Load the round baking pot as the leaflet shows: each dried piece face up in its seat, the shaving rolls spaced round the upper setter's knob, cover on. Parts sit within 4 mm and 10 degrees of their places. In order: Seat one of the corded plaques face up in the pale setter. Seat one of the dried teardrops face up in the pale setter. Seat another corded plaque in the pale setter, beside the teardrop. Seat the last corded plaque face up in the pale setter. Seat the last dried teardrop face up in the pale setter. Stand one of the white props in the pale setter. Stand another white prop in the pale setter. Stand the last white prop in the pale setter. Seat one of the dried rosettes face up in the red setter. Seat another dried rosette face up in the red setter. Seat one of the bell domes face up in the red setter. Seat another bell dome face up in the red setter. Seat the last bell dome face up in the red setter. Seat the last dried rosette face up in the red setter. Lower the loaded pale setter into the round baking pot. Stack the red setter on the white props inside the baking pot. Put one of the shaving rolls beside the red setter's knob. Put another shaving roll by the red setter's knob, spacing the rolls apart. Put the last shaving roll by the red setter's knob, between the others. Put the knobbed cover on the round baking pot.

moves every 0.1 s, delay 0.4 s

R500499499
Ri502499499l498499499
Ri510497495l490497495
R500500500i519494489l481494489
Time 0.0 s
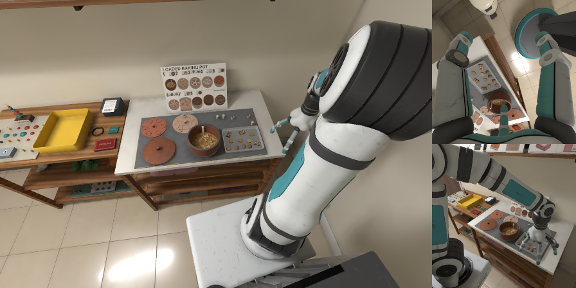C555 R582652364500600500404500471158t500410647i585472647m553573647r447573647l415472647e545531289

Ri518494489l482494489
Ri516495489l484495489
Ri512496491l488496491
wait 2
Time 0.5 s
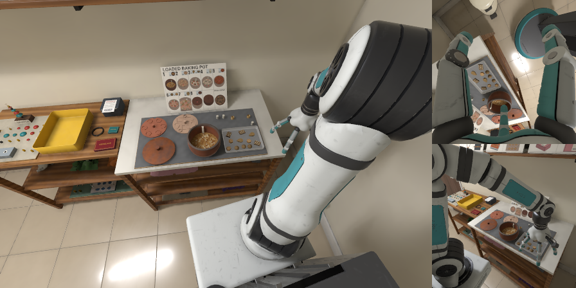C555 R582652364500600500404500471158t500410647i598468640m553573647r447573647l402468640e545531289

hold
R500502499
R500509499e500509500
R500517499e500518500
R500523499e501522501
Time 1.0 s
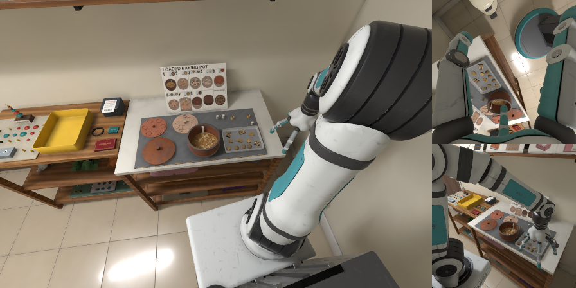C555 R582652364500600500404500471158t500410647i612463630m553573647r447573647l388463630e545531289

R501523500e501521502
R501523500e501521502
R500521500e500521500
R500520499e499521499
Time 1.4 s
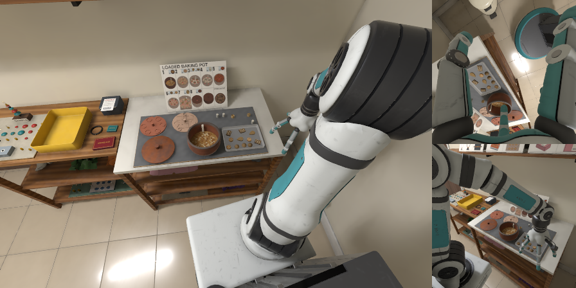C555 R582652364500600500404500471158t500410647i612464630m553573647r447573647l388464630e545531290

R500515499e498520497
R500507499e498514496
hold
hold
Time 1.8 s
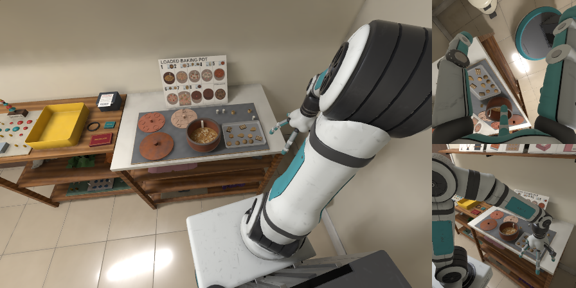C555 R582653364500600500404500471158t500410647i612464630m553573647r447573647l388464630e545530290

hold
hold
hold
B503504500
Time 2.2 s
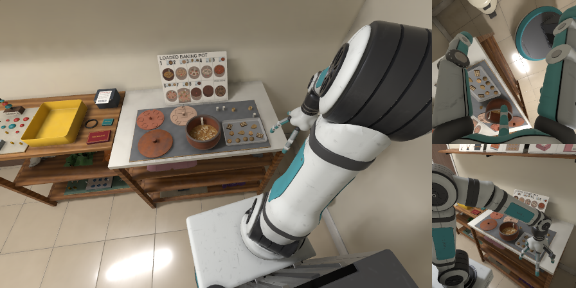C555 R582651364500600500404500471158t500410647i612464630m553573647r447573647l388464630e545531289

B510512500
B520522500
B528531500
B534539500
B538544500
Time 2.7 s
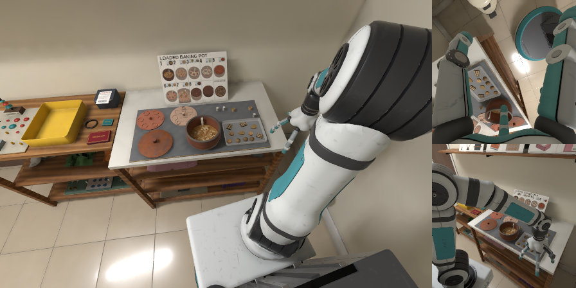C555 R582651364500600500404500471158t500410647i612464630m553573647r447573647l388464630e544531290

B540547500
B541547500
B540545500
B536542500
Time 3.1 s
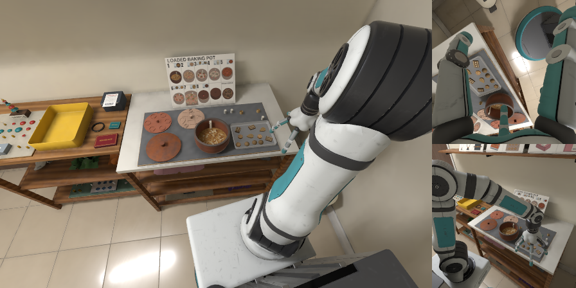C555 R582651364500600500404500471158t500410647i612464630m553573647r447573647l388464630e541531291

B531536500
B524528500
B516518500
B508508500
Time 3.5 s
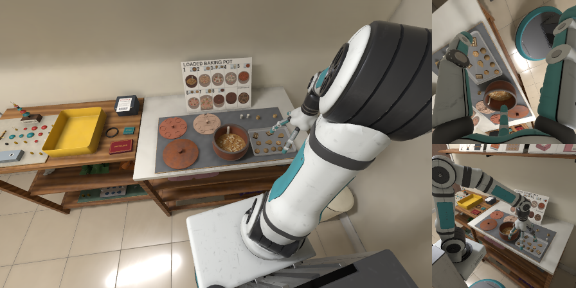C555 R583651364500600500404500471158t500410647i612464630m553573647r447573647l388464630e545531289

hold
hold
hold
hold
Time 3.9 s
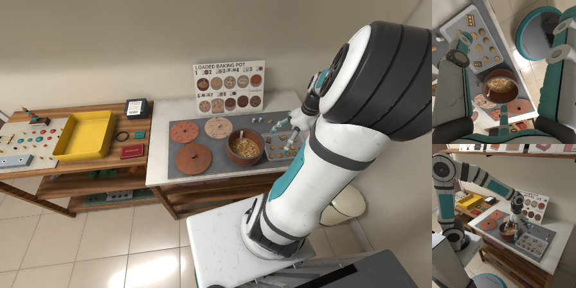C555 R583651364500600500404500471158t500410647i612464630m553573647r447573647l388464630e546531289

R499500500
hold
hold
R505510510t500501500m499499500r501499500
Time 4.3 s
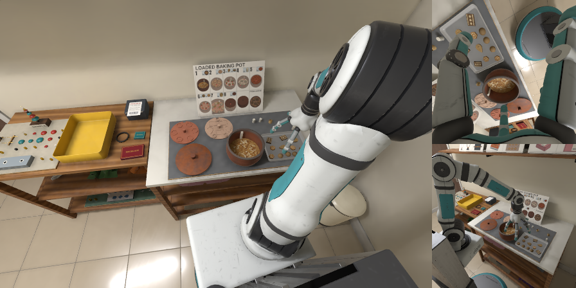C555 R582651364500600500404500471158t500410647i612464630m553573647r447573647l388464630e544531289

R510521523500501500500t500504500m497496500r503496500
R514529532500502500500t500508500m496494500r504494500
R515532536t500510500m495493500r505493500
R515534537501502500500t500510500m494492500r506492500
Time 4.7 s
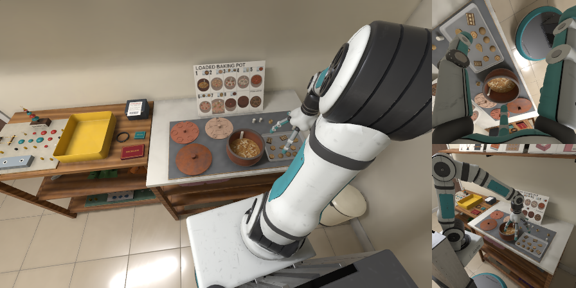C555 R582652364500600500404500471158t500410647i612464630m553573647r447573647l388464630e545531289

R515533536501502500500t500508500m494492500r506492500
R513528530501502500500t500506500m494491500r506491500
R510521523t500505500m494491500r506491500
R506510512t500506500m494491500r506491500
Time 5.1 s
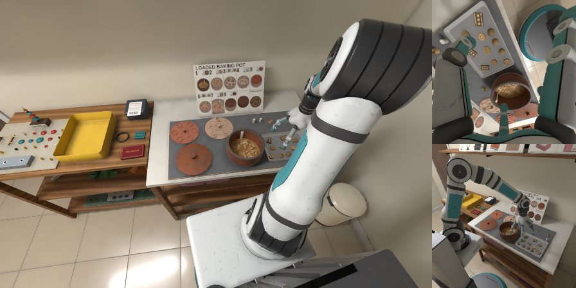C555 R587661374500600499404500473151t500417647i612464630m549567647r451567647l388464630e553537305

Rt500507500m493491500r507491500
Rt500507500m493491500r507491500
R499499498t500508500m493491500r507491500
Rt500508500m494491500r506491500
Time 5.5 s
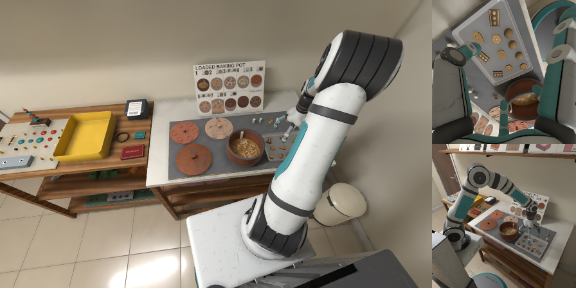C555 R593676390499600499403499475124t500428647i612464630m541556647r459556647l388464630e560547320

Rt500508500m497496500r503496500
Rt500508500m497497500r503497500
R500498498t500509500
Rt500505500
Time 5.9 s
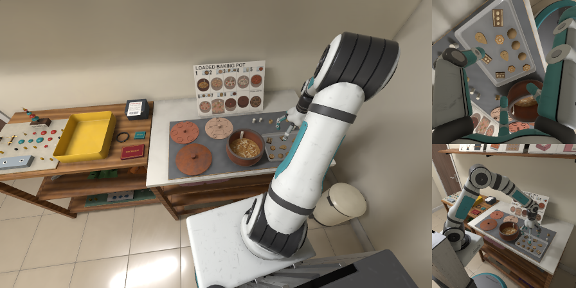C555 R593676391499600500403499476100t500437647i612464630m533545647r467545647l388464630e560547321

Rt500501500
Rt500504499i500500499m498496499r502496499l500500499
Rt500503500i501500499m500499500r500499500l499500499
R496502502500504499500t500504500m498497500r502497500
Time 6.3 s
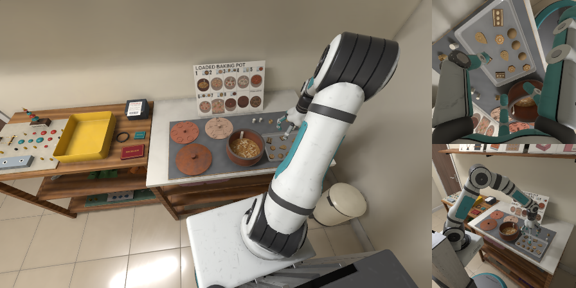C555 R593676391499600500403499475086t500446647i612464630m529540647r471540647l388464630e560547321

R489508506500511499500t500505500m497495500r503495500
R485512508500515500500t500508500m495492500r505492500
R484512509500516500500t500510500m494491500r506491500
R485511509501515500500t500511500m493491500r507491500
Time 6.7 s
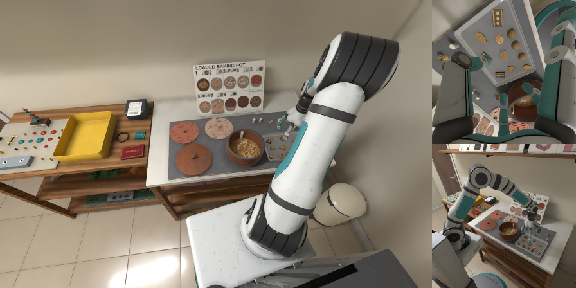C555 R593676391499600500403500476078t500452647i610464632m527538647r473538647l390464632e560547321

R485511508501514500500t500511500m493491500r507491500
R486511507500514500500t500511500m493491500r507491500
R487510507500513500500t500511500m493491500r507491500
R488510507501512500500t500506500m496495500r504495500
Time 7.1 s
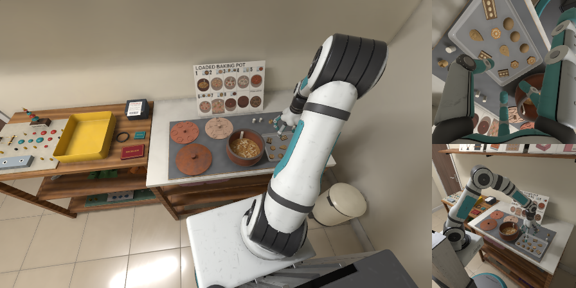C555 R588681394500600500400500495062t500460647i611464631m523531647r477531647l389464631e559549325

R489509507501511500500t500506499m497496499r503496499
R490510505500510500500t500506497i501500499m496495497r504495497l499500499
R493510503500507500500t500501500i502499498m499498500r501498500l498499498
R495510502500505500500t500502499m499498499r501498499
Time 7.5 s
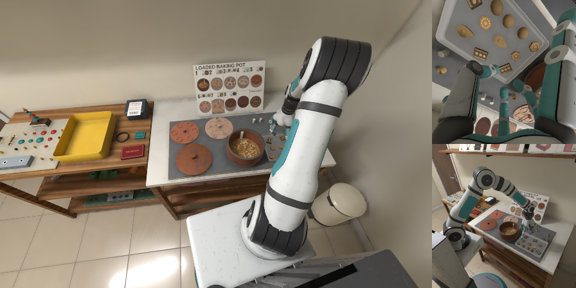C555 R582686398500600500401501516035t500474647i611464631m515520647r485520647l389464631e557552329

R496509502500504500500t500506497i499500500m496495497r504495497l501500500
R497507502501503500500t500499500i502500498m500501500r500501500l498499498
R498505501501502500500t500498502i503499497
Rt500496503i502499498m503503502r497503502
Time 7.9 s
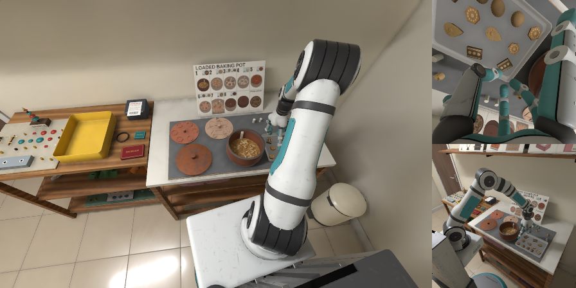C555 R578690400501600500404501529022t500481645i610464632m511516646r489516646l390464632e556555332

R499500499i504499496
Ri503499497
hold
hold
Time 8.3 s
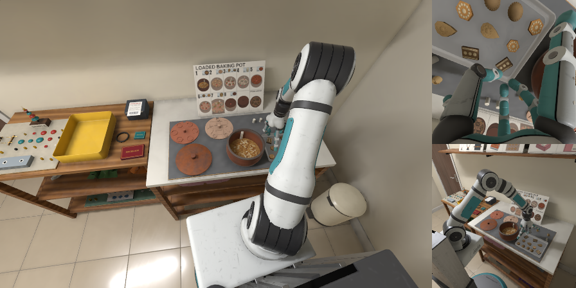C555 R577694402501600500406501535021t500481645i610465632m510515645r490515645l389464631e556557335

R500506499
R500512499500500501500
R500515499
R500514499500499500500
R500515498
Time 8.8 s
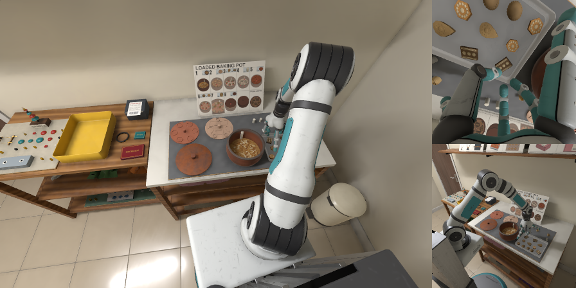C555 R576694402501600500406501535024t500479647i611464631m512516646r488516646l387463629e556557335

R500514498
R500512499
R500509500
R499505499
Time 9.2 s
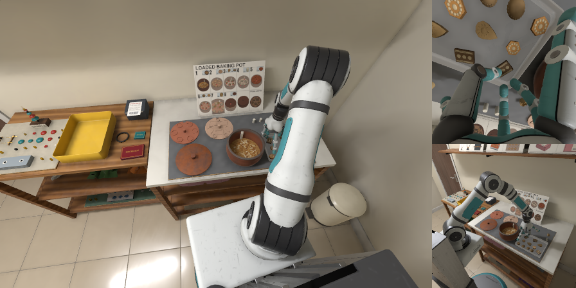C555 R576700402500600500406500535024t500479647i611464631m512516646r488516646l387463629e557561338

hold
Rt500502500i502499498m499500501r501499501
Rt500505500m497497501r503497501
Rt500505500r503496500
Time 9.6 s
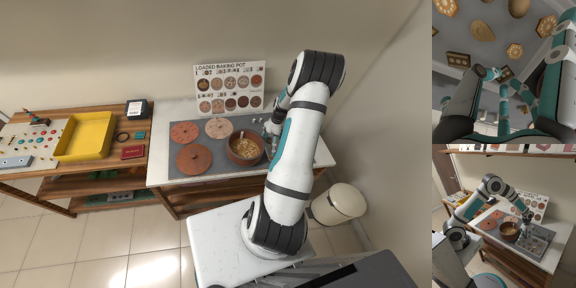C555 R576706402500600500406500534024t500479647i611464631m512516646r488516646l387463629e557564340

R500500499t500506500m497495500r504495500
Rt500505500m499499499r501498499
Rt500503498i499500500m497496497r503496497l501501501
Rt500506496i497501503m496494496r504494496l504501503
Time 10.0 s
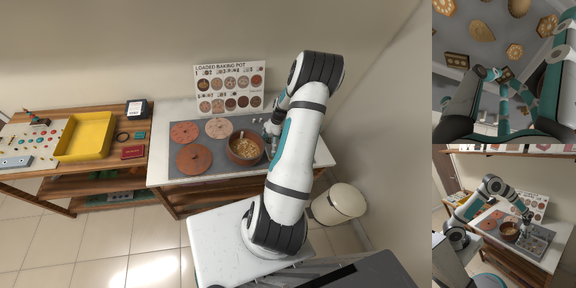C555 R576707402500600500406500534022t500481647i612464630m511515647r489515647l387463629e557564340

Ri494502505r504493496l506502506
Ri495502505l506502505
Ri495502504l506502505
Ri494502505l506502505
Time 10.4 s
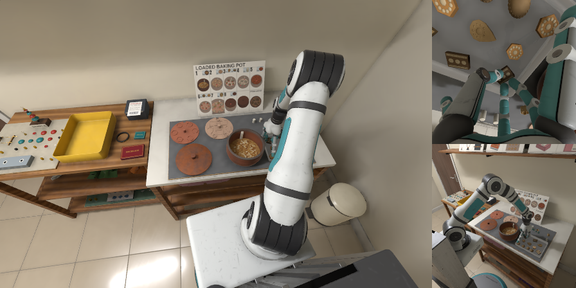C555 R576706402500600500406500534018t500485648i613463629m510515648r490515648l387463629e557564340

Rl506502504
Rl506502504
Ri499500500
R500499499i501500499l504502503
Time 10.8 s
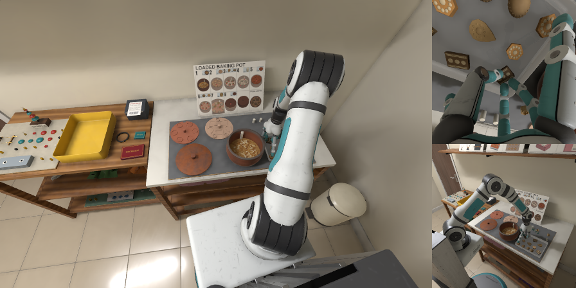C555 R576706402500600500406500534018t500484647i605466636m509514647r490515648l394465635e557564340

R500497499
R500495499
R500493499
R500491499
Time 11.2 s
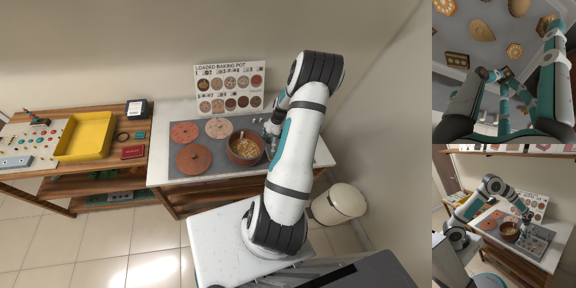C555 R576706402500600500406500534018t500484647i601467639m509514647r490515648l401468640e557564340

R500488499
R498481500499501501500
R495472502500503501500
R488463506500506500500l499499499
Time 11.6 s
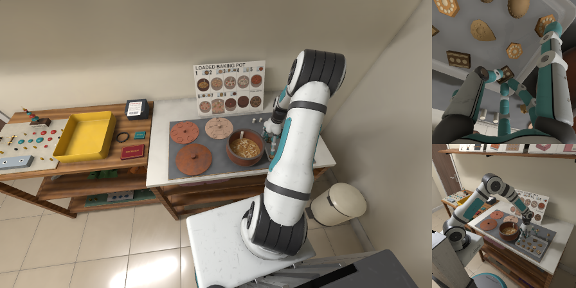C555 R576705402500600500406500534017t500484647i598468641m508514647r492514647l404469642e557563339

R480459510500510500500
R473468514500513500500
R469481516500515500500l501500500
R466492518499517500500
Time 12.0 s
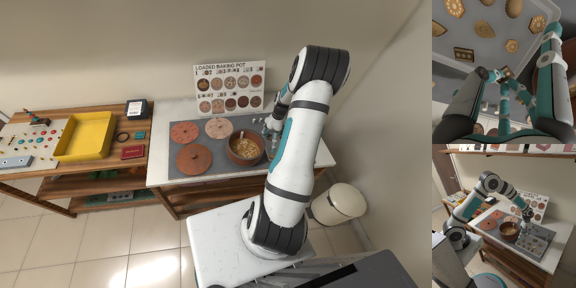C555 R575697402499600500407499536017t500484647i598468641m508514647r492514647l404469642e556559336

R464497518499518500500l502501501
R464499518500518500500
R465499518501517500500
R465500518501517501500
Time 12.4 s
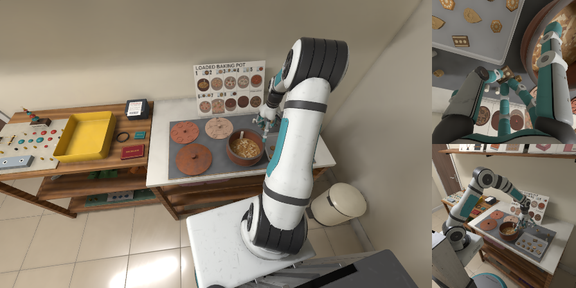C555 R566684407500600500413500550017t500484647i598468641m508514647r492514647l403468642e549554333

R465502518500518501500
R465508518500518500500
R465515518500517500500
R465519518501517500500
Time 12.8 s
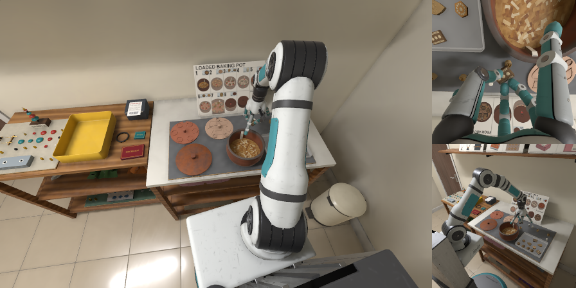C555 R549683416500600499432501573017t500484647i598468641m508514647r492514647l405469642e542557337

R465521519501518500500
R465522518501518501500
R467522517500517501500
R473521514500514500500
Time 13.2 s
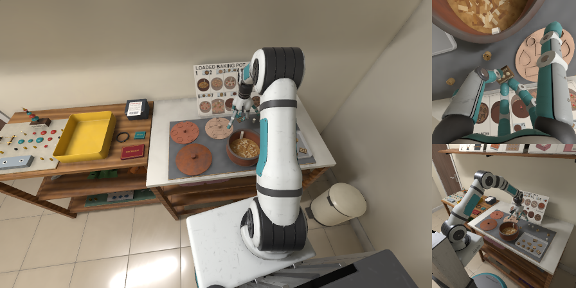C555 R534687425500600499454501589017t500484647i598468641m508514647r492514647l405469643e535564343

R480519510501510500500
R490511505
R498503501501501501500
hold
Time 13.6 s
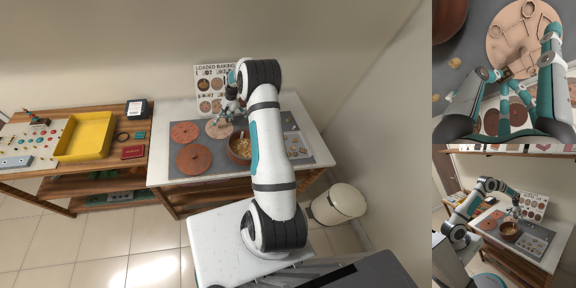C555 R519697433500600499479501598017t500484647i598468641m508514647r492514647l405469643e528576350

hold
hold
hold
hold
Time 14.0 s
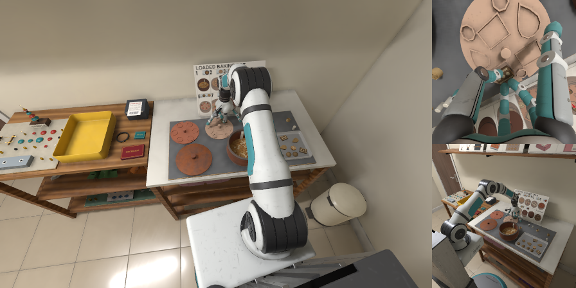C555 R513702436500600500488500599017t500484647i598468641m508514647r492514647l406469643e526582352

R501498499
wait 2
R501499499
hold
R501501499
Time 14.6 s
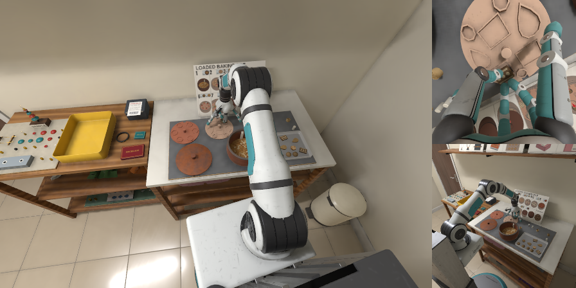C555 R513702436500600500488500599017t500484647i598468641m508514647r492514647l406469643e526581352

R501505500
R501507500
R501507499
R501504499t500505497i503499498m498495497r502495497l499500499
Rt500502498i507498495m501498498r500498498l492497495
Rt500498499i512496490m503502499r497502499l487496491
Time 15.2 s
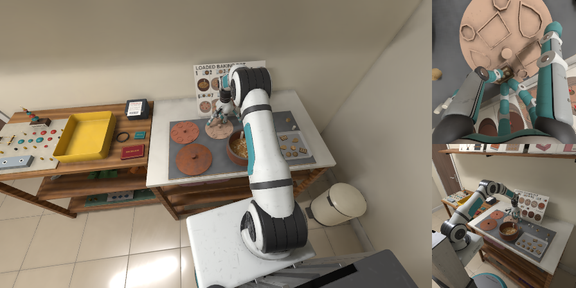C555 R513704436500600500488500599017t500484647i598468641m508514647r492514647l406469643e526582353

Rt500497499i508497493m504503500r496503500l487496491
Rt500496500i505498495m504503501r496503501l489496491
Rm502502501l493497494
Rt500499500
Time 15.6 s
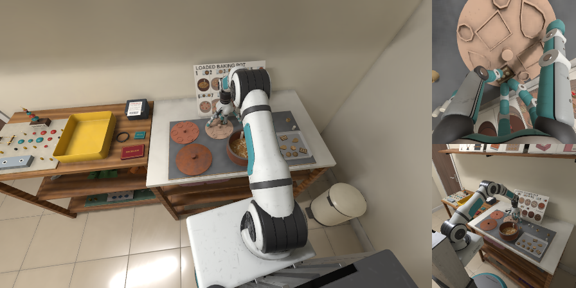C555 R514706436500600500488500599017t500483647i602467638m508514646r492514646l401468640e526584353

hold
Rl499500499
hold
hold
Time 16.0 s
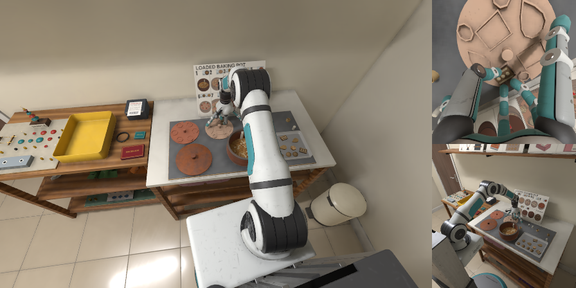C555 R514706436500600500488500599025t500479647i605466636m512517647r488517647l388463630e526584353

R500494499500500499500
R503488498t500501500i508497493m499498500r501498500
R516484494t500502499m499498499r502498499
R532483489t500507496i505499496m495494496r505494496l504501503
R544482486501500500500t500500501i503499497m499500500r501500500l500500501
R549482484501501500500t500503499i500500499m497497499r502497499l501501501
R550483482t500508496i497501502m495494496r504493496l503501503
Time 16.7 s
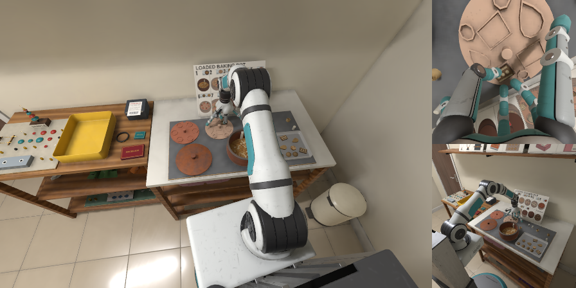C555 R514703436501600500487500599025t500479646i606465635m512516647r488516647l387463629e526582353

R550483482499501500500t500499501i502499498m501501501r499501501l499500499
R551483483l498499498
R551483483i504499496m504505503r497505503
R550483483500501499500i504499496
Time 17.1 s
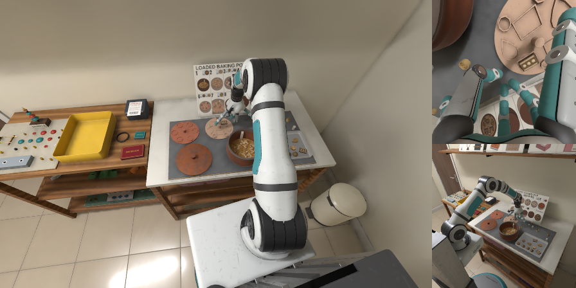C555 R530696430500600501488499599018t500482645i610464631m509514645r490514645l389464630e534572348

R550484483500502499500
R551490482i502499498
R552497482i502499498
R552505483500501500500
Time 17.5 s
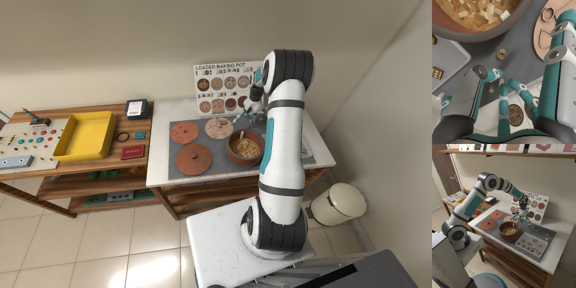C555 R552689423500600500489500599019t500482646i610464632m510514646r490514646l388464630e544564342

R551512483i504499496
R550516483
R549518483500501499500
R548519483
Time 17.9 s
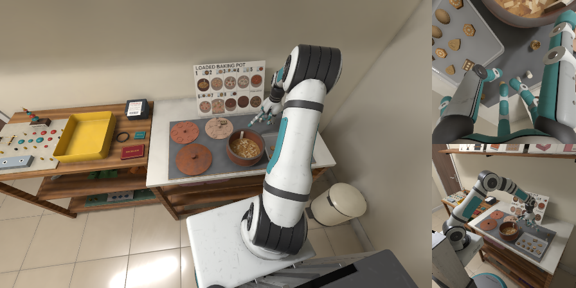C555 R574685416500600501491499600021t500481646i609465633m511515646r489514646l388463629e554560338

R547519484500501499500
R540516486
R530512489500501500500
R516505493
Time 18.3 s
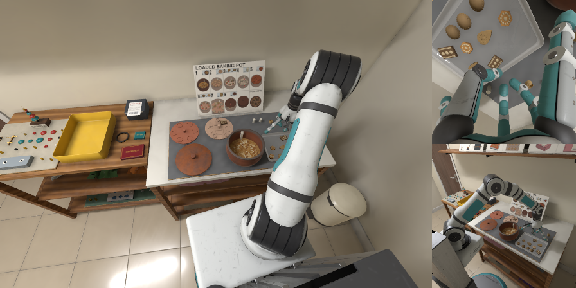C555 R596692409500600500492500600021t500481646i609465633m511515646r489514646l388463629e565563337

R505500497
hold
hold
hold
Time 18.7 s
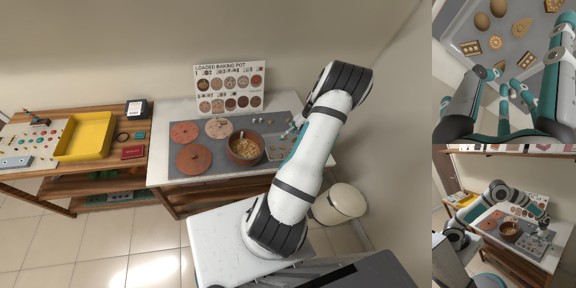C555 R613699403500600500493500600021t500481646i609465633m511515646r489514646l388463629e574570337

hold
R498499499
hold
hold
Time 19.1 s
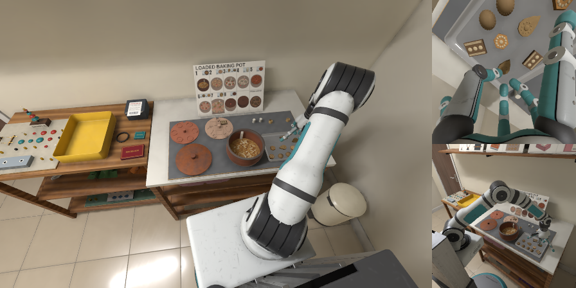C555 R615700403500600500493500600021t500481646i609465633m511515646r489514646l388463629e575570336

hold
R499503498
R499509497
R500512497
R500511498
R500509499
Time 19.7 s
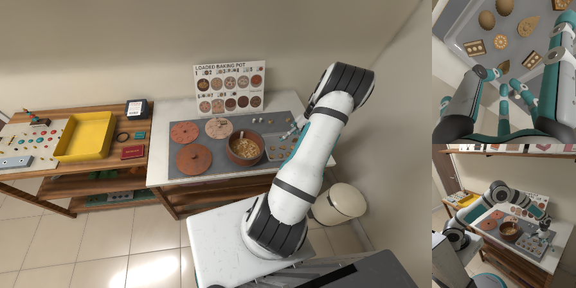C555 R615700403500600500493500600021t500481646i609465633m511515646r489514646l388463629e575570337

R499507499
R499503499
hold
Rt500501500m499499500r501499500
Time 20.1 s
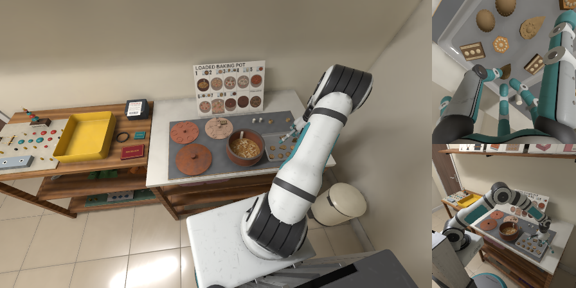C555 R615704402500600500493500600021t500481646i609465633m511515646r489514646l388463629e576572338

Rt500505500m497496500r503496500
hold
Rt500505500m497496500r503496500
Rt500501499m499499499r501499499
Rt500504498i502499498m498497498r503497498l502501503
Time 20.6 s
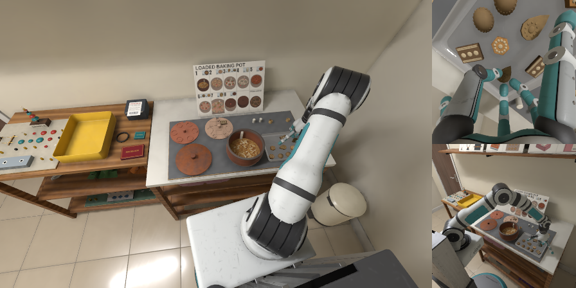C555 R614707402500600500493500600021t500482646i609465633m511515646r489514646l388463629e576574338

Rt500505497i499500501m497496497r503496497l505502504
Ri497501503l506502505
Ri496501503l506502505
Ri496502503l506502505
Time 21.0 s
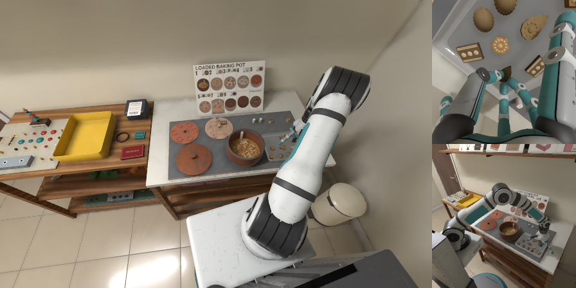C555 R614706402500600500493500600013t500486647i609465633m509512647r491512647l388463629e576574338

Ri497501503l506502505
Ri495502503l506502504
R500498499i496501502l506502504
R500496499i499500500l506502504
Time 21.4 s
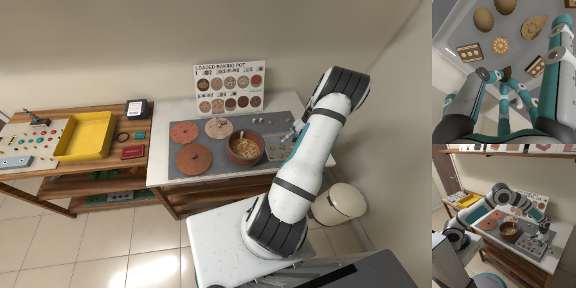C555 R614706402500600500493500600013t500486646i605466636m509512647r491512647l394466635e576574338

R500494499l506502503
R499492498
R499491498
R497490499
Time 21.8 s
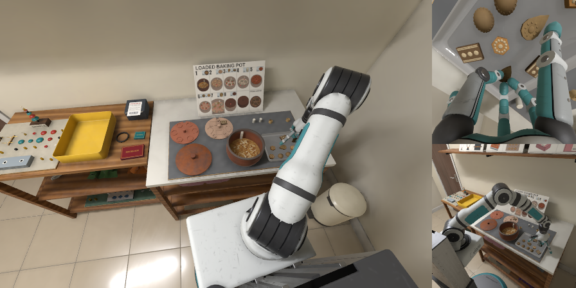C555 R615706402500600500493500600013t500486647i597468642m509512647r491512647l401468640e576574338

R487486502500497500500
R474482504500493500500
R462478505500489500500
R456474506500487500500
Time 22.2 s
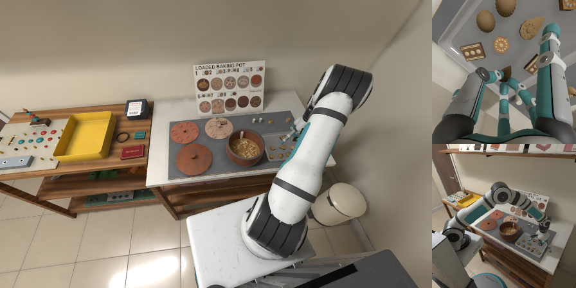C555 R614703402500600500493500600013t500486647i597468642m509512647r491512647l407470643e576572337

R453472506500487500500
R452473506499486500500
R450477507499486500500
R449482507500486501500
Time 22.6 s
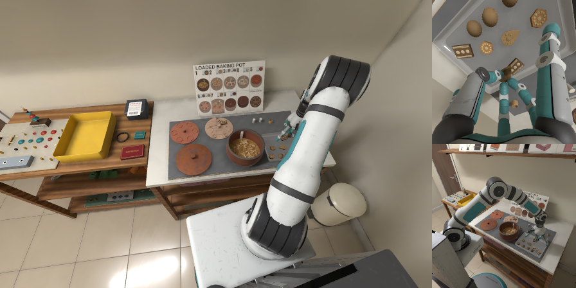C555 R602695404500600500481500598013t500486647i597468642m509512647r492512647l407470643e569566336

R447488508500485501500
R446493507500484500500
R446496508500484500500
R447496508500485501500
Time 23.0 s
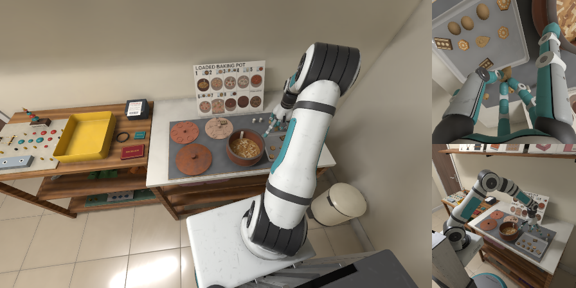C555 R581685408501600500462501592013t500486647i597468642m509512647r492512647l407470643e558557334

R446497508500485501500
R446498507500485501500
R446501507500485501500
R447504508500484500500
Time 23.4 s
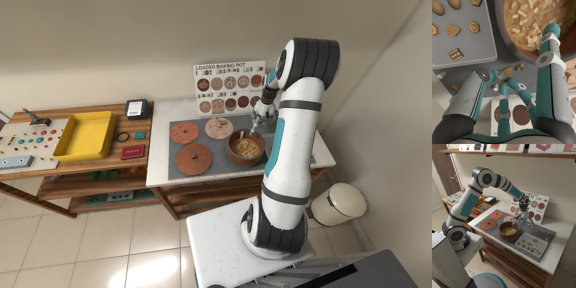C555 R561682411501600500443501582013t500486647i597468642m509512647r492512647l407470643e547554334

R448509508500485500500
R449513508500485501500
R451519506500486501500
R453523506501486501500
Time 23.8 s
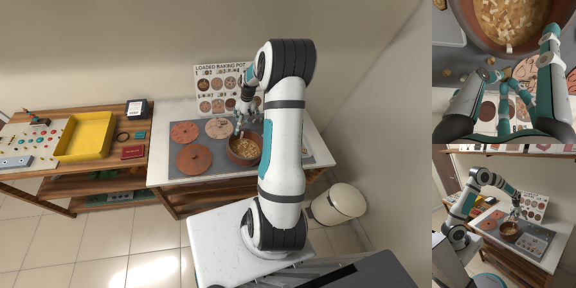C555 R534682415501600500424501565013t500486647i597468642m509512647r492512647l407470643e537555335

R453525507501486501500
R455525507500487501500
R464524505500490500500
R475520503501493500500
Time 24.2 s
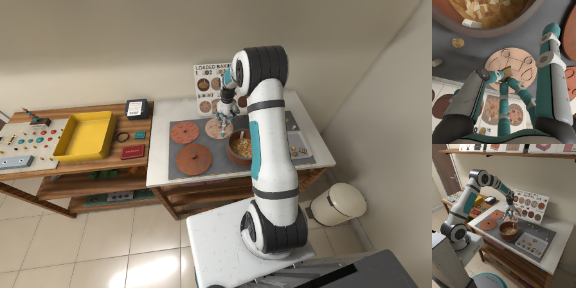C555 R512690418501600499412501547013t500486647i597468642m509512647r492512647l407470643e527561340

R487511501501496501500
hold
hold
hold
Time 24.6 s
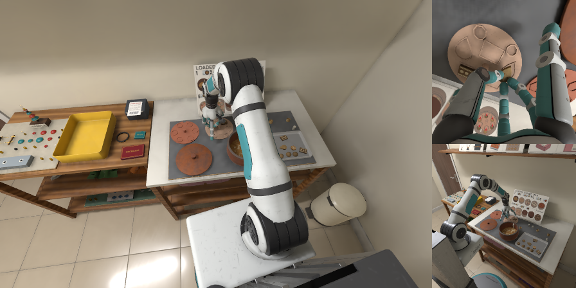C555 R495701421501600499405501531013t500486647i597468642m509512647r492512647l407470643e517572345

hold
hold
R502499500
R503499500
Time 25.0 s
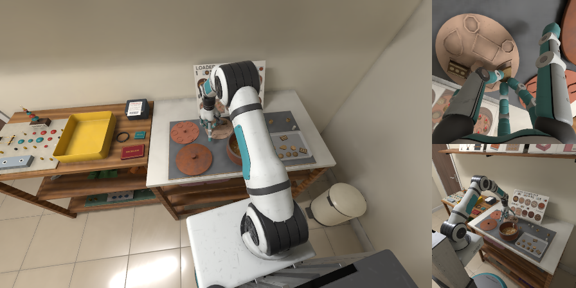C555 R493702422500600500404500529013t500486647i597468642m509512647r492512647l407470643e515574346

hold
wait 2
R500502499500499500500
R500506498500498500500
R500507498500498500500
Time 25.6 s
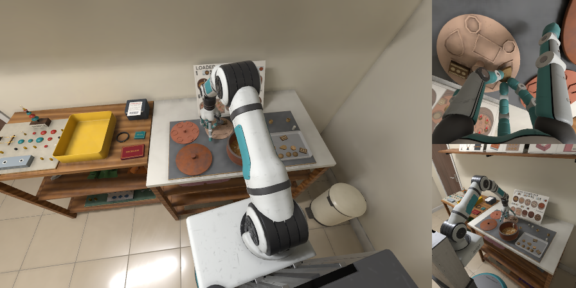C555 R493703422500600500404500529013t500486647i597468642m509512647r492512647l407470643e515574347

R500505499i504499497
Rt500503498m498498498r502498498l495498498
Rt500499499i509497494m500501499r499501499l487496492
Rt500496500i516495487m502503500r498503500l487496491
Ri515495488r498504500l488496491
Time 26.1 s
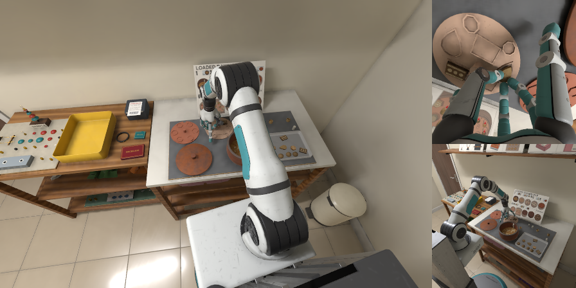C555 R493705421500600500404500527013t500486647i597468642m509512647r492512647l407470643e515575347

Rt500497501r498503501l491497492
Ri506498494
Ri503499497
hold
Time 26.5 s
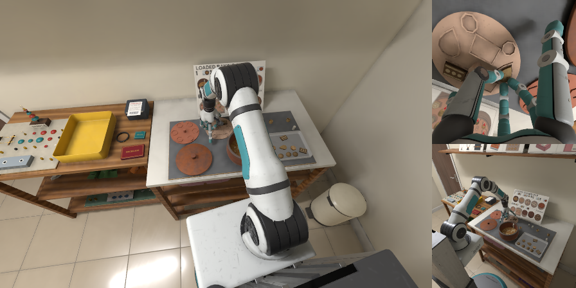C555 R493705421500600500404500527015t500485646i602467638m509513646r491512646l396466637e515576347

Ri504499497
Ri503499497
Ri501500498
R501494499500500501500
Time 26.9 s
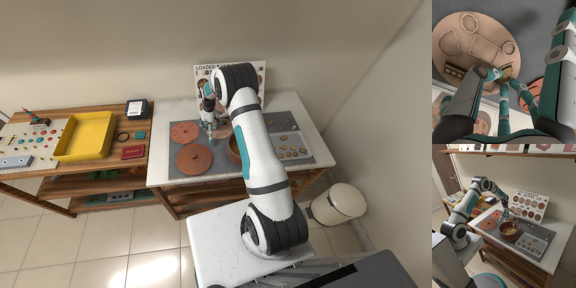C555 R493705421500600500404500527021t500482647i610464631m511515647r489515647l388464629e515576347

R504488499500502501500t500499500m501501500r499501500
R516483497500511501500t500495500i501500500m503504500r497504500
R529481495500521500500t500493500i499500501m504506500r496506500
R539480494500528500500i500500501
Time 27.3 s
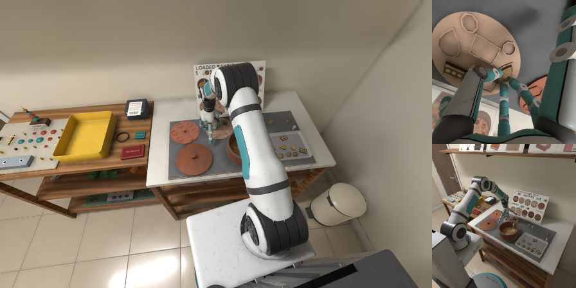C555 R493705421500600500404500527021t500482647i613463629m511515647r489515647l387463629e515576347

R543480493500531500500r498503500
R544480494500532500500
R543480494499532500500
R543481493499532500500
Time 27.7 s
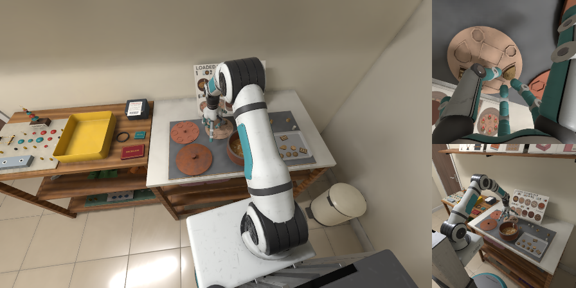C555 R497700421499600500407499537026t500479647i613463628m512517646r488517647l387463629e519570345

R544481493500532500500
R544484493500532500500
R543489493499532500500
R543494493499532500500
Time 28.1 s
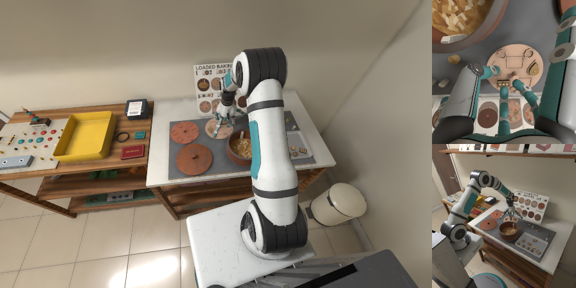C555 R517691418499600500439499579035t500474647i613464629m515521647r485521647l387463629e528562341

R543497493500532499500
R543500493500532499500
R543503493500532500500
R543508493500533500500
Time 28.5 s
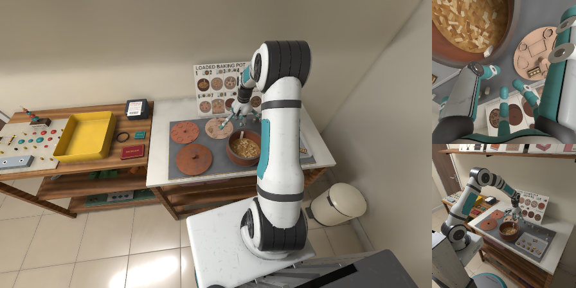C555 R535684415499600500483499599035t500474647i613464629m515521647r485521647l387463629e537556337

R543511493499533500500
R542513494499532500500
R542515493500532499500
R542515493500532499500
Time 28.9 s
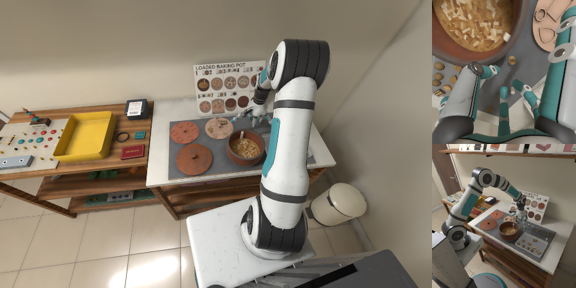C555 R554685413499600500531500595035t500474647i613464629m515521647r485521647l387463629e545556335

R543515493500532500500
R543515493500532500500
R541515493500531499500
R536513494500527499500
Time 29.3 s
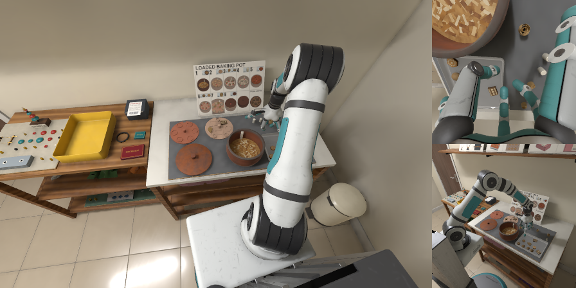C555 R570690410499600500568501573035t500474647i613464629m515521647r485521647l387463629e554559337

R529510495500522500500
R516505496500513500500
R505501498
R499499499501500499500
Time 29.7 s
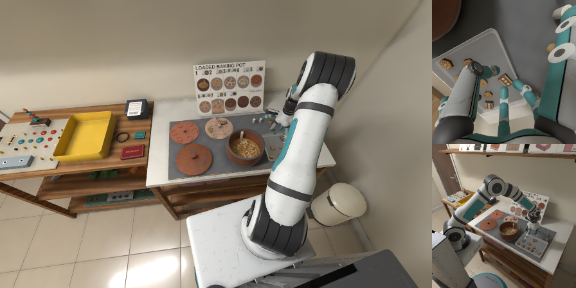C555 R589697408499600500595501532035t500474647i613464629m515521647r485521647l387463629e563565339

hold
hold
hold
hold
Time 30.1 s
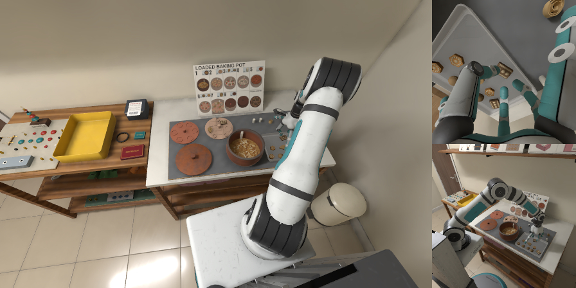C555 R599701406499600500600501506035t500474647i613464629m515521647r485521647l387463629e568568339

R499499499
R498499499
hold
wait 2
R500503498
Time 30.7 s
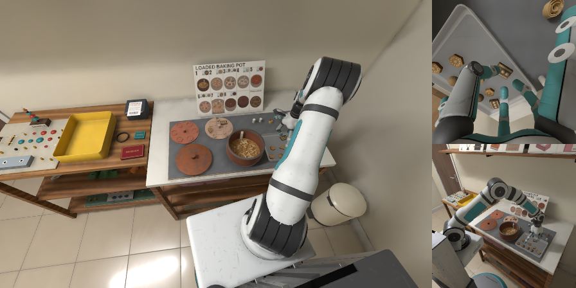C555 R599701406499600500600501506035t500474647i613464629m515521647r485521647l387463629e568568339

R499507498500501499500
R499510498
R499509499
R500507499
R500505499
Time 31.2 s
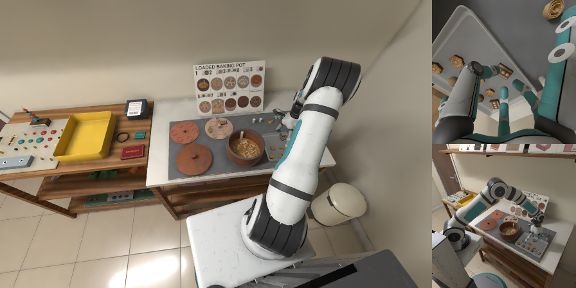C555 R598701406499600500600501506035t500474647i613464629m515521647r485521647l387463629e568568339

R500503499
hold
hold
Rt500502500m499498500r501498500
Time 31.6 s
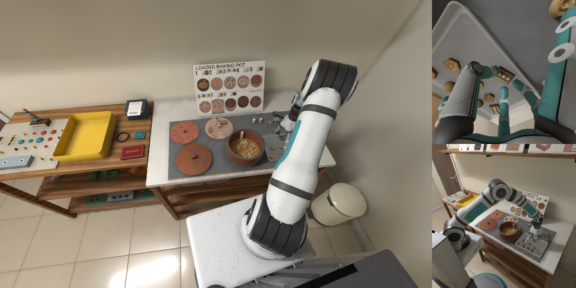C555 R598706406500600500600500505035t500474647i613464629m515521647r485521647l387463629e568570340

Rt500506500m497496500r503495500
Rt500509500m495493500r505493500
Rt500504500m497496500r506491500
Rt500502499m499498499r504495499
Rt500505497i499500501m498496497r502497497l501500501
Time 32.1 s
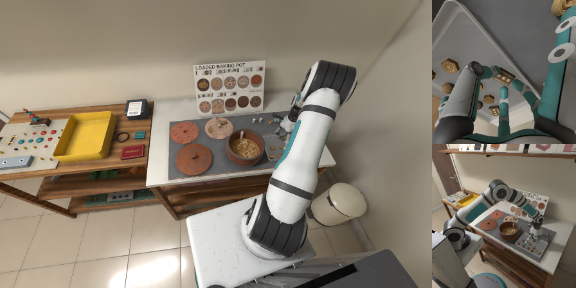C555 R598707406500600500600500505035t500475647i613464629m515521647r485521647l387463629e568571341

Rt500507496i495501504m496495497r503497496l503501503
Ri494502505l505502504
Ri494502505l506502505
Ri494502505l506502505
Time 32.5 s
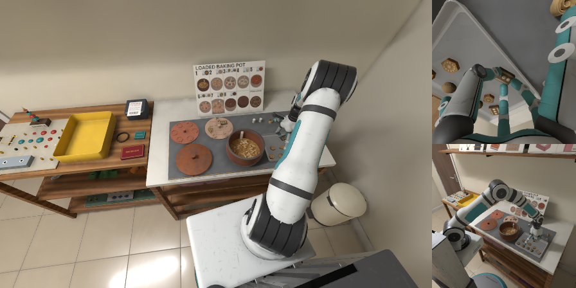C555 R598706406500600500600500505026t500479648i613464629m513518647r488516648l387463629e568571341

Ri494502505l505502504
Ri494502504l506502504
R500498499499500500500i495502503l506502504
R500497499
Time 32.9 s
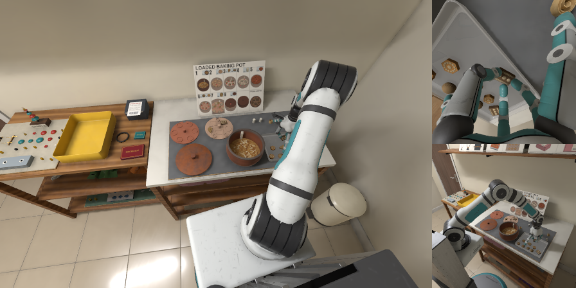C555 R598706406500600500600500505026t500479647i607465635m513518647r488516647l393465633e568571341

R499495499i495502503l504501503
R499492499t500505498i495501503m497495497r503498498l503501502
R499490499t500504498i498500501m497496497r502498498l503501502
R498489499i501499499l501500501
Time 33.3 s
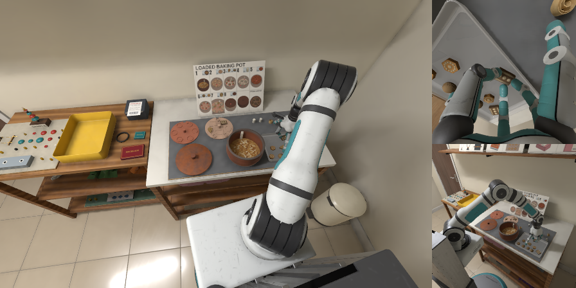C555 R598706406500600500600500505026t500480647i599468640m513519648r488516647l399468638e568571341

R489486500i503499498m497496498l499500500
R478481502500502500500l498499499
R467475503500503500500
R460470503500504500500
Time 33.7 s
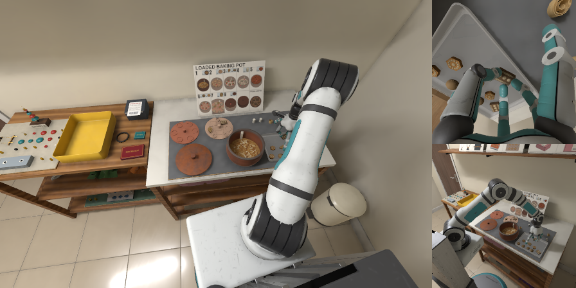C555 R598703406500600499600500505026t500480647i595469642m513519647r488516646l403469641e568569340

R457469503500504500500
R456470504500504501500
R453477504500505501500t500505498
R451486504500505500500m496495498r503498499l501500501
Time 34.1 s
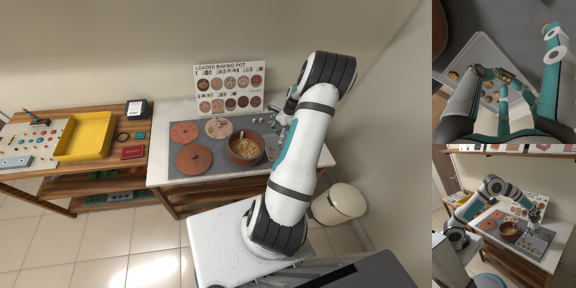C555 R587694407500600500600500502026t500480647i598468640m513519647r488516646l401468640e562564338

R449491505500505500500i499501501l502501501
R448494505499505501500m497495497
R448496505500505501500t500503499i501500500m498495498r500501500l499500500
R448499505500505500500i502499498l497499498
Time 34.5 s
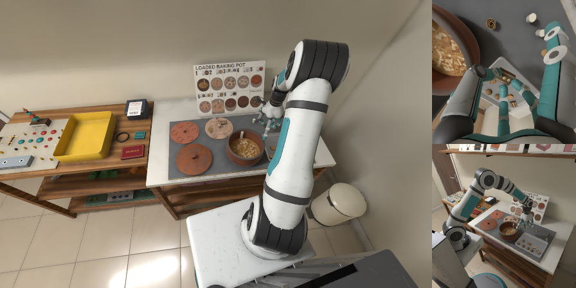C555 R570684409500600500600500496026t500480647i598468640m514519647r488516646l401468640e552555334

R449503504500505500500i503499498r499500500l497499498
R450507504500505501500
R452515505500505501500
R455524504500504501500
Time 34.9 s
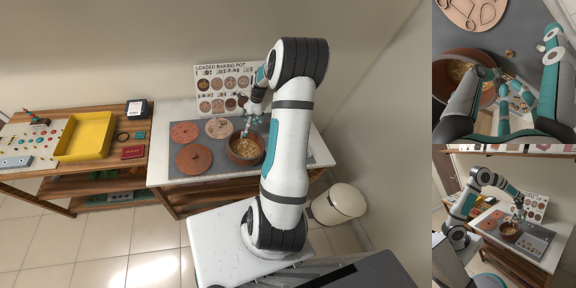C555 R545682412500600499599500488024t500480647i598468641m512520647r490514645l401468640e542554334

R459530503501504501500
R462531503501504500500
R470528502
R479523502500502501500
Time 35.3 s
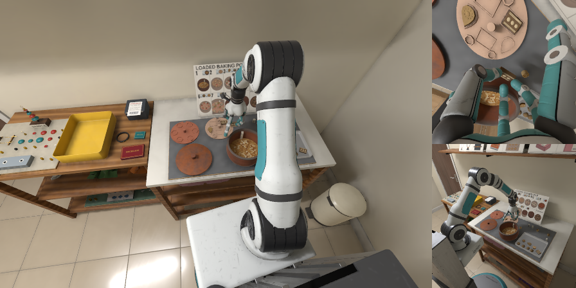C555 R524687414500600499598499480024t500480647i601467639m512519648r489514645l400467639e532557337

R490513501
hold
hold
hold
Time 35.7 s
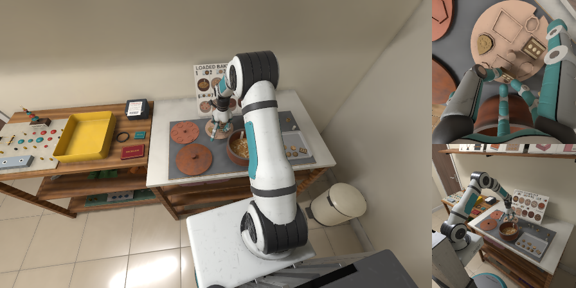C555 R509700416501600499597499476024t500480647i601467639m512519648r489514645l400467639e524566343

hold
hold
R502499500
hold
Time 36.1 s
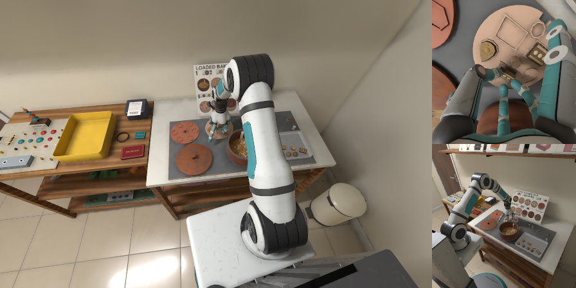C555 R507702416500600499597500475024t500480647i601467639m512519648r489514645l400467639e522568345

R502499499
hold
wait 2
R501503500501500500500
R501506501
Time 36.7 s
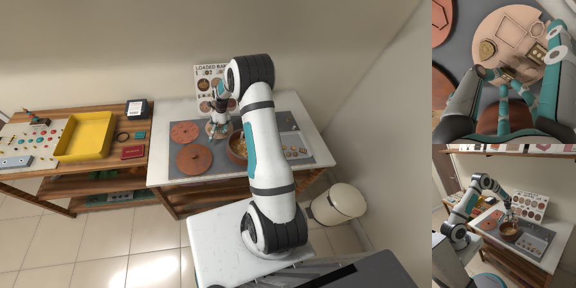C555 R508702416500600499597500475024t500480647i601467639m512519648r489514645l400467639e522568345

R501507500501500500500
R501506500i501500499l499500499
Rt500501499i504499497m499497498r499502501l496499497
Rt500498499i508497494m501499499r497504501l491497494
Rt500495499i510497492m503501499r496506501l491497493
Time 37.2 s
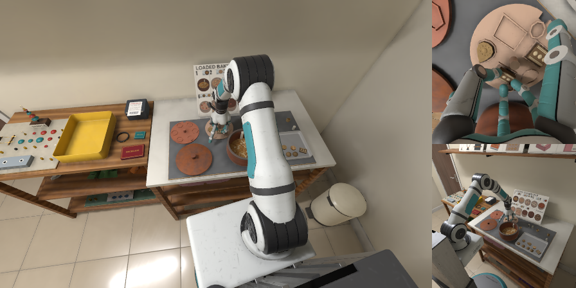C555 R508704416500600500597500475024t500480647i601467639m512519648r489514645l400467639e522569345

Rt500495500i508497493m503502500l492497493
hold
Rt500499500
hold
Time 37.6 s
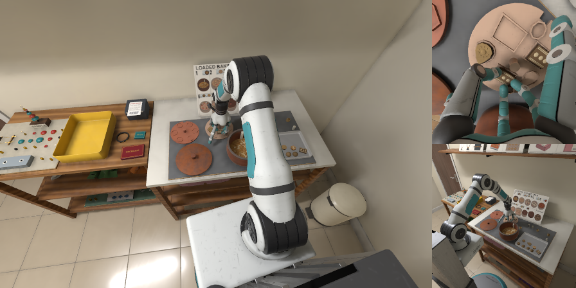C555 R508705417500600500597500475026t500479647i605466636m512519647r488516646l395466636e522570346

hold
R500494499
R502487498500501500500t500501500m499498500r501499500
R510476496500504500500t500504500m497497500r502497500
R520468494500508500500t500507497i499501502m496495497r504495497l501501502
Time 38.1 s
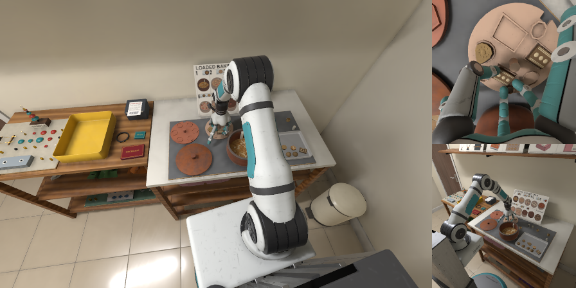C555 R508705416500600500597500475034t500475646i612463629m515520647r485520646l388463629e522570346

R528462492500512500500t500500501i501500500m499499500r501500500l499500500
R534461490500514500500t500499500r500501500
R539469488500516500500t500508497i498500502m495493497r504494498l502500502
R542480487499518500500t500500501i499500500m500499500r499500501l501500500
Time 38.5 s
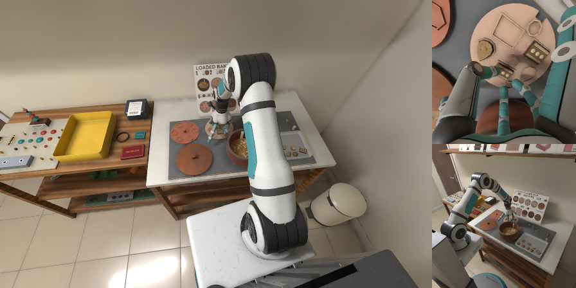C555 R509700416500600500596500472032t500476646i612463629m514519647r486519646l388463629e524566343

R544490487499519500500t500501500m499498499r500499500
R544496488500519499500t500496502i502499498m502503502r498502502l498499498
R544499487500518499500i502499498l498499498
R544499487500518500500
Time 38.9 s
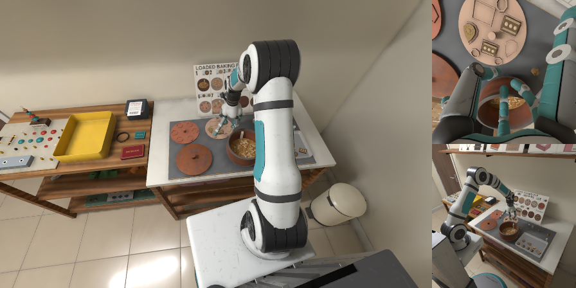C555 R521686413500600501590501456028t500478646i613464630m513518646r487518646l388464630e531555335

R544500486500519500500i503499497l497499497
R543499487500519500500
R543499487500518499500
R544500487500518499500
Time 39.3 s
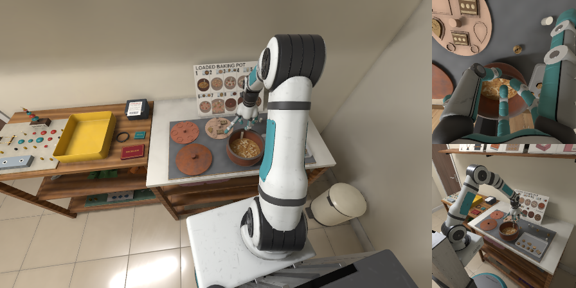C555 R542683407500600501572500430025t500479646i610464631m512516646r487517646l390464631e539551331

R544500487500519500500
R543501487500519500500
R543503486499518499500
R544506486499518499500
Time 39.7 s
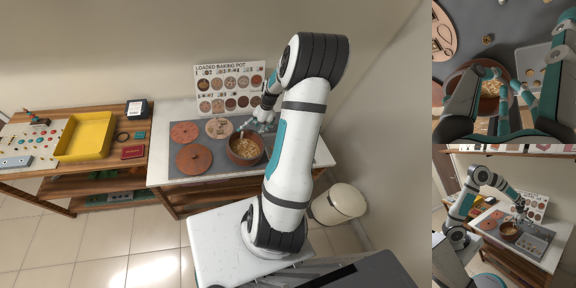C555 R560683401500600501550501413026t500479646i611464631m512517647r487517647l389464631e547549328

R544511487500519500500
R543515488501519500500
R543518487500518499500
R543518486500518499500
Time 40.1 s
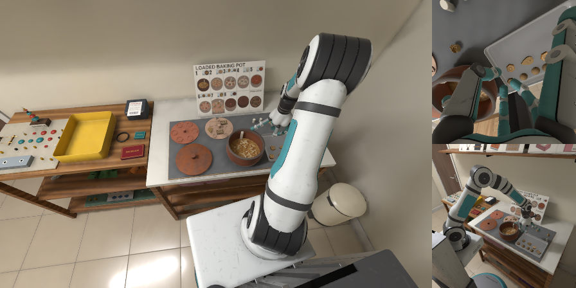C555 R577683397500600501526501404026t500479646i611463631m512517647r487517647l389463631e555550327

R543518487500519499500
R542517487500518500500
R537515488500516500500
R529512490500513499500
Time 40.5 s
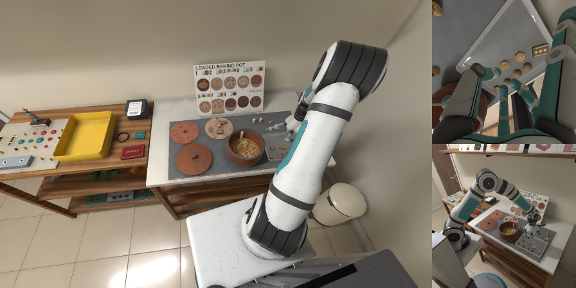C555 R598690391500600500495500400026t500479646i611463630m512517647r487517647l389463631e565554328

R516506494501507499500
hold
R499498499500500499500
hold
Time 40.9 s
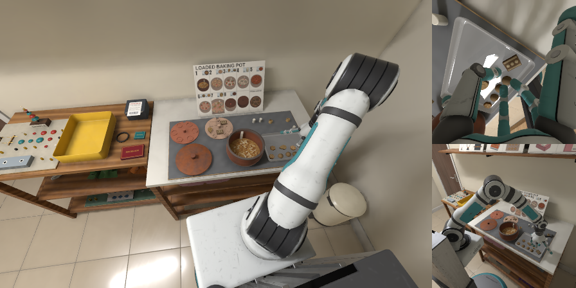C555 R616698385499600500469500405026t500479646i611463630m512517647r487517647l389463631e576561328

hold
hold
hold
R498499498
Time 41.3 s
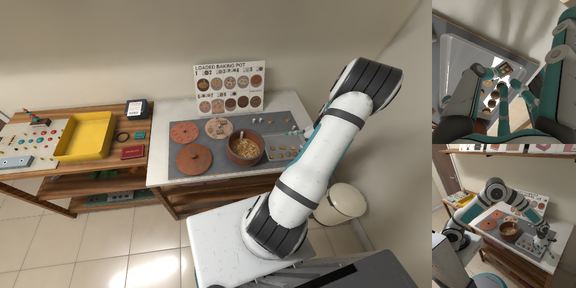C555 R620700384500600501463500407026t500479646i611463630m512517647r487517647l389463631e578563328

hold
hold
R499498499
hold
hold
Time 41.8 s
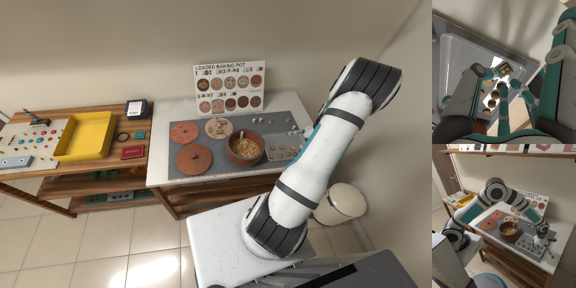C555 R620700384500600500463500407026t500479646i611463630m512517647r487517647l389463631e578563328

R499504498
R499509497500501501500
R499512497
R499512498
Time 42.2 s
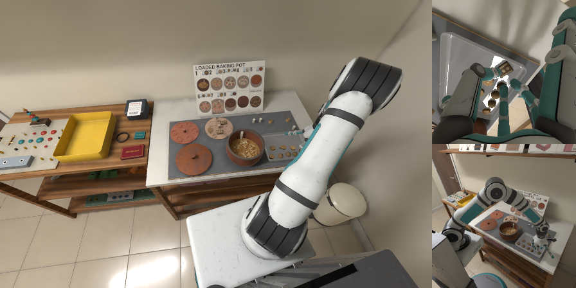C555 R620700384500600500463500407026t500479646i611463630m512517647r487517647l389463631e578562328

R499509499
R500506499
R500503499
hold
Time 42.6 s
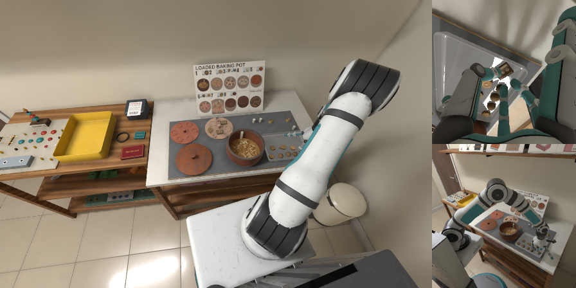C555 R619703383499600500462500407026t500479646i611463630m512517647r487517647l389463631e579564329

hold
Rt500503500m498497500r503497500
R499499499t500506500m497496500r505494500
Rt500509500m497496500r503496500
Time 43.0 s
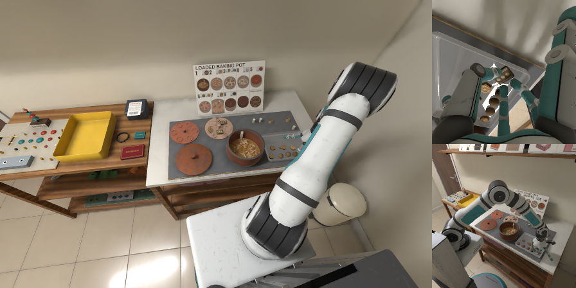C555 R620707383499600500462500407026t500479646i611463630m512517647r487517647l389463631e580566330

Rt500505500m497496500r501499499
Rt500500499m499498499r502497499
Rt500503497i500501500m497495497r504494497l500500499
Rt500505497i497501503m497494496r504493497l503501503
Ri495502505l505502505
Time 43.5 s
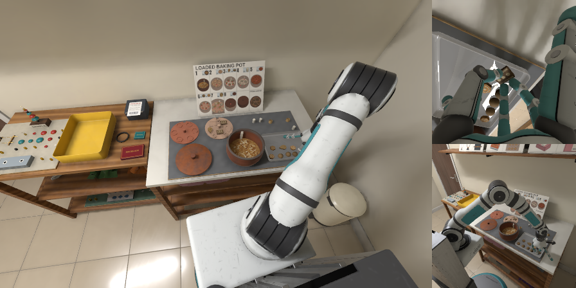C555 R619706384500600500462500407019t500484647i611463630m510515647r490515648l389463631e580566330

Ri495502504m497495497l505502504
Ri495502504l504502504
Ri496501503l504501503
Ri495501503
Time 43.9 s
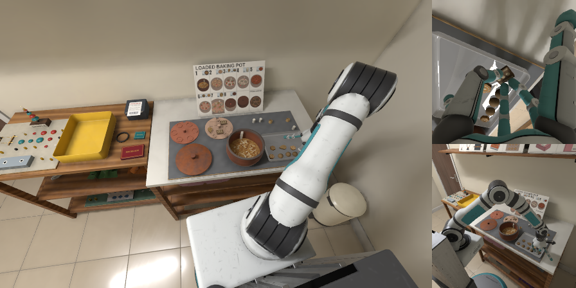C555 R619706384500600500462500407017t500483647i609465633m509514647r491514647l392464633e580566330

hold
R500499499i496501502
R500498499500500499500i496502503
R500496499i495502503
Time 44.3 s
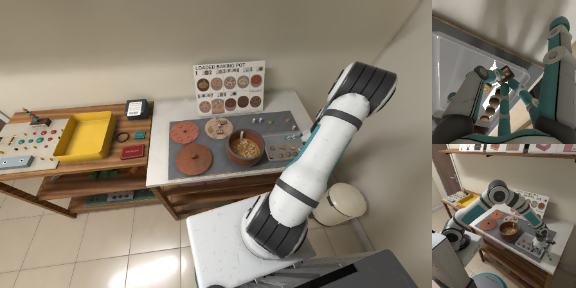C555 R619706384500600500462500407017t500483647i604467637m508514647r492514647l396466637e580566330

R499493499
R499491499
R499490499
R494486501500496500500
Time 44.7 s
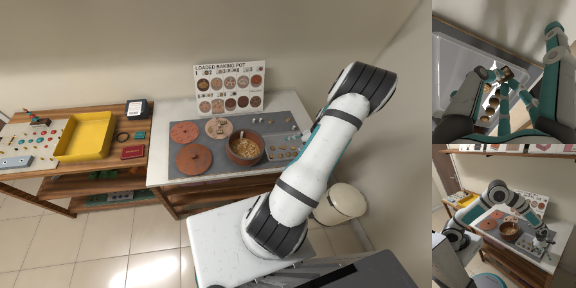C555 R620706383500600500462500407017t500483647i598468641m508514647r492514647l400467640e580566330

R485480504500488500500
R475477509500479500500
R466477513500472500500
R460479515499467500500
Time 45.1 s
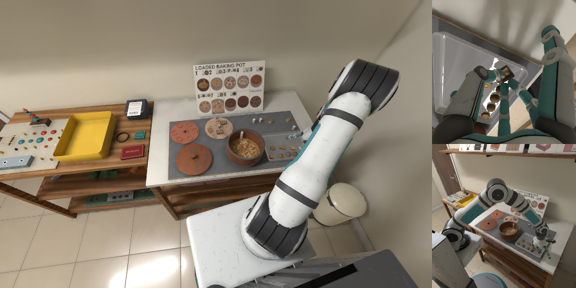C555 R619703384500600500463500407017t500483647i594470643m508514647r492514647l400467640e579564329

R459480516500466500500
R459481516500466501500
R459481515500466501500
R459484515500465500500
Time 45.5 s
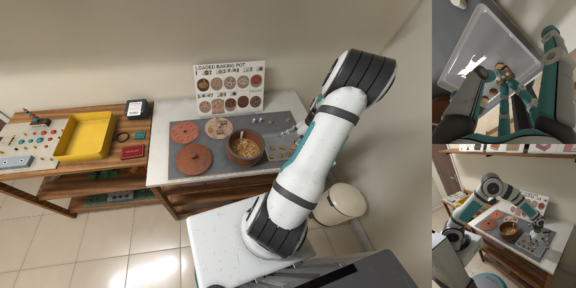C555 R608694388501600500496500400017t500483647i594470643m508514647r492514647l400467640e572558328

R460488515500465500500
R460493515500466501500
R460495516500466501500
R460497516500466501500
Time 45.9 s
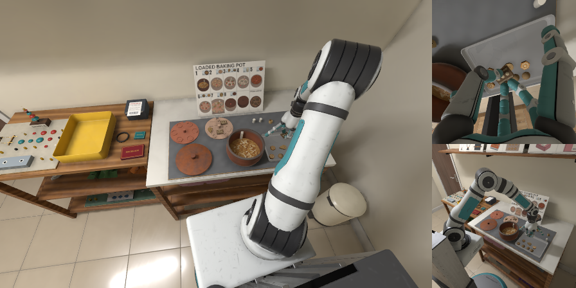C555 R592687395501600500541500409017t500483647i594470643m508514647r492514647l400467640e562553328

R460497516500466500500
R460497515500466500500
R460497515500466501500
R460498516500466501500
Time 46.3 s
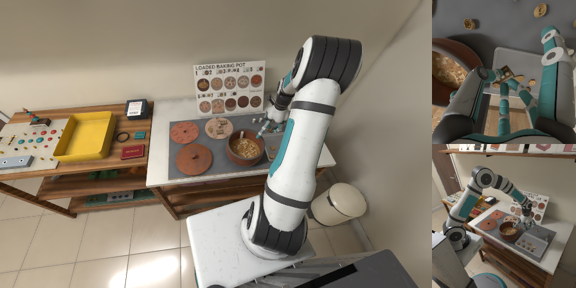C555 R572683403501600500585499447017t500483647i594470643m508514647r492514647l400467640e553552329

R460499516500466500500
R460500516500466500500
R460501515500466501500
R460502515500466501500
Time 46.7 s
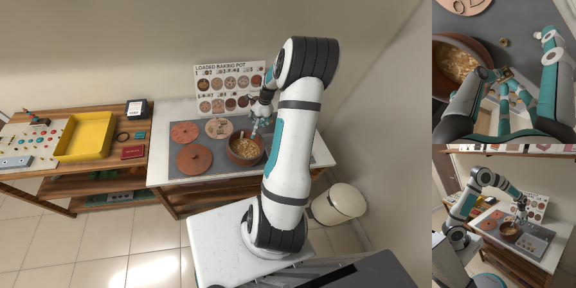C555 R555682410500600500600500496017t500483647i594470643m508514647r492514647l400467640e546553333

R460502516500466501500
R460503516500465501500
R461503516501465500500
R461508515501466500500
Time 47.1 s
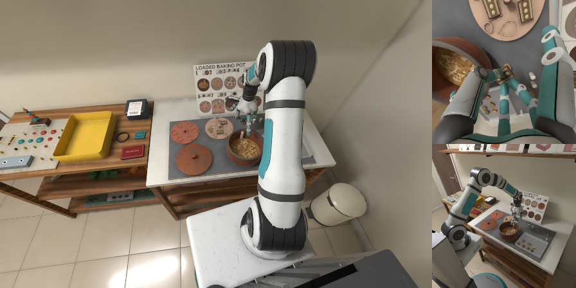C555 R538683417501600500589500546017t500483647i594470643m508514647r492513647l400467640e538556337

R460517515500466501500
R460525516500466501500
R461528516500466500500
R466528513500470500500
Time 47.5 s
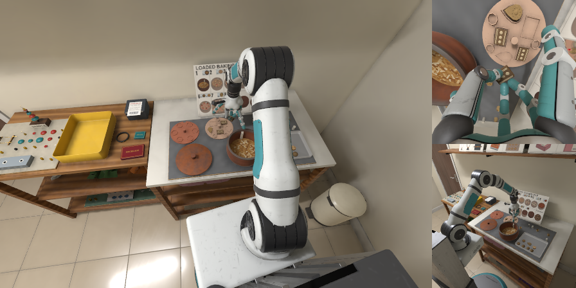C555 R520684424501600500554500584017t500483647i594470643m508514647r492513647l400467640e530562341

R474527510501477501500
R484520506501485501500
R494508502
R500500500
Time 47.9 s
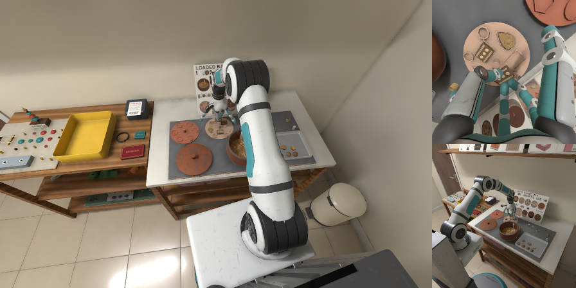C555 R503696431501600499506501600017t500483647i594470643m508514647r492513647l400467640e522574348

hold
hold
hold
hold
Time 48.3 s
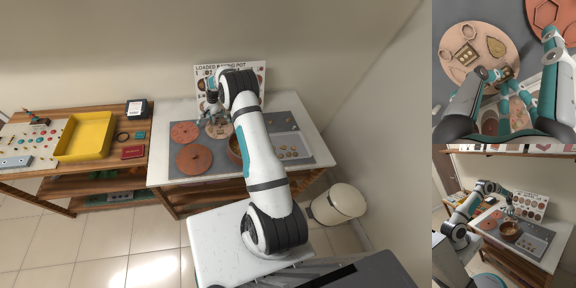C555 R497703434501600500487500599017t500483647i594470643m508514647r492513647l400467640e517583351

R502499500
R503499500
hold
R501499499
hold
R500500499
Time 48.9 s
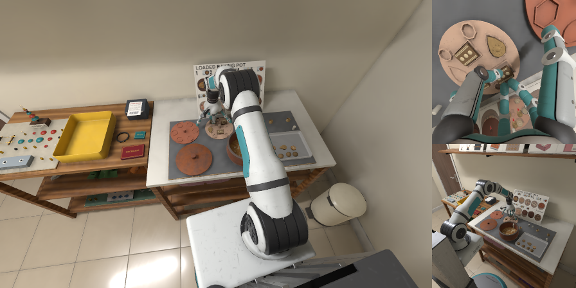C555 R497703434500600500488500599017t500483647i594470643m508514647r492513647l400467640e518583352

R500502499
R500505498500499500500
R500506498
R500505499l497499498
Rt500504498i504498497m500497499r501497498l496499497
Rt500500499i513496491m502500500r498500499l494498495
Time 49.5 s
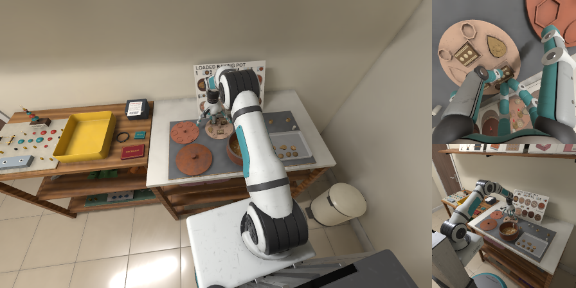C555 R497703434500600500488500599017t500483647i594470643m508514647r492513647l400467640e518583352

Rt500497500i515495489m503503500r497503500l489497491
Rt500496500m504503500r496503500l489497491
Rt500497500i507498494
Ri504499497l496499496
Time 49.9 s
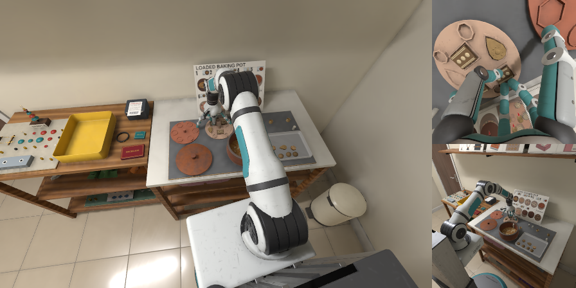C555 R497706434500600500487500599017t500483647i594470643m508514647r492513647l400467640e517585352

Ri503499498l498499498
Ri502499498
hold
hold
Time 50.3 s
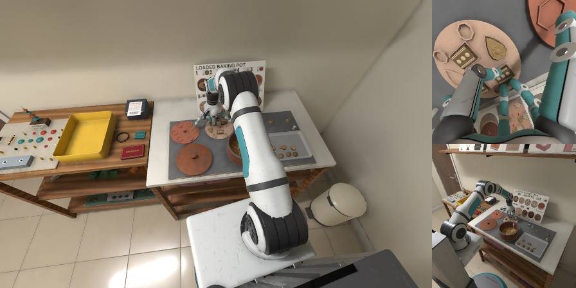C555 R497705434500600500487500599024t500479647i609465632m512516646r488516647l389464631e517585352

R501494499
R504488498500499501500t500501500m499500500r501500500
R515481493501492501500
R529476488501484500500
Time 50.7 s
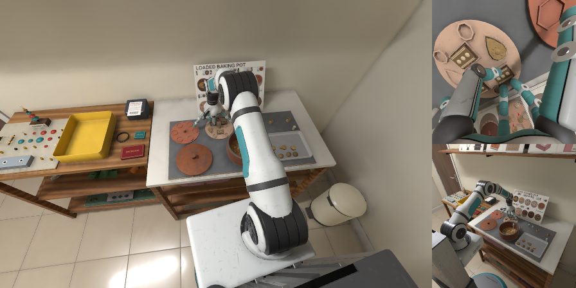C555 R497705434500600500487500599025t500479647i612463629m512517647r488517647l387463629e517585352

R540473484500477500500
R546474481499473500500
R548475480499472500500
R548476480500472499500
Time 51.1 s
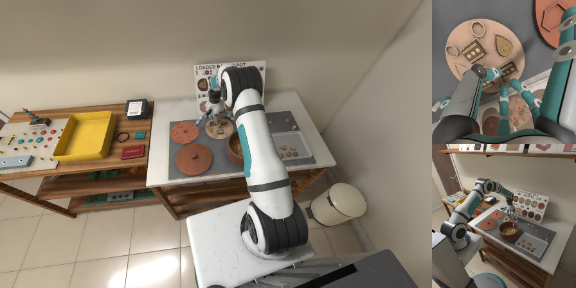C555 R501700432500600501479499598024t500480647i613463629m512517647r488517647l387463629e519580350

R548479480500471499500
R550484479500470500500
R551492479499470500500
R552497479499469499500
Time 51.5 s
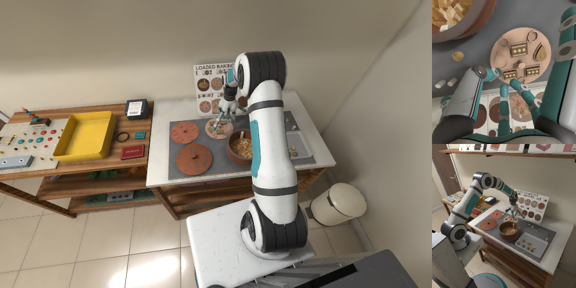C555 R520689424499600500443499582024t500480647i613463629m512517647r488517647l387463629e528566344

R552500478500469499500
R553501478500469499500
R552506478500469499500
R550512479500470499500
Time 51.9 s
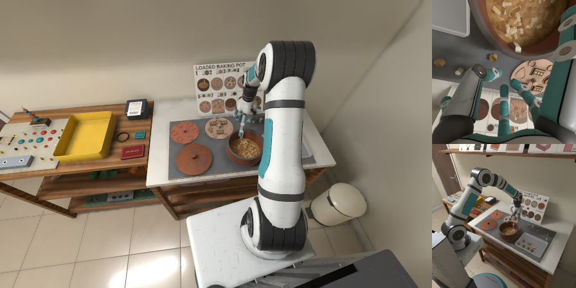C555 R542684416499600500413499549024t500480647i613463629m512517647r488517647l387463629e538557337

R548518480500471500500
R547522480500471500500
R547523480500471499500
R546522480500472499500
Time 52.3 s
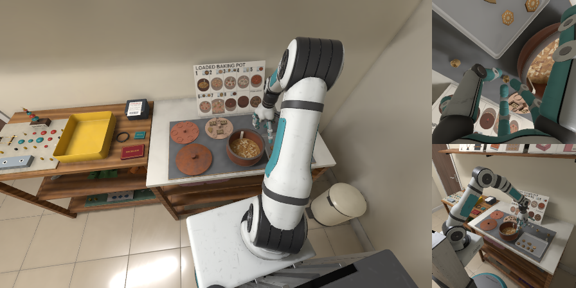C555 R564686406499600500400499504024t500480647i613463629m512517647r488517647l387463629e548554333

R540518483500476499500
R530514487501482499500
R516507492500490499500
hold
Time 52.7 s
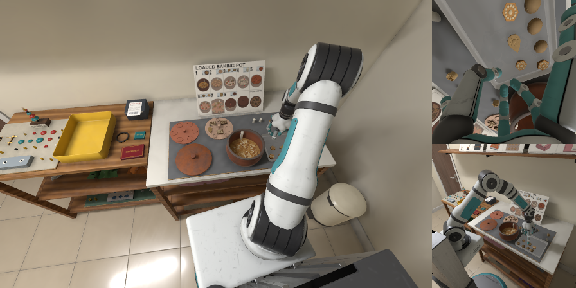C555 R585696398499600500408499462024t500480647i613463629m511517647r488517647l387463629e559557333

R500499499
hold
hold
hold
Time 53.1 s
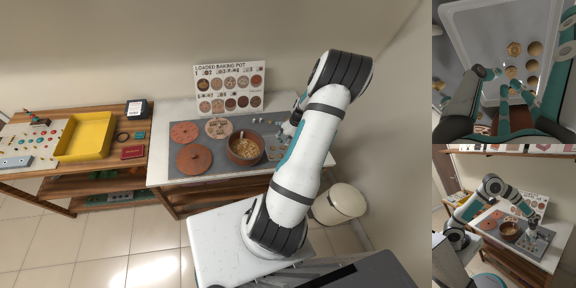C555 R595701394500600500418500442024t500480647i613463629m511517647r488517647l387463629e566561334

R499499499
R498499498
hold
R499499499
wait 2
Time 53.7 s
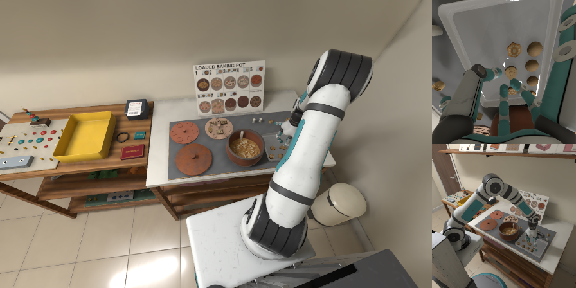C555 R595701394500600500418500443024t500480647i613463629m511517647r488517647l387463629e566561334

R500505500501499500500
R500511500
R500512500
R500510500
R501505502
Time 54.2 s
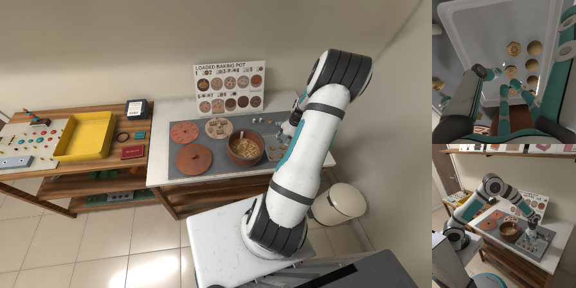C555 R595701394500600500418500442024t500480647i613463629m511517647r488517647l387463629e566561334

R502501504
R503500506
R504500506m501500501
R504500506
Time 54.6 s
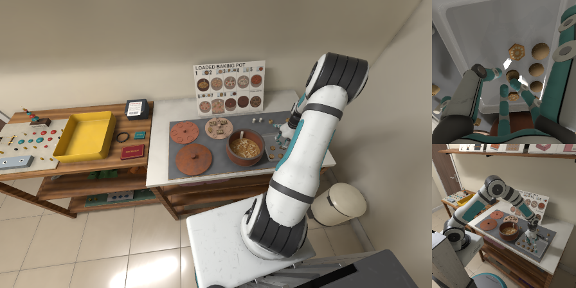C555 R595706394500600500419500442023t500480647i613463629m511516646r488517647l387463629e567564336

R504500506
R503500506
R503500506
R503500505m501501501
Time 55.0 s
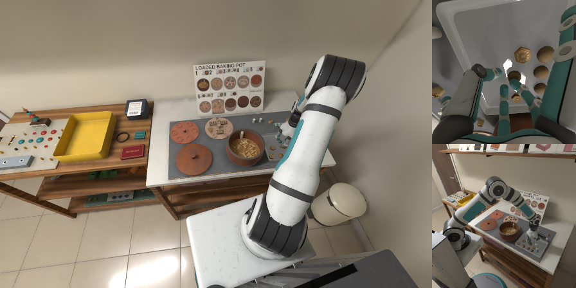C555 R597706397500600500419500442024t500480647i613463629m511516646r488517647l387463629e568566337

R504500505
R504500505
R504500506
R503500506
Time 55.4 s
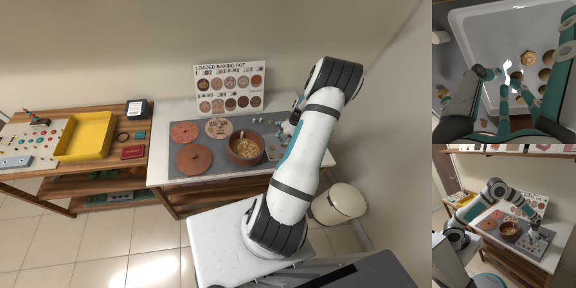C555 R598706400500600500419500442023t500480647i613463629m511516646r488517647l387463629e568567338

R503500505
R502497503
R501494500
R500490499m500500499
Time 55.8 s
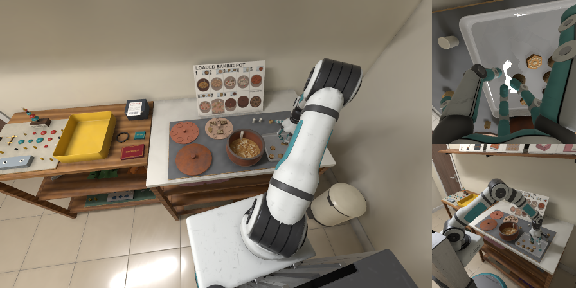C555 R600706403500600500419500442024t500480647i613463629m511516647r488517647l387463629e569569339

R499488499
R499487499
R499487499
R500492498
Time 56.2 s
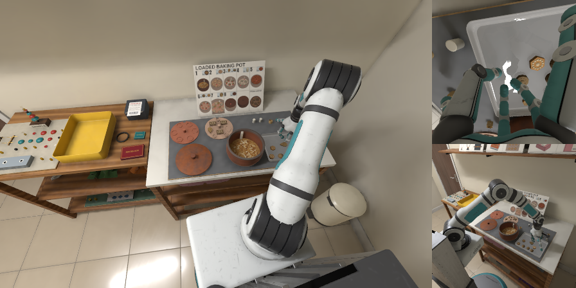C555 R600705404500600500419500442024t500480647i613463629m512516647r488517647l387463629e569570340

R500496499
hold
hold
R497499494500505500500
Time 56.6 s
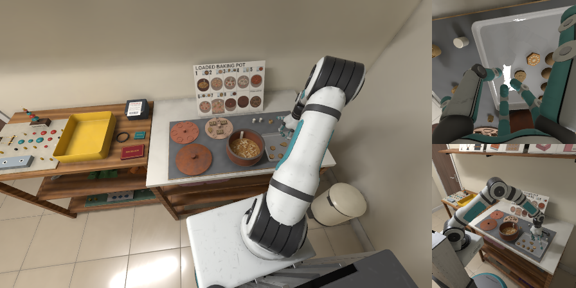C555 R600700404500600501419500442024t500480647i613463629m512516646r488517647l387463629e568567338

R495499489500510500500
R494500487500512500500
R494501487500511500500
R496501492500507500500
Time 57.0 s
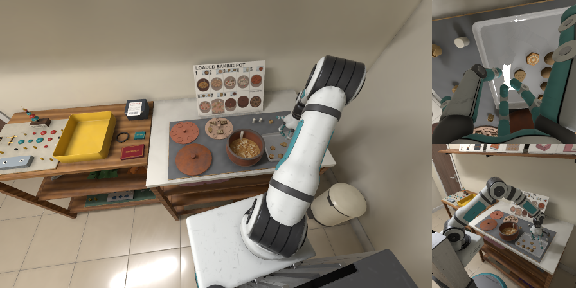C555 R600700404500600500418500443024t500480647i613463629m512516646r488517647l387463629e568566337

hold
hold
hold
R499503498
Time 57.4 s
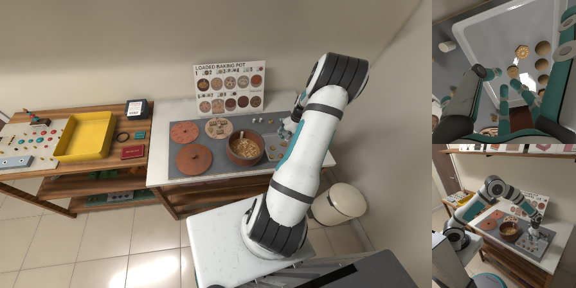C555 R598700399500600501410500457024t500480647i613463629m512516646r488517647l387463629e567564336

R499507497499499500500
R500509498
R500509499
R500508499
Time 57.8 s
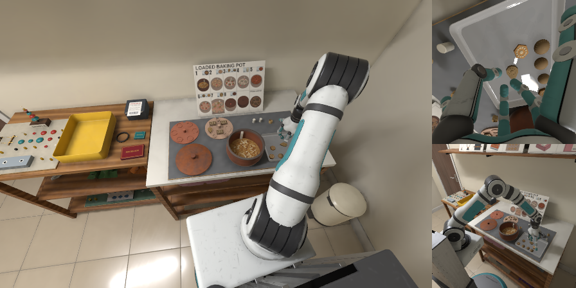C555 R598701399500600500409500457024t500480647i613463629m512516646r488517647l387463629e567564336

R500506499
R501503502
R502500505
R503500506m500500501
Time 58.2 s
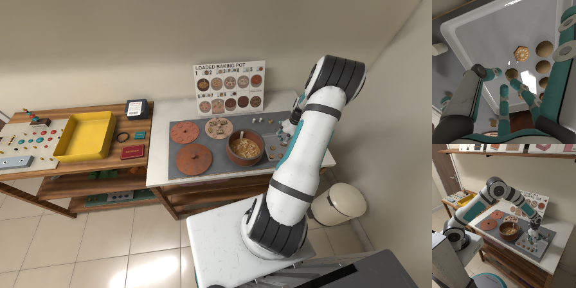C555 R598705398500600499410499457024t500480647i613463629m512516646r488517647l387463629e568566337

R503500505
R504500506
R504500506
R504500506
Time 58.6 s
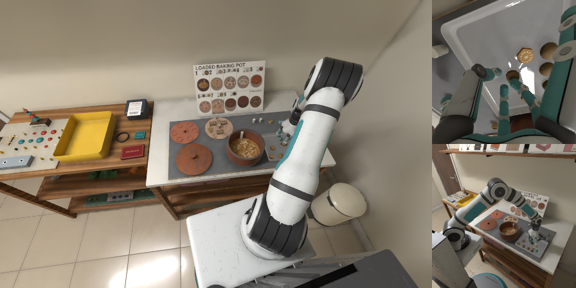C555 R599706400500600499410500457024t500480647i613463629m512516646r488517647l387463629e569568339

R503500506
R503500505
R503500505
R504500506m500501501
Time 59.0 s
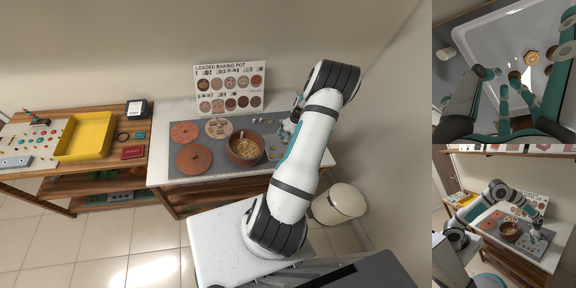C555 R600706403500600499410500457024t500480647i613463629m512516646r488517647l387463629e569570340

R504500506
R503501505
R503500505
R502498503m501501501
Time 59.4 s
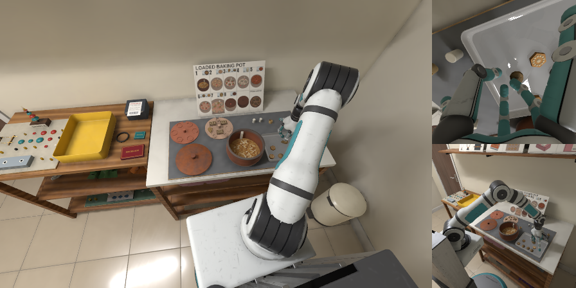C555 R602706406500600499410499457024t500480647i613463629m512516646r488517647l387463629e570572341

R501495500
R500490499
R499488499
R499487499m500500499
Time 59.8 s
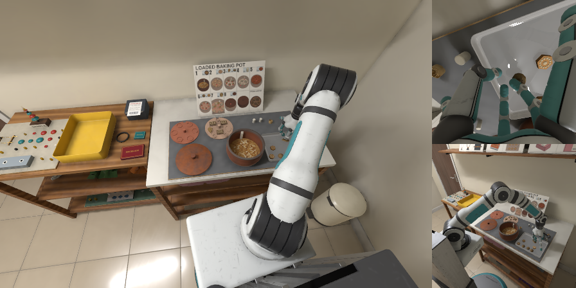C555 R603706409500600499410499457023t500480647i613463629m511516647r488517647l387463629e570574342

R499488499
R500491499
hold
hold
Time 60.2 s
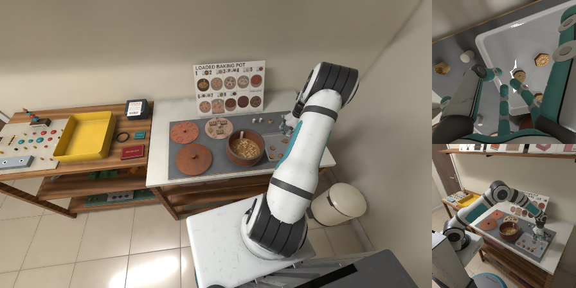C555 R603703409500600499410500457024t500480647i613463629m512516647r488517647l387463629e570572341

hold
R495498491501507500500t500499500m501501500r499501500
R490497483501514500500
R489497481501516500500t500499500
R490500483500514500500
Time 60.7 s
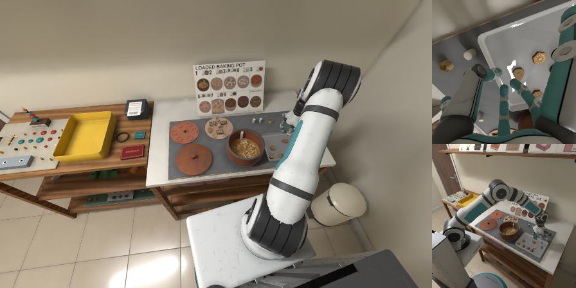C555 R603700409500600499410500457024t500480647i613463629m512516646r488517647l387463629e569570340

R494501490500508500500
hold
hold
hold
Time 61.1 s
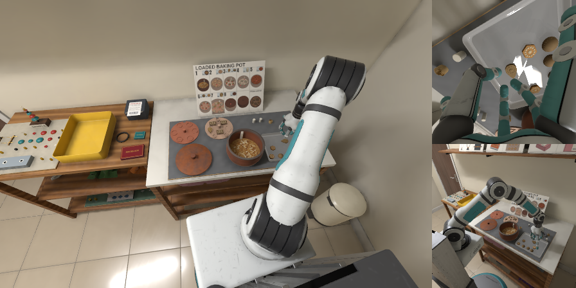C555 R600700404500600501404500472026t500479647i613463629m512517646r488517647l387463629e568566337

R500503498
R500508498499499500500
R500511498
R499511499
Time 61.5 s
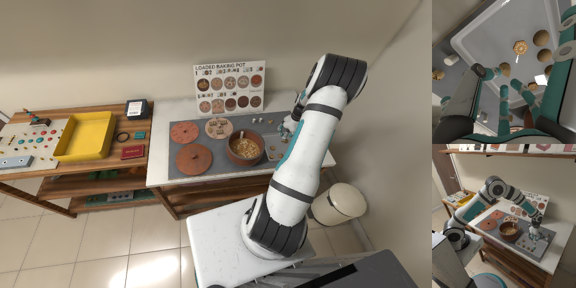C555 R599700401500600500402500479026t500479647i613463629m512517646r488518647l387463629e568565336

R500509499
R500506499
R500503499
hold
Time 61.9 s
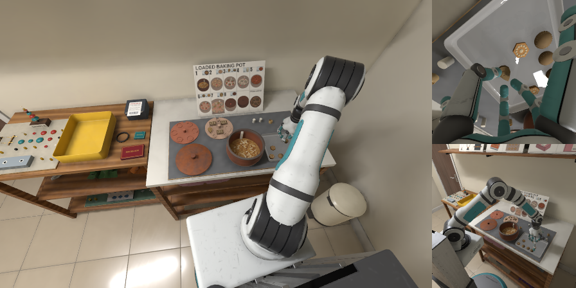C555 R599704401500600499402500478026t500479647i613463629m512517646r488518647l387463629e568567338

hold
Rt500502500m499499500r501498500
Rt500505500m497496500r503495500
Rm495493500r505493500
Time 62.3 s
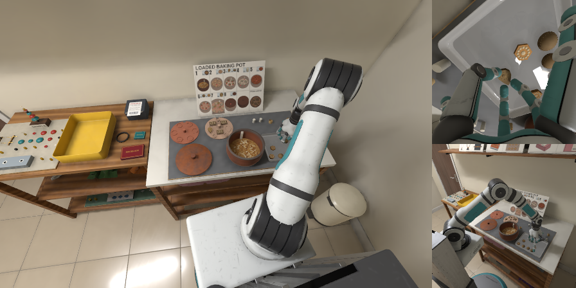C555 R599707401500600499402500478026t500479647i613463629m512517646r488518647l387463629e569569339

Rt500505500m497496500r503495500
Rt500505500m496495500r501499499
Rt500501499m498498499r503498498
Rt500504497i499501501m496496497r505495497l501501501
Rt500505496i497501503m496495496r506494497l505502504
Ri495502504l507502506
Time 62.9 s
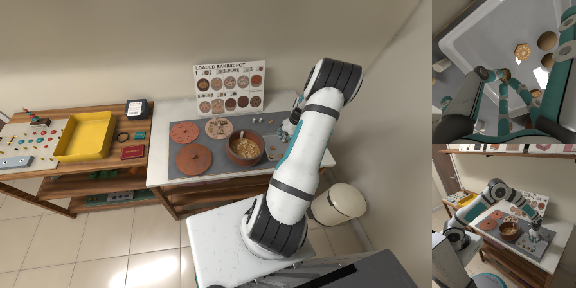C555 R599706401500600500402500478017t500484647i613463629m510513647r489513648l387463629e569569339

Rt500506497i494502505l506502505
Ri494502505l506502505
Ri495502504l506502505
Ri494502504l506502504
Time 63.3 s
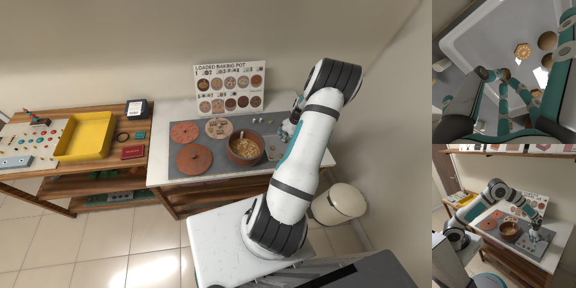C555 R599706401500600499403500478017t500483647i611464630m510513647r489512648l391465632e569569339

Ri494502504
R499499498
R499497498i496501503l504501502
R500494499i496501503l505502503
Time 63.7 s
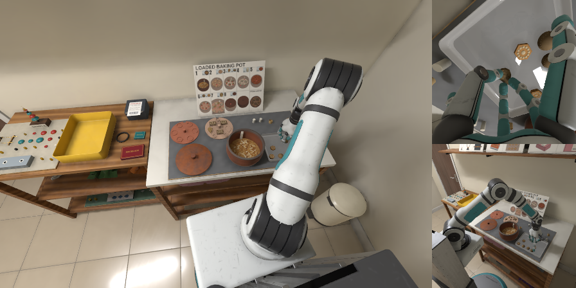C555 R599706401500600500402500478017t500483647i604466636m511513647r490512648l397467638e569569339

R500492499
R500491499i495501503r505495496l503501502
R498490499501502500500
R492486501501513500500
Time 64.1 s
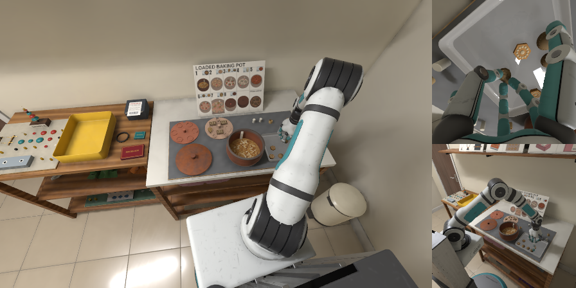C555 R599706401500600500402500478017t500483647i599468640m511513647r490512648l403468641e569568339

R484482503500525500500
R479481505500532500500
R478480506500534500500
R479480504500534500500
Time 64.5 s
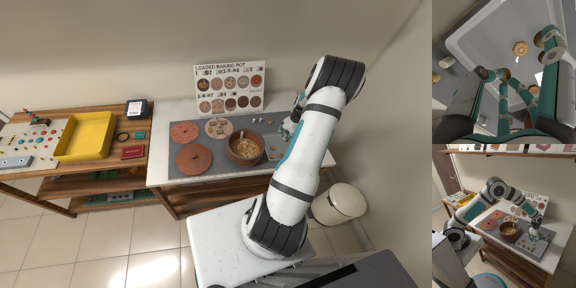C555 R599703401500600500402500479017t500483647i594469642m511513647r489512648l406470643e568566337

R479480504500534501500
R479480505500535501500
R479481505500535500500
R479484505500534500500
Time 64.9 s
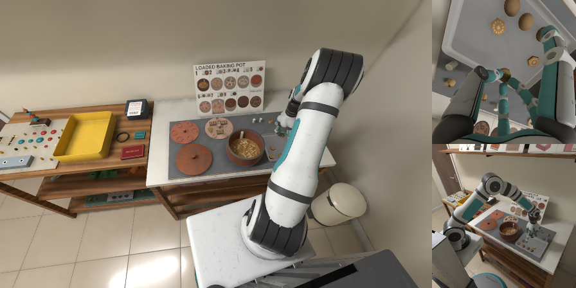C555 R590694403500600500404500528017t500483647i593469643m510513647r489512647l406470643e563561335

R479488504500534501500
R479492504500535501500
R479496505500535500500
R479499505500534500500
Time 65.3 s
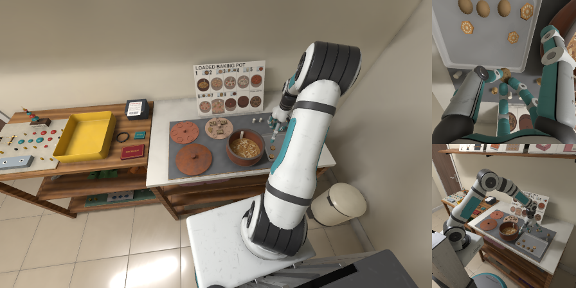C555 R581686406500600500431500572017t500483647i593469643m510513647r489512647l406470643e557556333

R479499505500534501500
R479499505500535501500
R480499505500535500500
R480499504500534500500
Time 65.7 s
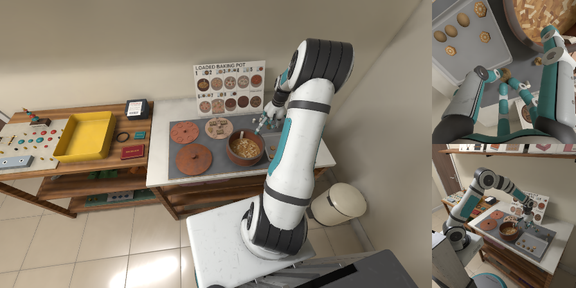C555 R572683408500600500476500597017t500483647i593469643m510513647r489512647l406470643e553554333

R480499504500534501500
R479499505500534501500
R479499505500534500500
R479499505500535500500
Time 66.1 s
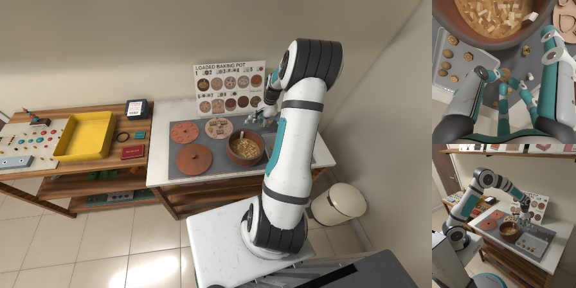C555 R563683411500600500528500596017t500483647i593469643m510513647r489512647l406470643e549555334

R480499504500535500500
R479499504500534500500
R479499505501534500500
R479499505501535500500
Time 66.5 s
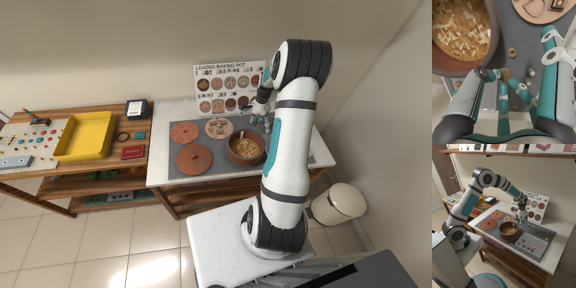C555 R554683413500600500571500570017t500483647i593469643m510513647r489512647l406470643e545555335

R480499505500535501500
R480500505500534501500
R480502505500534500500
R479506505500534500500
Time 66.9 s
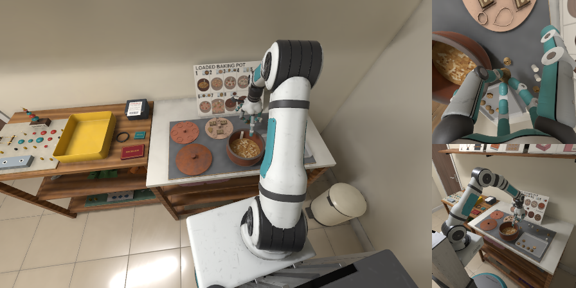C555 R545683416500600500597500525017t500483647i593469643m510513647r489512647l406470643e541556336

R480511505500535500500
R480516504500535500500
R480519505501534500500
R479521505501534500500
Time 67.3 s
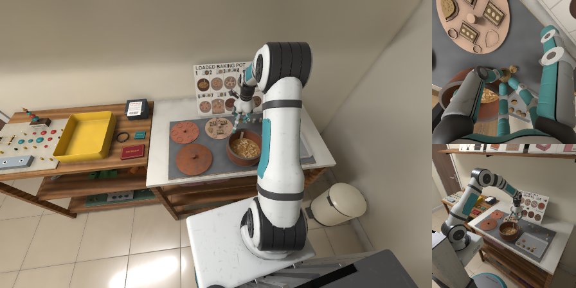C555 R536684418500600500596500474017t500483647i593469643m510513647r489512647l406470643e537558338

R480522504500534501500
R482523504500531501500
R486522503501525500500
R492513501501515500500
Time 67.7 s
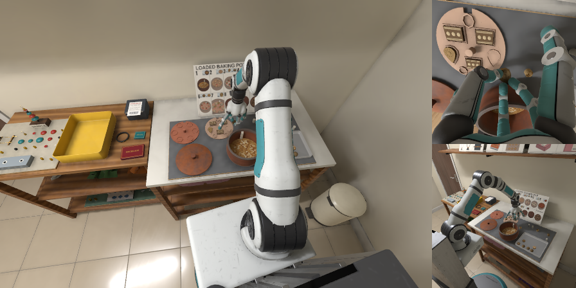C555 R528691420500600500575500434017t500483647i593469643m510513647r489512647l406470643e533563342

R498504500
hold
hold
hold
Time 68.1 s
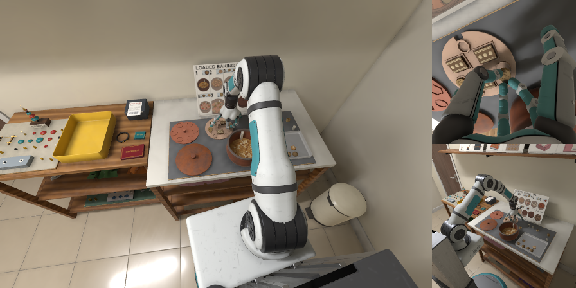C555 R519702422500600500536500407017t500483647i593469643m510513647r489512647l406470643e529570347

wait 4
R502502500499502500500
R502506500499503499500
R502507500
R501506499
R501503499t500504498i505499497m497497498r504497498l495498497
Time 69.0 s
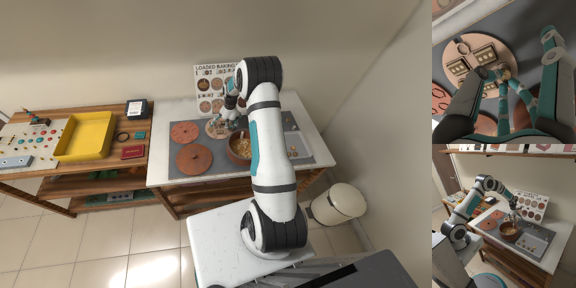C555 R519702423500600500534500406017t500483647i593469643m510513647r489512647l406470643e528571347

Rt500500499i513496492m500501499r501501499l488496492
Rt500497500i515496490m501503499r499504499l487496491
R500499499t500496500i512496491m502504499r498504499l488496491
Ri509497493r498504500l490497492
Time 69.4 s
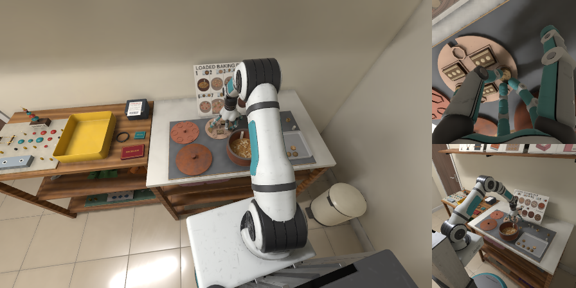C555 R520705423501600499532499405017t500483647i593469643m510513647r489512647l406470643e528573349

Rr499502500
hold
hold
R501494499501500501500
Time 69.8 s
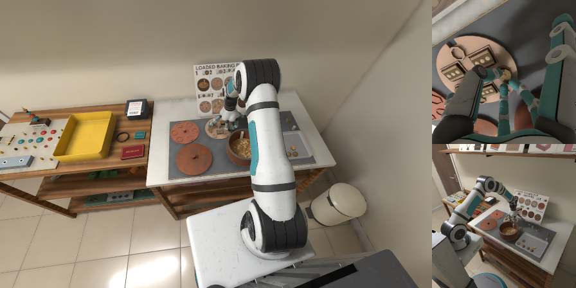C555 R520705423501600499532499405021t500481647i607465634m511515646r489515646l394465635e528573349

R503488500
R513485504
R525485508500499500500
R536486512500497500500
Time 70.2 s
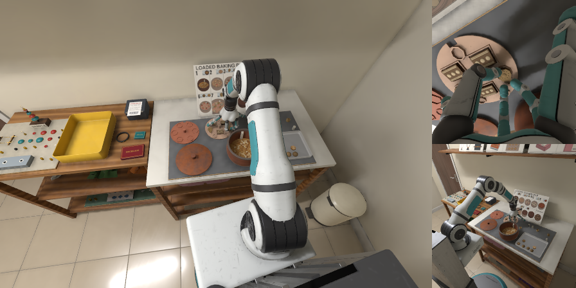C555 R520705423501600499532499405025t500479647i612464630m513517646r488517646l387464629e528573349

R542488514500496500500
R545493515500497500500
R545497515500497500500
R544501514500497500500
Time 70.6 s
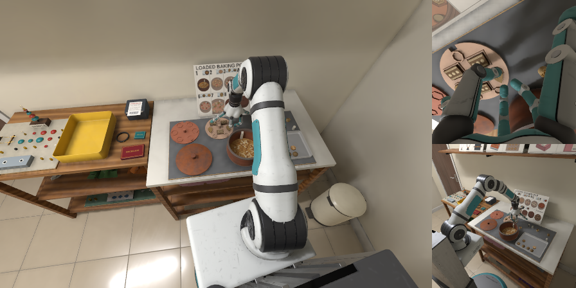C555 R527699426500600500533500406026t500479647i612464630m513517646r488517646l387464629e531571347

R542503514500497500500
R535505512500497500500
R526505508
R514503504501499499500
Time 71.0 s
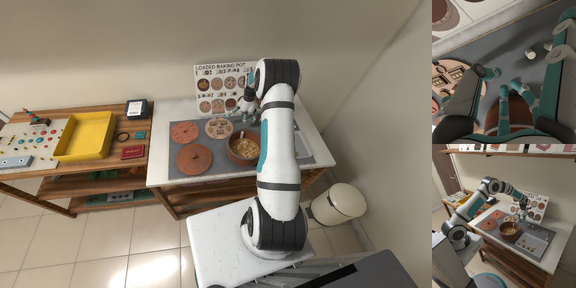C555 R546697432499600500538500407026t500479647i612464630m513517646r488517646l387464629e540574349

hold
hold
hold
hold
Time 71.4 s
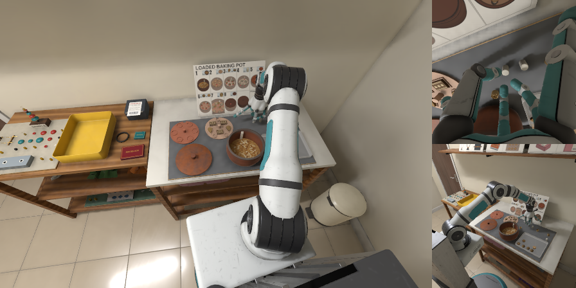C555 R559700437499600500541500409026t500479647i612464630m513517646r488517646l387464629e548581352

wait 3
R499504499
R498508500
R499511500
R500511499
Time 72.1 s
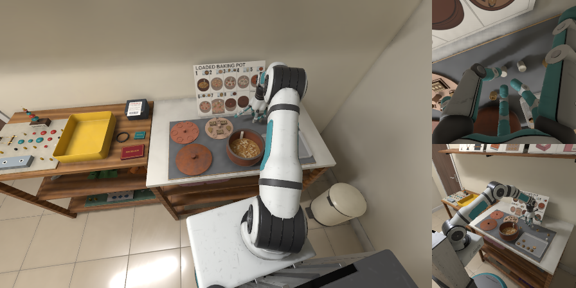C555 R560700437500600500541500409026t500479647i612464630m513517646r488517646l387464629e548581352

R500509498
R500506499
hold
hold
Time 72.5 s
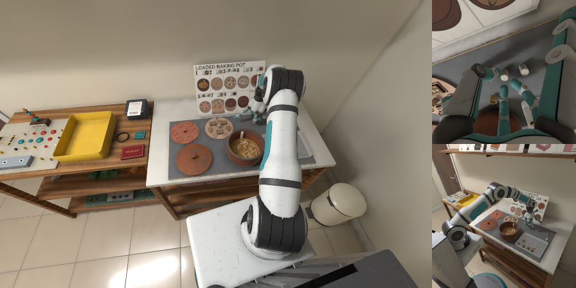C555 R559704438500600500541500409026t500479647i612464630m513517646r488517646l387464629e548583353

Rt500502500r501499500
Rt500505500m497497500r503496500
Rt500505500m495494500
Rt500505500m494492500r503496500
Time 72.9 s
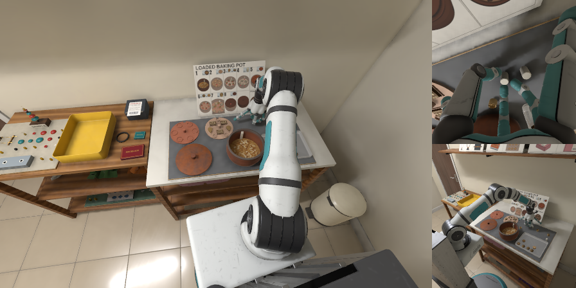C555 R559706437500600500541500409026t500479647i612464630m513517646r488517646l387464629e548585354

Rt500505500m497496500r503496500
Rm500499500r503496500
Rt500503498i501500499m499498498r501498499
Rt500503497i498501501m497496497r501498497l503501503
Ri497501503r501498498l504501504
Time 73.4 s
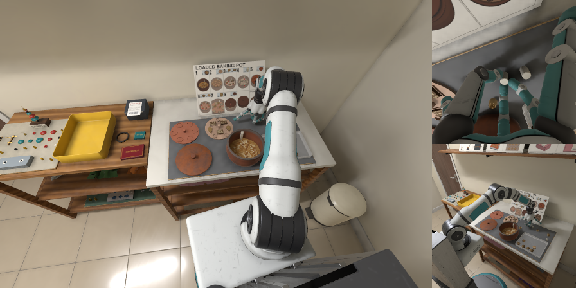C555 R559706437500600500541500409017t500484647i612464630m510514647r490514647l387464629e548585354

Ri497501502m498497498l505501504
Rr501499499
Rm499497499l503501502
Ri502499499l504502503
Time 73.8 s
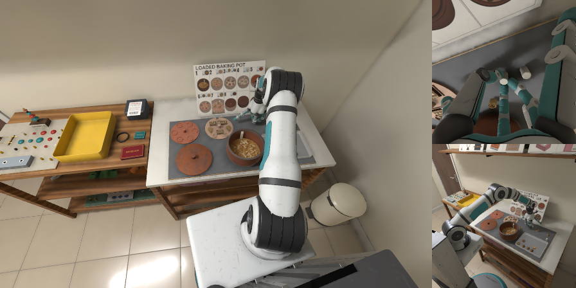C555 R559706437500600500541500409013t500486647i610464632m508512647r492512647l388464630e548585354

Rt500503499l505502504
hold
Ri500500499m498497498r501498499
Ri498501501
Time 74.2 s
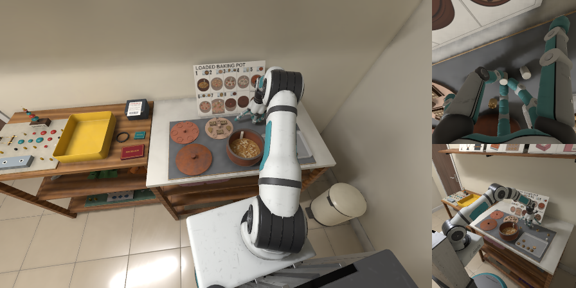C555 R559706437500600500541500409013t500486646i604466637m508512646r491512646l393465634e548585354

Ri497501502
Ri497501502
hold
R500498499
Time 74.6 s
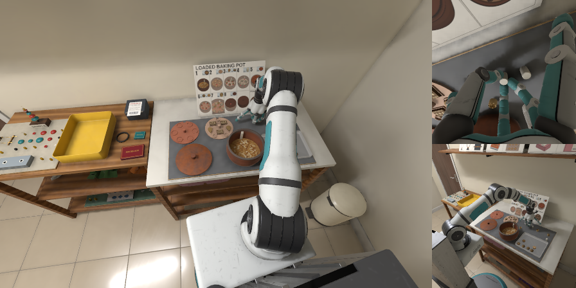C555 R559706437500600500541500409013t500486647i606466635m509512647r491512646l398467638e548585354

R500494499
R498488498499499499500
R488483491499498499500
R475481483500496500500
R464482477500495500500
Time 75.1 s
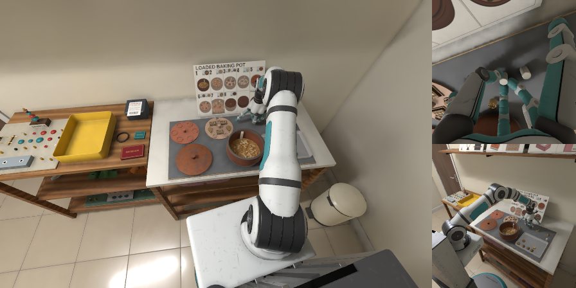C555 R559706437500600500541500409013t500486647i602467638m508511646r491512646l398467638e548585354

R459484474500494500500
R457486473500493500500
R457487472499493500500
R457489472499493501500t500504498i499500501l501500500
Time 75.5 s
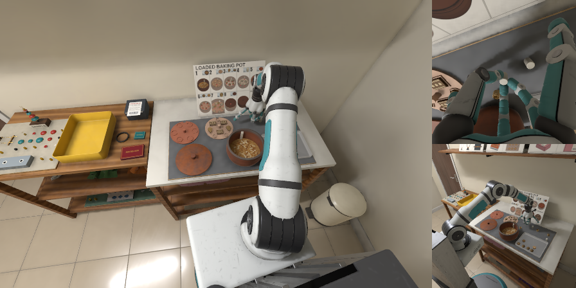C555 R556701435500600500543499410013t500486647i602467638m508511646r491512646l398467638e545578351

R458491473500494501500i498501502m498497498r502498499l501500501
R461499475500494500500l502501501
R467509478499495500500i497501502l503501502
R480519486499497501500l502501501
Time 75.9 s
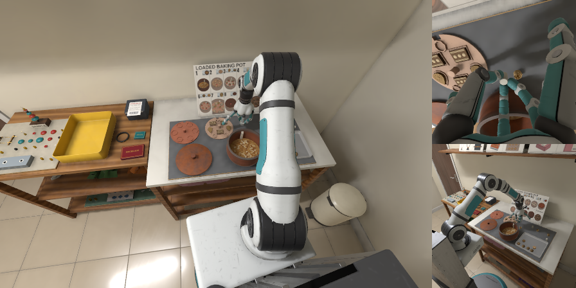C555 R536694423501600500552499415013t500486647i602467638m508511646r491512646l398467638e536566344

R492523494m498497499r501499499l501500501
R499516498t500503498i501500499m498498499l499500500
Rl499499499
Ri502499499m498497498l498499498
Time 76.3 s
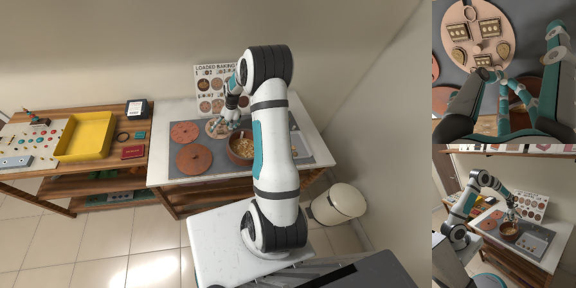C555 R519694413501600500560499420013t500486647i600468639m508512646r492512646l401468640e528560340

Ri502499499
hold
hold
hold
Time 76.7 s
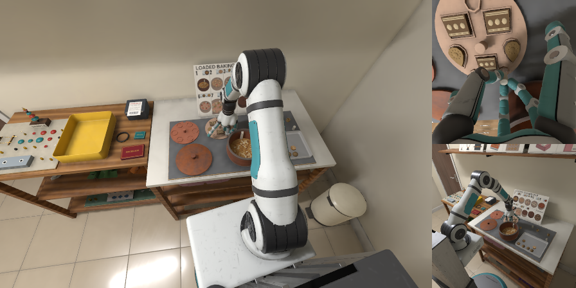C555 R517701411500600499561499420013t500486646i599468640m508512647r491512646l400468640e527564342

R502499499
hold
hold
hold
R500503500501500500500
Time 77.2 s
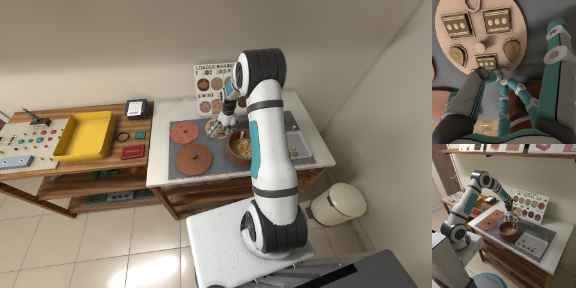C555 R517701411500600499561499420013t500486646i601467639m508512646r491512646l399467638e527564342

R500507501
R500508500
R500506500t500502499m499498499
R501503499t500501500m500499500r500499500
Rt500499500m500501500r500501500
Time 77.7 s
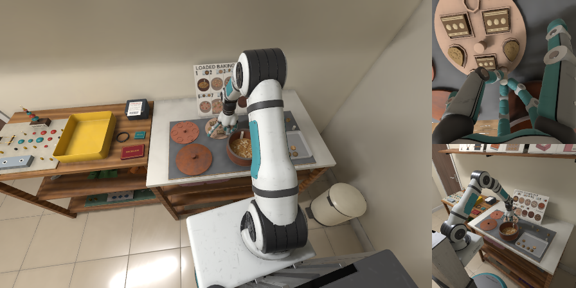C555 R517701411500600500560500420013t500486646i601467639m508512646r491512646l399467638e527564342

Rm500501500
Rt500499500m501501500r499501500
Rt500499500r499501500
Rt500498500m501502500r498502500
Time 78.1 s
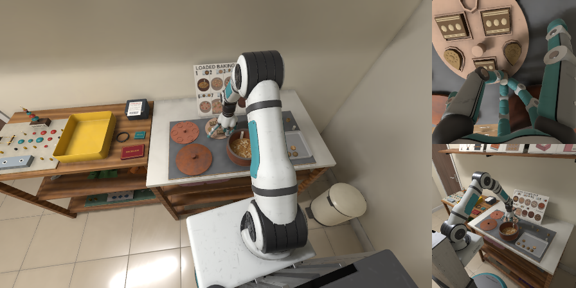C555 R517704411500600500561500420014t500485646i601467639m508512647r491512646l399467638e527566344

Rt500498500i504499497m502502500r499501500l496499497
Rt500498500i508498494r499501500l493498495
Ri509497493l492497494
Rt500499500i507498494l493498494
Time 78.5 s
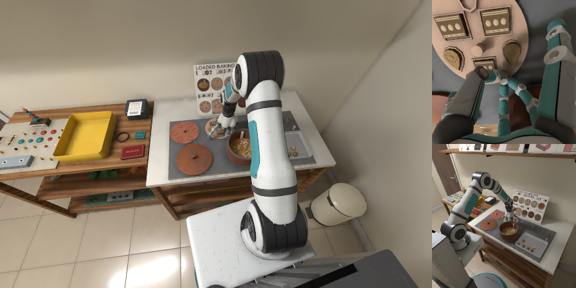C555 R517704411500600500561500420016t500484646i601467639m509513647r491513646l399467638e527566344

Ri504498496l495499496
Ri503499497l497499497
hold
hold
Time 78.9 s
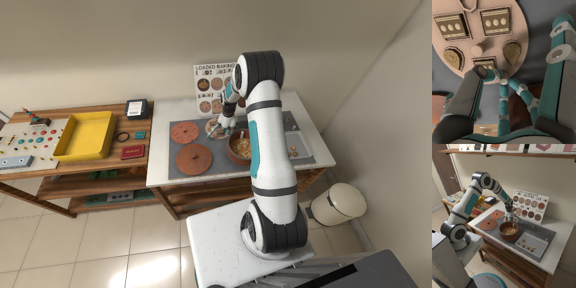C555 R517704411500600500561500420020t500482646i608465634m511515647r489515646l393465634e527566344

R500494499l497499497
R501487499t500498500m501502500r499502500l496499496
R502475500r498502500
R505466502
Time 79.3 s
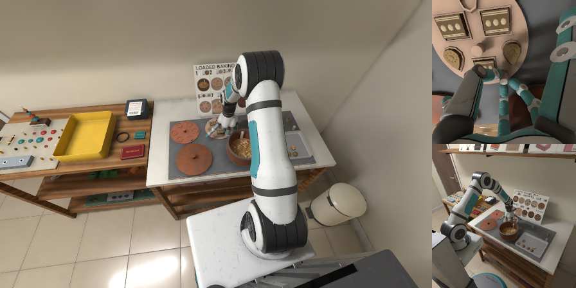C555 R517704411500600500561500420021t500481646i612464630m511515647r489515646l388464630e527566344

R516467507500502500500m501501500
R529476514500503500500
R540489520500504500500
R545500522499505500500
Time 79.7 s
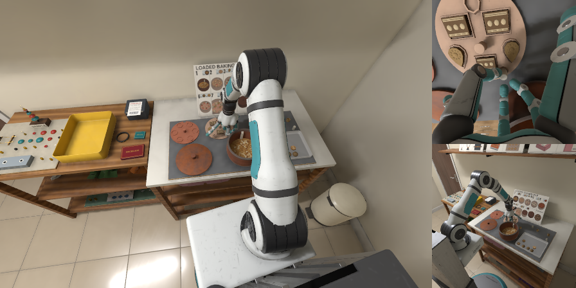C555 R517699411500600500561500420024t500480646i612464629m512516647r489516646l390464632e527562341

R547507523499506500500
R546510523500505500500
R546511523501505499500
R546511522501505499500
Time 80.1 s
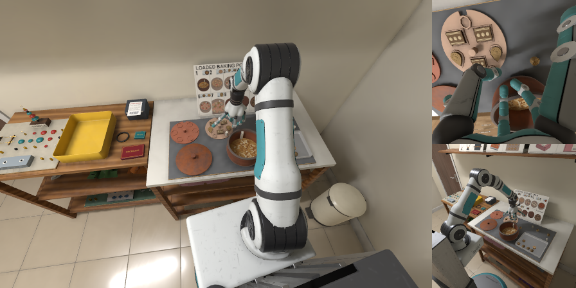C555 R525689416500600501558501419026t500479646i612464629m512517647r488517646l390464632e533560340

R545511522501505500500
R543511522501505500500
R537510518500504499500
R528509513500503499500
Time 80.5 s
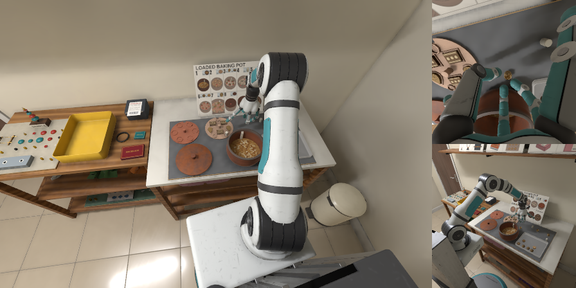C555 R548693427500600500550500414026t500479646i612464629m512517647r487517646l390464632e542569346

R515505507
hold
hold
hold
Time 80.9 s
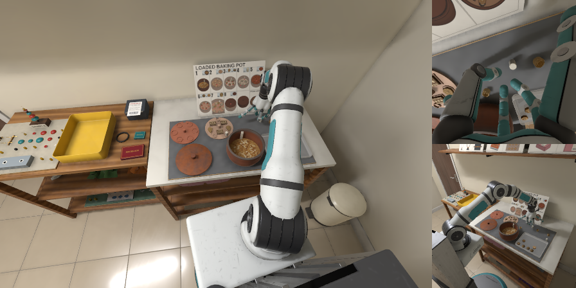C555 R566698437500600499544499410026t500479646i612464629m512517647r487517646l390464632e551581352

hold
hold
hold
R499498499
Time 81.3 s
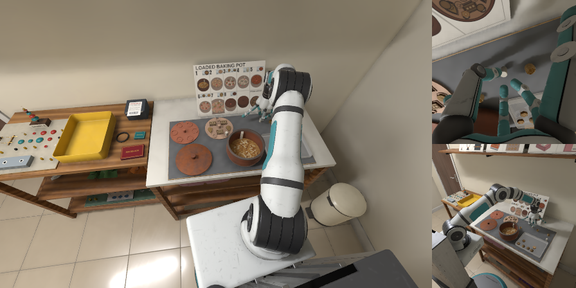C555 R570699439500600500543500410026t500479646i612464629m512517647r487517646l390464632e553584353

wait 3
R500504498
R500509498501501501500
R500512498
R500512499
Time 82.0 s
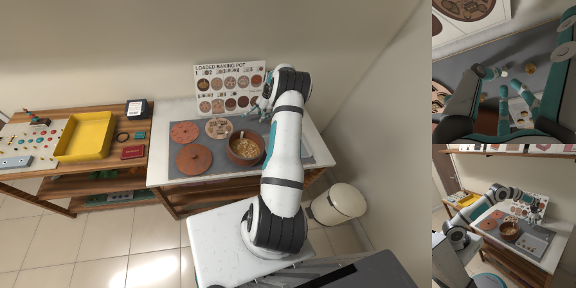C555 R570699439501600500543500410026t500479646i612464629m512517647r487517646l390464632e553584353

R500510499
R500506499
R500502499
R500500499
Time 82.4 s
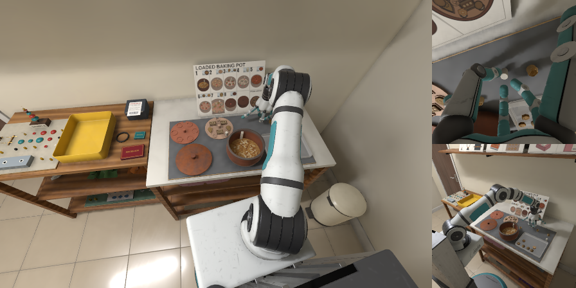C555 R569703439500600500542501409026t500479646i612464629m512517647r487517646l390464632e553585353

Rt500501500m499498500r501499500l497499497
Rt500505500m497496500r503496500
Rm497496500r505494500
Rt500505500m497495500r503496500
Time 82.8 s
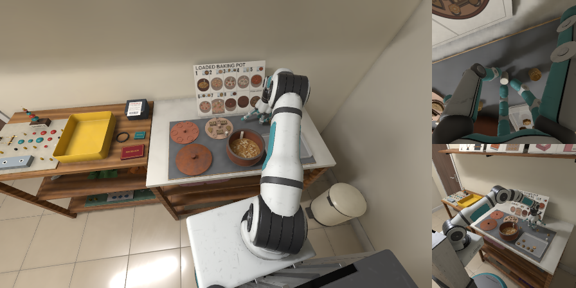C555 R570706438500600500542501409026t500479646i612464629m512517647r487517646l390464632e553588354

Rt500505500m497495500r503496500
Rt500505500m497496499r502496500
Rt500502498i499500501m498498497r502498498l498499498
Rt500503497i495501504m497497497r502497497l501500500
Ri494502505l502501502
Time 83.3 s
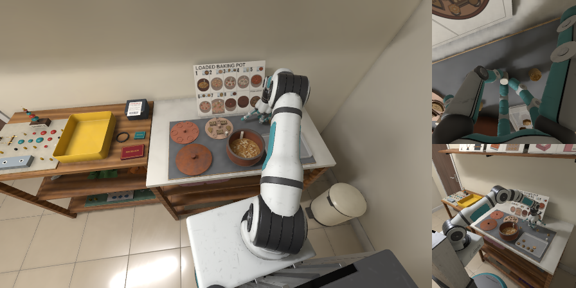C555 R570706439500600501542501409016t500484646i612464629m510513647r491512647l390464632e553588354

Ri494502505m498497499r502498499l503501502
Ri495502504m499498499r501499500l501501501
Rt500502499i495502504
Ri495502504r501499499l502501502
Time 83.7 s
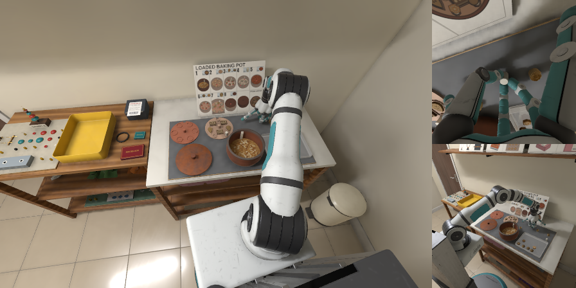C555 R570706439500600501542501409013t500485647i612464630m509512647r492511647l391464632e553588354

R500498499l501500501
R500494499l500499500
R498488498499500499500
R487483494
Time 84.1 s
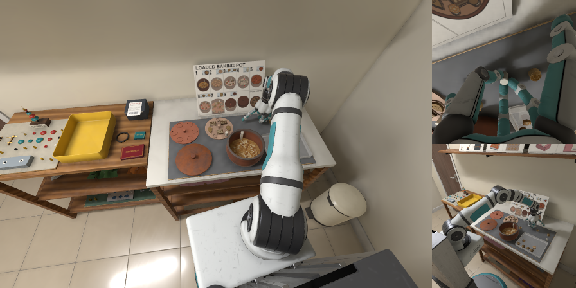C555 R570706439500600501542501409013t500486646i604466636m509512647r491512647l394466635e553588354

R474481489500499500500
R463482484500498500500
R458484481500498500500r502498499
R455487480500498500500
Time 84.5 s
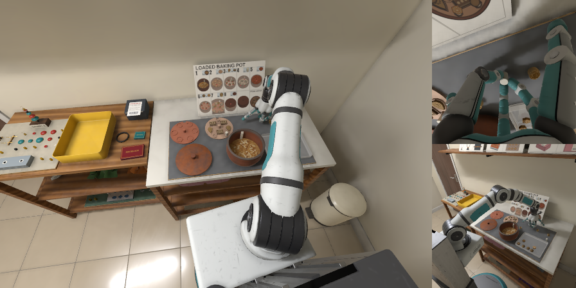C555 R569704438500600500542500409013t500486646i601467639m509512647r491512646l395465636e553586354

R455489480500498500500i499500500
R455492480499498500500i499500501m498497498
R454494480499498501500
R454497479499498501500
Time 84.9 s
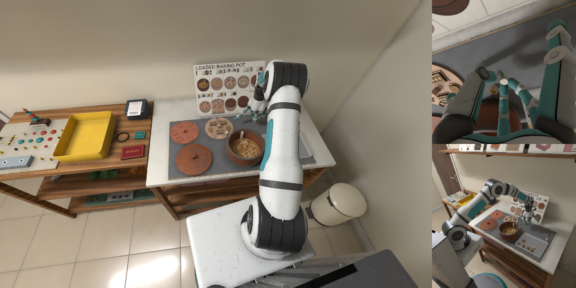C555 R555697433501600500544500410013t500486646i601467639m509512647r491511646l395465636e546575350

R455500479500498500500
R455503480500498500500t500503499i500500499l500501500
R455504481500498501500i501500499
R455507480500498501500t500504498i499500500l501501500
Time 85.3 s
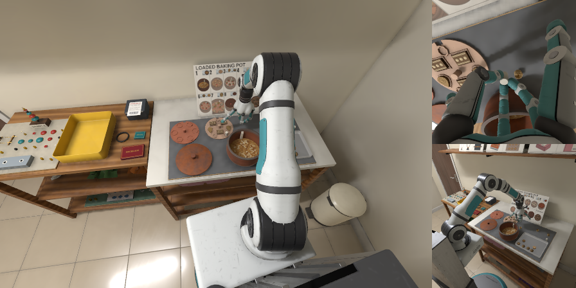C555 R535694424501600500547499412013t500485646i600467639m509512646r492511646l395465636e536567345

R458510481500498500500l502501502
R466512484i498501501l504501503
R477513489500499501500
R489508494t500503498r502498498l500499500
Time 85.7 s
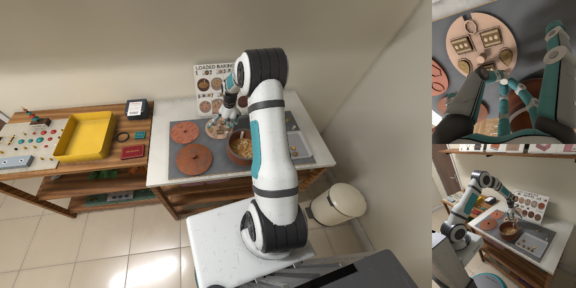C555 R516695416501600500549499413013t500485646i600468639m509512646r492511646l395466636e527563342

hold
hold
hold
hold
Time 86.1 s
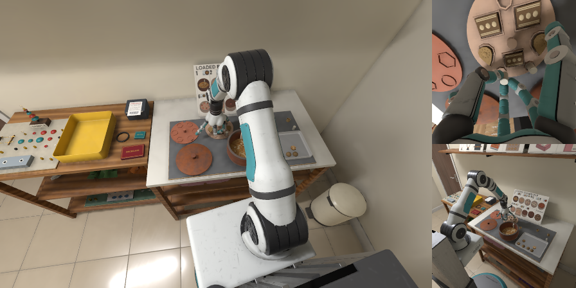C555 R501700410501600500551499414013t500486646i598468640m509512646r492511646l400468640e519564341

hold
hold
R502499500
hold
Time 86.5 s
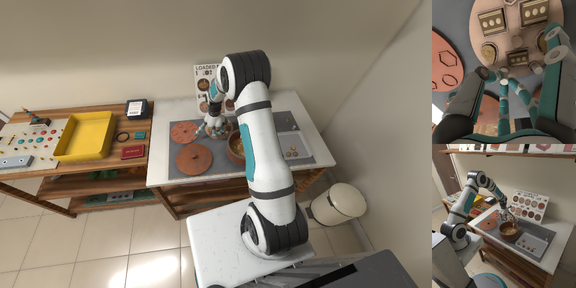C555 R500701409500600500551500414013t500486646i598468640m509512646r492511646l396466637e518564341

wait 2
R501503499
R501507499500499500500
R501508499
R501506499t500502499m499498499r501499499
R501503499t500501500m500499500r500499500
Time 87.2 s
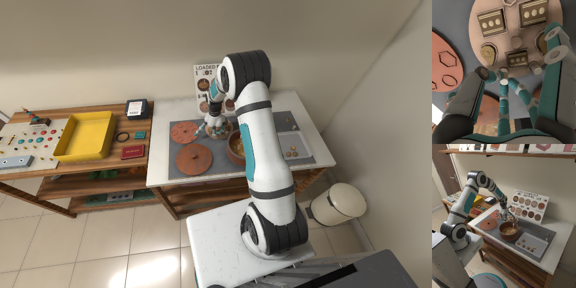C555 R500701409500600500551500414013t500486646i598468640m509512646r492511646l396466637e519564341

Rt500499500m500501500r500501500
Rm500501500r500501500
R501499499t500499500m501501500r499501500
Rt500499500r499501500
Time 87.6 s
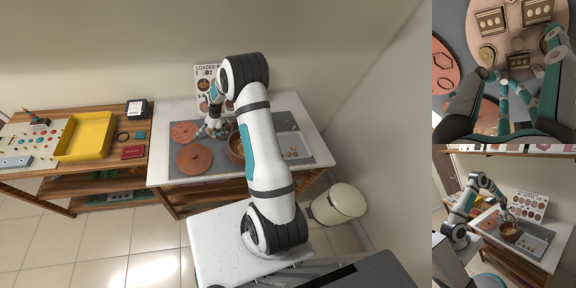C555 R500704409500600500552500415013t500486646i598468640m509512646r492511646l396466637e518566342

Rt500498500m501501500r499502500
Ri504499497m501502500r499502500l497499498
Rt500498500i509497494r499502500l494499495
Ri511496492
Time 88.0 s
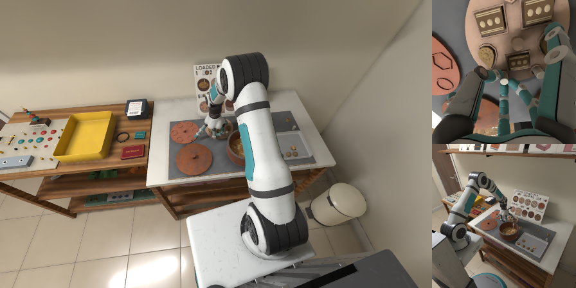C555 R500704409500600500552500415016t500484646i598468640m510513647r491512646l396466637e518566342

Ri510497493r499501501l494498495
Ri506498495l495498496
Ri503499497
Ri501499499
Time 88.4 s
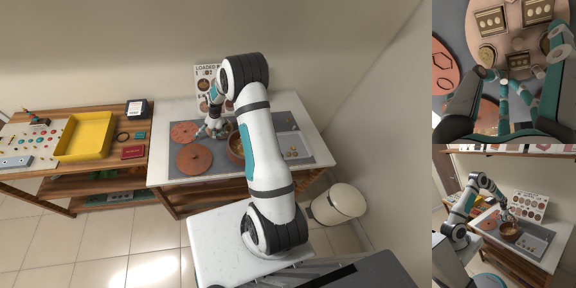C555 R500704409500600500552500415020t500482646i604467636m511515647r490514646l393465635e518566342

Ri502499498l499500499
R501498499
R501494499i502499498l498499498
R503488500t500498501m501502500r499501500
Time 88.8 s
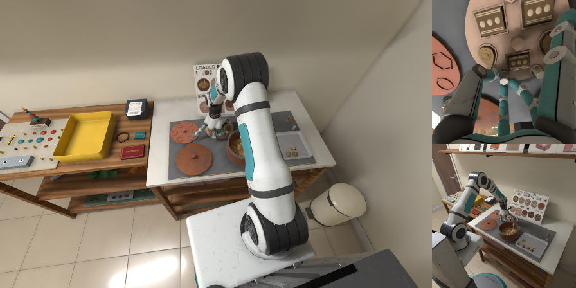C555 R500704409500600500552500415021t500481646i609465632m511515647r489515647l389464631e518566342

R511478501500498501500i501500499r499502500
R522470502500494501500t500498500l499500499
R536468504500491500500r499501500
R547471504500489500500
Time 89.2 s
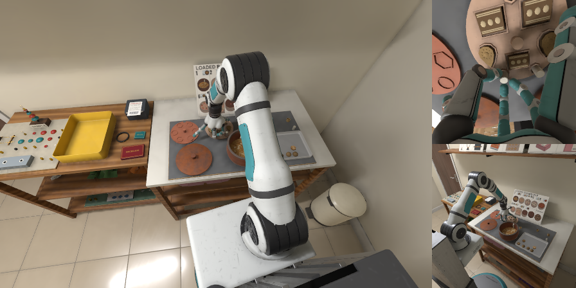C555 R500703409500600500552500415021t500481646i612463630m511515647r489515647l389464631e518566342

R551474506500487500500l498500498
R552478506500487500500
R554485506500487499500
R556492506500486499500l497499497
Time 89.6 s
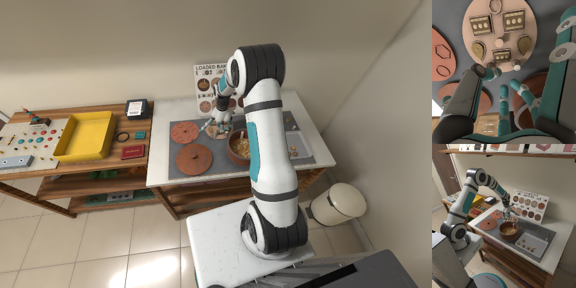C555 R511691411500600500560500420025t500479646i613463629m512517647r488517647l389464631e524559338

R557497506500485500500
R557499506500485500500
R556500506500486499500l498499498
R556501506500486499500
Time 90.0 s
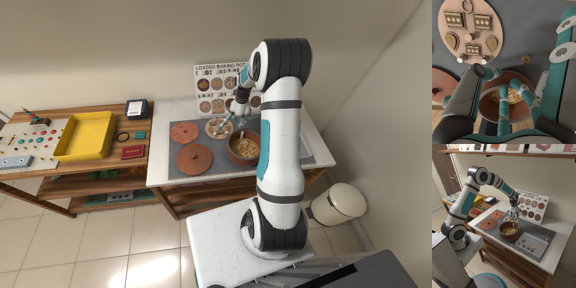C555 R534683413500600500575500434026t500479646i613463629m512517647r488517647l389464631e535555335

R556502506500486500500
R556504506500486500500l500500499
R555510505500486499500
R553516505500486499500
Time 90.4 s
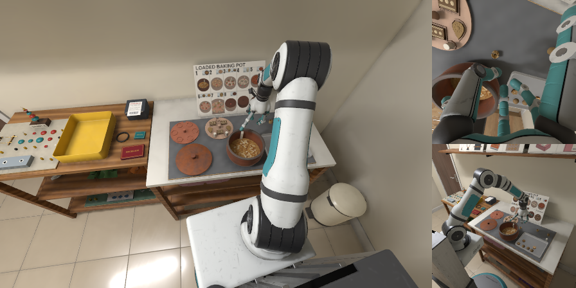C555 R558683416499600500588500452026t500479646i613463629m512517647r488517647l388464630e545557336

R552519506501487499500l498499498
R552519506501487500500l498499498
R552519505500487500500
R551518505500487499500l496499496
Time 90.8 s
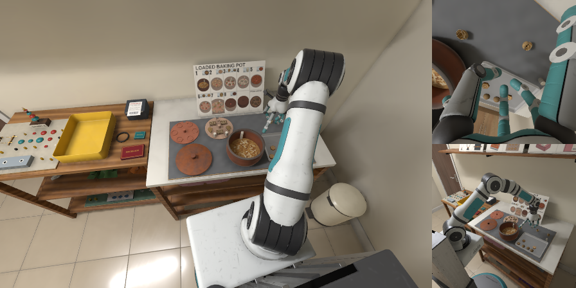C555 R582686419499600499596500472026t500479646i613463629m512517647r488517647l390464632e557563340

R543516504501489499500
R532512503501491499500
R517505501
R505500500
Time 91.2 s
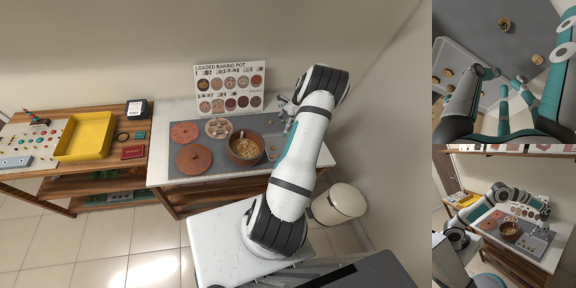C555 R605695422499600499600501492026t500479646i613463629m512517647r488517647l390464632e568576344

R500498499501500500500
hold
hold
R499499499
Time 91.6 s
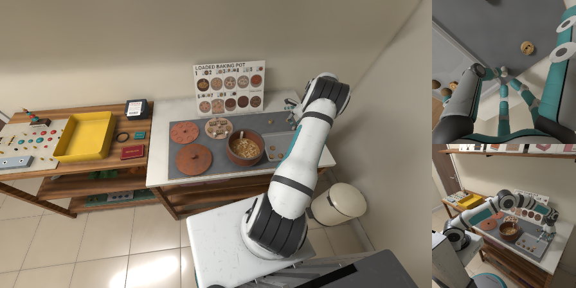C555 R617700423500600499600500502026t500479646i613463629m512517647r488517647l389464631e575586345

hold
R498499499
R497499498
hold
hold
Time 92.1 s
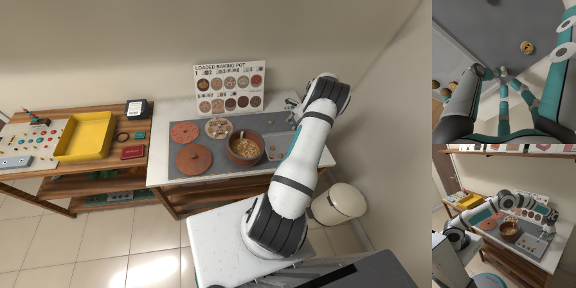C555 R617700423499600500600501502026t500479646i613463629m512517647r488517647l389464631e576586345

hold
R500503499
R500508499500500499500
R500510499
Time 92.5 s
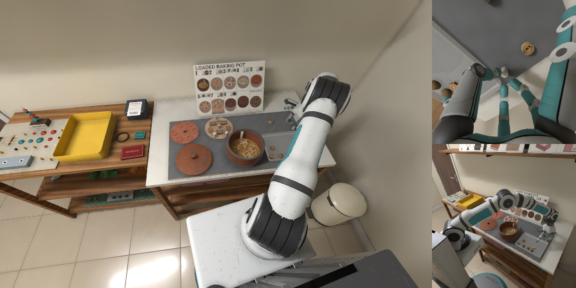C555 R616700423499600500600501502026t500479646i613463629m512517647r488517647l389464631e575585345

R500509499
R500508499500500500500
R499506499
R499502499
hold
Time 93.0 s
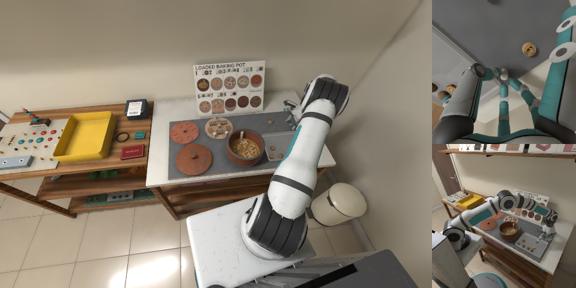C555 R616703423500600500600500502026t500479646i613463629m512517647r488517647l389464631e575587346

hold
Rt500503500m498497500r502497500l498499498
Rt500506500m497495500r503495500
Rt500504501m497495500r503495500
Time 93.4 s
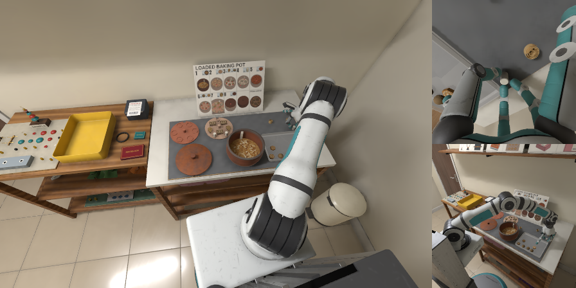C555 R616706423500600500600500502026t500479646i613463629m512517647r488517647l389464631e576589347

Rt500505500m496495499r504495499
Rt500505500m497496500r504496500
Rt500503498i499500501m498497498r502498498l499500499
Rt500504497i495502505m497496497r502497497l502501502
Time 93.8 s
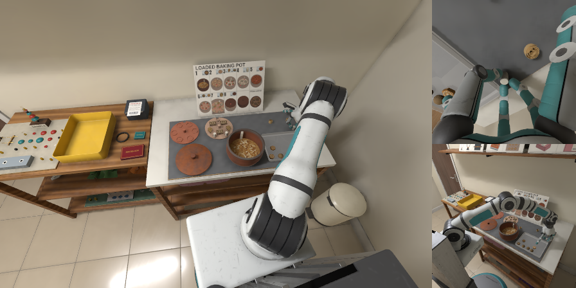C555 R616706423500600500600500502018t500483647i613463629m510514647r490514647l389464631e576589347

Ri494502505l504501503
Ri494502505m498497498l504501504
Ri495501504
Ri494502504r502498499l505502504
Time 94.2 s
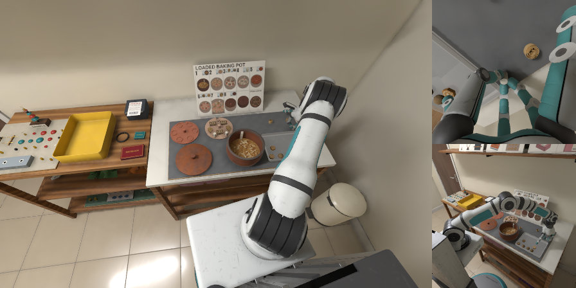C555 R616706423500600500600500502013t500485647i612463629m508511647r492511647l389464631e576589347

hold
hold
R500494499i496501503l503501502
R497488500500499500500
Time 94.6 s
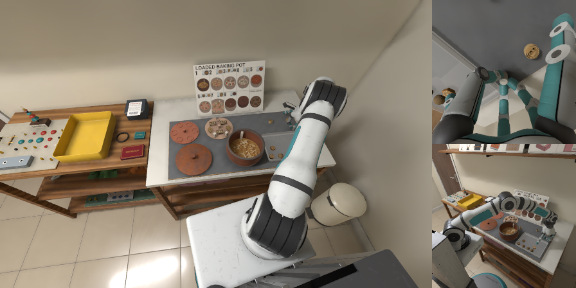C555 R616706423500600500600500502012t500485646i606466635m508511647r492511646l393465635e576589347

R484484501500495500500
R469483503500490500500l502501501
R458485505500485500500
R452487506500483500500l502501501
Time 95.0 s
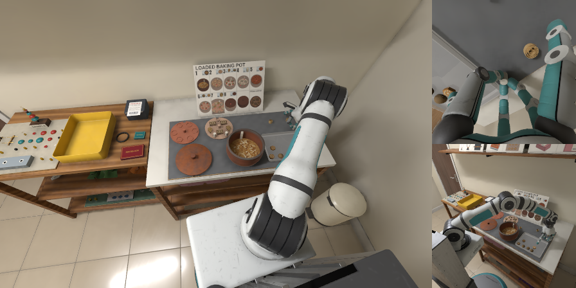C555 R616705423500600500600500502012t500486646i600467639m508511647r491511646l398467638e576589346

R449489506500483500500
R449489507500483501500
R449491507500483501500
R449493506500482500500
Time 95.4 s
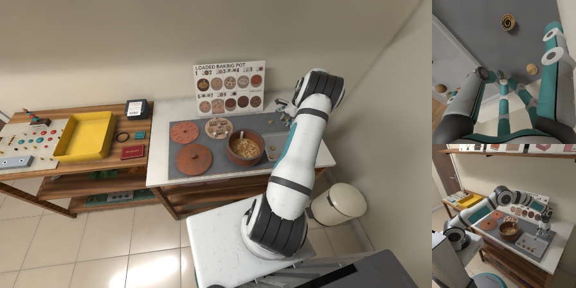C555 R603699425500600500598500519012t500486646i598468641m508511647r491511646l401468640e570582346

R449494507500482500500
R449495507500482501500
R449496507500483501500
R449497506500483500500
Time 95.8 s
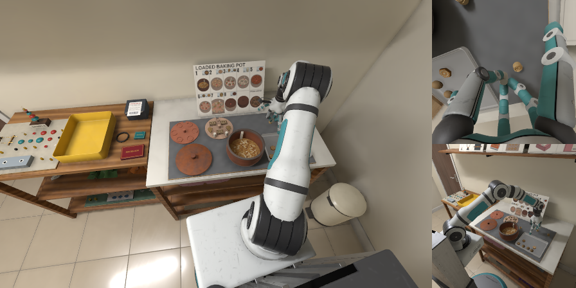C555 R581695429500600500590500544012t500486646i598468641m508511647r491511646l402468640e559575347

R448498506500482500500
R448500507500482500500
R449501507500482501500
R450502507500482501500
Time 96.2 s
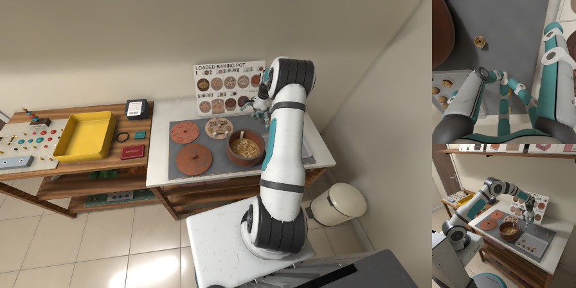C555 R559693432500600500575500566012t500486646i598468641m508511647r491511646l402468640e549573348

R450504507500483500500
R449506507500483500500
R450506506500482501500
R452507506500483501500
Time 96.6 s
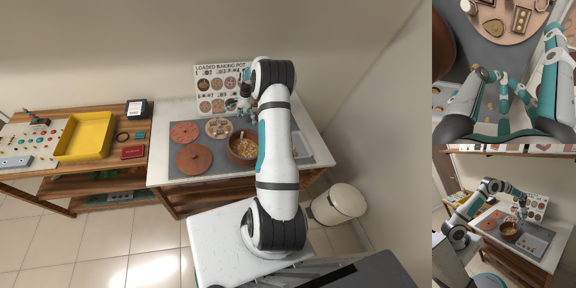C555 R536694436500600500554500584012t500486646i598468641m508511647r492511646l402468640e538575350

R461510505501487501500
R472512503501490500500
R486507501
hold
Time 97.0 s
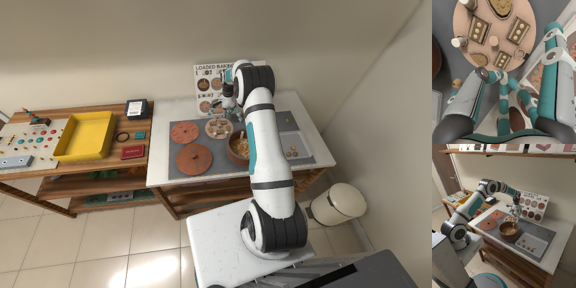C555 R515696439500600499530501595012t500486646i598468641m508511647r492511646l402468640e528580352

R501498500500500501500
hold
hold
hold
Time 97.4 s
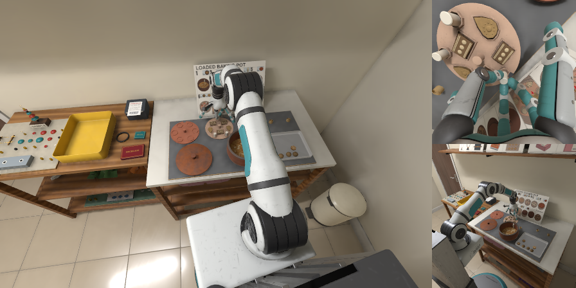C555 R504701440501600500519500598012t500486646i598468641m508511647r492512646l402468640e521586354

R501499499
R502499499
R503499499
Ri500500499m497496497r502497498l501500500
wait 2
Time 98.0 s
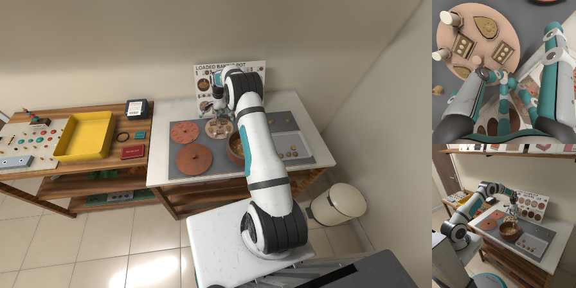C555 R504700440500600500519500598012t500486646i598468641m508511647r492512646l402468640e521586354

R500503500
R500507500
R500508500
R501506500t500502499i500500501m498498499r501498499
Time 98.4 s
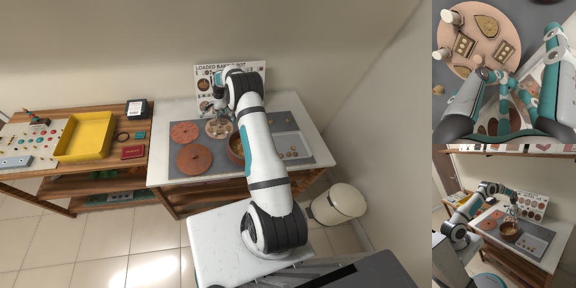C555 R505700440500600500519500598012t500485646i597468641m508511646r492511646l403469641e522586354

R501503499t500501500i500500501m499499500r500499500
Rt500499500i499500500m500501500r500501500
Ri499500500r500501500
Rm501501499
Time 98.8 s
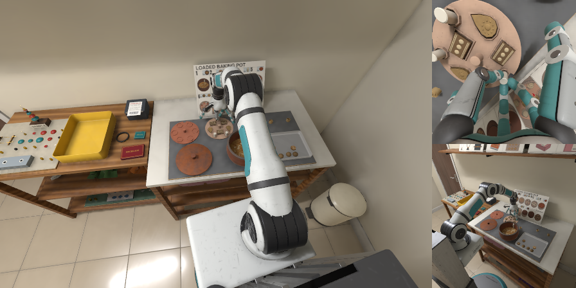C555 R504703441500600500519500598012t500485646i598468640m508511646r492511646l403469640e521588354

Rt500499500r499501500
Rt500498500m502502500r498502500
Rt500498500
Ri507498496m501502501r499502500l494498496
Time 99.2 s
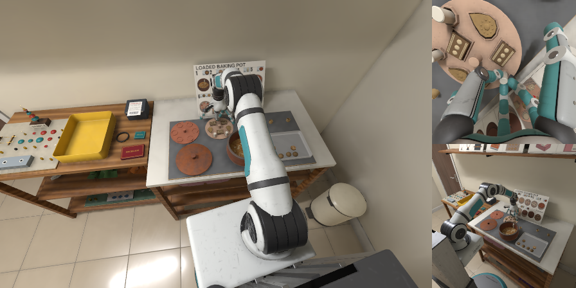C555 R505704441500600500519500598014t500484647i597468641m508512646r491512646l403469640e521589355

Rt500499500i510497493m501502500l489496493
Ri511497492l488496492
Ri509497493m501501500l491497493
Ri506498495
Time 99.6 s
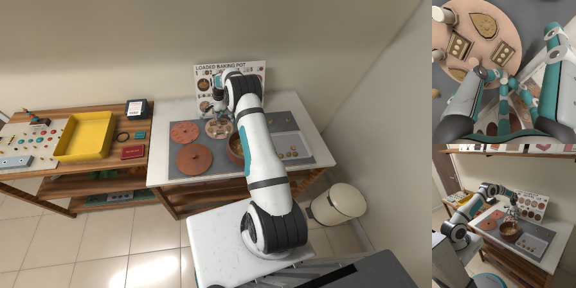C555 R505704441500600500519500598018t500482647i597468641m510513646r490514646l403469640e521589355

Ri503499497l497499497
Ri501500499
hold
R501494499501500500500i502499498
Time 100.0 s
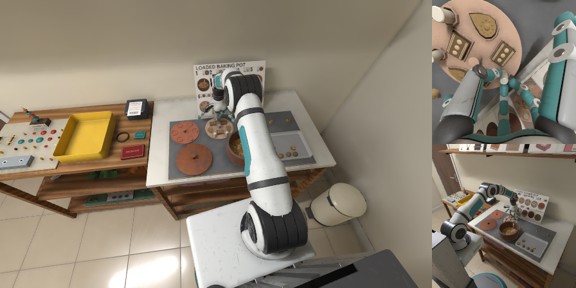C555 R505704441500600500519500598021t500481647i609464632m511515646r489515646l390464632e521589355

R502487498i504499496
R508478494500502500500
R516472488500506500500
R527471481500510500500
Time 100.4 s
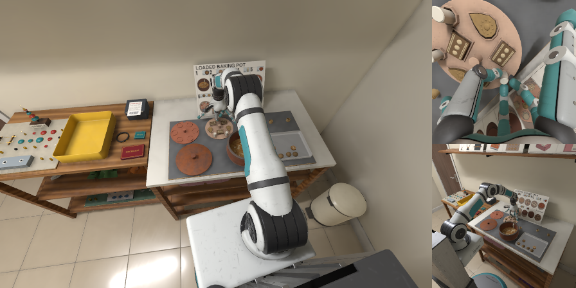C555 R505704441500600500519500598021t500481647i610464632m511515646r489515646l388464629e521589355

R536474475500512500500
R540476472500513500500
R541477472500514500500
R542482471499514500500
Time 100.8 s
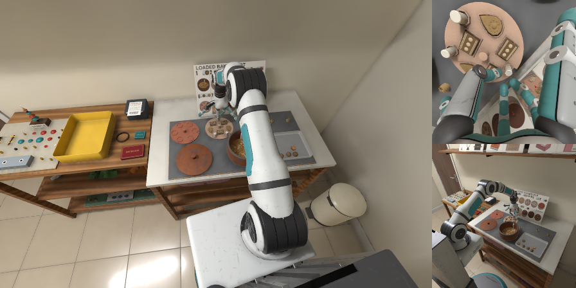C555 R508696438500600501522499597021t500481647i610464631m511515646r489515646l388463629e523580351

R543489470499515500500
R544494469499515500500
R544497469500515500500
R544499469500515500500
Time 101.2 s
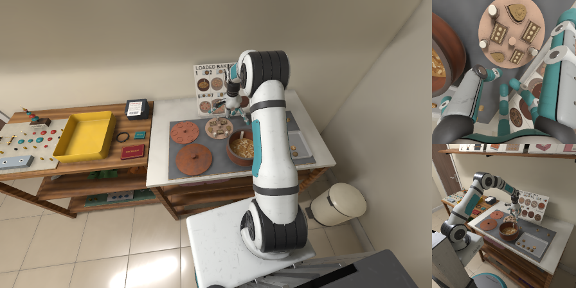C555 R524685427500600501541499591021t500481647i610464631m511515646r489515646l388463629e531564343

R544499469499515500500
R544499469499515500500
R544500469500515499500
R543506470500515499500
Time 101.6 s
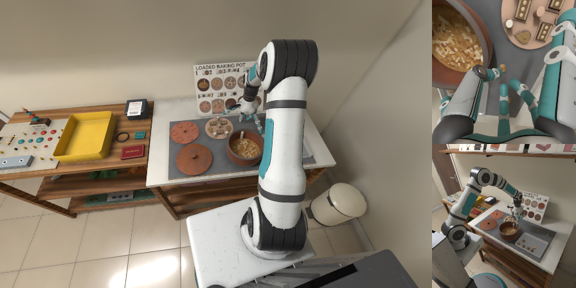C555 R542682414500600501560499580021t500481647i611464631m511515646r489515646l388463629e540555335

R541512471500514500500
R537523474499513500500
R531532478499511500500
R520534485500507499500
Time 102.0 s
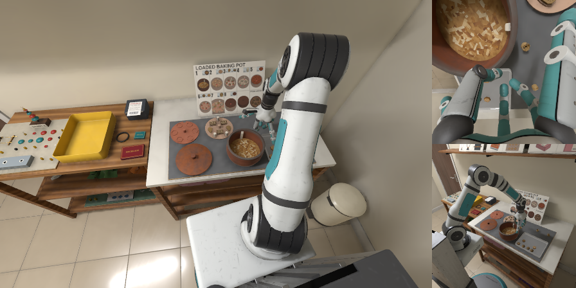C555 R561683401500600501577500564021t500481647i611464631m511515646r489515646l388463629e548549328

R510529492500503499500
R503516496500501499500
R501504498
hold
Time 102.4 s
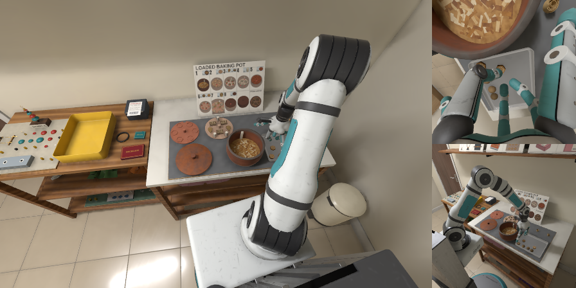C555 R577692391499600500588501548021t500481647i611464631m511515646r489515646l388463629e556551328

R500499499
hold
hold
R499499500
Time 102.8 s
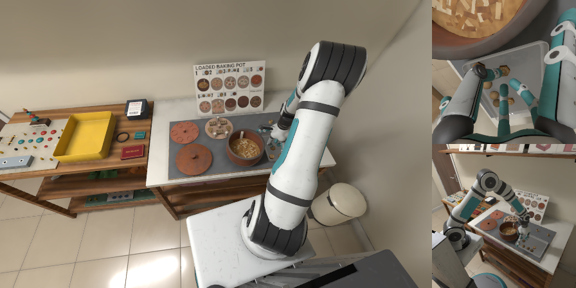C555 R580701388500600500589500545021t500481647i611464631m511515646r489515646l388463629e559555332

hold
R499499499
hold
hold
hold
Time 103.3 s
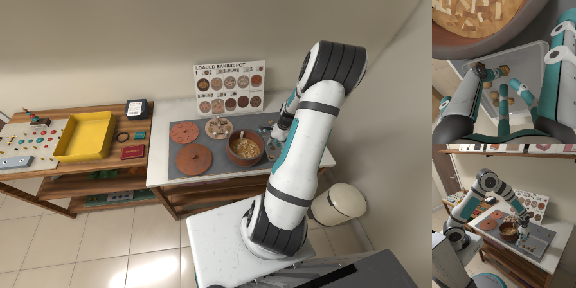C555 R580700388500600500589500545021t500481647i611464631m511515646r489515646l388463629e559555332

R500504499
R500508499500501501500
R501510499
R501510499500500500500
R500509499
R500506500
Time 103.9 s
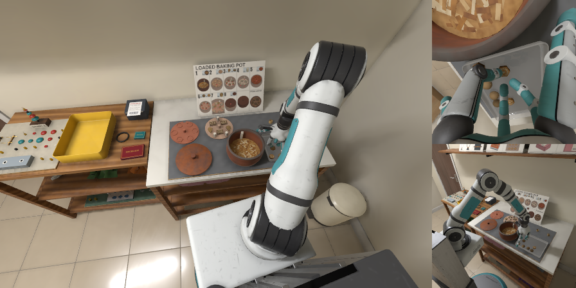C555 R580701389500600500589500545021t500481647i611464631m511515646r489515646l388463629e559556332

R500503499
hold
hold
Rt500501500i502499498m499499500r501499500
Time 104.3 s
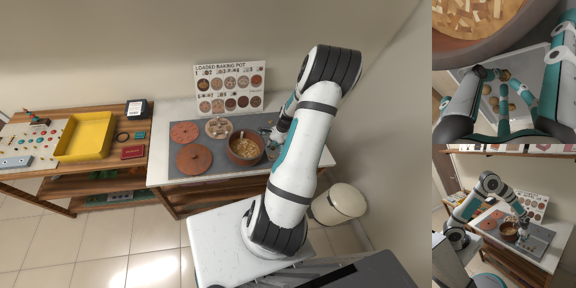C555 R580706388500600500590500545021t500481647i611464631m511515646r489515646l388463629e560559335

Rt500505500m498497500r503496500
hold
Rt500505500m497497500r500499500
Rt500504499m497496500r499500499
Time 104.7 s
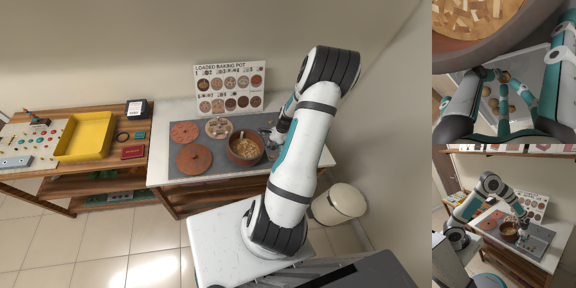C555 R580707388500600500589500545021t500482646i611464631m511515646r489515646l388463629e560559335

Rt500501500m499498500r501499499
Rt500503498i501500499m499498498r503496498l501500501
Rt500506497i498501502m498497497r504495498l506502505
Ri495502504
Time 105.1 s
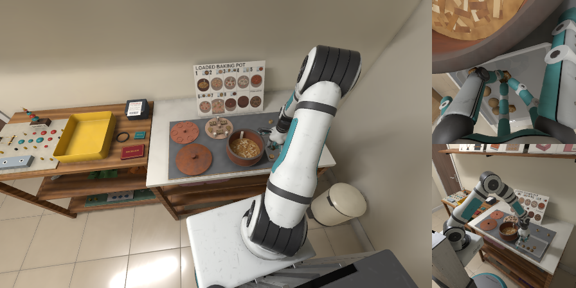C555 R580706388500600500589500545015t500485647i611464631m509513646r491513647l388463629e560559335

Ri494502505l506502505
Ri495501504l506502505
Ri494502504l506502505
Ri496501503l506502504
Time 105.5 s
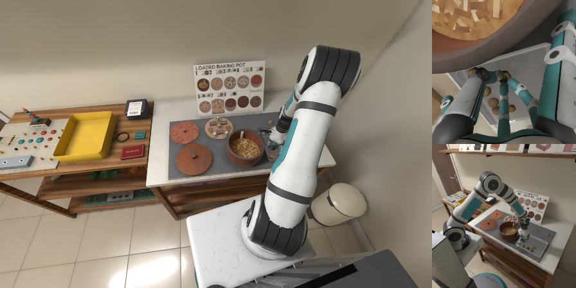C555 R580706389500600500589500545013t500486647i610464632m509512646r491512647l389464631e560559335

Rl506502504
R500499499i497501502l505502503
R500497499i498501501l505502503
R500495499
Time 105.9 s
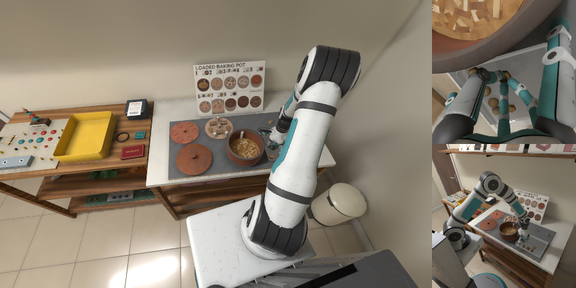C555 R580706389500600500589500545013t500486647i602467638m509513646r491512647l398467638e560559335

R500493499i498501501l504501502
R500491499i497501502
R499488499
R497480501i497501502
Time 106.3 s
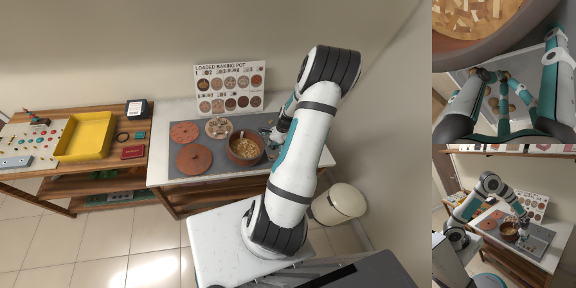C555 R580706388500600500589500545013t500486647i599468640m509513646r491512647l404469642e560559335

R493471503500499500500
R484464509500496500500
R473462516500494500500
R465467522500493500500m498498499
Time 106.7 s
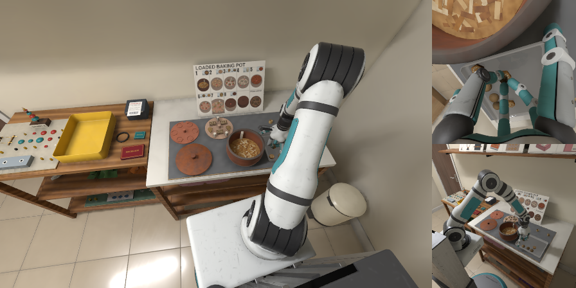C555 R580702388500600500590500545013t500486647i596469642m509513646r491512647l407470643e559557333

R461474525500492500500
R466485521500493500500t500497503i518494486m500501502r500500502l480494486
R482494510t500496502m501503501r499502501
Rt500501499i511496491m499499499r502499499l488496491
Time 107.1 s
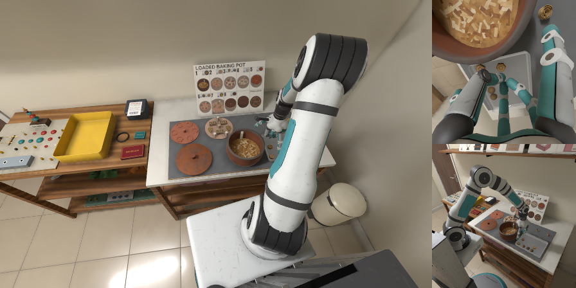C555 R571687394500600500587500550005t500492644i595469643m508510645r493509645l407470643e553550328

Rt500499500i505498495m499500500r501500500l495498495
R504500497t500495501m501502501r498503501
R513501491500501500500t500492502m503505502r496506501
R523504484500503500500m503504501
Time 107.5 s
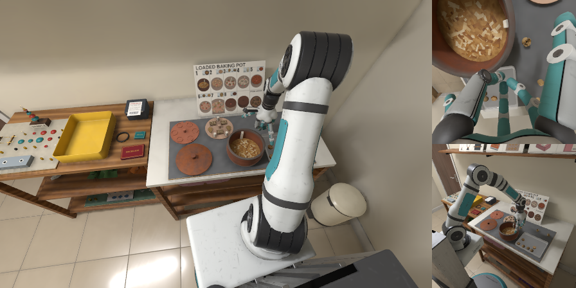C555 R560681401500600500582500557008t500489646i610465632m508511646r493509646l390465632e547549328

R531510479500504500500t500497500i501500500
R532518479500503500500
R526528482500502500500
R517532487500502500500
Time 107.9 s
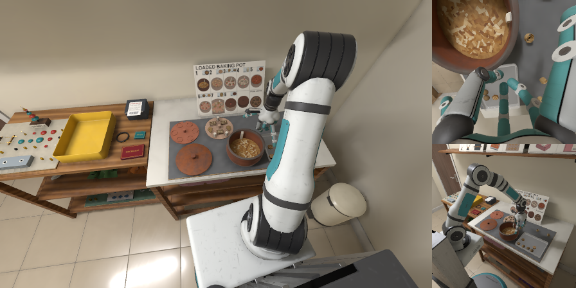C555 R564682399500600500583500556015t500484647i612463629m509513647r491512646l387463629e548549327

R508530493
R503523497
R501512499
hold
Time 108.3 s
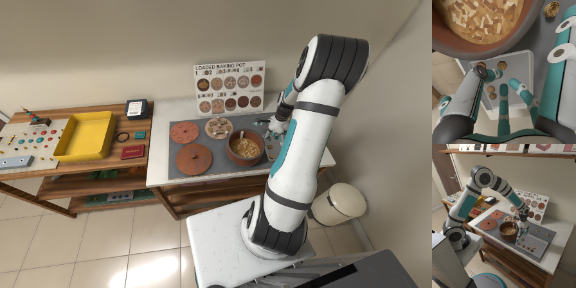C555 R576692391500600500585500552020t500482646i613463629m511514647r489515647l387463629e554550328

hold
hold
R499499499
hold
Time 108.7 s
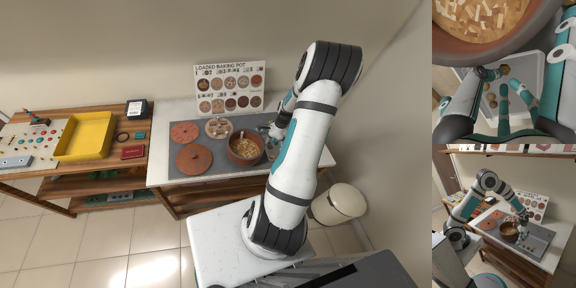C555 R577700390500600500586500551020t500482646i613463629m511515647r489515647l387463629e557556332

hold
hold
R499503499500495500500
R499508500500490500500
R499511500500491500500
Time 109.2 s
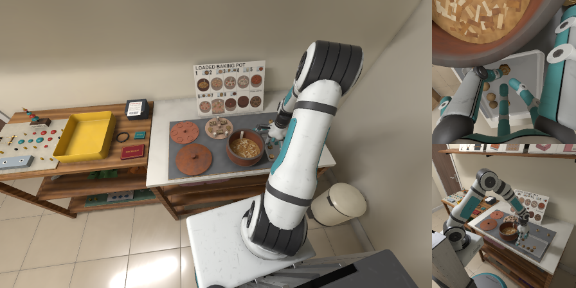C555 R577700390500600500586500551020t500482646i613463629m511515647r489515647l387463629e557555332

R499511500500495500500
R500510499500498500500
R500507499
R500503499
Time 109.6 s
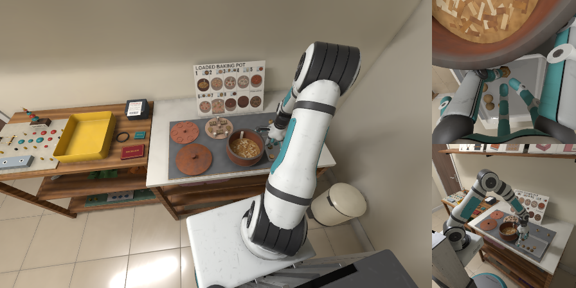C555 R577702390500600500581500559020t500482646i613463629m511515647r489515647l387463629e557557333

hold
R500499499
Rt500503500m498497500r502497500
Rt500505500m497496500r503496500
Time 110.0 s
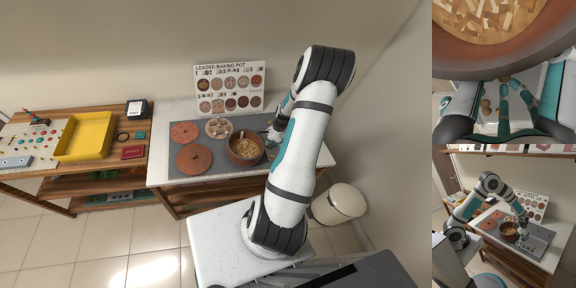C555 R576707390500600500579500561020t500482646i613463629m511515647r489515647l387463629e558559336

Rt500505500m497495500r503496500
Rt500501499m498498499r501499499
Rt500504498i498500501m497496497r503497498l502501502
Rt500506497i495501504m496495497r503496497l506502505
Rt500506497i494502505
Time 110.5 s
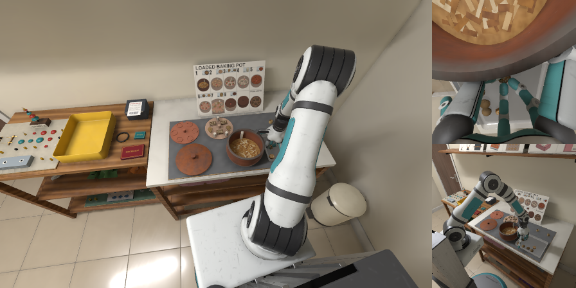C555 R576706390500600500579500561014t500486647i613463629m509513647r491512647l387463629e558559336

Ri494502505l506502505
Ri494502505l506502505
Ri494502505m497495497l506502505
Ri494502504l506502504
Ri494502504l506502504
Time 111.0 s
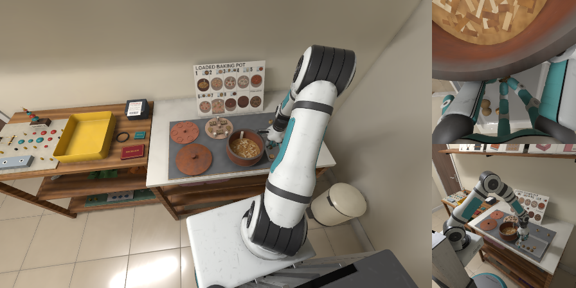C555 R576706390500600500579500561013t500486647i609464632m509512647r491512647l392465633e558559336

R500498499l507502504
R500496499i495502503l506502504
R500493499
R500492499
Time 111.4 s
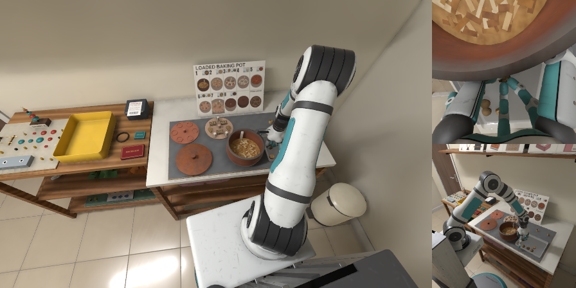C555 R576706390500600500579500561013t500485647i602467638m509512647r491512647l398467638e558559336

R500491499i498501501
R500484500
R500472500
R498462500500499500500
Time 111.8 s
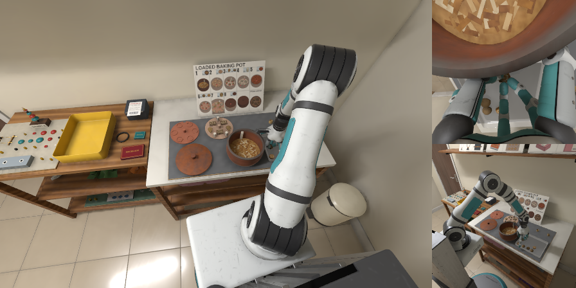C555 R576705390500600500579500561013t500485647i596469642m509512647r491512647l405469642e558559335

R495456502
R485461509500497500500
R470473519500494500500
R459485526500491500500
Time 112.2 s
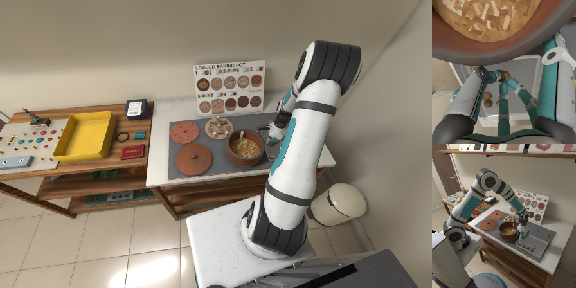C555 R576698390500600500579500561013t500485647i594470643m509512647r491512647l406470643e557554331

R454492528500490500500
R452496526500490500500
R450498523500490501500
R448499518500490501500
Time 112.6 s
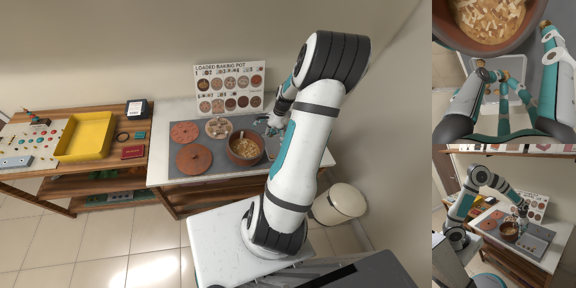C555 R569682395500600500576500565013t500485647i594470643m509512647r491512647l406470643e551548325

R447500513500490501500
R446500510501490500500
R446501508501490500500
R445502507500490501500
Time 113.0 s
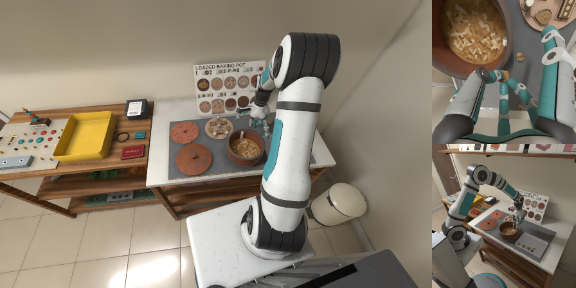C555 R549680407500600500565500576013t500485647i594470643m509512647r491512647l406470643e542550330

R445503507500490501500
R446506507500491501500
R447510506500491501500
R449515506500491501500
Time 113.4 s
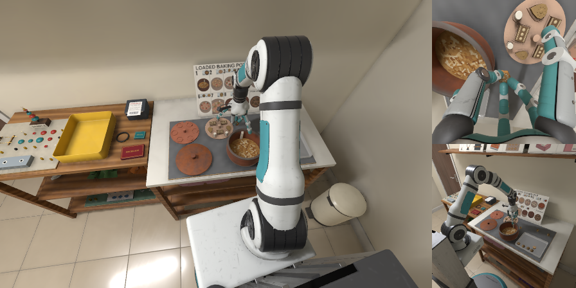C555 R528681411501600500555499584013t500485647i594470643m509512647r491512647l406470643e532553333

R451521506501491501500
R453526506501491500500
R454527506501491500500
R459526506500492501500
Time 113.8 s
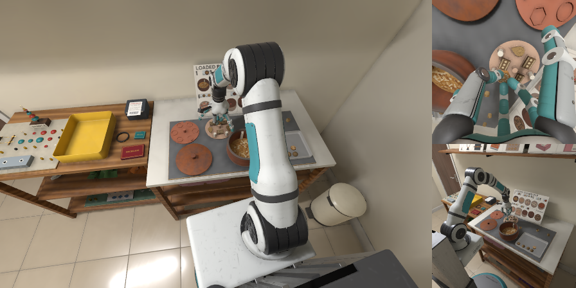C555 R502684415500600500540500591013t500485647i594470643m509512647r491512647l406470643e521559337

R469523504500494501500
R482517502501497501500
R493507500501499501500
hold
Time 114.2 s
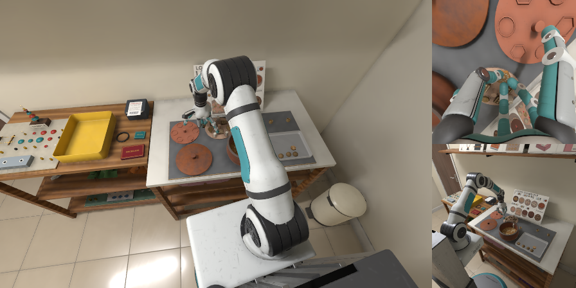C555 R480695418501600500528500596013t500485647i594470643m509512647r491512647l406470643e510570342

hold
hold
R501499500
R501500500
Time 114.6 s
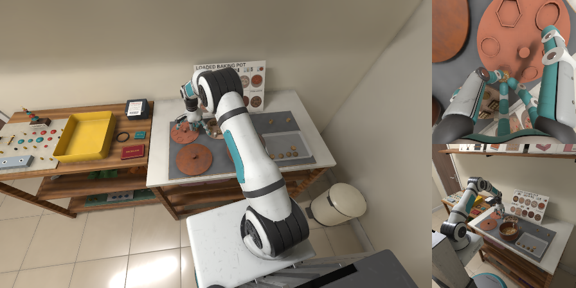C555 R471702419500600500522500598013t500485647i594470643m509512647r491512647l406470643e505578345

R501503500
R501506501
R501506500
R501505499
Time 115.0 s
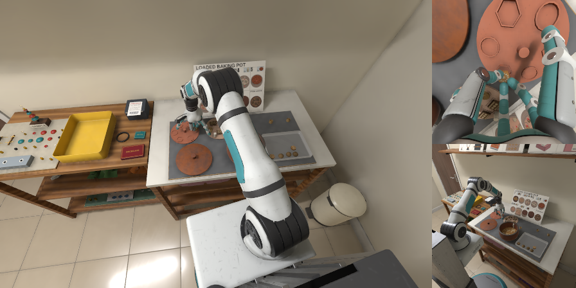C555 R471702419500600500522500598013t500485647i594470643m509512647r491512647l406470643e505578345

R501503499t500503497i504498497m498497497r502498498l495499497
Rt500500499i512496492m500501499r500501500l488496492
Rt500497500i515495489m502503500r498503500l487496491
Ri514495490m502503500r498504500l488496491
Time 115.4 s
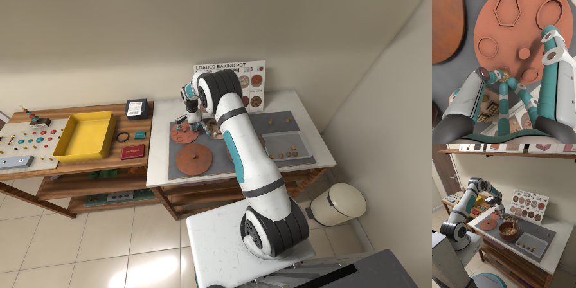C555 R471705420500600500522500598013t500485647i594470643m509512647r491512647l406470643e504580346

Rt500497500i509497493r498503500l491497492
Rt500499500
hold
Ri501500499
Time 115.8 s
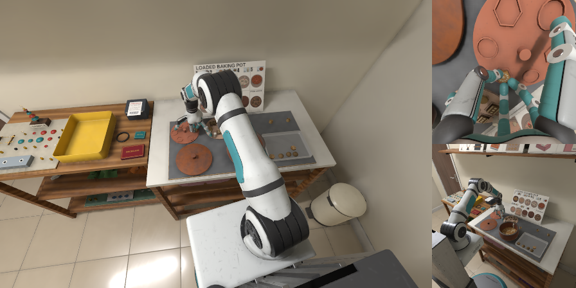C555 R471706420500600500522500598015t500484646i604466636m509512646r491512646l397467637e504580346

hold
hold
hold
hold
R503498499
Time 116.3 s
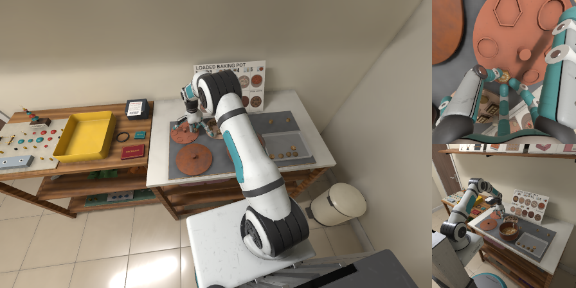C555 R471706420500600500522500598020t500482647i611464631m511514646r489515646l388464629e504580346

hold
R502499500
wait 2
R501493499
R504487498t500499500m500501500
R516480496500501500500
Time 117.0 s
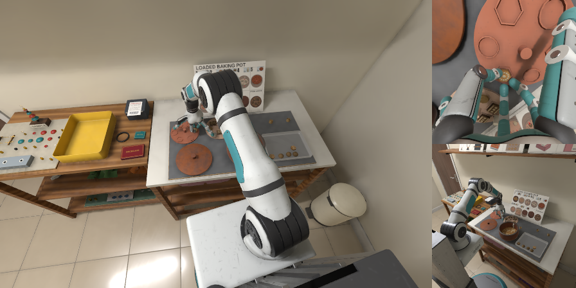C555 R471705420500600500522500598020t500482647i611464631m511514646r489515646l388464629e505580346

R529475493500503500500
R540472491500504501500
R546471489499504500500
R548471489499504500500
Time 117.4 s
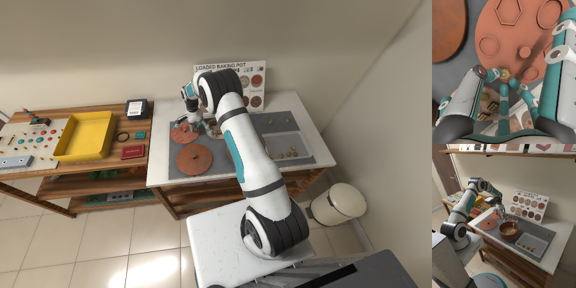C555 R471704420500600500522500598020t500482647i611464631m511515646r489515646l388464629e505578345

R549473489500504500500
R551481488500504500500
R554489487499504499500
R555495487499505499500
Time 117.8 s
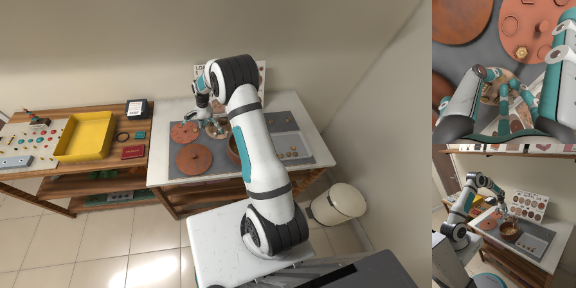C555 R487692416499600500527500596022t500481647i611464631m511515646r489515646l388464629e514566340

R555497488500505499500
R555498487500504500500
R555499487500504500500
R555499487500505499500
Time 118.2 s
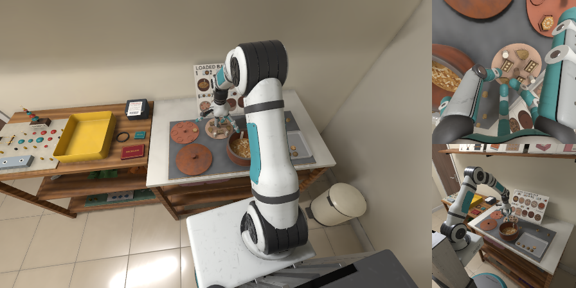C555 R509684411499600500533500594022t500481647i611464631m511515646r489515646l388464629e525555335

R555499487500505499500
R555499487500505500500
R555500487500505500500
R555500487499504499500
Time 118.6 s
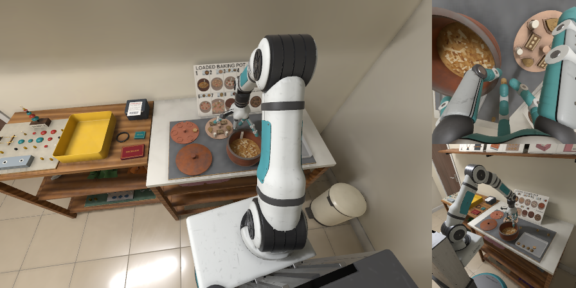C555 R532683406499600500539500592022t500481647i611464631m511515646r489515646l388464629e535551331

R555501487499504499500
R554502487500505499500
R554505486500505499500
R552513487500504499500
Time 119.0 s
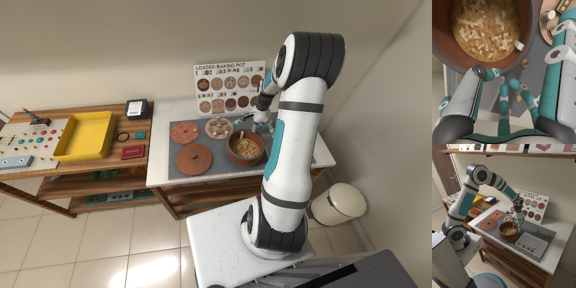C555 R556683401499600500546500589022t500481647i611464631m511515646r489515646l388464629e546549328

R549521488500504500500
R547526489500504500500
R545526489500504499500
R539523490500504499500
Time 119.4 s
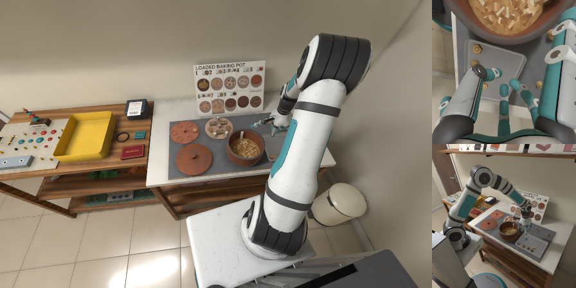C555 R576684396499600500551500586022t500481647i611464631m511515646r489515646l388464629e556550327

R530517492
R516509495501501499500
hold
hold
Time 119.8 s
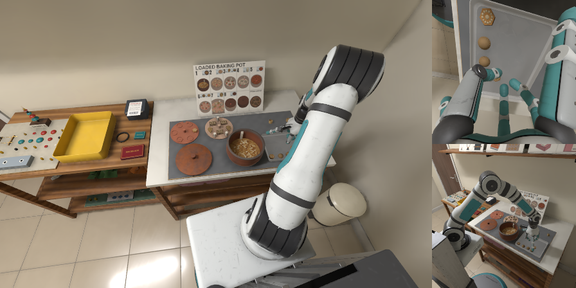C555 R598694391499600500556501583022t500481647i611464631m511515646r489515646l388464629e568558330

hold
hold
hold
R499499498
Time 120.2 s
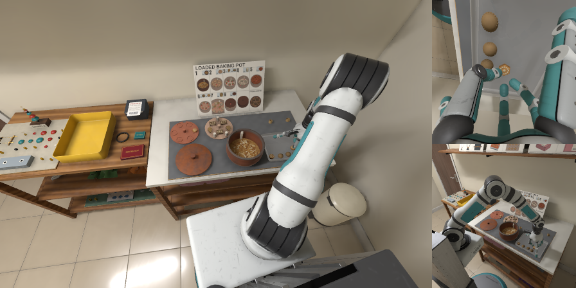C555 R608700389499600500559500581022t500481647i611464631m511515646r489515646l388464629e573562331

R498499498
hold
hold
hold
R500504500
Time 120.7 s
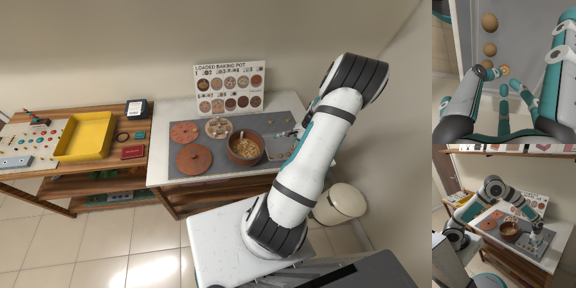C555 R608700389500600500559500581022t500481647i611464631m511515646r489515646l388464629e573561331

R500508500
R499510500499501500500
R499510499
R500509499
R500506499
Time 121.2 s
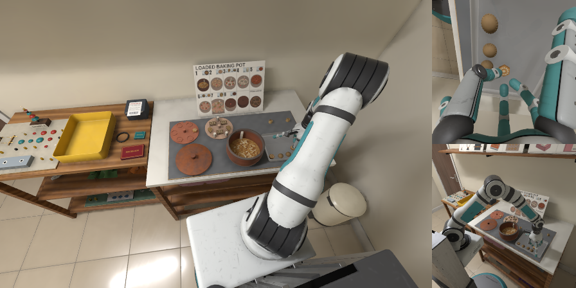C555 R608700389500600500559500581022t500481647i611464631m511515646r489515646l388464629e573562331

hold
hold
R500499499t500502500m499499500r500499500
Rt500505500m497496500r502497500
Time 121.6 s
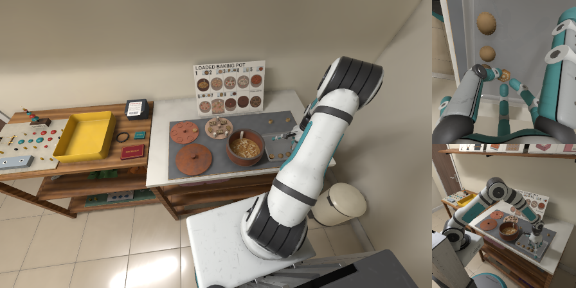C555 R608706389500600499559501581022t500481647i611464631m511515646r489515646l388464629e574565333

hold
Rt500505500m497496500r503496500
Rt500505500m501500500r503496500
Rt500501499m499498499r501499499
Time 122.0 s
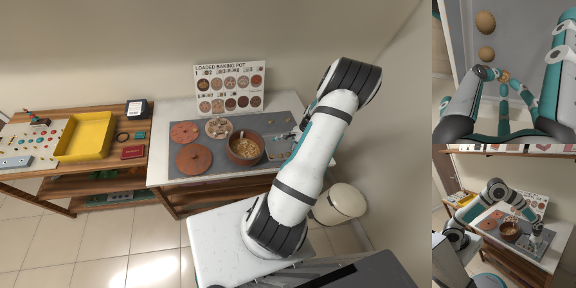C555 R608707389500600499559501580020t500482647i611464631m510515647r489515646l388464629e574565334

Rt500504497i500500499m497496497r502497497l501500502
Rt500505496i497501503m496495497r503496496l504501503
Ri495502504r503496497l506502505
Ri495501504l506502505
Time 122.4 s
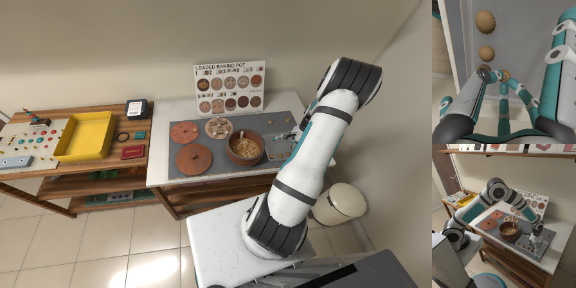C555 R608706389500600499559501580013t500486648i611464631m509512647r491513647l388464629e574565334

Ri496501503r503496498l506502505
Ri494502504l506502505
Rl506502504
Ri496502503l506502504
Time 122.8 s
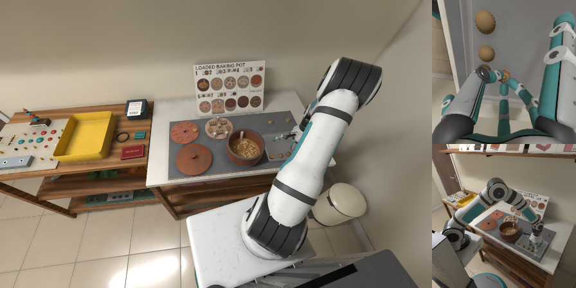C555 R608706389500600499559501580014t500486646i607465634m509512647r491513646l391465632e574565334

R499499499501500499500i495502503l506502504
R499497499l506502504
R500494499
R500492499i497501501l503501502
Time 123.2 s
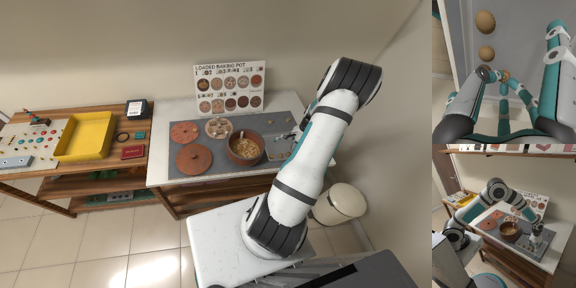C555 R608706389500600499559501580014t500486646i600468639m509512647r491512646l399467638e574565334

R500491498
R497489499500499500500
R488485502500498500500
R476481506500496500500
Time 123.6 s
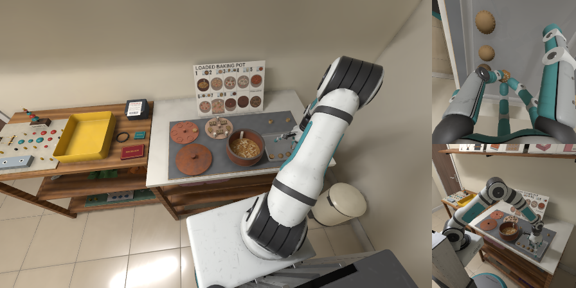C555 R608705389501600500559499580014t500486646i596469642m509512647r491512647l405469642e574564333

R465475510500494500500
R458470512500493500500
R455469513500492500500
R454471513500492501500
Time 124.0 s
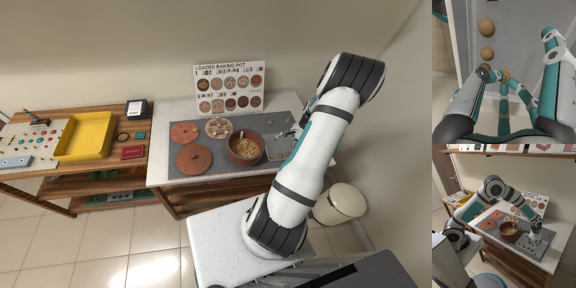C555 R604700390501600500558500582014t500486646i594470643m509512647r491512647l406470643e571561332

R452479514500492501500
R450487515500491501500
R448492516500491500500
R448494516500491500500
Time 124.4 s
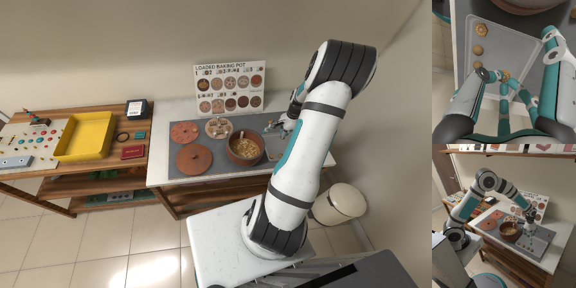C555 R589690395501600500550499587014t500486646i594470643m509512647r491512647l406470643e561554329

R447496515500491501500
R447497514500491501500
R447498510500491501500
R446499507500491501500
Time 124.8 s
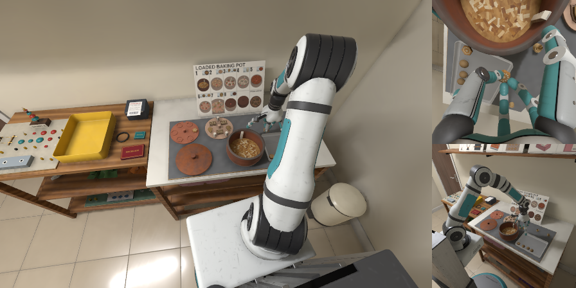C555 R565683403501600500536499593014t500486646i594470642m509512647r491512647l406470643e550551329

R446500502500491500500
R445500499501491500500
R445501497501490501500
R446502495500490501500
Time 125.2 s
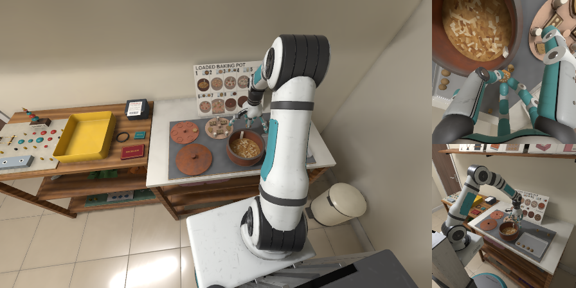C555 R542682408501600500523500597014t500486646i594470643m509512647r491512647l406470643e540552332

R447504495500491501500
R446505496500491501500
R446508496500491500500
R448511495500491500500
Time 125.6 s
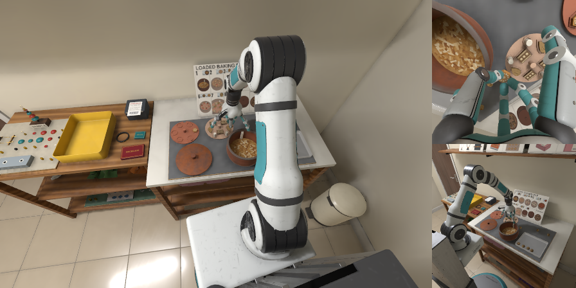C555 R518683408501600500509500600014t500486646i594470642m509512647r491512647l406470643e530552332

R449514495500491501500
R449516496500492501500
R449517496500492501500
R449517496500491501500
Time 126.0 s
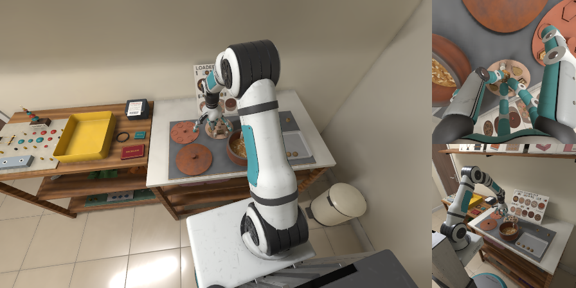C555 R494686407501600500496500600014t500486646i594470642m509512647r491512647l406470643e519555333

R449516496500491501500
R451516496501492501500
R460517496501493501500
R472516497500495501500
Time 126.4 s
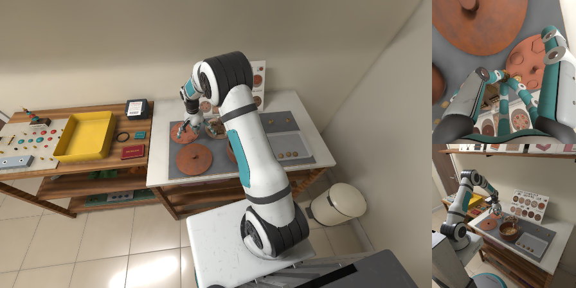C555 R471693405501600500483500599014t500486646i594470642m509512647r491512647l406470643e507563335

R486509499
hold
hold
hold
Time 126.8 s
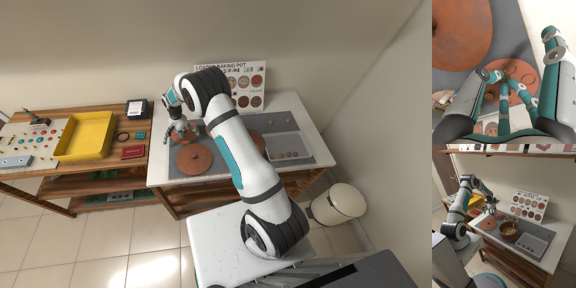C555 R452701404501600500472500596014t500486646i594470642m509512647r491512647l406470643e496573337

R501499499
hold
R502499500
hold
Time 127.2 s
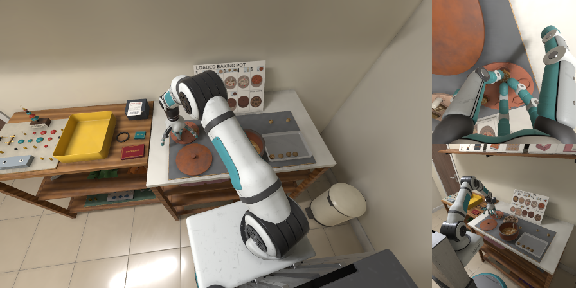C555 R450703404500600500471500596014t500486646i594470642m509512647r491512647l406470643e494576338

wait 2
R502502500500499500500
R502505500
R502506500
R501504500
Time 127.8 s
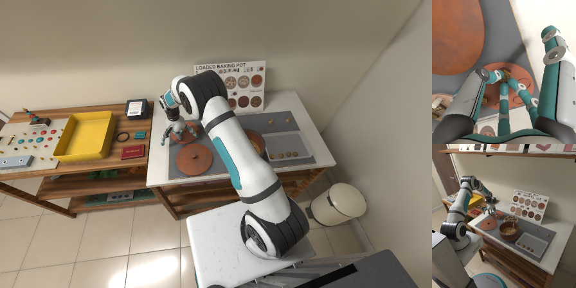C555 R450703404500600500471500596014t500486646i594470642m509512647r491512647l406470643e494576338

Rt500503498i505498498m498497498r502498498l495498497
Rt500499499i513495492m500501499r499501499l488496492
R502499499t500496500i513496491m502503500r498503500l487496491
Rt500495501i512496491m502504500l488496491
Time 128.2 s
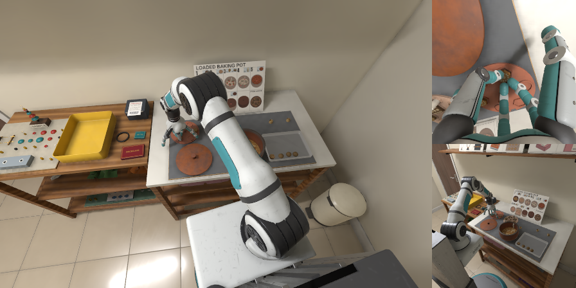C555 R450705404500600500470500595014t500486646i594470642m509512647r491512647l406470643e494577338

Ri509497493l490497492
Rt500499500m501501500
hold
hold
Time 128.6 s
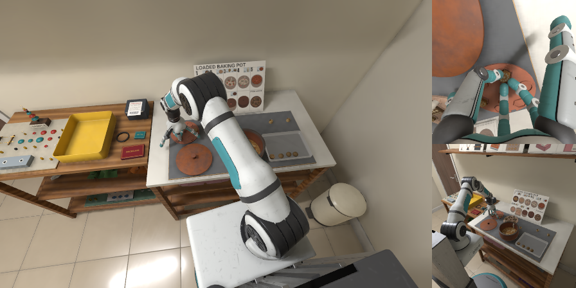C555 R450705404500600500470500595017t500483646i606466635m510513646r490514646l395466636e494577338

R501494500
R504488499t500498500m501502500r499502500
R518483496501496500500t500497500m502502500r498502500
R534481493501493500500
R546480490500490500500
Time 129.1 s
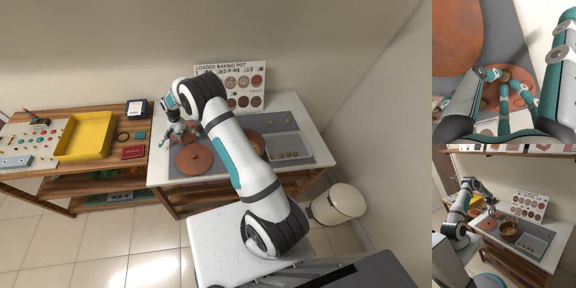C555 R450705404500600500470500595021t500481646i611464631m511515646r489515646l387463629e494577338

R551480489499489500500
R553480489499489500500
R553481489500489500500
R553481488500489500500
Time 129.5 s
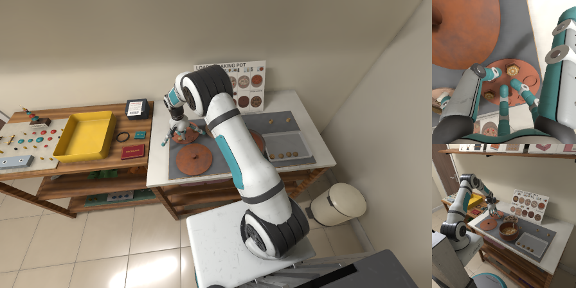C555 R458700403500600501465499594026t500479646i611464631m512517646r488517646l387463629e498570336

R553481488500489499500
R554482489500488499500
R554485489499488499500
R555490489499489499500
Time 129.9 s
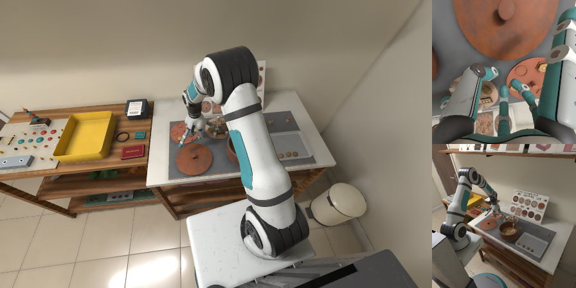C555 R479691398499600501450499586027t500479646i611464631m513517646r487517646l387463629e510557331

R556495488500489499500
R556497488500488500500
R556499488500488500500
R557500488500488499500
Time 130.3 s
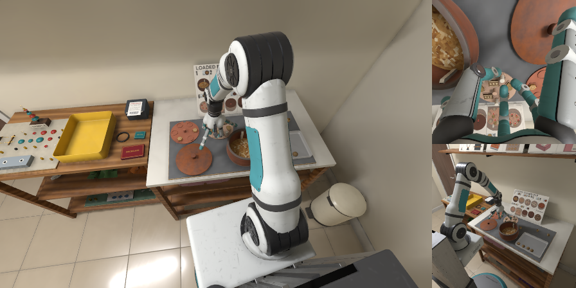C555 R502684393499600501435499576027t500479646i611464631m513517646r487517646l387463629e522548325

R556499488500488499500
R556499489500488499500
R556500488500488499500
R556499488500488499500
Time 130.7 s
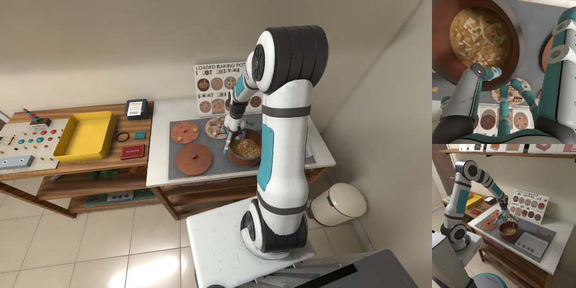C555 R523683389499600501424499565027t500479646i611464631m513517646r487517646l387463629e533543321

R555500488500488499500
R553508489500489499500
R551517489500489499500
R545528490500490499500
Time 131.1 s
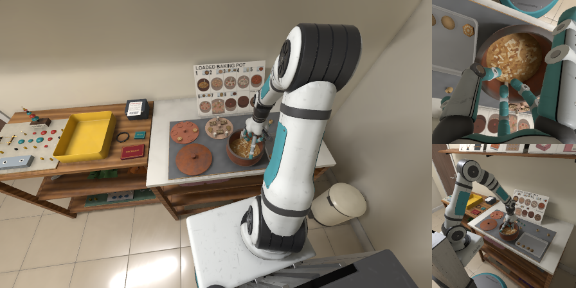C555 R547683384499600501414499551027t500479646i611464631m513517646r487517646l387463629e543542319

R539535492500492499500
R531534494500493499500
R524527495500495499500
R513515496500497499500
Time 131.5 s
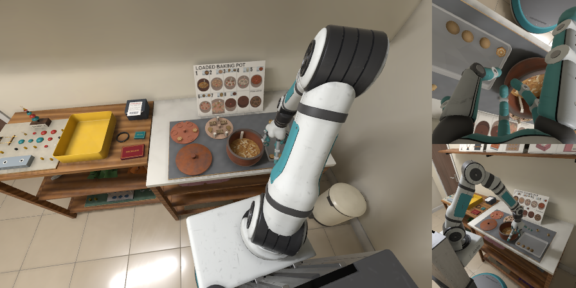C555 R573687379499600501405499533027t500479646i611464631m513517646r487517646l387463629e553544319

hold
hold
hold
hold
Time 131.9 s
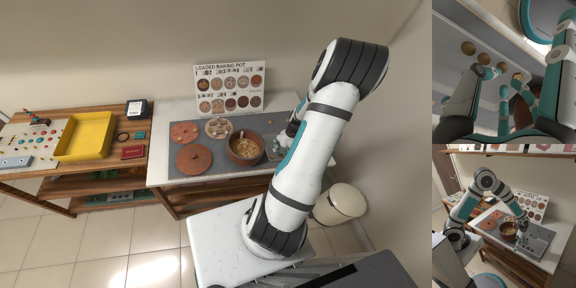C555 R587701376499600500403499522027t500479646i611464631m513517646r487517646l387463629e563552326

hold
hold
R499499499
hold
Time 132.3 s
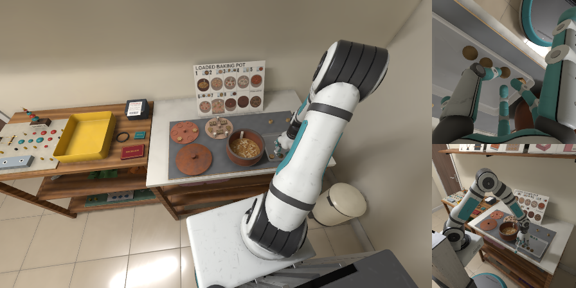C555 R588702376500600500402500521027t500479646i611464631m513517646r487517646l387463629e564553327

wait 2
R499504499
R499508499
R500511499
R500510500
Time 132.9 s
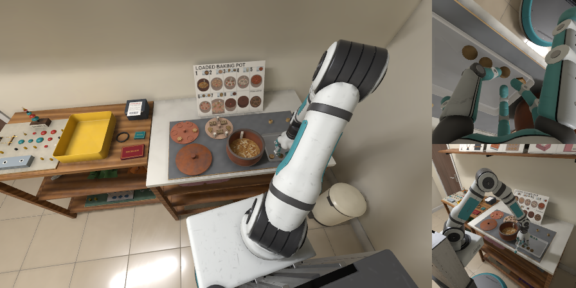C555 R588702376500600500402500521027t500479646i611464631m513517646r487517646l387463629e564553327

R500509499
R500506499
R500503499
hold
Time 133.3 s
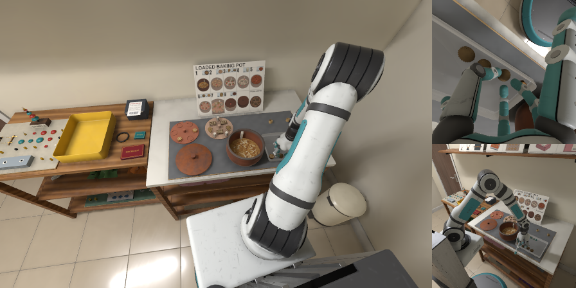C555 R588706376500600500402500521027t500479646i611464631m513517646r487517646l387463629e565555329

Rt500501500m499499500r501499500
Rt500504500m497497500r503496500
Rt500508500m495494500r505494500
Rt500506500m497496500r501498500
Rt500502498i501500499m499498498r501499498l501500501
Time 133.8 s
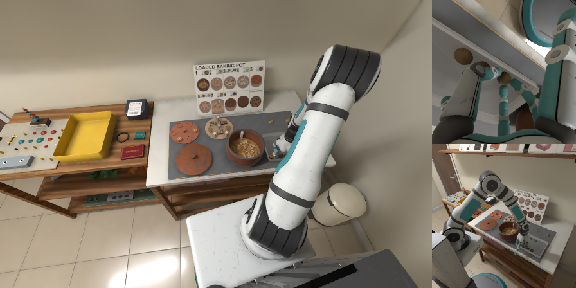C555 R588708376500600500402500521027t500479646i611464631m513517646r487517646l387463629e565557331

Rt500505495i498501502m497496496r503496496l504501503
Rt500507494i495502505m496494495r504494495l507502506
Rt500507496i493502506m496495497r504495497
Rt500507497i493502506m496494497l506502505
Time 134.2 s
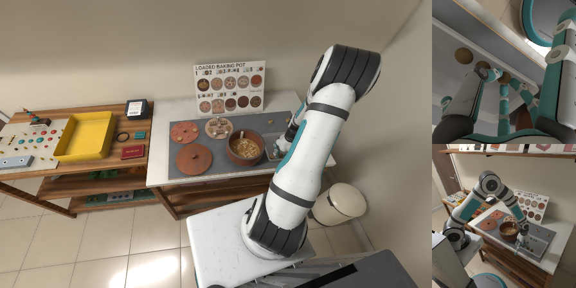C555 R588708376500600500402500521021t500482648i611464631m511515648r489515647l387463629e565557331

Ri494502504l506502505
Ri496501503l506502505
R500499499i496501503l506502504
R500494499i495501503l503501502
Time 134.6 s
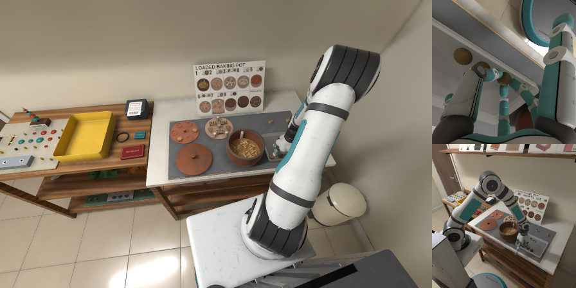C555 R588708376500600500402500521020t500482645i605466636m511515646r489514645l394465635e565557331

R499488500500501500500i499500501
R492478506500503500500l502501501
R483469513500505500500i499501500
R476463519500507500500i499501500l503501502
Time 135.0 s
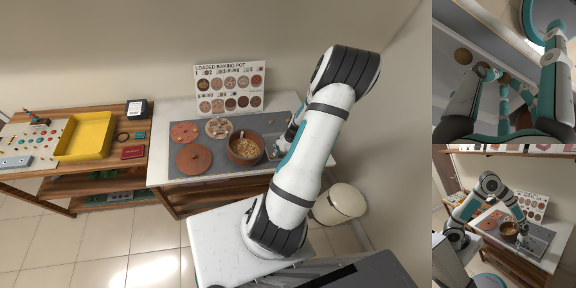C555 R588708376500600500402500521020t500482646i600467640m511515646r489514646l401468640e565557331

R472462524500508500500i499501501l503501502
R468466528500509500500i496501502
R466471530500510500500
R463481532500510501500i499500500
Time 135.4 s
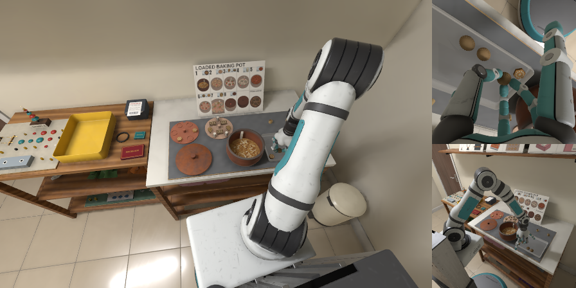C555 R583698380500600500404500527020t500482646i597468641m511515646r489514646l403469642e561552327

R460492533500511501500i498501501
R457498532500512501500
R455499529501512500500
R452499521501512500500i497501501
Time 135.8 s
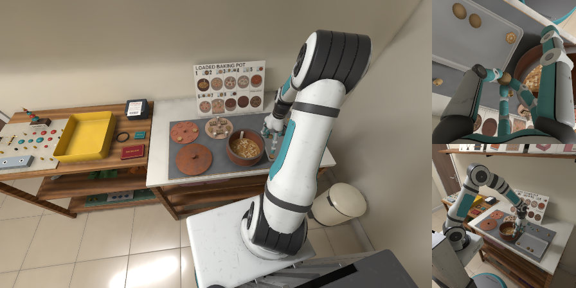C555 R569684393501600500408501540020t500482646i593470643m511515646r489514646l406469643e552547325

R448499514501511501500
R446499507500511501500
R446500502500512501500i499500501
R447503499501512501500
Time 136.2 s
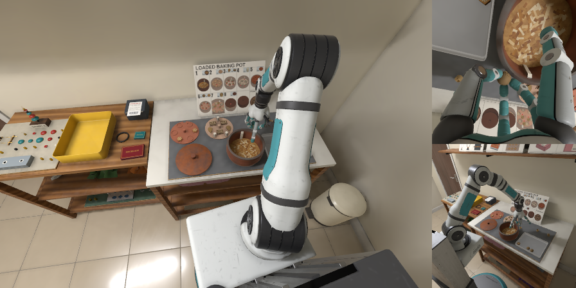C555 R550683406501600500417501556020t500482646i592470644m511515646r489514646l406469643e544551331

R447507497501512500500
R447512496500511500500
R448515497500511501500
R449515497500511501500i501500499m497493497
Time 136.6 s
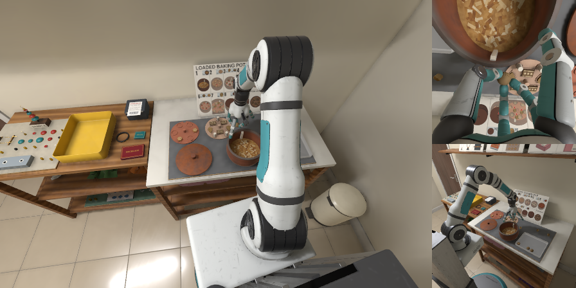C555 R527683409500600500428500570020t500482646i590471645m511515646r489514646l406469643e534553333

R449515497500511501500
R449516496500511501500
R449515496501511501500i499500500m496494496
R449515496501511501500
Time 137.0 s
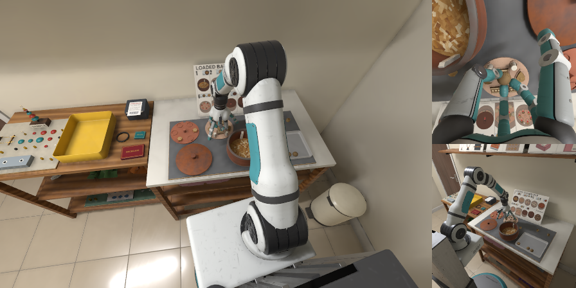C555 R504689408501600500442500581020t500482646i590471646m511515646r489514646l406469643e523556335

R451515497500511501500
R460516498500509501500
R471515498500507501500
R486509498
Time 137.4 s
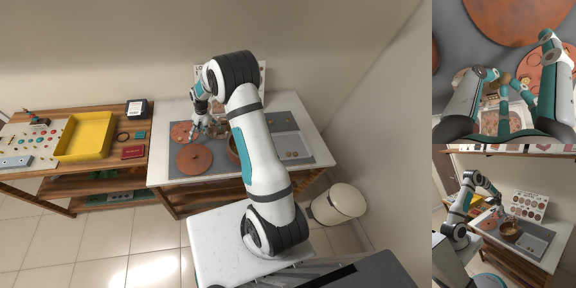C555 R481696407501600500456500590020t500482646i589471645m511514646r490514646l406469643e511563337

hold
hold
hold
hold
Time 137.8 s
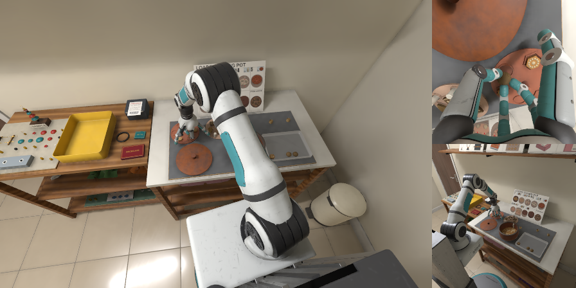C555 R465703406500600500468501595020t500482646i589471645m511514646r490514646l406469643e502571339

hold
R502499500
hold
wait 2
R501502498
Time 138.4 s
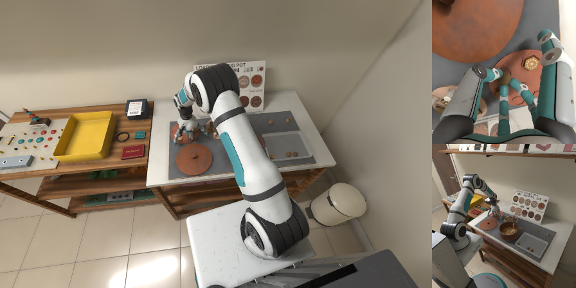C555 R465703406500600500467500595020t500482646i589471645m511514646r490514646l406469643e501572339

R501506497501500500500
R501507498
R501505499t500506497m497495497r502497498
R501502499t500502499m499498499r501499499
R501500499t500499500m500501500r500501500
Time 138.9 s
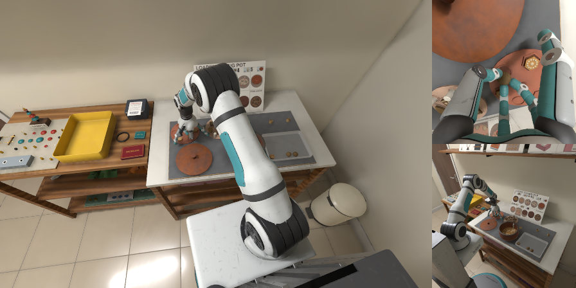C555 R465704406500600500467500595020t500482646i589471645m511514646r490514646l406469643e501572340

hold
Rt500499500m501501500r499501500
hold
Rt500498500m502502500r498502500
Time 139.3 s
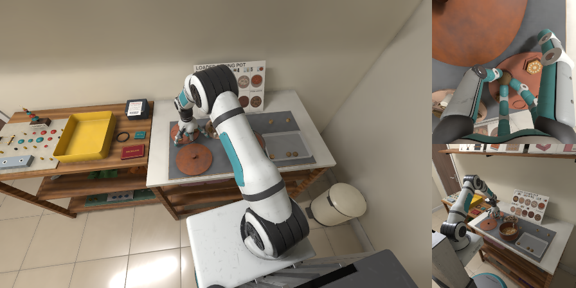C555 R465707406500600501467500595021t500481646i589471645m511515646r489515646l406469643e501573340

Rt500498500i504499498l497499498
Rt500498500i514496492m501502500r498502500l490497493
Rt500498500i516495491m501502500r499502500l490497493
Ri515495490l489496492
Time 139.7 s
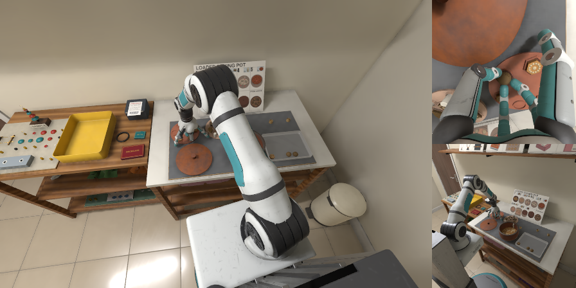C555 R465707406500600501467499595024t500480646i589471645m512516646r489516646l406469643e501573340

Ri511496491r499501501l490497492
Ri508497493m500501501l492497493
hold
Rl497499497
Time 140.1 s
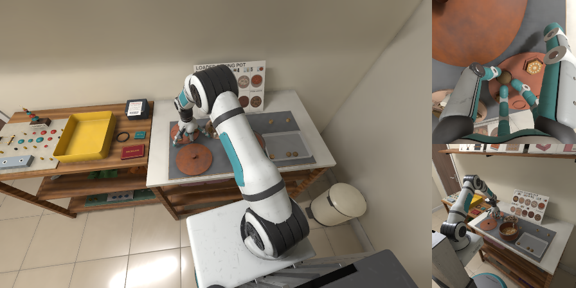C555 R465707406500600501467499595028t500477646i597469641m513518646r487518646l400468640e501573340

R501498500l497499497
R501493500
R503487499499500500500t500501501m499498500r501499500
R512478497499503500500t500501499m498498499r502498499l498499498
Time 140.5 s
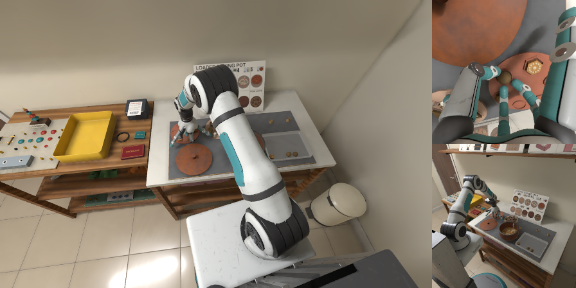C555 R465707406500600501467499595032t500476646i612464630m514520647r486519647l390464632e501573340

R524471495500506500500t500507497i497501503m495494497r505494497l500500499
R536468493500508500500t500502499i501500500m499498499r501499499l498500498
R543470491500510500500t500505498i498501502m497496498r502497498l500500499
R547472491500512500500t500508497i496501503m496494497r504495497l502501501
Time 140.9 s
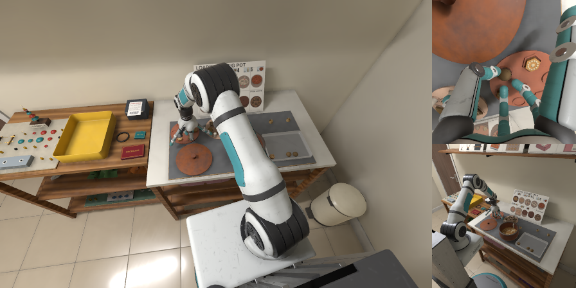C555 R466703405500600500468500595030t500477647i612463630m514519647r486519647l389464631e501572339

R548473491500512500500t500508496i493502506r504494497l504501504
R550479490499512499500t500494503i504499496m503504502r497504502l497499498
R553487490499513499500i508497492r496506504
R554494490500514500500i508497492l494498495
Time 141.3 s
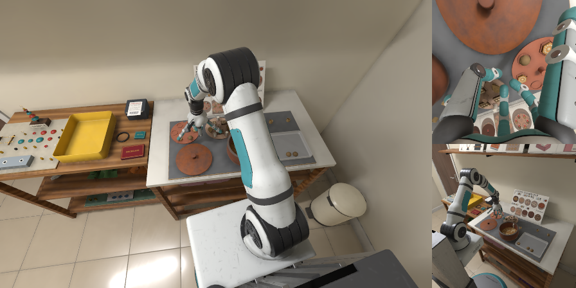C555 R481690403500600501481499598020t500482644i610464632m510515645r489515645l392465633e510560334

R555496489500514500500i507498494l495498495
R555498489499513499500i504499496m501501501
R555499489499513499500i504499496
R554499489500513499500l497499497
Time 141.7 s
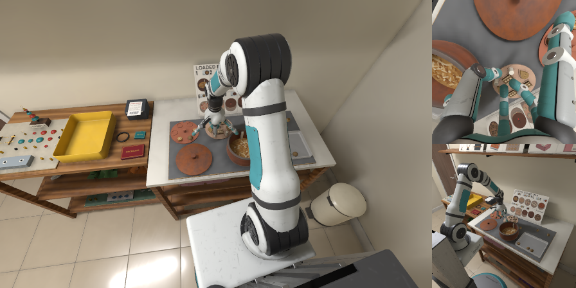C555 R500683399500600500497500600022t500481645i608465634m511515645r489515645l392465634e521550328

R554499489500514500500i502499498
R554499489500514500500
R555499490500513499500
R555499490500513499500i504499496
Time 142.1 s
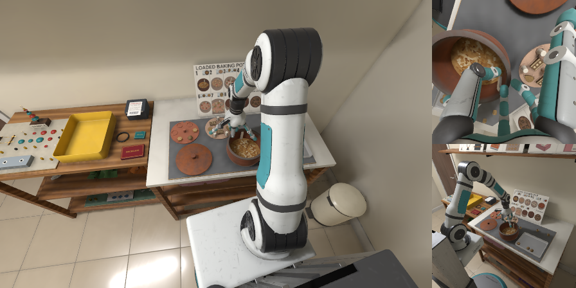C555 R526682394500600500520500598027t500478646i610464632m513518647r488517647l390464632e531546325

R554500489500514499500
R554500489500514499500
R554499489500513499500
R554501489500513499500
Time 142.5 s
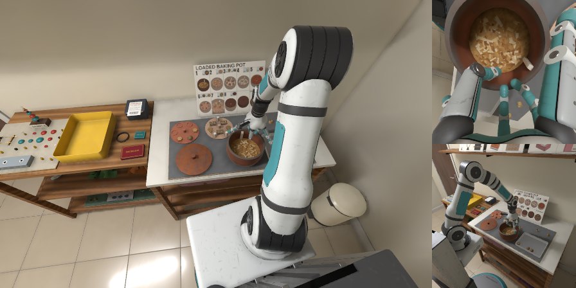C555 R550682390500600500540500592027t500478646i610464632m513518647r488517647l389464631e541544322

R553504489500513500500
R550514490500513500500
R547523491500512499500
R544530491500511499500
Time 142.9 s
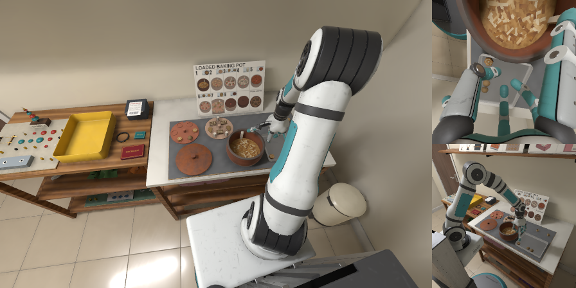C555 R570682386500600500556500583027t500478646i610464631m513518647r488517647l389464630e551544320

R541531491500510499500
R534528493500509499500
R526521494500507499500
R514511496
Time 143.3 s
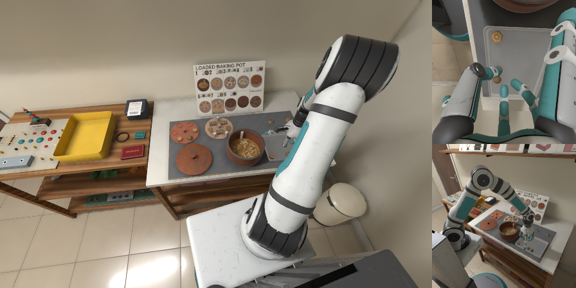C555 R594690382499600500572501570027t500478646i610464631m513518647r488517647l389464630e562549322

hold
hold
hold
hold
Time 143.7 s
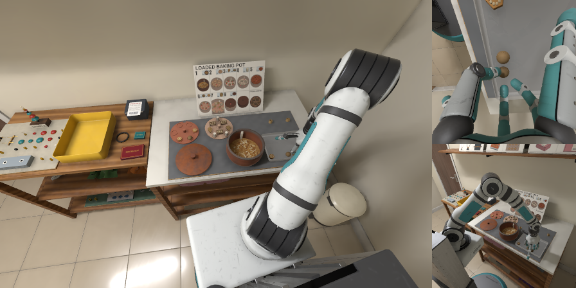C555 R608701379500600499580501560027t500478646i610464631m513518647r488517647l389464630e572557327

hold
R499499499
R498499499
hold
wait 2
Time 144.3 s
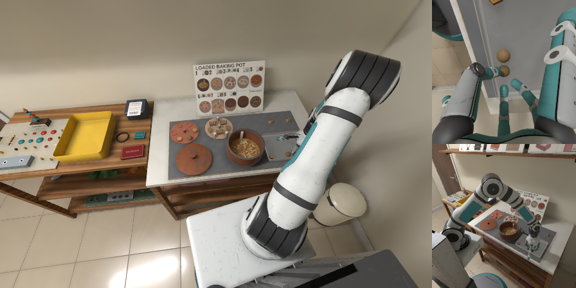C555 R608701379500600500580500560027t500478646i610464631m513518647r488517647l389464630e573558327

R500504498501500500500
R500509498
R500512499
R500511500
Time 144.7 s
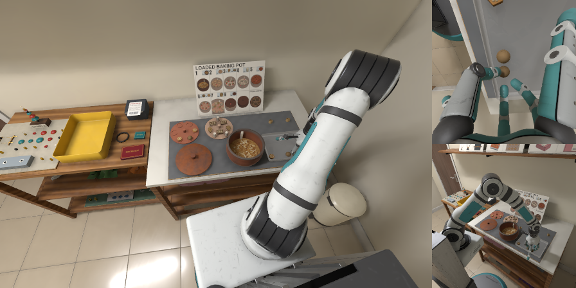C555 R608701379500600500580500560027t500478646i610464631m513518647r488517647l389464630e573558327

R499509499
R499507499
R500504499
hold
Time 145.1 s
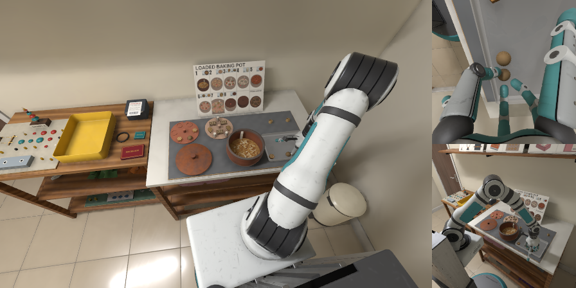C555 R608706379500600500580500560027t500478646i610464631m513518647r488517647l389464630e574560328

Rt500503500i502499498m498497500r502497500l499500499
Rt500507500m496495500r504494500
Rt500510500m496494500r503496500
Rt500501500m499500500r500499500
Rt500503497m498497497r502497497
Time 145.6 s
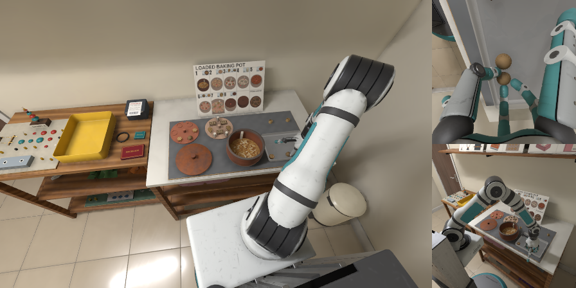C555 R608708379500600500580500560027t500478646i610464631m513517647r488517646l389464630e575562330

Rt500505495i499501501m496494495r505493495l501500500
Rt500508495i495502504m495493495r505493495l504501504
Ri493502506l506502505
Ri494502505m496495497r504494497l505502504
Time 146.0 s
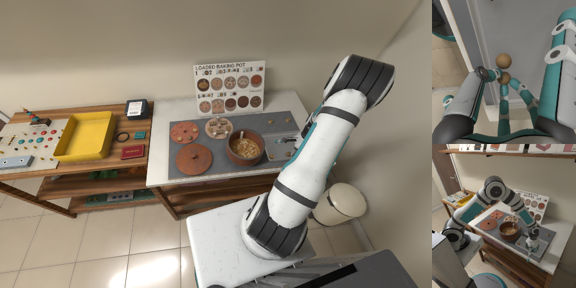C555 R608708379500600500580500560021t500482648i611464631m511515648r489515648l390464632e575562330

Ri497501503l505502504
hold
hold
R500494499i497501502l502500501
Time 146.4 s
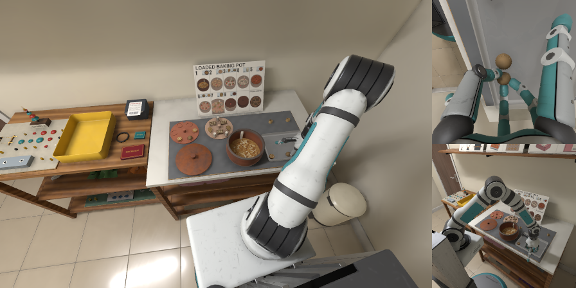C555 R608708379500600500580500560020t500482646i604466637m511514646r490514646l394466636e575562330

R498488500i495502503
R492478503
R483472507500499500500l503501502
R471472513500497500500i496501502
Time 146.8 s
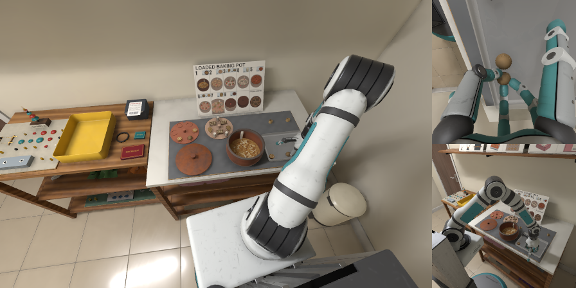C555 R608708379500600500580500560020t500482646i601467639m511514646r490514646l399467639e575562330

R460476519500495501500
R455478522500495501500
R455478521500495500500i497501501
R455479521500495500500
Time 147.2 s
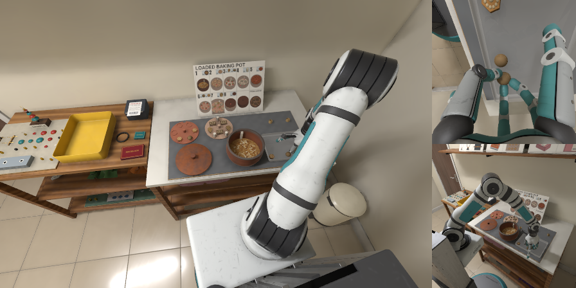C555 R606702380500600500580500561020t500482646i596469642m511514646r489514646l401467640e571557327

R455480521500495501500i497501501
R454482522500496501500
R453485523500495500500
R452491523500495500500
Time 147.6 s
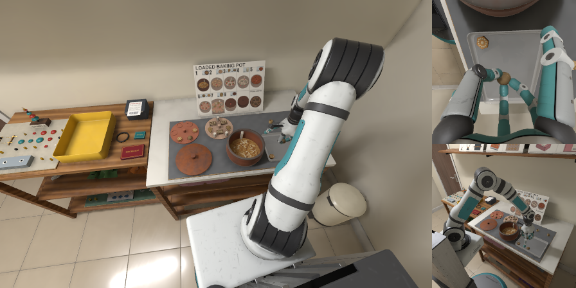C555 R587690390500600500575500567020t500482646i592470644m511514646r489514646l403468642e560551327

R452495522500495501500
R451497520500495501500
R450499519501495501500
R449500516501495501500
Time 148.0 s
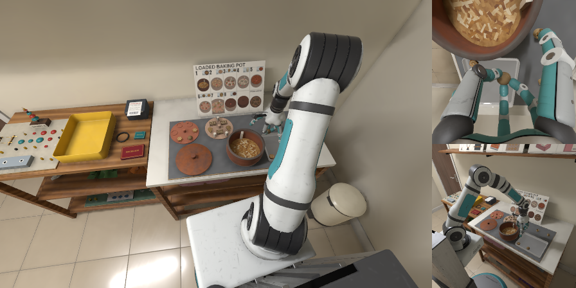C555 R569684398500600500571500571020t500482646i590471645m511514646r489514646l403468642e550550328

R449499514500494500500
R449500514500494500500
R448500514500495501500
R448500513501495501500
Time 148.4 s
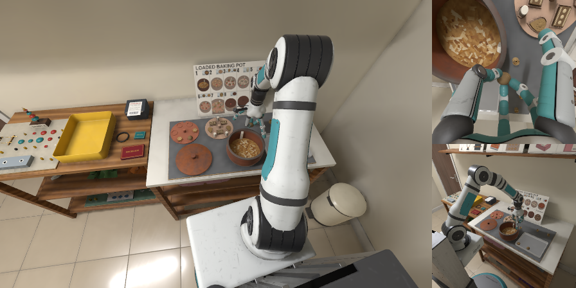C555 R545682409500600500564500577020t500482646i590471645m511514646r489514646l403468642e540552332

R449501513501495501500
R450506513500495501500
R450512513500495500500
R451516512500495500500
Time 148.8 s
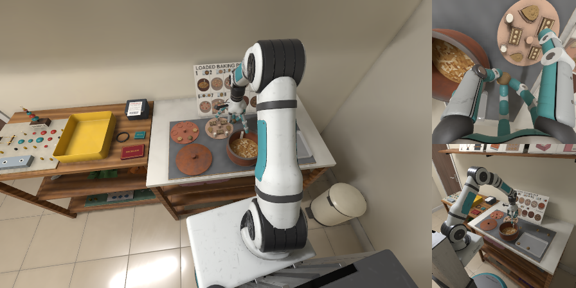C555 R523682415500600500558500582020t500482646i590471645m511514646r489514646l403468642e531556336

R452518512501495501500
R453519512501495501500
R453519512501495501500
R452519513500495501500
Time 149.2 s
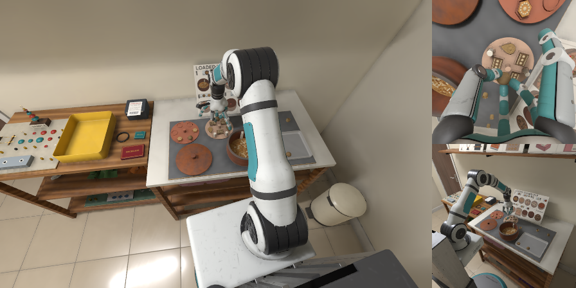C555 R500685421500600500551500586020t500482646i590471645m511514646r489514646l403468642e520563341

R454519512500495501500
R463518509501496500500
R474516506
R487509503501499501500
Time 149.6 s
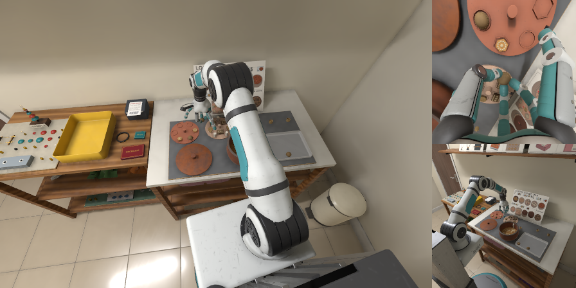C555 R479694427500600500545500589020t500482646i590471645m511514646r489514646l403468642e510576346

hold
hold
R502499499
hold
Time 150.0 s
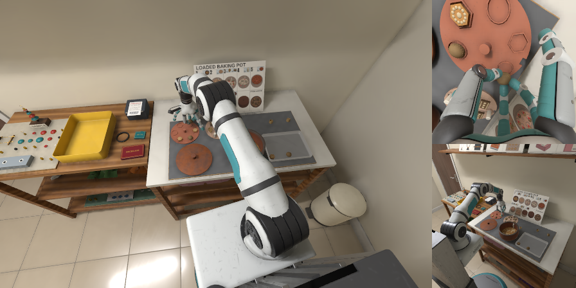C555 R463702431501600500540500592020t500482646i590471645m511514646r489514646l403468642e501592349

hold
R502499500
R503499500
hold
hold
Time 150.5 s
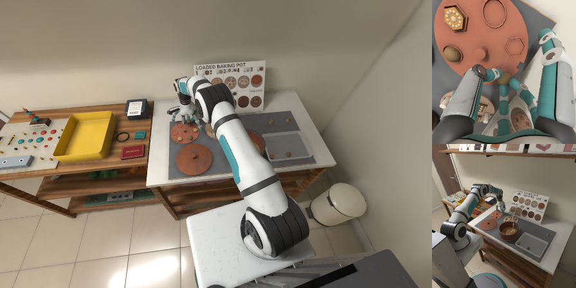C555 R462703432500600500539500592020t500482646i590471645m511514646r489514646l404468642e501593349

Rr505493496
hold
R501501498
R500505497
R500507496499499500500
R500507498
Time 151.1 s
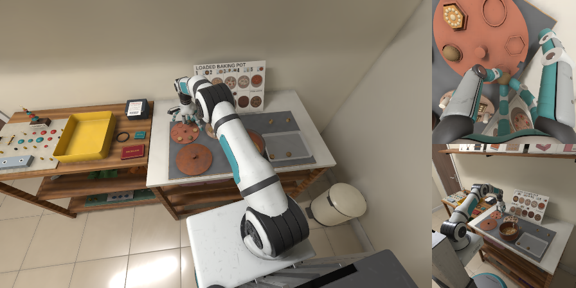C555 R462703432500600500539500592020t500482646i590471645m511514646r490514646l404468642e501593350

R501504499500500500500t500504498m498497499r502497498
R501502499t500501500m500499500r500499500
Rt500499500m500501500r500501500
Rm501501500r500501500
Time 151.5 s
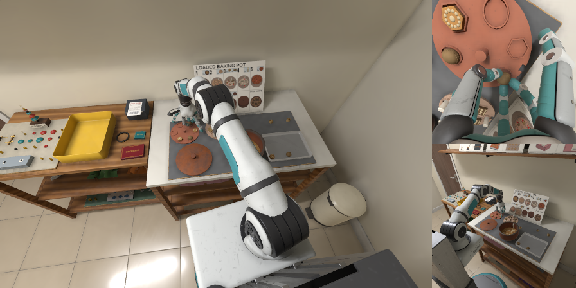C555 R462705431500600499538501592020t500482646i590471645m511514646r490514646l404468642e501594350

Rt500499499r499501499
Rm501501500r499502500
Rt500498499m501502499r498503500
Rt500498500
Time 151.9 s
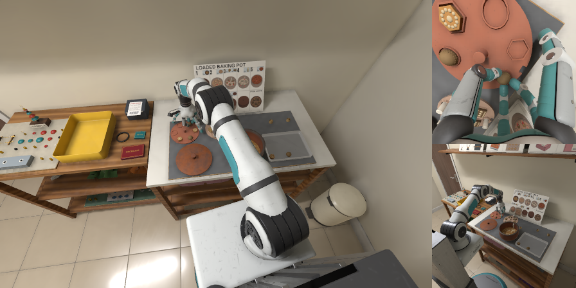C555 R462707431500600500539500592022t500480647i590471645m511515647r489515646l404468642e501595350

Rt500499500i504499498m501502500r498503500l497499498
Rt500499501i513496492l491497494
Ri516495490l488496491
Ri515495490m501501501r500500501l489497491
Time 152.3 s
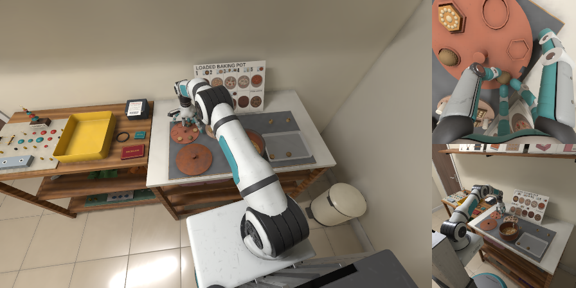C555 R462707431500600500539500592026t500478646i590471645m512516646r488517646l404468642e501596350

Ri511496492
R501496499i507498494l495499495
R501491499i505499496
R508483497501501500500t500502499i503499498m499499499r501498499
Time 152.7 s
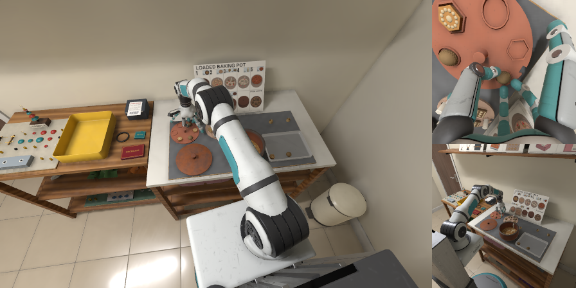C555 R462707431500600500539500592029t500477646i602467637m513518646r486519646l394465635e501595350

R519476493501502500500t500505498i499500501m497496498r503496498l501500501
R531473488500504501500t500501499i499500500m499499499r501499499l499499499
R542476483500505500500t500502499i499500501m498498499r502498499l501500501
R548478481500506500500t500498501i502499498m501501501r499501501l499499499
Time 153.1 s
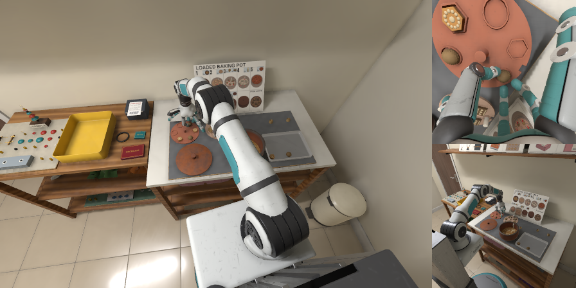C555 R462705431500600500539500592030t500477647i612464630m514518647r486519647l389464630e501594350

R549479481499507500500i504499496l499500499
R549480481499507500500
R549480481499506500500i504499496
R550481481499506499500i502499498m500501500r500501500
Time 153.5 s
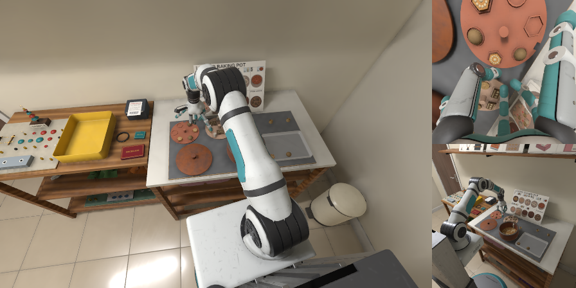C555 R476694425500600501544499590024t500480645i609464633m512516645r488516646l389464630e507578346

R550485481500506499500
R551491480500507500500i504499496
R552495480499507500500i504499496
R552497480499506499500
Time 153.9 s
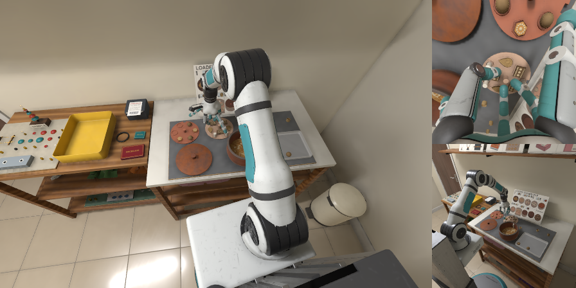C555 R497686417499600500553500585027t500478646i610464632m513517646r487517646l388464629e518563339

R552498480500506499500
R552499479500507500500
R552499479500507500500
R552499480500507499500
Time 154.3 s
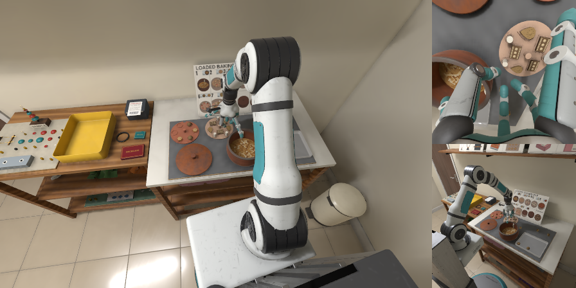C555 R519683409499600500561500579027t500478646i610464631m513518646r488518646l388464629e528553333

R552500480499507499500
R551500479499507500500
R551499479500506500500
R552500480500506499500
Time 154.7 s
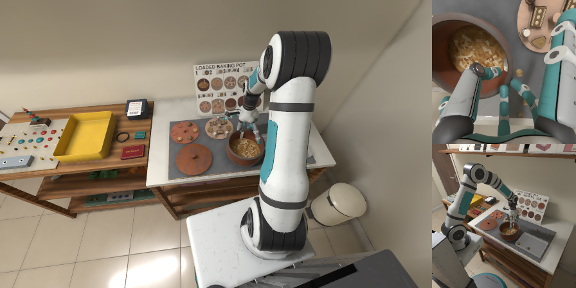C555 R541682401499600501569500573027t500478646i610464631m513518646r488518646l388464629e538548328

R552502479500507499500
R549508480500507499500
R546518482500506499500
R543527483499505500500
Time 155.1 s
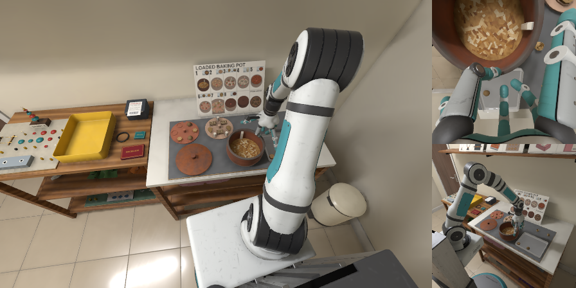C555 R563682392499600501576500565027t500478646i610464631m513518646r488518646l388464629e547546324

R541532484500505500500
R536531486500505499500
R529526488500504499500
R518516491500503499500
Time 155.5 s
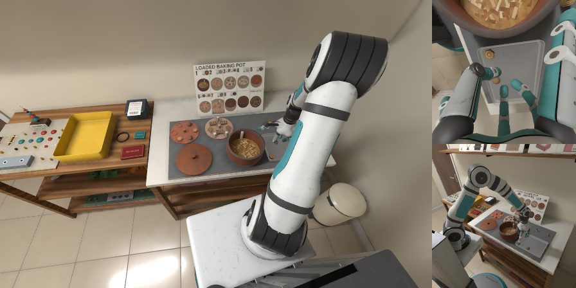C555 R584688384499600500582500558027t500478646i610464631m513518646r488518646l388464629e557547323

R508506496
hold
R499499499
hold
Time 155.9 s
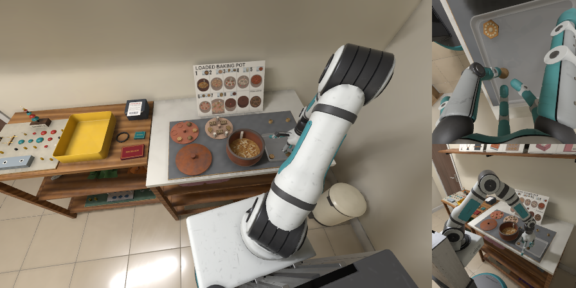C555 R598701378499600500585501552027t500478646i610464631m513518646r488518646l388464629e568555327

hold
hold
R498498499
hold
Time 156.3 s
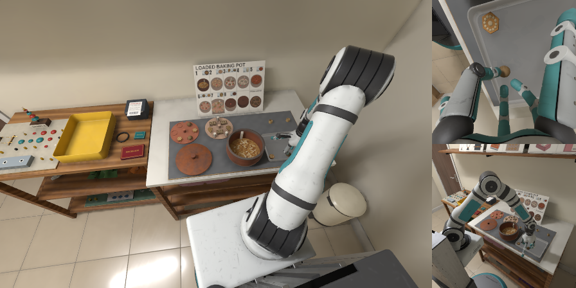C555 R599702378500600500586500552027t500478646i610464631m513518646r488518646l388464629e569556327

hold
hold
R500504499
R500509499
R500512499
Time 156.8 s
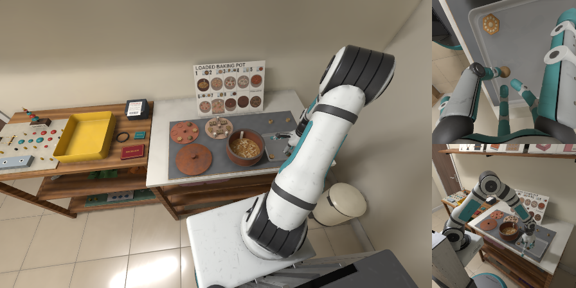C555 R599702378500600500586500552027t500478646i610464631m513518646r488518646l388464629e569556327

R499512499
R499509499
R500506499
R500503499
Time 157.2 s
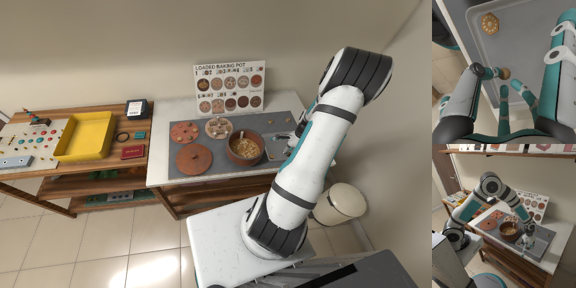C555 R599704378500600500586500552027t500478646i610464631m513518646r488518646l388464629e570557328

hold
Rt500501501i502499498m500500501r500499501
Rt500504501m498497501r502497501
Rt500507500m496494500r504494500
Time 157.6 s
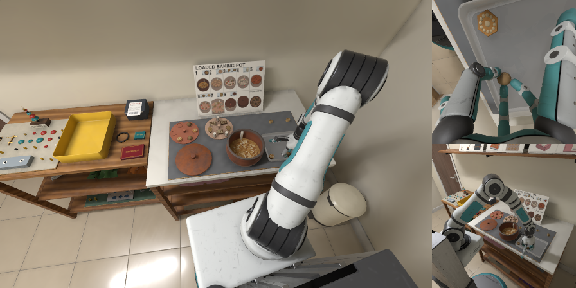C555 R599708378500600500586500552027t500478646i610464631m513517646r488517646l388464629e571560330

Rm497496500r503496500
Rt500502499m499499499r501499499
Rt500505497i501500499m497497497r503496497l501500502
Rt500508495i498501502m495494496r505494496l504501503
Rt500509495i494502505m495493496r505493496l506502505
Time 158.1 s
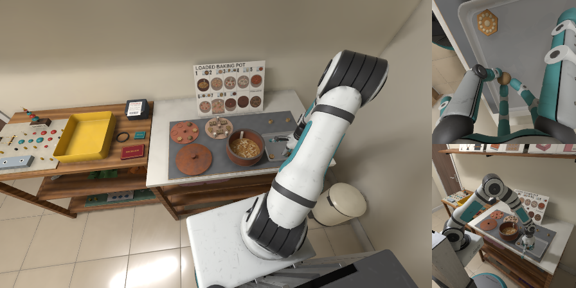C555 R599708378500600500586500552022t500481647i611464631m511516647r489515647l388464629e571560331

Ri493502506l506502505
Ri493502505l506502505
Ri494502504l506502505
Ri496501503l506502504
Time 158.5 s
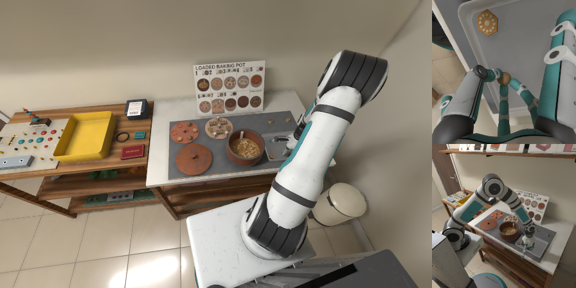C555 R599708378500600500586500552021t500482647i610464632m511515647r489515647l389464630e571560331

Ri494502504l506502504
R499500499l506502504
R499496499i498501501l507502504
R497489500i499500501l507502504
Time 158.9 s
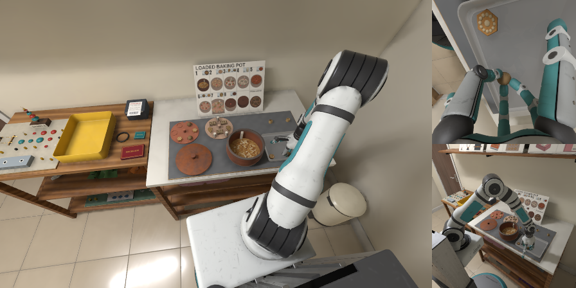C555 R599708378500600500586500552020t500482646i601467639m511515647r489515647l397467637e571560331

R487481506i498501501l507502504
R475475513i499500501
R465472520i501500499
R459472524i501500499
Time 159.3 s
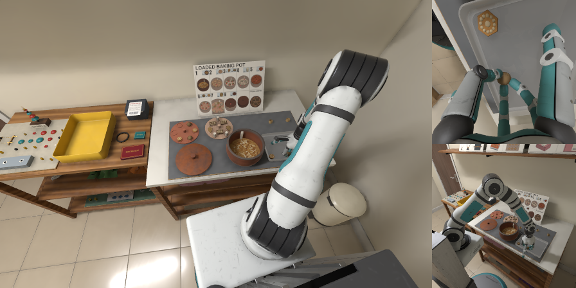C555 R599707378500600500586500552020t500482646i596469642m511515647r489515647l405469642e570559330

R457472525i503499498
R457473524
R457475524
R456480525
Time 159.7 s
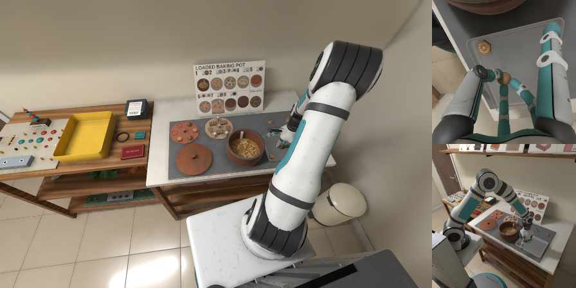C555 R589698384500600500586500552020t500482646i597468642m511515647r489515647l410471645e563554328

R454487526
R451494525
R449498522
R448499517
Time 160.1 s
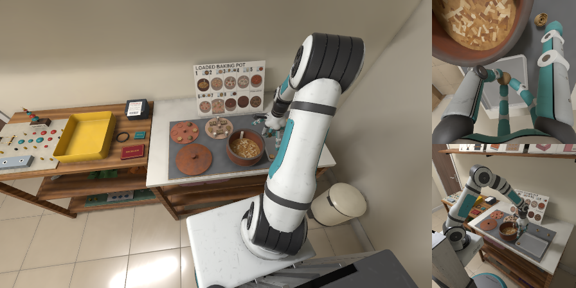C555 R571687395500600500586500552020t500482646i599468641m511515647r489515647l410471645e552550328

R447500512
R445499508
R444500504
R445501502
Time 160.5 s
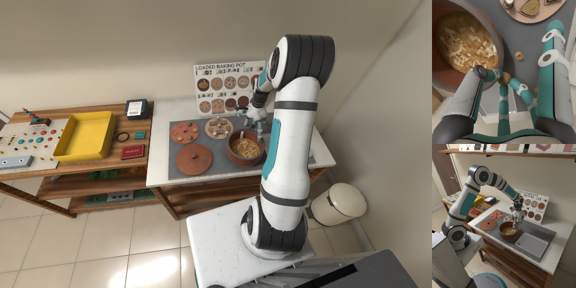C555 R547684407500600500586500552020t500482646i600468640m511515647r489515647l410471645e542552331

R445502501
R445504502
R446508502
R446511502
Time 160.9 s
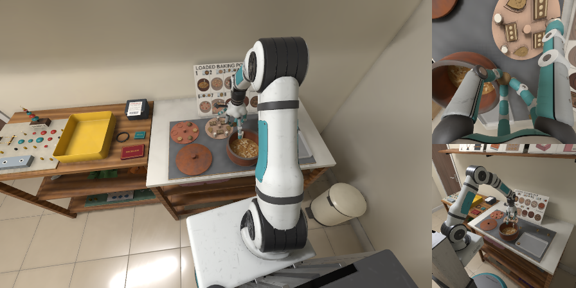C555 R523684410501600500586500552020t500482646i600468640m511515647r489515647l410471645e532554334

R447512502
R447512502
R447512502501499501500
R447512502
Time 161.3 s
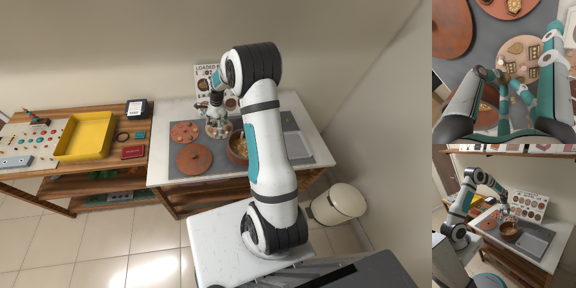C555 R499687411501600500586500552020t500482646i600468640m511515647r489515647l410471645e521557336

R447512502
R447513502
R447513502
R449513502
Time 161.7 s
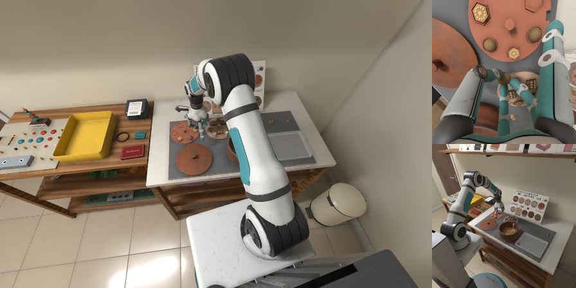C555 R475692413500600500585500552020t500482646i600468640m511515647r489515647l410471645e509566339

R458513502
R470513501
R484508500
hold
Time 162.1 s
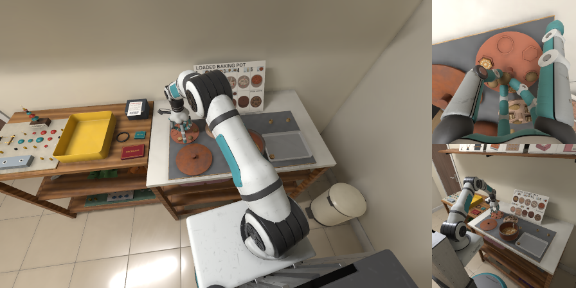C555 R455698414500600500585500552020t500482646i600468640m511515647r489515647l410471645e497577341

hold
hold
hold
hold
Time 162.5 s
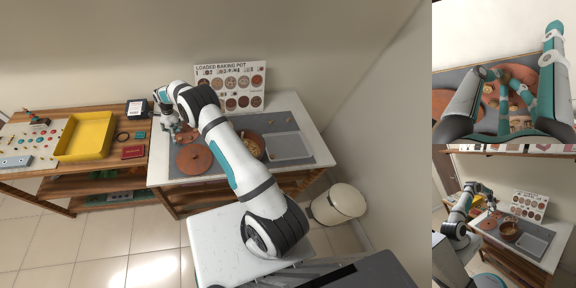C555 R441703414500600500585500552020t500482646i600468640m511515647r489515647l410471645e491588342

R502499500
hold
R502499500
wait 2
R502502500
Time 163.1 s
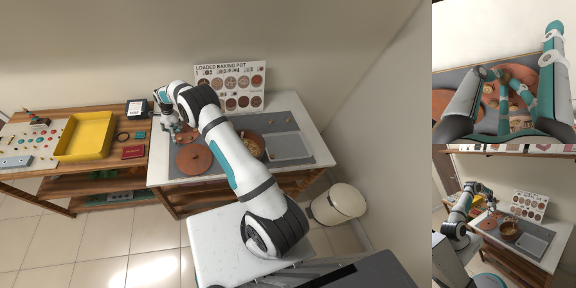C555 R441703415500600500585500552020t500482646i600468640m511515647r489515647l410471645e491588342

R502505501499501500500
R502506501
R502505501500500500500t500506497m496495497r504495497
Rt500502499m499498499r501498499
Rt500499500m500501500r499500500
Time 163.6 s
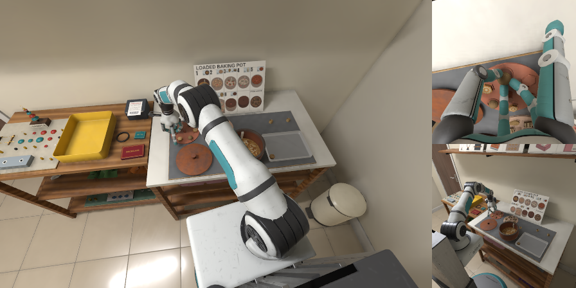C555 R441704415500600500585500552020t500482646i600468640m511515647r489515647l410471645e491588342

Rr499501500
Rm500501500
R501499499t500499500m501501500r500501500
Rt500498500m502502500r499502500
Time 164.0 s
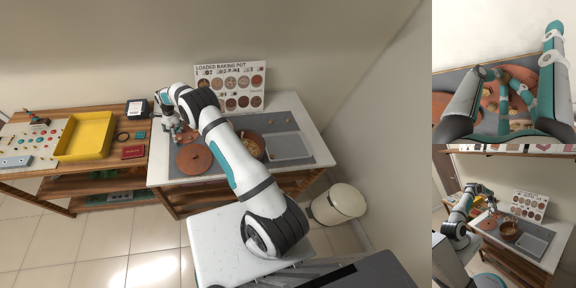C555 R441706415500600500586500552021t500481647i600468640m511515647r489515647l410471645e490591343

Rt500498500
Ri505498496l491497495
Ri506498496l487496492
Ri510497492l484495489
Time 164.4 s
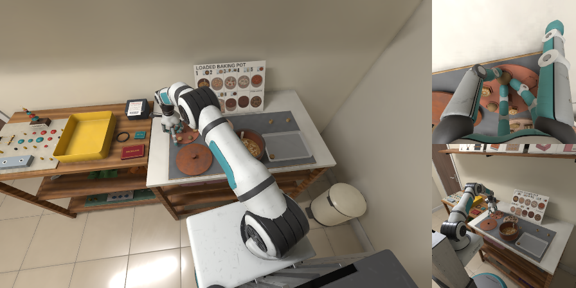C555 R441706415500600500586500552024t500480647i600468640m512517647r488516647l410471645e490591343

Rl487496491
Rt500499500i506498495l490497493
Ri504499496l494498495
Ri503499497l497499497
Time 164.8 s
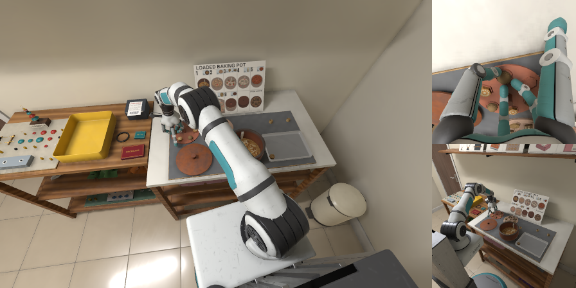C555 R441706415500600500586500552028t500478647i602467638m513518647r487518647l404468641e490591343

R501498499i503499497l497499497
R501493499
R503487499t500502500i503499497m498498500r501498500l497499497
R513480496501495500500t500503499i502499498m498497499r502497499l498500498
R525476492500489500500t500508497i499500500m496494497r504494497l501500500
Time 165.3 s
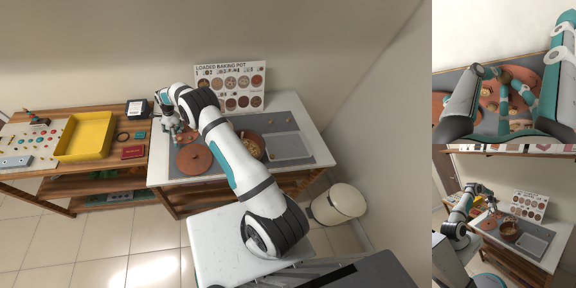C555 R441706415500600500586500552029t500478647i610464632m513518647r487518647l390464632e490591343

R538476489500484500500t500501500i502499497m500499500r501500500l497499497
R548480486500480500500i503499497r499501501l498499498
R552483485500477500500i504499496m501502501
R552483485500477500500l496499496
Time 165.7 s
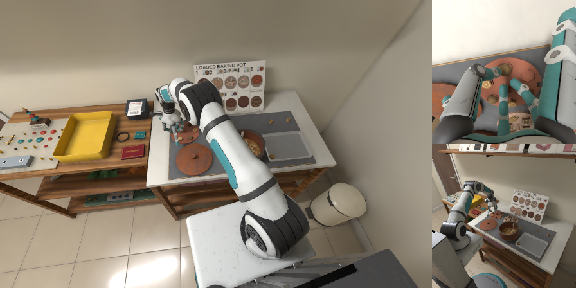C555 R443702415500600500584500554025t500479647i611464631m512517647r488516647l389464631e492586341

R552483485499477500500i504499496
R553483485499477499500i502499498
R553484485500478499500
R552484485500478499500i503499498
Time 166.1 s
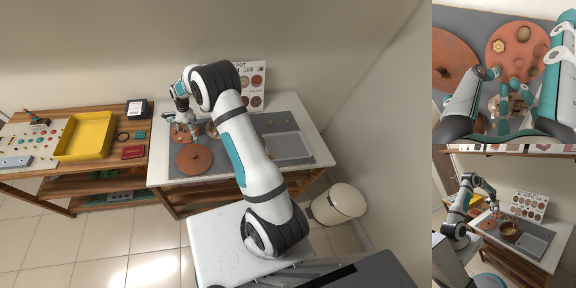C555 R464692409499600501562500579023t500480646i610464632m512516646r488516647l390464632e502569337

R553488484499477499500i504499496
R554492484499476499500i503499497
R554495485500476500500
R554497485500476500500
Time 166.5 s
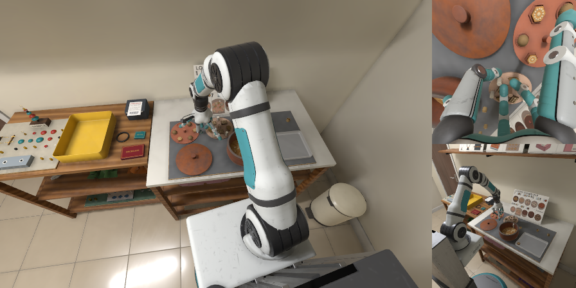C555 R487685402499600501532499595023t500480647i609464632m512516646r488516647l390464632e513556332

R555498484500476499500
R555499484500476499500
R554499484500477499500
R554500485500477499500
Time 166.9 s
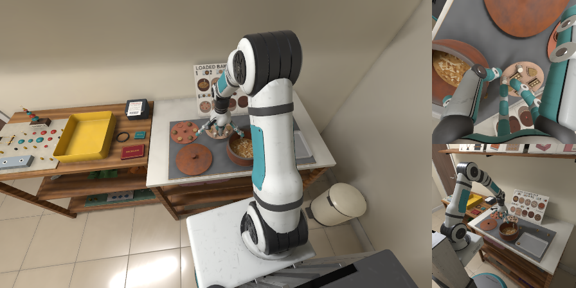C555 R509682396499600501496499600023t500480647i613463629m512516646r488516647l390464631e524548326

R554500484500476499500
R554499484500476499500
R554499484500476499500
R554500484500476499500
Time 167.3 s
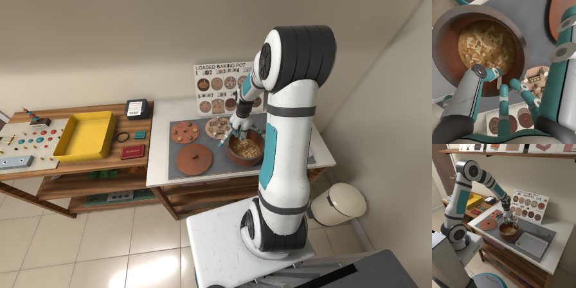C555 R533682389499600501462499592023t500480647i613463629m512516646r488516647l390464631e534544322

R553503484500476499500
R551508485500478499500
R543522487499481499500
R533535491500485499500
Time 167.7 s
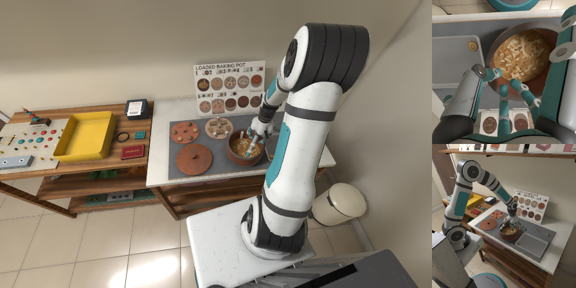C555 R553682383499600501435499576023t500480647i613463629m512516646r488516647l390464631e544542318

R521539494500490499500
R512532496500494499500
R505518497
hold
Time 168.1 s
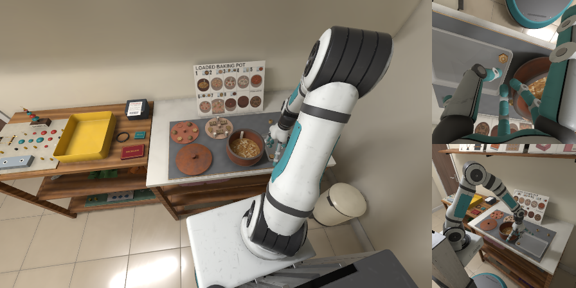C555 R576689377499600500413499549023t500480647i613463629m512516646r488516647l390464631e553544319

hold
hold
R500500500
hold
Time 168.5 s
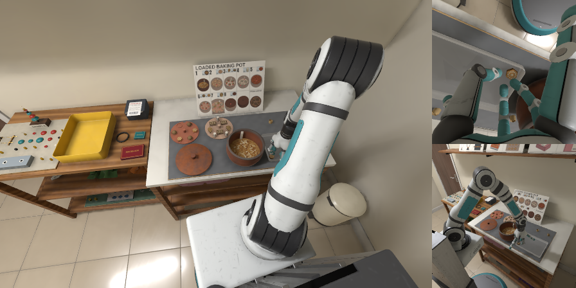C555 R581701375500600500409500542023t500480647i613463629m512516646r488516647l390464631e560551326

R500501500
R499505500
R499508500
R500509500
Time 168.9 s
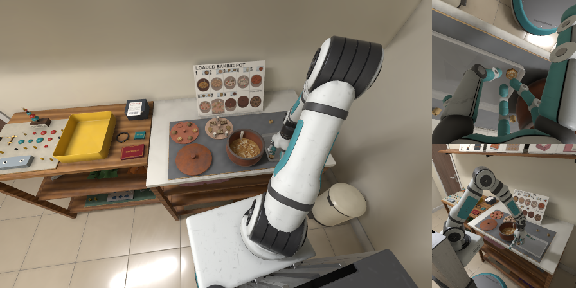C555 R581701375500600500409500542023t500480647i613463629m512516646r488516647l390464631e560551326

R500509500
R500508499
R501505500
R504501502
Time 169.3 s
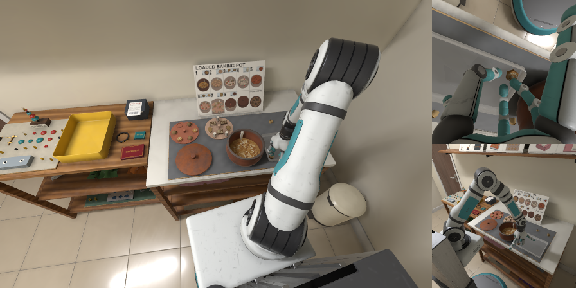C555 R580703376500600500409500542023t500480647i613463629m512516646r488516647l390464631e560552328

R507501503
R508501503
R507501503m501502501
R507500503m501502502
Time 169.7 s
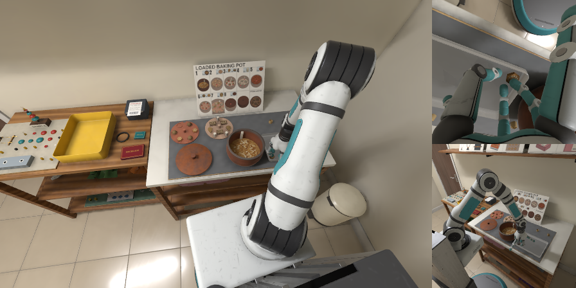C555 R581706376500600500409500542023t500480647i613463629m511515646r488516647l390464631e561555330

R508500503
R508501503
R506500502
R503498501
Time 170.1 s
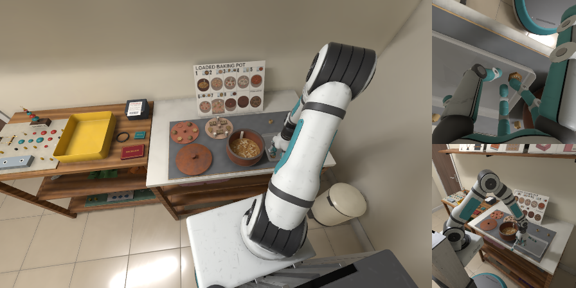C555 R584706378500600500409500542023t500480647i613463629m511515646r488516647l390464631e563556331

R501494499m500502501
R500490499
R500487499m500500499
R500487499
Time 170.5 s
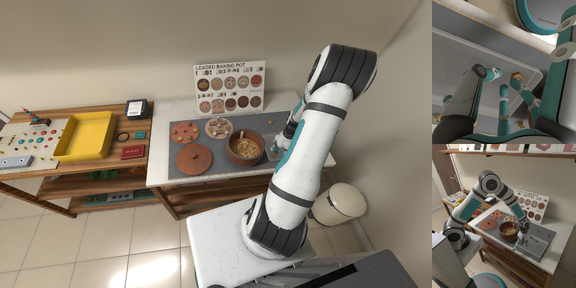C555 R586706380500600500409500542023t500480647i613463629m512516647r488516647l390464631e564557331

R500490499
R500494499
hold
hold
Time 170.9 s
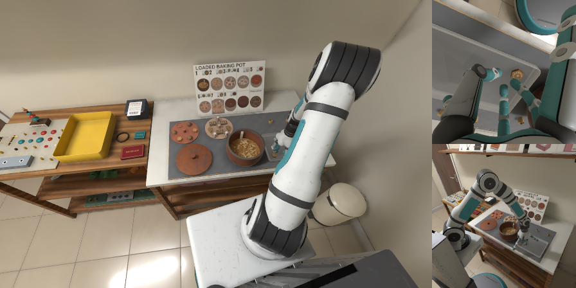C555 R586702380500600500409500542024t500480647i613463629m512517647r488516647l390464631e563554329

hold
hold
R499499499
hold
R499499498
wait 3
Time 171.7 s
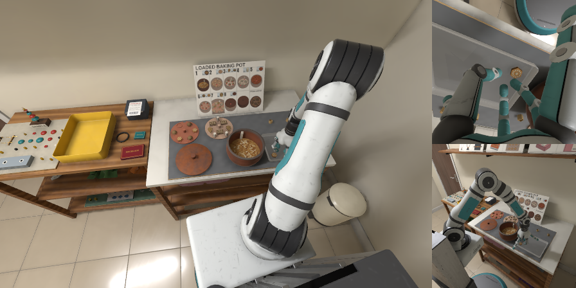C555 R586700380500600500409500542024t500480647i613463629m512517646r488516647l389464631e562553328

R495498498500492500500t500501500r501499500l498499498
R491497496500484500500t500504498i498501502m498497499r503497498l499499499
R489497495500481500500t500501500i500500501m500499500r501500500l498499498
R489497495500481500500m500499500
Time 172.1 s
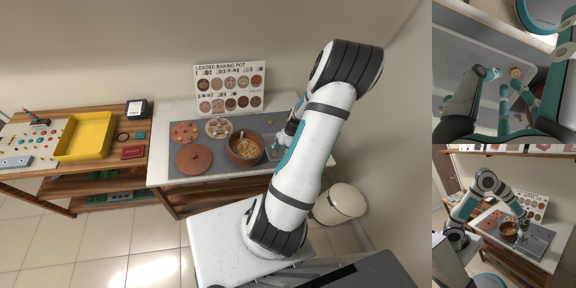C555 R586700379500600500409500542024t500480647i613463629m512517646r488516647l389464631e562553328

R489499496500481500500m500500501
R490502496500482500500
R494502497500489500500i501500499
R498500498
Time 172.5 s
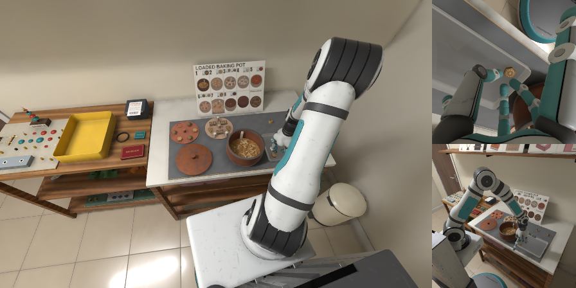C555 R582699378500600500402500521020t500482646i613463629m511515646r490514646l389464631e561552327

hold
hold
R501504498500500501500
R501509498i502499498
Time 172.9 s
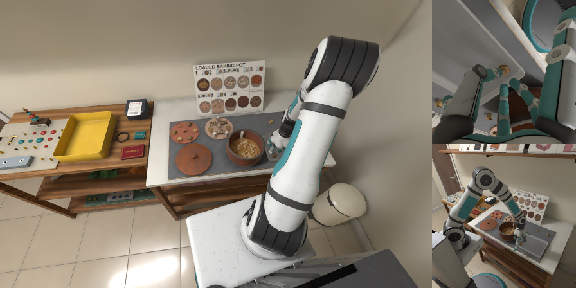C555 R579700377500600500400500500021t500481647i612464630m511515647r489515647l389464631e559551327

R500511499
R500510499
R500509499
R500507499
hold
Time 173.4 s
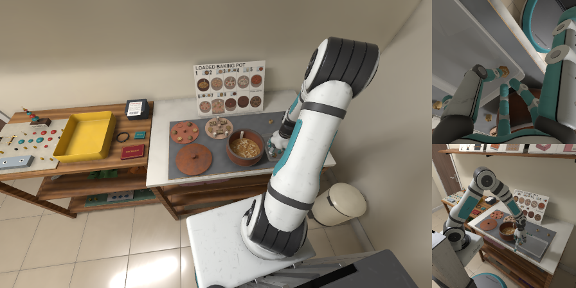C555 R579701377499600500400499500021t500481647i611464631m511515647r489515647l389464631e560552328

hold
Rt500502500m499498500r501498500
Rt500505500m497495500r503496500
R500500499t500505500m497495500r503495500
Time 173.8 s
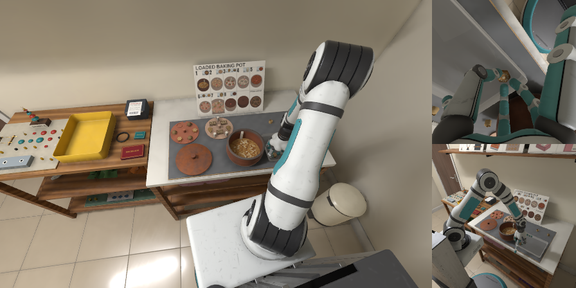C555 R579706377499600500400499500021t500481647i613463629m511515647r489515647l389464631e561555331

Rt500505500m496495500r503495500
Rt500503499i499500501m497497498r502497498
Rt500506496i497501503m496495496r504495496l501501501
Rt500506496i494502506m496495496l504502504
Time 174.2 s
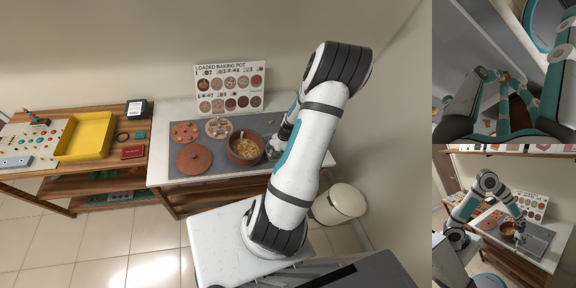C555 R579707377499600500400499500018t500483647i613463629m510514647r490514647l389464631e561555331

Ri493503506l506502505
Ri493502506l505502504
Ri494502505l504501503
Ri494502504l505501503
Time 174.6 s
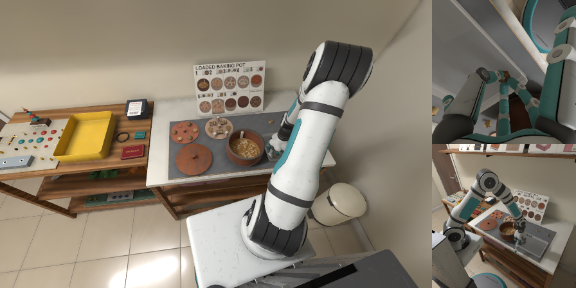C555 R579706377499600500400499500013t500486647i612464630m509512647r491512647l390464632e561555331

Ri498501502l505501503
R500499499500500499500i499500500l505501503
R500497499i498501501l505502503
R500495499
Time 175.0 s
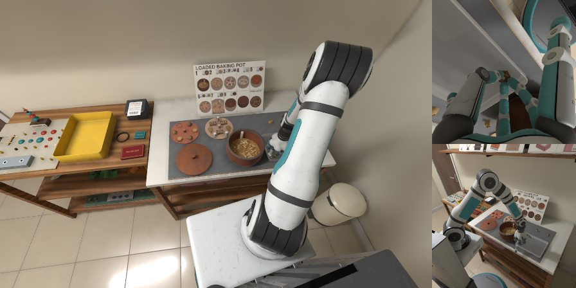C555 R579706377499600500400499500013t500486647i604466637m509512647r492512647l396466637e561555331

R500493498i496501503l504502502
R500491498i495501503l503501502
R500488500i497501502
R496480504
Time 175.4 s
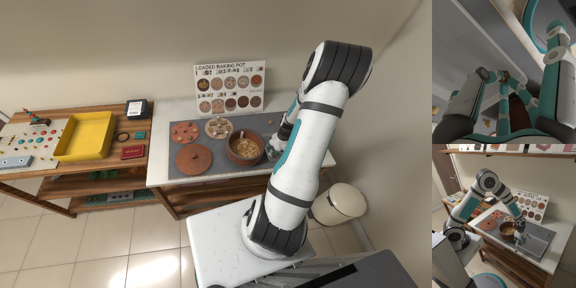C555 R579706377500600500400500500013t500486647i600468640m509512647r492512647l403468641e560555330

R491471510500502500500
R484463518500503500500
R478460525500505500500
R472466531500506500500
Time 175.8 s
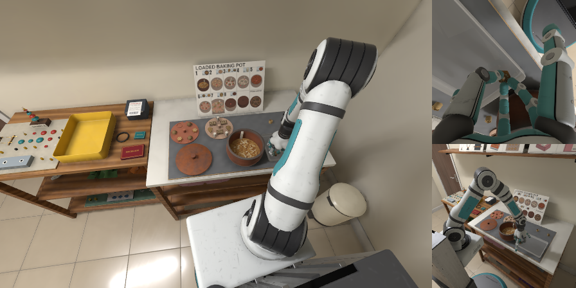C555 R579703377500600500400500500013t500486647i596469642m509512647r492512647l406469643e559552328

R468476537500507500500
R464487539500507501500
R461495537500508501500
R457499532501508500500
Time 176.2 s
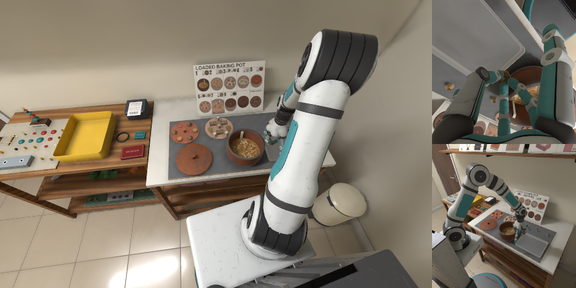C555 R573688384501600500400501505013t500486647i596469642m509512647r492512647l406470643e553546323

R453499527501508500500
R449499520501508501500
R447501514500508501500
R446503511500508500500
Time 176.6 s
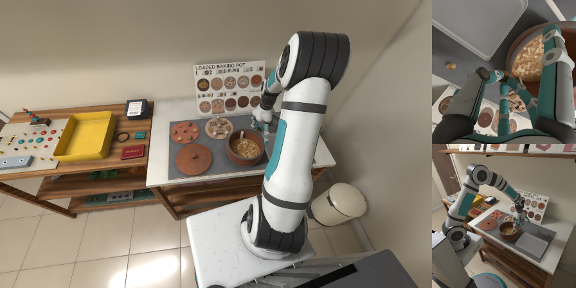C555 R555682403501600499402501517013t500486647i596469642m509512647r492512647l406470643e546549328

R446504511501508500500
R446507510501508501500
R446509509500508501500
R447510509500507501500
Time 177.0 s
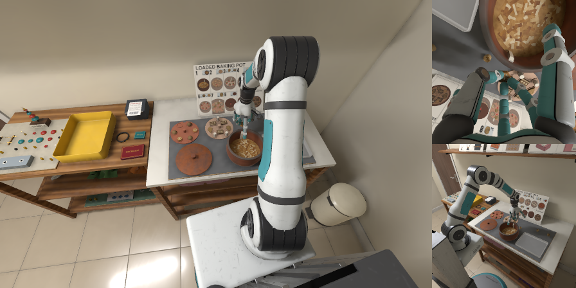C555 R536682410501600500404501528013t500486647i596469642m509512647r492512647l406470643e536553333

R447511510501507501500
R447512510501508501500
R448512509500508501500
R448512509500508501500
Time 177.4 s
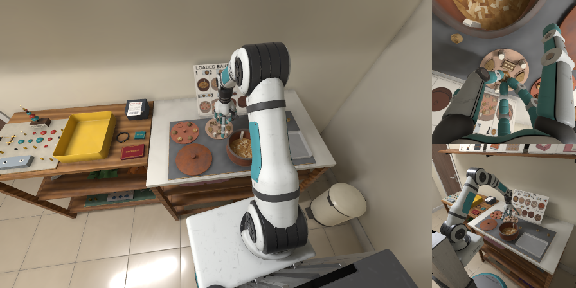C555 R509686416501600499409501541013t500486647i596469642m509512647r492512647l406470643e526558337

R448511510500507500500
R447511510501507500500
R447512510501508501500
R448512510501508501500
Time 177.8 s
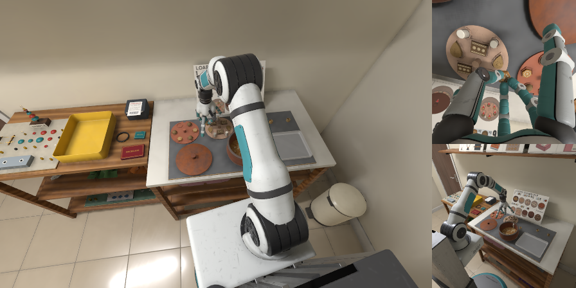C555 R489690420501600500413501550013t500486647i596469642m509512647r492512647l406470643e515567342

R450512509500507501500
R459513507500506501500
R470513505501505501500
R485508503
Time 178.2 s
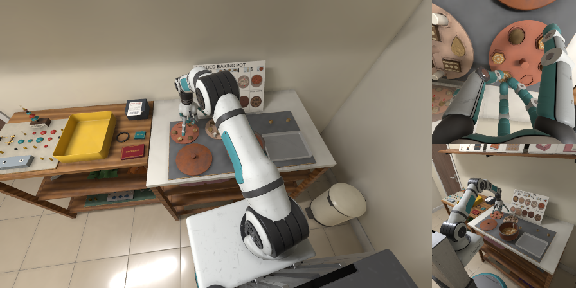C555 R463697425501600500421501561013t500486647i596469642m509512647r492512647l406470643e503581345

hold
hold
hold
R501499499
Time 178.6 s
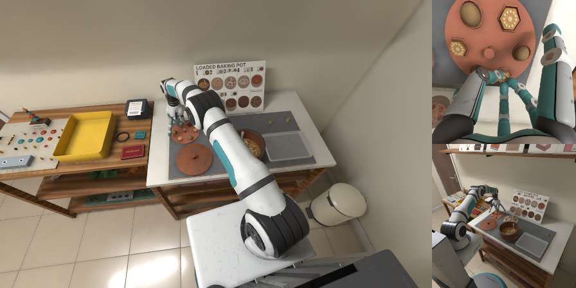C555 R446702428501600500426501567013t500486647i596469642m509512647r492512647l406470643e494598347

hold
hold
R502498500
hold
R502499499
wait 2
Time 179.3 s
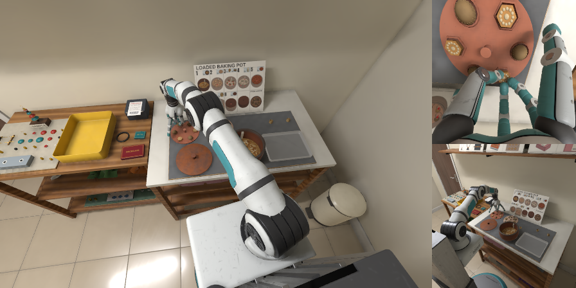C555 R446703428500600500426500567013t500486647i596469642m509512647r492512647l406470643e494599347

R501501500
R502505501
R502506501
R501504500t500506497
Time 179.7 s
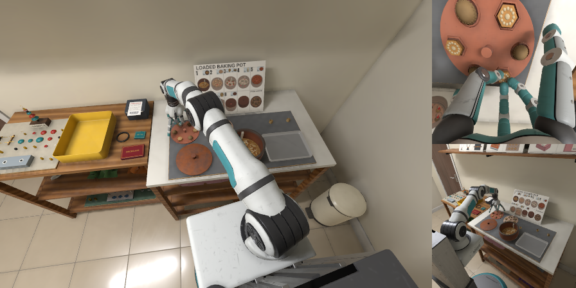C555 R446703428500600500426500567013t500486647i596469642m509512647r492512647l406470643e494599347

R501502499t500504498i504499497m497497498r502497498l495498497
Rt500499499i510497493m500500499r500500499l488496492
Rt500497500i512496491m501503500r498503500l487496491
Rt500496500i512496490m502503500l488496491
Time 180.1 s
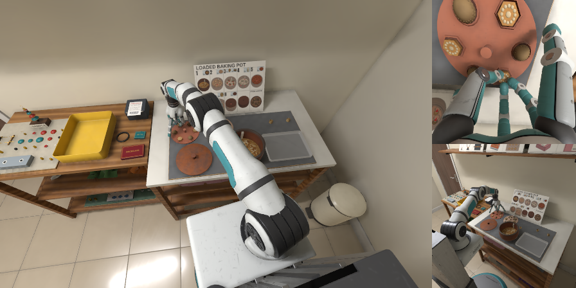C555 R446705429500600500426500567013t500486647i596469642m509512647r492512647l406470643e494601348

Ri509497492l491497492
Rt500499500
Ri503499498
Rl498499498
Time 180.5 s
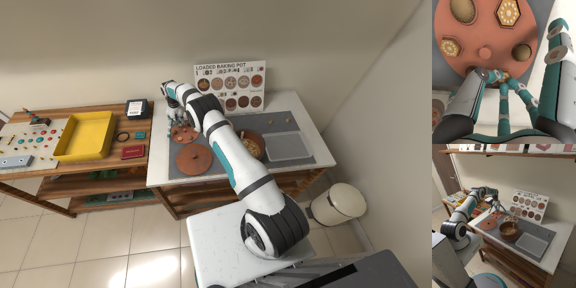C555 R446706429500600500426500567014t500484646i604466637m509512647r491512646l397466637e494602348

Rl498499498
hold
R502498499l496499496
R502493499499501500500
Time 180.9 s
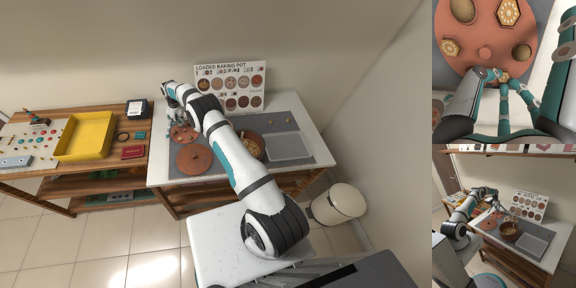C555 R446706429500600500426500567020t500482646i613463629m511515647r490515647l391465633e494602348

R502487500
R505480500500500501500l498499498
R509475498
R513468498
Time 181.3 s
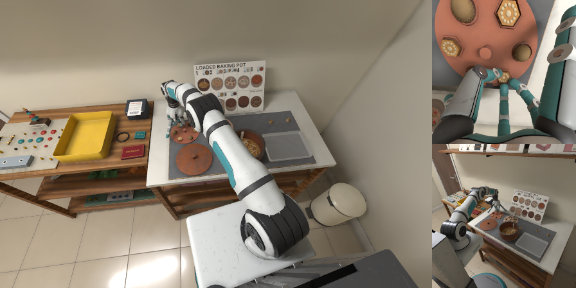C555 R446705429500600500426500567020t500482646i613463629m511515647r490515647l391465633e494601348

R515465499l496499496
R514467499
R511473498
R507484498
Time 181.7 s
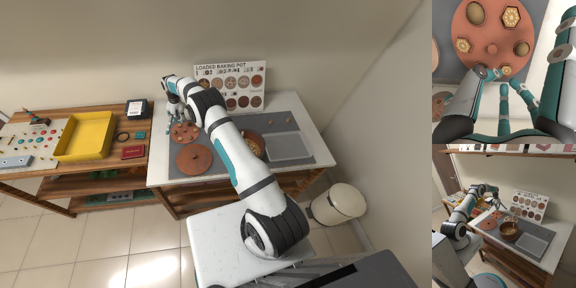C555 R449696429499600500426500568020t500482646i613463629m511515647r490515647l392464633e495595347

hold
hold
hold
Rl498499498
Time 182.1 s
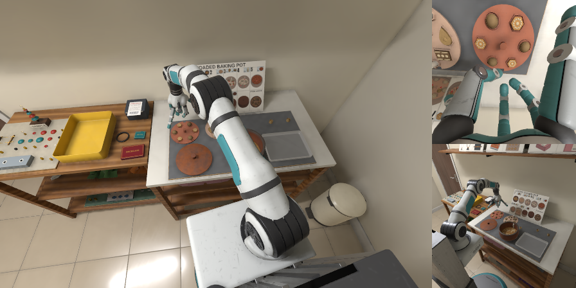C555 R453684429499600500426499568020t500482646i613463629m511515647r490515647l391465633e499584345

Rt500490504i496501503m506508503r494508503l501500501
Rt500466508i488504510m520527507r480527507l509503507
Rt500445504i479507514m533546503r467546503l517506511
Rt500445496i478507513m535548496r465548496l520507511
Rt500461492i484505509m524534493r475534493l515505507
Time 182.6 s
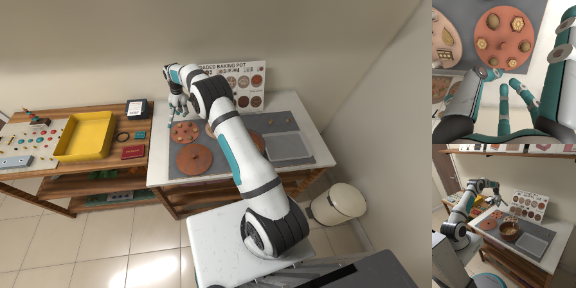C555 R454684428500600500426500568021t500481647i613464629m511515647r489515647l392465633e499583345

Rt500479494
hold
Rt500497499
R503499500t500507500i497501500m500500499r500499499l502501500
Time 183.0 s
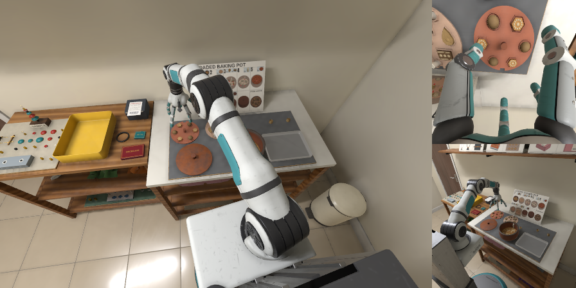C555 R454684428500600500426500568137t500422651i591471644m545562651r455562651l410471645e499583345

R509499499t500512501i494502500m498496500r503496500l506502501
R515498498t500513500i492503500m496494500r505494500l508503500
R518498498500501500500t500509500i491503500m494492500r506492500l509503500
R519499498t500506499i491503499m494492499r506492499l510503499
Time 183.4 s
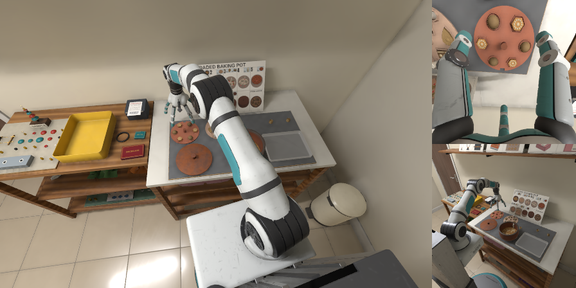C555 R454684429500600500426500568158t500409646i586472647m552572647r447572647l414472646e499583345

R521499498500501499500t500504500i490503500m494492500r506492500l510503500
R524500498t500504500i490503500m494492500r506492500l510503500
R524500498500501500500t500505500i490503500m494491500r506491500l510503500
R523500498t500506500i490503500m494491500r507491500l511503500
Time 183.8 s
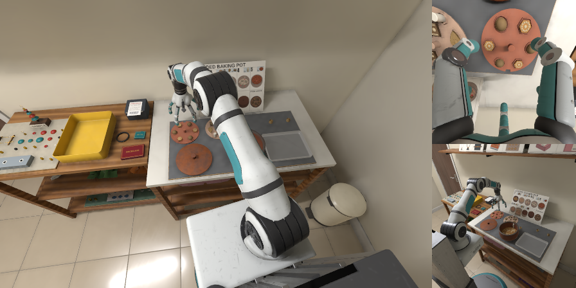C555 R459684428500600500427500568140t500424647i576476647m547564647r454564647l425476647e501580344

R522501498500501500500t500507500i490503500m494491500r507491500l511503500
R522502498500501500500t500507500i489503500m493491500r507491500l511504500
R522502498500501500500t500508500i489504500m493491500r507491500l511504500
R521502498t500508500i489504500m493491500r507490500l511504500
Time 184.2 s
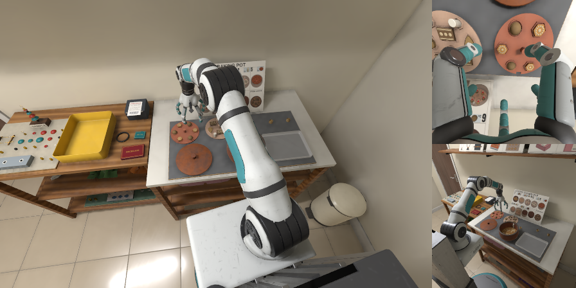C555 R469684428500600499428500569119t500430647i563480647m539554647r461554647l437480647e505576344

R520502498500501500500t500509500i489504500m493491500r507490500l511504500
R519503498t500509500i489503500m493491500r507490500l511504500
R518503498t500509500i489503500m493490500r507490500l511504500
R518503499500501500500t500510500i489504500m493490500r507491500l511503500
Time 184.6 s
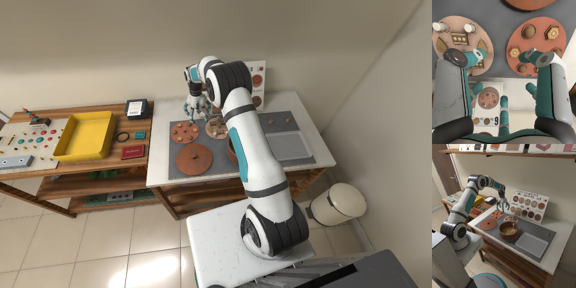C555 R478685427500600500429500570095t500439647i551484647m531543647r469543647l450484647e510573344

R518503499t500511500i489504500m493490500r506491500l511503500
R516503499t500511500i489504500m493490500r507491500l511503500
R516503498t500511500i488504500m493490500r507490500l512504500
R516504498500501500500t500511500i488504500m493490500r507490500l512504500
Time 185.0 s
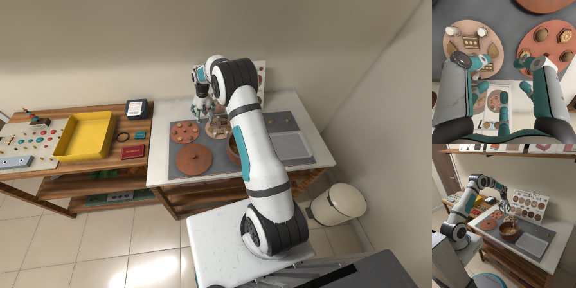C555 R486687427500600500429500571069t500451647i538488647m523532647r478531647l463488647e513571344

R514504498t500511499i494502499m496495499r503495499l506502499
R514504498t500511499i494502499m496495499r503496499l505502499
R513503499t500511499
R513503499500501500500t500502499i494502498m497495498r503495498l505502498
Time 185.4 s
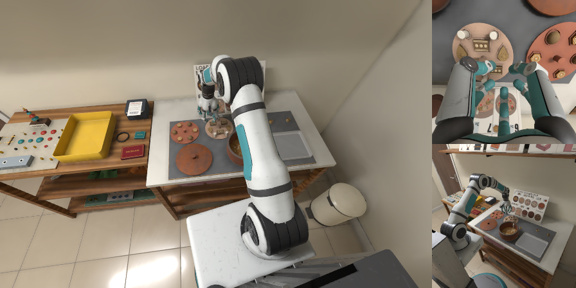C555 R492689426500600500430500571041t500465647i525492647m515521647r485520647l476492647e516570344

R512503498t500510495i482506490m489485490r511484490l518506490
R511503498t500501500i501500500m500501500r500500501l499500500
R509502499t500501502i505498503m503504503r497504503l495498503
R507502499t500499503
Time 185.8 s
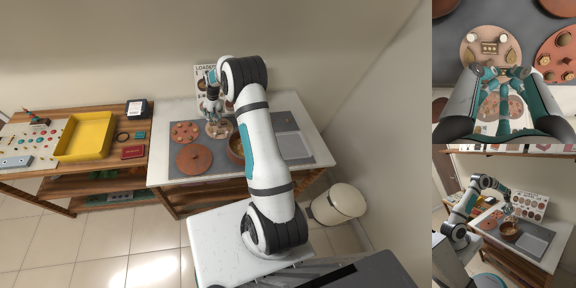C555 R498691426500600500430500572023t500478646i518494647m511515647r489515646l483495646e519570345

R506501499t500502499i497501498m498497498r502497498l503501498
R505501499t500512493i483506489m489485489r511486489l517506489
R505501499t500501501i502500501m501501501r499502501l498500501
R505501499500501500500t500497503
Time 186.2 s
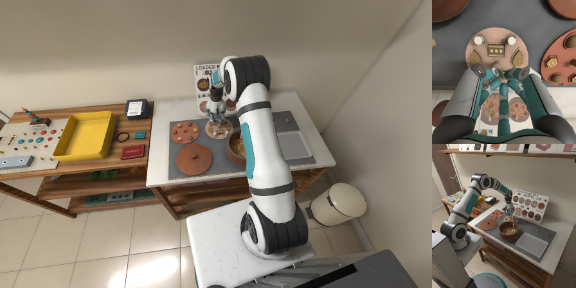C555 R502692426500600499431500572018t500480646i515495646m509513646r491513646l485495646e520570345

R505501499l492498504
R504501499m502503501
R504500499
R504500499
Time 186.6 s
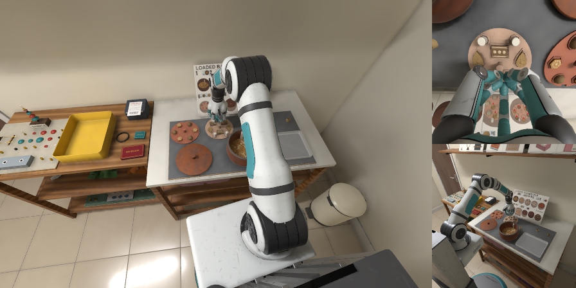C555 R504693426500600499431500572011t500485645i512496644m507510644r492511644l489496644e521570345

R503500499
R503500499
R502500499
R502500499
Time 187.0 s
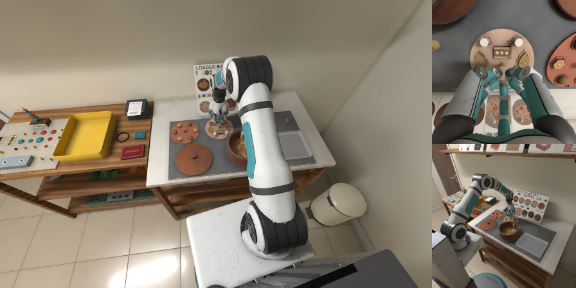C555 R505694426500600499432500573020t500482647i517495647m510514647r490515647l483494646e522570346

R502500499
hold
hold
R501499499
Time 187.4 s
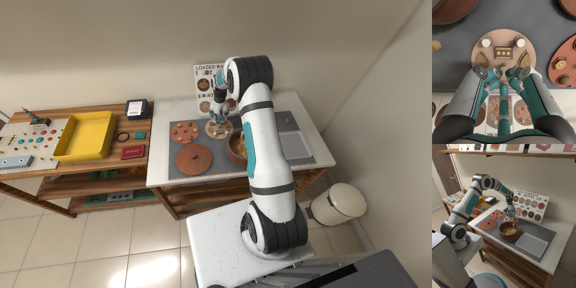C555 R506694426500600499432500573020t500482647i517495647m510514647r489515647l483494647e522570346

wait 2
R501504499501500500500
R501510499
R500513499
R500512499
R500511499
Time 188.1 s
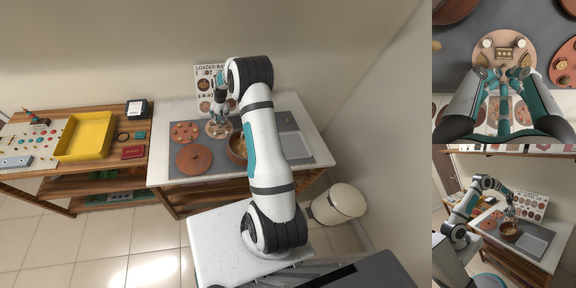C555 R506694425500600499432500573020t500482647i517495647m510514647r489515647l483494647e523570346

R501512499
R501512499
R501511499
R501509499
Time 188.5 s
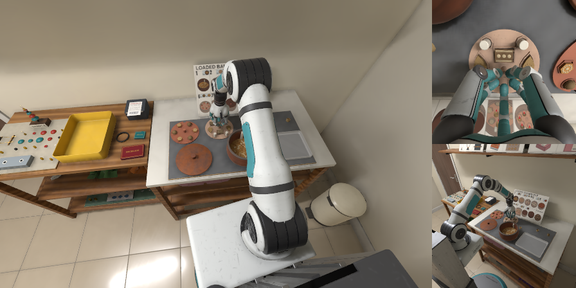C555 R506700425500600500431500573020t500482647i517495647m510514647r489515647l483494647e522573347

R501507500
hold
R500501499
hold
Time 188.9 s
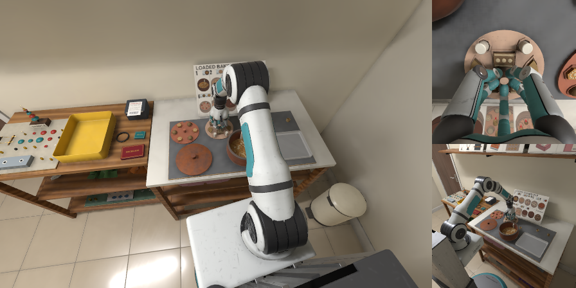C555 R506704425500600500431500573020t500482647i517495647m510514647r489515647l483494647e522576349

Rt500503500i496501500m498497500r502497500l503501500
Rt500504500i495501500m497496500r503495500l505502500
Rt500504501i495501500m497496500
R501500499t500499500i499500500m497496500r504495500l505502500
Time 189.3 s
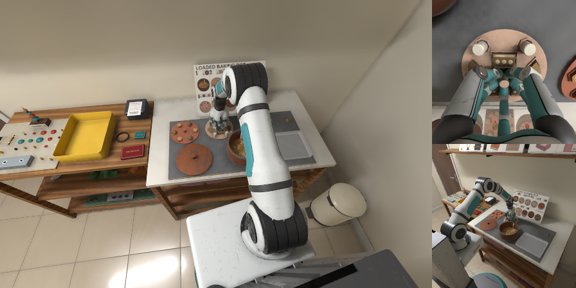C555 R506707425500600500431500573019t500483646i517495647m510514647r489515647l483494647e522577350

Rt500506496i490503494m495493495r506492494l509503495
Rt500518488i475508482m486480483r515480482l524507483
Rt500527481i464512469m479471469r521471469l535511469
Rt500528479i462512465m478469466r522469466l536512466
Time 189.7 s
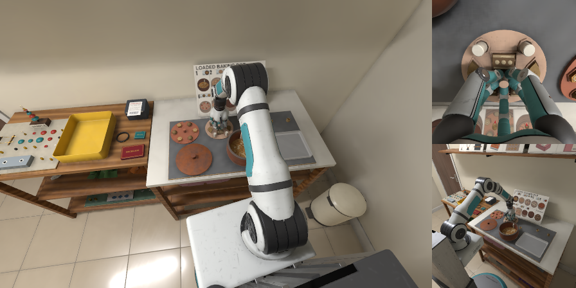C555 R506707425500600500431500573014t500485648i514496648m509512647r491512648l485495647e522577350

Rt500527480i463511466m478470467l536511467
hold
Ri463511467
hold
hold
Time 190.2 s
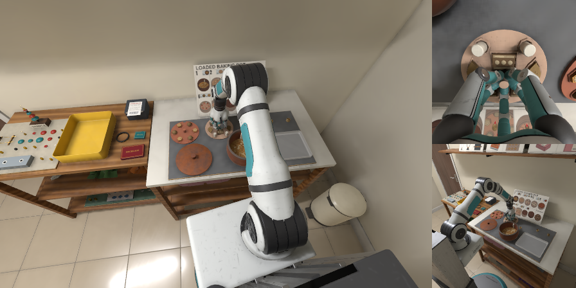C555 R506707425500600500431500573009t500487645i513497646m507510646r493510646l488496646e522577350

R501493499
R501486499
R502473499
R504461496
R508453490
R513452484
R518461476
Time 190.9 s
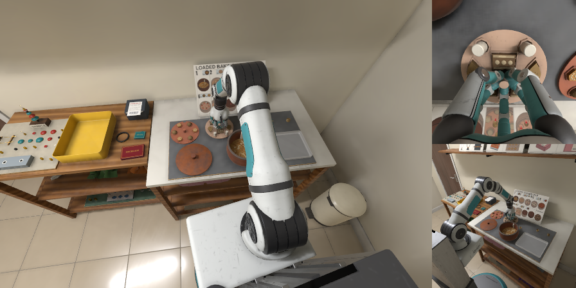C555 R506704425500600500431500573009t500487645i513497646m507510646r493510646l488496646e522576349

R523473470
R528485464
R532493460
R533496458
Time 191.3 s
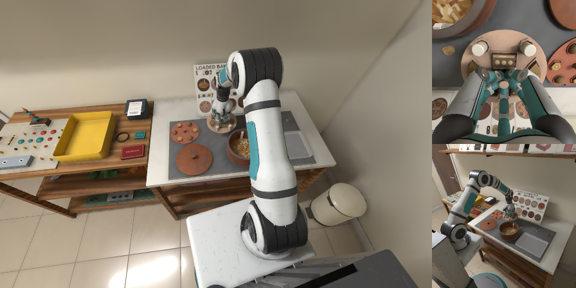C555 R510685420500600501431499573009t500487645i513497646m507510646r493510646l488496646e525563341

R533496458i463510467m479469468r521470468l536510467
R533497458
R531498460
R526501467
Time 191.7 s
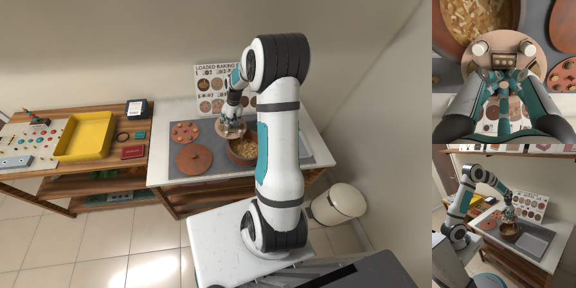C555 R522680404500600501431499573009t500487645i513497646m507510646r493510646l488496646e530550330

R519504475
R510503486
R504499495500499500500
hold
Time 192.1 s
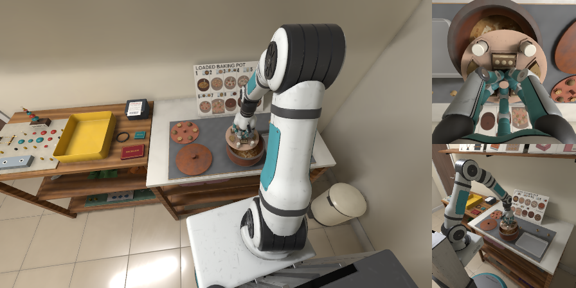C555 R536680387500600501432499573009t500487645i513497646m507510646r493510646l488496646e536542319

hold
R500505499499500499500
R500511500
R500515500
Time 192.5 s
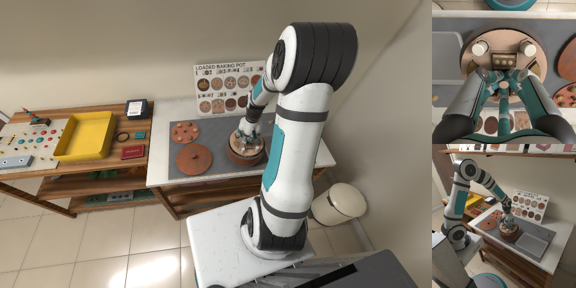C555 R539681382500600501431499572009t500487645i513497646m507510646r493510646l488496646e538541316

R501516500
R501518499
R501518499
R500518498
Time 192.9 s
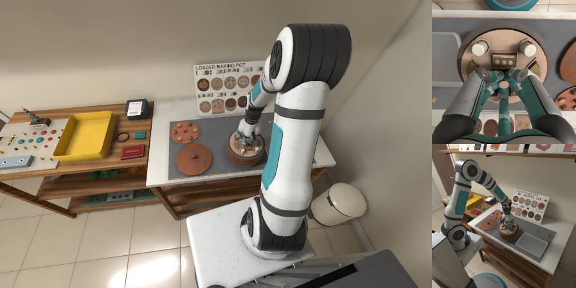C555 R539685382500600500431501572009t500487645i513497646m507510646r493510646l488496646e538542319

R500517499
R500516499
R501514499
R501511499i463509467m480469468l536509467
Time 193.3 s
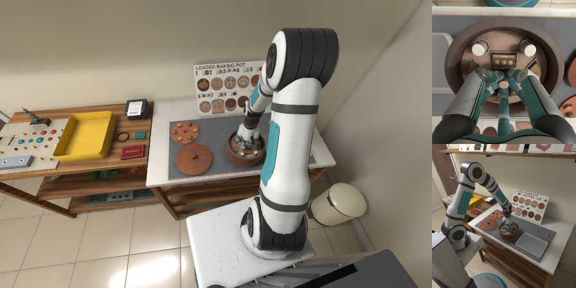C555 R540694382500600500431501572009t500487645i513497646m507510646r493510646l488496646e538546325

R501509499t500521486i470507477m484475477r517476478l529507477
Rt500508496i489503494m494491494r506491494l511503494
R500500499t500499500i500501500m500501500r500501500l500501500
Ri501500500l499500500
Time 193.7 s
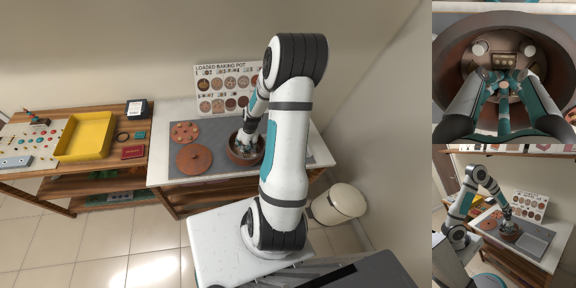C555 R540701382500600500431501572009t500487645i513497646m507510646r493510646l488496646e538550330

Rr500500499
Rt500500499i500500499m500500499r500500499l500500499
Rt500499499i501500499m501501499r499501499l499500499
hold
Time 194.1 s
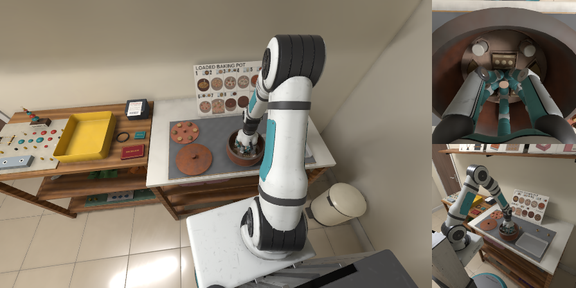C555 R540703382500600500431500572013t500485646i514496647m508512647r492511647l486496647e538552332

hold
Ri501500500
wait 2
R501491499i501500501
R500482500l500500501
R495473501i500500501
R488467504t500499500i500500499m501501500r499501500l499499500
R478466508500499501500t500499501i501499500m502502501r498502501l498499500
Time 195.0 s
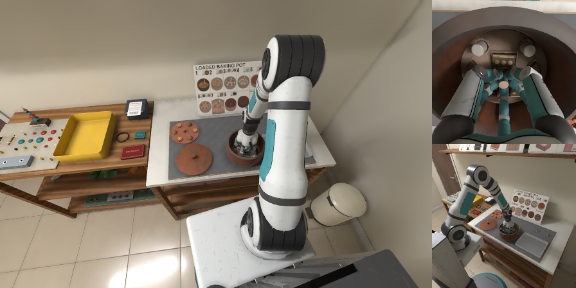C555 R539703382500600500431501572016t500484645i516496645m509513645r491513645l485495646e538552332

R467469513t500498501i502499500r498503501l497499500
R460477516500499500500m501502501
R456486518500498500500i501499500
R455494518i501499500
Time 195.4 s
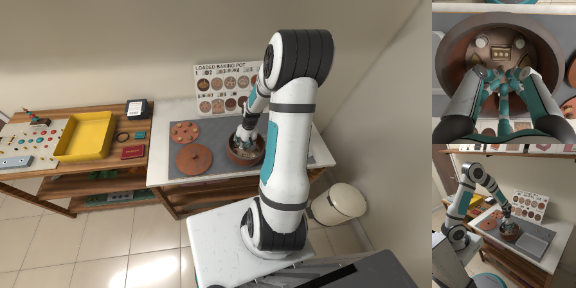C555 R537693383501600500431500572017t500483645i516496646m509513645r491513645l485495646e537546325

R454500518500499501500
R454506518500498501500
R455510519
R456512518500499500500
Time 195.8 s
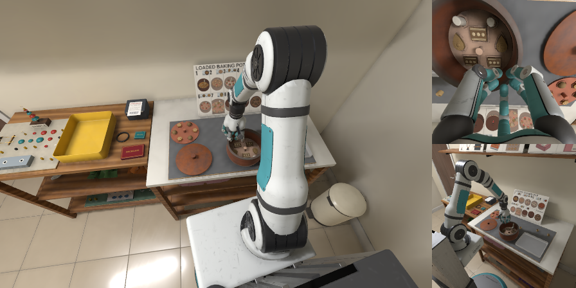C555 R521683390500600500429500571022t500481646i518495646m511515646r489516646l482494646e530544322

R455512518500498501500
R455511518501498501500
R456511518501499501500
R456511518500499501500
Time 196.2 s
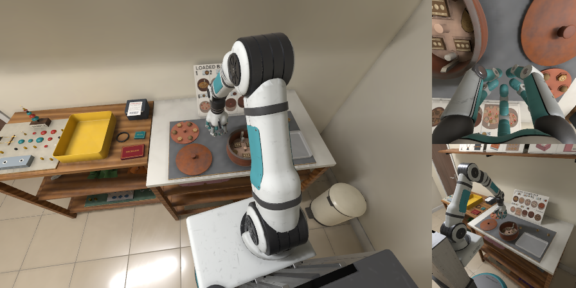C555 R503684397500600500428500569022t500481646i519494646m511515646r489516646l482494646e521551329

R455512519500498501500
R455512518
R458513517501499500500
R469515513501499500500
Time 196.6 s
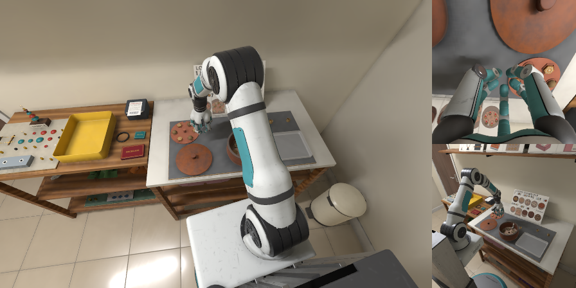C555 R481690407500600500426501568022t500481646i519494646m511515646r489516646l482494646e511561335

R481517507501499501500
R492511503
hold
hold
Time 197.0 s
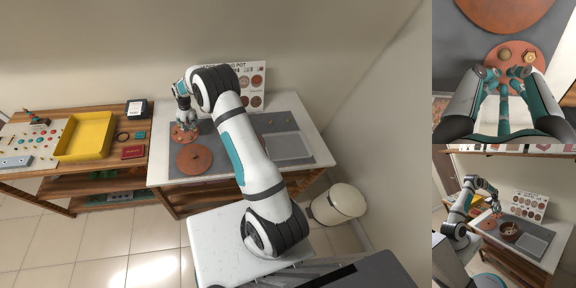C555 R461696415501600499425501566022t500481646i519494646m511515646r489516646l482494646e501575341

hold
hold
hold
R501503500
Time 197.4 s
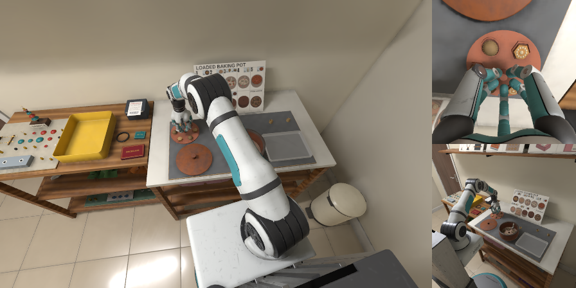C555 R456701417500600500424500565022t500481646i519494646m511515646r489516646l482494646e498581343

R501508500
R502510500
R502510500
R501508499
R501506499
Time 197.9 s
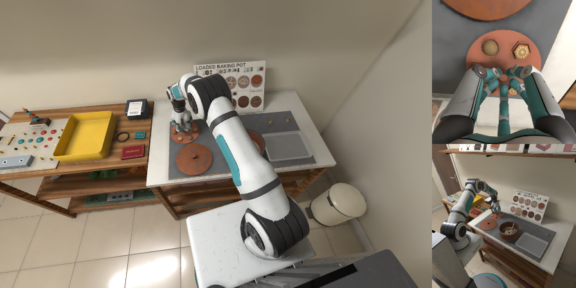C555 R456702417500600500424500565022t500481646i519494646m511515646r489516646l482494646e498582343

hold
hold
Rt500501500i499500500m499499500r501499500l501500500
Rt500504500i496501500m497496500r503496500l504501500
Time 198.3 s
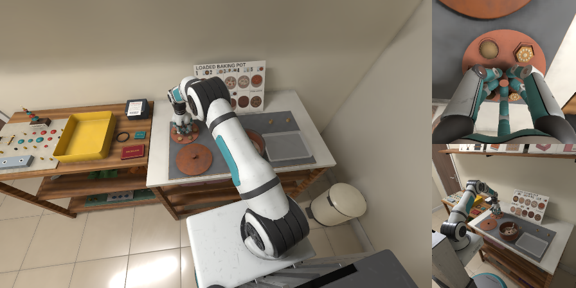C555 R456706417500600500424500565022t500481646i519494646m511515646r489516646l482494646e497585344

Rt500504500
Rt500504500i496501500m497496500r503496500l505502500
Rt500501500i495502500m497496500r503496500l505502500
Rt500499500m500499500r503496500l505502500
Rt500506497i492503495m495493495r505493495l508503495
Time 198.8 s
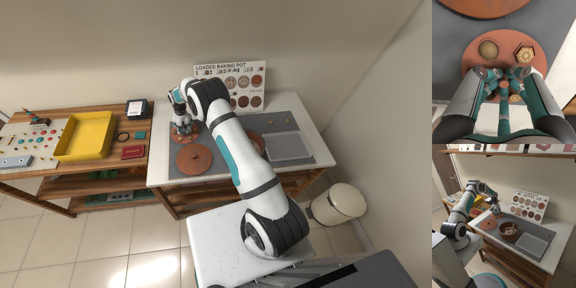C555 R456707417500600500424500565017t500483646i517494647m510514647r490514647l483495647e497585344

Rt500518489i478507483m486480483r514481483l523507483
R501500499t500527481i466511469m478470469r521471469l534511469
Rt500528480i464512467m477468466r522469466l536512466
Rt500527480m477469467
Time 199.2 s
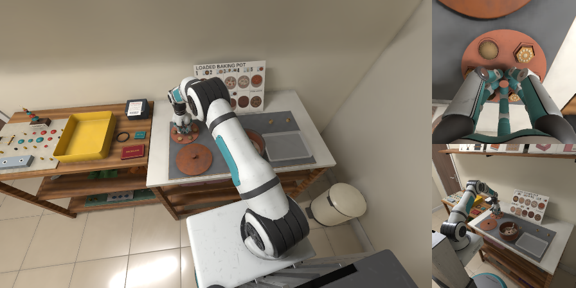C555 R456707417500600500424500565014t500484647i515495648m508512648r492511648l486495648e497585345

Rl535511467
Rl535511468
hold
hold
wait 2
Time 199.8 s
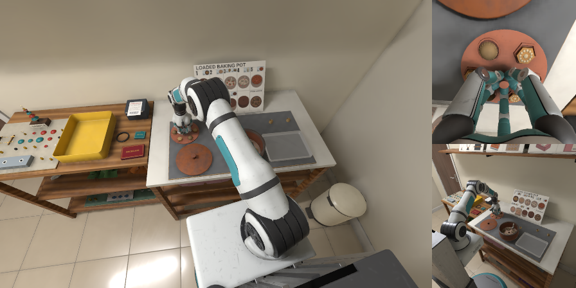C555 R456707417500600500424500565009t500487645i513496645m507510646r493510646l488496646e497585344

R501497499
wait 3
R502492500
R504486499
R514479494
R526474489
R537473485
R543475482
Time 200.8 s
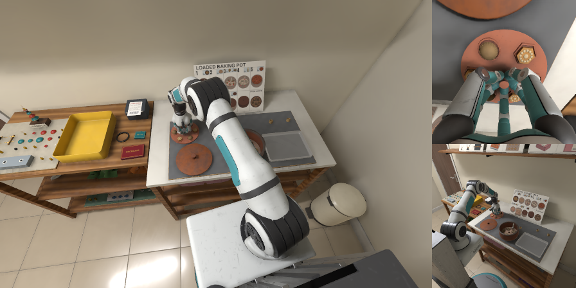C555 R456706417500600500424500565009t500487645i513496645m507510646r493510646l488496646e497584344

R546475481499500499500
R546475481i465512469r521470468
R546476481
R546477481
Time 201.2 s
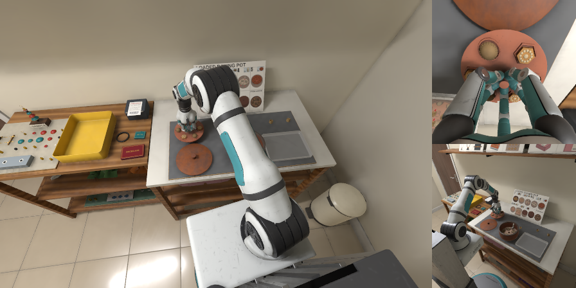C555 R466697413500600501424499565009t500487645i513496645m507510646r493510646l488496646e503572340

R547479481500499500500
R548482480
R549488480
R550493480
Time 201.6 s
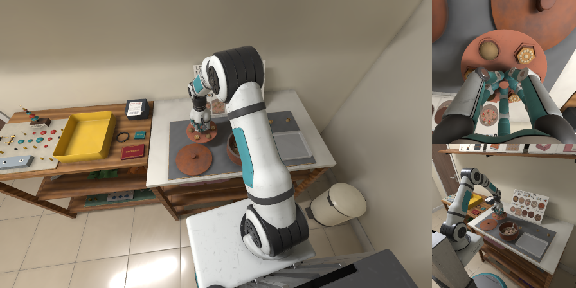C555 R485687405500600500424500565009t500487645i513496645m507510646r493510646l488496646e513558333

R550496480
R550496479
R550495479
R549496480
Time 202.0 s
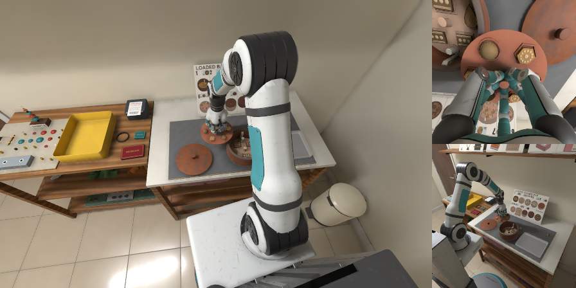C555 R505681397500600501424499565009t500487645i513496645m507510646r493510646l488496646e524547325

R541500483
R530503487
R516502493
hold
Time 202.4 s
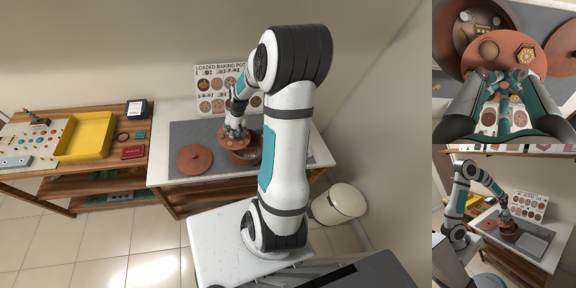C555 R526679388500600500424499565009t500487645i513496645m507510646r493510646l488496646e533542319

Rt500527479m477469466r522470467l534512468
hold
hold
R501499499
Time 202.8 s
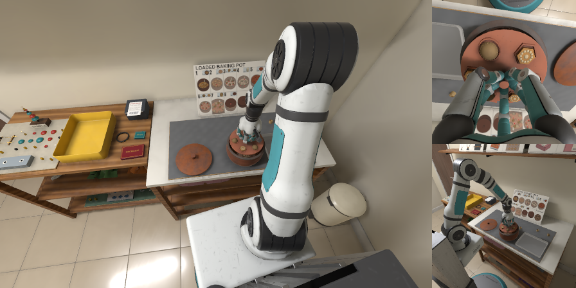C555 R539681383500600500424500565009t500487645i513496645m507510646r493510646l488496646e538540316

R501502499
R500508498
R500514498
R500517498
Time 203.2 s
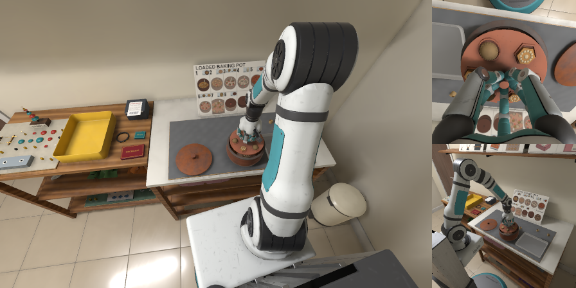C555 R540681383500600500424500565009t500487645i513496645m507510646r493510646l488497646e538540316

R501518499
R501517499
R501514500
R500511499i466511470l534512469
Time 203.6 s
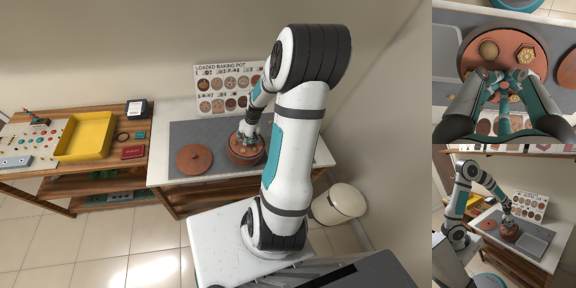C555 R540686382500600500424500565009t500487645i513496645m507510646r493510646l488497646e538542319

R500507499t500515491i481506487m487482486r513483486l519507487
Rt500501500i499500500m500499500r500499500l501500500
R501499499t500499500i501500500m500501500r499500500l499500500
Rr500500499
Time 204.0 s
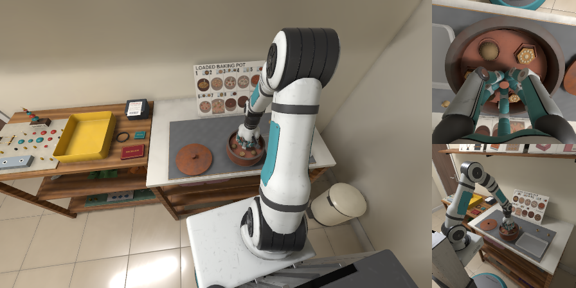C555 R540693383500600500424500565009t500487645i513496645m507510646r493510646l488497646e538546325

Rt500500499i500500499m500500499r500500499l500500499
Rt500500499i500500499m500500499r500500499l500500499
Rt500498499i502499499m501502499r499501499l498499499
Rt500498499
Rm501501500r499501500
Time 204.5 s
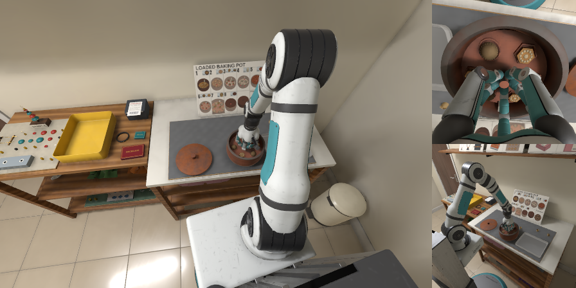C555 R540695383500600500424500565014t500485646i515496646m508512647r492512646l486496646e538547326

Rt500501500
Rt500501501i500500501m501501501r499502501l499500501
Rt500499501i501500501m501501501r498502501l498499501
Rt500498501
Rm501501500
Rm502502500r499501500
hold
Rm501501500r499501500
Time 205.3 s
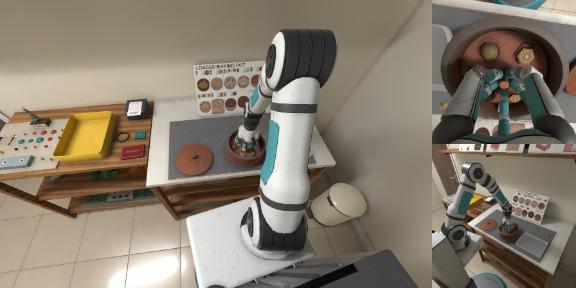C555 R540695382500600500424500565019t500482646i517495646m510514646r490514646l483494646e538547326

R500501499
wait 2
R500493499i501499500m500499500
R500484500
R501476504500501500500
R503473511500504500500t500497500i502499500m501502500r499502500l497499500
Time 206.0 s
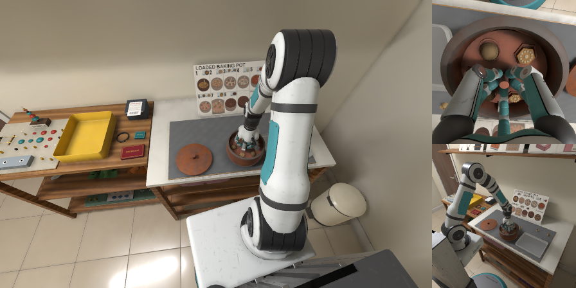C555 R540695383500600500424500565022t500482646i518495646m512516646r489515646l482494646e538547326

R506478526500509500500t500495500i504499500m502504500r498504500l495499500
R508487540499513500500
R510494547499515500500i503499501
R511498548500516500500t500499501m501501501
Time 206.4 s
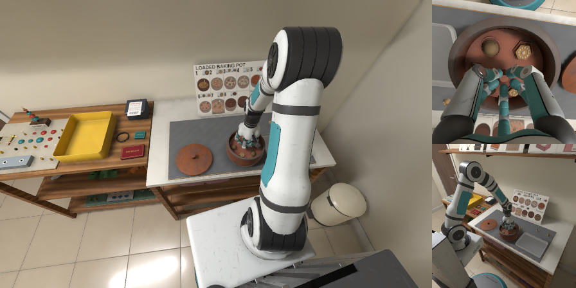C555 R540689383500600500424500565022t500482646i518494646m512515646r489515646l482494646e538544322

R510504545501516500500
R509511541501514500500
R507525530501510500500
R504537519501507500500
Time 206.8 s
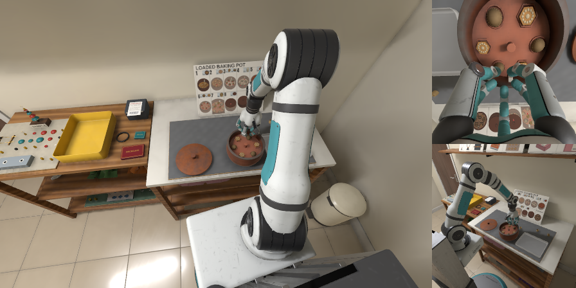C555 R542682399500600499437501577030t500477646i522493646m513519646r487519646l478493646e539548327

R502538508
R501529502
R501515499
R500504498
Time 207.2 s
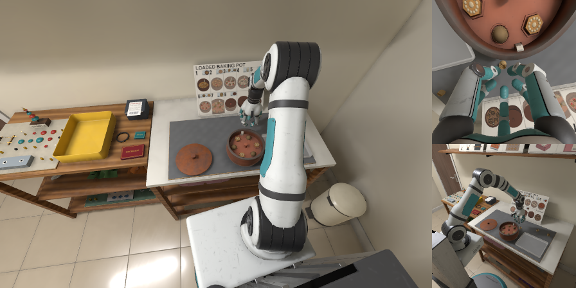C555 R546688416500600499454501589031t500476647i523493647m514519647r487519646l477493646e541559339

hold
hold
R501504499
R501509499500501500500
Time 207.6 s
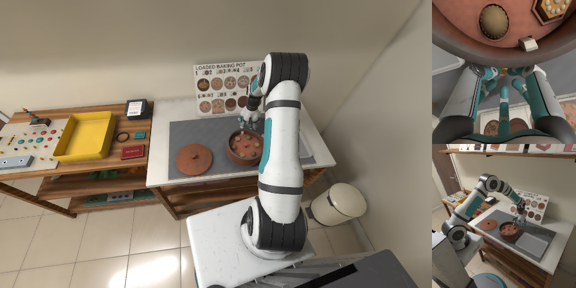C555 R547701419500600500456500590031t500476647i523493647m514519647r487519646l477493646e542567345

R501511499
R501510499
R501508499
R500506499
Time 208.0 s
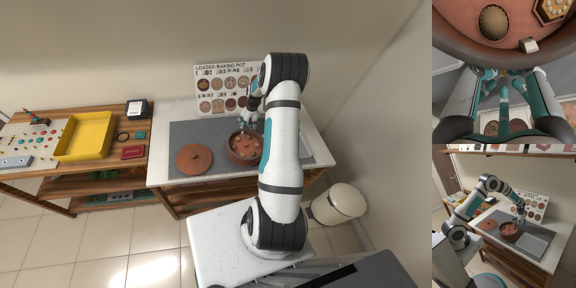C555 R547701419500600500456500590031t500476647i523493647m514519647r487519646l477493646e542568346

hold
hold
Rt500503500i498501500m499498500r500499501l501500501
Rt500506500i494502500m496495500r502496501l504501501
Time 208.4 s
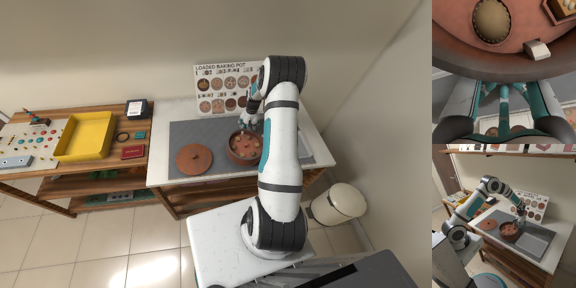C555 R547706418500600500457500590031t500476647i523493647m514519647r487519646l477493646e542571347

Rt500509500i491503500m495493500r504493500l508502500
Rt500506500m496495500r506491500l510503500
Rt500506499i494502499m496495499r504495499l506502499
Rt500503498i496501498m498497498r502498498l503501498
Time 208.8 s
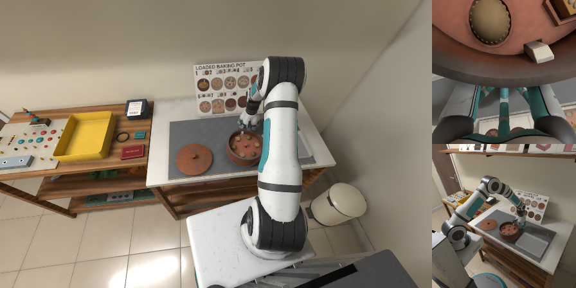C555 R547707418500600500457500590031t500477647i522493647m514519647r487519646l477493647e542571348

Rt500506496i491503495m495493495r504494495l507502495
Rr505493495
hold
Rt500505498
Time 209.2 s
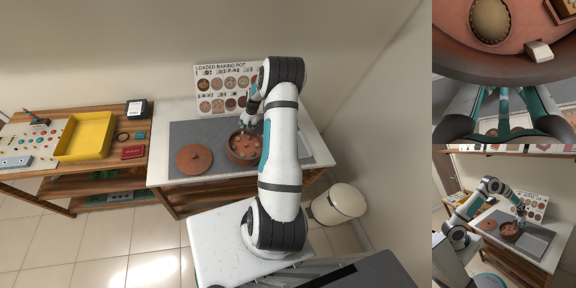C555 R547707418500600500457500590018t500484648i516495648m510514648r490514648l483495648e542571348

Rl508502496
hold
Rt500506497r505493496
Ri491503495m495493496
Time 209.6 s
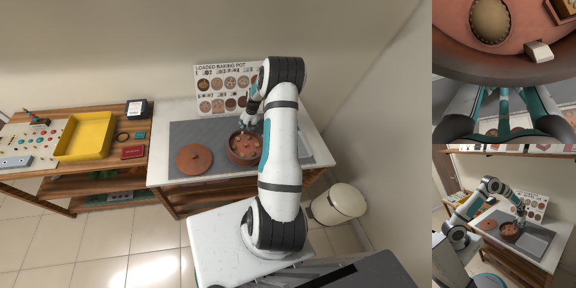C555 R547707418500600500457500590017t500485646i515495647m510513647r490514647l484495647e542571348

R501494499
R501487499r505492495
R500475499l509502496
R499464497500499500500
R498456491500497500500
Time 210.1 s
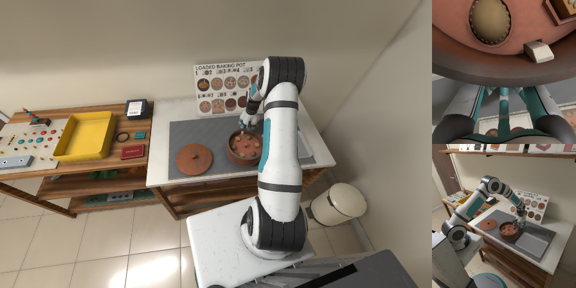C555 R547707418500600500457500590017t500485647i515495647m510513647r490514647l484495647e542571348

R495455482500495500500i490504494m494492495l509503495
R492463470500492500500t500507497r506492495l510503495
R489475460500490500500
R487491455499488500500
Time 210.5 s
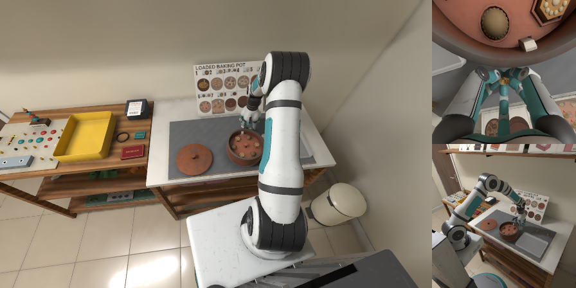C555 R547700418500600500457500590016t500485647i515495647m510513647r490514647l484495647e542565343

R487504454499487500500
R490513462499489500500
R493515474500493500500
R497510487500496501500
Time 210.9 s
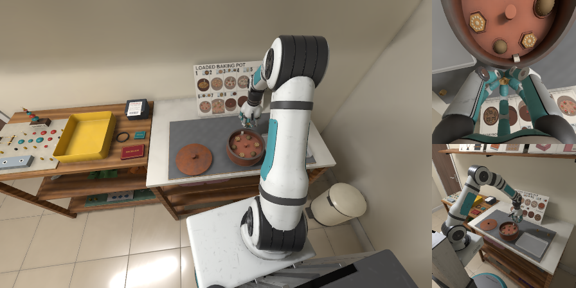C555 R544682407500600501447499585016t500485647i515495647m510513647r490514647l484495647e540551331

R500503495
hold
hold
R500503499
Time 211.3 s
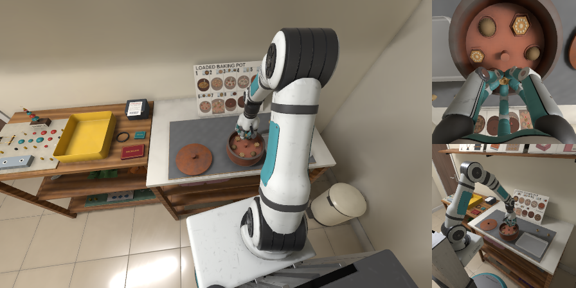C555 R539686391501600501434500575016t500485647i515495647m510513647r490514647l484495647e538546325

R500507499499501499500
R500509499
R501508500
R501507499
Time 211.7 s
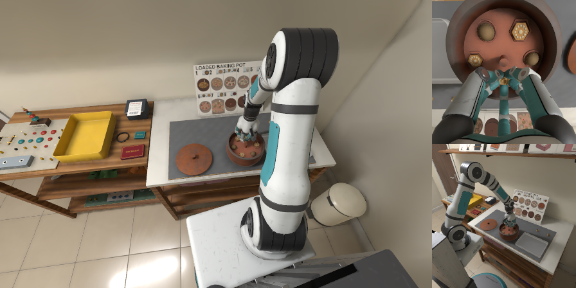C555 R539687390500600500433500574016t500485647i515495647m510513647r490514647l484495647e538546325

R501506499t500505497i492503496m496494496r504493496l507502496
Rt500502499i497501499m498498499r501498499l503501499
Rt500499500i501500500m500501500r500501500l499500500
hold
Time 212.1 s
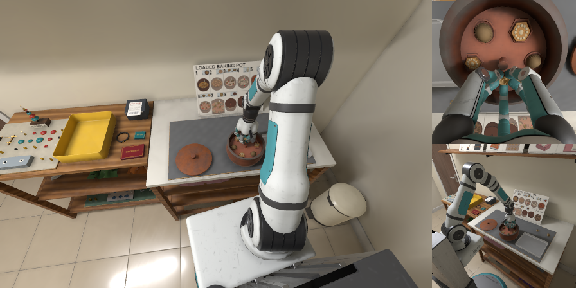C555 R539691390501600499434501575016t500485647i515495647m510513647r490514647l484495647e538548327

Rt500499500m501500500r500501500
Rt500499500i501500500m501501500r499501500l499500500
Rt500497500i503499500m502502500r498502500l497499500
Rm501502499
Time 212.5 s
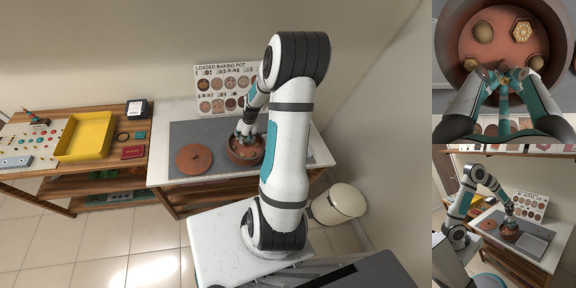C555 R539693390501600499434501575018t500484647i516495647m510514647r489515647l483495647e538549328

Ri501499500m500501500r500500499l499499500
Rl501500500
Rr501499500
Ri500500499
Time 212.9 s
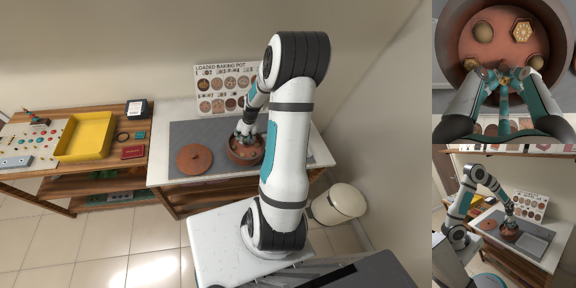C555 R539693390501600499434501575022t500482647i518494647m511515647r488516647l481494647e538549328

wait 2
R500491499501500501500
R502483501
R510478509
R520479519500499500500t500499499m501500499r499501499l499500499
R529486528500498500500t500496499i503499500m502503499r498503499l496499499
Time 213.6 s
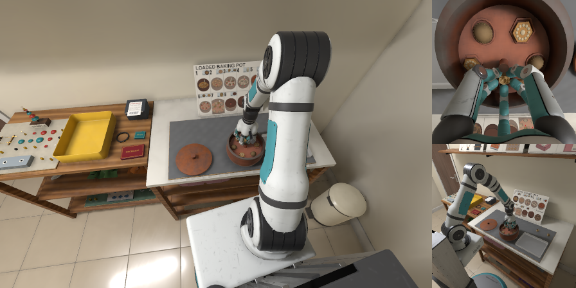C555 R539692390500600499434501575023t500480647i519494646m512516647r488516647l481494647e538549328

R534494533500497500500r498503500
R536500536500497500500t500497500
R537504536500498500500
R536511535500498500500
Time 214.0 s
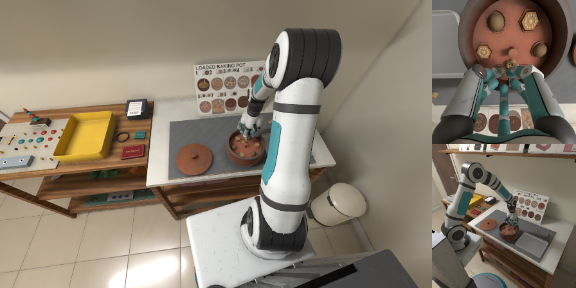C555 R544684396500600500433500574024t500480647i519494646m512516647r488516646l481494646e540546325

R534517534501498500500i501500500
R533521533501498499500
R533521533501498499500
R533520533501498500500
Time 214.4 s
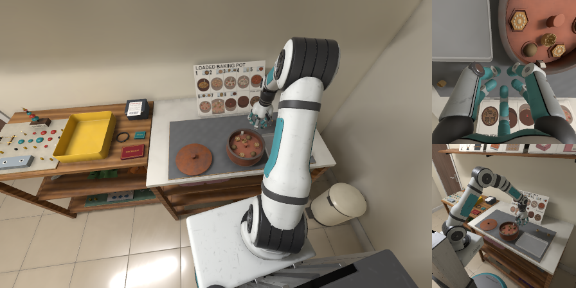C555 R560685411499600500430500572031t500476646i522493646m513519646r487519646l477493646e546554334

R532519532501498500500
R527517527501498499500
R521513520
R511506510
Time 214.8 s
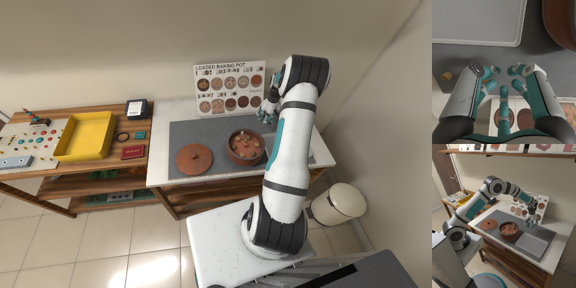C555 R574694426499600500428500569031t500476646i523493646m514519646r487519646l477493646e554569345

hold
R499498500
hold
hold
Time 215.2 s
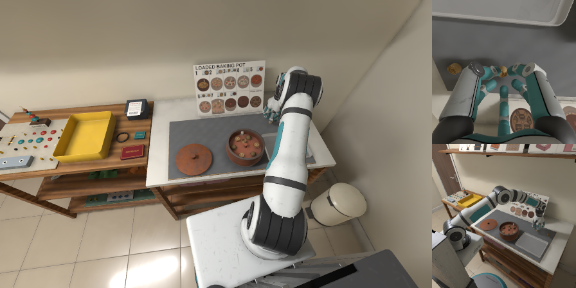C555 R584700436500600500427500568031t500476646i523493646m514519646r487519646l477493646e560586351

hold
hold
R499498498
hold
R499498499
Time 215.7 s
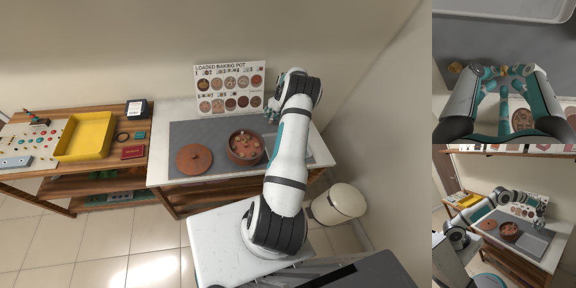C555 R585701437500600500427500568031t500476646i523493646m513519646r487519646l477493646e560587352

hold
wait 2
R500504499500499500500
R500508498
R500511498
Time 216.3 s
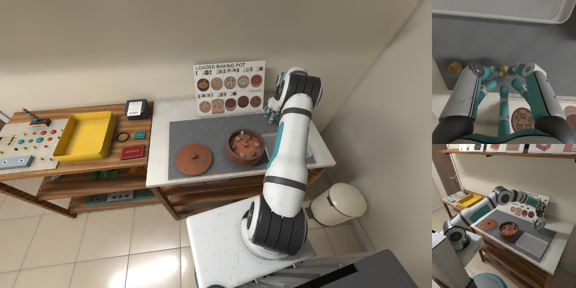C555 R585701437500600500427500568031t500476646i523493646m513519646r487519646l477493646e560587352

R500511499
R500509499
R500506499500500500500
R500503499
hold
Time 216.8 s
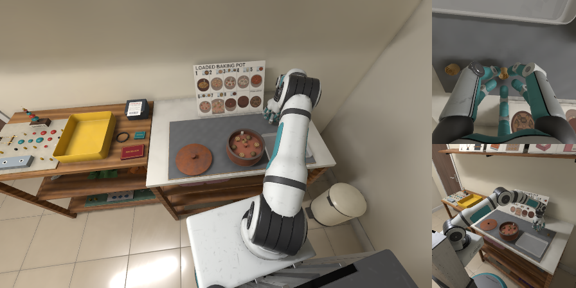C555 R585704437500600500426500567031t500476646i523493646m513519646r487519646l477493646e560589353

hold
Rt500501500i499500500m500499500r501499500l501500500
Rt500505500i496502500m498496500r503496500l504501500
Rt500508500i492503500m496493500r505493500l507502500
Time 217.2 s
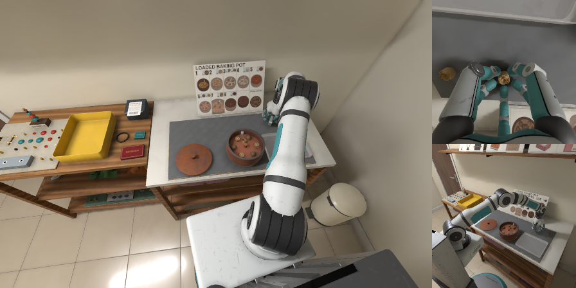C555 R585707437500600500426500567031t500476646i523493646m513519646r487519646l477493646e561591353

Rt500510500i490503500m494492500r506491500l510503500
Rt500505500i495501500m497496500r503495500l509503500
Rt500501500i498500499m499499500r501498499l501500500
Rt500504497i493502496m497496496r504494495l504501496
Rt500506496i490503494m494493495r506491494l507502494
Rt500505497i492503496m496495496r505493496l506502496
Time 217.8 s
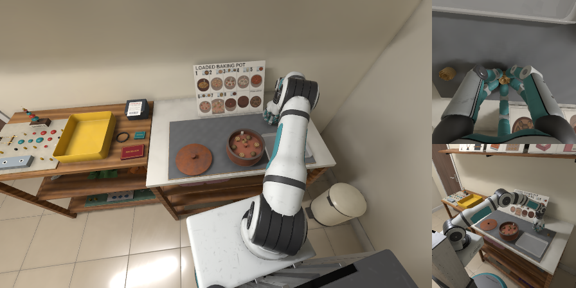C555 R585707437500600500426500567020t500482647i518494647m511515647r490515647l482494646e561591353

hold
hold
R500494499m496495497r505493496l506502497
R498487496
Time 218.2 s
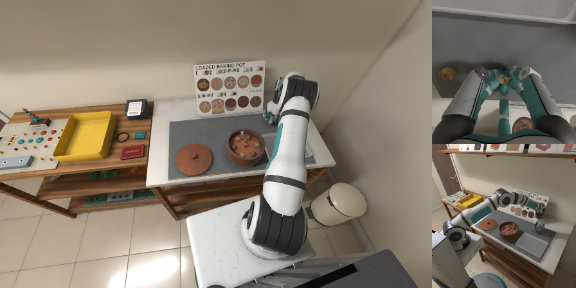C555 R585707437500600500426500567016t500484647i516495647m510513646r491513647l484495646e561591353

R491481486500498500500t500505497i492503496m496494497
R483477474500496500500r506492495l507502497
R477474465500494500500
R473474460500493500500t500506497i491503495
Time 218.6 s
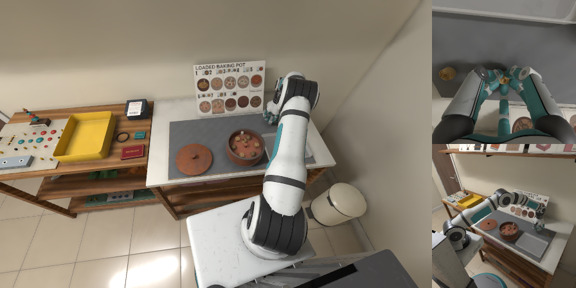C555 R585707437500600500426500567016t500484646i516495647m510513646r491513647l484495646e561591353

R472475458499493500500i490503495m495493496l508502496
R472475457499493500500r506491495
R472475457499493500500
R472476457499493500500
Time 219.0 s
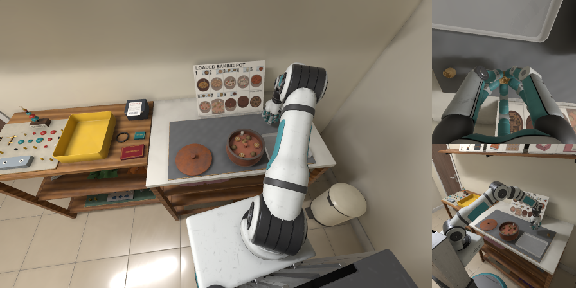C555 R580699430500600500423500564016t500484646i516495647m510513646r491513647l484495646e557575347

R472481457499493501500
R471488456499492501500
R470497455499492500500
R471506456499492500500
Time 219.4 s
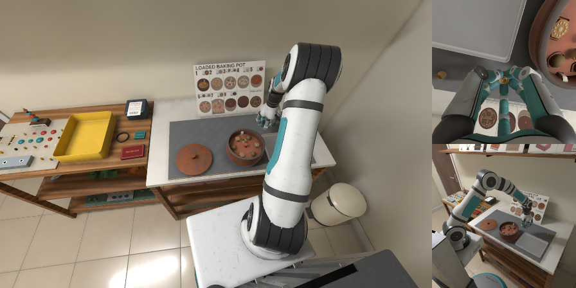C555 R567687410500600501416500555016t500484646i516495647m510513646r491513647l484495646e550556335

R477512463500494500500
R484513473500496501500
R491508485
hold
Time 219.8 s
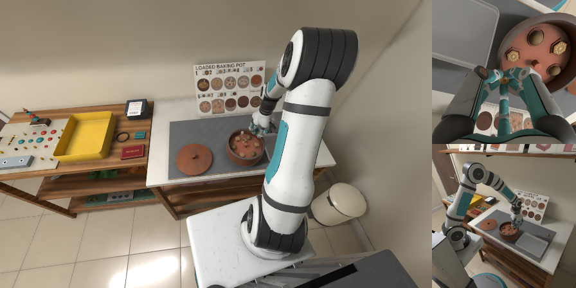C555 R554682391500600500411500545016t500484646i516495647m510513646r491513647l484495646e544545322

hold
hold
hold
R501499499500499500500
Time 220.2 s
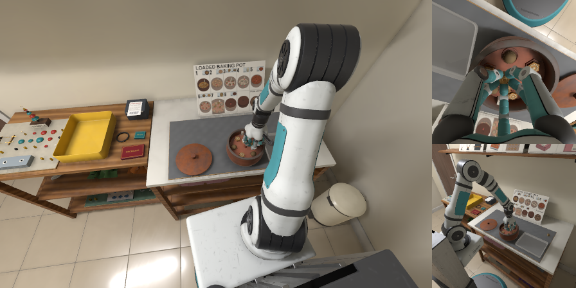C555 R547687379500600500408500539016t500484646i516495647m510513646r491513647l484495646e541542319

R501502499
R501506499
R502508499500500499500
R502509499
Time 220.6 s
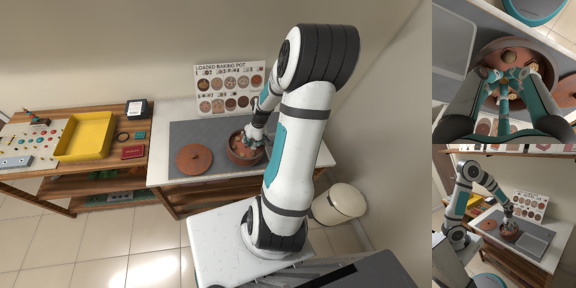C555 R546687379500600500408500539016t500484646i516495647m510513646r491513647l484495646e541542319

R501508500
R500507500
R500505499t500503498i495502497m498496498r503496497l504501498
Rt500501500i499500500m500499500r500499500l501500500
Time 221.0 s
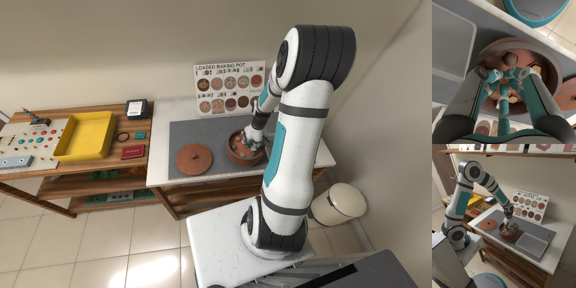C555 R547690379501600500407501538016t500484646i516495647m510513646r491513647l484495646e541543321

Rt500499500i501500500m500501500r500501500l499500500
R501499499m500501500r500501500
Rt500499499i501500499m500501499r499501499l499500499
Rt500499500m501501500l499499500
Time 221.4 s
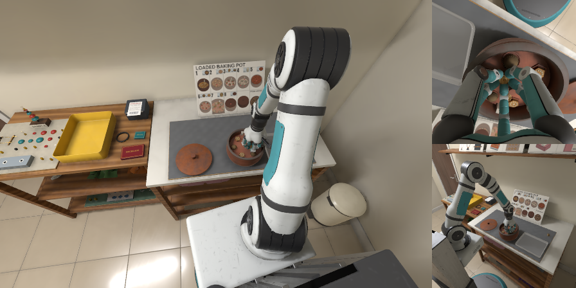C555 R547693379501600500407501538016t500484646i516495647m510513646r491513647l484495646e541545323

Rt500497500i503499500m502502500r498502500l497499500
Rt500498500i502499500l498499500
Rr499502500l499500500
Rr499502500
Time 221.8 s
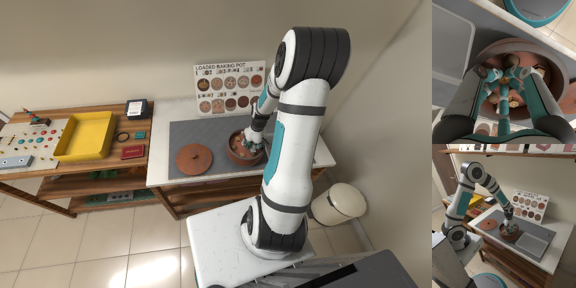C555 R547693379501600500407501538020t500482646i518494647m511514646r489514647l482494646e542545323

Rm500501500
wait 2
Rt500499500
Rr500499499
R501500499
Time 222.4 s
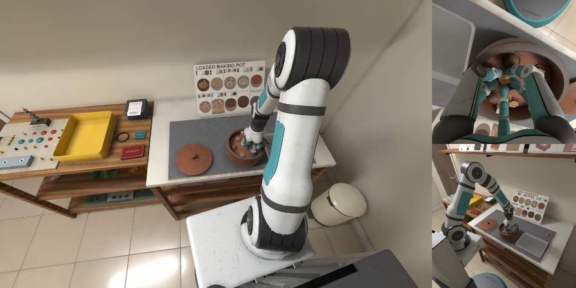C555 R547693379501600500407501538025t500480646i520493647m512516647r488517647l480494646e542545323

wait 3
R501491499500499501500
R502482501
R509478507
R518478516t500498500i502499500m502502500r499502500l497499500
R529484526t500497500i503499500r499503500
R536492532
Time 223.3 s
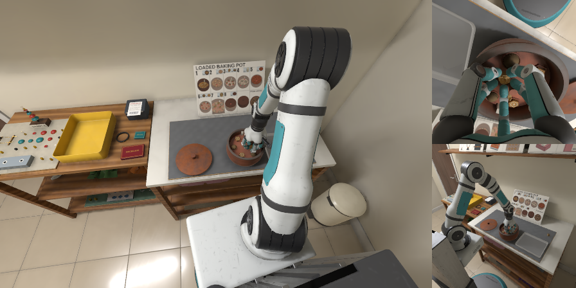C555 R547692379500600500407500537026t500479646i520493646m512517647r487516646l481494646e542544322

R538499535
R538502535m500501500
R538506534
R538510534
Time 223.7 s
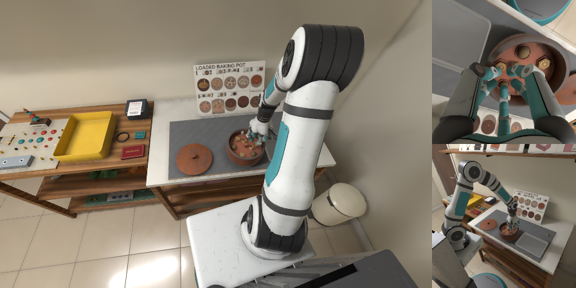C555 R554683387500600500407500537029t500477646i521493646m513518647r487518646l479493646e544543321

R537512534
R536512533
R537512533
R537512534
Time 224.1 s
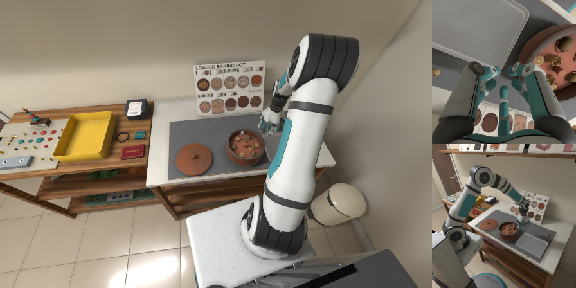C555 R569684400499600499407500537031t500476646i523492646m514519647r486519646l478493646e552552330

R536513534
R535513533
R534513531
R532513529
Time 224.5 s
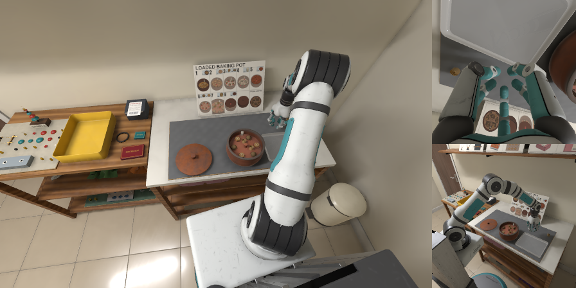C555 R587690416499600499407500537031t500476646i523492646m514519647r486519646l478493646e560565340

R528512526
R522511522
R514506513
hold
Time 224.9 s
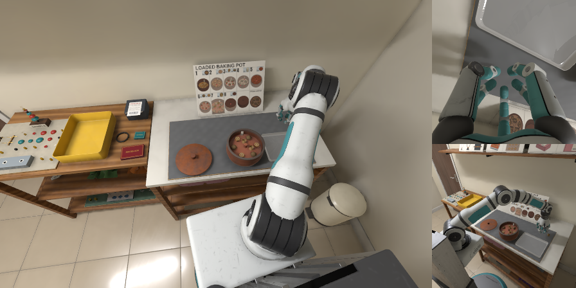C555 R602696431499600499407500537031t500476646i523492646m514519647r486519646l478493646e568585348

R501498500
hold
R499499499
hold
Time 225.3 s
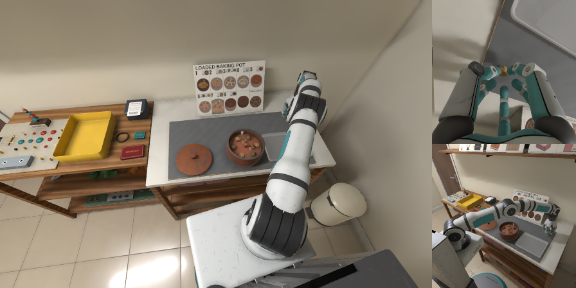C555 R612701440499600499407500537031t500476646i523492646m514519647r486519646l478493646e573606352

R499502498501501500500
R499506498
R499509498500501499500
R499510498
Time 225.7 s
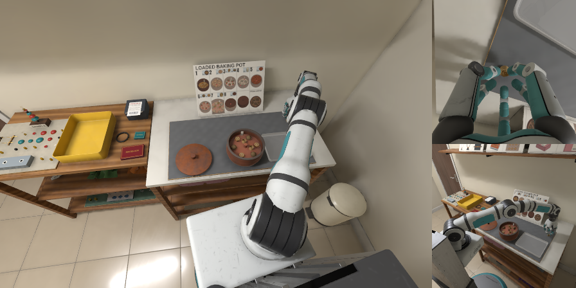C555 R612701441500600500407500537031t500476646i523492646m514519647r486519646l478493646e573606352

R499509498
R500507499
R500503499
hold
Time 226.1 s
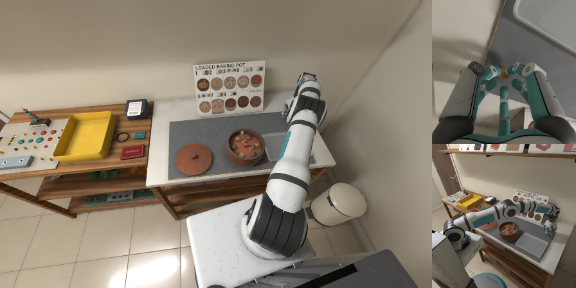C555 R612704440500600500408500538031t500476646i523492646m514519647r486519646l478493646e573607353

hold
Rm500499500
R499499499t500503500i496501500m498496500r502497500l503501500
Rt500507500i493503500m495494500r504494500l507502500
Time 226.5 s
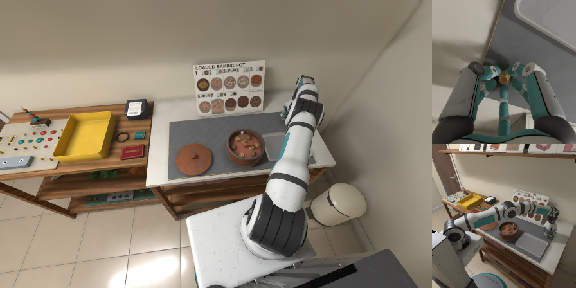C555 R612707440500600500408500538031t500476646i523492646m514519647r486519646l478493646e573609353

Rt500510500i490503500m494492500r505492500l510503500
Rt500510500i495502500m496495500r506492500l510503500
Rt500499500i495502500m499499499r500499500l505502500
Rt500503497i496502497m496495496r502496497l504501497
Rt500505496i492502495m494492495r504493495l506502495
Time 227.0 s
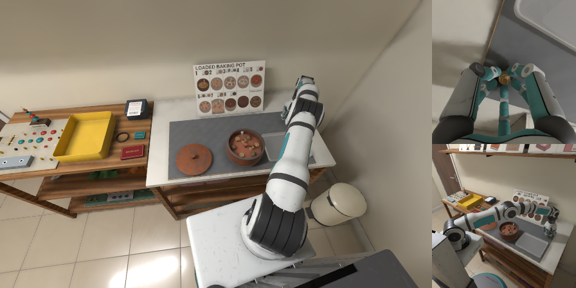C555 R612707440500600500408500538025t500479646i520493647m512516647r488517646l480493647e573609353

Rr504494496
Rm496493496r505494496
Ri494502497m496493496l507503496
hold
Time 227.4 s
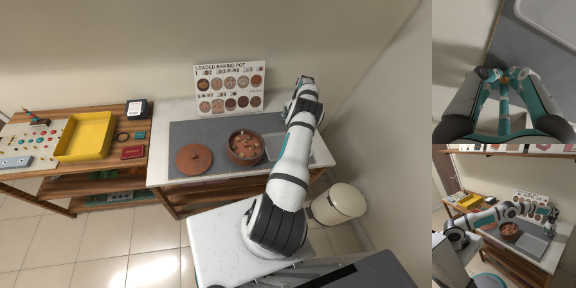C555 R612707440500600500408500538019t500482647i516495648m510514647r490514647l485495648e573609353

Ri493502496
Rm495493496
Rt500506498
Rl508503496
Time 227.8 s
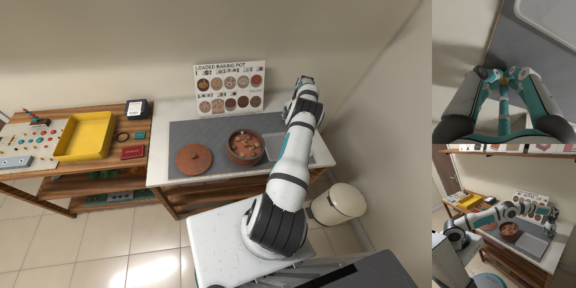C555 R612707440500600500408500538017t500483646i515495647m509513647r490514647l485495647e573609353

R498498498t500506497r505494496
Ri492503496r505493496
hold
Rm494492495
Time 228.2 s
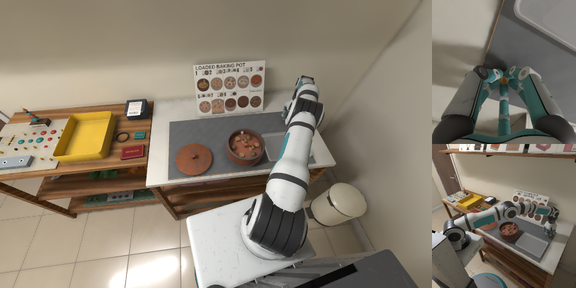C555 R612707440500600500408500538017t500483647i515495646m509513647r490514647l485495647e573609353

Rt500506497l508503495
R500497499m494491495r506493495l509503495
R500492499i491503495
R496487496501500501500t500507497
R487483488501498501500
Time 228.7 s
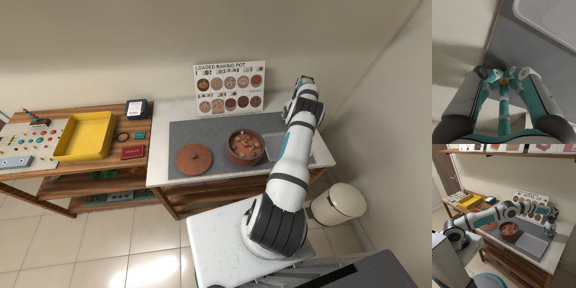C555 R612707440500600500408500538017t500483646i515495646m509513647r490514647l485495647e573609353

R478481481500497500500
R469481475500496500500
R464482471500495500500
R461482468500494500500
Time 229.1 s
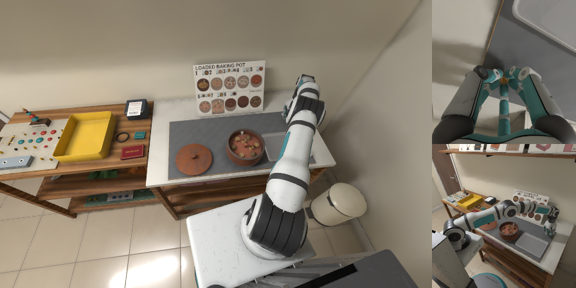C555 R611705440500600500408500538017t500483646i515495646m509513647r490514646l485495646e572605352

R461483467499494500500
R461483467499495500500
R461482468499495500500
R460482468499494501500
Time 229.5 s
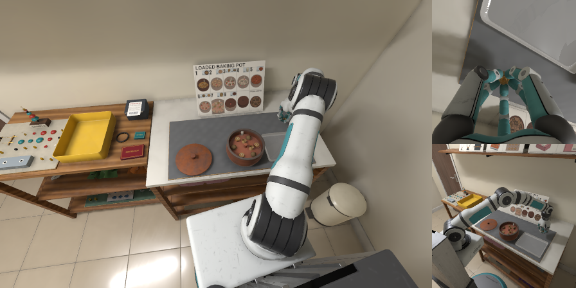C555 R600697430500600501406499533017t500483647i515495646m509513647r490514646l485495646e567583348

R461483468499494501500
R461483468500495500500
R461483468500495500500
R461487467499494501500
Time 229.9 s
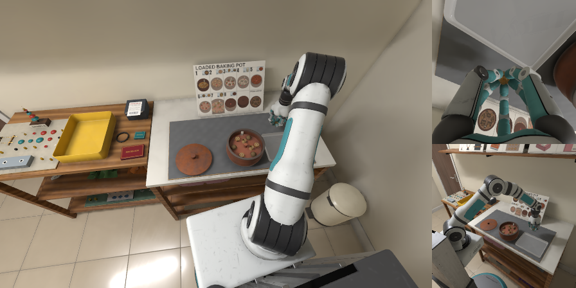C555 R583690417500600501403500525017t500483647i515495646m509513647r490514646l485495646e558564340

R460492467499494501500
R459498467500494500500
R459502466500494500500
R460504466499495501500
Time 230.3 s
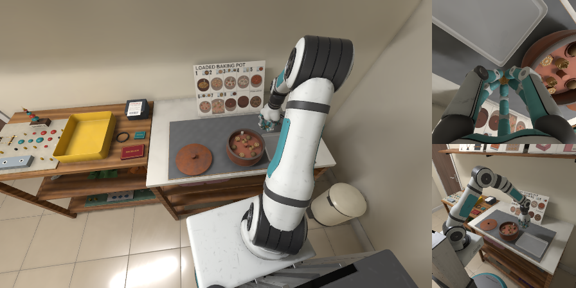C555 R566683403500600501401500517017t500483647i515495646m509513647r490514646l485495646e549551329

R462505468499495501500
R469509474500495500500
R478513481500496500500
R489509490
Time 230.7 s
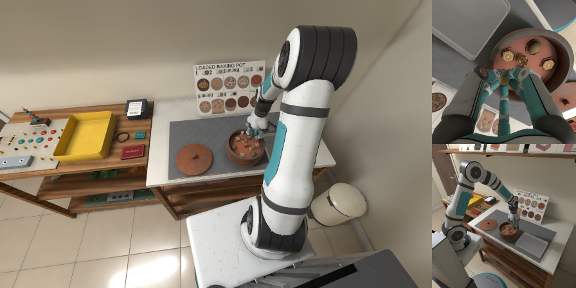C555 R548682389500600501400500508017t500483647i515495646m509513647r490514646l485495646e541543321

R497503496
hold
hold
hold
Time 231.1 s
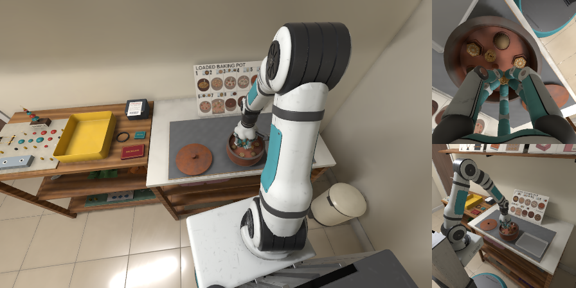C555 R534686378501600501400501501017t500483647i515495646m509513647r490514646l485495646e536541318

hold
R501500500
R502500500
hold
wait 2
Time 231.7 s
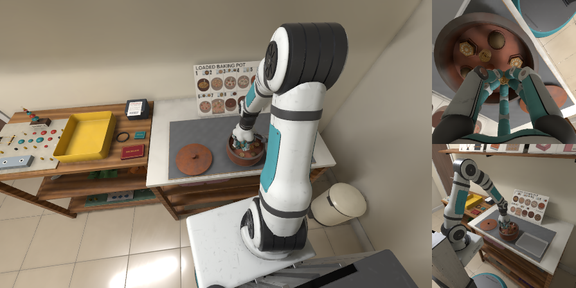C555 R533687377500600501400500500017t500483647i515495646m509513647r490514646l485495646e535541318

R500503500
R500507500
R500509499
R500508499
R501507499t500507496i491502496r505492496l508503496
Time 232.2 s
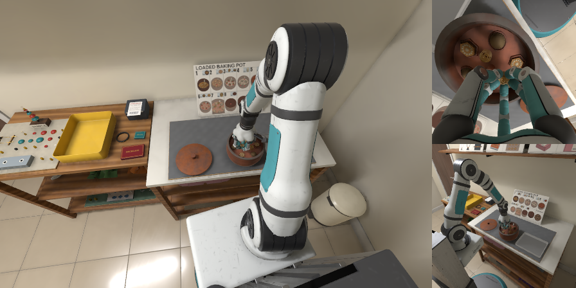C555 R534687377500600501400500500017t500483647i515495646m509513647r490514646l485495646e536541318

R501506499500500501500t500505497i493501497m496493496r504494497l506502497
Rt500502499i498501499m499498499r501498499l502501499
Rt500499500i501500500m500501500r500500499l500500499
Rm500501500r500501500l499500500
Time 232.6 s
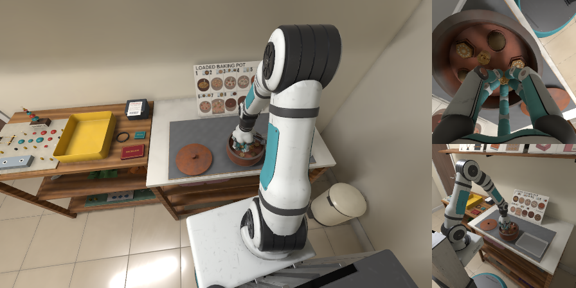C555 R533691377500600500400500500017t500483647i515495646m509513647r490514646l485495646e535543321

Rt500499500m500501500r500501500
Rt500499500i501500500m501501500r499501500l499500500
Rt500497500i503499500m502502500r498502500l497499500
Rt500498500
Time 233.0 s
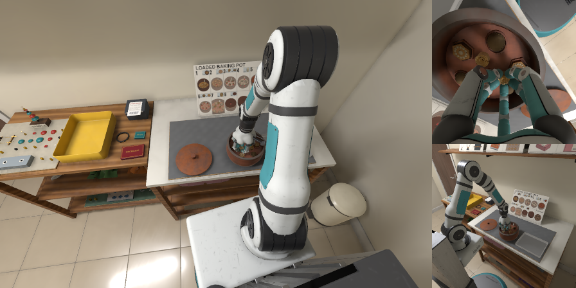C555 R534692377499600500400499500019t500482647i516495647m510514647r490514647l484495647e536544322

Rr499501500
Rm501501499
hold
hold
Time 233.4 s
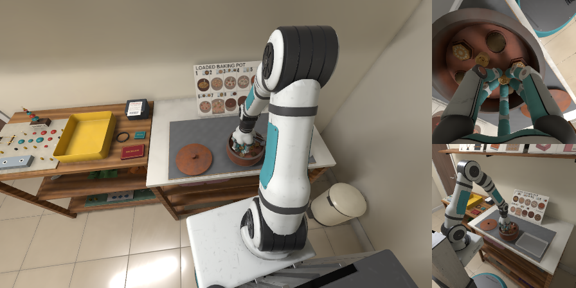C555 R534692377499600500400499500022t500480647i518494647m511515647r489516647l483494647e536544322

R500491500500500499500
R499483500
R489478498
R478478496499501500500t500499500i501500500m501501500r499501500l498499500
R464484496t500495500i505499500m503504500r497504500l495498500
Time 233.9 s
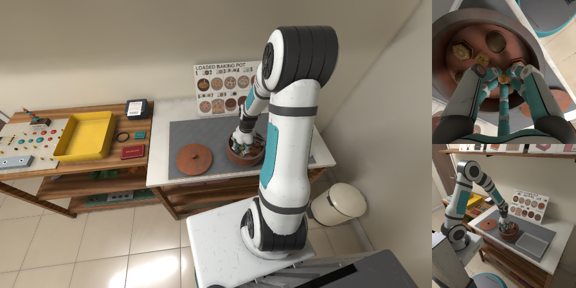C555 R534692377500600500400500501025t500479647i520494647m512517647r488517647l481494647e536544322

R455492496500502500500t500495500
R451499495i504499500
R451503495500502501500r499502500
R452508494
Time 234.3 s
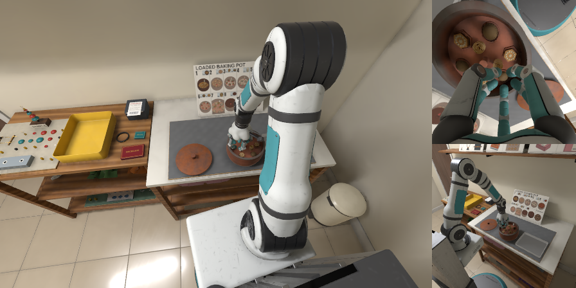C555 R529684377500600500400500501026t500479647i520494647m513517646r488517647l480494647e533540316

R453512494500502501500
R453514495
R453514495500501501500
R454515495500502501500
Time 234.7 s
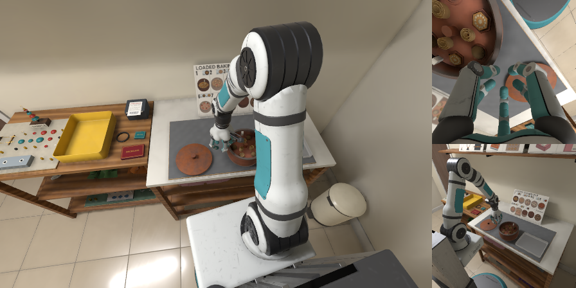C555 R505684375501600500400501504035t500474647i525492647m515521647r485521647l476492647e525540315

R457516495
R468518496500501501500
R482519497
R493512498
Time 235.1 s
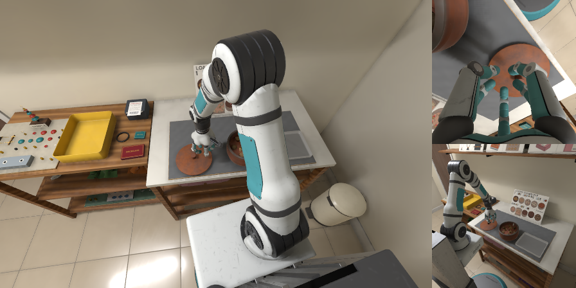C555 R487689373501600500400501506036t500474647i525492647m515521647r485521647l476492647e514545318

R499503499
hold
hold
hold
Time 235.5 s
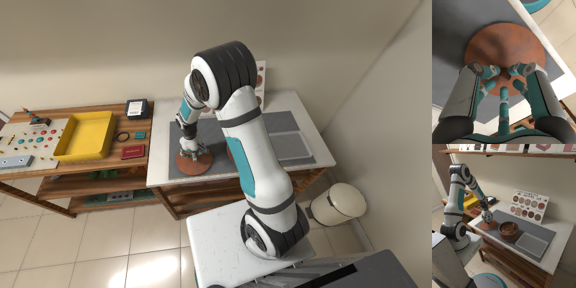C555 R473698372501600499400501508036t500474647i525492647m515521647r485521647l476492647e505551322

hold
R501503500
R502508499
R502510499
R501509499
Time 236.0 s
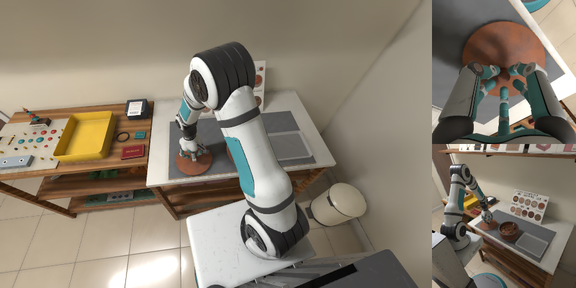C555 R472698372500600500400500508036t500474647i525492647m515521647r485521647l476492647e505552323

R501507500
R501505499
R501503499
hold
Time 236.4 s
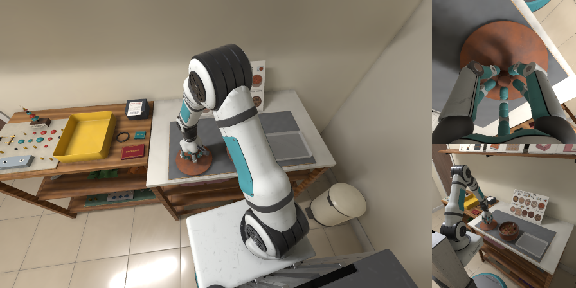C555 R472702372500600500400500508036t500474647i525492647m515521647r485521647l476492647e504554324

hold
Rt500504500i496501500m498497500r502497500l503501500
Rt500505500i495501500m497496500r503496500l505502500
Rt500505500i494502500m497496500r503496500
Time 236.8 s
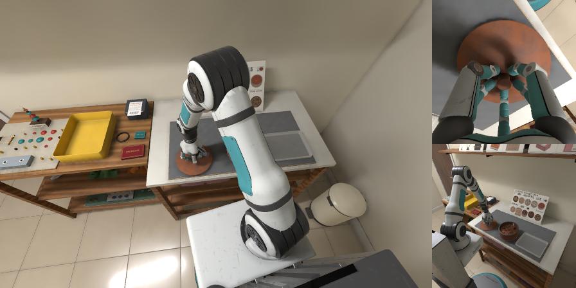C555 R472704372500600500400500508036t500474647i525492647m515521647r485521647l476492647e503555326

Rt500505500i494502499m497496500r503496500l505502500
Rt500505500i494502499m497496500r503496500l505502500
Rt500505500i494502500m497496500r503496500l505502500
Rt500500499i497501500m497496500r503495500l505502500
Rt500500499i500500499m499499499r502497499l506502499
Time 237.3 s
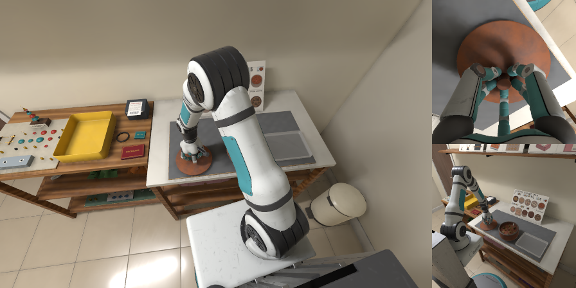C555 R472704372500600499400500508028t500479647i522493647m513518647r487518647l479493647e503555326

Rt500513494i484505491m490487491r509487491l516505491
Rt500524486i469510478m482476479r517476479l529510478
Rt500531479i460513466m476468467r522469467l537513466
R501500499t500529479l536512467
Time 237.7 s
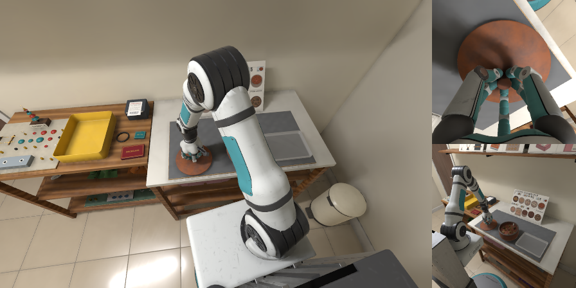C555 R472703372500600500400500508020t500481647i518495648m511515648r490514648l483494648e503555326

hold
Rl536511468
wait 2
R501494499
R502488499501500501500
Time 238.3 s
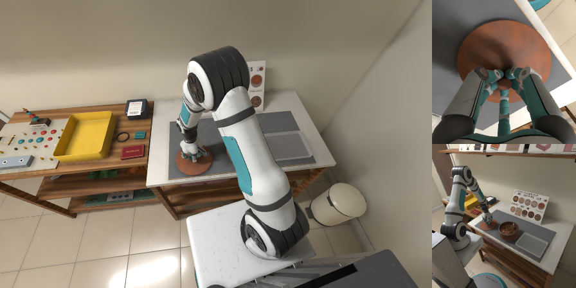C555 R472704372500600500400500508016t500484646i516495646m510513646r491513646l486496646e503555326

R510477501
R519468502
R527461504
R532459505
R534460505
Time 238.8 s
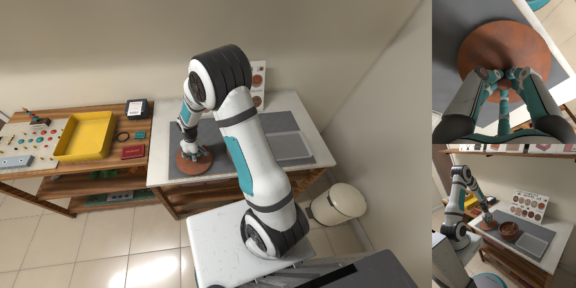C555 R473702371500600500400500508016t500484646i516496646m510514646r491513646l486496646e504554324

R536465505
R541476506
R547487507t500528480i462511467m478467467
R550494507
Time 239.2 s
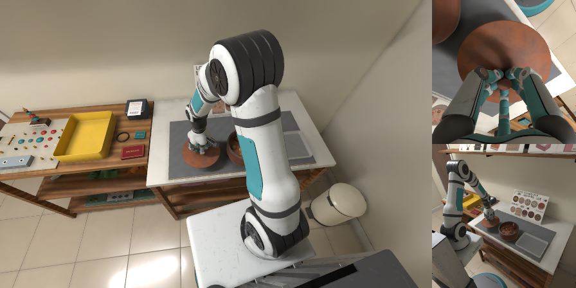C555 R484685374499600501400499508016t500485646i516496646m509514646r491513646l486496646e513545317

R550495507
R551496507500500499500
R551497507
R550497508
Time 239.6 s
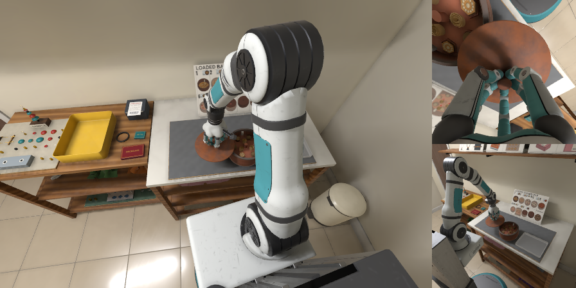C555 R503677376499600500400499508016t500484646i516496646m510513646r491513646l486496646e524539311

R548497507
R540500506
R530504504
R516503502
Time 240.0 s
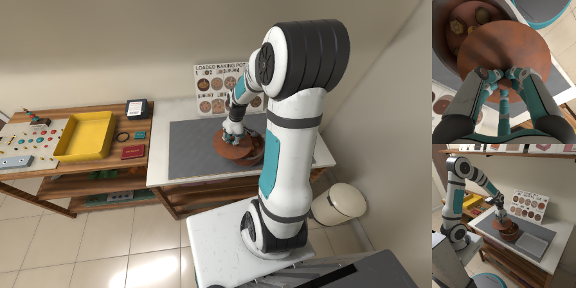C555 R521677379499600500400499508016t500484646i516496646m510513646r491513646l486496646e532538311

R505500500
hold
hold
hold
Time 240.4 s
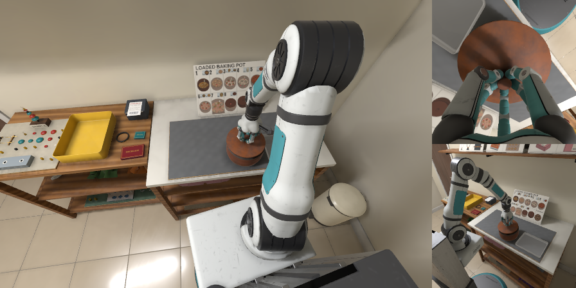C555 R539678382499600500400499508016t500484646i516496646m510513646r491513646l486496646e538539314

hold
R500503500
R500507500500499500500
R501508500
R501507500t500522486i469509477m483474477r518476478l529508478
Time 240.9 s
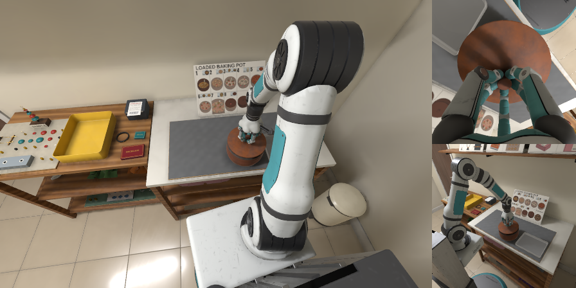C555 R540678382500600500400500508016t500484646i516496646m510513646r491513646l486496646e538539314

R501504499t500508496i488503494m493490494r507491494l511503494
R500500499t500499500i500500501m500500501r500499500l499500500
Ri501500500m501500500r500500499
Rt500500499m500500499r500500499
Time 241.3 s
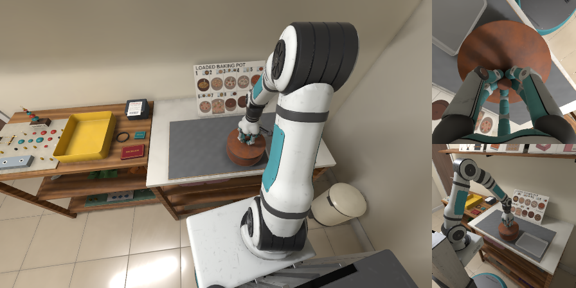C555 R540681382500600500400500507016t500484646i516496646m510513646r491513646l486496646e538541316

Rt500500499i500500499m500500499r500500499l500500499
Rt500498499i502499499m501502499r499502499l498499499
Rt500494500i506498499m504505499r496506500l493498499
Rt500491500i508497499m505507500r495507500l492497500
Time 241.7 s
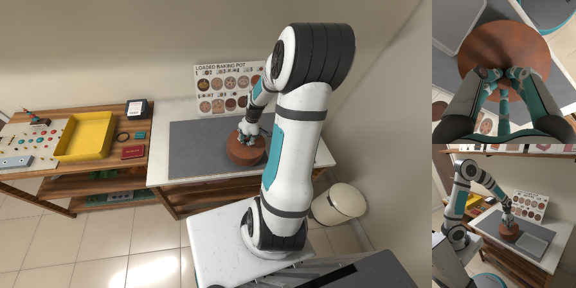C555 R540682383500600500400500507020t500482647i518495647m511515647r490514647l483495647e538541318

Rt500494500i505498500m503505500r496505500
Rr498502501l497499501
hold
Rt500501500
Rm500500501
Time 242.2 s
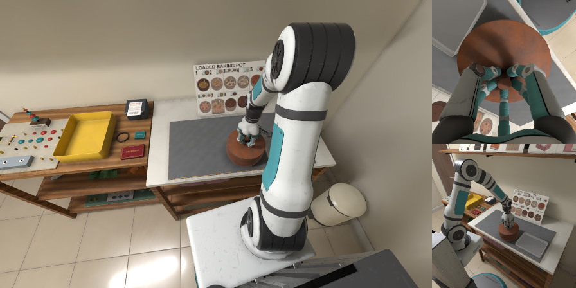C555 R540682383500600500400500507031t500476646i523493646m514519646r487519646l478493646e538541318

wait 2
R501484499
R501468498t500497501i502499501m501501500r499502500l498499500
R500456493t500494501i505498501m503504500r497505500l495498500
R500454486t500491501i508497501m505507500r495507500l492497500
R499459475t500490500i510497500m507509500r493509500l490497500
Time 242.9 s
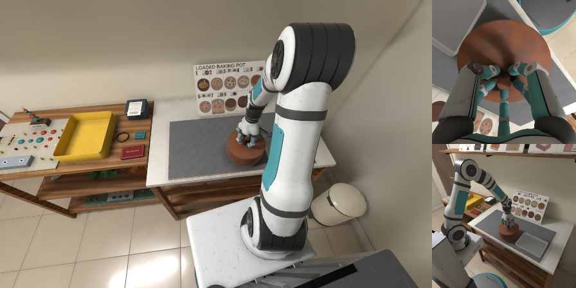C555 R540682383500600500400500507036t500474646i525492646m515522647r485521647l475492647e538541318

R499467465t500489500i511497500m507509500r493509500l489497500
R499476465499500500500i509497500m506507500r494507500l491497500
R500483472
R500491485
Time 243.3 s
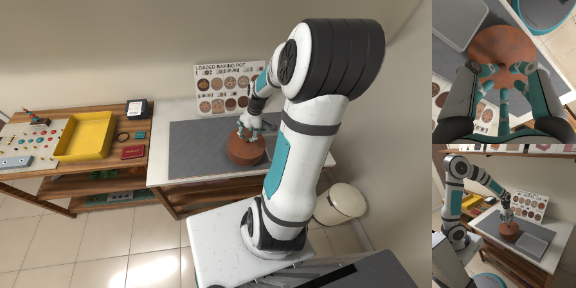C555 R539666380500600501400500507046t500469647i529490647m518525647r482525647l471490647e538535304

R501497495
hold
hold
hold
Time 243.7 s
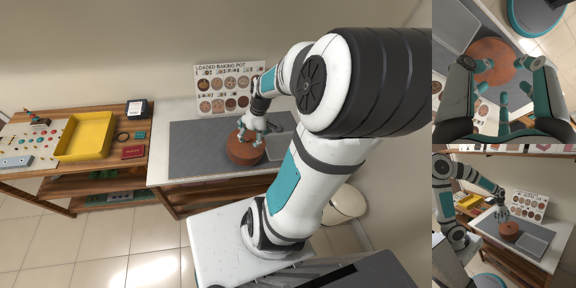C555 R539655367500600501400500507068t500458647i540487647m525534647r475534647l460487647e537530286

hold
hold
hold
hold
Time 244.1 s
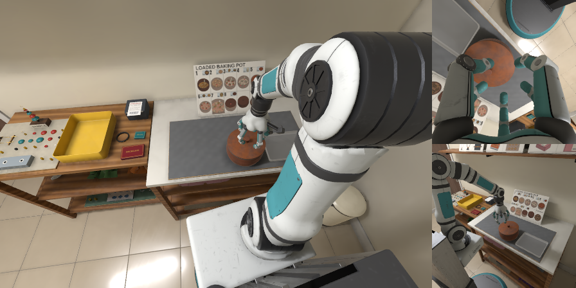C555 R539654365500600500400500507069t500458647i541487647m525535647r474534647l459487647e537530284

hold
hold
hold
hold
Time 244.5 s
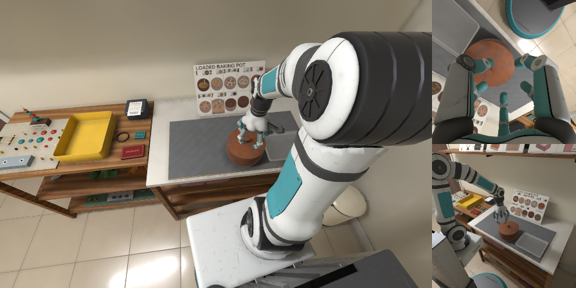C555 R539654365500600500400500507069t500458647i541487647m525535647r474535647l459487647e537530284

hold
hold
hold
hold
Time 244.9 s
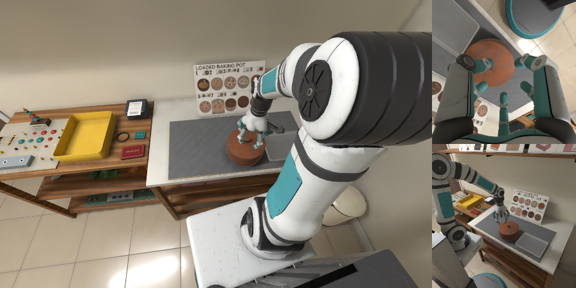C555 R539654365500600500400500507069t500458647i541487647m525535647r474535647l459487647e537530284

done
